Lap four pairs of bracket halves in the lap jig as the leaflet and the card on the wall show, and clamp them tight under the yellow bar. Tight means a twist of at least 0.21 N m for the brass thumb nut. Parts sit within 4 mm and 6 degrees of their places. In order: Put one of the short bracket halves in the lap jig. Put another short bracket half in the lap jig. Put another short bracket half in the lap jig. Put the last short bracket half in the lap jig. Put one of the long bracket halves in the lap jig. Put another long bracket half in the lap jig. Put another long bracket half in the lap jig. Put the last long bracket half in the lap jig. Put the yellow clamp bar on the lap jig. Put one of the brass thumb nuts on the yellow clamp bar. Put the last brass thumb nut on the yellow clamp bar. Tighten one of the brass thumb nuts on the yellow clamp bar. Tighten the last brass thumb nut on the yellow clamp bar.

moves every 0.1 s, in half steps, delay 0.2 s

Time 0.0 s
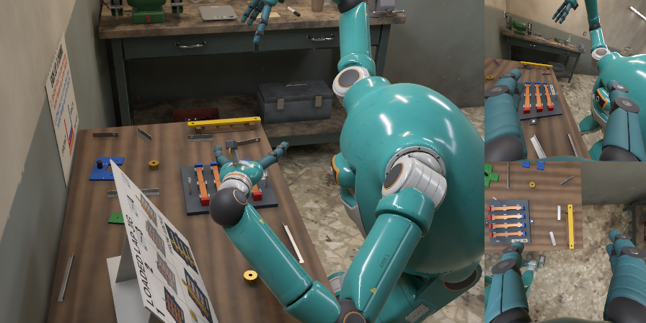C532 R502630633456590498483494598126t500425646i512574647m488574647e581621665 L501658505519507598596476483126t500575645i512426647m488426647e542697416

hold
L501502502498500501500
L502510509490502503500
L505524519478504508500
L509540524463504512500
L508556522449502516500
L500568513438500522500
L491574495429496526500
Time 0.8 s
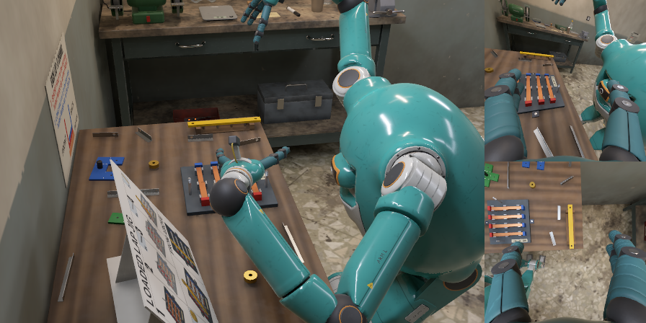C532 R502630633456590498483494598126t500425646i512574647m488574647e581621665 L502668509520534592597480486126t500575645i512426647m488426647e538688414

L479570471426492529500
L467560449424486533500e488410492
L459544430425482535500e497408490
L455524415431478535500e505414491
L456506410439476533500e512422493
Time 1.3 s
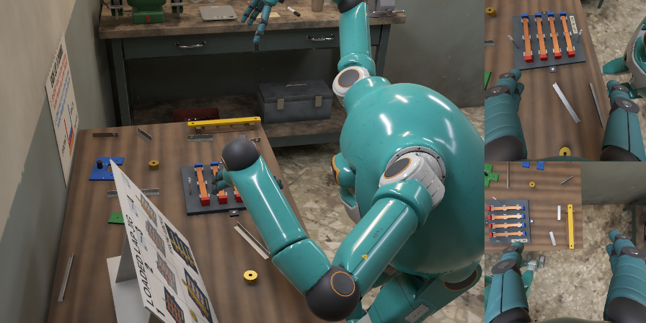C532 R502630633456590498483493598126t500425646i512574647m488574647e581621665 L496685501499584555600501499126t500575645i512426647m488426647e534666412

L461492416448476531500e513436494
L468484425459478528500e515448496
L476482442469482522500e513466494
L486484463481488515500e507476499
L493492482
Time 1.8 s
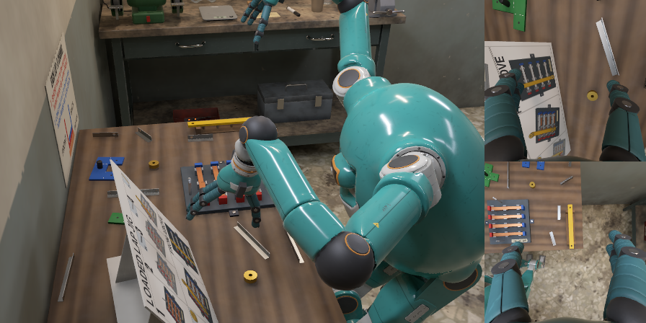C532 R502630633456590498483494598126t500425646i512574647m488574647e581621665 L485686478467594506594533512126t500575645i512426647m488426647e538650410

hold
hold
hold
R500502500
R494510499
R483522498497502497500e478512508
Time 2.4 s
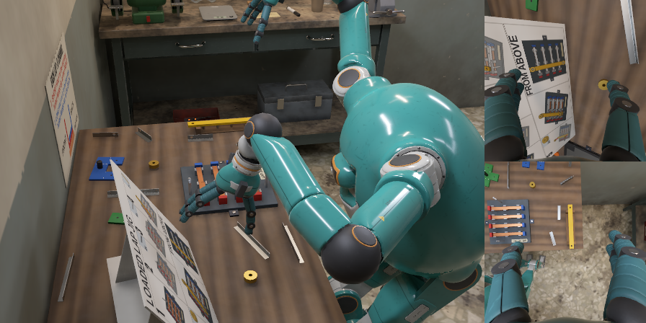C532 R502630633456590498483494598126t500425646i512574647m488574647e581621665 L483684474462593500592538514126t500575645i512426647m488426647e539648410

R471538495496504495500e460522514
R460556491498504494500e449530516
R454568481498502494500e437536515 L500500500
R448580467498502491500e425542512
R445586454499500493500 L500500500498500501500
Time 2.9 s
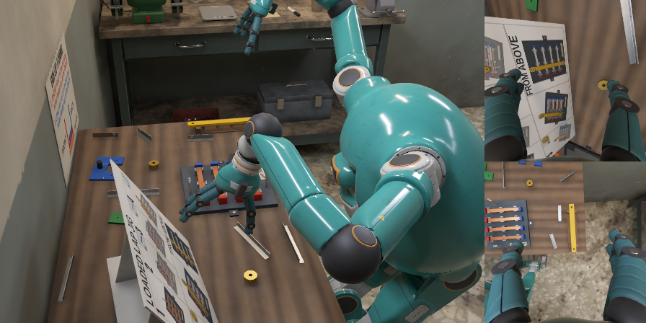C532 R494642630460592497485496599126t500425646i512574647m488574647e570627669 L483684474462593500592538513126t500575645i512426647m488426647e539649410

R447590440501498494500e410548500
R451588426502496496500e404550492 L500500500
R457584414503494497500e405542481
R466580407503492500500e408542472
R478570405501490502500e417536467
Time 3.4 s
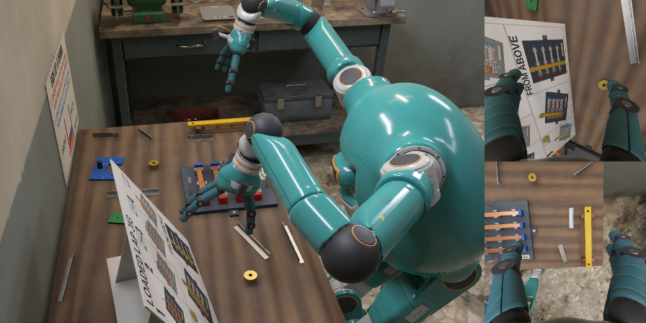C532 R480666613465594497483496598126t500425646i512574647m488574647e545640667 L483684474462592499592538513126t500575645i512426647m488426647e539649410

R487560408503488503500e424532463
R494548415503488503500e435520460
R499540429501490504500
R502528445501492504500
R502518465500494503500
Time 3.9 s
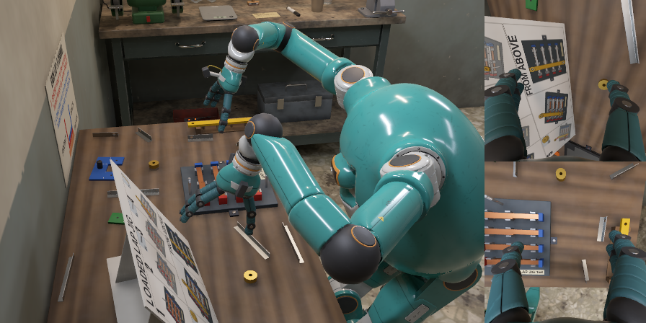C532 R476682589463593496473493596126t500425646i512574647m488574647e525648658 L483684474462592499592538513126t500575645i512426647m488426647e539649410

R502508483
hold
hold
R500500500
hold
B499498501
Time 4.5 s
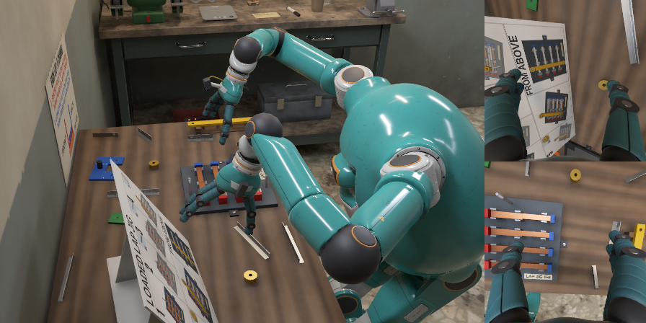C532 R476684584462593495471493595126t500425646i512574647m488574647e522650655 L483684474462592499591538513126t500575645i512426647m488426647e539649410

B495493504
B489486508
B483478512
B479472516
B478469518
B477469518
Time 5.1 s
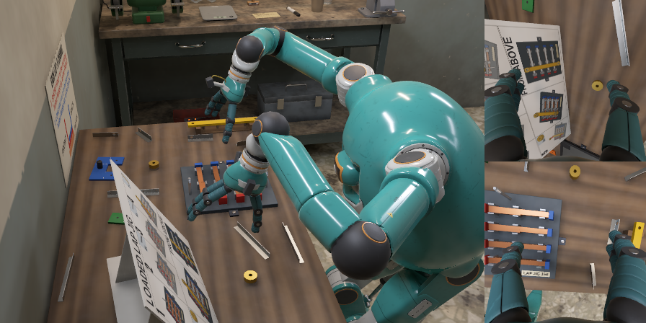C532 R480684588463593495468493594126t500425646i512574647m488574647e524650662 L490684478462592498591538516126t500575645i512426647m488426647e549649417

B478470517
B481474514
B486481511
B491488507
hold
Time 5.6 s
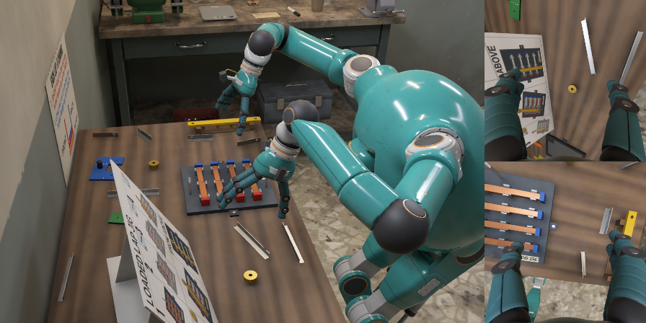C532 R488684597463592492462493592126t500425646i512574647m488574647e526650673 L505684489462592495590538521126t500575645i512426647m488426647e566649430

hold
R500500500t500501500i500499500m500499500 B500500500
R507500512501500494500t500509500i500491500m500491500
R515502529503500487500t500512500i500488500m500488500
R522504546505500483500t500511500i500489500m500489500
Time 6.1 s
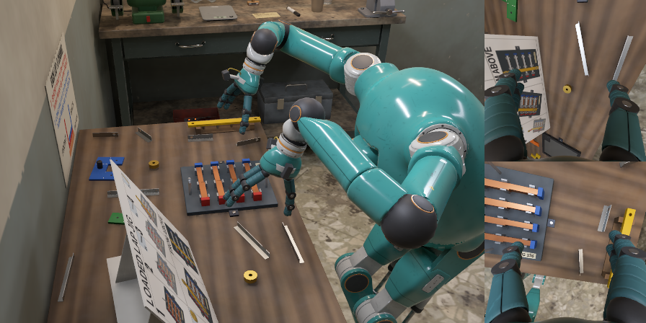C532 R488684598463593492461493592126t500426646i512573647m488573647e527649674 L506684489462592495590538522126t500575645i512426647m488426647e568649431

R527510556505500478500t500508499i500490499m500490499
R530524563507500471500t500507500i500489500m500489500
R530540563508500468500t500506500i500489500m500489500
R522548544507500474500t500506500i500488500m500488500
R513546526507500479500t500507500i500489500m500489500
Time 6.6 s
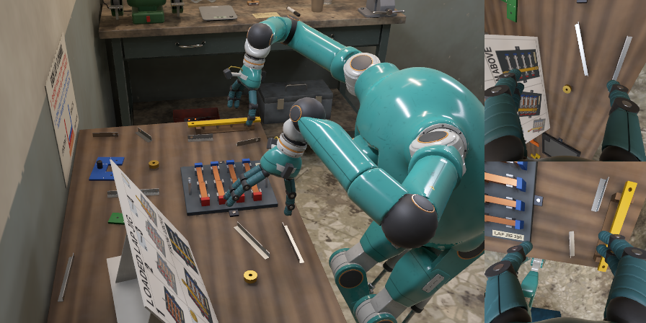C532 R496689613484599496460497592096t500441646i512555647m488555647e536648682 L506684490462592495590538522126t500575645i512426647m488426647e568649431

R504538512503500485500t500508500i500489500m500489500
R501526504502500490500t500508500i500488500m500488500
R500516500t500509500i500488500m500488500
R500506500500500497500t500509500i500488500m500488500
R500502500t500509500i500488500m500488500
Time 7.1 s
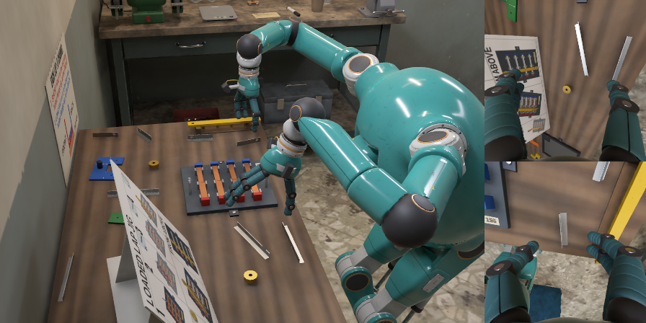C532 R499699618499600500460499592066t500453646i512536647m488536647e536651683 L506684490462592495590538522126t500575645i512426647m488426647e568649431

Rt500510500i500495500m500495500
Rt500512500i500494500m500494500
Rt500512500i500496500m500496500
Rt500502500i500498500m500498500
Rt500508498i500491498m500491498
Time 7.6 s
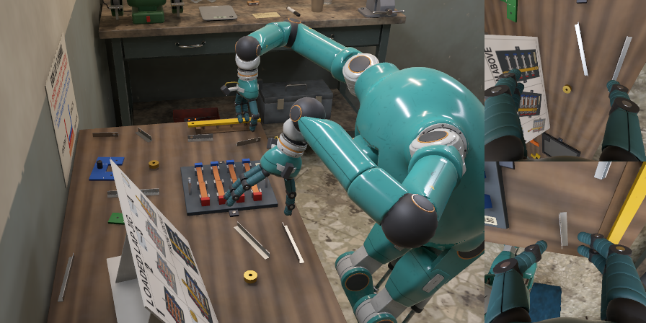C532 R499699618500600500460500592042t500467646i512526647m488526647e536651683 L506684490462592495590538522126t500575645i512426647m488426647e568649431

Rt500505500i500495500m500495500
R499510496t500512500i500495500m500495500
R498522491501502502500t500511501i500496501m500496501
R494540487t500505500i500495500m500495500
R495552484t500502499i500498499m500498499
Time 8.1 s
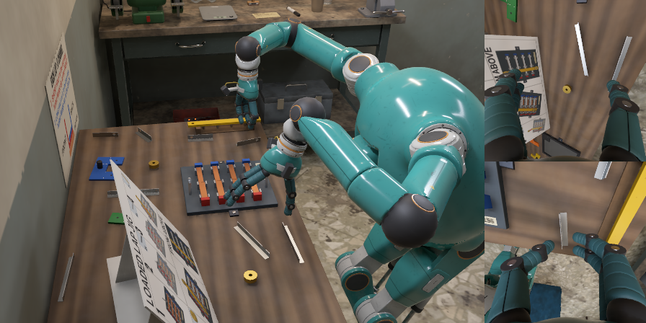C532 R499701617500600500460500592024t500478646i512519647m488519647e535652682 L506684490462592495590538522126t500575645i512426647m488426647e568649431

R497548490t500508497i500493498m500493498
R499534496t500501500i500499500m500499500
R500520500t500505498i500497499m500497499
R500512500t500508497i500494498m500494498
R500506500t500499501i500501501m500501501
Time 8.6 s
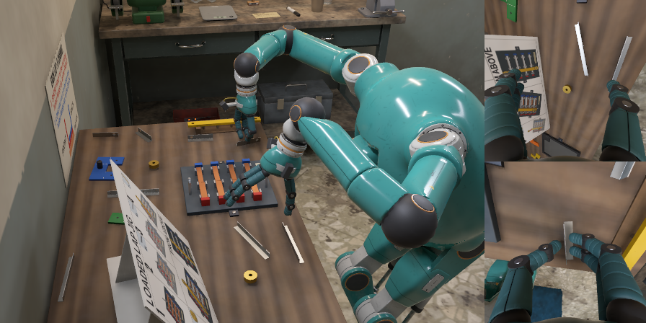C532 R498712615499600501461499592010t500486644i512513646m488513646e533657681 L506684490462592495590538522126t500575645i512426647m488426647e568649431

hold
hold
hold
Rt500504500i500495500m500495500 L499490496501494502500t500492500i500509500m500509500
L498476491504488502500t500488500i500512500m500512500
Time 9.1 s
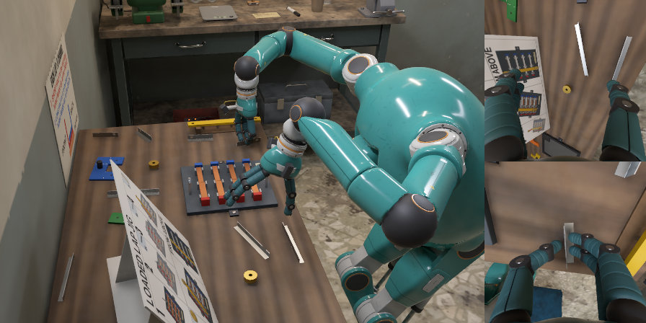C532 R498713615499600501461499592011t500485645i512513647m488513647e533657681 L506684490462592495590538522126t500575645i512426647m488426647e568649431

Rt500505500 L499462486507480505500t500489500i500511500m500511500
Rt500504500i500495500m500495500 L498452481508474507500t500491499i500511499m500511499
Rt500504500i500495500m500495500 L497444477511470507500t500493500i500511500m500511500
Rt500505500 L494440474512466508500t500494500i500511500m500511500
Rt500503499i500498499m500498499 L494438474510464510500t500494500i500512500m500512500
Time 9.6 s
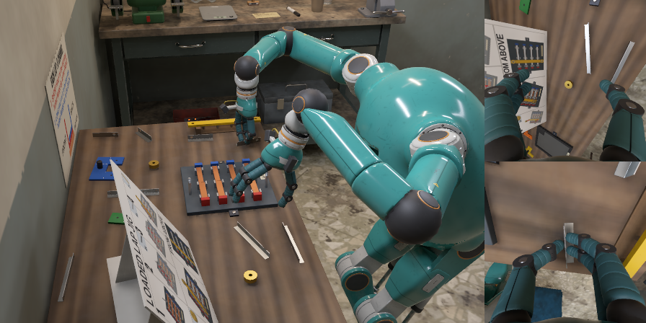C532 R498713615499600501461499592000t500491645i512508647m488508647e533657681 L505675486459591494583540539102t500561646i512442647m488442647e570645431

R500502500t500507496i500495497m500495497 L496436475510466510500t500493500i500512500m500512500
Rt500511494i500491495m500491495 L496436475512466511500t500493500i500512500m500512500
R500500500t500511494 L496438475513466513500t500492500i500512500m500512500
R500494500t500512494i500491496m500490496 L494438474513466513500t500491500i500512500m500512500
R500484500 L494438474512468511500t500491500i500512500m500512500e508468507
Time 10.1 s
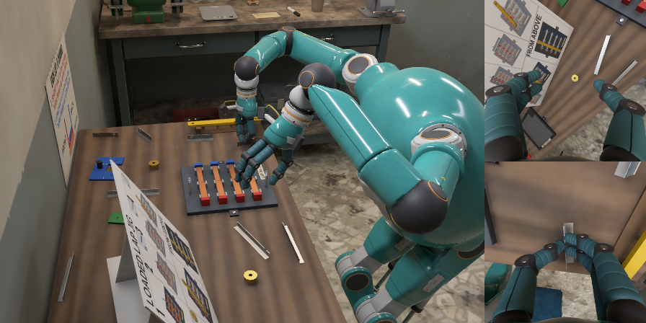C532 R498713615499600501461499592000t500492645i512506646m488506646e533657681 L504656478453588489559540570072t500550646i512461647m488461647e571640432

R500474500498496504500i500491496 L496438475513468513500t500491500i500512500m500512500e512466506
R501464502499492508500e509476505 L496438475513468513500t500490500i500505500m500505500e509472505
R503452497500484516500e513470507 L497448480512472511500t500488500i500505500m500505500e505476506
R504444492500476523500 L497458484509478508500t500488500i500504500m500504500e508478504
R504440486502472524500 L498474488507486505500i500501500m500501500
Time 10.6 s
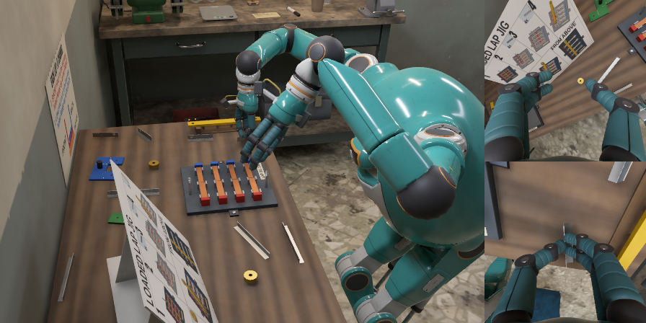C532 R498706615494600500457497590000t500493645i512506646m488506646e535653682 L502641472448584485533536587047t500538646i512473647m488473647e573632433

R505440478500472523500 L499484493505492503500t500497499i500505499m500505499
R507442464501470520500 Lt500496500i500501500m500501500
R507450451501468517500 L499498498t500496499i500503499m500503499
R507462435500466513500 Lt500491498i500505499m500505499
R508474424502464509500 Lt500499500i500501500m500501500
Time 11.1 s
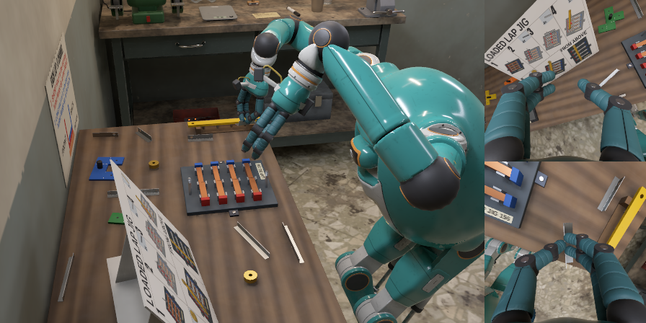C532 R499690608474596496436485575000t500493645i512506646m488506646e533648680 L502635470446583484523533592032t500527645i512477646m488477646e574630434

R509486418502464506500 Lt500500501i500498501m500498501
R509494416502464506500e445506439 Lt500502501i500497501m500497501
R509498416501464507500
R509498416501464507500
R509500416501464507500
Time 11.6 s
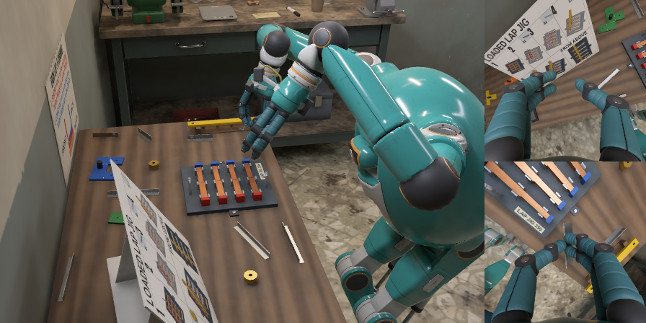C532 R501685584468594487415478547000t500493645i512506646m488506646e518651664 L502635470446583484523533591029t500524645i512478647m488478647e573630434

R509502416501464504500
R506502418506464498500
R507504423511466491500
R505508429514470489500
R505516437516472485500e484486426
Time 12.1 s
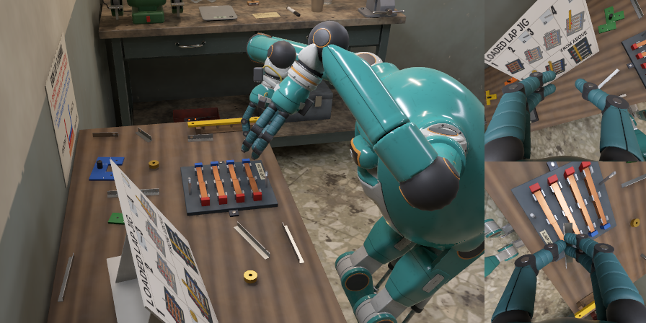C532 R503685563472594482405476518000t500493645i512506646m488506646e508653642 L502635470446583484523533591029t500524645i512478647m488478647e573630434

R505524445518474481500e490476431
R502528455518478481500
R501530469517482483500
R499528483513484487500
R498520491508490491500
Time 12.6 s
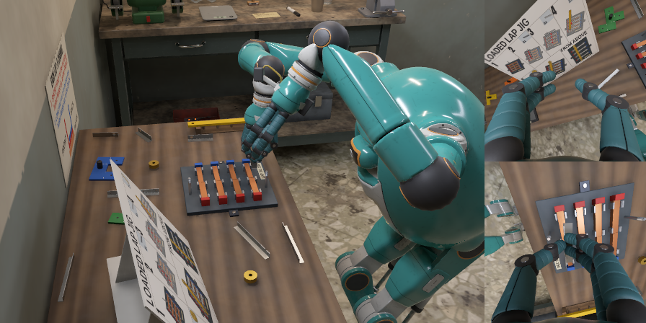C532 R505691549492599494401491492000t500493645i512506646m488506646e505651624 L502635470446583484523533591029t500524645i512478647m488478647e574630434

R500514497506494495500e500494487
R502508499503496497500e502480496
R500504500e501486502
Re501492502
hold
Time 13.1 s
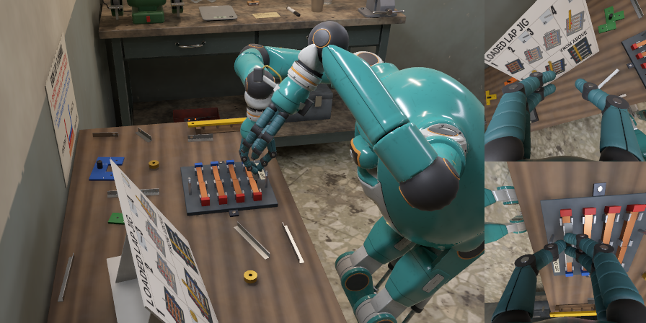C532 R505695547498600500401498484000t500493645i512506646m488506646e505650621 L502635470446583484523533591029t500524645i512478647m488478647e573631434

hold
hold
hold
R501510502499500506500
R503524503500498510500
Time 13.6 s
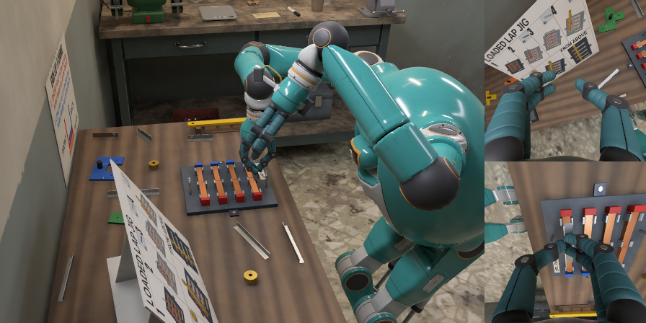C532 R505696547498600500401498484000t500493645i512506646m488506646e505649621 L502635470446583484523533591029t500524645i512478647m488478647e574630434

R503532503
R501534502
R500528500
R502520499
R502514499498500501500
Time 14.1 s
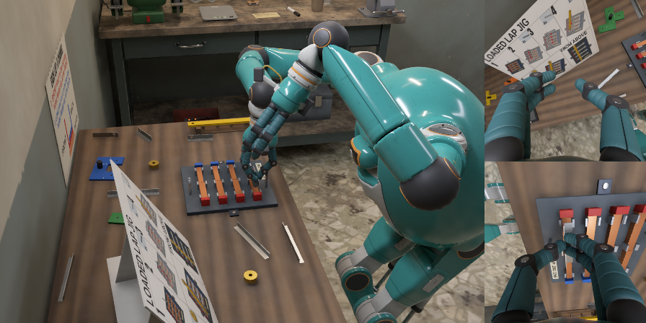C532 R505703547494600500402494483000t500493645i512506646m488506646e504653622 L502635470446583484523533591029t500524645i512478647m488478647e574630434

R502512499
R500508497
hold
R500502497
R500504497
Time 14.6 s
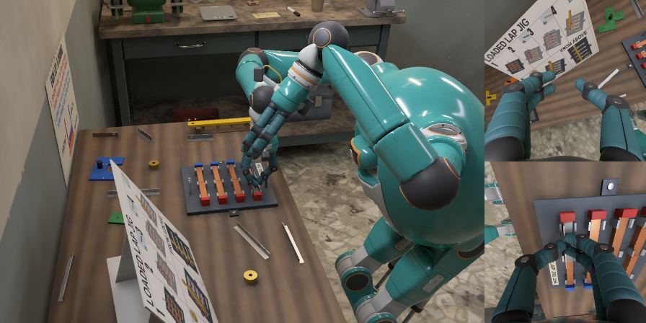C532 R505706547493600499402493483000t500493645i512506646m488506646e504654622 L502635470446583484523533591029t500524645i512478647m488478647e574630434

hold
hold
hold
R502500496
R502500493
hold
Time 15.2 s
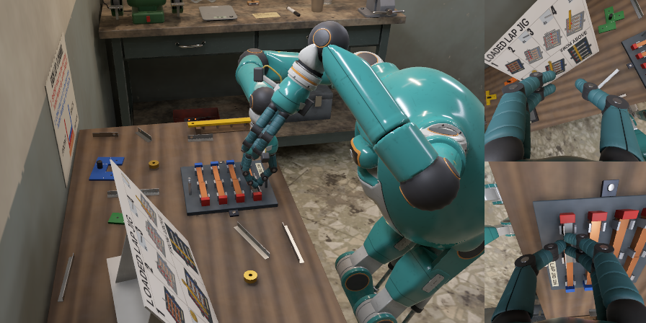C532 R505707546493600499402493483000t500493645i512506646m488506646e504655621 L502635470446583484523533591029t500524645i512478647m488478647e574630434

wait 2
R501500494t500506498i500496499m500495498
Rt500499500i500499500m500499500
R501498494t500498500i500501500m500502500
R501496494t500497500i500503500m500503500
R500492500t500497500i500504500m500504500
R500486503t500493500i500509500m500509500
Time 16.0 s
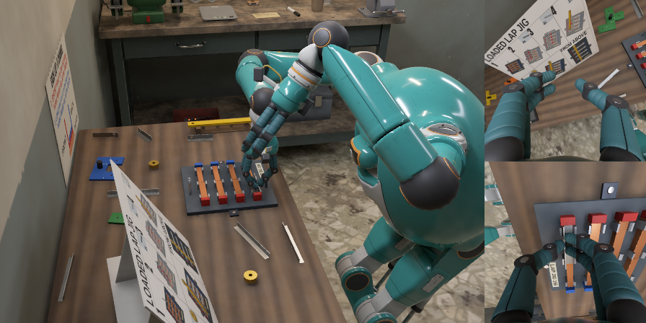C532 R505706545493600500402493483000t500490645i512507647m488507647e504655620 L502635470446583484523533591029t500524645i512478647m488478647e574630434

R500470503t500487500i500514500m500514500
R498452501500502500500
R498440504494508505500
R498438510488514510500i500504500m500504500
R492446519481518515500
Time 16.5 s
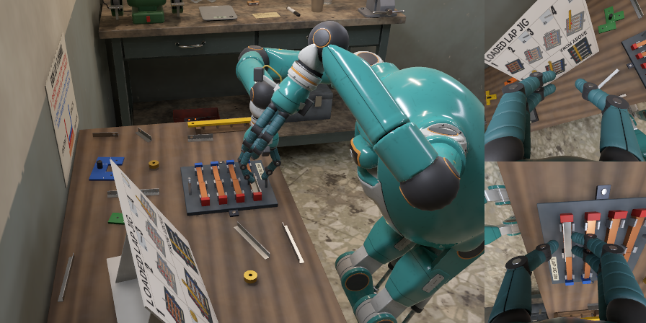C532 R505698546493600499402493484025t500478645i512520647m488520647e505649621 L502635470446583484523533591029t500524645i512478647m488478647e574630434

R485458530478522515500
R479470540478526515500
R475478548480528516500
R473486555483528514500
R468492562485530510500
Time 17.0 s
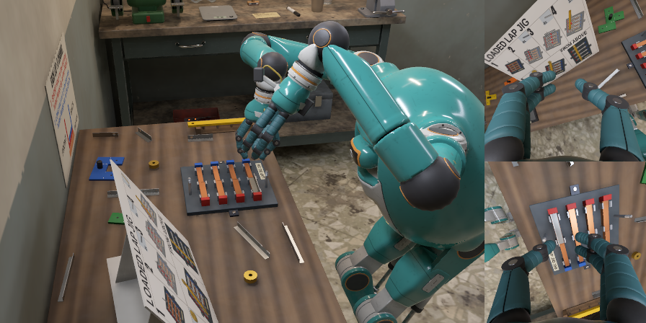C532 R501686553477596484403478507030t500476645i512523647m488523647e507645637 L502635470446583484523533591029t500524645i512478647m488478647e574630434

R463496566489534506500e525498570
R460498568491536502500e529494564
R460500568494536499500
R458500569495536497500
R458500569495536497500
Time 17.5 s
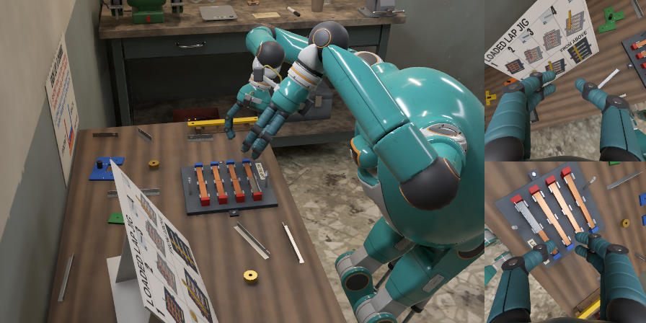C532 R490684573465592483413474542030t500476645i512523647m488523647e515645656 L502635470446583484523533591029t500524645i512478647m488478647e574630434

R460500571494538499500
R460500571494538499500
R458500569494536499500
R458500569493536501500
R458502569493536501500
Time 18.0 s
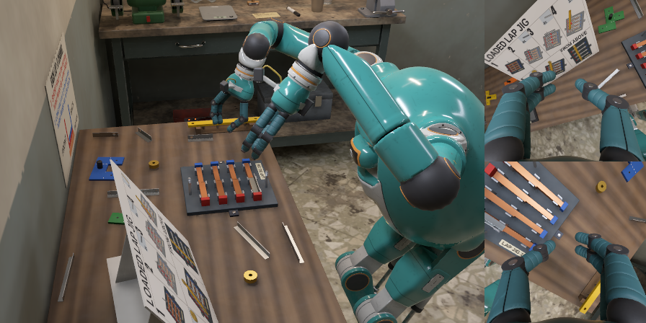C532 R480684590462592489430479568030t500476645i512523647m488523647e523645668 L502635470446583484523533591029t500524645i512478647m488478647e574630434

R458502569493536498500
R459504567493536495500
R462510561496534488500
R465518556496530483500
R468526546497528477500e494504492
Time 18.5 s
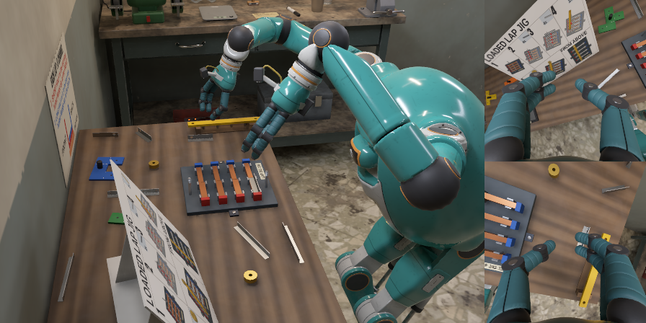C532 R468685611464593497459487590030t500476645i512523647m488523647e528646675 L502635470446583484523533591029t500524645i512478647m488478647e574630434

R474532538497526474500
R480534526497524471500
R485538520497520471500
R489536512498516476500
R495528507501514482500
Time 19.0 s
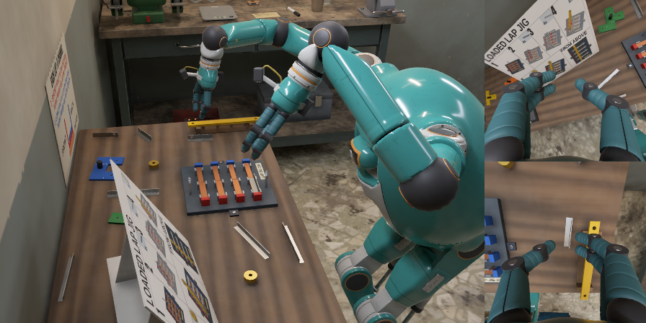C532 R463693620485599499478497598030t500476645i512523647m488523647e524649671 L502635470446583484523533591029t500524645i512478647m488478647e573631434

R497520503502510486500
R497514500501506492500
R500508500499504496500
R500502500500502497500
R500500500
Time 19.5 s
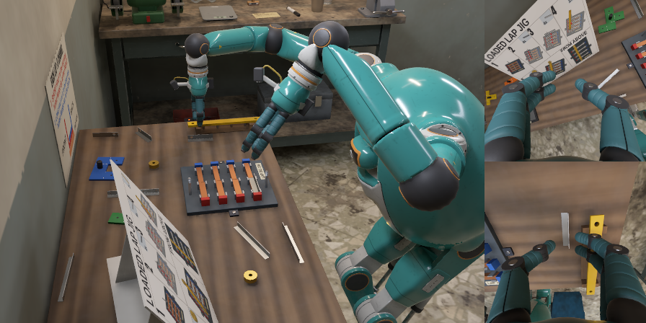C532 R462699622500600500488500599030t500476645i512523647m488523647e521652667 L502635470446583484523533591029t500524645i512478647m488478647e573631434

hold
hold
R500510503t500504500i500495500m500495500
R499524506
R502542509t500504500i500495500m500495500
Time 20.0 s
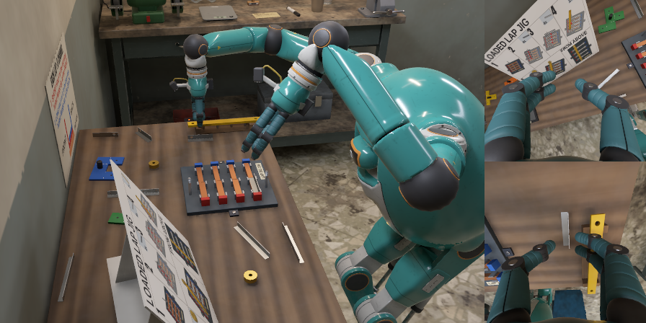C532 R462700622500600500488500599030t500476645i512523647m488523647e521652667 L502635470446583484523533591029t500524645i512478647m488478647e573631434

R502554512498500501500t500504500i500495500m500495500
R501546507t500504500i500496500m500496500
R500532503t500502499i500498499m500498499
R499520498t500506498i500495498m500495498
R500512500t500501500i500499500m500498500
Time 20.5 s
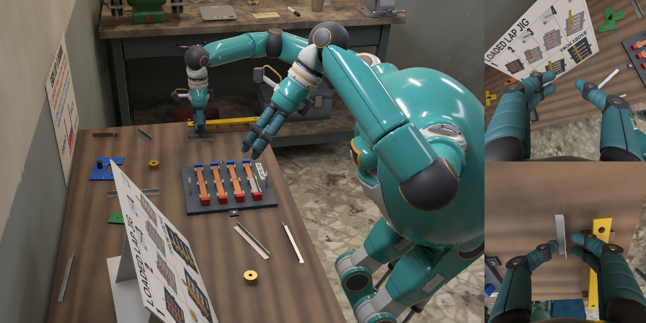C532 R462711624500600500488500599016t500483645i512516647m488516647e522656669 L502635470446583484523533591029t500524645i512478647m488478647e573631434

R501510502t500505499i500497500m500495499
Rt500508497i500495499m500493498
Rt500499501i500504502m500502501
Ri500506502
Ri500508503
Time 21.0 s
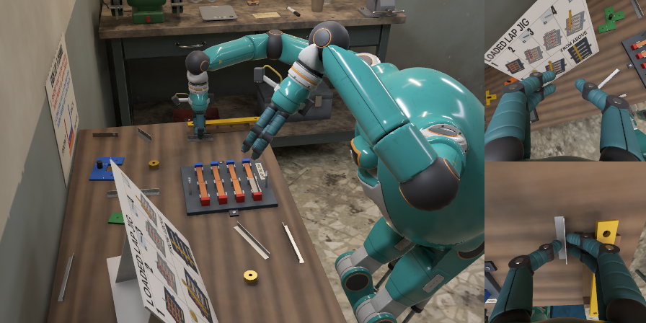C532 R462713624499600500488500599002t500490643i512509644m488509645e522657669 L502635470446583484523533591029t500524645i512478647m488478647e573631434

Ri500508503
Ri500508503
R500508503
R500510503i500508502
Ri500508502
Ri500509502
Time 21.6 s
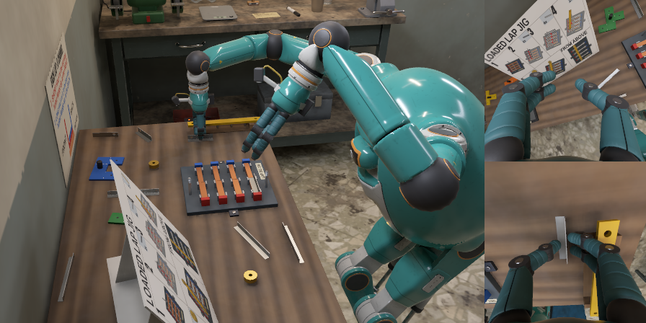C532 R462713623499600500488500599012t500485645i512512646m488514647e522657669 L502635470446583484523533591029t500524645i512478647m488478647e573631434

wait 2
Rt500505500i500499501m500495500
Ri500497501
Rm500494500
Rt500505500i500496500m500494499
Rt500505500i500496500m500494499
Ri500496500m500495500
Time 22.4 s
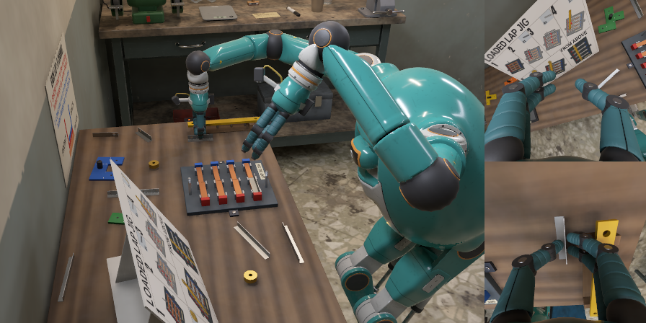C532 R462713624499600500488500599003t500489645i512510646m488509647e522657669 L502635470446583484523533591029t500524645i512478647m488478647e573631434

R500506500t500501500i500501500m500499500
R500496503t500505497i500499499m500497498
R500484503500502503500t500510495i500496498m500493496
R500472500499504506500t500513493i500492496m500490495
R502462499500510513500m500491496
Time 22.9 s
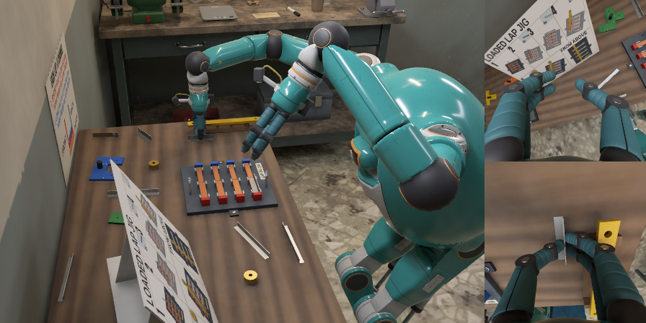C532 R462712624499600500488500599000t500492645i512508646m488507647e522656670 L502635470446583484523533591029t500524645i512478647m488478647e573631434

R503456497499516521500i500491496
R506450495497520528500
R508448491495522529500
R510450487493522526500t500511495
R511450478492524525500
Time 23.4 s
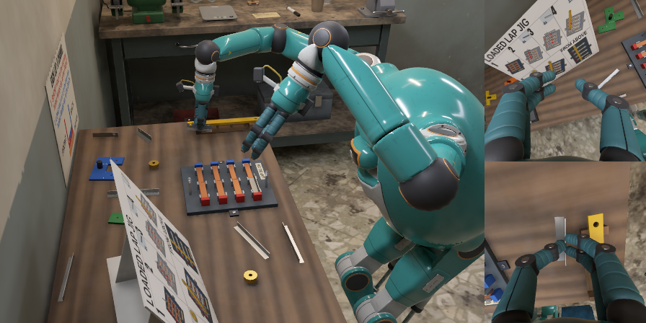C532 R463699623478598500504501600000t500493645i512507646m488506646e528651675 L502635470446583484523533591029t500524645i512478647m488478647e573631434

R515452467489526522500e513476507
R520456455485526517500
R525466444483526511500
R528476436481528502500
R529486431480530498500
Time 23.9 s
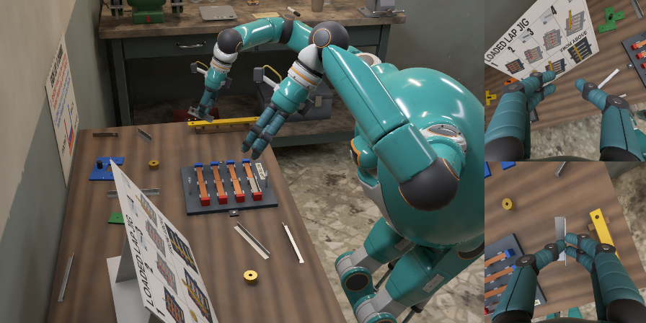C532 R466688614461592497524513596000t500493645i512507646m488506646e530646677 L502635470446583484523533591029t500524645i512478647m488478647e573631434

R532494428479530496500
R531498427479530493500
R530500429479530493500
R529500428479528493500
R531500427479528493500
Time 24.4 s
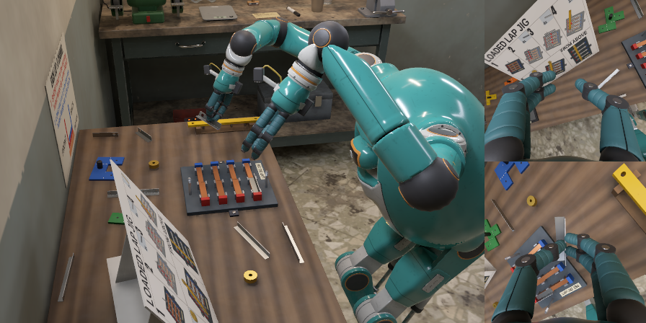C532 R475685593461592490552530580000t500493645i512507646m488506646e522647668 L502635470446583484523533591029t500524645i512478647m488478647e573631434

R532500428481530492500
R532500428480530491500
R529500428481530489500e473500450
R528500429484530487500
R527502432488528482500
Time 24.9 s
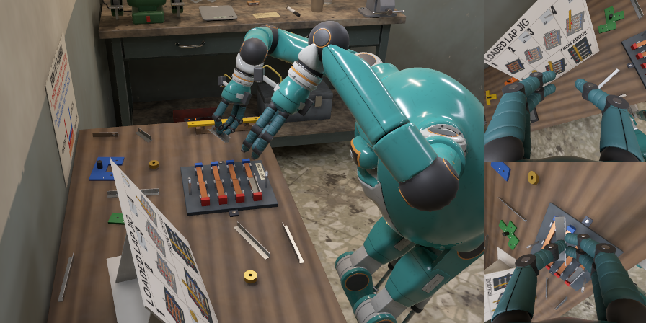C532 R483685572464592483573539556000t500493645i512507646m488506646e513649654 L502635470446583484523533591029t500524645i512478647m488478647e573630434

R525506436492526478500
R522508441498524476500
R520514445504524473500
R517520451510524474500
R513526459513522474500
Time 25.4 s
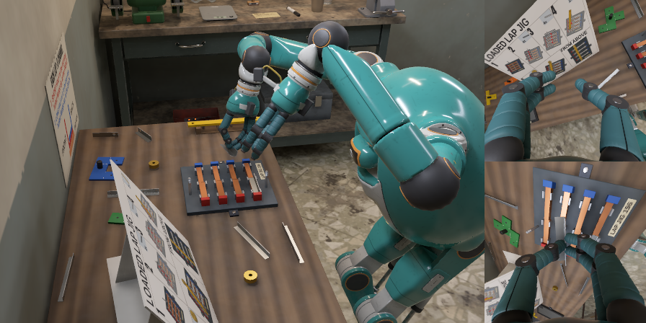C532 R490687557478596485590526536000t500493645i512507646m488506646e506649636 L502635470446583484523533591029t500524645i512478647m488478647e574630434

R511530468512518477500
R505530481512516483500
R502524490508512488500
R502516496505508491500
R500512500503504495500
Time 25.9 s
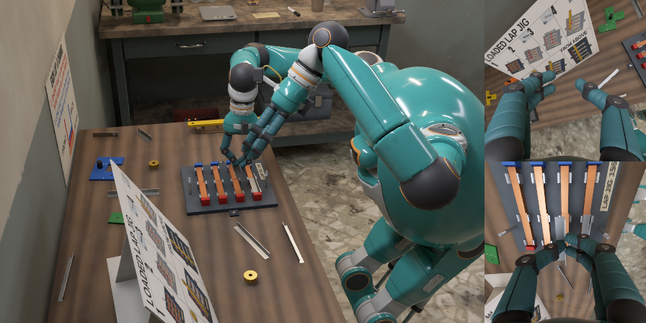C532 R493695548498600499598503519000t500493645i512507646m488506646e504652621 L502635470446583484523533591029t500524645i512478647m488478647e574630434

R499508498502502499500
hold
R500500500500500500500
hold
hold
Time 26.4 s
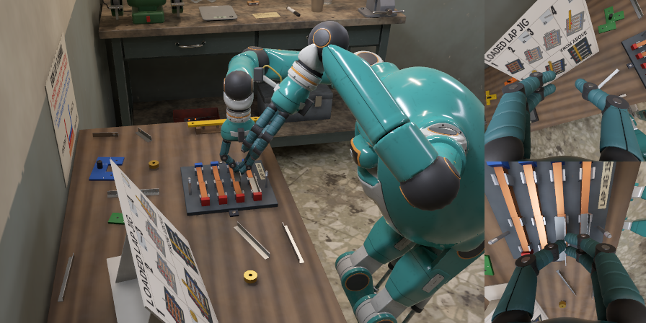C532 R493696548500600501599500517000t500493645i512507646m488506646e504653620 L502635470446583484523533591029t500524645i512478647m488478647e574630434

hold
R502510499505496493500e501490492
R502522499508492491500e501486489
R502530499505494493500e500498490
R500534500
R500530500
R501522502
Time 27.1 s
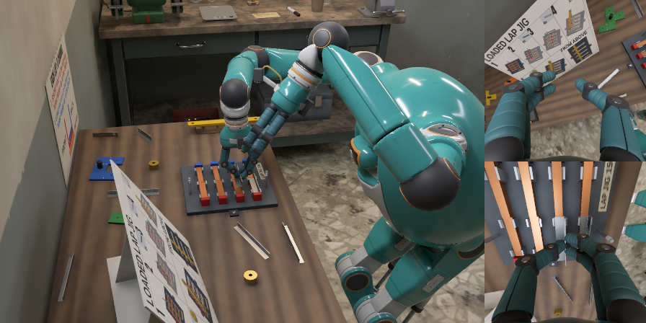C532 R493702548505600504598494520000t500493645i512507646m488506646e504652619 L502635470446583484523533591029t500524645i512478647m488478647e574630434

R500514500
R499510498
R500506497
R502504496
R502504496
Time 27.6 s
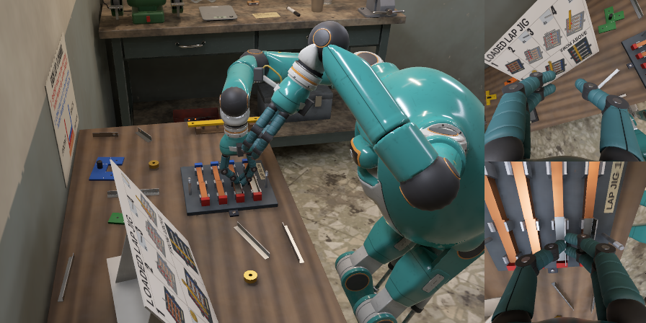C532 R493706548505600504598495520000t500493645i512507646m488506646e504654619 L502635470446583484523533591029t500524645i512478647m488478647e574630434

R500506497
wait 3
R502500499t500506497i500496498m500495498
Rt500499500i500499500m500499500
Rt500498500i500502500m500502500
R500496500t500498500i500503500m500503500
R500492500t500497500i500504500m500504500
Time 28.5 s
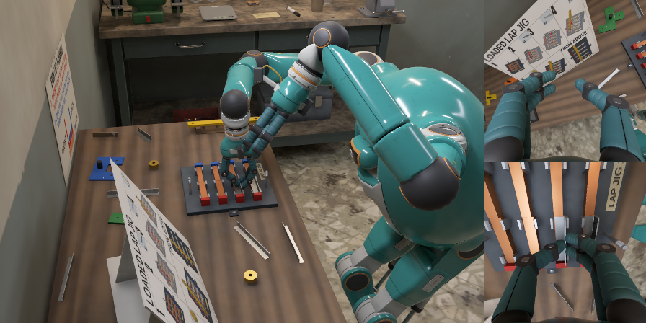C532 R494707547505600504598495520000t500491645i512508646m488507646e504655618 L502635470446583484523533591029t500524645i512478647m488478647e574630434

R498486501t500492500i500508500m500509500
R498472501t500486500i500513500m500514500
R498454501501500502500
R498436504496496508500i500508501
R494426512493492516500
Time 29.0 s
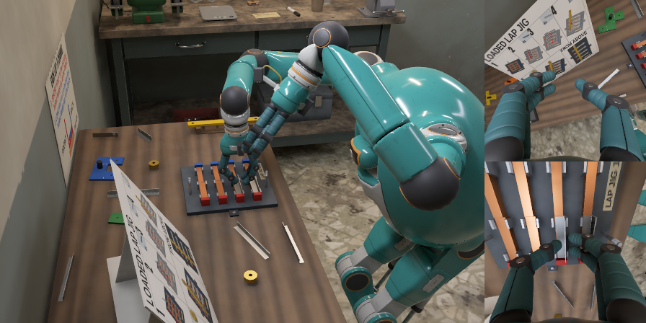C532 R493702547504600504598495520019t500481645i512518646m488517646e504652618 L502635470446583484523533591029t500524645i512478647m488478647e574630434

R482432532489490522500
R469446553489488527500
R457466571490486529500
R450482581491484528500
R447494584494484525500
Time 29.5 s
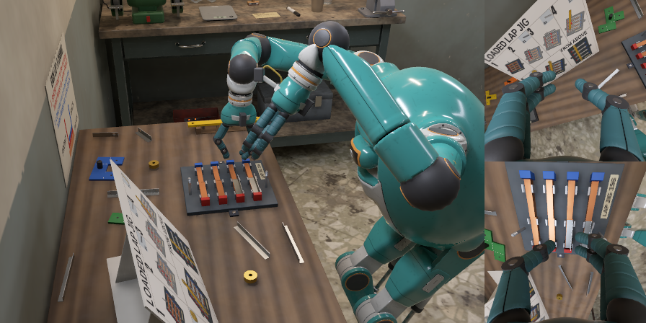C532 R488685555485599496595515528029t500476645i512523647m488523646e507644633 L502635470446583484523533591029t500524645i512478647m488478647e574630434

R446498582496486524500
R454500570498488522500
R465500556499490518500
R478502536499494511500
R486502521498496507500
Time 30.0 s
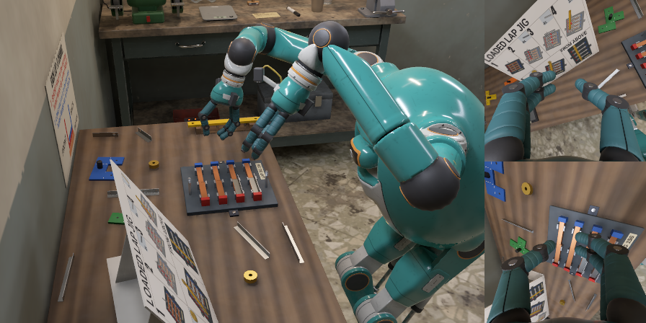C532 R474684577464593489584537539029t500476645i512523647m488523646e514645655 L502635470446583484523533591029t500524645i512478647m488478647e574630434

Re507496512
R498500504
hold
hold
hold
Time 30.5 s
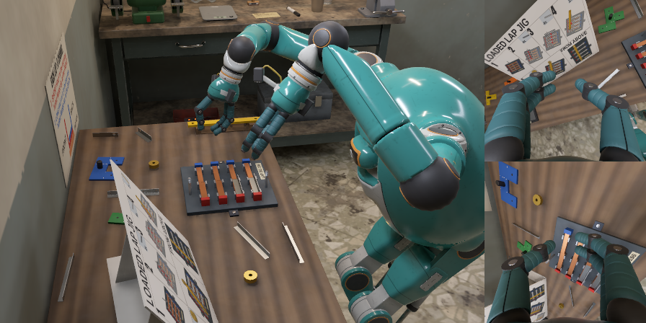C532 R471684581461591487581541541029t500476645i512523647m488523646e516645659 L502635470446583484523533591029t500524645i512478647m488478647e574630434

B504496500
B510490500
B517484500
R494504502500500500500 B524478500
B530472501
B533469501
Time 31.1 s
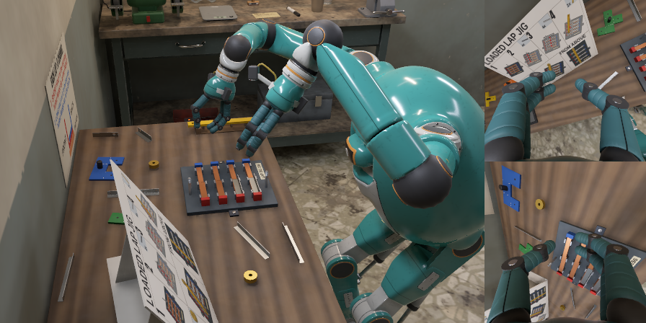C532 R466684585460591487581541541029t500476645i512523647m488523646e508645664 L496635474446583484523533591029t500524645i512478647m488478647e566631439

B535467500
B536466500
B535467501
B533469501
B529472500
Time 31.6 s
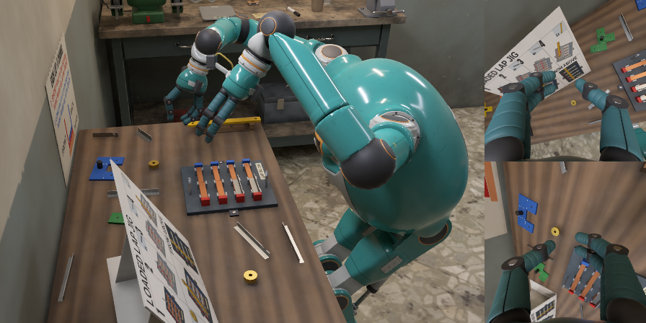C532 R444684599460591487581541541029t500476645i512523647m488523646e486645678 L475635488446583484523533591029t500524645i512478647m488478647e545631453

B524478500
B518483500
B511490500
hold
hold
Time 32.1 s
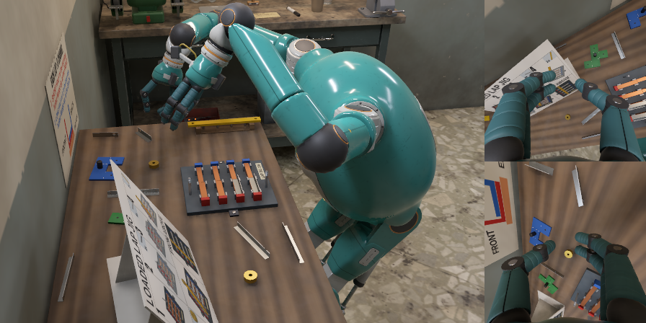C532 R428684609461591487581541541029t500476645i512523647m488523646e473645687 L459635499447583483523533591029t500524645i512478647m488478647e531630462

R502498499 B500500500
R493498511502498496500
R483500524505494491500
R476498534507492487500
R471498541509490482500
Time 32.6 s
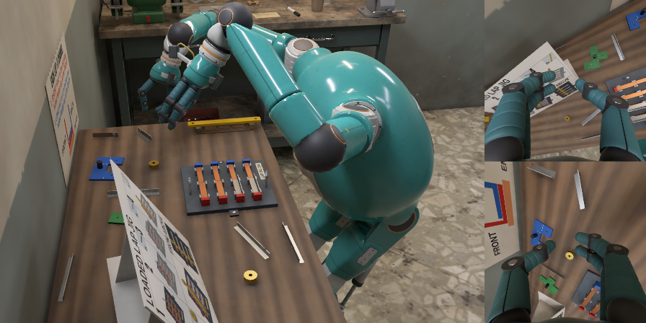C532 R427684611464592488581538544029t500476645i512523647m488523646e473645688 L459635498447583484523533591029t500524645i512478647m488478647e531630462

R466506548512486480500
R465518552514484476500
R468536544513486474500
R475550530511486476500
R485552517509486480500
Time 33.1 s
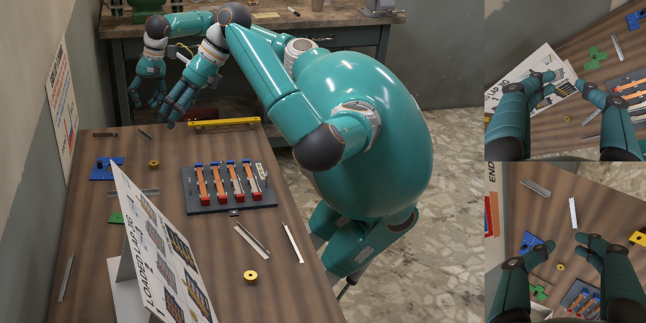C532 R419686623482598494581518556029t500476645i512523647m488523646e472647686 L459635498446583484523533591029t500524645i512478647m488478647e531630462

R493544508507490484500
R497532503505494491500
R498520501503496495500
R499510498502498496500
R500506500
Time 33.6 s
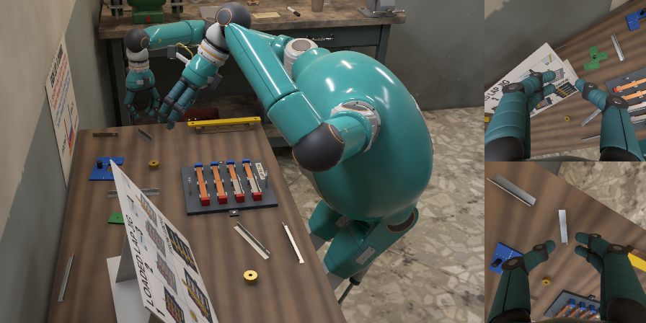C532 R417698627499600499577501564029t500476645i512523647m488523646e468651681 L459635498446583484523533591029t500524645i512478647m488478647e531630462

R500502500
hold
hold
R502510499t500504500i500495500m500496500
R503524497
R505544496t500504500i500495500m500496500
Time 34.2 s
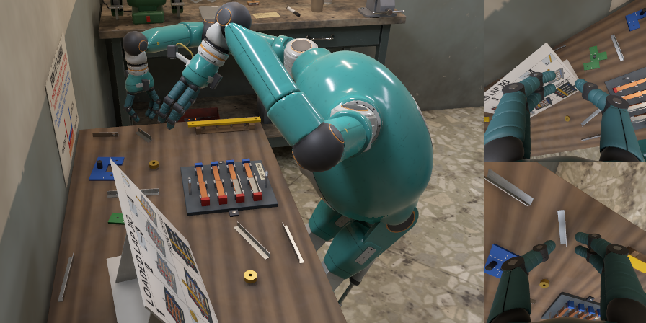C532 R417699627500600500577500564029t500476645i512523647m488523646e468652681 L459635498446583484523533591029t500524645i512478647m488478647e531630462

R506556495t500504500i500495500m500496500
R505550496t500504500i500496500m500496500
R502534499t500501500i500499500m500499500
R500520500t500505499i500496499m500496499
R500512500t500501500i500498500m500499500
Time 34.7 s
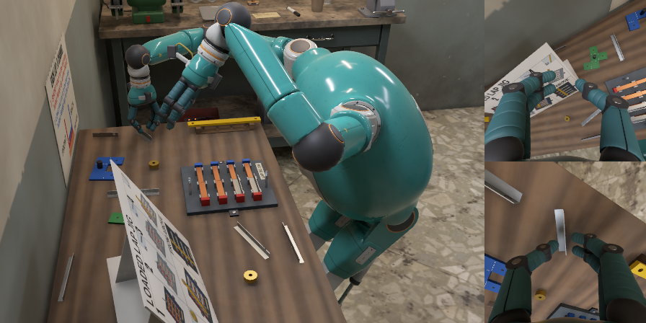C532 R418711626500600500577500564016t500483645i512516647m488517646e468657682 L459635498446583484523533591029t500524645i512478647m488478647e531630462

R500506500t500506498i500495498m500496499
Rt500500501i500501500m500499501
Rt500503499i500498499m500498499
R500500500t500498501i500502501m500501501
hold
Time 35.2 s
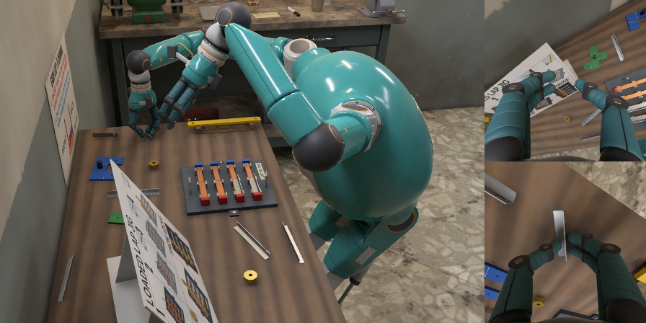C532 R418713626500600500577500564011t500486645i512513646m488514646e468658682 L459635498446583484523533591029t500524645i512478647m488478647e531630462

Rt500498501m500501501
Rt500503500i500497500m500496500
Rt500504500i500495500m500495500
Rt500504500m500495500
Rt500504500i500495500m500495500
Rt500504500i500495500m500495500
Rt500504500i500495500m500495500
Rt500504501m500496500
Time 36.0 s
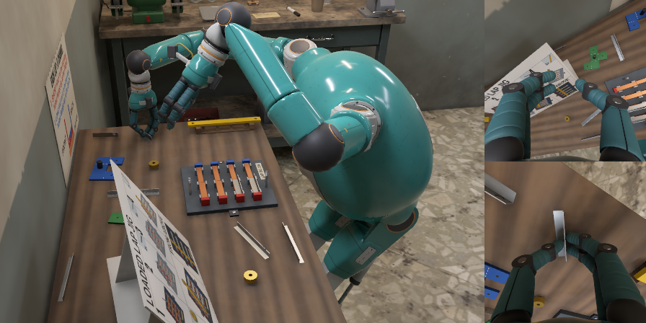C532 R418713626500600500577500564002t500490645i512508647m488509647e468658682 L459635498446583484523533591029t500524645i512478647m488478647e531630462

R500494500t500503498i500497498m500497498
R500488500t500508495i500494496m500493496
R500474500498500504500t500512493i500491495m500490495
R502462499496504508500m500491496
R504444499494508515500
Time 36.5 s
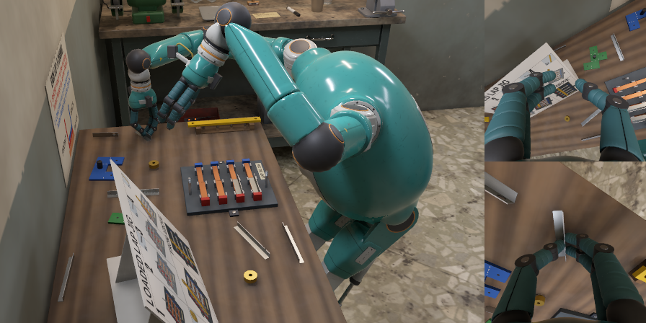C532 R418712626500600500577500564000t500492645i512506646m488506646e468657682 L459635498446583484523533591029t500524645i512478647m488478647e531631462

R510432497492512522500e521460532
R520422489489516524500e524460537
R533422481489518522500
R549436468490518516500
R560446457487518513500
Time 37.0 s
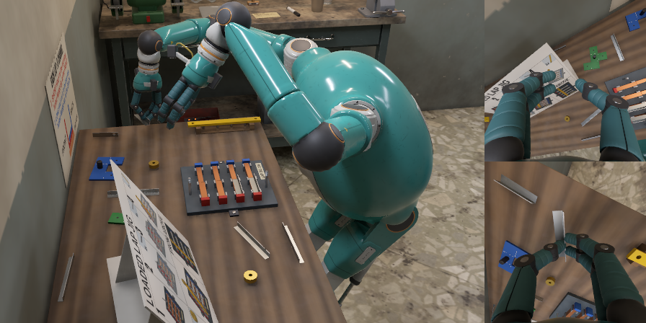C532 R421694624481598494581519555000t500493644i512506646m488506646e473648690 L459636498447583484523533592029t500524645i512478647m488478647e530631463

R570470449487518506500
R573484447487518503500
R576496444487518500500
R574500445487516500500
R563502454488514502500
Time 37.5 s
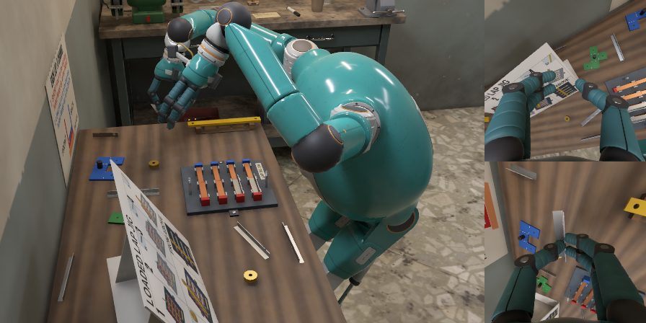C532 R438684611471595486587532538000t500493644i512506646m488506646e474644689 L459635498446583484523533591029t500524645i512478647m488478647e530631463

R550500463490512503500
R532500476494508502500
R520500487497504503500
R509500492
hold
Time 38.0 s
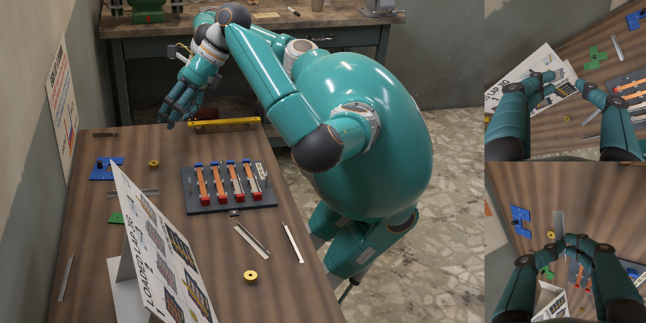C532 R452684600466592482589538525000t500493644i512506646m488506646e471644684 L459635498446583484523533591029t500524645i512478647m488478647e530631463

hold
hold
B501501504
B504505517
B508510535
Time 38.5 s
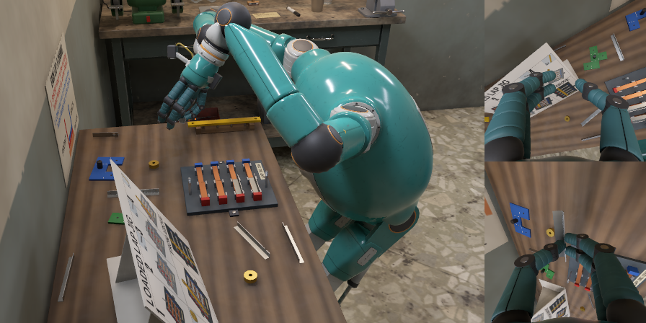C532 R452684598466592481589538526000t500493644i512506646m488506646e471644684 L460635497447583483522533592029t500524645i512478647m488478647e531631462

R499502496 B512514550
B514517560
B514518563
B513517560
B511513550
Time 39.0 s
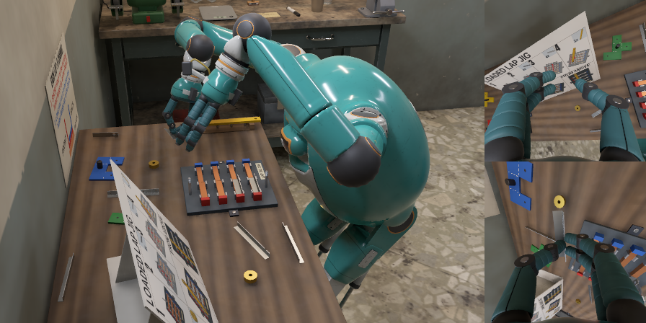C532 R449684568470592475583538541000t500493644i512506646m488506646e451644654 L474635470451583474505533594029t500524645i512478647m488478647e551631448

B508509535
B504505518
hold
hold
hold
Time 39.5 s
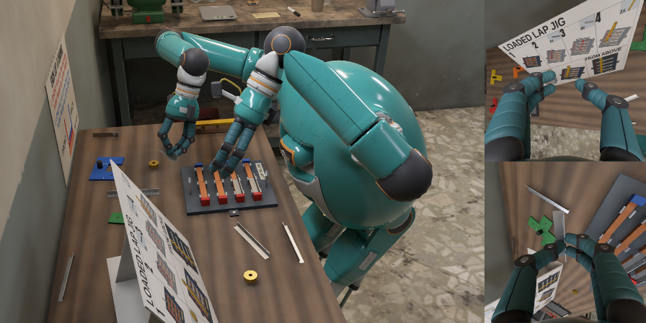C532 R450684549473592472578538550000t500493644i512506646m488506646e442644635 L486635454454583468495533594029t500524645i512478647m488478647e565631442

hold
hold
hold
hold
R510500497502504496500
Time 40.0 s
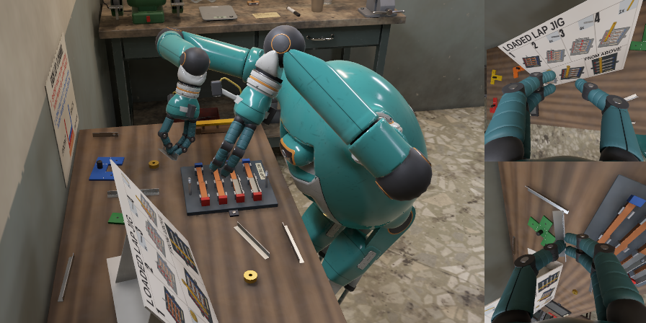C532 R450684549473592472578538550000t500493644i512506646m488506646e443644636 L486635455454583468495533594029t500524645i512478647m488478647e565631442

R522500492505510491500
R534498485507514487500
R545498482509518482500
R553502480512524480500
R556506478515526477500
R554520477516526479500
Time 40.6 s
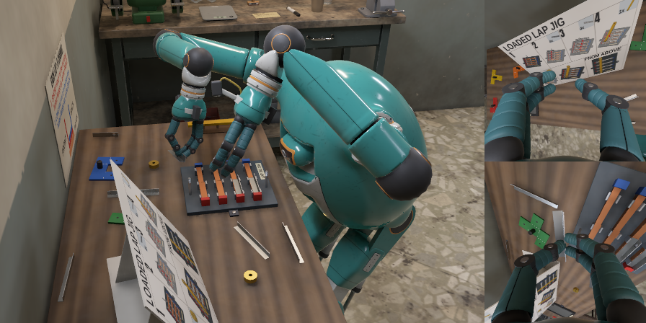C532 R459684546481596481587525542000t500493644i512506646m488506646e442642624 L486635455454583468495533594029t500524645i512478647m488478647e565631442

R545534482515526480500
R530540489515522483500
R513538494512518486500
R506528498508514491500
R502520499503508495500
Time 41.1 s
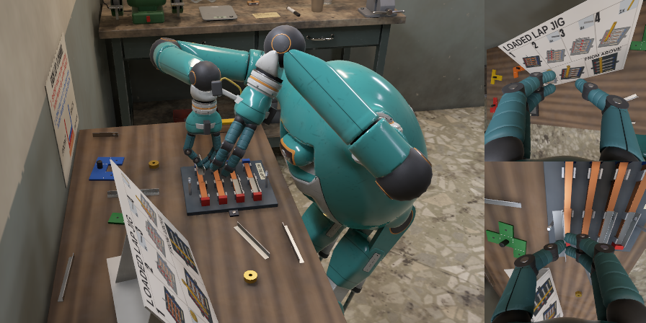C532 R471693542498600498598503521000t500493644i512506646m488506646e442646611 L486635454454583468495533594029t500524645i512478647m488478647e565631442

R502512499503504497500
R500504500502502499500
R500500500
hold
hold
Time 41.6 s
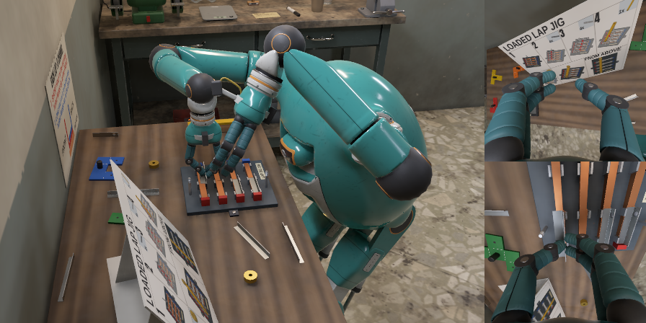C532 R471696542500600500599500517000t500493644i512506646m488506646e441647610 L486635455454583468495533594029t500524645i512478647m488478647e565631442

R500514497501500494500
R499530496502498490500
R500538497504498492500
R502534499
R500528500
R500522500
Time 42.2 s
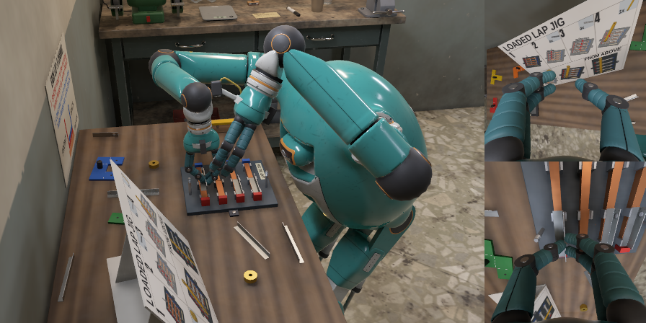C532 R471703541505600502598494517000t500493644i512506646m488506646e441652609 L486635454454583468495533594029t500524645i512478647m488478647e565631442

R500516500
R502510499
R500506497
R501504494
hold
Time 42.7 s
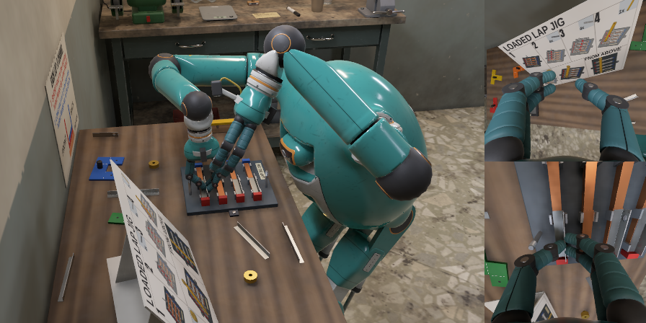C532 R471707541505600502598494518000t500493644i512506646m488506646e441654609 L486635455454583468495533594029t500524645i512478647m488478647e565631442

R500504497
hold
hold
Rt500508496i500494497m500494497
R499504498t500503499i500498499m500498499
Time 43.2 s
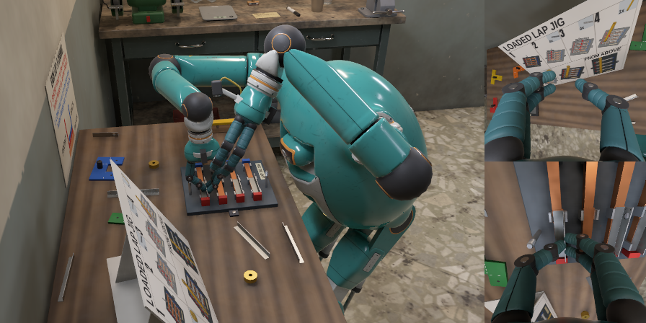C532 R471707540505600502598495518000t500492644i512506646m488505646e441655608 L486635455454583468495533594029t500524645i512478647m488478647e565631442

R499502498t500499500i500501500m500501500
R499500498t500498500i500502500m500502500
R500496500t500497500i500503500m500503500
R501486502t500496500i500504500m500505500
R501468502t500487500i500512500m500513500
R497448503500502500500i500513501m500514501
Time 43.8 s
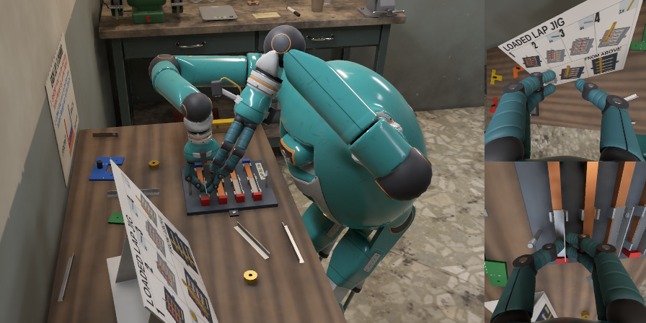C532 R471706540505600502598494518002t500490645i512509646m488508646e441654608 L486635454454583468495533594029t500524645i512478647m488478647e565631442

R489426509500512500500
R476416522501524502500t500495500i500506500
R457432542501532502500i500503500
R439456562501536502500e499472575
R428478573501538502500e503480590
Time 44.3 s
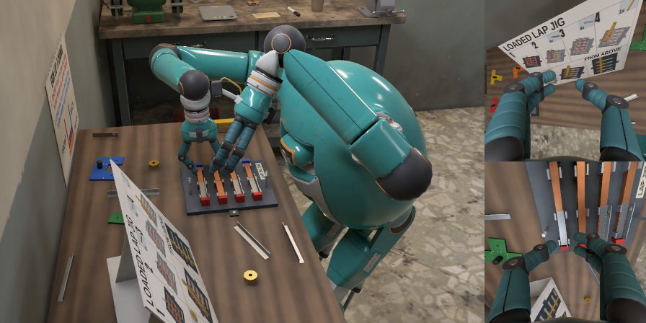C532 R466688545505600501600495502029t500476645i512522647m488522647e441644615 L486635454454583468495533594029t500524645i512478647m488478647e565631442

R425492576501538502500
R426498575503538500500
R425500573504538502500
R425500573503538503500
R424502574501538502500
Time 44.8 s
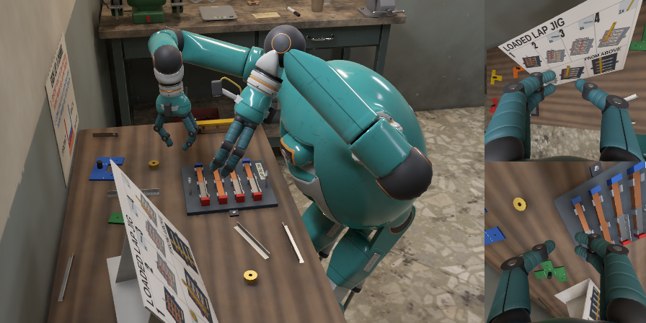C532 R448684564504600501595496470030t500476645i512523647m488522647e443642638 L486635455454583468495533594029t500524645i512478647m488478647e565631442

R424500574501538502500
R424500574503538503500
R425500573501538504500
R424500574500540503500
R424500574501538502500
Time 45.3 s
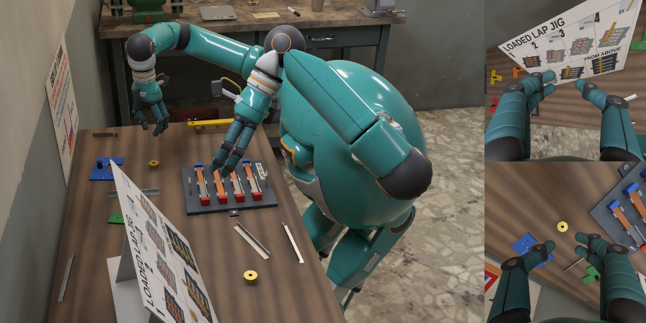C532 R428685584503600501578498438030t500476645i512523647m488522647e449643655 L486635455454583468495533594029t500524645i512478647m488478647e565631442

R424500574501538502500
R425500573501538502500
R425502573501538502500
R424504574501538504500e509494511
R424508574501538504500
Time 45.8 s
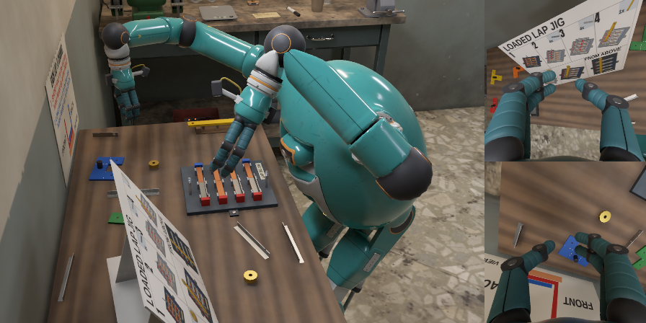C532 R405685607503600500548499412030t500476645i512523647m488522647e452643662 L486635454454583468495533594029t500524645i512478647m488478647e565631442

R428522570500538503500
R433540564501538502500
R452552546501532502500
R473554524500524503500
R489544512500518503500
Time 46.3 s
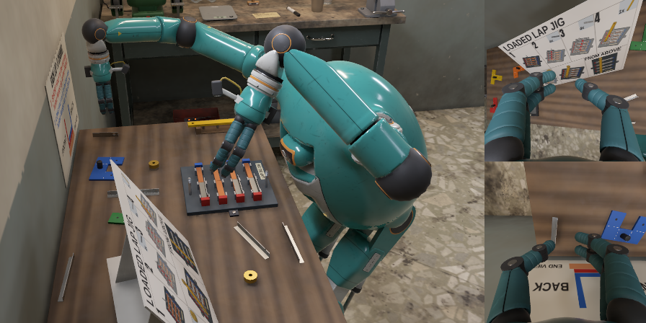C532 R388691624501600500517500402030t500476645i512523647m488522647e452646661 L486635455454583468495533594029t500524645i512478647m488478647e565631442

R497530505501512502500
R498518501500506500500
R499508498500502500500
R499502498
hold
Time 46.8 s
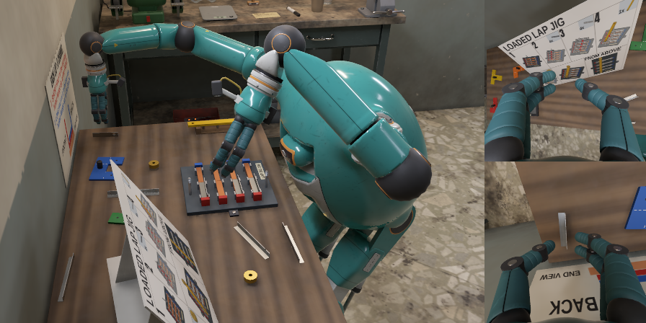C532 R386700627501600500505500400030t500476645i512523647m488522647e452648662 L486635455454583468495533594029t500524645i512478647m488478647e565631442

hold
R500510500t500504501i500495500m500495500
R502524499
R500542497t500504500i500495500m500495500
R499552498501502502500t500506500i500495500m500495500
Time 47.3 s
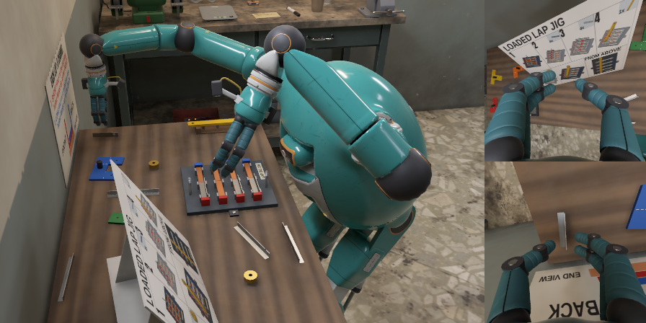C532 R386704626500600500505500400023t500479646i512519647m488519647e451649662 L486635455454583468495533594029t500524645i512478647m488478647e565631442

R499546498t500503499i500498499m500498499
R500532500500500500500t500507498i500496499m500495499
R502518499t500502500i500498500m500498500
R500512500t500506498i500495499m500495499
R500506500t500499501i500500501m500501501
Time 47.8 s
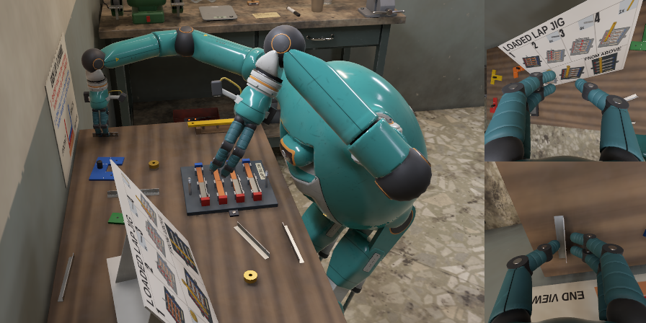C532 R386713626500600500505500400012t500485644i512515646m488514646e451652662 L486635455454583468495533594029t500524645i512478647m488478647e565631442

Rt500499501
R500500500m500502501
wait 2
Rt500505500i500494500m500495500
hold
Rt500505500m500494500
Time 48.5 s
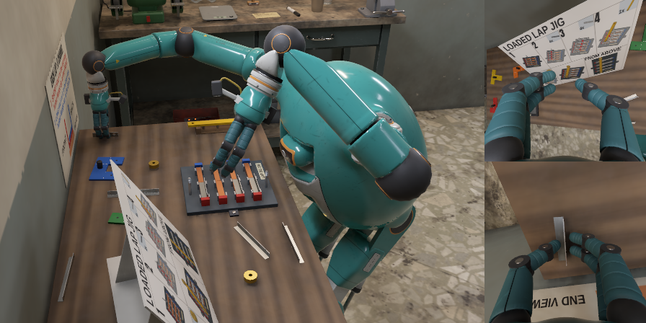C532 R386714626500600500505500400011t500485646i512514647m488514647e451652662 L486635455454583468495533594029t500524645i512478647m488478647e565631442

Rt500505500i500494500m500494500
Rt500501500i500494500m500494500
Rt500504498i500497498m500497498
R500502500t500505497i500496497m500497497
Rt500507497
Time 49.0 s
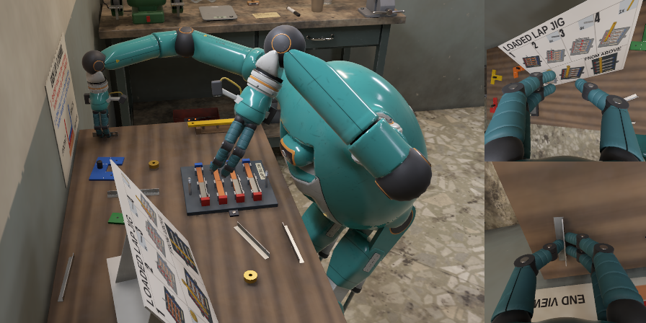C532 R386714626500600500505500400000t500490646i512506647m488507647e451652662 L486635454454583468495533594029t500524645i512478647m488478647e565631442

R500496500t500509497i500494498m500494498
R500490500m500493498
R500476500500498500500t500509497i500492498m500492498
R500458500500492500500t500509496i500491497m500491497
R503434497500484500500t500510495i500491496
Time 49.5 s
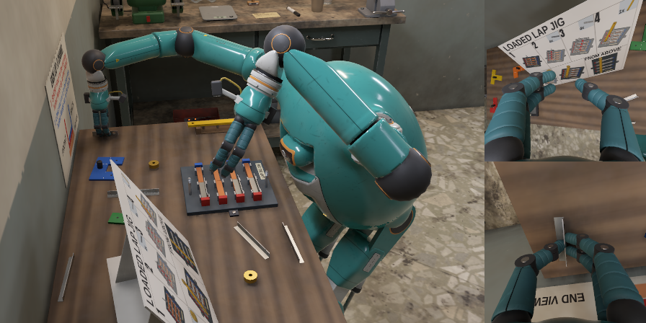C532 R386711626500600500505500400000t500492645i512506647m488507646e451652662 L486635455454583468495533594029t500524645i512478647m488478647e565631442

R511410491500472500500t500512495i500490496m500491496
R528402477500464500500
R547414462500464500500
R564438449500464500500
R578464437502464499500t500512494i500490495m500490496e509482508
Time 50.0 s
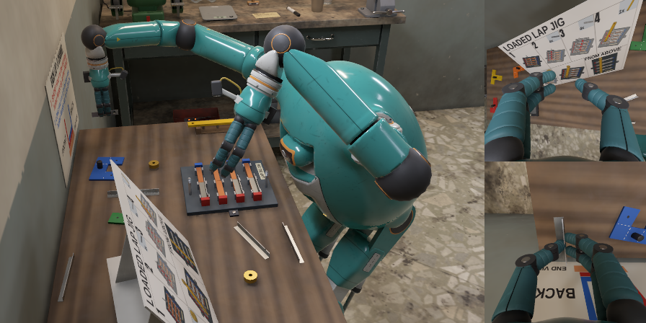C532 R391689621499600500531500405000t500493646i512506647m488506647e453645663 L486635455454583468495533594029t500524645i512478647m488478647e565631442

R584484432502464499500e509486508
R586494428499464498500e503490500
R586500428499464498500
R586500428499464498500
R586500428500464497500
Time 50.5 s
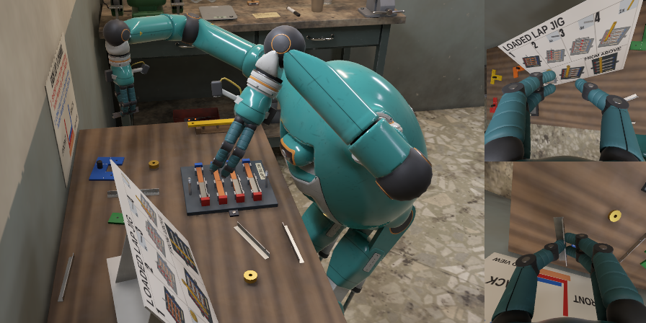C532 R413684603499600500561501421000t500493645i512506647m488506647e454642664 L486635454454583468495533594029t500524645i512478647m488478647e565631442

R587500430500464497500
R587500430499464498500
R586502428499462498500e479494455
R584500429499464498500
R584500429499464498500
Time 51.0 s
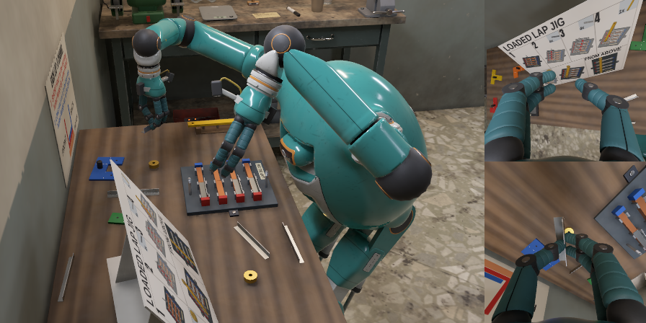C532 R439684581499600500586501449000t500493645i512506647m488506647e449641655 L486635455454583468495533594029t500524645i512478647m488478647e565631442

R584500429499464498500
R584500429500464497500
R584500429500464500500
R584502429500464500500
R583506431499464498500e493494405
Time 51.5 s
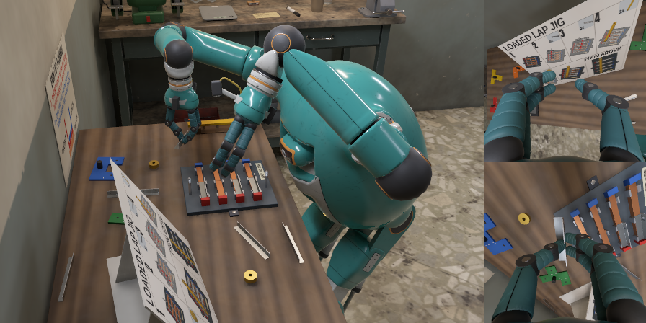C532 R460684563500600500598501478000t500493645i512506647m488506647e443641634 L486635455454583468495533594029t500524645i512478647m488478647e565631442

R581518432499464498500
R572530442499466498500
R551540459499474498500
R530540476499480498500
R514536489499486498500
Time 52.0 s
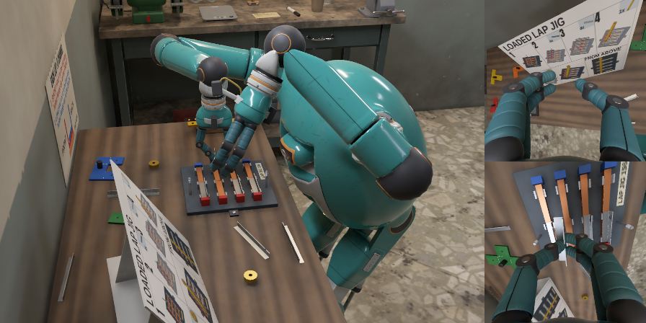C532 R480690546500600500600500509000t500493645i512506647m488506647e442642610 L486635454454583468495533594029t500524645i512478647m488478647e565631442

R505524496500492500500
R502512499
hold
R500502500
hold
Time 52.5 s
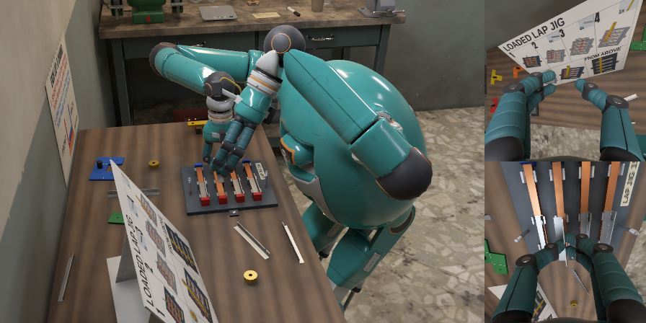C532 R482696545500600500599500516000t500493645i512506647m488506647e442646608 L486635455454583468495533594029t500524645i512478647m488478647e565631442

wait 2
R503514503498500507500
R505530503496500514500
R505536503496502511500
R501534502
R500528500500500500500
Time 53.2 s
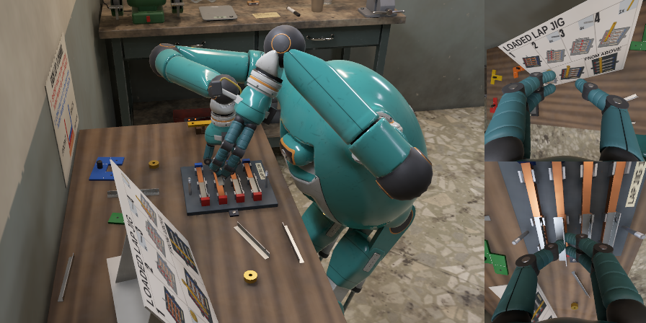C532 R482700545494600498599506516000t500493645i512506647m488506647e442647607 L486635455454583468495533594029t500524645i512478647m488478647e565631442

R500522500
R500514500
R499510498
R500506497
R501504494
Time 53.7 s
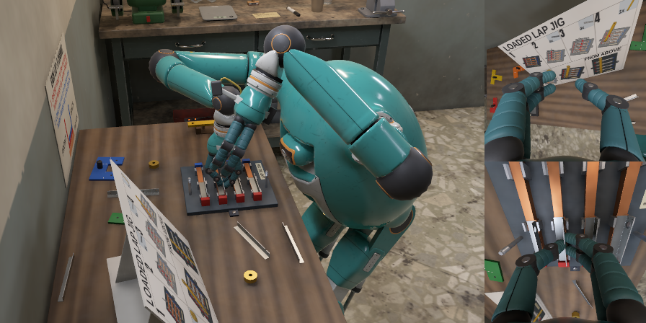C532 R482707545493600498599507515000t500493645i512506647m488506647e442651606 L486635455454583468495533594029t500524645i512478647m488478647e565631442

R501504494
R500506497
hold
hold
Rt500509496i500493497m500492497
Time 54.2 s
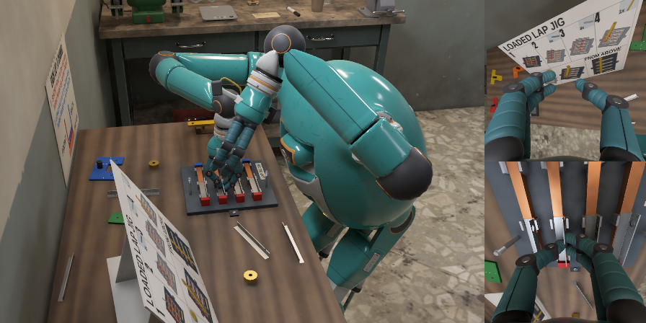C532 R482708544493600498599507515000t500493645i512506647m488506647e442651605 L486635454454583468495533594029t500524645i512478647m488478647e565631442

R502500499t500503499i500497499m500497499
Rt500499500i500501500m500501500
R499498498t500498500i500502500m500502500
R498494501t500497500i500503500m500504500
R498486501t500496500i500504500m500504500
R501468502t500488500i500512500m500512500
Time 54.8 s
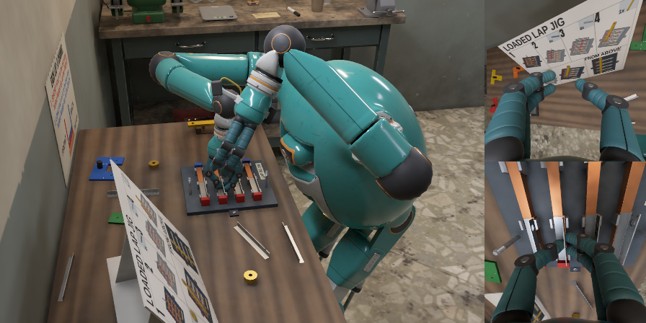C532 R482707544493600498599507515001t500490646i512508647m488509647e442651605 L486635454454583468495533594029t500524645i512478647m488478647e565631442

R500450500500498500500t500487500i500514500m500513500
R497440500494490502500
R491436502487482506500e501462530
R483444504482476509500e498468545
R471456503480472511500
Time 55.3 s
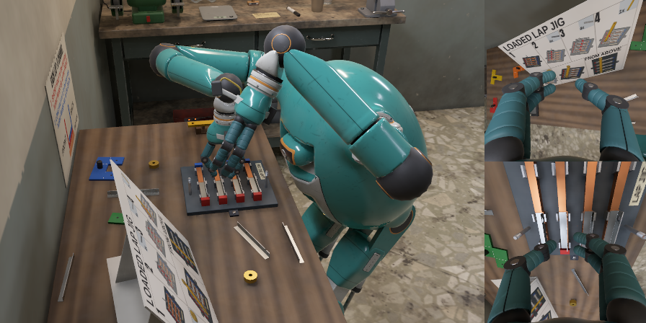C532 R482694544492599492597510522028t500477646i512522647m488522647e442643609 L486635454454583468495533594029t500524645i512478647m488478647e565631442

R460468501481470515500
R453478502484470518500
R448484503488470520500
R443488502493468521500
R439494500498468520500
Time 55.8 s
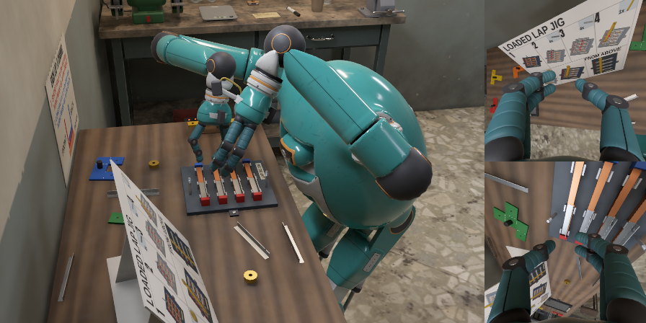C532 R470685545482595474585528545030t500476646i512523647m488523647e442642623 L486635455454583468495533594029t500524645i512478647m488478647e565631442

R436498500502468519500
R436498500507468518500
R434500501511468517500
R434500501511466517500
R434500501511466517500e503498516
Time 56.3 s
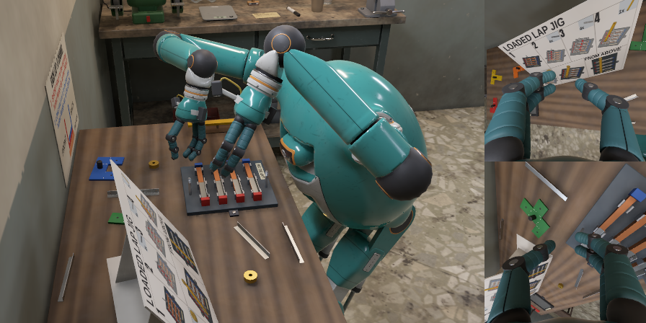C532 R451684545474592471559538571030t500476646i512523647m488523647e442644631 L486635454454583468495533594029t500524645i512478647m488478647e565631442

R433502500511468517500
R435502499511468517500
R436508500513466516500
R436510500514466512500
R440516499518468503500
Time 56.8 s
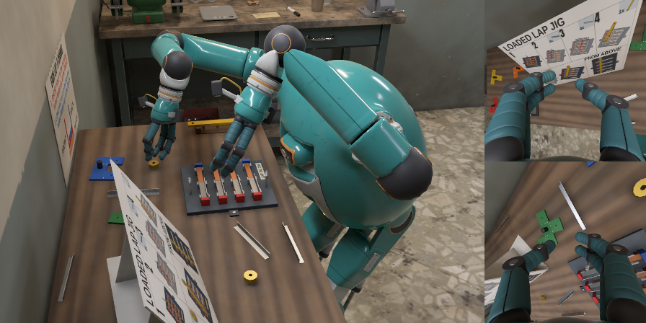C532 R435685545470592473531536588030t500476646i512523647m488523647e442645634 L486635455454583468495533594029t500524645i512478647m488478647e565631442

R448522499522470498500
R455528498524472491500
R463530499523474487500
R473532499522476482500
R482534497522478480500
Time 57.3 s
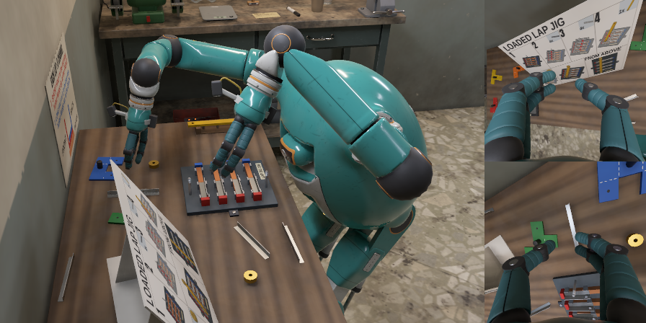C532 R421692546481597485506516598030t500476646i512523647m488523647e441648628 L486635454454583468495533594029t500524645i512478647m488478647e565631442

R489530496518482481500
R493524498513486484500
R497518500508490491500
R499512498505494493500
R500506500
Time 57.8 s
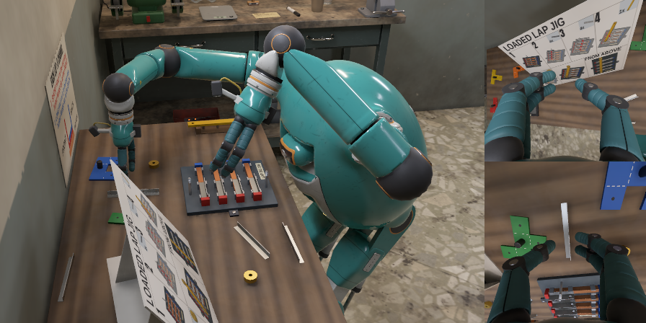C532 R419699546499600498492502600030t500476646i512523647m488523647e440652618 L486635454454583468495533594029t500524645i512478647m488478647e565631442

R500502500502498499500
hold
hold
hold
R507510502t500506500i500494500m500494500
R515522506
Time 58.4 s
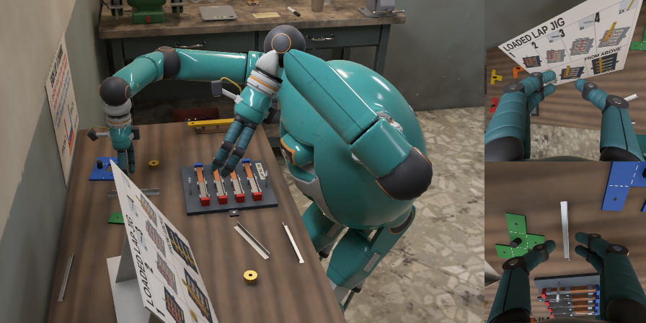C532 R419700546500600500490500600030t500476646i512523647m488523647e440652617 L486635455454583468495533594029t500524645i512478647m488478647e565631442

R526538510t500506500i500494500m500494500
R531550513501500502500t500502499i500498499m500497499
R520546509t500506498i500495498m500494498
R507534502t500503499i500497499m500497499
R500522500t500507498i500494499m500494499
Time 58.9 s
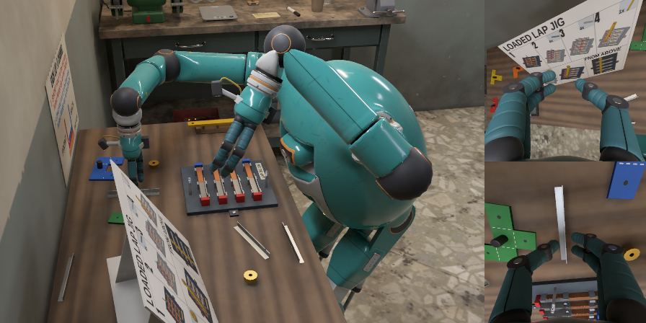C532 R425711548499600500490500600014t500484645i512515646m488515646e440657621 L486635455454583468495533594029t500524645i512478647m488478647e565631442

R500516500t500510496i500492497m500493497
R500508500t500498501i500502501m500501501
Ri500503501
hold
R500500500i500502501
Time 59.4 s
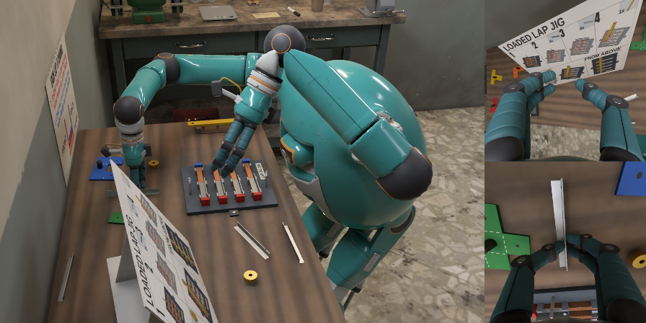C532 R425714548499600500490500600008t500487644i512513646m488512646e440658621 L486635455454583468495533594029t500524645i512478647m488478647e565631442

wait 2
Rt500504500i500495500m500495500
hold
Rt500505500i500495500m500494500
Rt500504500i500495500m500494500
Rt500504500i500495500m500494500
Rt500504500i500495500
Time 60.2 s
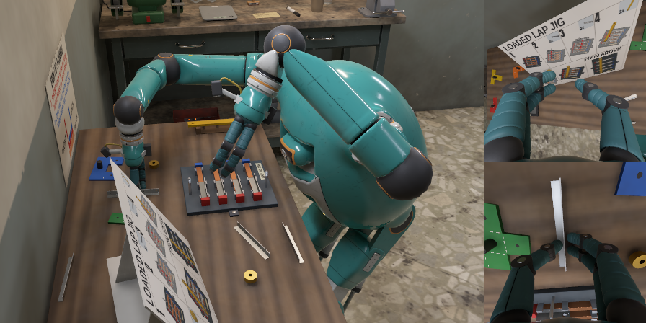C532 R425714548499600500490500600004t500489645i512510647m488509647e440658621 L486635455454583468495533594029t500524645i512478647m488478647e565631442

R500496500t500501500i500499500m500498499
R500490500t500505497i500497498m500495497
R500484500498498501500t500510495i500493496m500492496
R500476500495496504500t500512493i500491495m500490495
R503472500493490511500m500491496e501478517
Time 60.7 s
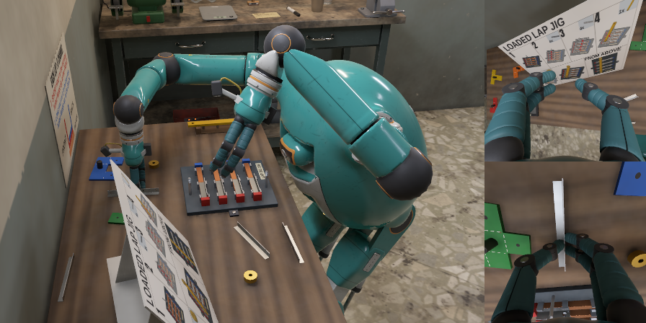C532 R425712548499600500490500599000t500491645i512507647m488505647e440658622 L486635455454583468495533594029t500524645i512478647m488478647e565631442

R504472502487484518500t500511495i500491496
R504472505485480523500
R503470503483480524500
R504470502486478524500
R507468502489476524500
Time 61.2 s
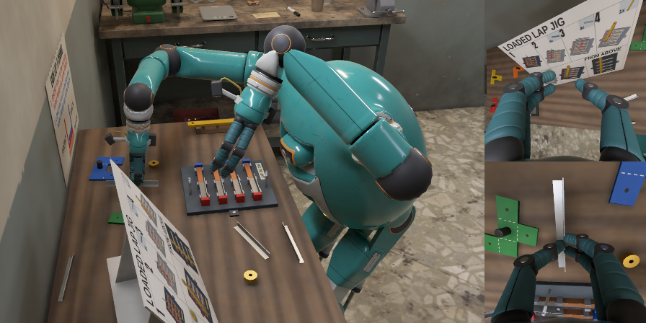C532 R425705548485598489476507597000t500492645i512506646m488505646e440653630 L486635455454583468495533594029t500524645i512478647m488478647e565631442

R508464504490474523500
R512462506495472522500
R517460505499470518500
R522460505506468513500
R529462507509468508500
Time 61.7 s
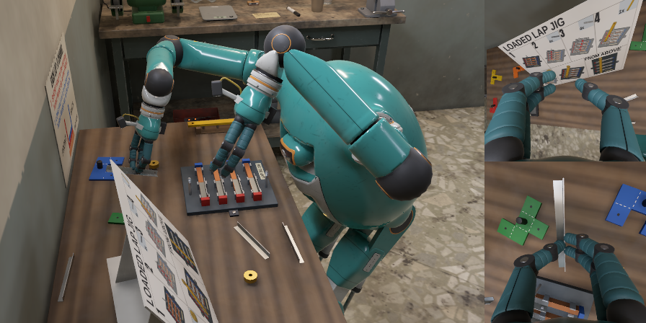C532 R427695549469592475452507587000t500492645i512506646m488505646e442649638 L486635455454583468495533594029t500524645i512478647m488478647e565631442

R535466508511466507500
R539474510512466506500
R543480512512466506500
R546486512512466506500
R546490512509468505500e505484503
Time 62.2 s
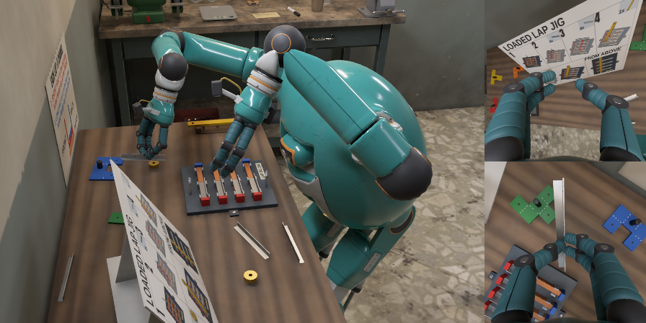C532 R437685551470592474425494566000t500492645i512506646m488505646e443644639 L486635454454583468495533594029t500524645i512478647m488478647e565631442

R548496512509466505500e505486506
R550500514509466505500e504490505
R548504512511466504500
R544504511513466503500
R542510510516468497500
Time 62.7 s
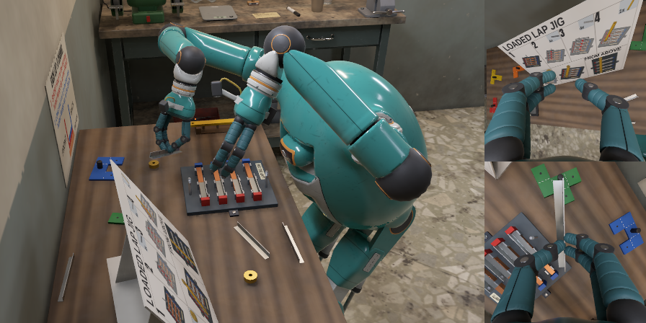C532 R450684554473593473409484538000t500492645i512506646m488505646e444641641 L486635455454583468495533594029t500524645i512478647m488478647e565631442

R540510509518470493500
R536514507518472491500
R531518506520472489500
R524524504520474487500
R518528503522474485500
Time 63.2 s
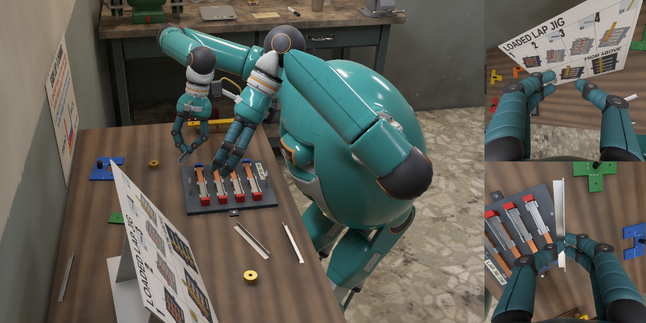C532 R460687556484597482402485511000t500492645i512506646m488505646e443642636 L486635455454583468495533594029t500524645i512478647m488478647e565631442

R513526503520476487500
R508524501514480489500
R504520499511486491500
R502512499508490494500
R500506500
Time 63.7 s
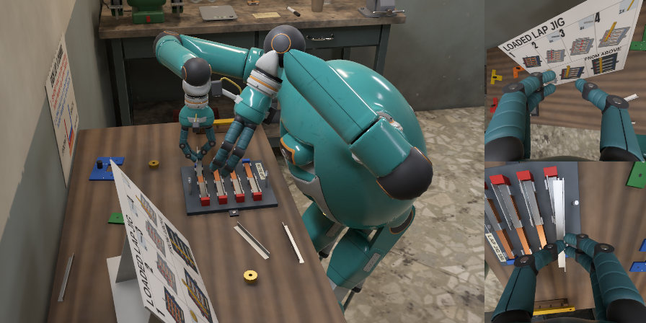C532 R465695557499600497401498486000t500492645i512506646m488505646e441646629 L486635455454583468495533594029t500524645i512478647m488478647e565631442

R500504500502498499500
hold
hold
hold
hold
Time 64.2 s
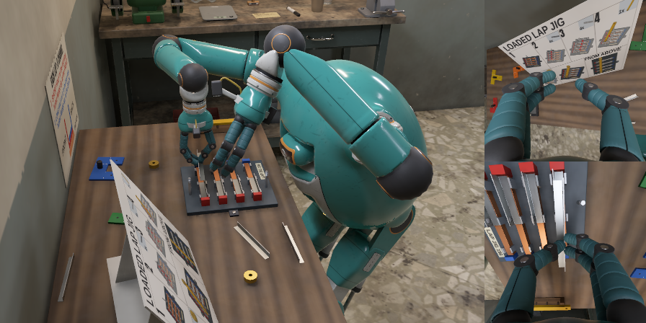C532 R465696557500600499401500484000t500492645i512506646m488505646e441647628 L486635455454583468495533594029t500524645i512478647m488478647e565631442

R498514494499494508500e499498493
R496528488498490514500e499502483
R497532490
R499530496
R500528500498498501500
R501520502
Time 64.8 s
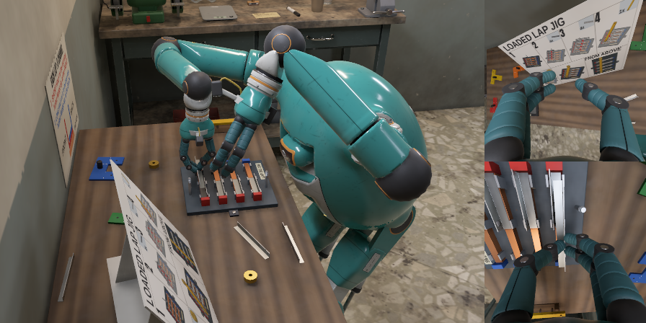C532 R464702555494600499402494479000t500492645i512506646m488505646e440649626 L486635454454583468495533594029t500524645i512478647m488478647e565631442

R504514502500500500500
R504512502
R503510503
R499508506
R498506504
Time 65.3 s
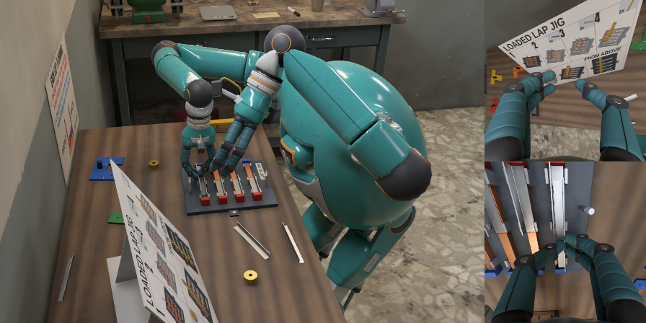C532 R465707556493600498403493479000t500492645i512506646m488505646e440651626 L486635454454583468495533594029t500524645i512478647m488478647e565631442

R500504503
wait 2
Rt500508496i500494498m500493497
R500500503t500503499i500498499m500497499
Rt500499500i500501500m500501500
R500498500t500498500i500502500m500502500
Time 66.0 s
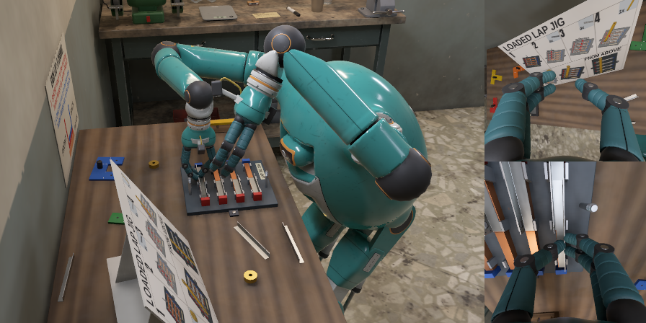C532 R465707557494600498402493479000t500492645i512506646m488505647e440652627 L486635454454583468495533594029t500524645i512478647m488478647e565631442

R500494500t500497500i500503500m500503500
R500486497t500496500i500504500m500504500
R500472497t500488500i500512500m500514500
R497454500t500480500i500520500m500521500
R491430505493504503500t500474500i500526500m500527500
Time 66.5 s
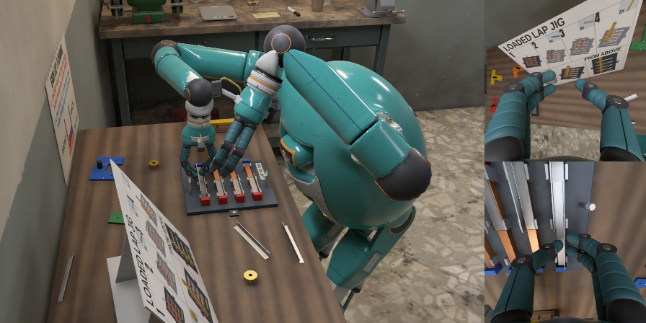C532 R465704557494600498402493479008t500486645i512512646m488511647e440650627 L486635455454583468495533594029t500524645i512478647m488478647e565631442

R482416512485508507500t500479500i500523500m500523500e514454546
R457428527482512509500
R433452538480514511500
R418474545483514514500
R414486549488514514500
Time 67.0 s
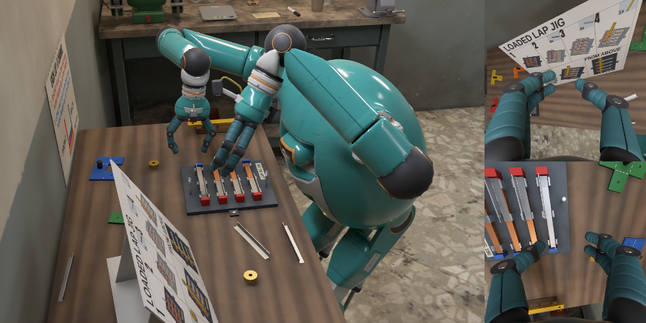C532 R455686562486598486402485489063t500459645i512539646m488539647e444642641 L486635454454583468495533594029t500524645i512478647m488478647e565631442

R411496549492516512500
R412500547493516511500
R412500547494516505500
R411500549494516499500
R410500547494514492500
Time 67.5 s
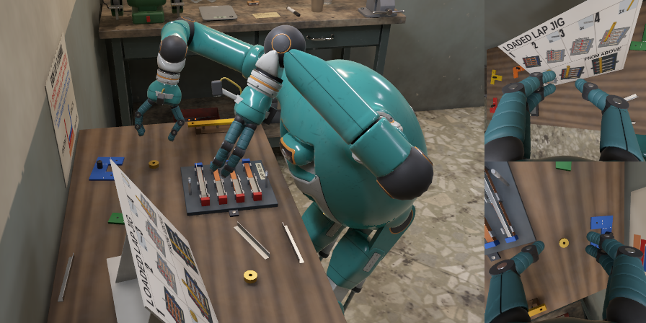C532 R431684575475595481403475504064t500459645i512540646m488540647e451643660 L486635455454583468495533594029t500524645i512478647m488478647e565631442

R410502547490512488500
R411504549485512484500e516500523
R417508546481510479500
R432512537481508482500
R453516525483506485500
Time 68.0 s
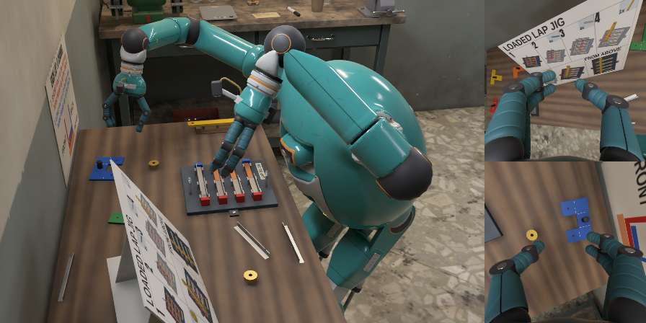C532 R408686589485595472402490517064t500459645i512540646m488540647e456644667 L486635454454583468495533594029t500524645i512478647m488478647e565631442

R474516513490504490500
R489512506493502495500
R498508501
R500502500500500500500
hold
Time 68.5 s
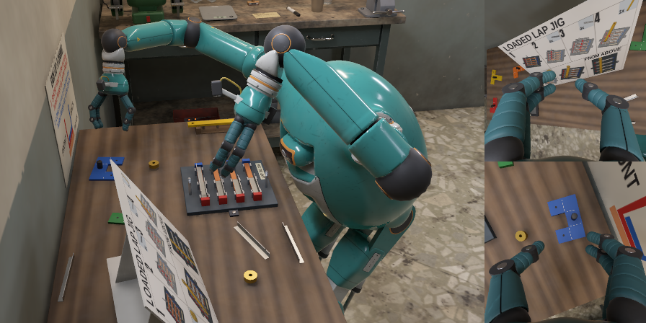C532 R401689592492593464402500521064t500459645i512540646m488540647e456646668 L486635455454583468495533594029t500524645i512478647m488478647e565631442

hold
B501501501
B503505505
B505511511
B508518516
B511523521
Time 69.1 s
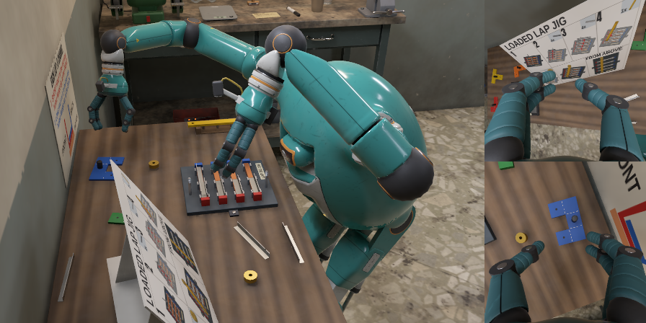C532 R401689588493593464402500519064t500459645i512540646m488540647e454646664 L488635452454583467493533594029t500524645i512478647m488478647e567631439

B514527525
B515531529
B516534531
B517536533
B517536534
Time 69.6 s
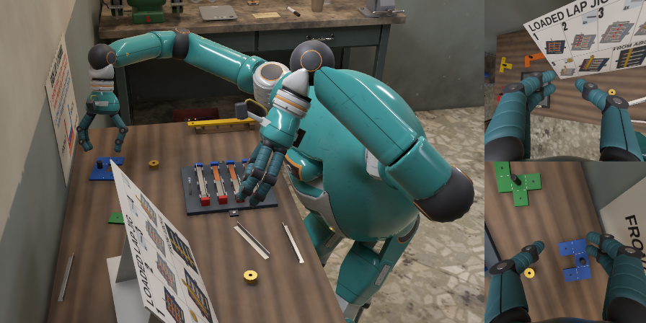C532 R401689554497593463400500509064t500459645i512540646m488540647e447646635 L502635427458583463484533593029t500524645i512478647m488478647e581631423

B516535533
B516534532
B515531529
B514528526
B512524522
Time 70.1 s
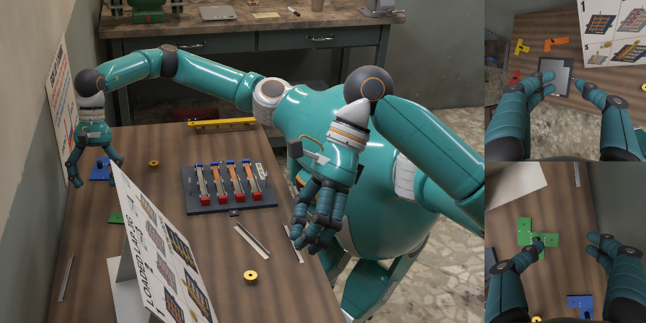C532 R408689510501593464400500496064t500459645i512540646m488540647e442646599 L524635397463583458472533590029t500524645i512478647m488478647e602631405

B509519518
B506513513
B503507507
hold
hold
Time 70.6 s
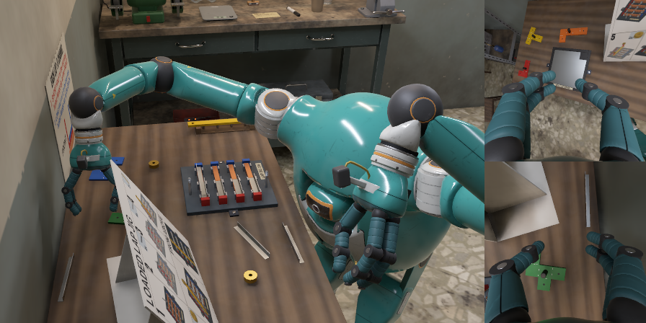C532 R412689493503593464400500491064t500459645i512540646m488540647e442646582 L534635386465583456467533589029t500524645i512478647m488478647e612631397

hold
hold
hold
R495508491506500501500
R491518482514500502500
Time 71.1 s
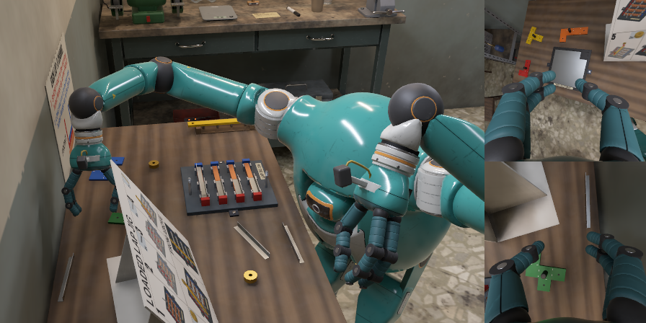C532 R412689494503593463400500491064t500459645i512540646m488540647e442646582 L533635387465583456467533589029t500524645i512478647m488478647e612631398

R485532466522500502500
R478544454529500505500
R476548448534500504500
R478548451532500505500
R488544469521500504500
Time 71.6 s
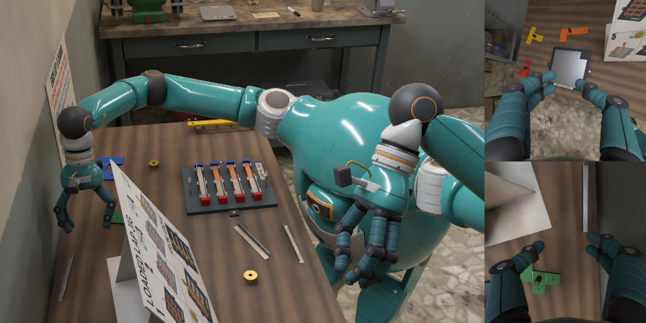C532 R407698485502599485400500491064t500459645i512540646m488540647e437651561 L533635387465583456467533589029t500524645i512478647m488478647e612631397

R494538489
R497528500501500502500
R500518500
R502510499
R502506499
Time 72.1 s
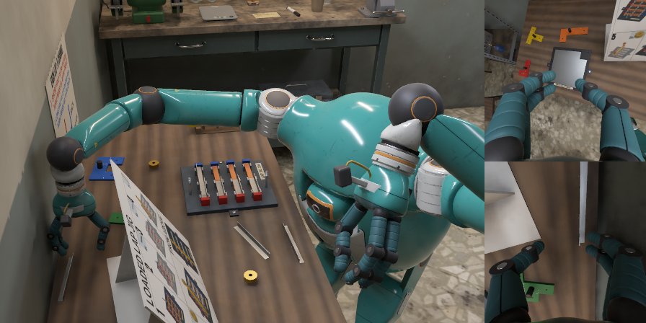C532 R405707481500600494400500491064t500459645i512540646m488540647e437654552 L533635387465583456468533589029t500524645i512478647m488478647e612631398

hold
hold
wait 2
R502506499
R503514497
R502518499
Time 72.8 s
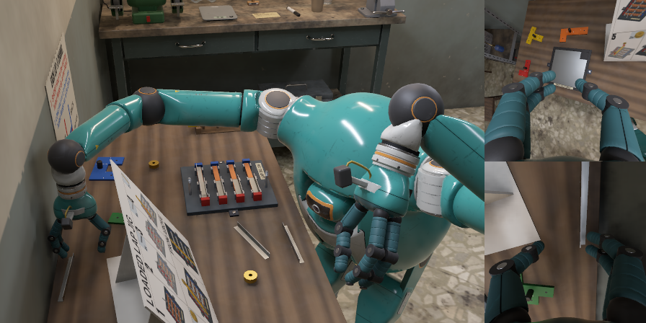C532 R405708480500600494400499491064t500459645i512540646m488540647e437655552 L533635387465583456468533589029t500524645i512478647m488478647e612631397

R500520500
R500518500
R500514500
R500508500
R500504500
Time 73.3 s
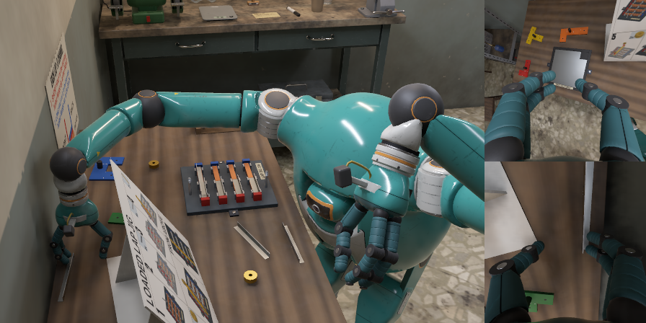C532 R405713480500600494400499491064t500459645i512540646m488540647e437657552 L533635387465583456468533589029t500524645i512478647m488478647e612631397

hold
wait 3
Rt500505500i500495500m500495500
hold
Rt500505500m500495500
Rt500505500i500495500m500495500
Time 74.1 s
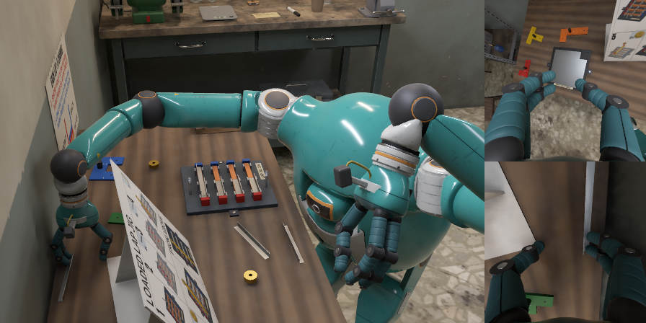C532 R406714480500600494400499491059t500462645i512537646m488537647e437657552 L533635387465583456468533589029t500524645i512478647m488478647e612631397

Rt500505500i500495500m500495500
Ri500495500m500495500
Rt500504500i500495500m500495500
Rt500504500i500495500m500495500
Rt500504500i500495500m500495500
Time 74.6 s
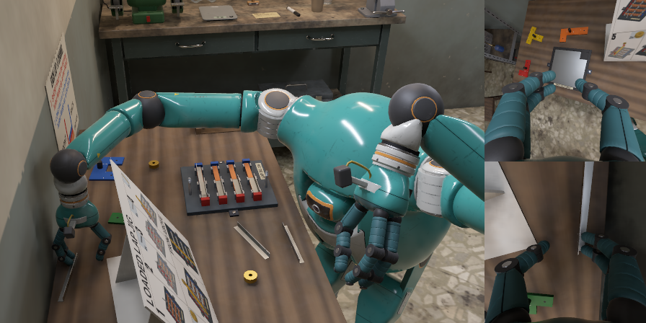C532 R405714480500600494400499491045t500468645i512530646m488531647e437657552 L533635387465583456468533589029t500524645i512478647m488478647e612631397

Rt500504500i500495500m500494500
Rt500504500i500495500m500494500
Rt500504500i500496500m500494500
Rt500504500i500496500m500494500
Rt500504500i500495500m500494500
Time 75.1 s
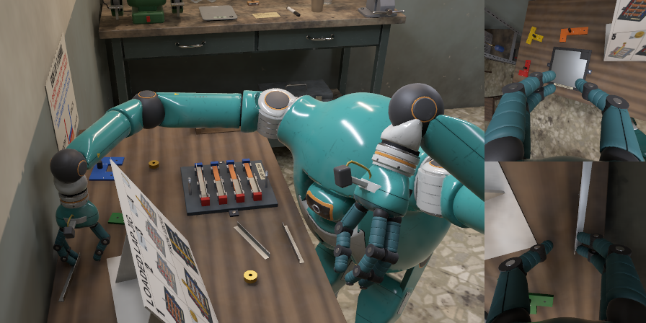C532 R405714480500600494400499491033t500474645i512524646m488523647e437657552 L533635387465583456468533589029t500524645i512478647m488478647e612631397

Rt500504500m500494500
Rt500504500i500495500m500494500
Rt500504500i500495500m500494500
Rt500504500i500495500m500494500
Rt500504500i500495500m500494500
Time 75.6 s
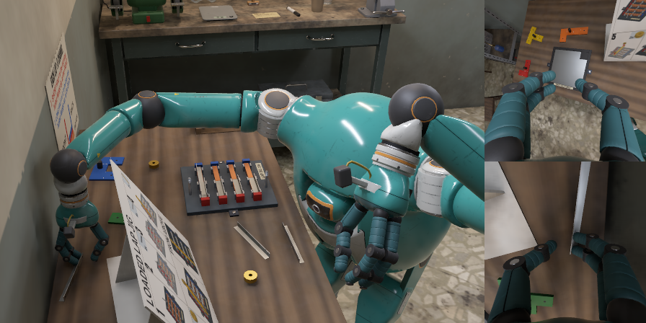C532 R405714480500600494400499491020t500480645i512518646m488515647e437657552 L533635387465583456468533589029t500524645i512478647m488478647e612631397

Rt500504500i500495500m500494500
Rt500504500i500495500m500494500
Rt500504500i500495500m500494500
Rt500504501i500495500
Rt500504501i500495500
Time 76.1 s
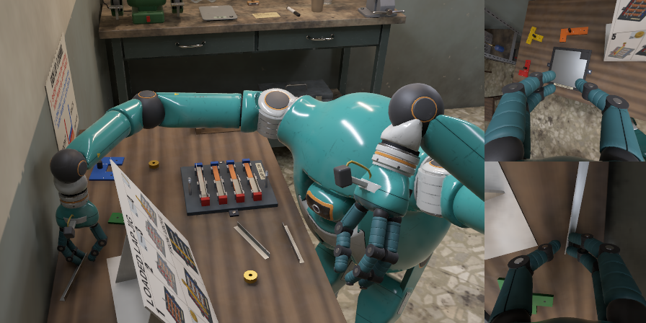C532 R405714480500600494400499491007t500485645i512512647m488507647e437657552 L533635387465583456468533589029t500524645i512478647m488478647e612631397

Rt500505500i500495500
Rt500506500i500495500
Rt500502499i500499499m500499499
Rt500506497i500495497m500495498
Rt500510494i500491495m500492496
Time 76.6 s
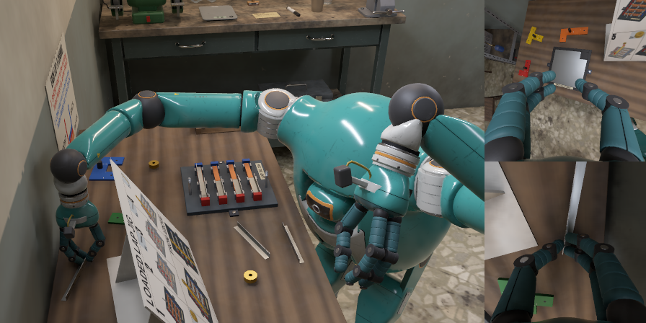C532 R406714480500600494400499491000t500490646i512508648m488504647e437657552 L533635387465583456468533589029t500524645i512478647m488478647e612631397

Rt500513493i500489495m500490495
Rt500512494i500490496
hold
Ri500491496
R500500503
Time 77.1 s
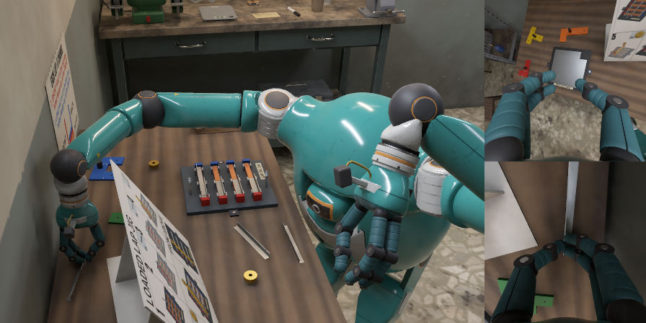C532 R405714480500600494400499491000t500491645i512506646m488503646e437657552 L533635387465583456468533589029t500524645i512478647m488478647e612631397

R499500508500498500500
R498500520500496500500
R497500531499494498500
R493500549499492498500
R491500569500488500500
R490500583500486500500
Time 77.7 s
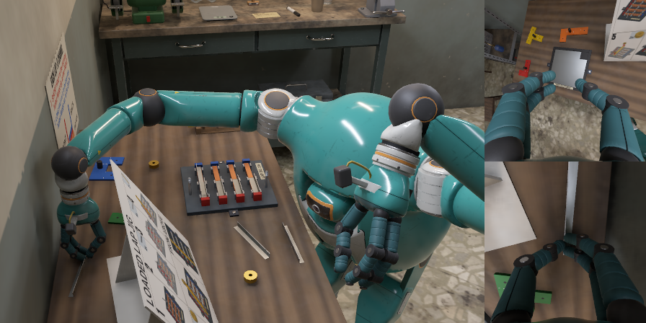C532 R405714486501600494401500487000t500491645i512506646m488503646e436657559 L533635387465583456468533589029t500524645i512478647m488478647e612631397

R489500586500486500500
R491500574502488499500
R493498552502490499500
R495498532
R497500518500498500500
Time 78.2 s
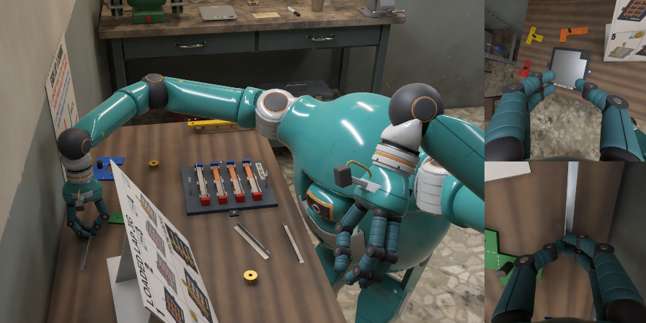C532 R402714506501600494403500476000t500491645i512506646m488503646e439654575 L533635387465583456468533589029t500524645i512478647m488478647e612631397

R499500508500498500500
R499500506
R500500503
hold
hold
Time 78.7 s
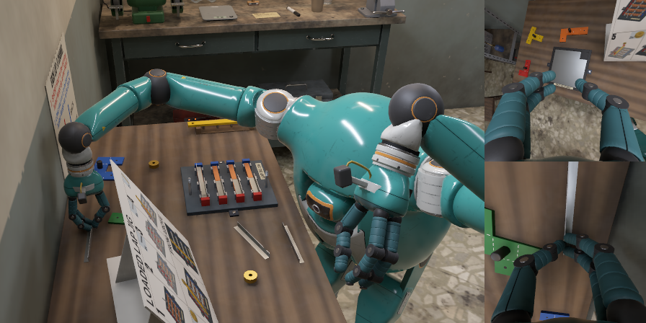C532 R402714510501600494404500474000t500491645i512506646m488503646e440653578 L533635387465583456467533589029t500524645i512478647m488478647e612631397

Rt500506498i500495498m500495498
Rt500499500i500499500m500499500
Rt500499500i500502500m500502500
Rt500498500i500503500m500503500
Rt500497500i500504500m500504500
Rt500493500i500507500m500510500
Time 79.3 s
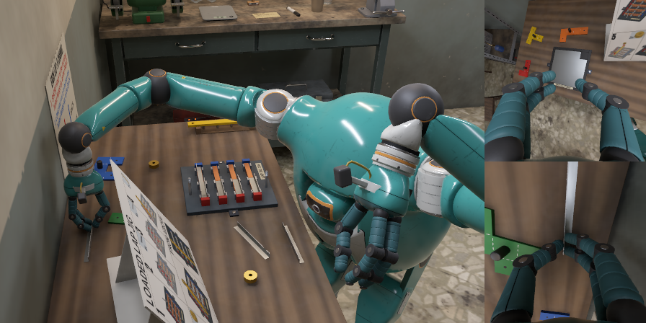C532 R402714510501600495404500474000t500489645i512508646m488505646e440653578 L533635387465583456468533589029t500524645i512478647m488478647e612631397

Rt500494500i500507500
Rt500497500m500508500
Rt500499500
hold
R500500497
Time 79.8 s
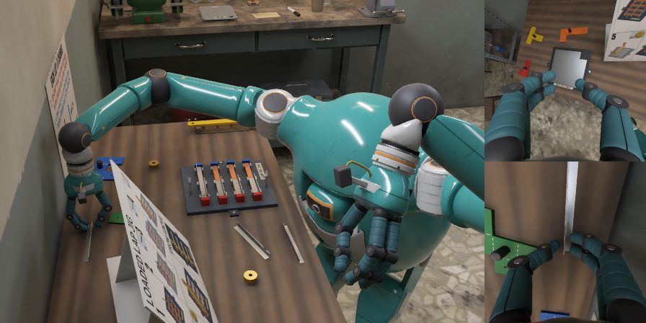C532 R402714510501600495404500474015t500483645i512515646m488515646e440653578 L533635387465583456468533589029t500524645i512478647m488478647e612631397

R501498494
R504498479501504502500e495496481
R509496457504508502500
R512496442506510501500
R511500437506512501500
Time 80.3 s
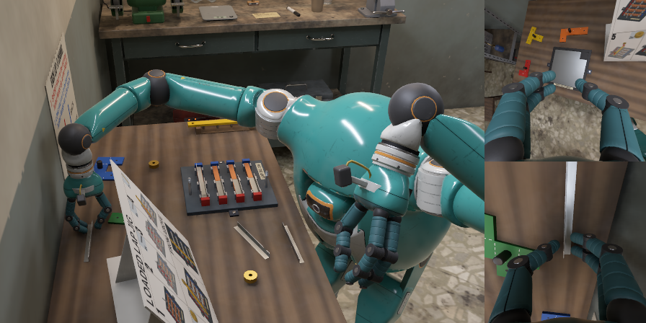C532 R403713505501600496403500477016t500483645i512516646m488516646e439653573 L533635387465583456468533589029t500524645i512478647m488478647e612631398

R509502447506510501500
R508502465503506500500
R505502481501504502500
R502502490
R501502494
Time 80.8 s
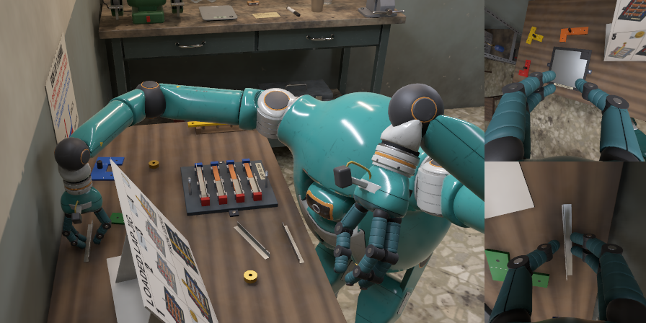C532 R405713493500600500401500484016t500483645i512516646m488516646e437655562 L533635387465583456468533589029t500524645i512478647m488478647e612631398

hold
hold
hold
R502500496t500505500i500496500m500496500
R501500492
Rt500505500i500496500m500495500
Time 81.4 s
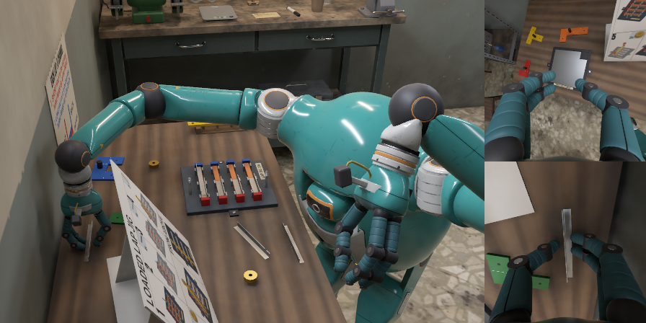C532 R405714492500600500401500484015t500484646i512515646m488516646e437655561 L533635387465583456468533589029t500524645i512478647m488478647e612631398

Rt500505500i500495500m500495500
Rt500505500i500495500m500495500
Rt500505500i500495500m500495500
Rt500505500i500495500m500495500
Rt500502499i500499499m500499499
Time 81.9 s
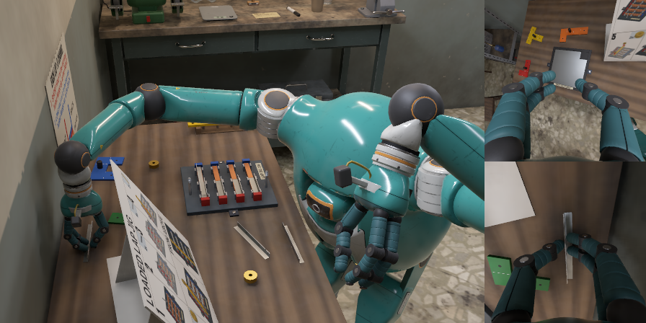C532 R405713492500600500401500484000t500491646i512508647m488508647e437656560 L533635387465583456468533589029t500524645i512478647m488478647e612631398

Rt500506497i500496498m500496498
Rt500511494i500492496m500492496
Rt500512494i500491496m500491496
R501502502t500512494i500490496m500490496
Rm500491496
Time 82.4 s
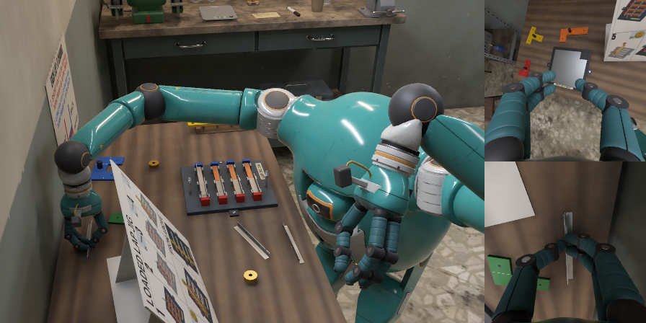C532 R405714492500600500401500484000t500494645i512507646m488507646e437656560 L533635387465583456468533589029t500524645i512478647m488478647e612631398

R500500500
hold
hold
R500494500
R500486500
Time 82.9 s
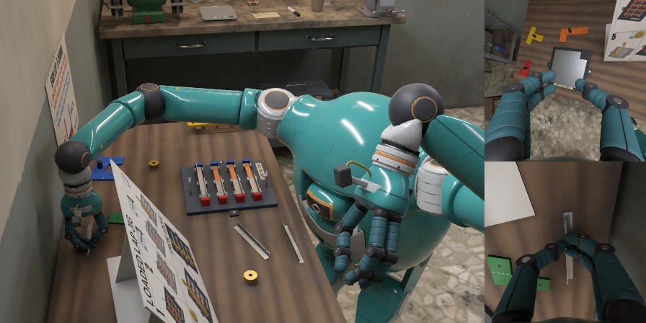C532 R405714492500600500401500484000t500494645i512507646m488507646e437656560 L533635387465583456468533589029t500524645i512478647m488478647e612631398

R498474501494504499500
R500468503490506500500
R502458506483514501500
R500454510477522503500
R501456514477526506500
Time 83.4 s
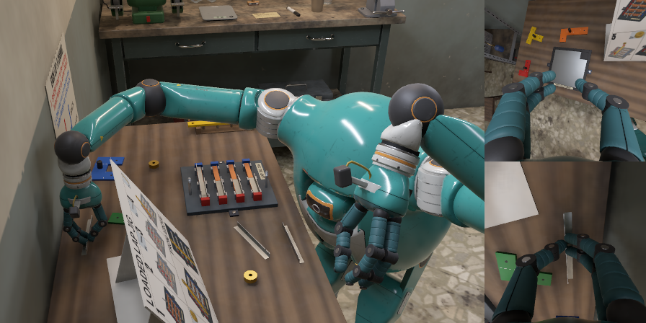C532 R405706492499600492401498490000t500494645i512507646m488507646e437653565 L533635387465583456468533589029t500524645i512478647m488478647e612631398

R503460516479528509500
R501462514482530509500
R501466517485532510500
R501470517488532510500
R501472520492532509500
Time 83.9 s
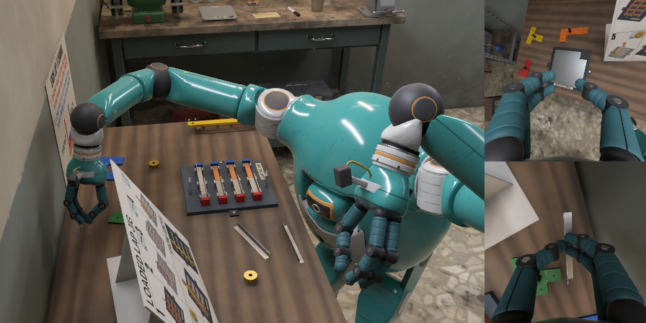C532 R405694496484595475403489521000t500494645i512507646m488507646e441648580 L533635387465583456468533589029t500524645i512478647m488478647e612631398

R501472520494534505500
R502472522495536504500
R506474521497536503500
R508478522497536503500
R510482522495536504500
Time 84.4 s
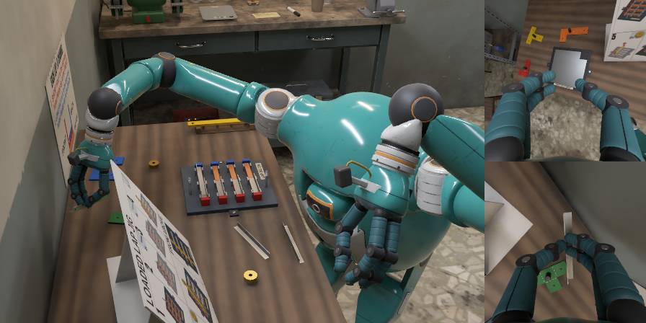C532 R406688501472593477414487549000t500494645i512507646m488507646e444644586 L533635387465583456467533589029t500524645i512478647m488478647e612631398

R513486523495536504500
R512490518496530501500
R511496514496524501500
R509498511497516503500
R505500506498508501500
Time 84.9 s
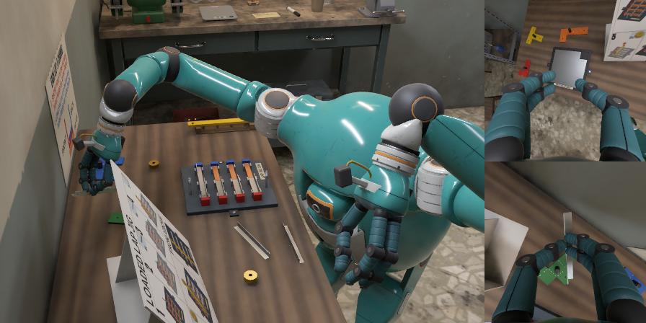C532 R408684507464591482433488573000t500494645i512507646m488507646e446642590 L533635387465583456468533589029t500524645i512478647m488478647e612631398

R503500503499504498500
hold
hold
B499499499
B495497493
R500500500 B486493481
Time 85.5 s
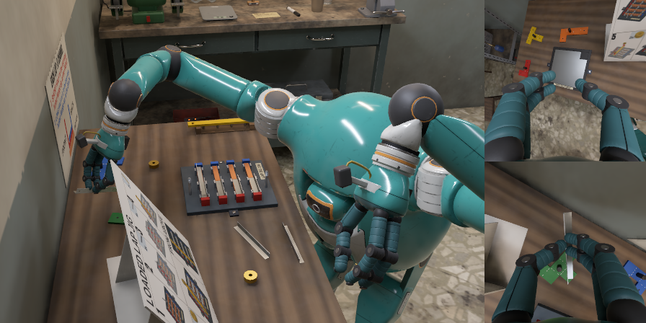C532 R409684508463591482436489576000t500494645i512507646m488507646e447642591 L533635387465583456468533589029t500524645i512478647m488478647e612631398

B476488467
B466483454
B457479444
B451477436
B447476430
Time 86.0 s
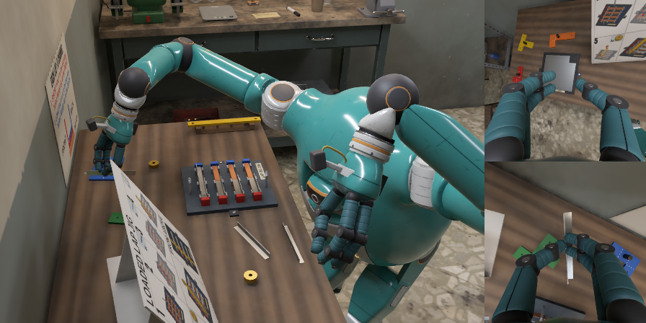C532 R412684539461591487445488583000t500494645i512507646m488507646e462642623 L522635404460583461478533592029t500524645i512478647m488478647e600631409

B445475426
B444475426
B446475427
B449476431
B455479439
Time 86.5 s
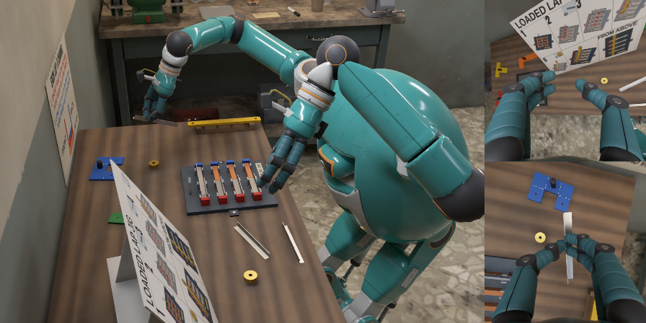C532 R435684611459591497469489594000t500494645i512507646m488507646e506642679 L504635453451583473503533594029t500524645i512478647m488478647e580631436

B462482449
B470486460
B480490472
B490495485
hold
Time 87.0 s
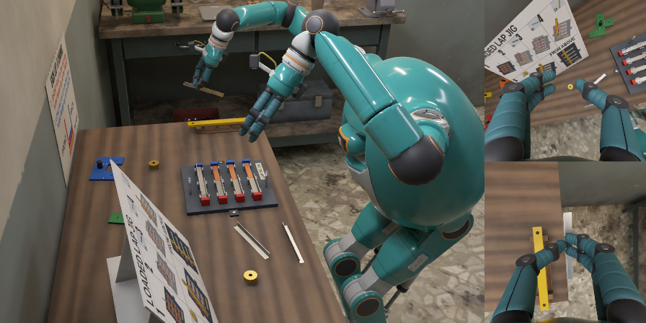C532 R464684659459591505488489599000t500494645i512507646m488507646e542642708 L501635490447583483522533592029t500524645i512478647m488478647e572631455

hold
hold
hold
hold
hold
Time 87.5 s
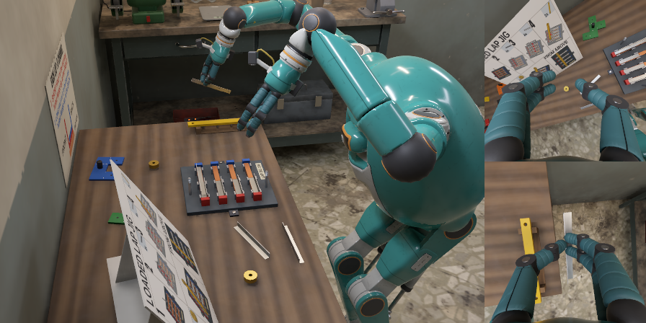C532 R465684661459591506490489599000t500494645i512507646m488507646e543642709 L500635491447583484523533591029t500524645i512478647m488478647e571631456

hold
R502500486497506500500
R503500469493512498500
R505500449490518498500
R507500435486522498500
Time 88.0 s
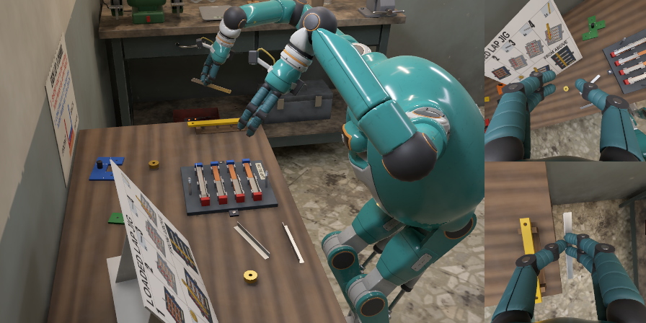C532 R466684660459591506493490599000t500494645i512507646m488507646e541642708 L500635492446583484523533591029t500524645i512478647m488478647e571631456

R509500426482526499500
R510500420480528501500
R509500418478528502500
R510500420476528502500
R509500418474528500500e464502465
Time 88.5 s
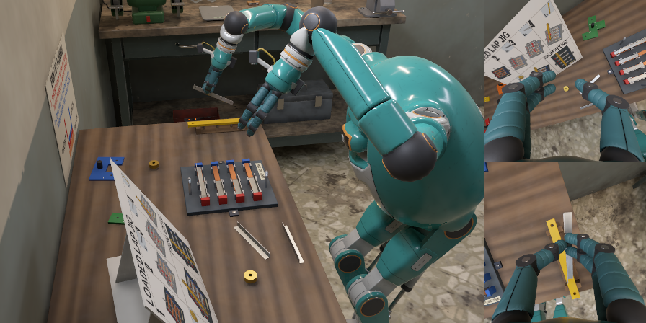C532 R468684638460592500518508598000t500494645i512507646m488507646e530645701 L500635492446583484523533591029t500524645i512478647m488478647e571631456

R509500418478530498500
R510500417479530496500
R509500416476530496500
R508500417478528495500
R509500418478528495500
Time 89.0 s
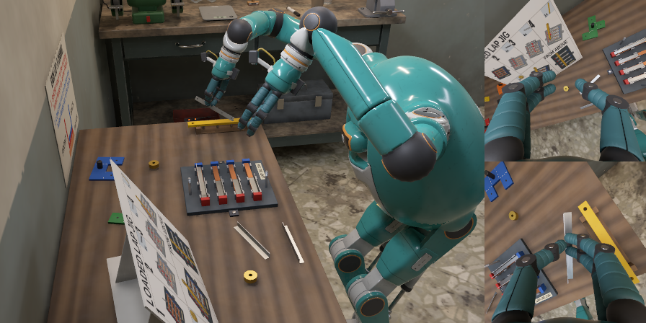C532 R470684617460591492541526587000t500494645i512507646m488507646e519647689 L500635492446583484523533591029t500524645i512478647m488478647e571631456

R510500417478530495500
R509498416479530493500
R509500416478530492500
R508500417480530491500
R508500417483528488500
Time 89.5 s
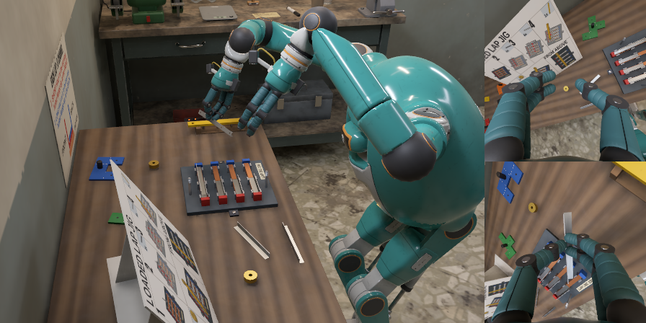C532 R473684592462591483567540563000t500494645i512507646m488507646e509650673 L500635492446583484523533591029t500524645i512478647m488478647e571631456

R509502418487528484500
R508506424494528479500
R505508429500526477500
R503514436504524473500
R502518445507522474500
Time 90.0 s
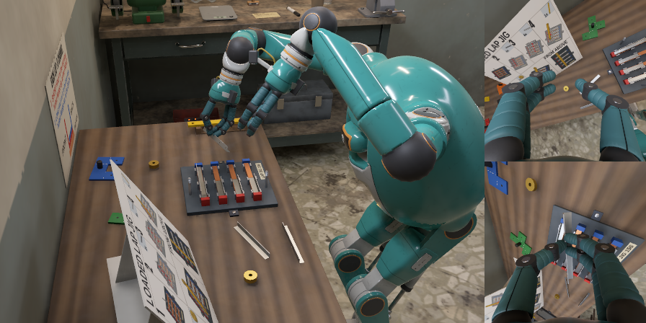C532 R475685572471594483585534541000t500494645i512507646m488507646e503651651 L500635492446583484523533591029t500524645i512478647m488478647e571631456

R501526456511520473500t500511495m500491496
R501532466513520474500
R502532478511516478500
R500526487510512484500
R498518494508508488500
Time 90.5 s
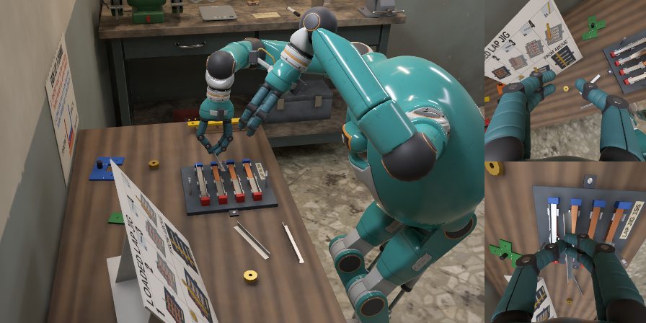C532 R476692560493600496597508524000t500494645i512507646m488507646e502652631 L500635492446583484523533591029t500524645i512478647m488478647e571631456

R500512497504504492500
R500508500502502496500
R500504500502502499500
hold
hold
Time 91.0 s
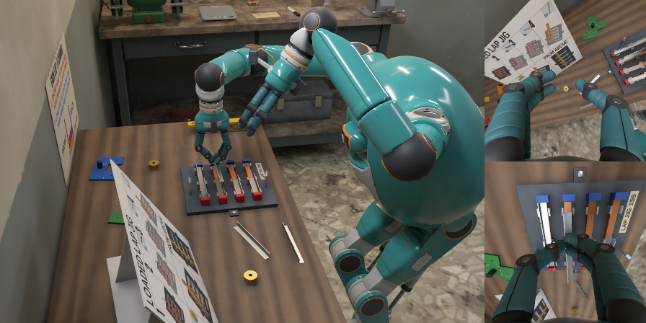C532 R476696559502600501598498518000t500494645i512507646m488507646e503653626 L500635492446583484523533591029t500524645i512478647m488478647e571631456

R498500501
hold
hold
hold
hold
hold
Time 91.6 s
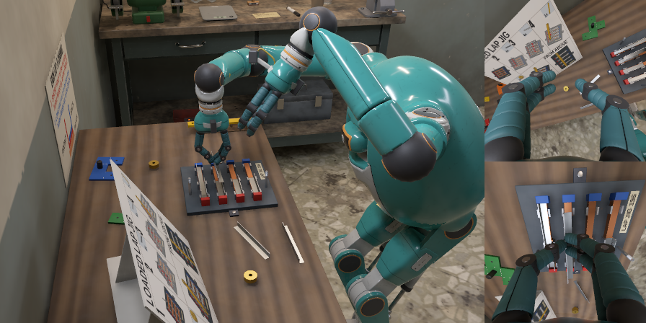C532 R476696559502600501598498518000t500494645i512507646m488507646e503653626 L500635492446583484523533591029t500524645i512478647m488478647e571631456

R500498497
hold
R499500498
hold
R500500500
R501502502
R498512507502502496500
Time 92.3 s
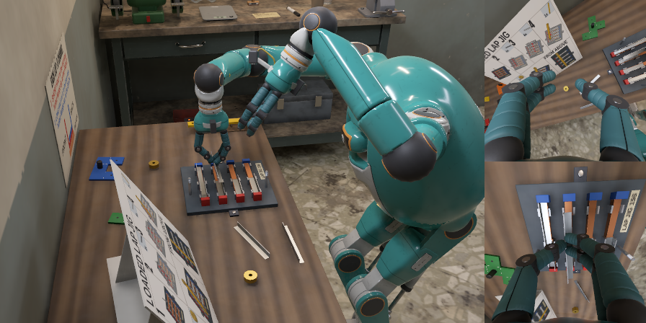C532 R476696559502600501598498518000t500494645i512507646m488507646e503653626 L500635492446583484523533591029t500524645i512478647m488478647e571631456

R493522513502504493500
R496530511
R498532504500502497500
R501526502
R503518500
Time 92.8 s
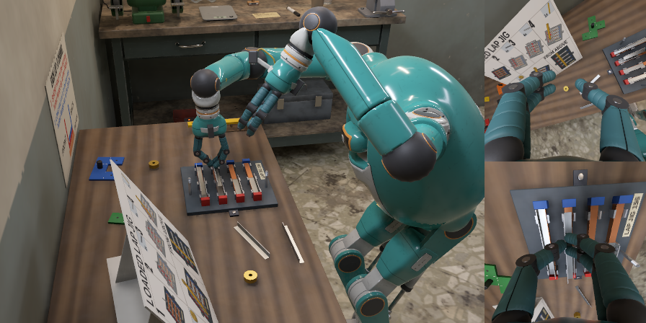C532 R475702561505600502599494516000t500494645i512507646m488507646e503657627 L500635492446583484523533591029t500524645i512478647m488478647e571631456

R503514500
R504514502
R503510503
R499508506
hold
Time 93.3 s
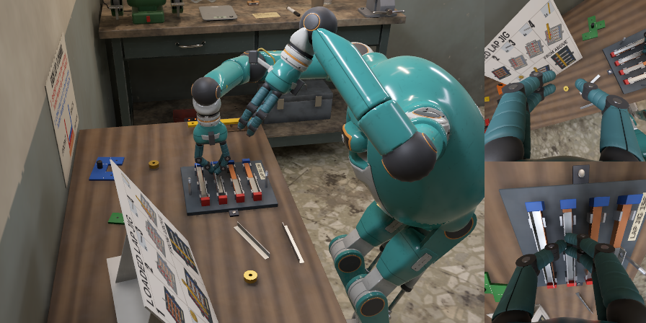C532 R476706561506600502599494516000t500494645i512507646m488507646e502659628 L500635492446583484523533591029t500524645i512478647m488478647e571631456

R500504503
hold
hold
hold
R499500506
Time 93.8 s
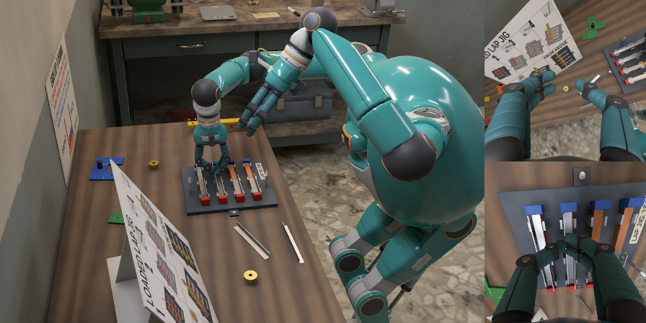C532 R476707562506600502599494516000t500494645i512507646m488507646e502659629 L500635492446583484523533591029t500524645i512478647m488478647e571631456

R499500508
R499500508
hold
hold
Rt500508496i500493496m500493497 L504506502503496500500
R496502508t500503499i500497499m500498499 L507512502507490499500
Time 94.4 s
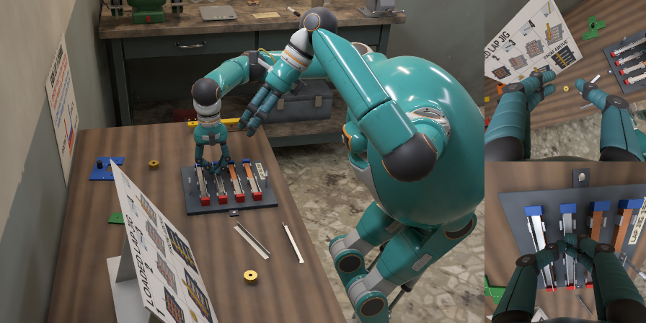C532 R476707562506600502599494516000t500494645i512507646m488507646e502659630 L500635491446583484523533592029t500524645i512478647m488478647e571631456

R498500510t500499500i500501500m500501500 L511520501512482498500
Rt500498500i500502500m500502500 L515528503514476499500
R500494503t500497500i500503500m500503500 L518532503518472501500
R500484497t500496500i500504500m500504500 L520534502520470502500
R500466497t500487500i500512500m500512500 L521536501518470501500
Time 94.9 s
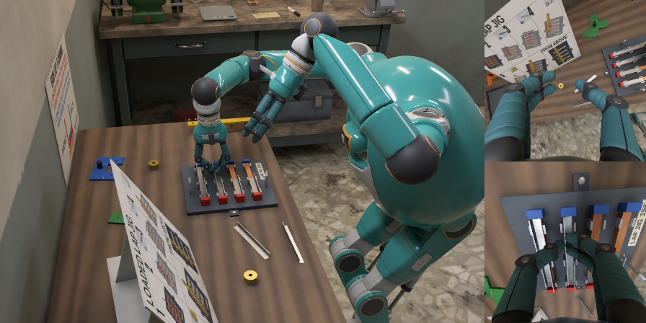C532 R475707564506600502599494516000t500491645i512508646m488509646e502659630 L503640492449585484509524597029t500524645i512478647m488478647e574633454

R500452500500498503500t500486500i500513500m500512500 L521538501518468501500
R501440504495494509500m500510500 L520538502518468501500
R503436510491488518500 L520536502518468501500
R503442523489482524500 L521536504519468498500
R503456539489480527500 L521536504519470498500
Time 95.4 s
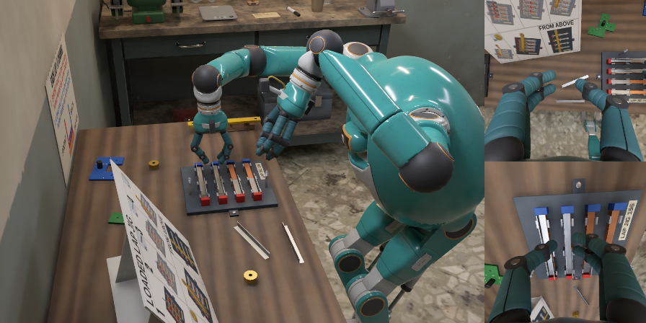C532 R476695564501600499598499519027t500477646i512521646m488521646e502652633 L509651492453587484479507598029t500524645i512478647m488478647e580635451

R503468554490478526500 L520536502519470498500
R503478567493476526500 L520536502517468496500
R502486576497472525500 L520536502517466496500
R502492583502470524500e523494602 L520536502517468496500
R501496591508470519500 L520536499516468495500
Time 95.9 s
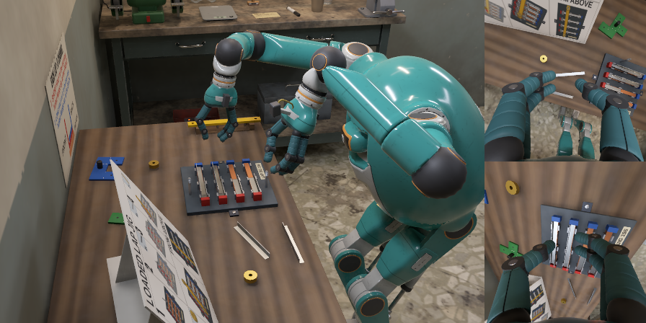C532 R476685577476597489589526538030t500476645i512523646m488522646e504650657 L514661493460590486451492587029t500524645i512478647m488478647e585636450

R500500595513468513500 L520534499515468496500
R498502597518468509500 L517536502515468496500
R498500597519468508500 L517536502515466496500
R500500595521470504500 L517538502515466496500
R500500595522470502500 L517538502515466496500
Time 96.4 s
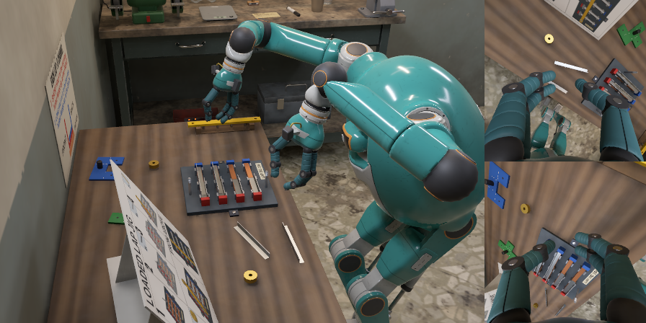C532 R475684602465593490569533565030t500476645i512523646m488523646e513648681 L520670493467594488426483565029t500524645i512478647m488478647e589637449

R500500595521468504500 L516540500513466494500
R500500592519468505500 L514538502512466496500
R500500582518474506500 L514540502512466498500
R500500564513480507500 L511540501510466500500
R500500541507486505500 L510540500512466498500
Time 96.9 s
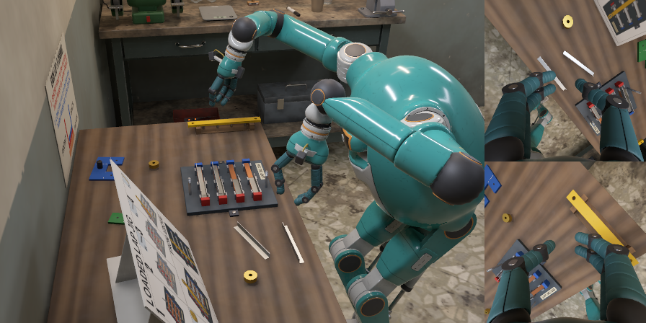C532 R476684631463593498543519588030t500476645i512523646m488523646e527646698 L525682494475596490408479533029t500524645i512478647m488478647e593638448

R500500526504492502500 L508540501512466496500
R499500511501496502500 L507540499511466491500
R500500503 L504538499511468488500
L502534499513470484500
L502532499512472480500
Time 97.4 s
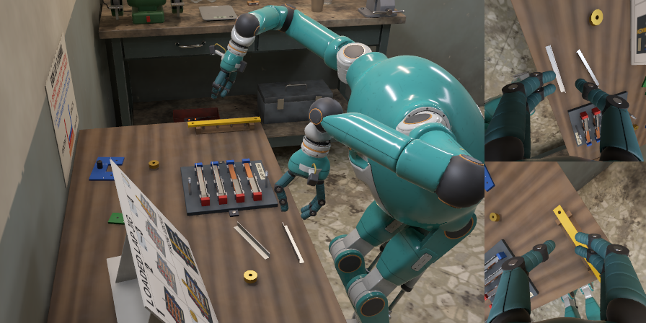C532 R476684637460592498536517592030t500476645i512523646m488523646e533645703 L527692494482598493402482503029t500524645i512478647m488478647e592640447

L500526500509478482500e474510503
Re502494499 L498520501506484485500e480506501
L498514501504488489500e486502501
L499510498504492492500e493500501
Le496502501
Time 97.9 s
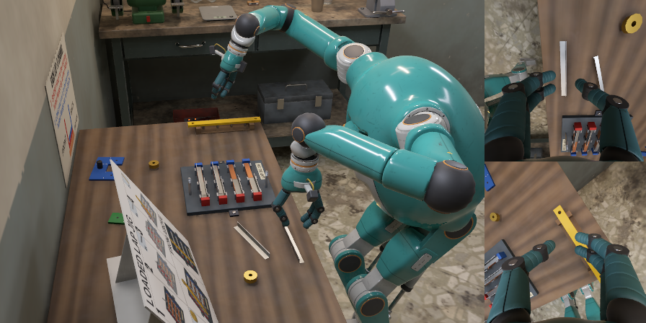C532 R475684637460592498536517592030t500476645i512523646m488523646e533644703 L527700494499600499402499480029t500524645i512478647m488478647e587642448

hold
L501500502500500500500
hold
hold
hold
L496510508t500495500i500505500m500505500
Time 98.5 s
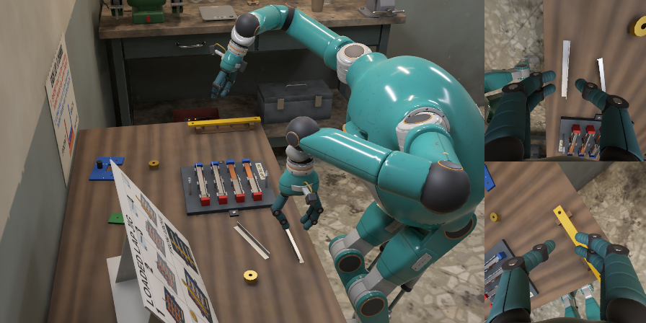C532 R476684637460592498536517592030t500476645i512523646m488523646e533644703 L527700494501600500402501478029t500524645i512478647m488478647e586642448

L492522519
L486538534502498499500t500495500i500505500m500505500
L483548539t500495500i500505500m500505500
L489546527t500498499i500502499m500502499
L496536511t500494498i500505498m500505498
L500524500t500499500i500502500m500502500
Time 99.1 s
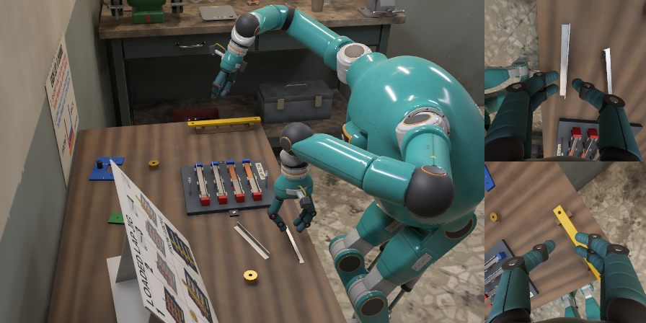C532 R475684637460592498536517592030t500476645i512523646m488523646e533644703 L525709501501600501403501477017t500518645i512483647m488483647e577648449

R500500500 L500516500500500500500t500495499i500504499m500504499
L500508500t500492497i500507498m500507498
Lt500500501i500500501m500500501
Lt500503502i500497502m500497502
L500500500i500496502m500496502
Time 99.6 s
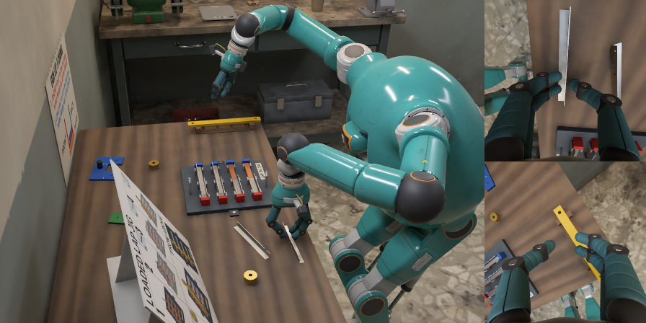C532 R475684637460592498536517592030t500476645i512523646m488523646e533644703 L524714502501600500403501477003t500510643i512490645m488490645e577649449

Lt500503501
Li500499500m500499500
Lt500496500i500505500m500505500
Lt500495500
Lt500495500i500505500m500505500
Lt500495500i500506500m500506500
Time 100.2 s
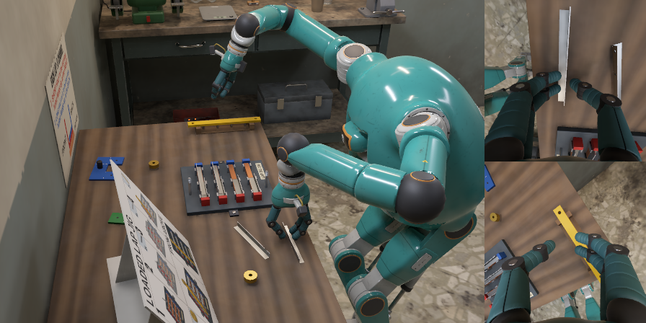C532 R475684637460592498536517592030t500476645i512523646m488523646e533644703 L524714502501600500403501477009t500514646i512488647m488488647e577649449

Lt500495500i500506500m500506500
L500494500t500499500i500501500m500501500
L500484500t500495498i500504498m500504498
L500468500498500504500t500490495i500507496m500507496
L501450502496500508500t500487493i500510495m500509495
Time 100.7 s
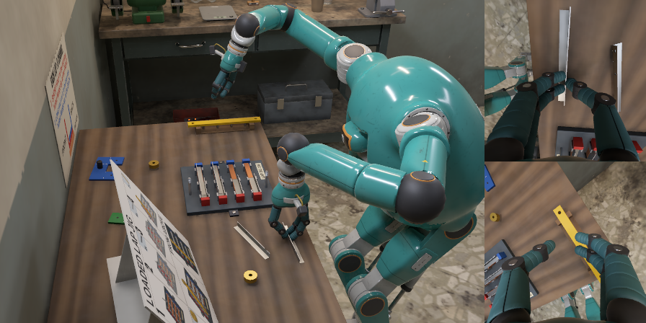C532 R475684637460592498536517592030t500476645i512523646m488523646e533644703 L525713502501600500403501477000t500509646i512493647m488493647e577649449

L501426507495500517500
L495408517495502522500t500488494i500510496m500509496
L489408537496502524500
L480420558498502522500
L472446577502502519500e431490530
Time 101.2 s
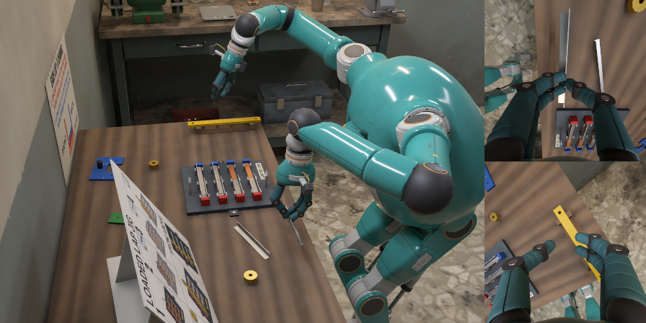C532 R476684637460592498536517592030t500476645i512523646m488523646e533644703 L523695504487599497403487478000t500507645i512494646m488494646e578642450

L465468590504502515500e420492534
L462486597507504512500
L462496600509504508500
L462500600511504507500
L461500598509504505500
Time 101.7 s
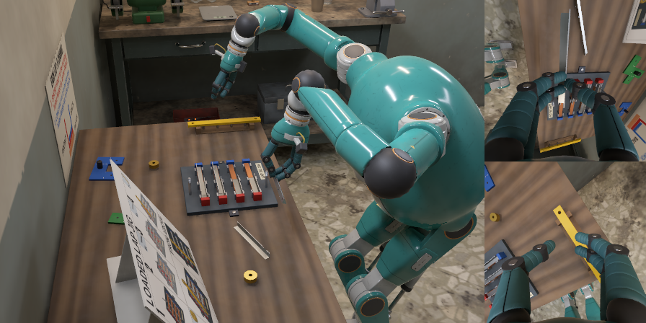C532 R475684637460592498536517592030t500476645i512523646m488523646e533644703 L515684527473596500406473480000t500507645i512494647m488494646e556642461

L461504598506502495500
L460508597503502485500e423502583
L462520593500504474500
L464534583496502470500
L475544558494502474500
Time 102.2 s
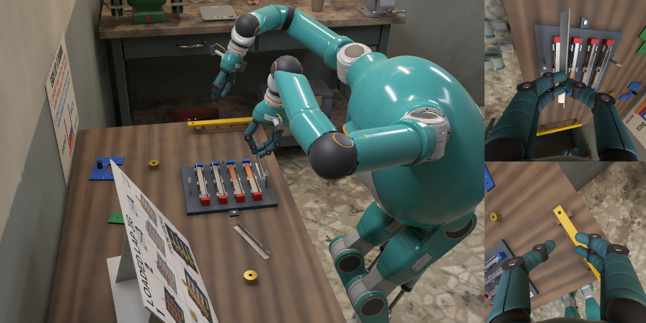C532 R475684637460592498536517592030t500476645i512523646m488523646e533644703 L504685554478597506404480481000t500507645i512494647m488494646e535643483

L485542533494502479500
L493534513496500485500
L498524504497500490500
L500514500
L500506500
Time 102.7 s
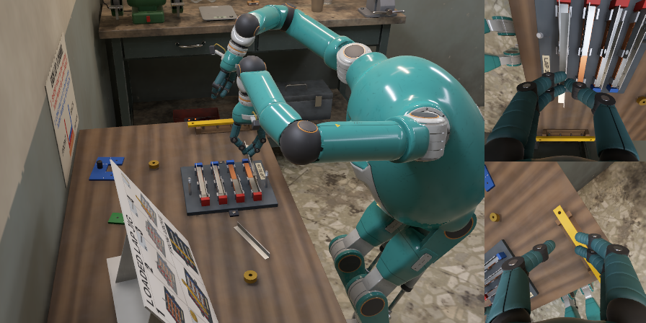C532 R475684637460592498536517592030t500476645i512523646m488523646e533644703 L500696565500600500402500483000t500507645i512494647m488494646e527648496

L500502500500500500500
L500500500
hold
hold
L498512494497500500500
L498526488494498499500
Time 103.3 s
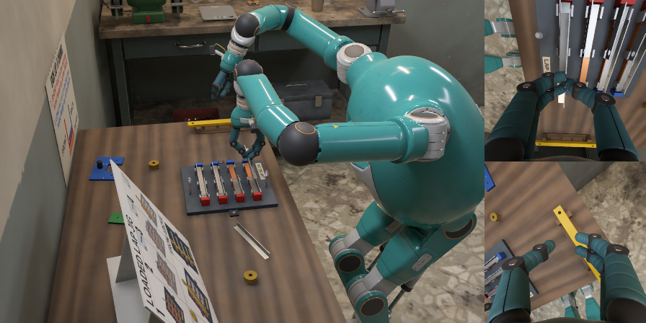C532 R475684637460592498536517592030t500476645i512523646m488523646e533644703 L500697565501600500402501483000t500507645i512494647m488494646e527649496

L498534491496498501500
L500532497
L502526499
L500518500
L501514502i500511495
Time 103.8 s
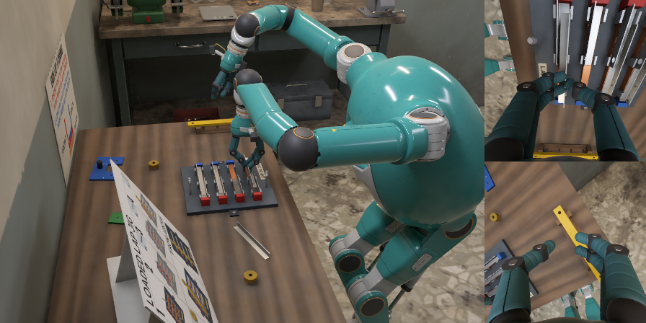C532 R475684637460592498536517592030t500476645i512523646m488523646e533644703 L500705564501600497402500482000t500507645i512494647m488494646e527652496

L504514502
L503510503
L501508504
L501506504
L500506503
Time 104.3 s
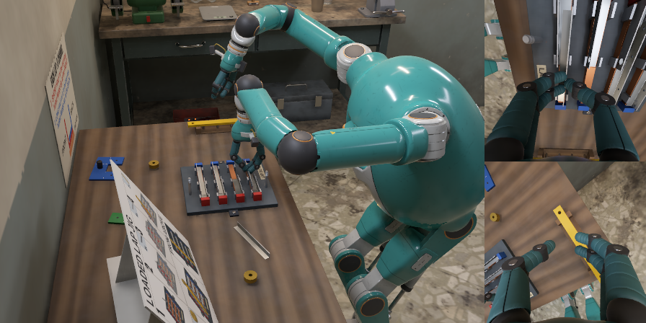C532 R475684637460592498536517592030t500476645i512523646m488523646e533644703 L500708564501600497402500482000t500507645i512495646m488494646e526654496

hold
hold
hold
L501502504
L499502506
hold
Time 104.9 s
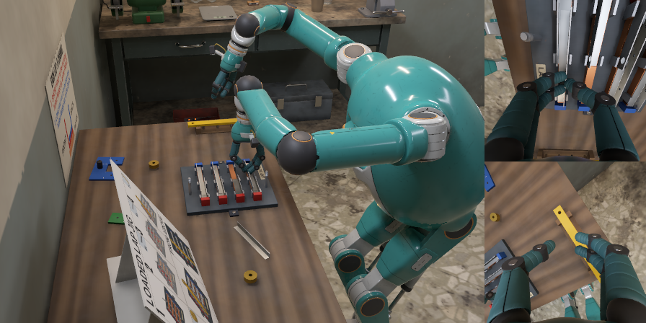C532 R475684637460592498536517592030t500476645i512523646m488523646e533644703 L500708565501600497402500482000t500507645i512494646m488494646e526654496

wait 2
L500502503t500494498i500505498m500505499
Lt500500499i500501500m500501500
L500500503t500501500i500498500m500498500
L501498502t500502500i500497500m500497500
L500494500t500503500i500496500m500496500
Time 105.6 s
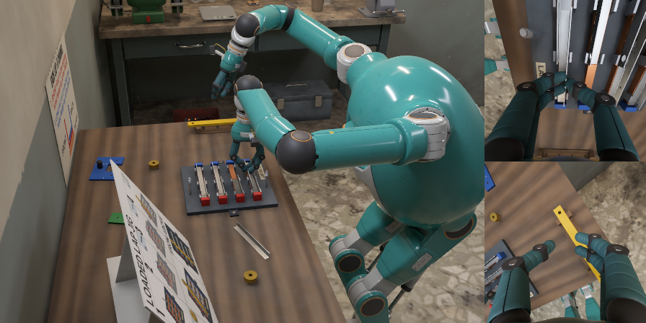C532 R476684637460592498536517592030t500476645i512523646m488523646e533644703 L500708566501600497402500482000t500509645i512494647m488493647e526654497

L500486500t500508500i500491500m500492500
L502470499t500514500i500486500m500486500
L500452497
L501432492503496507500
L504420479507494518500i500496500
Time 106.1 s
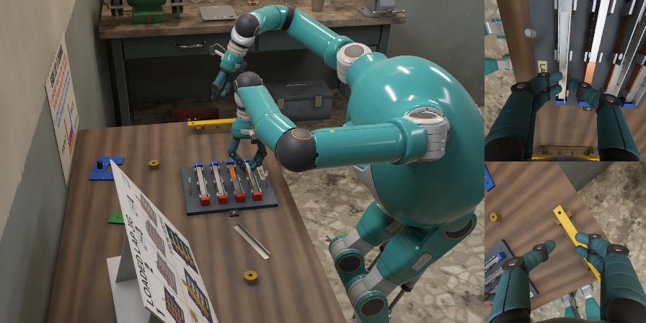C532 R475684637460592498536517592030t500476645i512523646m488523646e533644703 L500703565501600497402500482019t500519645i512483646m488483647e526651497

L505430449510490525500
L507448423511488530500
L508472404509486527500
L508486398505486522500e574494404
L507496397500486516500e576494419
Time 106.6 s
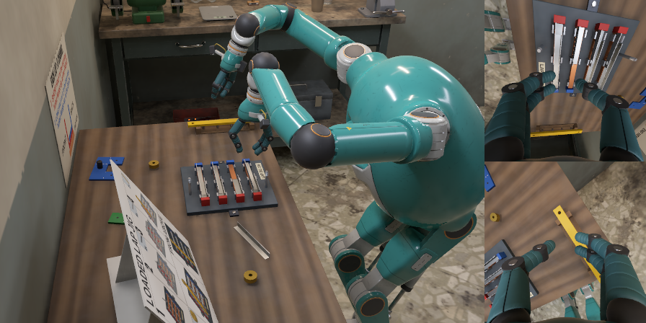C532 R475684637460592498536518592030t500476645i512523646m488523646e534644703 L501686553480598504405482473030t500524645i512477647m488477647e538644478

L506498395496486508500e574496430
L506500395496484501500e570500441
L506500395495484497500e566498452
L504506397495486491500e563496460
L503512398497486484500
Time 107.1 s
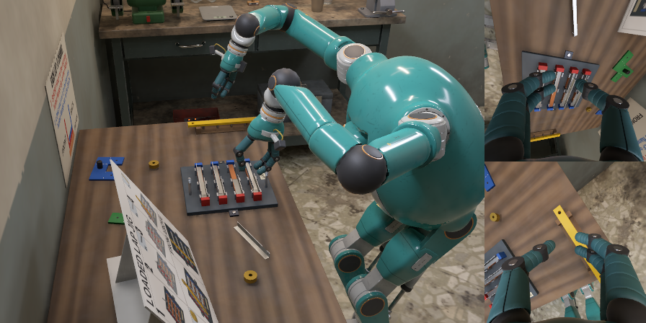C532 R475684637460592498536518592030t500476645i512523646m488523646e534644703 L502685524471596500412473461030t500524645i512477647m488477647e558643459

L502528403500484477500
L502544413503486472500
L500552439504488473500
L499552467504490479500
L498542488503494485500
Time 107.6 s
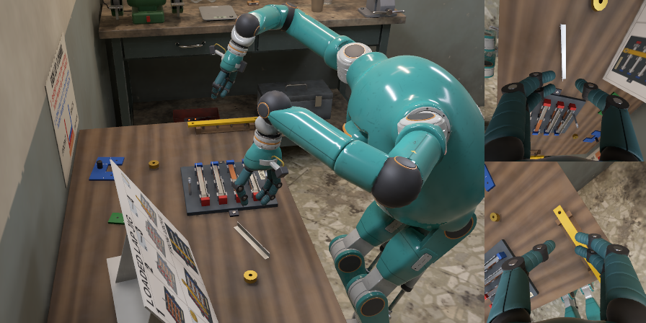C532 R475684637460592498536517592030t500476645i512523646m488523646e533644703 L503694498492600498415492448030t500524645i512477647m488477647e567646453

L499528496502496490500
L499516498
L499508498
L500502500500500500500
hold
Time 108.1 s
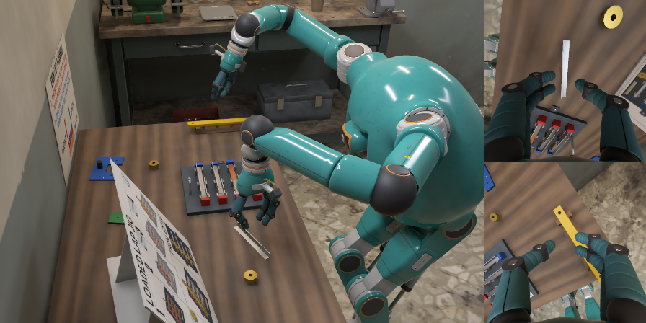C532 R475684637460592498536517592030t500476645i512523646m488523646e534644703 L503701496500600500416500445030t500524645i512477647m488477647e565649454

hold
L503510500t500496500i500504500m500505500
L506524501i500505500
L508542501t500495500m500505500
L508552501t500495500i500505500m500505500
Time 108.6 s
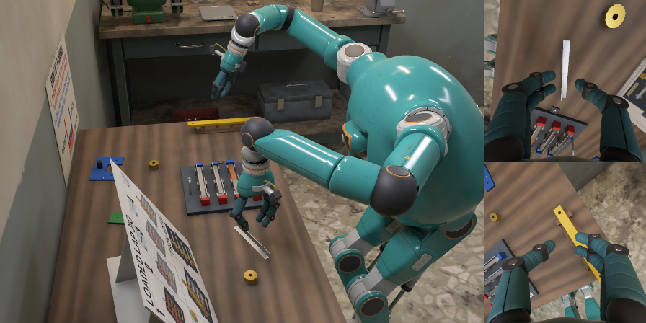C532 R475684637460592498536517592030t500476645i512523646m488523646e533644703 L504704496500600500416500445024t500522645i512480647m488480647e566649453

L506546501t500496500i500504500m500504500
L503530500t500498499i500502499m500503499
L500518500t500494498i500505498m500506498
L500512500t500498500i500501500m500502500
Lt500495499i500504499m500504499
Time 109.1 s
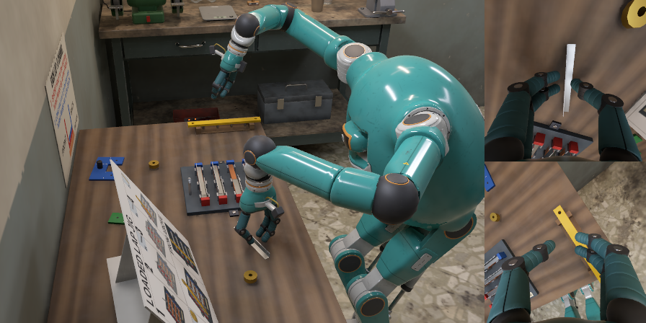C532 R475684637460592498536517592030t500476645i512523646m488523646e533644703 L505714496500600500416500445013t500516644i512485646m488486646e566653453

L500504500t500492497i500507498m500506498
Lt500502501i500499501m500498501
hold
hold
R496500501503496497500t500492500i500508500m500508500 Lt500497501i500503501m500504501
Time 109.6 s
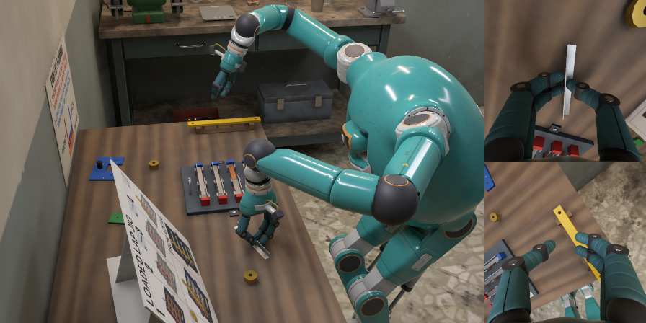C532 R475684637460592498536517592030t500476645i512523646m488523646e534644703 L505715496500600500416500445010t500514645i512487646m488487646e566653453

R491500502505490493500 Lt500496500m500505500
R488502502507482489500m500507500 Lt500495500i500505500m500506500
R487504503509478485500 Lt500495500i500506499m500506499
R483508504510474484500 Li500506500m500505500
R483512504510470484500 Lt500495500i500505500
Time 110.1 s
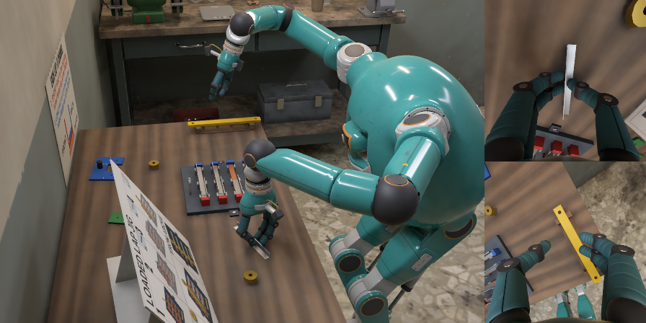C532 R473685638468595499526510596045t500468646i512530646m488530646e531645701 L505715496500600500416500445001t500510645i512491647m488492647e566653453

R487514503509468482500 Lt500497498i500502499m500504498
R491516502508470481500 L500500500t500492495i500505496m500507496
R491516502505472481500 Lt500488493i500508495m500510494
R493516501505472481500 Lm500509496
R496514501505478481500 L500492500i500509496
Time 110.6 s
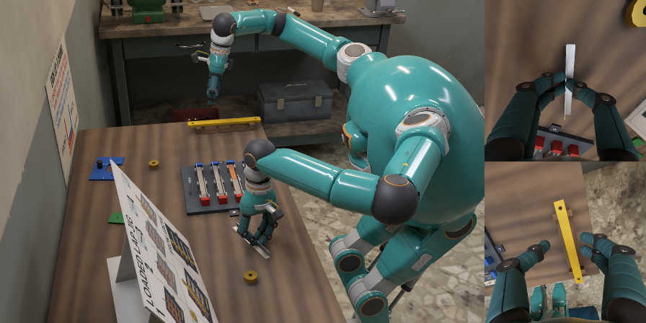C532 R470689639487599499496500600045t500468646i512531646m488531646e525648696 L505715496500600500416500445000t500508645i512493646m488495646e566653453

R497510500502484483500 L500486500
R497506500501488489500 L500480500498502504500
R498504501502492493500 L503476500496508508500
R500502500502496496500 L504474502494514518500
L503476500492520525500e532480489
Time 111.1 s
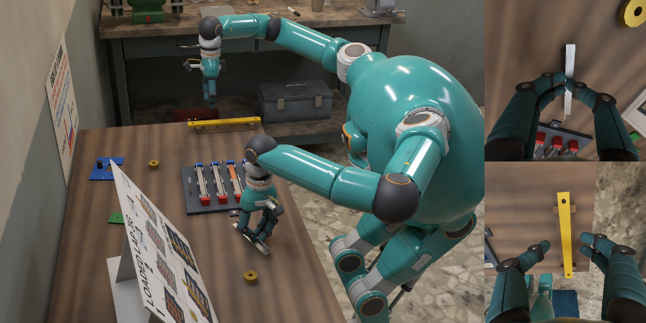C532 R470691639499600500484500599045t500468646i512531646m488531646e521650692 L505711496497600499415497448000t500508645i512494646m488494646e567652452

R500500500 L503476500489524524500e531480491
L503474500488526523500e528482493
L501472502488528520500e528482493
L501470502487530516500
L500468500488532510500
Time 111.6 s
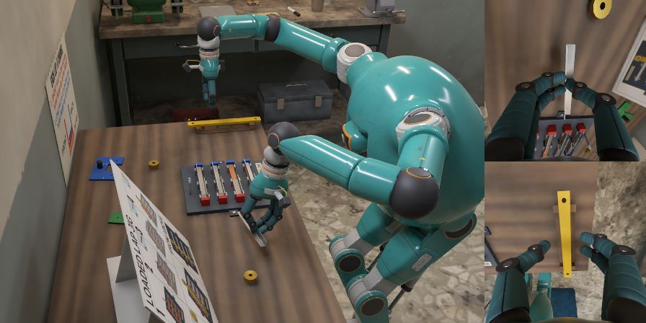C532 R470692639500600501483499599045t500468646i512531646m488531646e520650691 L505704496474596492409473469000t500508645i512494646m488494646e575647450

L500466500487532506500
L499466498487534503500
L496466498487534500500
L495466497487534497500
L493466498486534496500
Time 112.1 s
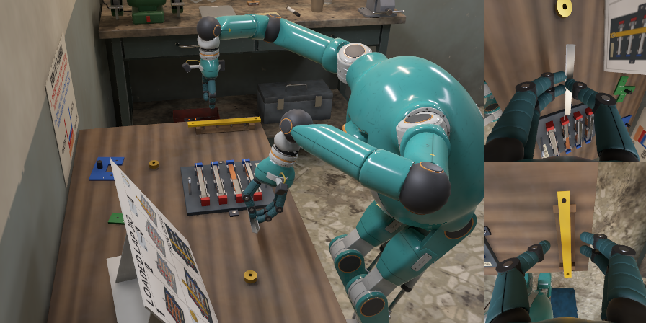C532 R470691639500600501483499599045t500468646i512531646m488531646e520650691 L505694496466594490406466502000t500508645i512494646m488494646e578644449

L492466496486534498500
L489468496487532500500
L487476493488528502500
L487486493490522503500
L488494494493514503500
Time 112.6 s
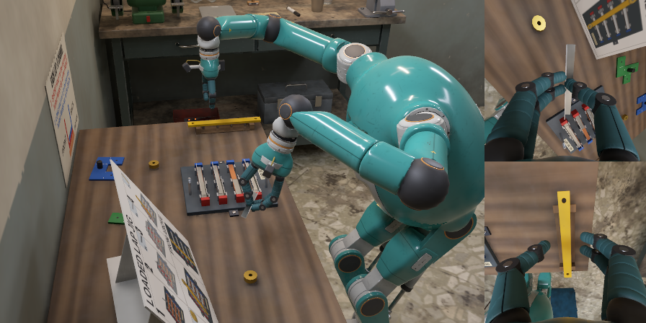C532 R470691639500600501483499599045t500468646i512531646m488531646e520650691 L502686495464593490411470535000t500508645i512494646m488494646e577642450

L492496496494508502500
hold
hold
hold
R511514501499500498500t500505500i500495500m500495500
R527530504e516502520
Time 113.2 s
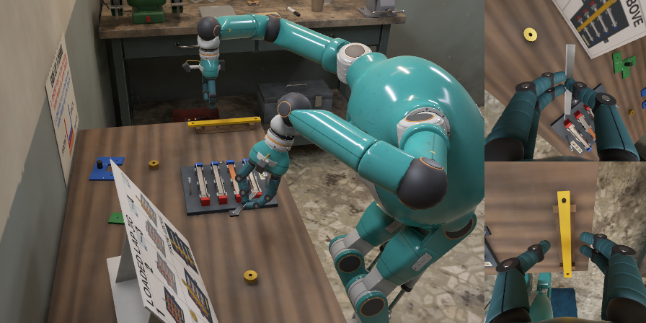C532 R470691639500600501483499599045t500468646i512531646m488531646e520650691 L500685494462592488415470543000t500508645i512494646m488494646e577642450

R546554509t500505500e530504535
R558568512
R543562509t500507498i500495499m500495499
R518548503t500503500i500498500m500498500
R503532500t500499500i500500501m500500501
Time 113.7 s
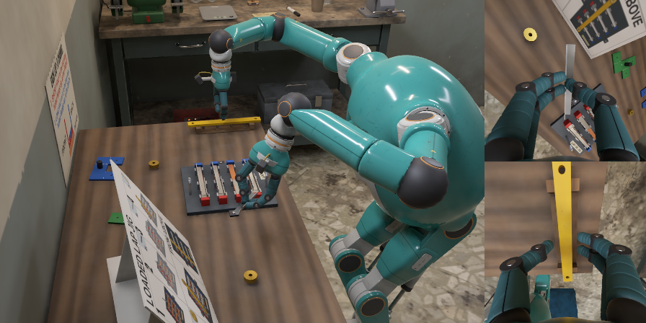C532 R481705641500600500483500599034t500474645i512525646m488525646e527652699 L500685494462592488415470543000t500508645i512494646m488494646e577642450

R499520498t500497501i500501501m500502501
R500510500m500501500
R500504500
R500502500
hold
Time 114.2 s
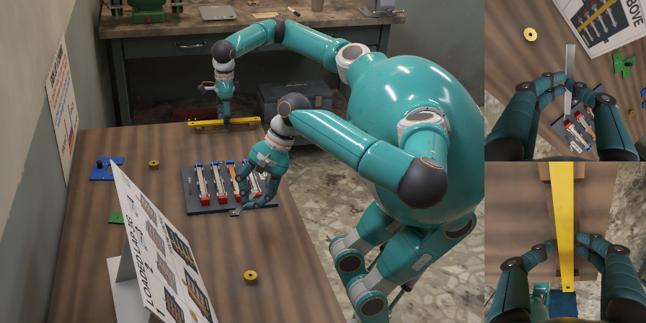C532 R481710641500600500483500599034t500474645i512525647m488525646e527654700 L500685494462592488415470543000t500508645i512494646m488494646e577642450

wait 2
Rt500505500i500494500m500495500 L499500506499506498500t500482490i500514493m500515492
L498500514497512497500t500473483i500521488m500522487
Rt500505500i500494500 L495500522495520497500m500523487
Rt500505500i500494500m500495500 L494500528492526496500i500522488
Rt500505500i500499500m500496500 L494500533490532498500
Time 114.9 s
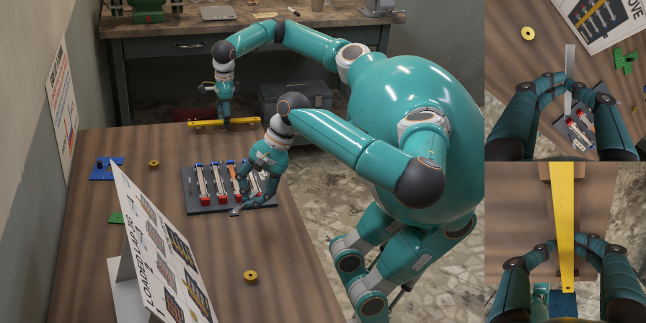C532 R481710641500600500483500599025t500479645i512520647m488521646e527654700 L500685497463592490418473551000t500506644i512494645m488495646e575642451

Rt500505500m500495500 L493500536490534498500
R500500500t500506498i500493498m500496499 L494498538492536499500
Rt500517492i500483494m500487495 L494498538492536499500
Rt500527485i500475489m500478490 L494500538490536500500
Rt500529483i500474488m500476489 L493500536489536499500e476494514
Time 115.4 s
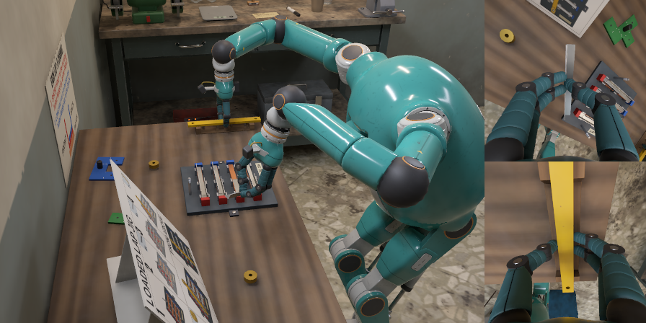C532 R481710641500600500483500599019t500482645i512518647m488518646e527654700 L498685508462592494441480578000t500507644i512494645m488495646e568643453

Rt500530484i500474488 L494500538489536499500e474494516
Rt500529484 L494500538490536500500
L494500538490534500500
L493500536489534499500
L492500538489536499500
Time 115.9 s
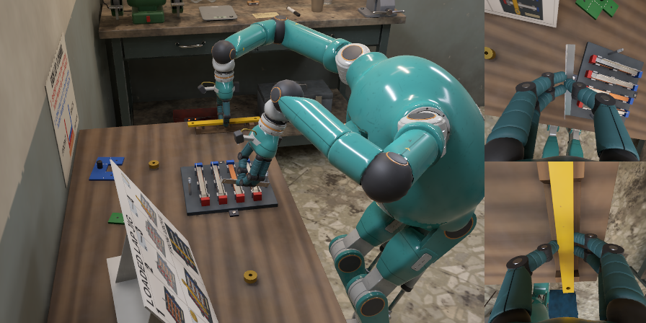C532 R481711641500600500483500599017t500483645i512518647m488518646e527654700 L496685517461592497467489594000t500507644i512494645m488495646e561643457

L494500538490536500500
L494500538490536500500
R500498500 L494500538490536500500
R500492500 L493500536488534502500
R500484500 L493500536488534502500
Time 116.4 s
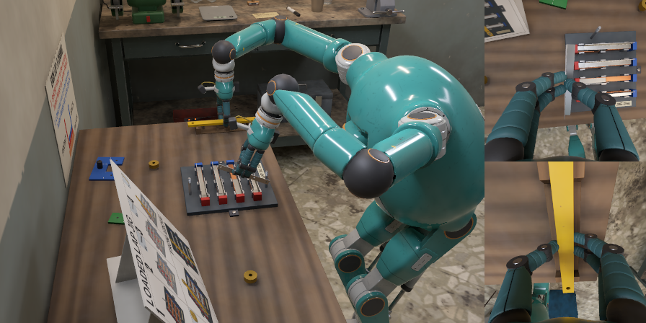C532 R481710641500600500483500599017t500483645i512518647m488518646e527654700 L494685528461592502504500600000t500507644i512494645m488495646e554644462

R500468500498502501500 L494500538488536502500
R500454500498504504500 L494500538488536502500
R502438499498510514500 L494498538490536503500
R503432500498516522500 L493500536490534503500
R502430499496518527500 L494500538490534503500e479494522
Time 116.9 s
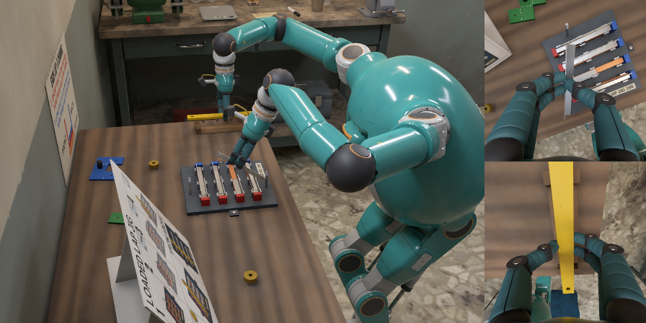C532 R481699641493600499489500599017t500483645i512518647m488518646e529651700 L493685539460591505537511592000t500507644i512494645m488495646e547645468

R499432498496520527500 L494502538488536502500
R495432494494520528500 L494502538488536502500
R491438492493518526500 L494506538490534503500
R486448488495516522500 L493506536490534503500
R483464485495512519500 L495508535488536504500
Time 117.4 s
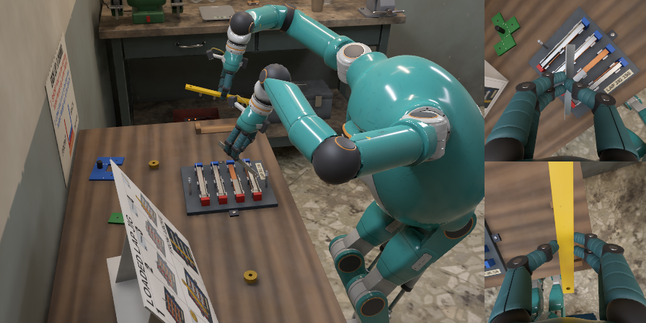C532 R479683639470595498505504600017t500483645i512518647m488518646e534644704 L491686548460591509562520576000t500507644i512494645m488495646e541644474

R484480487496508514500 L495510535487536503500
R488490492498506507500 L494512533489534499500
L494516531488532492500
R499498498 L494518525486528486500
L495520519485526481500
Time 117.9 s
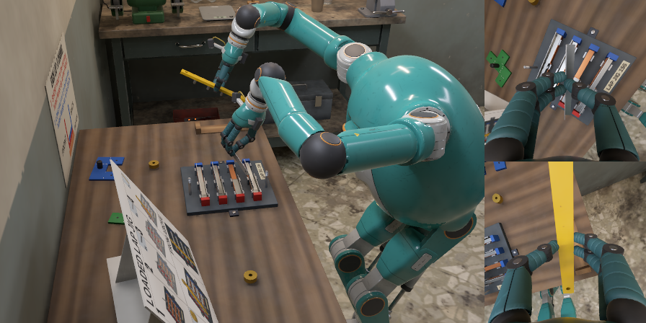C532 R475678637460592498512507599017t500483645i512518647m488518646e533643702 L490689558466594510585525547000t500507644i512494645m488495646e535646481

L495520517485526478500
L497520513487524474500
L496520508489522473500
L497516505491518476500
L498512504493512482500
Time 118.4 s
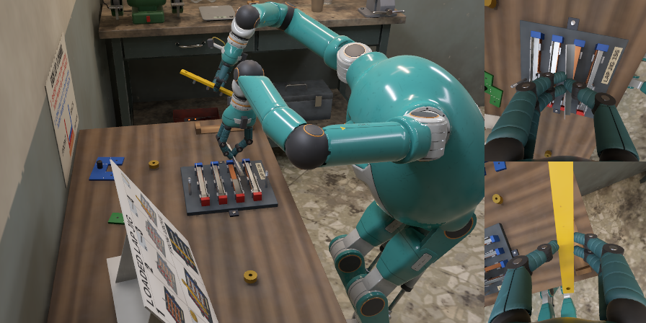C532 R475678637460592498512507599017t500483645i512518647m488518646e533644702 L489695561490599503597509524000t500507644i512494645m488495646e529647492

L498508501494508487500
L500506500495506491500
L500504500499504496500
hold
L500500500500500500500
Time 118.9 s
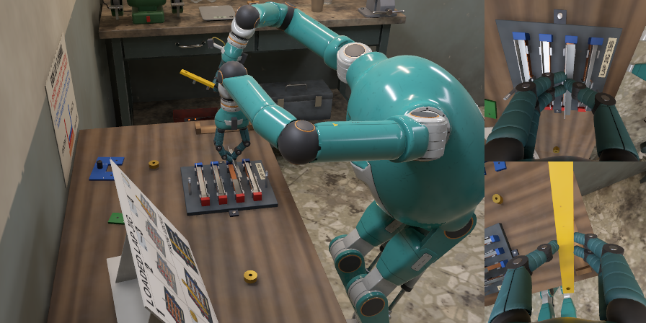C532 R475678637460592498512507599017t500483645i512518647m488518646e533644702 L489697562499600500598501518000t500507644i512494645m488495646e527648497

L500500500
hold
hold
L496512495497504500500
L494526492497506500500
L496534495497504500500
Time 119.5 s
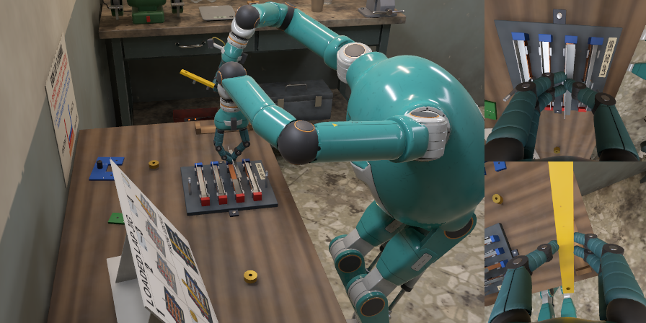C532 R476678637460592498512507599017t500483645i512518647m488518646e533644702 L488699561500600499599500516000t500507644i512494645m488495646e527649497

L500532497
Rt500528485m500476489 L503526500
L503520500
L503514500
L504512502
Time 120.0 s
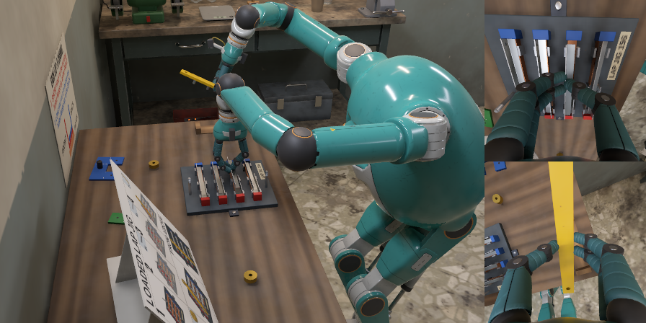C532 R475678637460592498512507599017t500483645i512518647m488518646e533644702 L488706560500600498599501515000t500507644i512494645m488495646e526653497

L503510503
L501508504
L501504504
L500504503
hold
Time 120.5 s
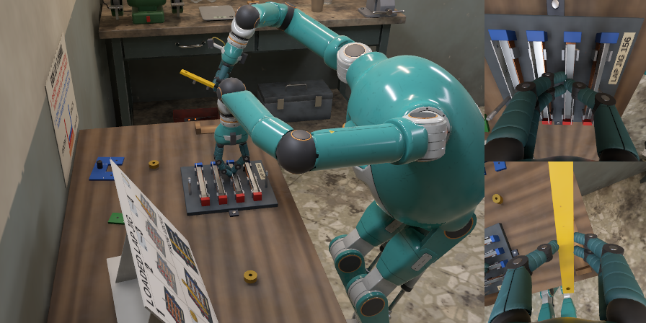C532 R475678637460592498512507599017t500483645i512518647m488518646e533644702 L489708561500600498599501515000t500507644i512494645m488495646e526654497

hold
hold
L500498503
hold
L500500503
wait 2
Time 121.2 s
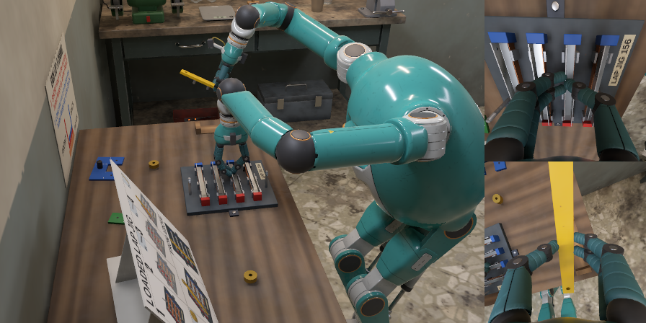C532 R475678637460592498512507599017t500483645i512518647m488518646e533644702 L489708562500600498599501515000t500507644i512494645m488495646e526654498

Lt500480489i500517492m500518491
L501500504t500493497i500506498m500506498
L501498504t500501500i500499500m500499500
L501496504t500502500i500498500m500498500
L500492503t500503499i500497499m500497499
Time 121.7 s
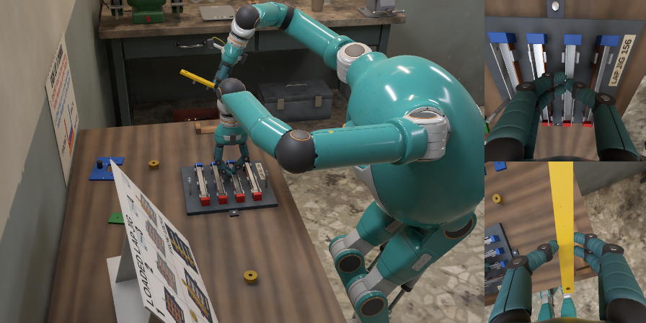C532 R475678637460592498512507599017t500483645i512518647m488518646e533644702 L489708562500600498599501515000t500508645i512493646m488493647e526654498

L500486500t500504499i500496499m500496499
L500472497t500514500i500488500m500487500
L500456497t500521501i500480501m500479501
L501438494502496506500i500481501m500480501
L501426489503490513500t500511501
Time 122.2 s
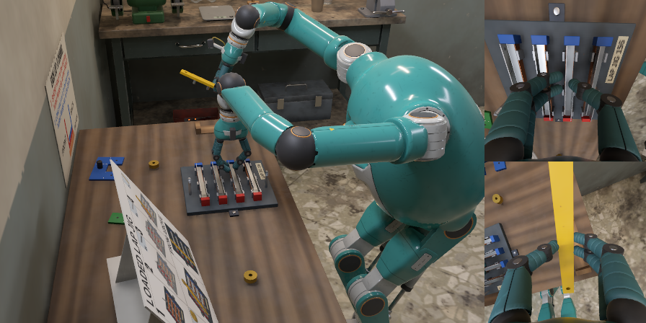C532 R475678637460592498512507599017t500483645i512518647m488518646e533644702 L488702562500600498599501515021t500521645i512482646m488482646e526651498

L501432469503484520500e524456460
Re504494502 L495446450504480525500
L491464435504478525500
L491478428506478523500
L491488425507478525500
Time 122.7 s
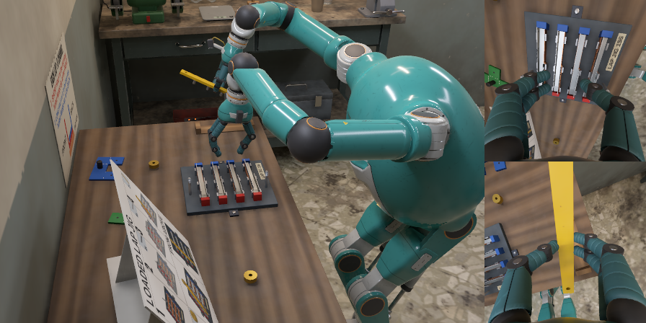C532 R475678637460592498512507599017t500483645i512518647m488518646e533643702 L487686552481598501594518530045t500532646i512470646m488469647e533642486

L491496425509480524500
L493498437509484521500
L494500448505486516500
L495502465503490510500
L497500480502496506500
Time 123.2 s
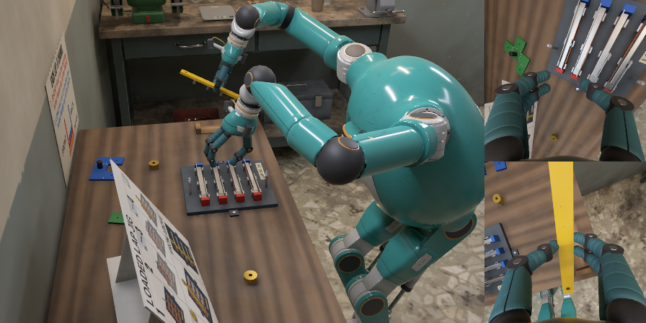C532 R475678637460592498512507599017t500483645i512518647m488518646e533643702 L484685534461592503582533547045t500532646i512469646m488469647e545644469

L498500491503498503500
L500500497
hold
hold
B501500501
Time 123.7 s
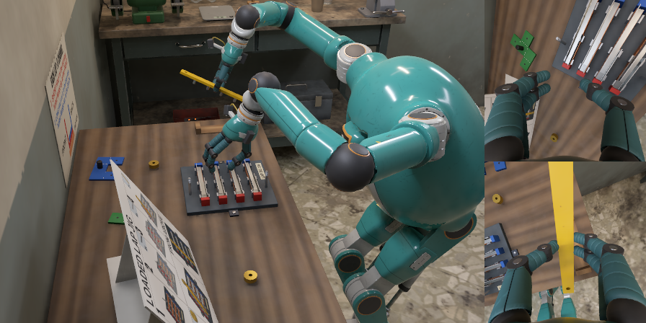C532 R475678637460592498512507599017t500483645i512518647m488518646e533643702 L484685531458591503580535550045t500532646i512469646m488469647e548644467

B503502510
B506506526
B509511543
L499502496500500500500 B512514555
B514516562
B513516562
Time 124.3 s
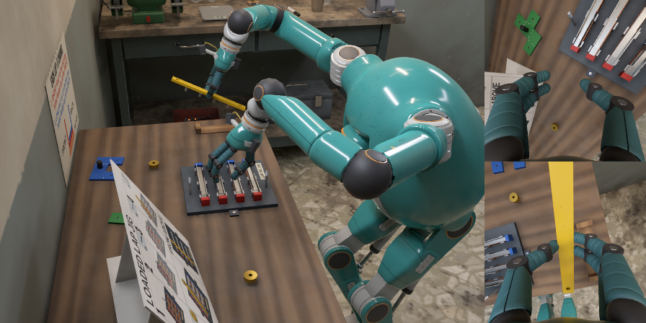C532 R468678616461592493500508600017t500483645i512518647m488518646e517643687 L488685512458591498573535558045t500532646i512469646m488469647e559644455

B512514556
L503498500 B509510544
B506506527
hold
hold
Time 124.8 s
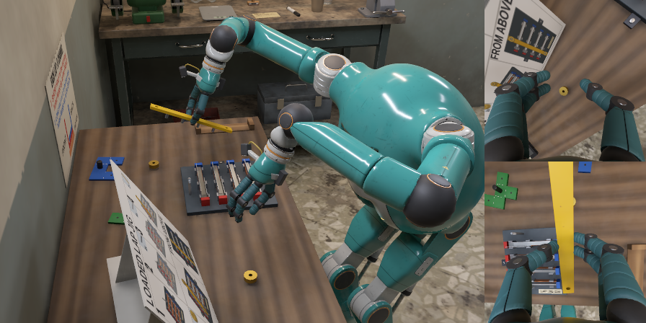C532 R460678580463592486482507598017t500483645i512518647m488518646e496643660 L499685482459591491561535571045t500532646i512469646m488469647e580644440

hold
hold
hold
Rt500528486i500473488m500475488
hold
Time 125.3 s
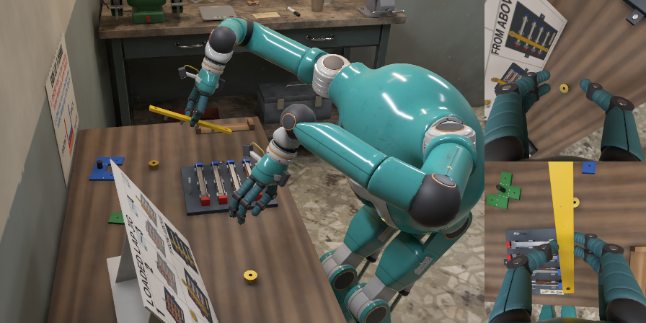C532 R460678581463592486482507598017t500483645i512518647m488518646e496643660 L499685483459591490561535571045t500532646i512469646m488469647e580644440

hold
L501500489502496496500
L502500478505492491500
L504498463509488485500
L504500453511484481500
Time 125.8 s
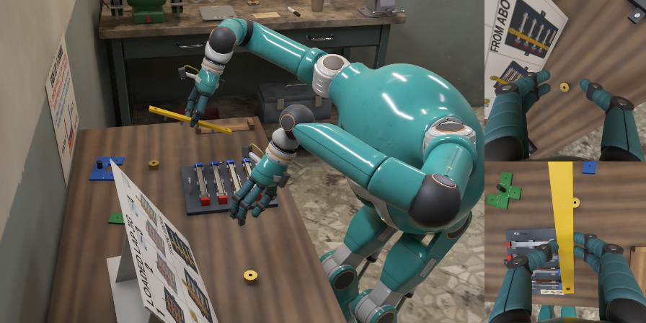C532 R460678581463592486482507598017t500483645i512517647m488517646e496643660 L500685480463592491560532573045t500532646i512469646m488469647e580644440

L505512449511480478500
L504528451511478476500
L501544463511478473500
L500554477510478474500
L500550487507480479500
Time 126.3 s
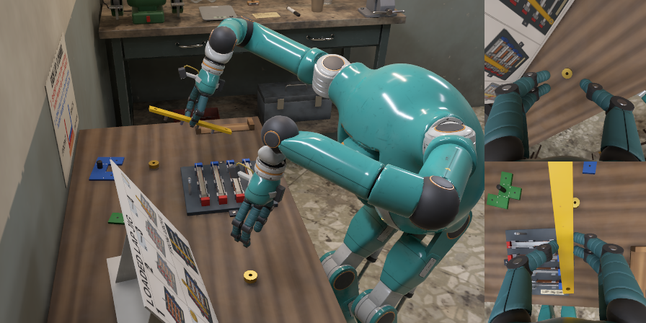C532 R460678581462592486482507598017t500483645i512517647m488517646e496643660 L501690468484599496550511586045t500532646i512469646m488469647e578647441

L499540493505484483500
L500528497503490487500
L500518500501494492500
L500510500502496496500
L500506500
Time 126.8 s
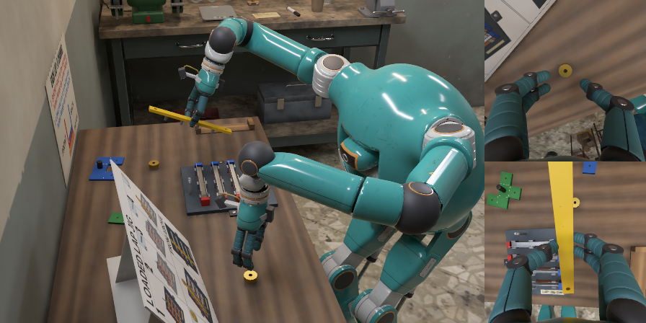C532 R460678581463592486482507598017t500483645i512517647m488517646e496643660 L501700466499600499540501592045t500532646i512469646m488469647e572651443

hold
hold
hold
L500510500t500495500i500505500m500505500
L502524499
L502542499t500495500m500505500
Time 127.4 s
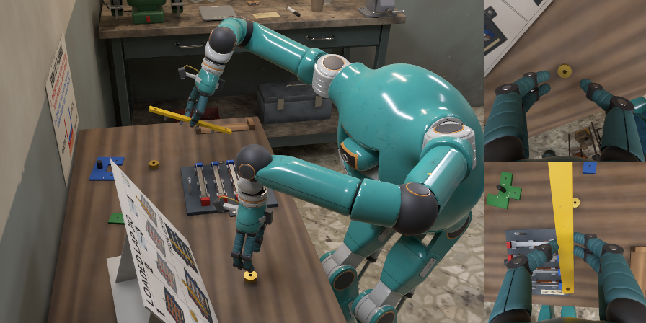C532 R460678581463592486482507598017t500483645i512517647m488517646e496643660 L501702466500600500539500592044t500531646i512470646m488470647e572651443

L500554497
L499548498t500491497i500507498m500507498
L500532500t500497499i500502500m500502499
L500518500t500501500m500501500
L500512500i500498501m500498501
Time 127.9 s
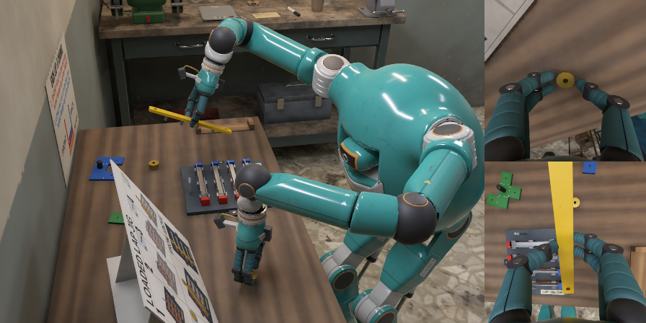C532 R460678581463592486482507598017t500483645i512517647m488517646e496643660 L501713466500600500539500592027t500522644i512477645m488477646e572657442

L500508500t500503501
hold
hold
hold
R511498488500500497500 Lt500495500i500504500m500505500
R521498472502500493500
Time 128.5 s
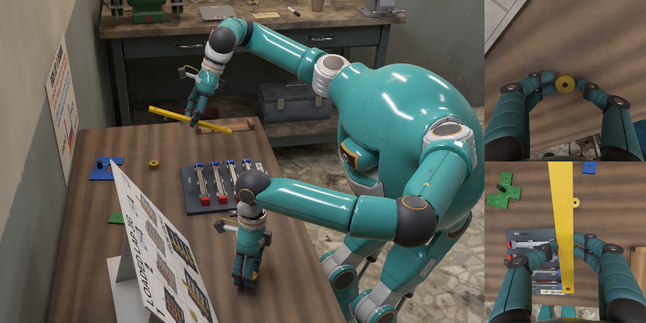C532 R460678581463592486482507598017t500483645i512517647m488517646e496643660 L501715466500600500539500592033t500526645i512476646m488476647e572658442

R535496457502500490500 Li500504500m500505500
R541496446504500489500 Lt500495500i500504500m500505500
R551498436504498486500 Lt500501500i500504500m500505500
R556502429503498485500 Lt500501500i500504500m500501500
R558508428503500485500 Li500505500
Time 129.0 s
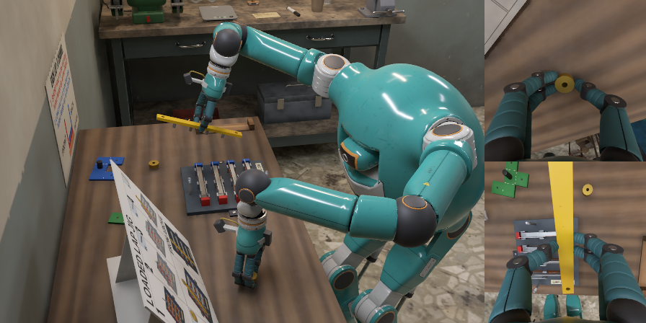C532 R470678568472595488482507598017t500483645i512517647m488517646e488644647 L501715466500600500539500592023t500521646i512481646m488481647e572658442

R554516431505500483500e476504419 Li500505500m500499500
R548536438507500479500e482510427 Lt500493498i500504499m500506498
R540552447510500477500 Lt500482493i500511495m500514495
R526558466511500478500 Lt500473488i500517492m500521492
R513550482509500482500 Lt500475489i500517492m500519493
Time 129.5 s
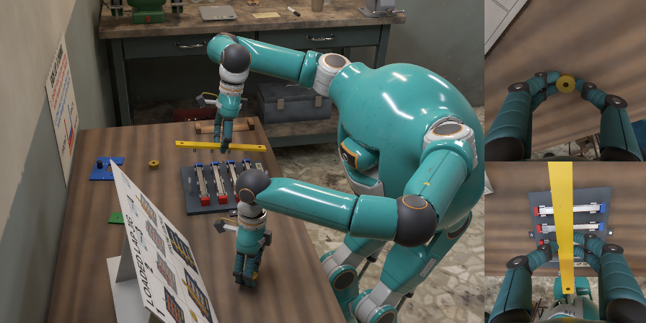C532 R484686551489599494483504598017t500483645i512517647m488517646e482647626 L501715466500600500539500592020t500521645i512484647m488483646e572657442

R505536493506500488500 Lt500479491i500515494m500516494
R502524499504500492500
R500512500
R500504500
hold
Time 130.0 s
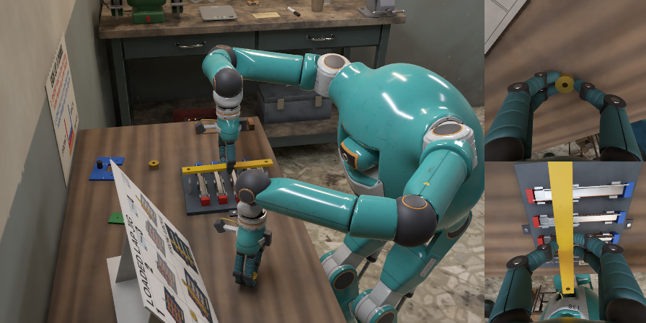C532 R486696548500600500483500599017t500483645i512517647m488517646e481653622 L501715466500600500539500592018t500519645i512484646m488484646e572657442

hold
L501492502
L501484502
L500478500498496504500
L500474500496492508500
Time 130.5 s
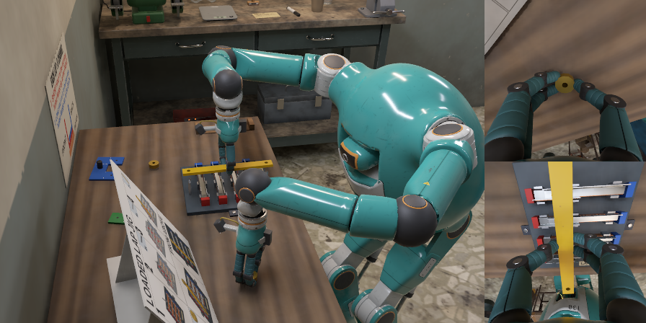C532 R486696548500600500483500599017t500483645i512517647m488517646e481653622 L501713466500600500539500592018t500519645i512484646m488484646e573657442

L503470500494486518500t500477489i500518492m500519492
R500498500502500499500 L504466502492482525500t500474488i500520491m500521491
L506466501491478528500t500472485i500522489m500523489
L506464501494476528500e537474486
L507460502497472525500e534476488
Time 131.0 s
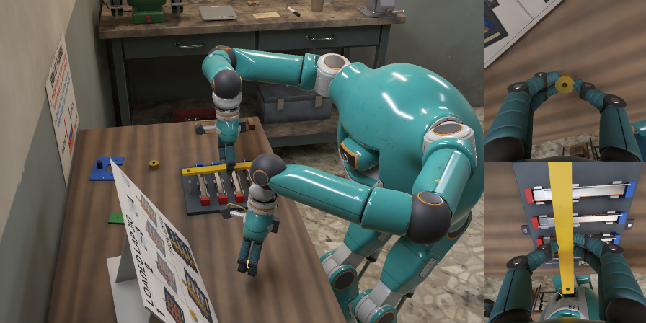C532 R486696548500600500483500599017t500483645i512517647m488517646e481653621 L501705466483598493524511596018t500519645i512485646m488484646e579653439

L511456504500470523500t500472486m500523490
L517456505504470517500
L521456504507468515500
L529456505510466510500
L536460507512466506500
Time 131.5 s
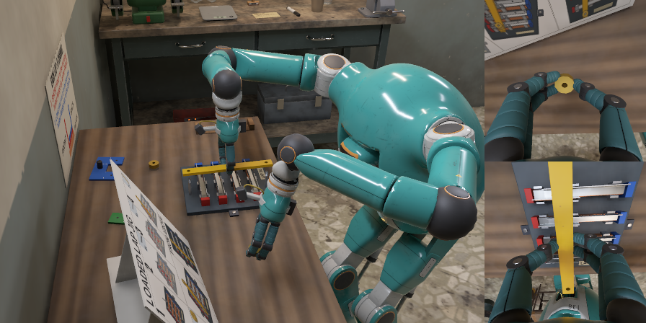C532 R486696548500600500483500599017t500483645i512517647m488517646e481653621 L505694467467593486494512599017t500519644i512484646m488484646e588647436

L542468510513464503500
L546476509511464501500
L549482510513464503500
L549488510511466504500
L544494511509472505500
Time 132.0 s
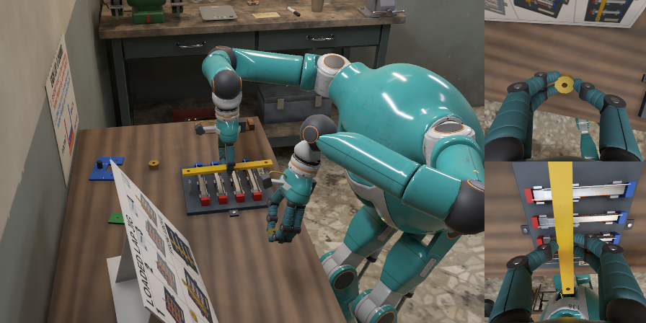C532 R486696548500600500483500599017t500483645i512517647m488517646e481653621 L516685469468594486461501592017t500519644i512484646m488484646e595643435

L535496508508478507500
L522498505504486505500
L513500503503492503500
L506500501
hold
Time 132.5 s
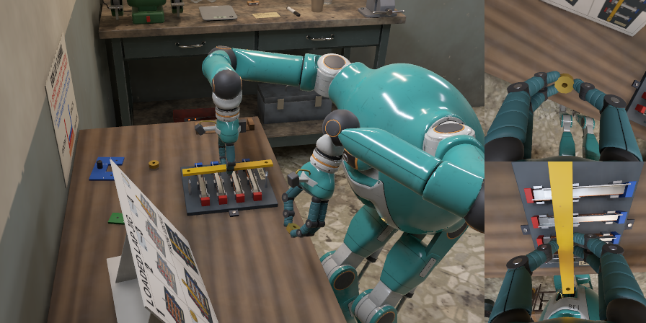C532 R486696548500600500483500599017t500483645i512517647m488517646e481653621 L524685471466593485445493583017t500519644i512484646m488484646e602642434

hold
R502498499
R502502496500500503500
R502506493498500504500
R502508493498500504500
R502508496
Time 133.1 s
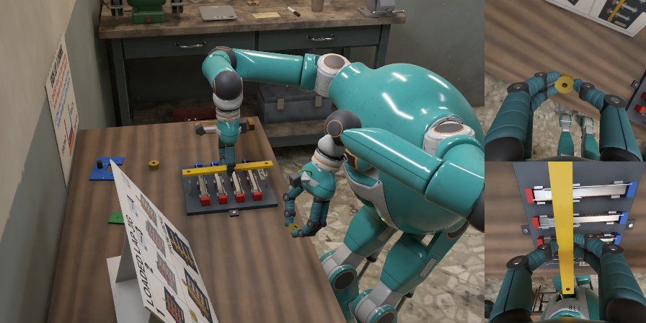C532 R486697547499600500483500599017t500483645i512517647m488517646e481653621 L524685471466593485445493583017t500519644i512484646m488484646e603642434

R502506499
R500506500
R500506500
R500506500
R500506500
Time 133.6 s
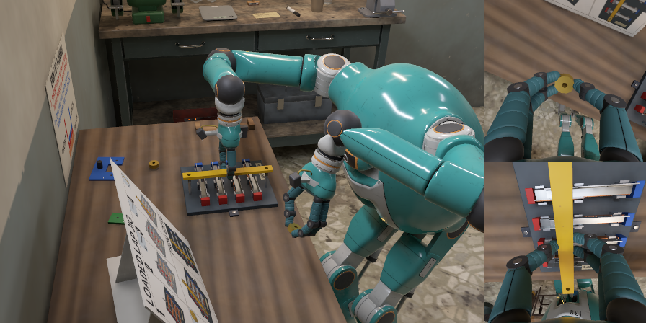C532 R486700547498600499483500599017t500483645i512517647m488517646e481654621 L524685471466593485445493583017t500519644i512484646m488484646e603642434

R500506500
R500508500
R500510500
R501510502
R500508500 Lt500473487i500523489m500524489
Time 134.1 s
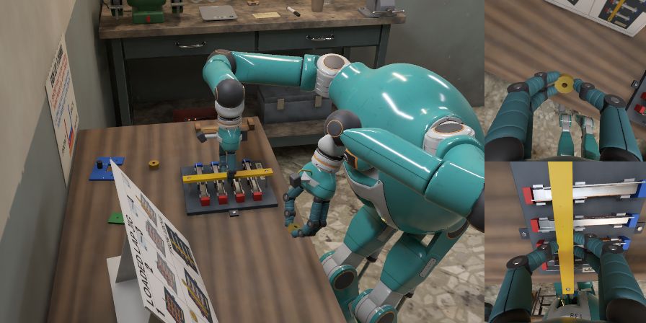C532 R486703547498600500483500599017t500483645i512517647m488517646e481656621 L524685471466593485445493583017t500519644i512484646m488484646e603642434

R500506500
R502504499
R500504500
R500502500
hold
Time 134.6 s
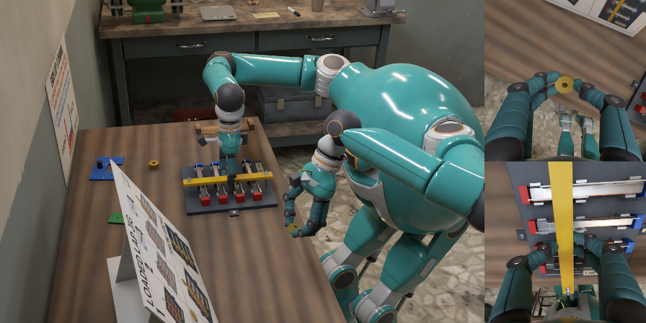C532 R486705547498600499483500599017t500483645i512517647m488517646e481657621 L524685471466593485445493583017t500519644i512485646m488484646e603642434

Ri500474488m500476489
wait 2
R500500500t500517493i500485494m500486495
Rt500502500i500498500m500499500
Rt500499500i500501500m500501500
Rt500498500i500503500m500503500
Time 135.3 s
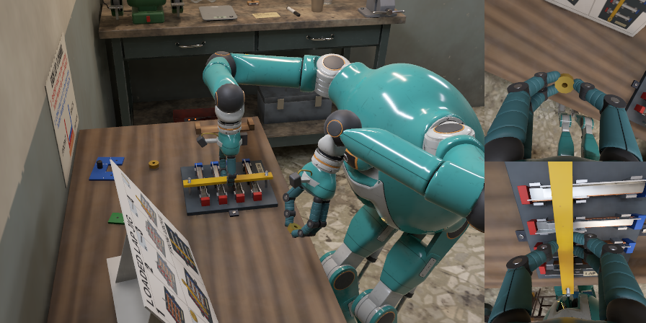C532 R486705547498600500483500599019t500482646i512517647m488517646e481657621 L524685471466593485445493583017t500519644i512485646m488484646e603642434

Rt500497499i500503499m500504500
Rt500494499i500508499m500508500
Rt500488500i500511500m500514501
Rt500490500m500515500
Rt500494500m500514500
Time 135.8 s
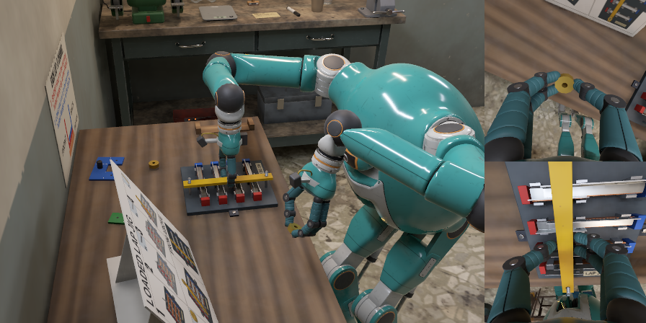C532 R486705547498600499483500599038t500472645i512527647m488527646e481657621 L524685471466593485445493583017t500519644i512485646m488484646e603642434

Rm500511500
R500498500
R501488502m500503501
R500472500498498501500m500497501
R500456500497496503500m500493501
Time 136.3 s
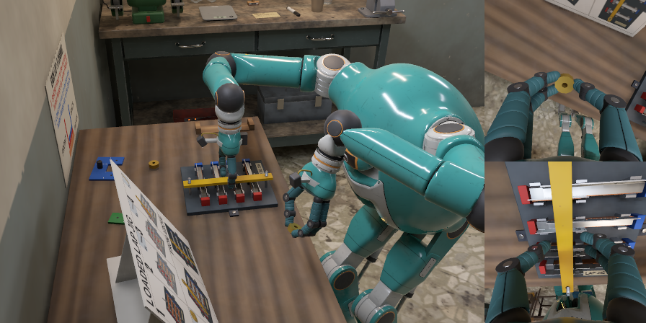C532 R486704547498600500483500599050t500468645i512530647m488539646e481656621 L524685471466593485445493583017t500519644i512485646m488484646e603642434

R497446503493492508500m500492500
R489444509488484514500
R478448518486476521500
R466456525486474524500
R453468530489474524500
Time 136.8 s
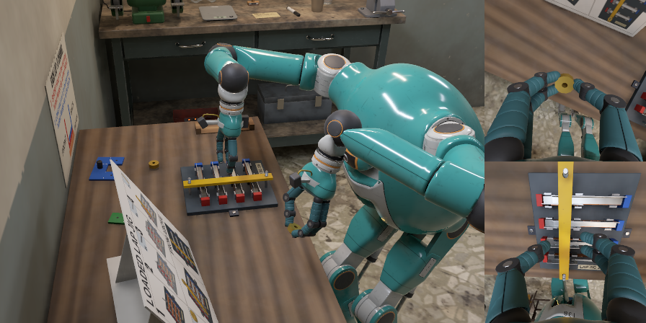C532 R484690549488599491471505596046t500468645i512531647m488532647e482650626 L524685471466593485445493583017t500519644i512485646m488484646e603642434

R445480534492474525500
R440488538499472524500e516488559
R433494541503470523500
R429496542508470519500
R424498543513470516500
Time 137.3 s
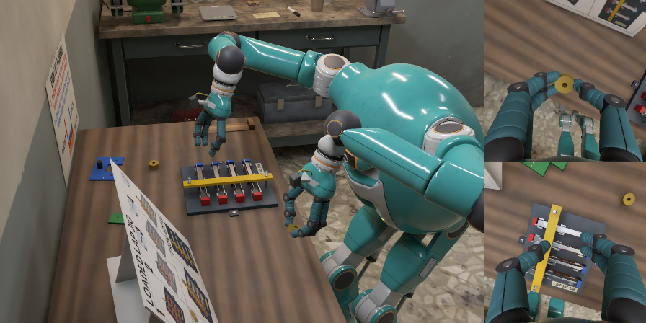C532 R468684558470593481446500584046t500468645i512531647m488531647e486648642 L524685471466593485445493583017t500519644i512485646m488484646e603642434

R423500544516468513500 L500500500
R423502544519468511500
R424502543519468505500
R427508540520470497500
R432516537521472491500
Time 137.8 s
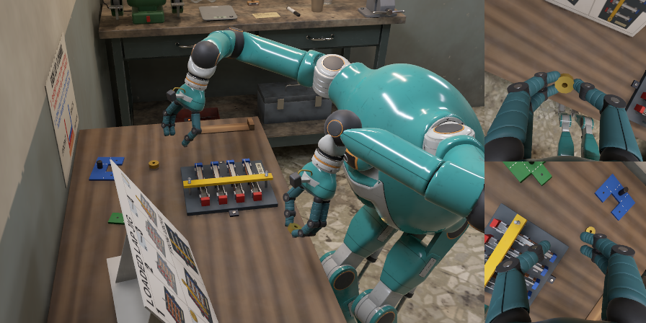C532 R445684572467593486423482561046t500468645i512531647m488531647e488648649 L524685471466593485445493583017t500519644i512485646m488484646e603642434

R440524530519472485500
R450532524516474479500
R459542520515476477500
R472544513512478477500
R483538508509482480500
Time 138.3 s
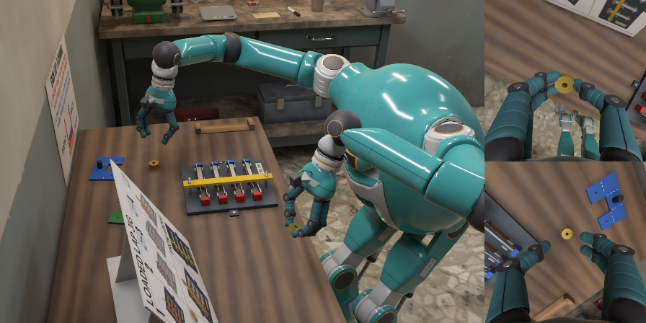C532 R433692579485599495409488540046t500468645i512531647m488531647e485651641 L524685471466593485445493583017t500519644i512485646m488484646e603642434

R493530503506488485500
R497520500505492491500
R499514498503494495500
hold
R498504501500500497500
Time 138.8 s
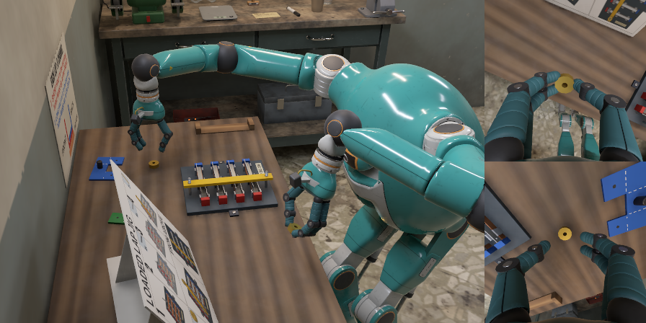C532 R431700580499600500404499529046t500468645i512531647m488531647e483654634 L524685471466593485445493583017t500519644i512485646m488484646e603642434

hold
R500500500500500500500 Lt500474488i500524488
hold
hold
hold
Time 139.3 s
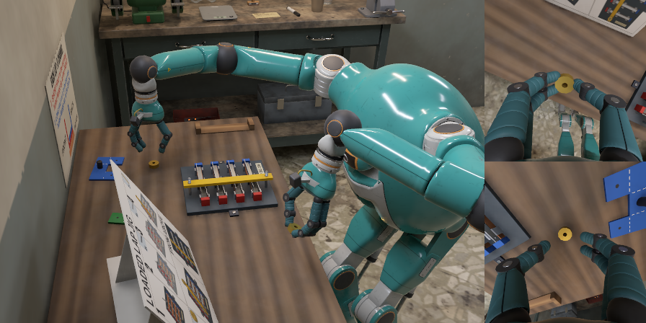C532 R431700580500600500404500529046t500468645i512531647m488531647e482654633 L524685471466593485445493583017t500519645i512485646m488484646e603642434

R500510500t500505500i500495500m500495500
R501524502
R503542503i500495500m500495500
R503552503t500503500
R501546502t500510497i500492498m500492498
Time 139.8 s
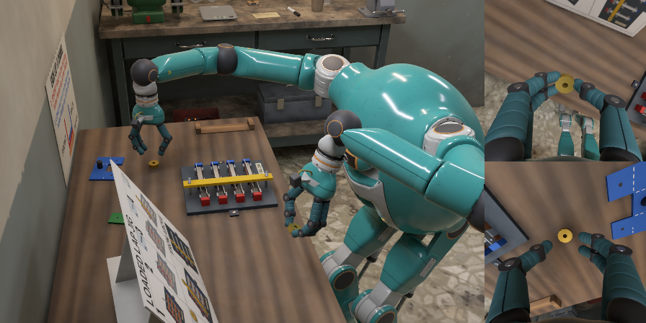C532 R431705581500600500404500529037t500473645i512526647m488527647e482657634 L524685471466593485445493583017t500519645i512485646m488484646e603642434

R500532500t500503499i500497499m500498499
R500520500t500499500i500501500m500499500
R500512500t500496502i500503501m500502501
R500506500t500497502
Rt500499501
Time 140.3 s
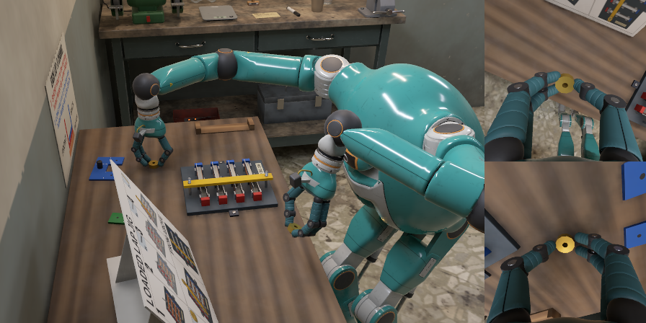C532 R431713581500600500404500529031t500475645i512524646m488524646e483660635 L524685471466593485445493583017t500519645i512485645m488484646e603642434

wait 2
Rt500506500i500495500m500496500 L499500511501494502500e493492503
L496500521506486501500
Rt500506500i500495500m500495500 L494500533510480502500
R500500500t500506500i500495500m500495500 L491500543513476503500
Rt500501500i500495500 L492500550515472506500
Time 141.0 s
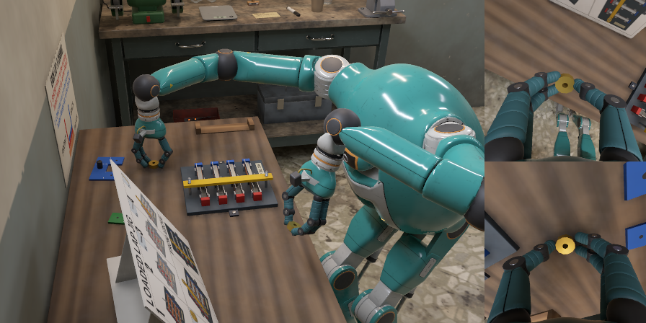C532 R431714581500600500404500529025t500479646i512521647m488521646e483660635 L524685474466593485439491579017t500519645i512485645m488484646e599641434

Ri500495500m500501500 L493500555519470508500
Rt500513495i500492497m500491497 L491500556521468507500
Rt500525488i500484493m500483493 L491500556521468507500
Rt500527487i500483492m500481492 L490500557521468507500
Rt500522489i500484493m500483493 L490500557519468505500
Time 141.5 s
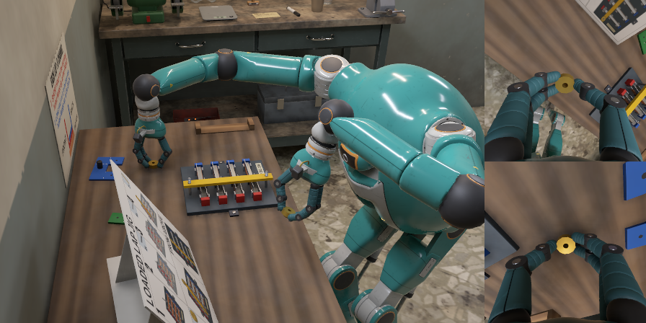C532 R431714581500600500404500529020t500481646i512517647m488520646e483660635 L522685488465593490421476556017t500519645i512485645m488484646e588642437

Rt500522490i500483493m500482493 L491500556521468504500
L491500556521468504500e459496520
Ri500482492m500481493 L491500556520468502500e458492524
Rt500523489e499494498 L490500557520468502500e458494524
Rt500524489i500481492m500480493 L490502557521468501500
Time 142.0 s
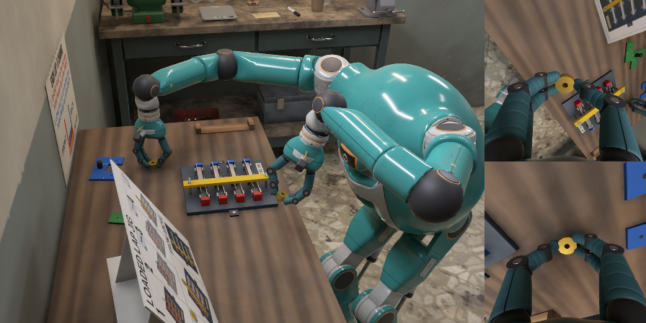C532 R431714581500600500404500529018t500483645i512517646m488519646e483660635 L519685504463593496410465525017t500519645i512485645m488484646e577641442

Rt500524488m500480492 L490498557521468501500
Rt500525488i500480492m500479492 L491502556521468501500
L491500556521468501500
R500494500t500526487i500479491 L491500556520468499500
R500484500501500502500m500478491 L490500557520468499500
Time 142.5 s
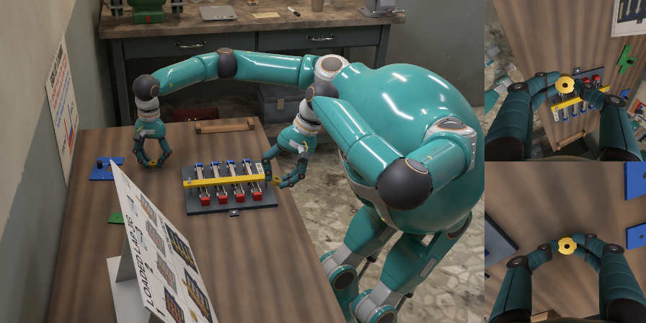C532 R431714581500600500404500529018t500483645i512517646m488519646e483660635 L516685521462593503408463486017t500519645i512485645m488484646e565641450

R500468500501498504500t500527487 L490500557520468499500
R502454499499494508500 L491500556522468498500
R506432495495488517500t500528486i500478490m500477490 L491502556520468497500
R514412489495484522500t500528485i500477490m500476490 L490504557518468493500e464494542
R527410476493482521500t500529484i500476489 L490506554514468489500
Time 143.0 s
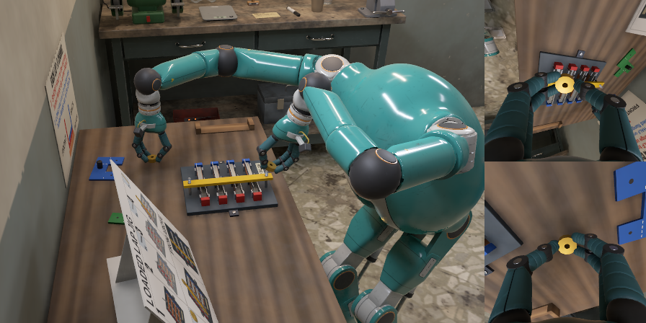C532 R431706581495600500403495525018t500483645i512517646m488519646e484655638 L514685535462592508416469456017t500519645i512485645m488484646e555642460

R537422460495480517500 L490510549511470481500
R549444443496480511500 L489514544507472477500
R557466431499480506500 L490518539501474473500
R561484425500480497500 L492520532497476471500
R562496424502480490500 L494524525496478473500
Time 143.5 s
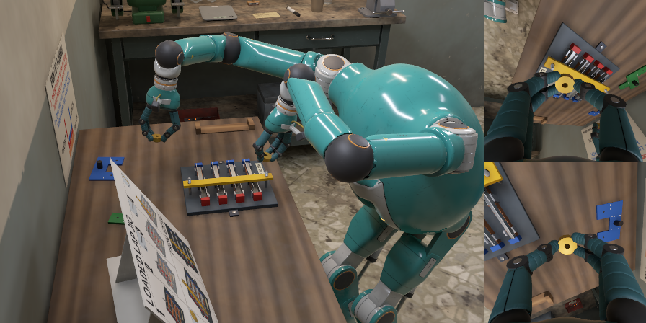C532 R440686570480598492402480509018t500483645i512517646m488519646e484649638 L511688549475597507429487431017t500519645i512485645m488484646e545641474

R562508424507480487500 L495524517497482477500
R559518427511482481500 L496520508497486480500
R545528441511484481500 L498514504496490485500
R530536461509488485500 L498510501498494491500
R518534481507492489500 L498506501499496496500
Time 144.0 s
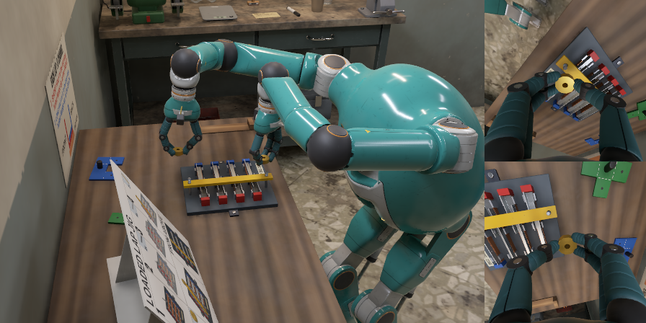C532 R457687550492600495401492490018t500483645i512517646m488519646e481650620 L511694553497600501441499419017t500519645i512485645m488484646e540644484

R507526492504494492500
R502516496502496496500e501498494
Re500494497
R500500500
Rt500528485m500475489
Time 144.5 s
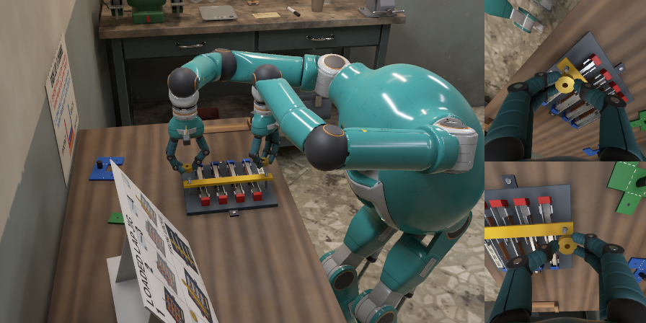C532 R460694545500600500401500483018t500483645i512517646m488519646e481652616 L510695554500600500443500418017t500519645i512485645m488484646e539644485

hold
hold
hold
R502502496 L503502497
R503504495 L506504495
R504506492501500502500 L508506494
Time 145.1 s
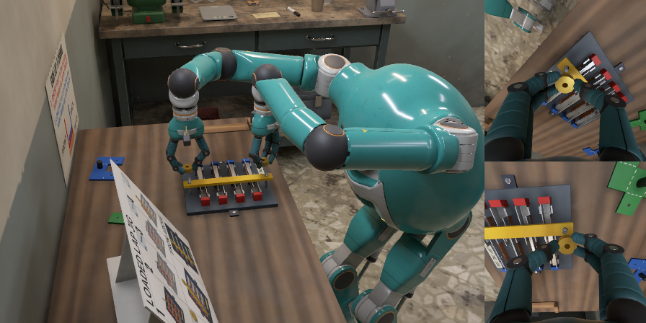C532 R460694545500600500401500483018t500483645i512517646m488519646e481652616 L511695553500600500443500418017t500519645i512485645m488484646e539644484

R505506491500500503500 L508506494
R505506491500500503500 L508506494502500499500
R503508495 L505506496
R503508497 L502508499
R500506500 L500508500
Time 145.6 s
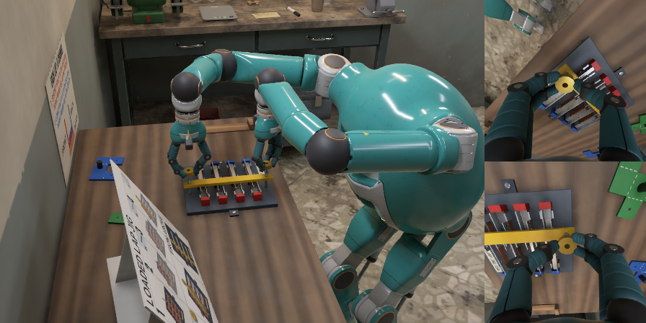C532 R461696543498600500401498484018t500483645i512517646m488519646e481653614 L513697552500600500443501418017t500519645i512485645m488484646e540645482

R500506500 L500506500
R500506500 L500504500
R500504500 L500506500
R500504500 L500506500
R500506500 L500506500
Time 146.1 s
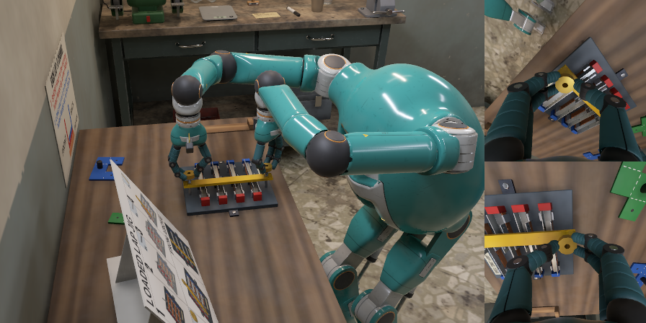C532 R461698543498600500401498484018t500483645i512517646m488519646e481654614 L513699552500600500443501418017t500519645i512485645m488484646e540646482

R500506500 L500504500
R500506500 L500504500
R501506502 L500504500
R501504502 L500506500
R498504501
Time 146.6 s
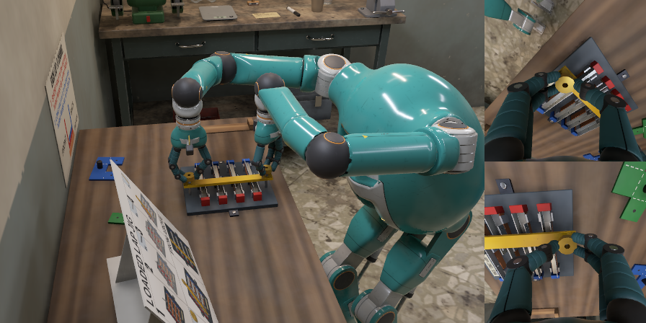C532 R461700543498600500401498483018t500483645i512517646m488519646e481654614 L513700552500600500443501418017t500519645i512485645m488484646e540647482

L500504500
R500502503
hold
hold
R498502501500520500500 L500500500500522500500t500472487m500524488
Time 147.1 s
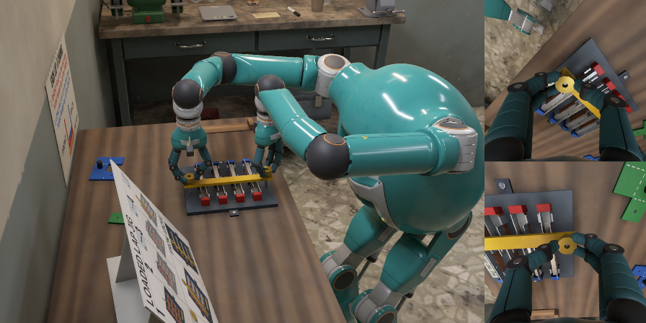C532 R461700543498600500401498483017t500483645i512517646m488519646e481655615 L513701552500600500443501418017t500519645i512485645m488484646e540648482

R500502500500544500500i500475488 L500500500498548501500
R500502500499570498500 L500500500498576501500
R498502501499590498500 L500500500500596500500
R498502501499600498500 L500500500500606500500
R498502501499602498500 L500500500500608503500
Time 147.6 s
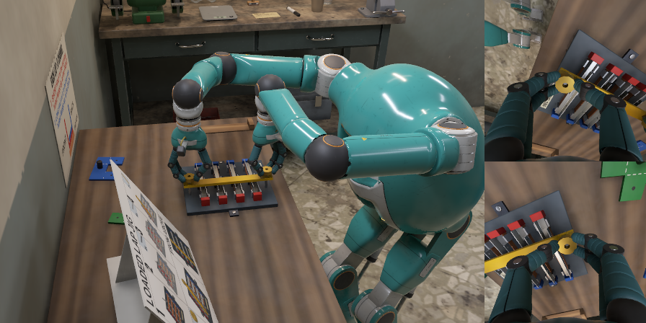C532 R461700542498600500405498531017t500483645i512517646m488518646e481655614 L513701552500600500409501458017t500520645i512485645m488485646e539649482

R498502501499602498500 L500500500500608503500
R498502501500602500500 L500500500498608501500
R498502501500602500500 L500500500498608501500
R498502501497602500500 L499500498500608500500
R498502501497602500500 L499500498500608500500
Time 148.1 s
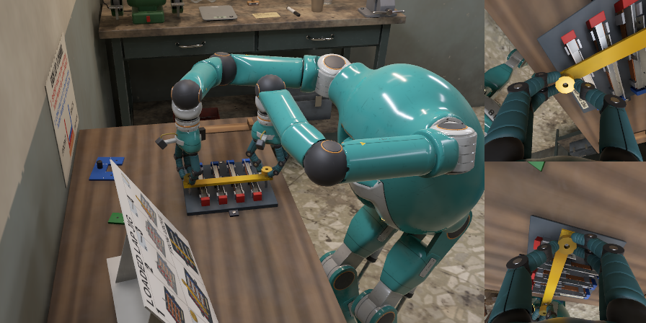C532 R461700542498600500470499595017t500483645i512517646m488518646e481655614 L513701552500600500417500555017t500520645i512485645m488485646e539652482

R498502501499602498500 L500500500500610503500
R498502501499602498500 L500500500500608503500
R500502503497602500500 L500500500498608501500
R498502504497600500500 L500500500498608501500
R500502503499600498500 L499500498498608501500
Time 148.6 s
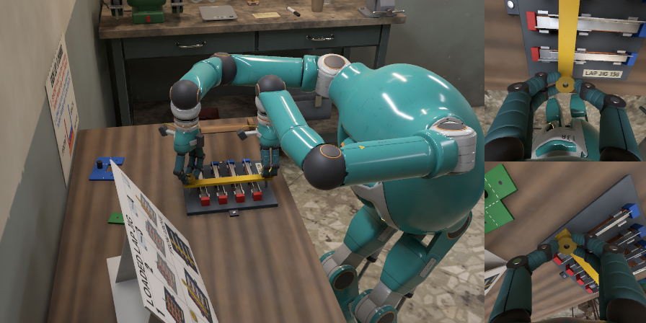C532 R460700543498600500567502574017t500483645i512516645m488518646e481655614 L513701552500600500513500599017t500520645i512485645m488485645e539654482

R500502503500600500500 L499500498500608500500
R500502503498600501500e501492507 L500500500500610500500
R500502503498602501500 L500500500500610503500
R500502503497602500500 L500500500500608503500e502496496
R500502503499602498500 L500500500498608501500e503476497
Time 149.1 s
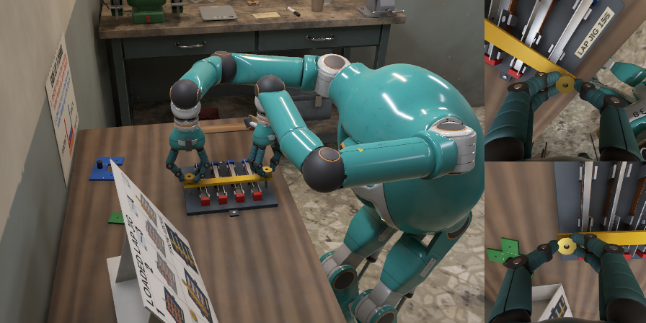C532 R460700543498600500600502499017t500483645i512516645m488518646e481654614 L513701552500600500587500550017t500520645i512485645m488485645e539656482

R500502503500600500500 L500500500498608501500
R500502503500600500500 L500500500498608501500
R501502502498600501500 L500500500500610500500
R503502503498600501500 L500500500500610500500
R501502502500594500500 L500500500498602501500
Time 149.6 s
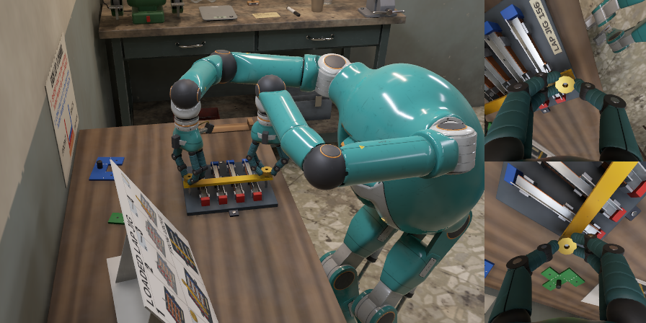C532 R460700543498600500558501418017t500483645i512516645m488518646e481653615 L513701552500600500588500453017t500520645i512485645m488485645e539655482

R501502502500560500500 L500500500498562501500
L499500498500522500500t500471485i500523489m500523489
hold
hold
R500500500500500500500
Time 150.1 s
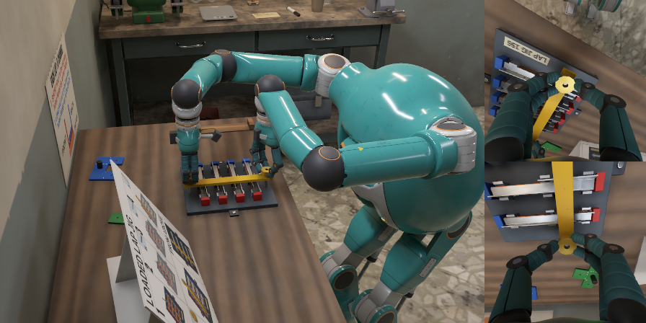C532 R461700543498600500516500401017t500483645i512516645m488518646e481653615 L513701552500600500556500417017t500520645i512485645m488485645e539656482

hold
hold
hold
R500500500500500500500
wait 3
Rt500528486i500477490 Lt500473487i500522490m500522490
R498502501500496500500t500514495i500489496m500488496 Lt500486495i500511496m500511496
R500502503500492500500t500499500i500500501m500500501 L500500500500494500500t500501500i500500501m500500501
R500502503500486500500t500498500i500501500m500502500 L500500500500486500500t500502500i500499500m500499500
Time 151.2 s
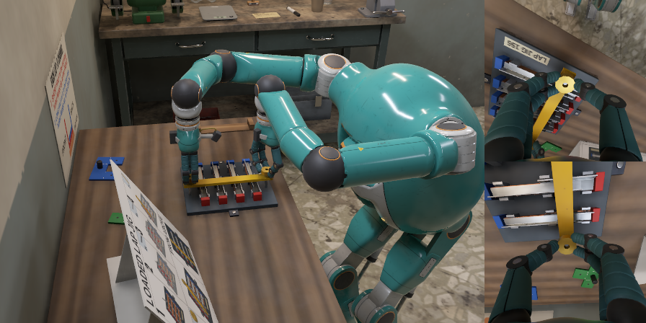C532 R461700543498600500516500401018t500483645i512517646m488518646e481653615 L513701552500600500556500417018t500520645i512485646m488485646e539656482

R500502503503474500500t500497500i500502500m500502500 L500502500500474500500t500503500i500498500m500498500
R498504501503446500500t500497499i500503499m500503499 L500502500500446500500t500503500i500497499m500497499
R500502500503418500500 L500500500500418500500
R500500500500402500500t500498500 L500500500502404499500i500498499
R500500500500396500500 L500500500502400499500t500499500i500498500m500498500
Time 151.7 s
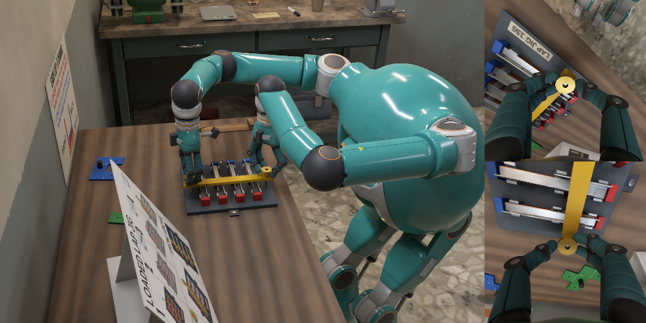C532 R460701544498600500554501416026t500479645i512521646m488523646e481654615 L513701552500600500584500446026t500524645i512481646m488481646e539655482

R499500498503394500500t500498500i500501500m500499500 L500500500502398499500t500499500i500497501m500498501
R499500498503396500500t500499500 L500500503500398500500t500499500i500497501m500497501
R502500499501396502500t500498501i500502501m500500501 L500500503500396500500t500501500i500497501
R500500500501394502500 L500500503502396499500m500498500
R500500500503394500500 L500500500502396499500
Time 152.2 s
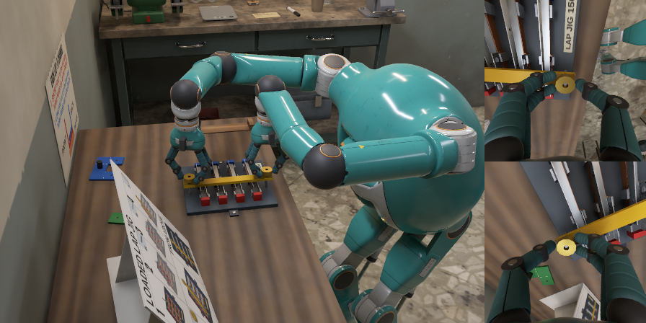C532 R460701543498600500600502498029t500476645i512522646m488523646e481655615 L513701552500600500593500537029t500524645i512478646m488478646e539653482

R502500499502394499500 L499500498502396499500
R502500499500396500500 L500500500502398499500
R500500500501396502500 L500500500500398497500
R500500500501394502500e500494500 L500500500499396498500e501484502
R502500499503394500500 L498500501500396500500
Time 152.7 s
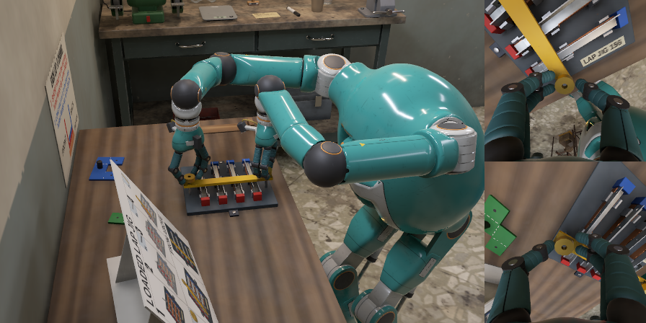C532 R460701543498600500557501582031t500475646i512523646m488523647e481655615 L513702552500600501522499598031t500525645i512477647m488477646e539652482

R500500500503396500500 L500500500500398500500
R500500500502394499500 L500500500502398499500
R500500500500394500500 L500500500502396499500
R501500502501396502500 L500500500502396499500
R501500502501396502500 L499500498500398500500
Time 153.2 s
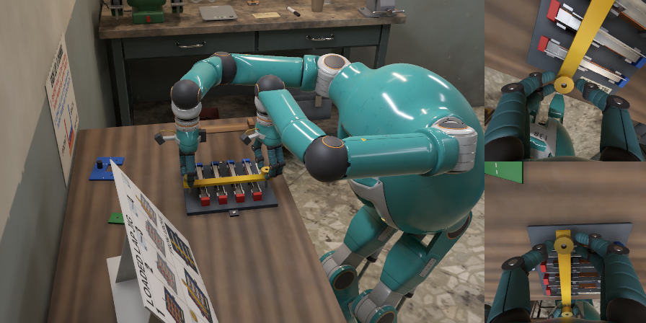C532 R461701543498600500462499593031t500475646i512523646m488523647e481655615 L512702552500600501431500573031t500525645i512477647m488477646e540649482

R500500500503394500500 L499500498499398498500
R500500500503394500500 L500500500500396497500
R500500500502396499500 L500500500502396499500e503484500
R500500500502396499500 L500500500502396499500
R500500500501394502500 L500500500502398499500
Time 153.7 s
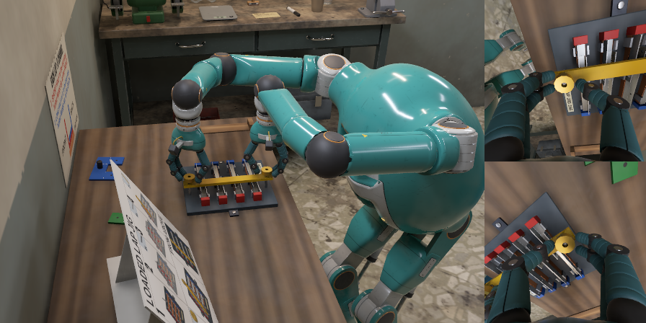C532 R461701543498600500402498520031t500475646i512523646m488523647e481655615 L512702552500600500401500485031t500525645i512477647m488477646e540646482

R498500501501394502500 L500500500500398500500
R498500501501396502500 L502500499499396498500
R500500500502396499500 L502500499502396499500
R500500500502402499500 L500500500502404499500
R500500500500438500500 L500500500500440500500
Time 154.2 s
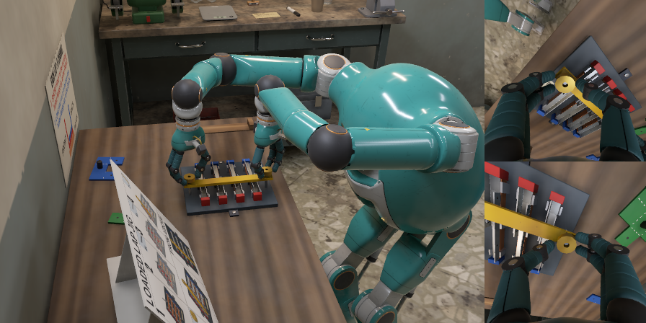C532 R461701544498600500430498429031t500475646i512523647m488523647e481656615 L512702552500600500457500410031t500525645i512477647m488477646e541642482

R500500503501478502500 L500500500500478500500
hold
R500500500500500500500
hold
Rt500505500i500496500m500496500 Lt500496500i500504500m500504500
R500500497500502500500t500506500i500495500m500495500 L502498499500504500500i500505500
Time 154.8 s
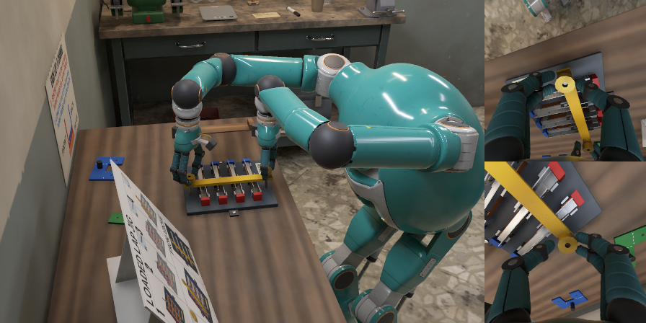C532 R461701544498600500452499412031t500475646i512523647m488523647e481656615 L512702552500600500483500402031t500525645i512477647m488477646e541641482

R501498494500506500500t500506500i500495500m500495500 L502496499500506500500t500496500i500505500m500504500
R500498497500508500500t500506500i500501500m500495500 L502496499500506500500t500496500i500505500m500504500
R502500499500510500500t500507498i500496499m500496499 L500498500500510500500t500501500i500505500m500505500
R502500499500526500500t500519492i500487495m500487495e500490500 L500498500500526500500t500499500i500501500m500501500
R502500499500548500500t500529484i500477491m500478490 L500500500500546500500t500487496i500509497m500509497e500500500
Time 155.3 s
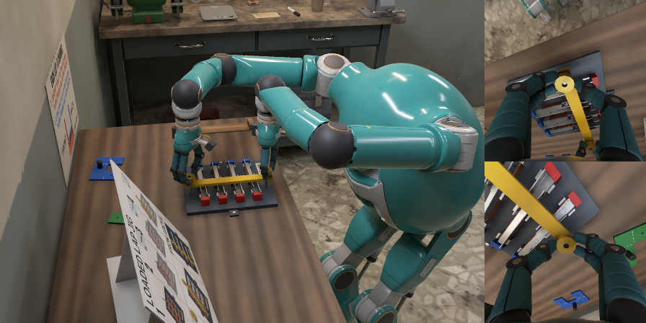C532 R461700543498600500447499415022t500481646i512521647m488519647e481656615 L513701551500600500477500403023t500521646i512482647m488481647e541641482

R500498497497574500500t500531482i500476490m500476489 L502500499498574501500t500474489i500517493m500517493
R500498497497596500500t500531482i500475489m500476489 L500500500498596501500t500468482i500524488m500523489
R499498498497608500500i500476490 L500500500500606500500t500474487i500519491m500520491
R499498498497612500500t500530483 L500498500500608500500i500520492m500521492
R499498498497612500500 L501498502500608503500t500472486i500522491m500523491
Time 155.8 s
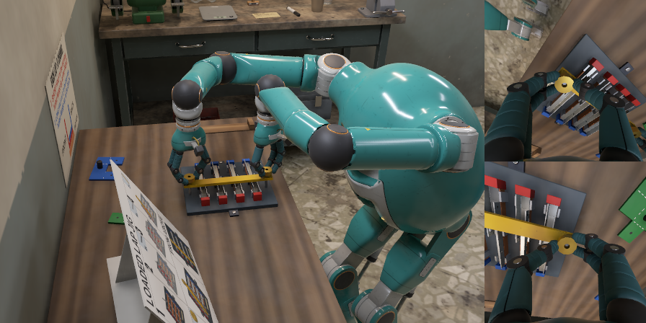C532 R461701543498600500404498472017t500483645i512518646m488517646e481655615 L513701551500600500419500442018t500519645i512484646m488482646e541643481

R497498500500612500500 L501498502500608503500t500469483i500524489m500525489
R497498500500612500500 L501498502498608501500
R497498500498610501500 L501498502498608501500
R496498501497610500500 L501498502498608501500
R497498503497612500500 L503498500498608501500
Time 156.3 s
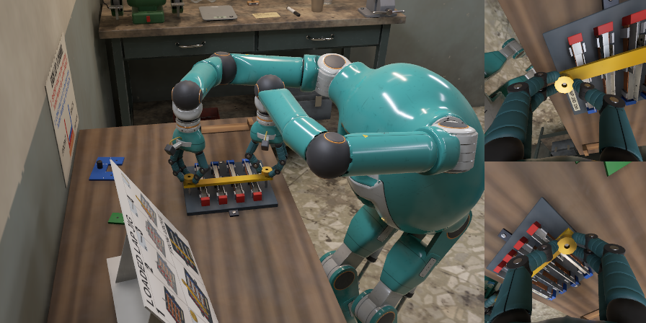C532 R461701542498600500427498568017t500483645i512518646m488517646e481655614 L512701552500600500407500538018t500519645i512484646m488482646e540647482

R497498503498612501500 L502498499500608503500
R497498503500610500500 L502498499501608502500
R498498504499610498500 L502498499500608500500
R498498504497612500500 L502498499498608501500
R499498506498610501500 L502498499500606503500
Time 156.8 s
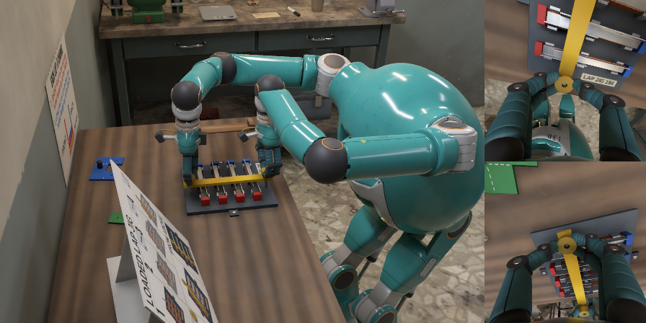C532 R461701542498600500522500598017t500483645i512518646m488517646e481655614 L513701552501600501484499599018t500519645i512484646m488482646e539651482

R501498504500610500500 L503498497500608503500
R501498504499610498500 L502498496498608501500
R501498504497610500500 L500498497498608501500
R501498504497612500500 L500498497500608500500
R503498503499610498500 L500498497501608502500
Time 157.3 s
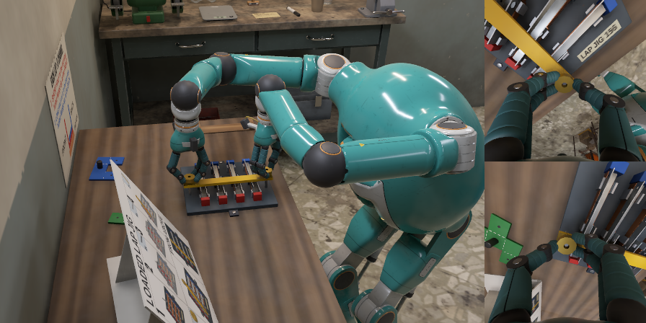C532 R460701543497600500598503521017t500483645i512517646m488517646e481655614 L513701552500600500581500558018t500519645i512484646m488482646e539653482

R503498503499610498500 L500498497500608503500
R504498502500610500500 L500498497498608501500
R504498502500612500500 L500498497498608501500
R504498502497610500500e500492503 L499498496500608500500
R504498502497610500500 L497498497500606500500
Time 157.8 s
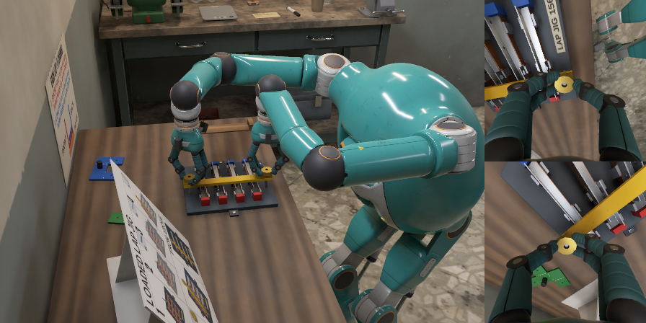C532 R460701543498600500575502434017t500483645i512517646m488517646e481655614 L513701552500600500596500471018t500518645i512484646m488482646e539655482

R503498500499604498500 L499498498498600501500
R503498500500564500500 L499498498500564503500
R502498499500522500500
hold
hold
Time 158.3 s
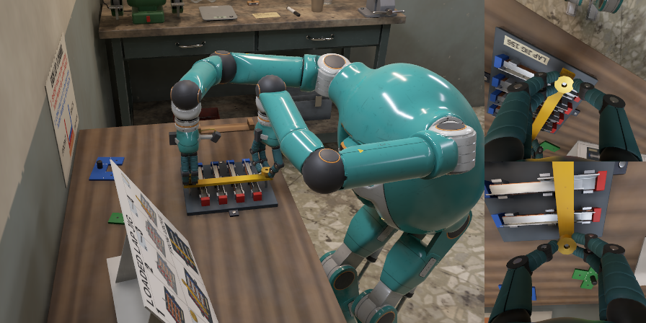C532 R460701543498600500515500401017t500483645i512518646m488517646e481654615 L513701552500600501556501417018t500518645i512484646m488482646e539657482

R502498499500498500500t500524488i500482493m500483493 L499498498500498500500t500476489i500518493m500520492
R502498499500494500500t500509497i500494498m500494498 L499498498500494500500t500492497i500506498m500507498
R502498499501484502500t500499500i500501500m500501500 L499498498500484500500t500501500i500499500m500499500
R502498499501472502500t500498500i500502500m500502500 L499498498500472500500t500502500i500498500m500498500
R502498499500446500500t500497500i500503500m500503500 L499500498499444498500t500503500i500497500m500497500
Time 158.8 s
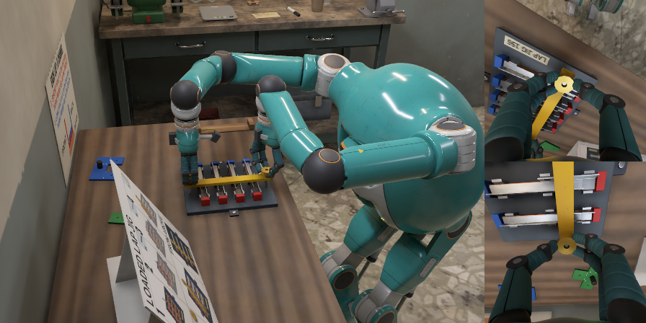C532 R460701543498600500520501402020t500481645i512519646m488518646e481654615 L513701552500600501560501420021t500520645i512483647m488481647e539657482

R502498499502418499500t500497500i500504500m500504500 L500500500500418497500t500503500i500497500m500497500
R500500500503402500500t500498499i500502500 L501500502502404499500
R499500498501398502500i500501500m500501500 L500500500500398500500t500501500i500499499e502488496
R500500500501394502500 L500500500500396500500i500498500
R498500501503394500500t500499500i500501500m500501500 L501500502502396499500t500501500i500498500m500499500
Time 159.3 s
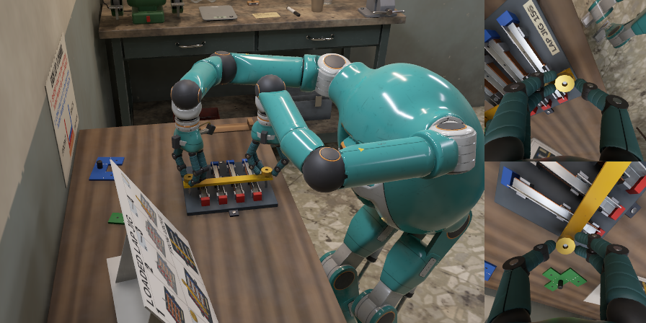C532 R460701543498600500582502442028t500477645i512522646m488522646e481654614 L513701551500600500598500482028t500523645i512479647m488477647e539655482

R498500501503394500500 L501500502502396499500i500498500
R500500500502394499500 L500500500502396499500
R500500500500394500500i500501500 L498500501502396499500i500499500
R502500499501394502500t500499500e500494500 L498500501500396497500
R500500500501394502500 L500500500499396498500
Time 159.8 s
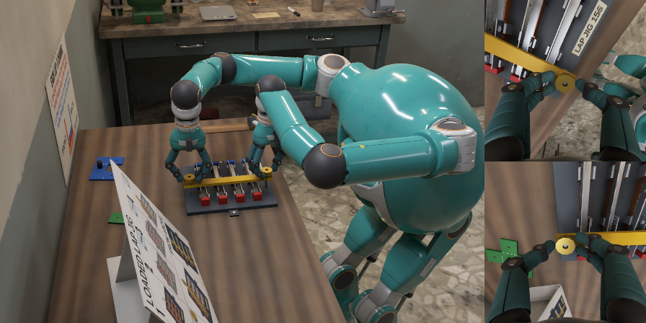C532 R460701543498600500593502537030t500476645i512523646m488523646e481655614 L513701552500600501570499571030t500524645i512477646m488476647e539653482

R500500500503394500500 L500500500500396500500
R500500500503394500500 L500500500500396500500
R502500499502396499500 L500500500502396499500
R502500499500394500500 L500498500502396499500e503484497
R500500500501394502500 L499500498502396499500
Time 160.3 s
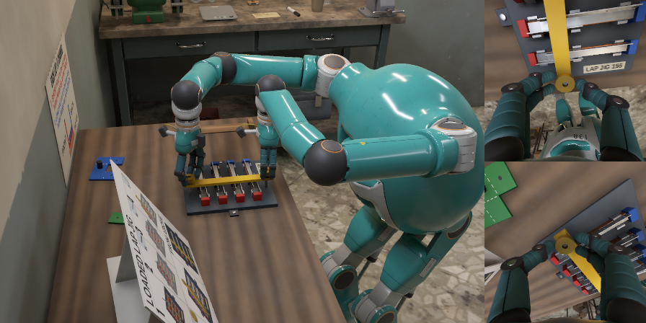C532 R461701543498600500520500598031t500475645i512524646m488523646e481655614 L513701552500600501480500598030t500524645i512477647m488476647e539651482

R500500500501394502500 L500500500500396500500
R500502500503394500500 L500500500499396498500
R500500500503394500500 L500500500500396497500
R500500500502394499500 L500500500502396499500
R501500502500394500500 L499500498500396500500
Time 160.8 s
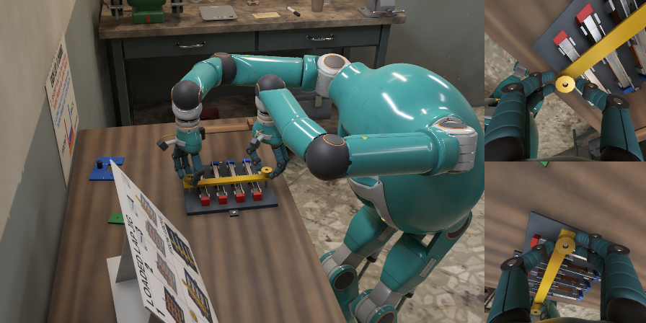C532 R461701543498600500429498570031t500475645i512524646m488523646e481655614 L513701552500600500408500538030t500524645i512477647m488476647e540648482

R501500502501396502500 L500500500500398500500
R500498500501394502500 L500500500502396499500
R500498500503394500500 L500500500502396499500
R498500501503394500500 L499500498502396499500e504480499
R498500501502394499500 L500498500502396499500
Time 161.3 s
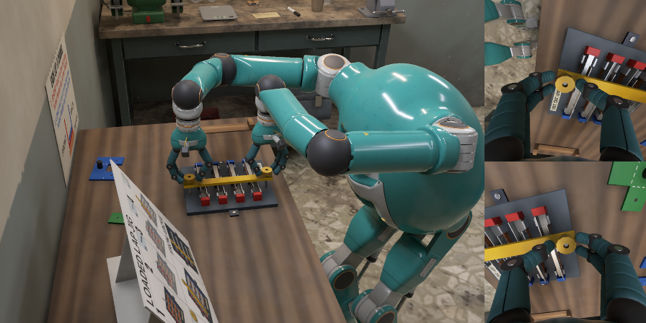C532 R461701543498600500402498478031t500475645i512524646m488523646e481656614 L513701551500600500417500445030t500524645i512477647m488476647e540645482

R500500500502394499500e500496500 L503498500500396497500
R500500500501402502500 L502500499500404497500
R500500500501438502500 L500500500500440500500
R500500500 L500500500500478500500
hold
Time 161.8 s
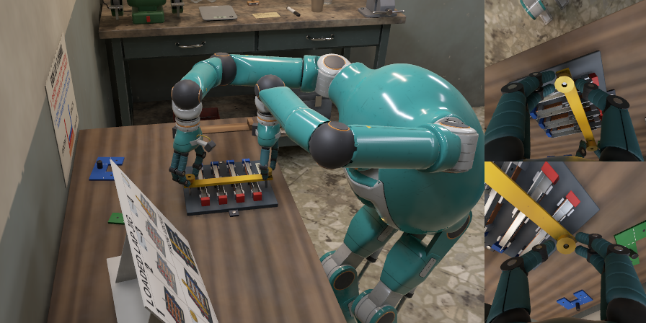C532 R461701543497600500453499412031t500475645i512524646m488523646e481655615 L513701551500600500486500401030t500524645i512477647m488476647e541640482

R500500500500500500500
hold
Rt500503500i500496500m500497500 Lt500496500i500504500m500505500
R500500500500502500500t500504500m500496500 L500502500500502500500i500505500
R500500500500504500500i500496500 L500502500500504500500t500496500m500506500
R500500500500508500500t500504500i500496500m500496500 L500500500500506500500t500496500i500505500m500506500
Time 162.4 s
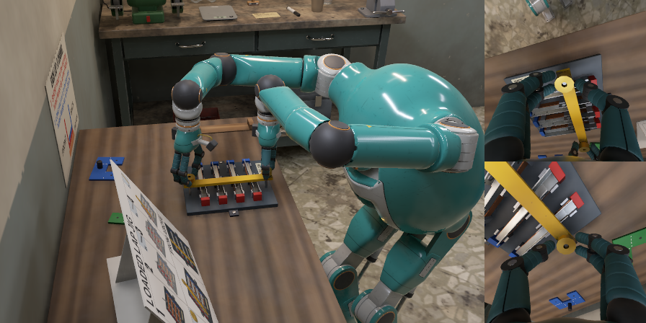C532 R461701543498600500454499411027t500477645i512521646m488521646e481655614 L513701551500600500487500401025t500522645i512479647m488479647e541641482

R500500500500512500500t500504500i500496500m500501500 L500500500500510500500t500501500i500505500m500501499
R500500500499526498500t500499500i500496500 L500500500500526500500t500501500i500502500m500500499
R500500500499546498500t500505499i500496499m500495499 L500502500500548500500t500488496i500508497m500511496
R499500498498576501500t500517493i500488495m500486495 L499502498498574501500t500476490i500516493m500519493
R499500498498598501500t500524489i500483493m500480493 L497500500500596503500t500475489i500517492
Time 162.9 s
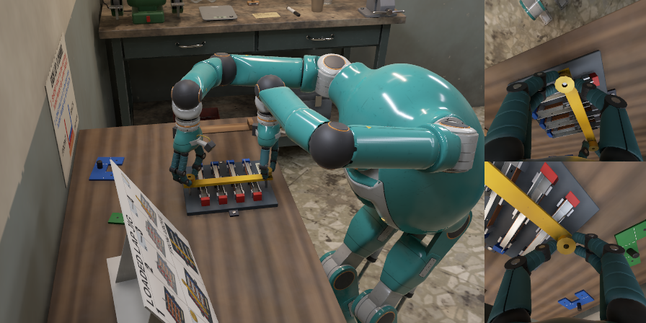C532 R461701543498600500430499428021t500480645i512518647m488520646e481656614 L513701551500600501459501409021t500520645i512483647m488482646e541642482

R500500500497608500500i500483493m500483494 L498500501500608503500i500517493m500518494
R500500500497612500500t500525487i500481492m500481493 L498500501500610500500t500476489i500518493m500520493
R498498501499612498500t500527486i500479491m500479492 L498500501498608501500t500473487i500520492m500522492
R498498501499612498500t500528485i500478490m500478491 L500500503498608501500t500471484i500522490m500524489
R498498501500612500500 L501500502498608501500t500469484i500523490m500526489
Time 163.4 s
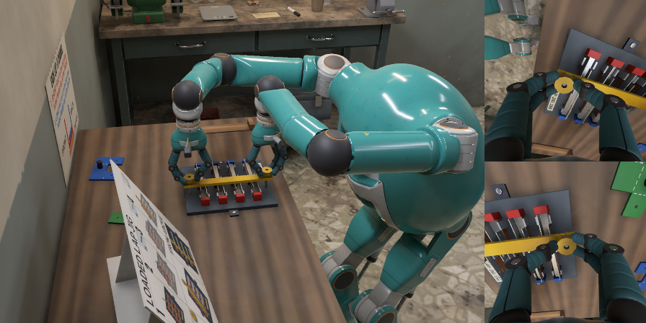C532 R461701543498600500402498522018t500482644i512516646m488517646e481656614 L513702551500600500401500484019t500519645i512484646m488482646e540646481

R498498501498610501500 L501500502498610501500
R498498501497610500500e500492500 L501500502500610503500t500472485i500521491m500523490
R500498503497610500500 L501500502501608502500t500471485m500524490
R500498503497612500500 L503500500498608501500t500470483i500522490m500525489
R501498502499612498500 L503500500498610501500
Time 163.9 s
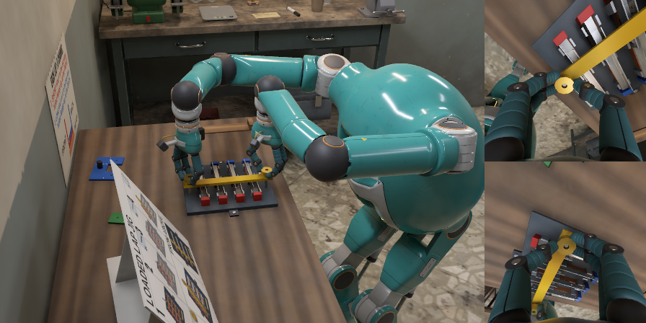C532 R460701542497600500469499595018t500482644i512516646m488517646e481655614 L512702552500600501435499576018t500519645i512484646m488482646e540649481

R501498502499612498500 L503500500498610501500
R501498502499610498500 L504500499498608501500
R501498502497610500500 L504498499498608501500
R501498502498610501500 L503498497500608500500
R503498500498610501500 L503500497501608502500
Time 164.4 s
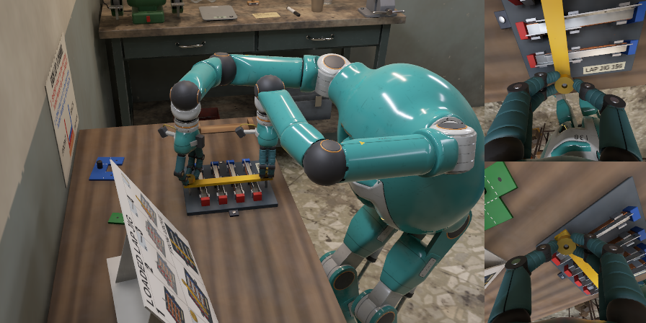C532 R460701543498600500558501581018t500482644i512516646m488517646e481655614 L512702552500600500521500598018t500519645i512484646m488482646e539652482

R503498500497612500500 L502500496501610502500
R503498500497612500500 L502498496498610501500
R503498500499610498500 L502500496498608501500
R503498500499610498500 L501500494498608501500
R502498499498610501500 L501498494500608500500
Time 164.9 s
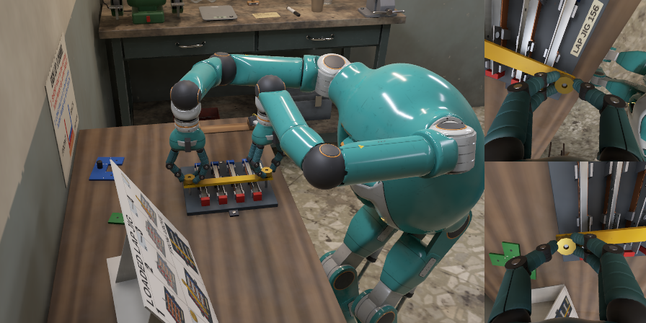C532 R460701543498600500600502491018t500482644i512516646m488517646e481655614 L513702552500600500594500533018t500519645i512484646m488482646e539655482

R502498499498610501500e500494500 L499498493500608500500
R502498499498612501500 L498500494498608501500
R502498499497610500500 L498500494498608501500
R502498499499602498500 L496498495498600501500
R500498497500566500500 L496498495500562500500
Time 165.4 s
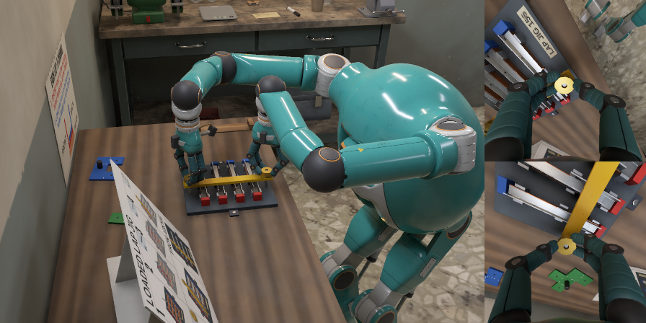C532 R460701543498600500543501410018t500482644i512516646m488517646e481655615 L513702552500600500578500437018t500519645i512484646m488482646e539656482

L497498497500522500500
hold
hold
R499498498500498500500t500522490i500484494m500484494 L497498497500496500500t500477489i500517493m500519493
R499498498500494500500t500508497i500494498m500494498 L497498497500492500500t500492497i500506498m500507498
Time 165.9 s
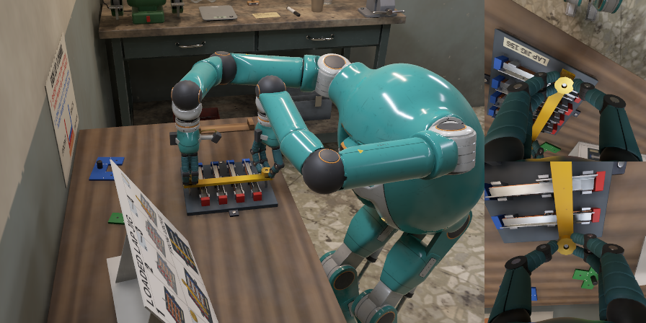C532 R461701543498600500515500401018t500482644i512516646m488517646e481655615 L513702552500600500556500417018t500519645i512484646m488482646e539657482

R499498498500484500500t500499500i500501500m500501500 L497498497500484500500t500501500i500499500m500499500
R499500498500472500500t500498500i500502500m500502500 L497500497500472500500t500502500i500498500m500498500
R499500498501444502500t500498500i500503500m500503500 L497500497500444500500t500503500i500497500m500497500
R500500500503418500500t500498500m500503500 L499500498500416500500t500503500i500497500
R500500500503402500500i500502500 L500500500500402500500m500498500e502486499
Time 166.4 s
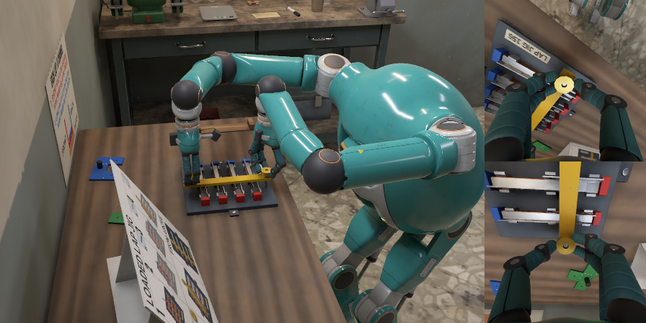C532 R460701543497600500546501411024t500478645i512519646m488520646e481655615 L513702551500600501580500440025t500522645i512480647m488479647e539657482

R499500498502396499500 L500500500502398499500t500500499
R499500498503394500500t500500499 L500500500502396499500t500499500i500498500m500498500
R500502500501396502500i500501500 L500500500500394497500t500500501
R500500500500394500500t500499500i500502500m500501500 L498498501502394499500t500501501i500498500
R500500500503394500500 L500500503500394500500t500502501
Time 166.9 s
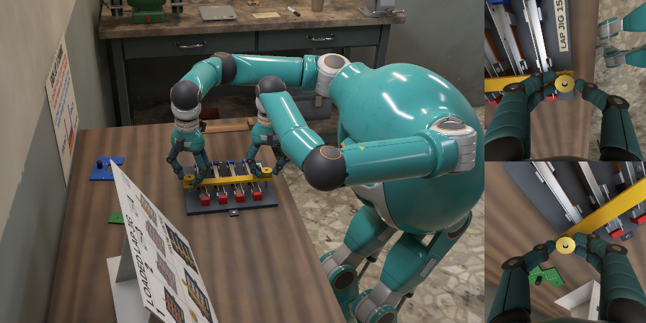C532 R460701543498600500598502478027t500477644i512521646m488522646e481655614 L513702551500600500597500523028t500523645i512478647m488477647e539654482

R502500499503394500500 L500500500500394500500i500499500
R502500499501394502500i500501500m500501500e500492500 L500500500502396499500t500501500
R500500500501394502500t500499500i500501500 L500500500502394499500
R500498500501394502500t500499501 L500500500500394497500
R500500500502394499500 L500500500500394497500
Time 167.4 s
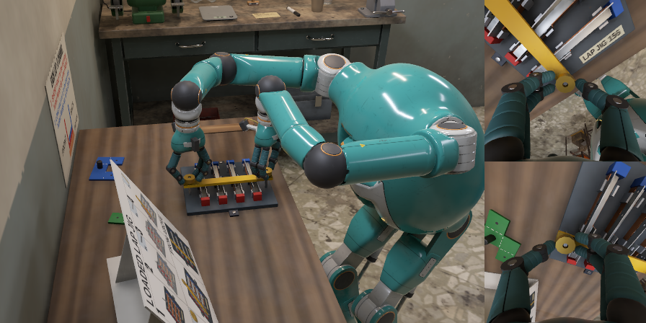C532 R460701543497600500564502577030t500476645i512523646m488523646e481654614 L513702552500600500525500597031t500525646i512477647m488476647e539653482

R500500500502394499500 L498500501500396500500
R500500500503394500500 L497500500500396500500e503482497
R501500502501394502500 L499498498500394500500
R502500499501394502500 L500500500502394499500
R500500500503394500500 L501500502502396499500
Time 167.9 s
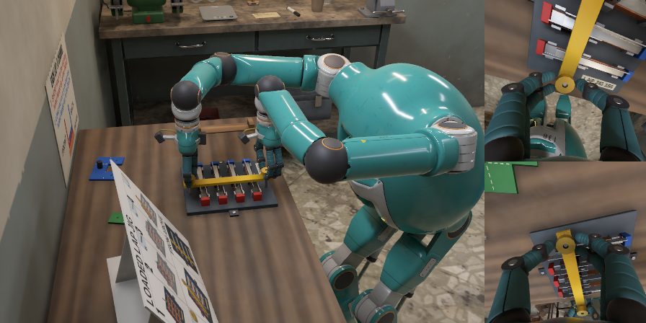C532 R461701543498600500470499595031t500475646i512523646m488523646e481655614 L513702552500600500433500574031t500525646i512477647m488476647e540649482

R500500500503394500500 L500500500500396497500
R500500500500394500500 L499500498500394500500
R501500502500394500500 L499500498500394500500
R501500502503394500500 L502500499502396499500
R500500500503394500500 L502500499502394499500
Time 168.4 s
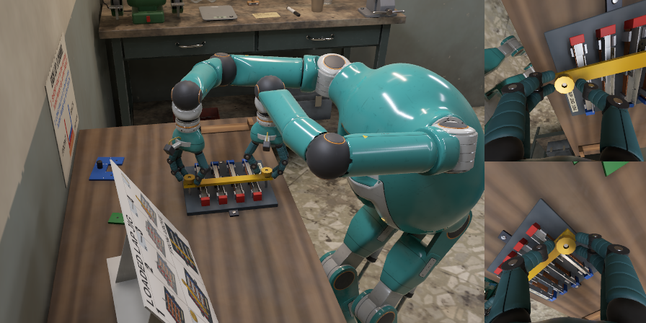C532 R461701543498600500407498536031t500475646i512523646m488523646e481656614 L512702551500600500400500494031t500525646i512477647m488476647e540647481

R500500500503394500500 L500500500500394497500
R498500501500394500500 L500500500500396497500
R498500501500394500500 L500500500500394500500
R500500500503394500500 L500500500500394500500
R500500500503402500500e500492500 L501500502502402499500e505482503
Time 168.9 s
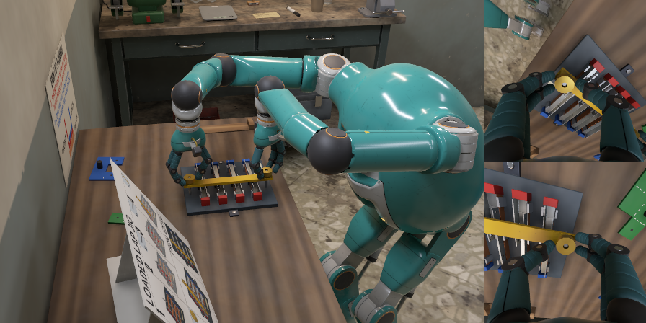C532 R461701543498600500419498442031t500475646i512523646m488523646e481656615 L513702551500600500450500413031t500525646i512477647m488476647e541643481

R500500500500438500500 L502500499502438499500
R500498500500478500500
hold
L500500500500500500500
hold
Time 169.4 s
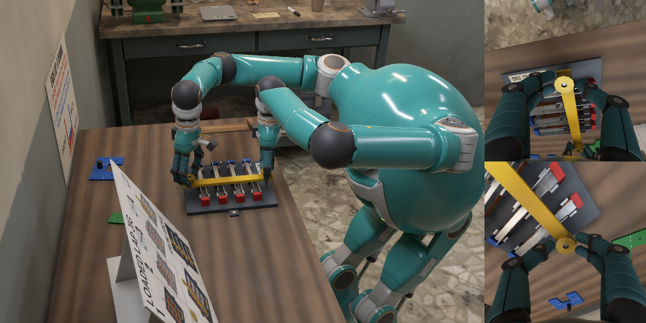C532 R461701543498600500455499411031t500475646i512523646m488523646e481655614 L513702551500600500495500400031t500525646i512477647m488476647e541641481

hold
R500500500500502500500t500505500i500497501m500497501 L498498501500502500500t500496500i500504500m500505500
R500502500500504500500i500496501m500496501 L498498501500506500500t500495500i500505500
R500502500500506500500t500505500i500495500m500496500 L500500500500508500500t500495500i500505500m500505500
R500500500500510500500t500501500i500494500m500494500 L501500502500510500500t500495500i500505500m500506500
R500500500500528500500i500494500m500494500 L500500500500526500500t500500499i500505500m500501500
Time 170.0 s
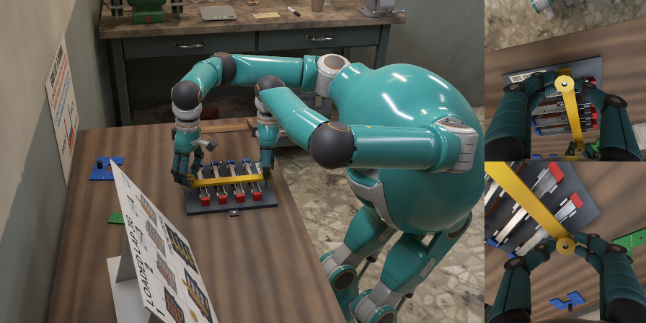C532 R461701543498600500452499412024t500479646i512520647m488520647e481655614 L513702551500600500492500400024t500521646i512480647m488480647e541641482

R500500500498548501500i500498500m500499500 L500500500500548500500t500493497i500505498m500505498
R500500500497576500500t500514495i500492496m500492496 L500500500500576500500t500480491i500513494m500514494
R501500502499598498500t500526488i500484492m500483492 L500500500498598501500t500470485i500522490m500523490
R500500500499608498500t500527487i500482491m500481491 L498500501500608503500t500468483i500523489m500525489
R500498500498610501500t500523489i500483493m500483493 L498500501500610503500
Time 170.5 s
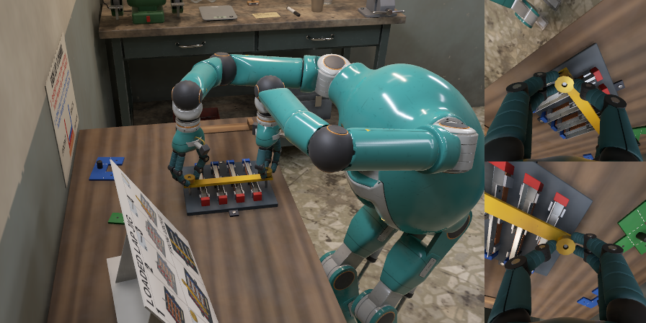C532 R461701543498600500413498451019t500481645i512517646m488518646e481655614 L513702551500600500440500420019t500519645i512483646m488482646e541644481

R500498500498612501500t500524489i500482493m500481493 L500498503498610501500t500470484
R498498501497612500500t500525488i500481492m500480492 L500498503498610501500
R498498501497612500500t500527486i500479491m500479491 L501498502498610501500i500522490
R498498501499612498500t500529485i500478490m500477490 L501498502500610503500
R498498501499612498500t500530484i500477490m500476490 L501498502498610501500
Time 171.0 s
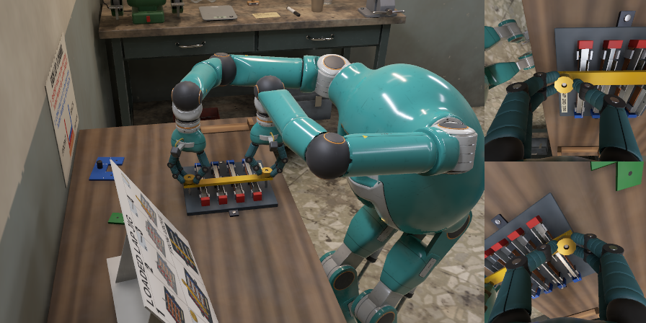C532 R461701542498600500419498559018t500482645i512516646m488517646e481655614 L512702551500600500402500520018t500519645i512484646m488482646e540648482

R501498502498612501500 L501498502498612501500
R501498502498610501500 L501498502498610501500
R501498502499610498500 L503498500501610502500
R501498502499610498500 L502498499501610502500
R501498502497610500500 L502498499500610503500
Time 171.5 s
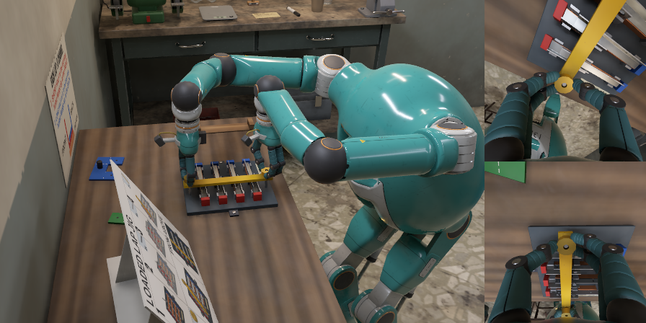C532 R460701542498600500499500600018t500482645i512516646m488517646e481656614 L512702552500600500458500591018t500519645i512484646m488482646e539651482

R501498502497610500500 L502498499500610503500
R503498500497612500500 L502498499498612501500
R503498500500612500500e501492502 L500498497498610501500
R503498500500612500500 L500498497500610500500
R503498500497610500500 L500498497501610502500
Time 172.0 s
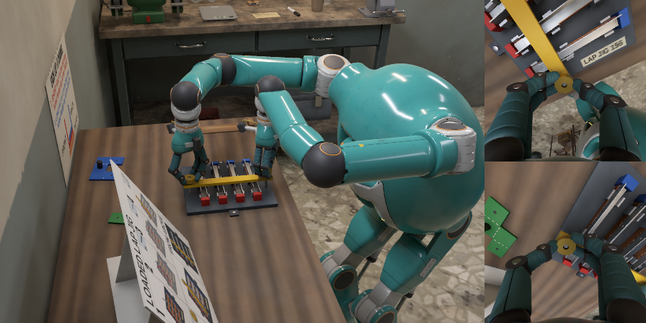C532 R460701543498600500586502551018t500482645i512516646m488517646e481655614 L513702552500600500556500583018t500519645i512484646m488482646e539653482

R503498500497610500500 L500498497500610503500
R502498499497610500500 L500498497500610503500
R502498499497612500500 L499498496498610501500
R502498499498612501500 L499498496500610500500
R502498499500610500500 L497498497500610500500
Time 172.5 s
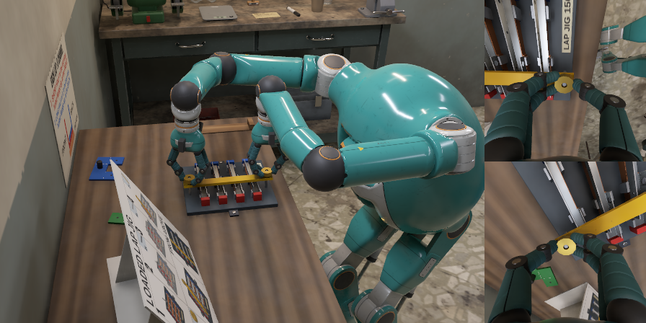C532 R460701543498600500587502452018t500482645i512516646m488517646e481655615 L513702552500600500600500494018t500519645i512484646m488482646e539656482

R502498499499612498500 L497498497498612501500
R502498499497604500500 L497498497498602501500
R502498499498566501500 L497498497500564500500
L499498498500524500500
R499498498
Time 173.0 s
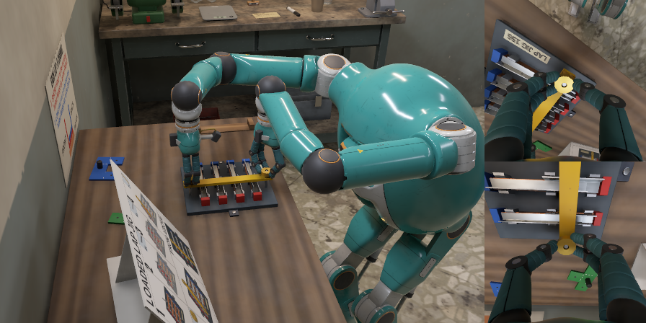C532 R461701543498600500517500401018t500482645i512516646m488517646e481655615 L513702552500600500558500418018t500519644i512484646m488482646e539657482

hold
Rt500524489i500483493m500482493 Lt500477490i500517494m500520492
R499498498500498500500t500508497i500494498m500494498 L497498500500496500500t500492497i500506498m500507498
R499498498500494500500t500499500i500501500m500501500 L497498500500494500500t500501500i500499500m500499500
R499498498500486500500t500498500i500502500m500502500 L499500498500486500500t500502500i500498500m500498500
R500500500500474500500t500498500i500503500m500503500 L499500498500472500500t500502500i500497500m500497500
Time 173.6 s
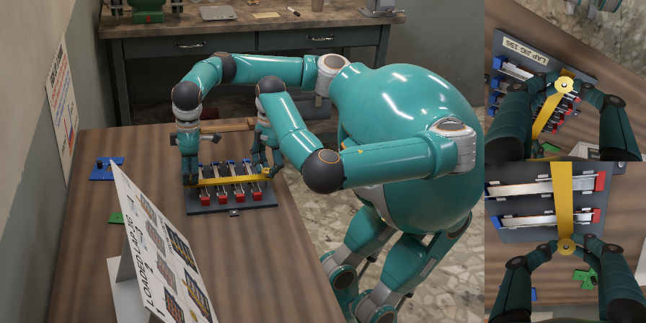C532 R461701543498600500516500401019t500481645i512516646m488517646e481655615 L513702552500600500557500418020t500520645i512483646m488482647e539657482

R500500500503444500500t500497500i500504500m500504500 L499500498500444500500t500502500i500497500m500497500
R500500500503418500500 L500500500502418499500e502488499
R500500500503402500500i500502500 L501500502502404499500
R498500501501396502500 L501500502502398499500t500500499
R500502500503394500500i500501500m500501500 L501502502502396499500t500500499i500498500m500499500
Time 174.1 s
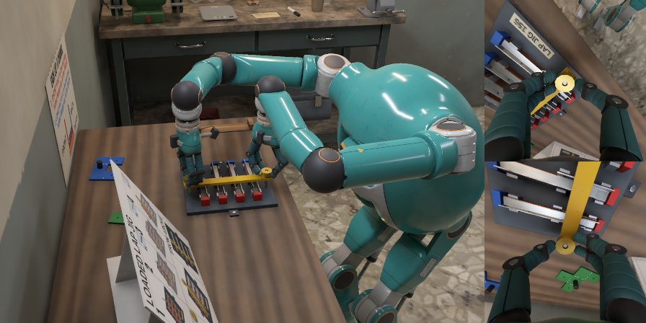C532 R461701543498600500561501421028t500476645i512521646m488522647e481655614 L513702551500600500589500455027t500523645i512479646m488478647e539655482

R499500498503394500500i500502500 L500500500500394500500t500499500
R499500498502394499500m500501500 L500498500500394500500t500501501
R500500500500396500500t500499500 L500498500502396499500i500499500
R500500500501396502500i500501500 L498500501502396499500
R500500500501394502500e500492500 L498500501500394497500t500501500
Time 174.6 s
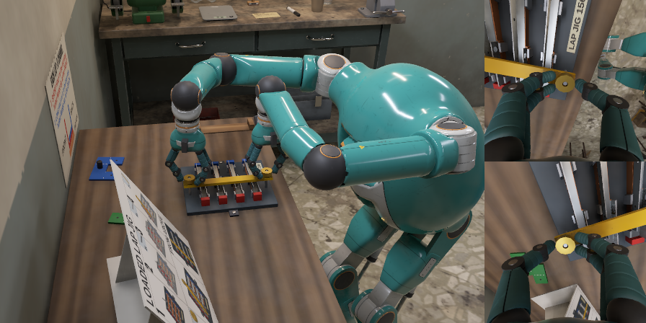C532 R460701543498600500600502508030t500476645i512523646m488523647e481656614 L513702552500600500587500550029t500524645i512477646m488477647e539654482

R502500499503392500500 L500500500500394497500i500499500
R500498500503394500500 L500500500500394500500
R500500500502394499500 L500500500500394500500
R500500500500394500500 L500500500502394499500
R502500499501394502500 L500500500502396499500
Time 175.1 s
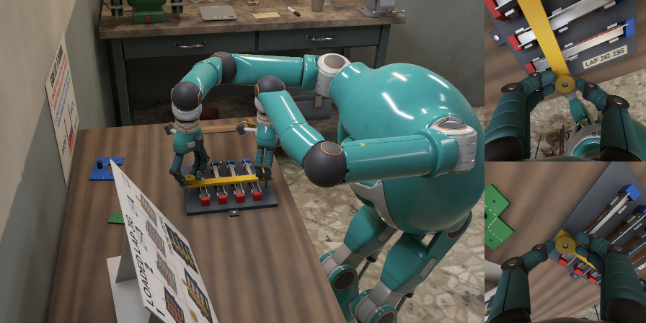C532 R460701543498600500547501588031t500475645i512523646m488523647e481655614 L513702552500600500506500600031t500525645i512476646m488477647e539652482

R500500500501394502500 L500500500500394500500e501482502
R500500500503394500500 L500500500500394500500
R501500502503394500500 L500500500502394499500
R502498499500394500500 L499500498500396497500
R500500500500394500500 L499500498500396497500
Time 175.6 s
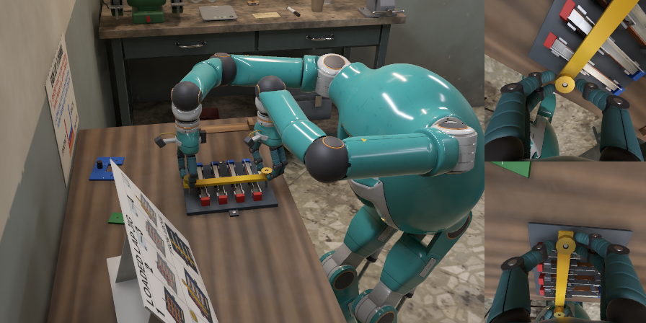C532 R461701543498600500452498588031t500475645i512523646m488523647e481656614 L513702552499600500420499559031t500525645i512476646m488477647e540649481

R500500503503394500500 L500500500502394499500
R501500502503394500500 L500500500500394500500
R500500500501392502500 L500500500500394500500
R500500500500392500500 L500500500502394499500
R500500500502394499500e500496500 L500500500502394499500
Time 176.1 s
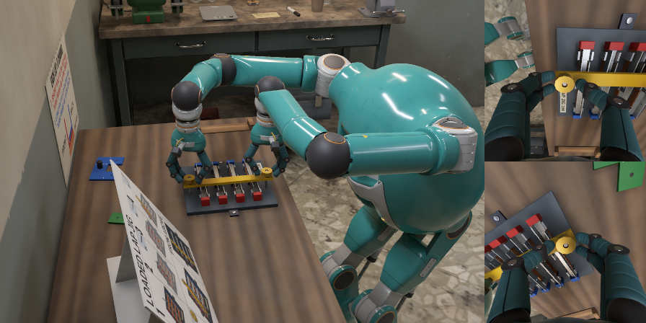C532 R461701543498600500400498507031t500475645i512523646m488523647e481656614 L513702551500600500406500466031t500525645i512476646m488477647e540646482

R500500500503394500500 L500498500502394499500
R498500501501394502500 L502498499500394497500
R498500501501402502500 L502500499500402497500
R498500501502438499500 L500500500500440500500e503484503
L500500500500478500500
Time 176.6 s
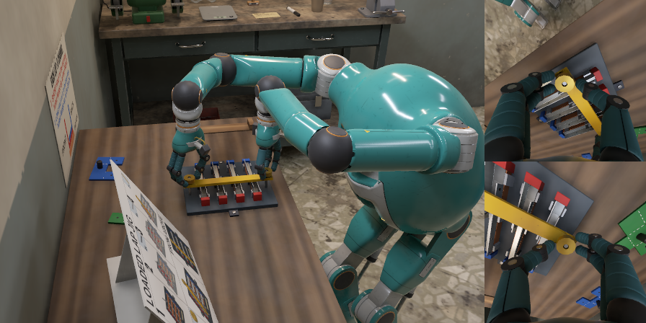C532 R461701543498600500440498420031t500475645i512523646m488523647e481656615 L513702551500600500477500403031t500525645i512476646m488477647e541643482

R502500499500496500500
hold
hold
R500498500500504500500t500504500i500496500m500496500 L501500502500502500500t500496500i500504500m500505500
R500498500500506500500t500505500m500495500 L501502502500506500500i500505500m500506500
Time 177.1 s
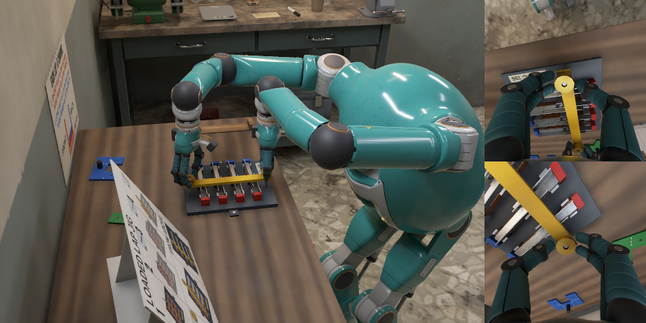C532 R461701543498600500455499410031t500475645i512523646m488523647e481656614 L513702551500600500495500400031t500525645i512476646m488477647e541641482

R500500500500506500500t500505500i500495500m500495500 L500502500500508500500t500496500
R500500500500510500500t500505500i500495500m500495500 L500500500500510500500t500496500i500505500m500506500
R500500500500528500500t500500499i500495500m500500499 L500500500500526500500t500501500i500505500m500501499
R502500499500548500500t500499500i500499500 L500500500500548500500i500505500
R502500499498574501500t500512495i500492497m500490496 L499500498500574503500i500502500m500500499
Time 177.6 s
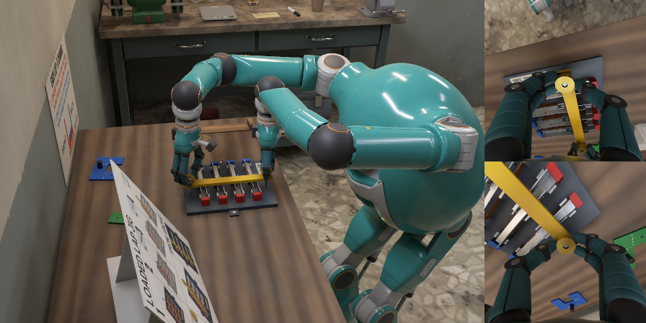C532 R461701543498600500448499415022t500480646i512519647m488520647e481656614 L513702551500600500487500401023t500521646i512482647m488481647e541642482

R500500500498594501500t500523491i500486494m500482494 L499500498500594503500t500486495i500508497m500511497
R498500501497604500500t500524489i500484493m500480493 L499502498498604501500t500476491i500516493m500518494
R498500501499606498500t500524489i500483493m500480493 L498500501498606501500t500473488i500521491m500522492
R498500501499608498500t500526487i500481492m500478492 L498500501498606501500t500477489i500518492m500520492
R498500501497608500500t500529485i500479490m500476490 L500500500500606500500t500474488i500521491m500522491
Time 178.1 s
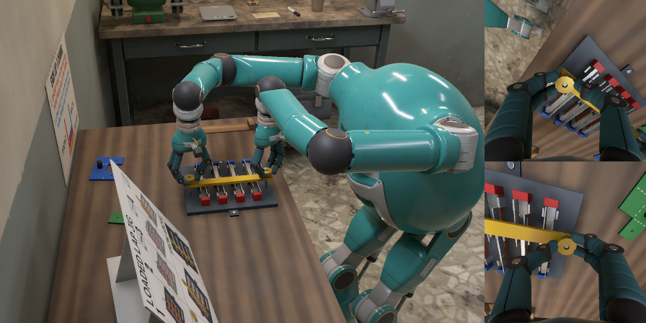C532 R461701542498600500401498487018t500482645i512516646m488518646e481656614 L513702551500600500415500448018t500519645i512484646m488483646e540646481

R498500501498606501500t500530484i500478490m500475489 L500500500498606501500t500479491i500517493m500518493
R498500501500606500500 L501500502498606501500t500477490i500518493m500520492
R501500502499606498500e500490500 L501500502498606501500t500478490i500517493m500519492
R501500502497608500500 L501500502501608502500t500479490i500516493
R501500502497606500500 L501500502500606503500
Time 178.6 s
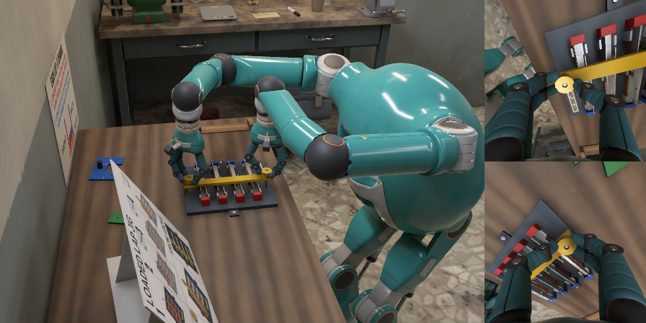C532 R461701542498600500428498569018t500482645i512516646m488518646e481655614 L513702552500600500406500534018t500519645i512484646m488484646e540649482

R503500503499606498500 L501500502498606501500t500477489i500517492m500519492
R503500503499606498500 L501500502498606501500t500478490i500517493
R504500502499608498500 L503500500501608502500i500516494m500518493
R504500502497608500500 L503500500501608502500
R503500500497606500500 L502500499498606501500t500475488i500518492m500520491
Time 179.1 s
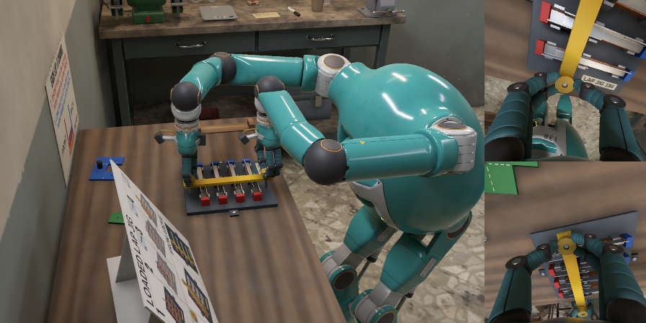C532 R460701542498600500519500598018t500482645i512516646m488518646e481655614 L513702552500600500478500597018t500519645i512484646m488484646e539652482

R504500499499606498500 L502500499498606501500t500473486i500521491m500523490
R504500499499606498500 L502500499500606500500t500478490i500517493m500519492
R504500499497608500500 L502500499500608500500i500516494m500518493
R504500499497600500500 L502500499500600503500t500479491
R503500497499562498500 L502500499501562502500t500477490i500517493m500519492
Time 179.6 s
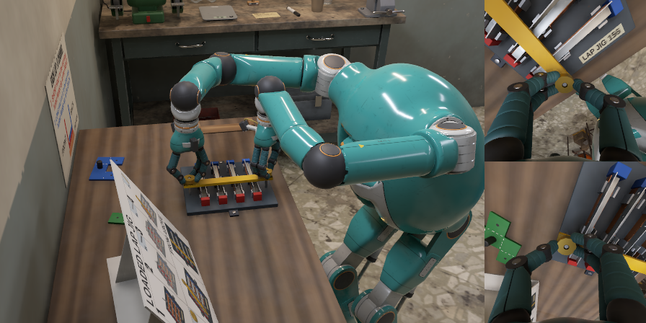C532 R460701543498600500596502527018t500482645i512516646m488518646e481655614 L513702552501600500577500564018t500519645i512484646m488484646e539654482

R505500496500522500500 L502500499500522500500t500478490
Lt500477490
Lt500474487i500520491m500522490
R505500496500502500500 L502500499500504500500t500470484i500523489m500525488
R503500497500516500500 L500500497500526500500
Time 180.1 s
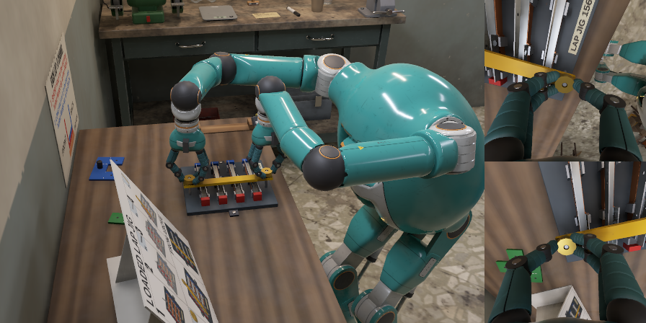C532 R460701543498600500600502499018t500482645i512516646m488518646e481655614 L513702552500600500591500541018t500519645i512484646m488484646e539655482

R503500497499532498500 L500500497500550500500
R505500496499538498500 L500500497500560500500
R503500495498540501500 L500500497500562500500
R503500495498540501500 L500500497500562500500
R502500496500538500500 L500500497500558500500
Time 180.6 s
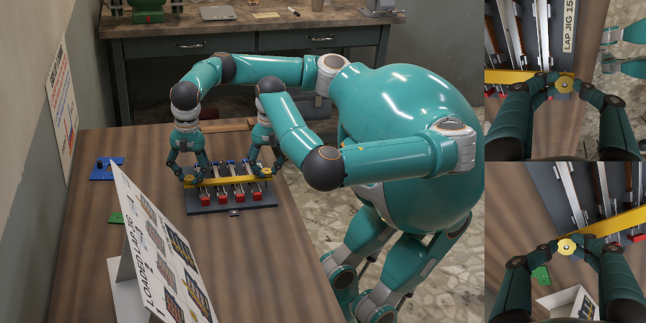C532 R460701543498600500597502476018t500482645i512516646m488518646e481655615 L513702552500600500600500506017t500519644i512484646m488484646e539656482

R502500496500524500500 L500500497500538500500
hold
hold
hold
L500500500500526500500
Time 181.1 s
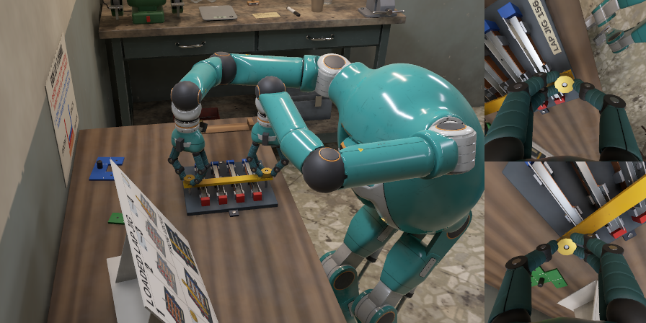C532 R460701543498600500590502456018t500482645i512516646m488518646e481655615 L513702552500600500596500473017t500519644i512484646m488484646e539656482

L500500500500552500500
L499500498500562500500
L499500498500558500500
L500500500500536500500
L500500500500514500500
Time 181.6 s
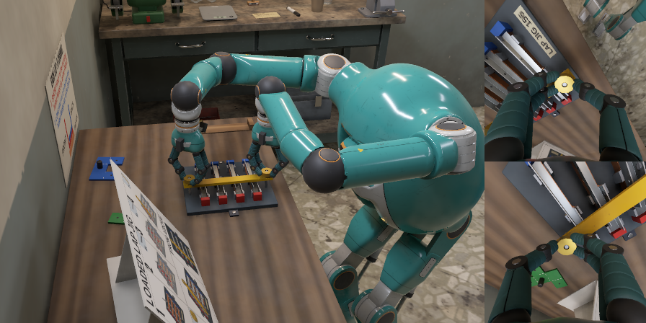C532 R460701543498600500590502456018t500482645i512516646m488518646e481655615 L513702551500600500581500441017t500519644i512484646m488485646e539657482

hold
hold
L500500500501524502500
L500500500501542502500
L500498500500532500500
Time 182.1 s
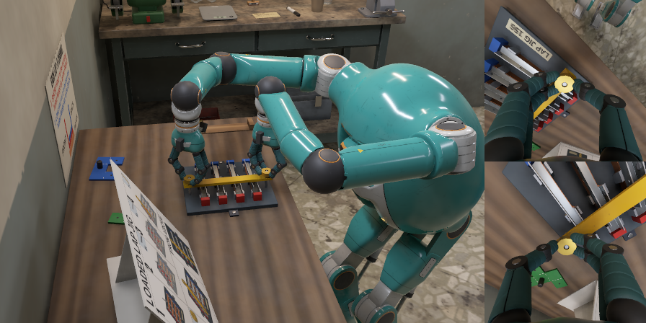C532 R460701543498600500590502456018t500482645i512516646m488518646e481655615 L513702551500600500570500429017t500519644i512484646m488485646e539657482

L500498500499514498500
hold
hold
R500500500500500500500
hold
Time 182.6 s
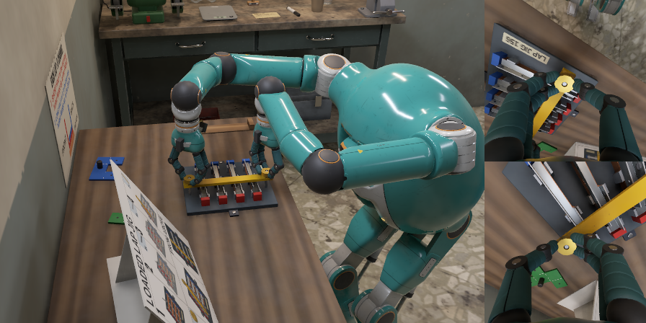C532 R460701543498600500590502456018t500482645i512516646m488518646e481655615 L513702551500600500560500420017t500519644i512483646m488485646e539657482

hold
hold
R502500496500506500500t500526487i500481492m500479492 L502500499500506500500t500475488i500521492m500521491
R502500496500510500500t500511495i500492497m500491497 L502500499500510500500t500489496i500509497m500509497
R502498496500510500500t500499500i500501500m500501500 L503498500500510500500t500501500i500499500m500499500
R502498496498510501500t500499500i500502500m500502500 L501498502500510500500t500502500i500499500m500498500
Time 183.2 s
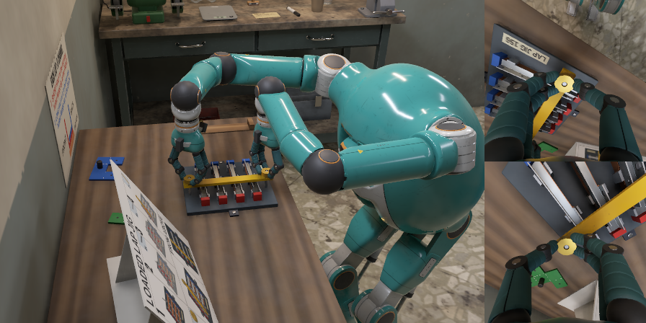C532 R460701543498600500589502454019t500481645i512516646m488518646e481655615 L513702551500600500557500418019t500519645i512482647m488484646e539657482

Rt500498500i500503500m500503500 L501498502t500503500i500498500m500497500
R500494497t500498500i500504500m500504500 L503496500t500503500i500497500m500496500
R502484499500494500500t500496500i500506500m500504500 L502486499500494500500t500505500i500494499m500494500
R502470499500488500500t500496500i500506500m500503500 L502472499500488500500m500493500e503468497
R501458502498488504500m500502500 L502458499501488502500t500502501i500497500m500495500e506450495
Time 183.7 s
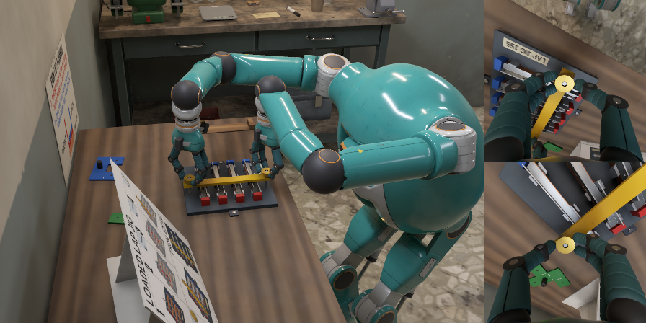C532 R461700543498600500588502452028t500476645i512521646m488523646e481654614 L513701551500600500556500417028t500524645i512478647m488479646e539656482

R501450504496488508500t500499500i500502500 L503448497502490506500m500498500e511448488
R507450515494484515500 L514446489504484512500e515464477
R510452525491478520500 L525448480507476518500e522470464
R516460536489472522500 L537456470508472517500e529474453
R518462542492470522500 L545458466508470514500
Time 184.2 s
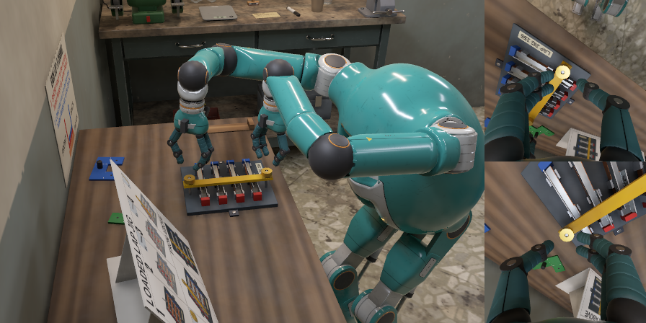C532 R462687546487599494593510466034t500474645i512525646m488524646e481648621 L516688549491600503568508427034t500526646i512475647m488475646e542645477

R520466551498470520500 L550464460509468511500
R521466555499468518500 L555468456506468508500
R522470556502468519500 L558472454507468505500
R522474556502470519500 L556476455508468504500
R519480549503474516500 L548480461507472502500
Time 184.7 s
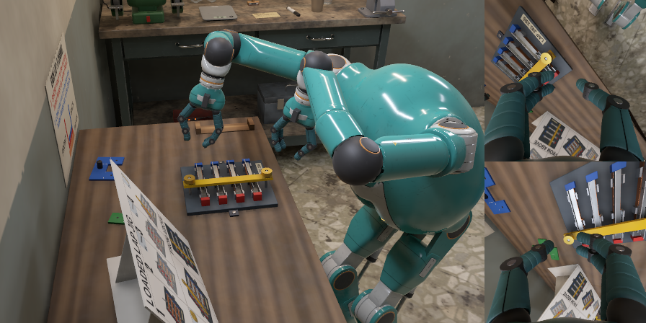C532 R467677559471595485596528493034t500474645i512525646m488524646e486644639 L529678538479598506584521451034t500526646i512475647m488475646e553639463

R514484537503480513500 L537484470505480503500
R509490524502488509500 L523490481503486503500
R506494513499494506500 L514494489501492502500
R503498507 L506498495
R500500503500498500500
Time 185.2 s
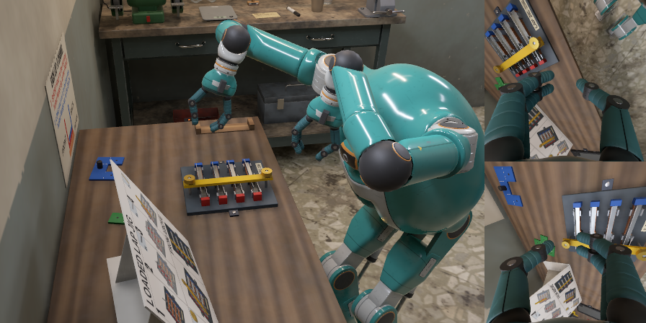C532 R470673568463591480592539509034t500474645i512525646m488524646e491642651 L538674531475596506591526467034t500526646i512475647m488475646e561636455

L499500498
hold
L500500500
hold
hold
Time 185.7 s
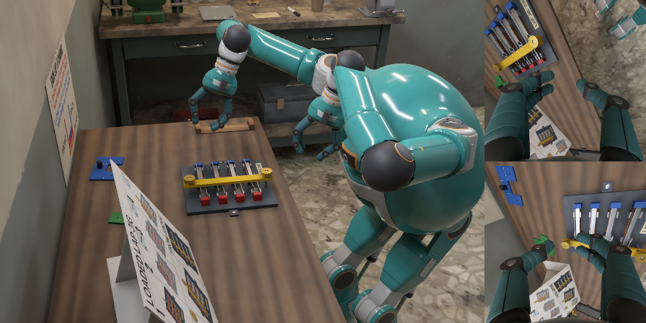C532 R470673568463591480592539510034t500474645i512525646m488524646e491642651 L538674530475597506591526467034t500526646i512475647m488475646e562636455

hold
hold
hold
hold
hold
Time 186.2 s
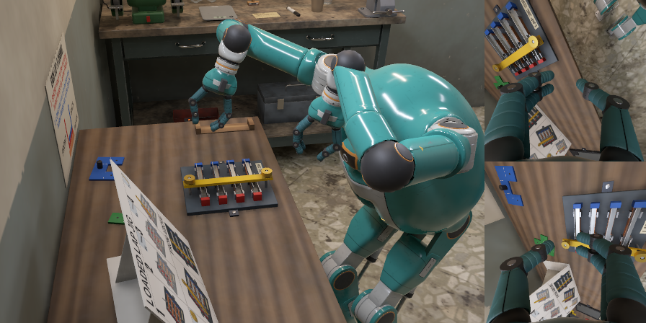C532 R470673568463591480592539510034t500474645i512525646m488524646e491642651 L538674531475597506591526467034t500526646i512475647m488475646e562636455

hold
hold
hold
hold
hold
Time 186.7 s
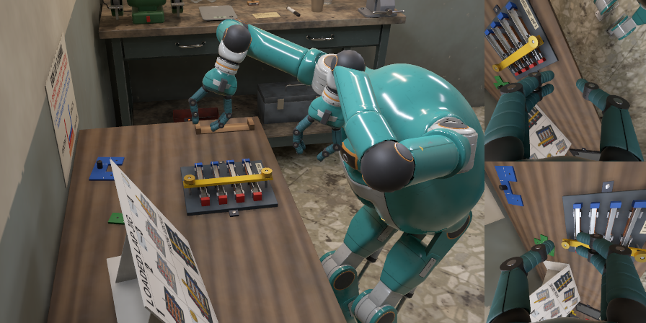C532 R470673568463591480592539510034t500474645i512525646m488524646e491642651 L538674531475597506591526467034t500526646i512475647m488475646e562636455

done
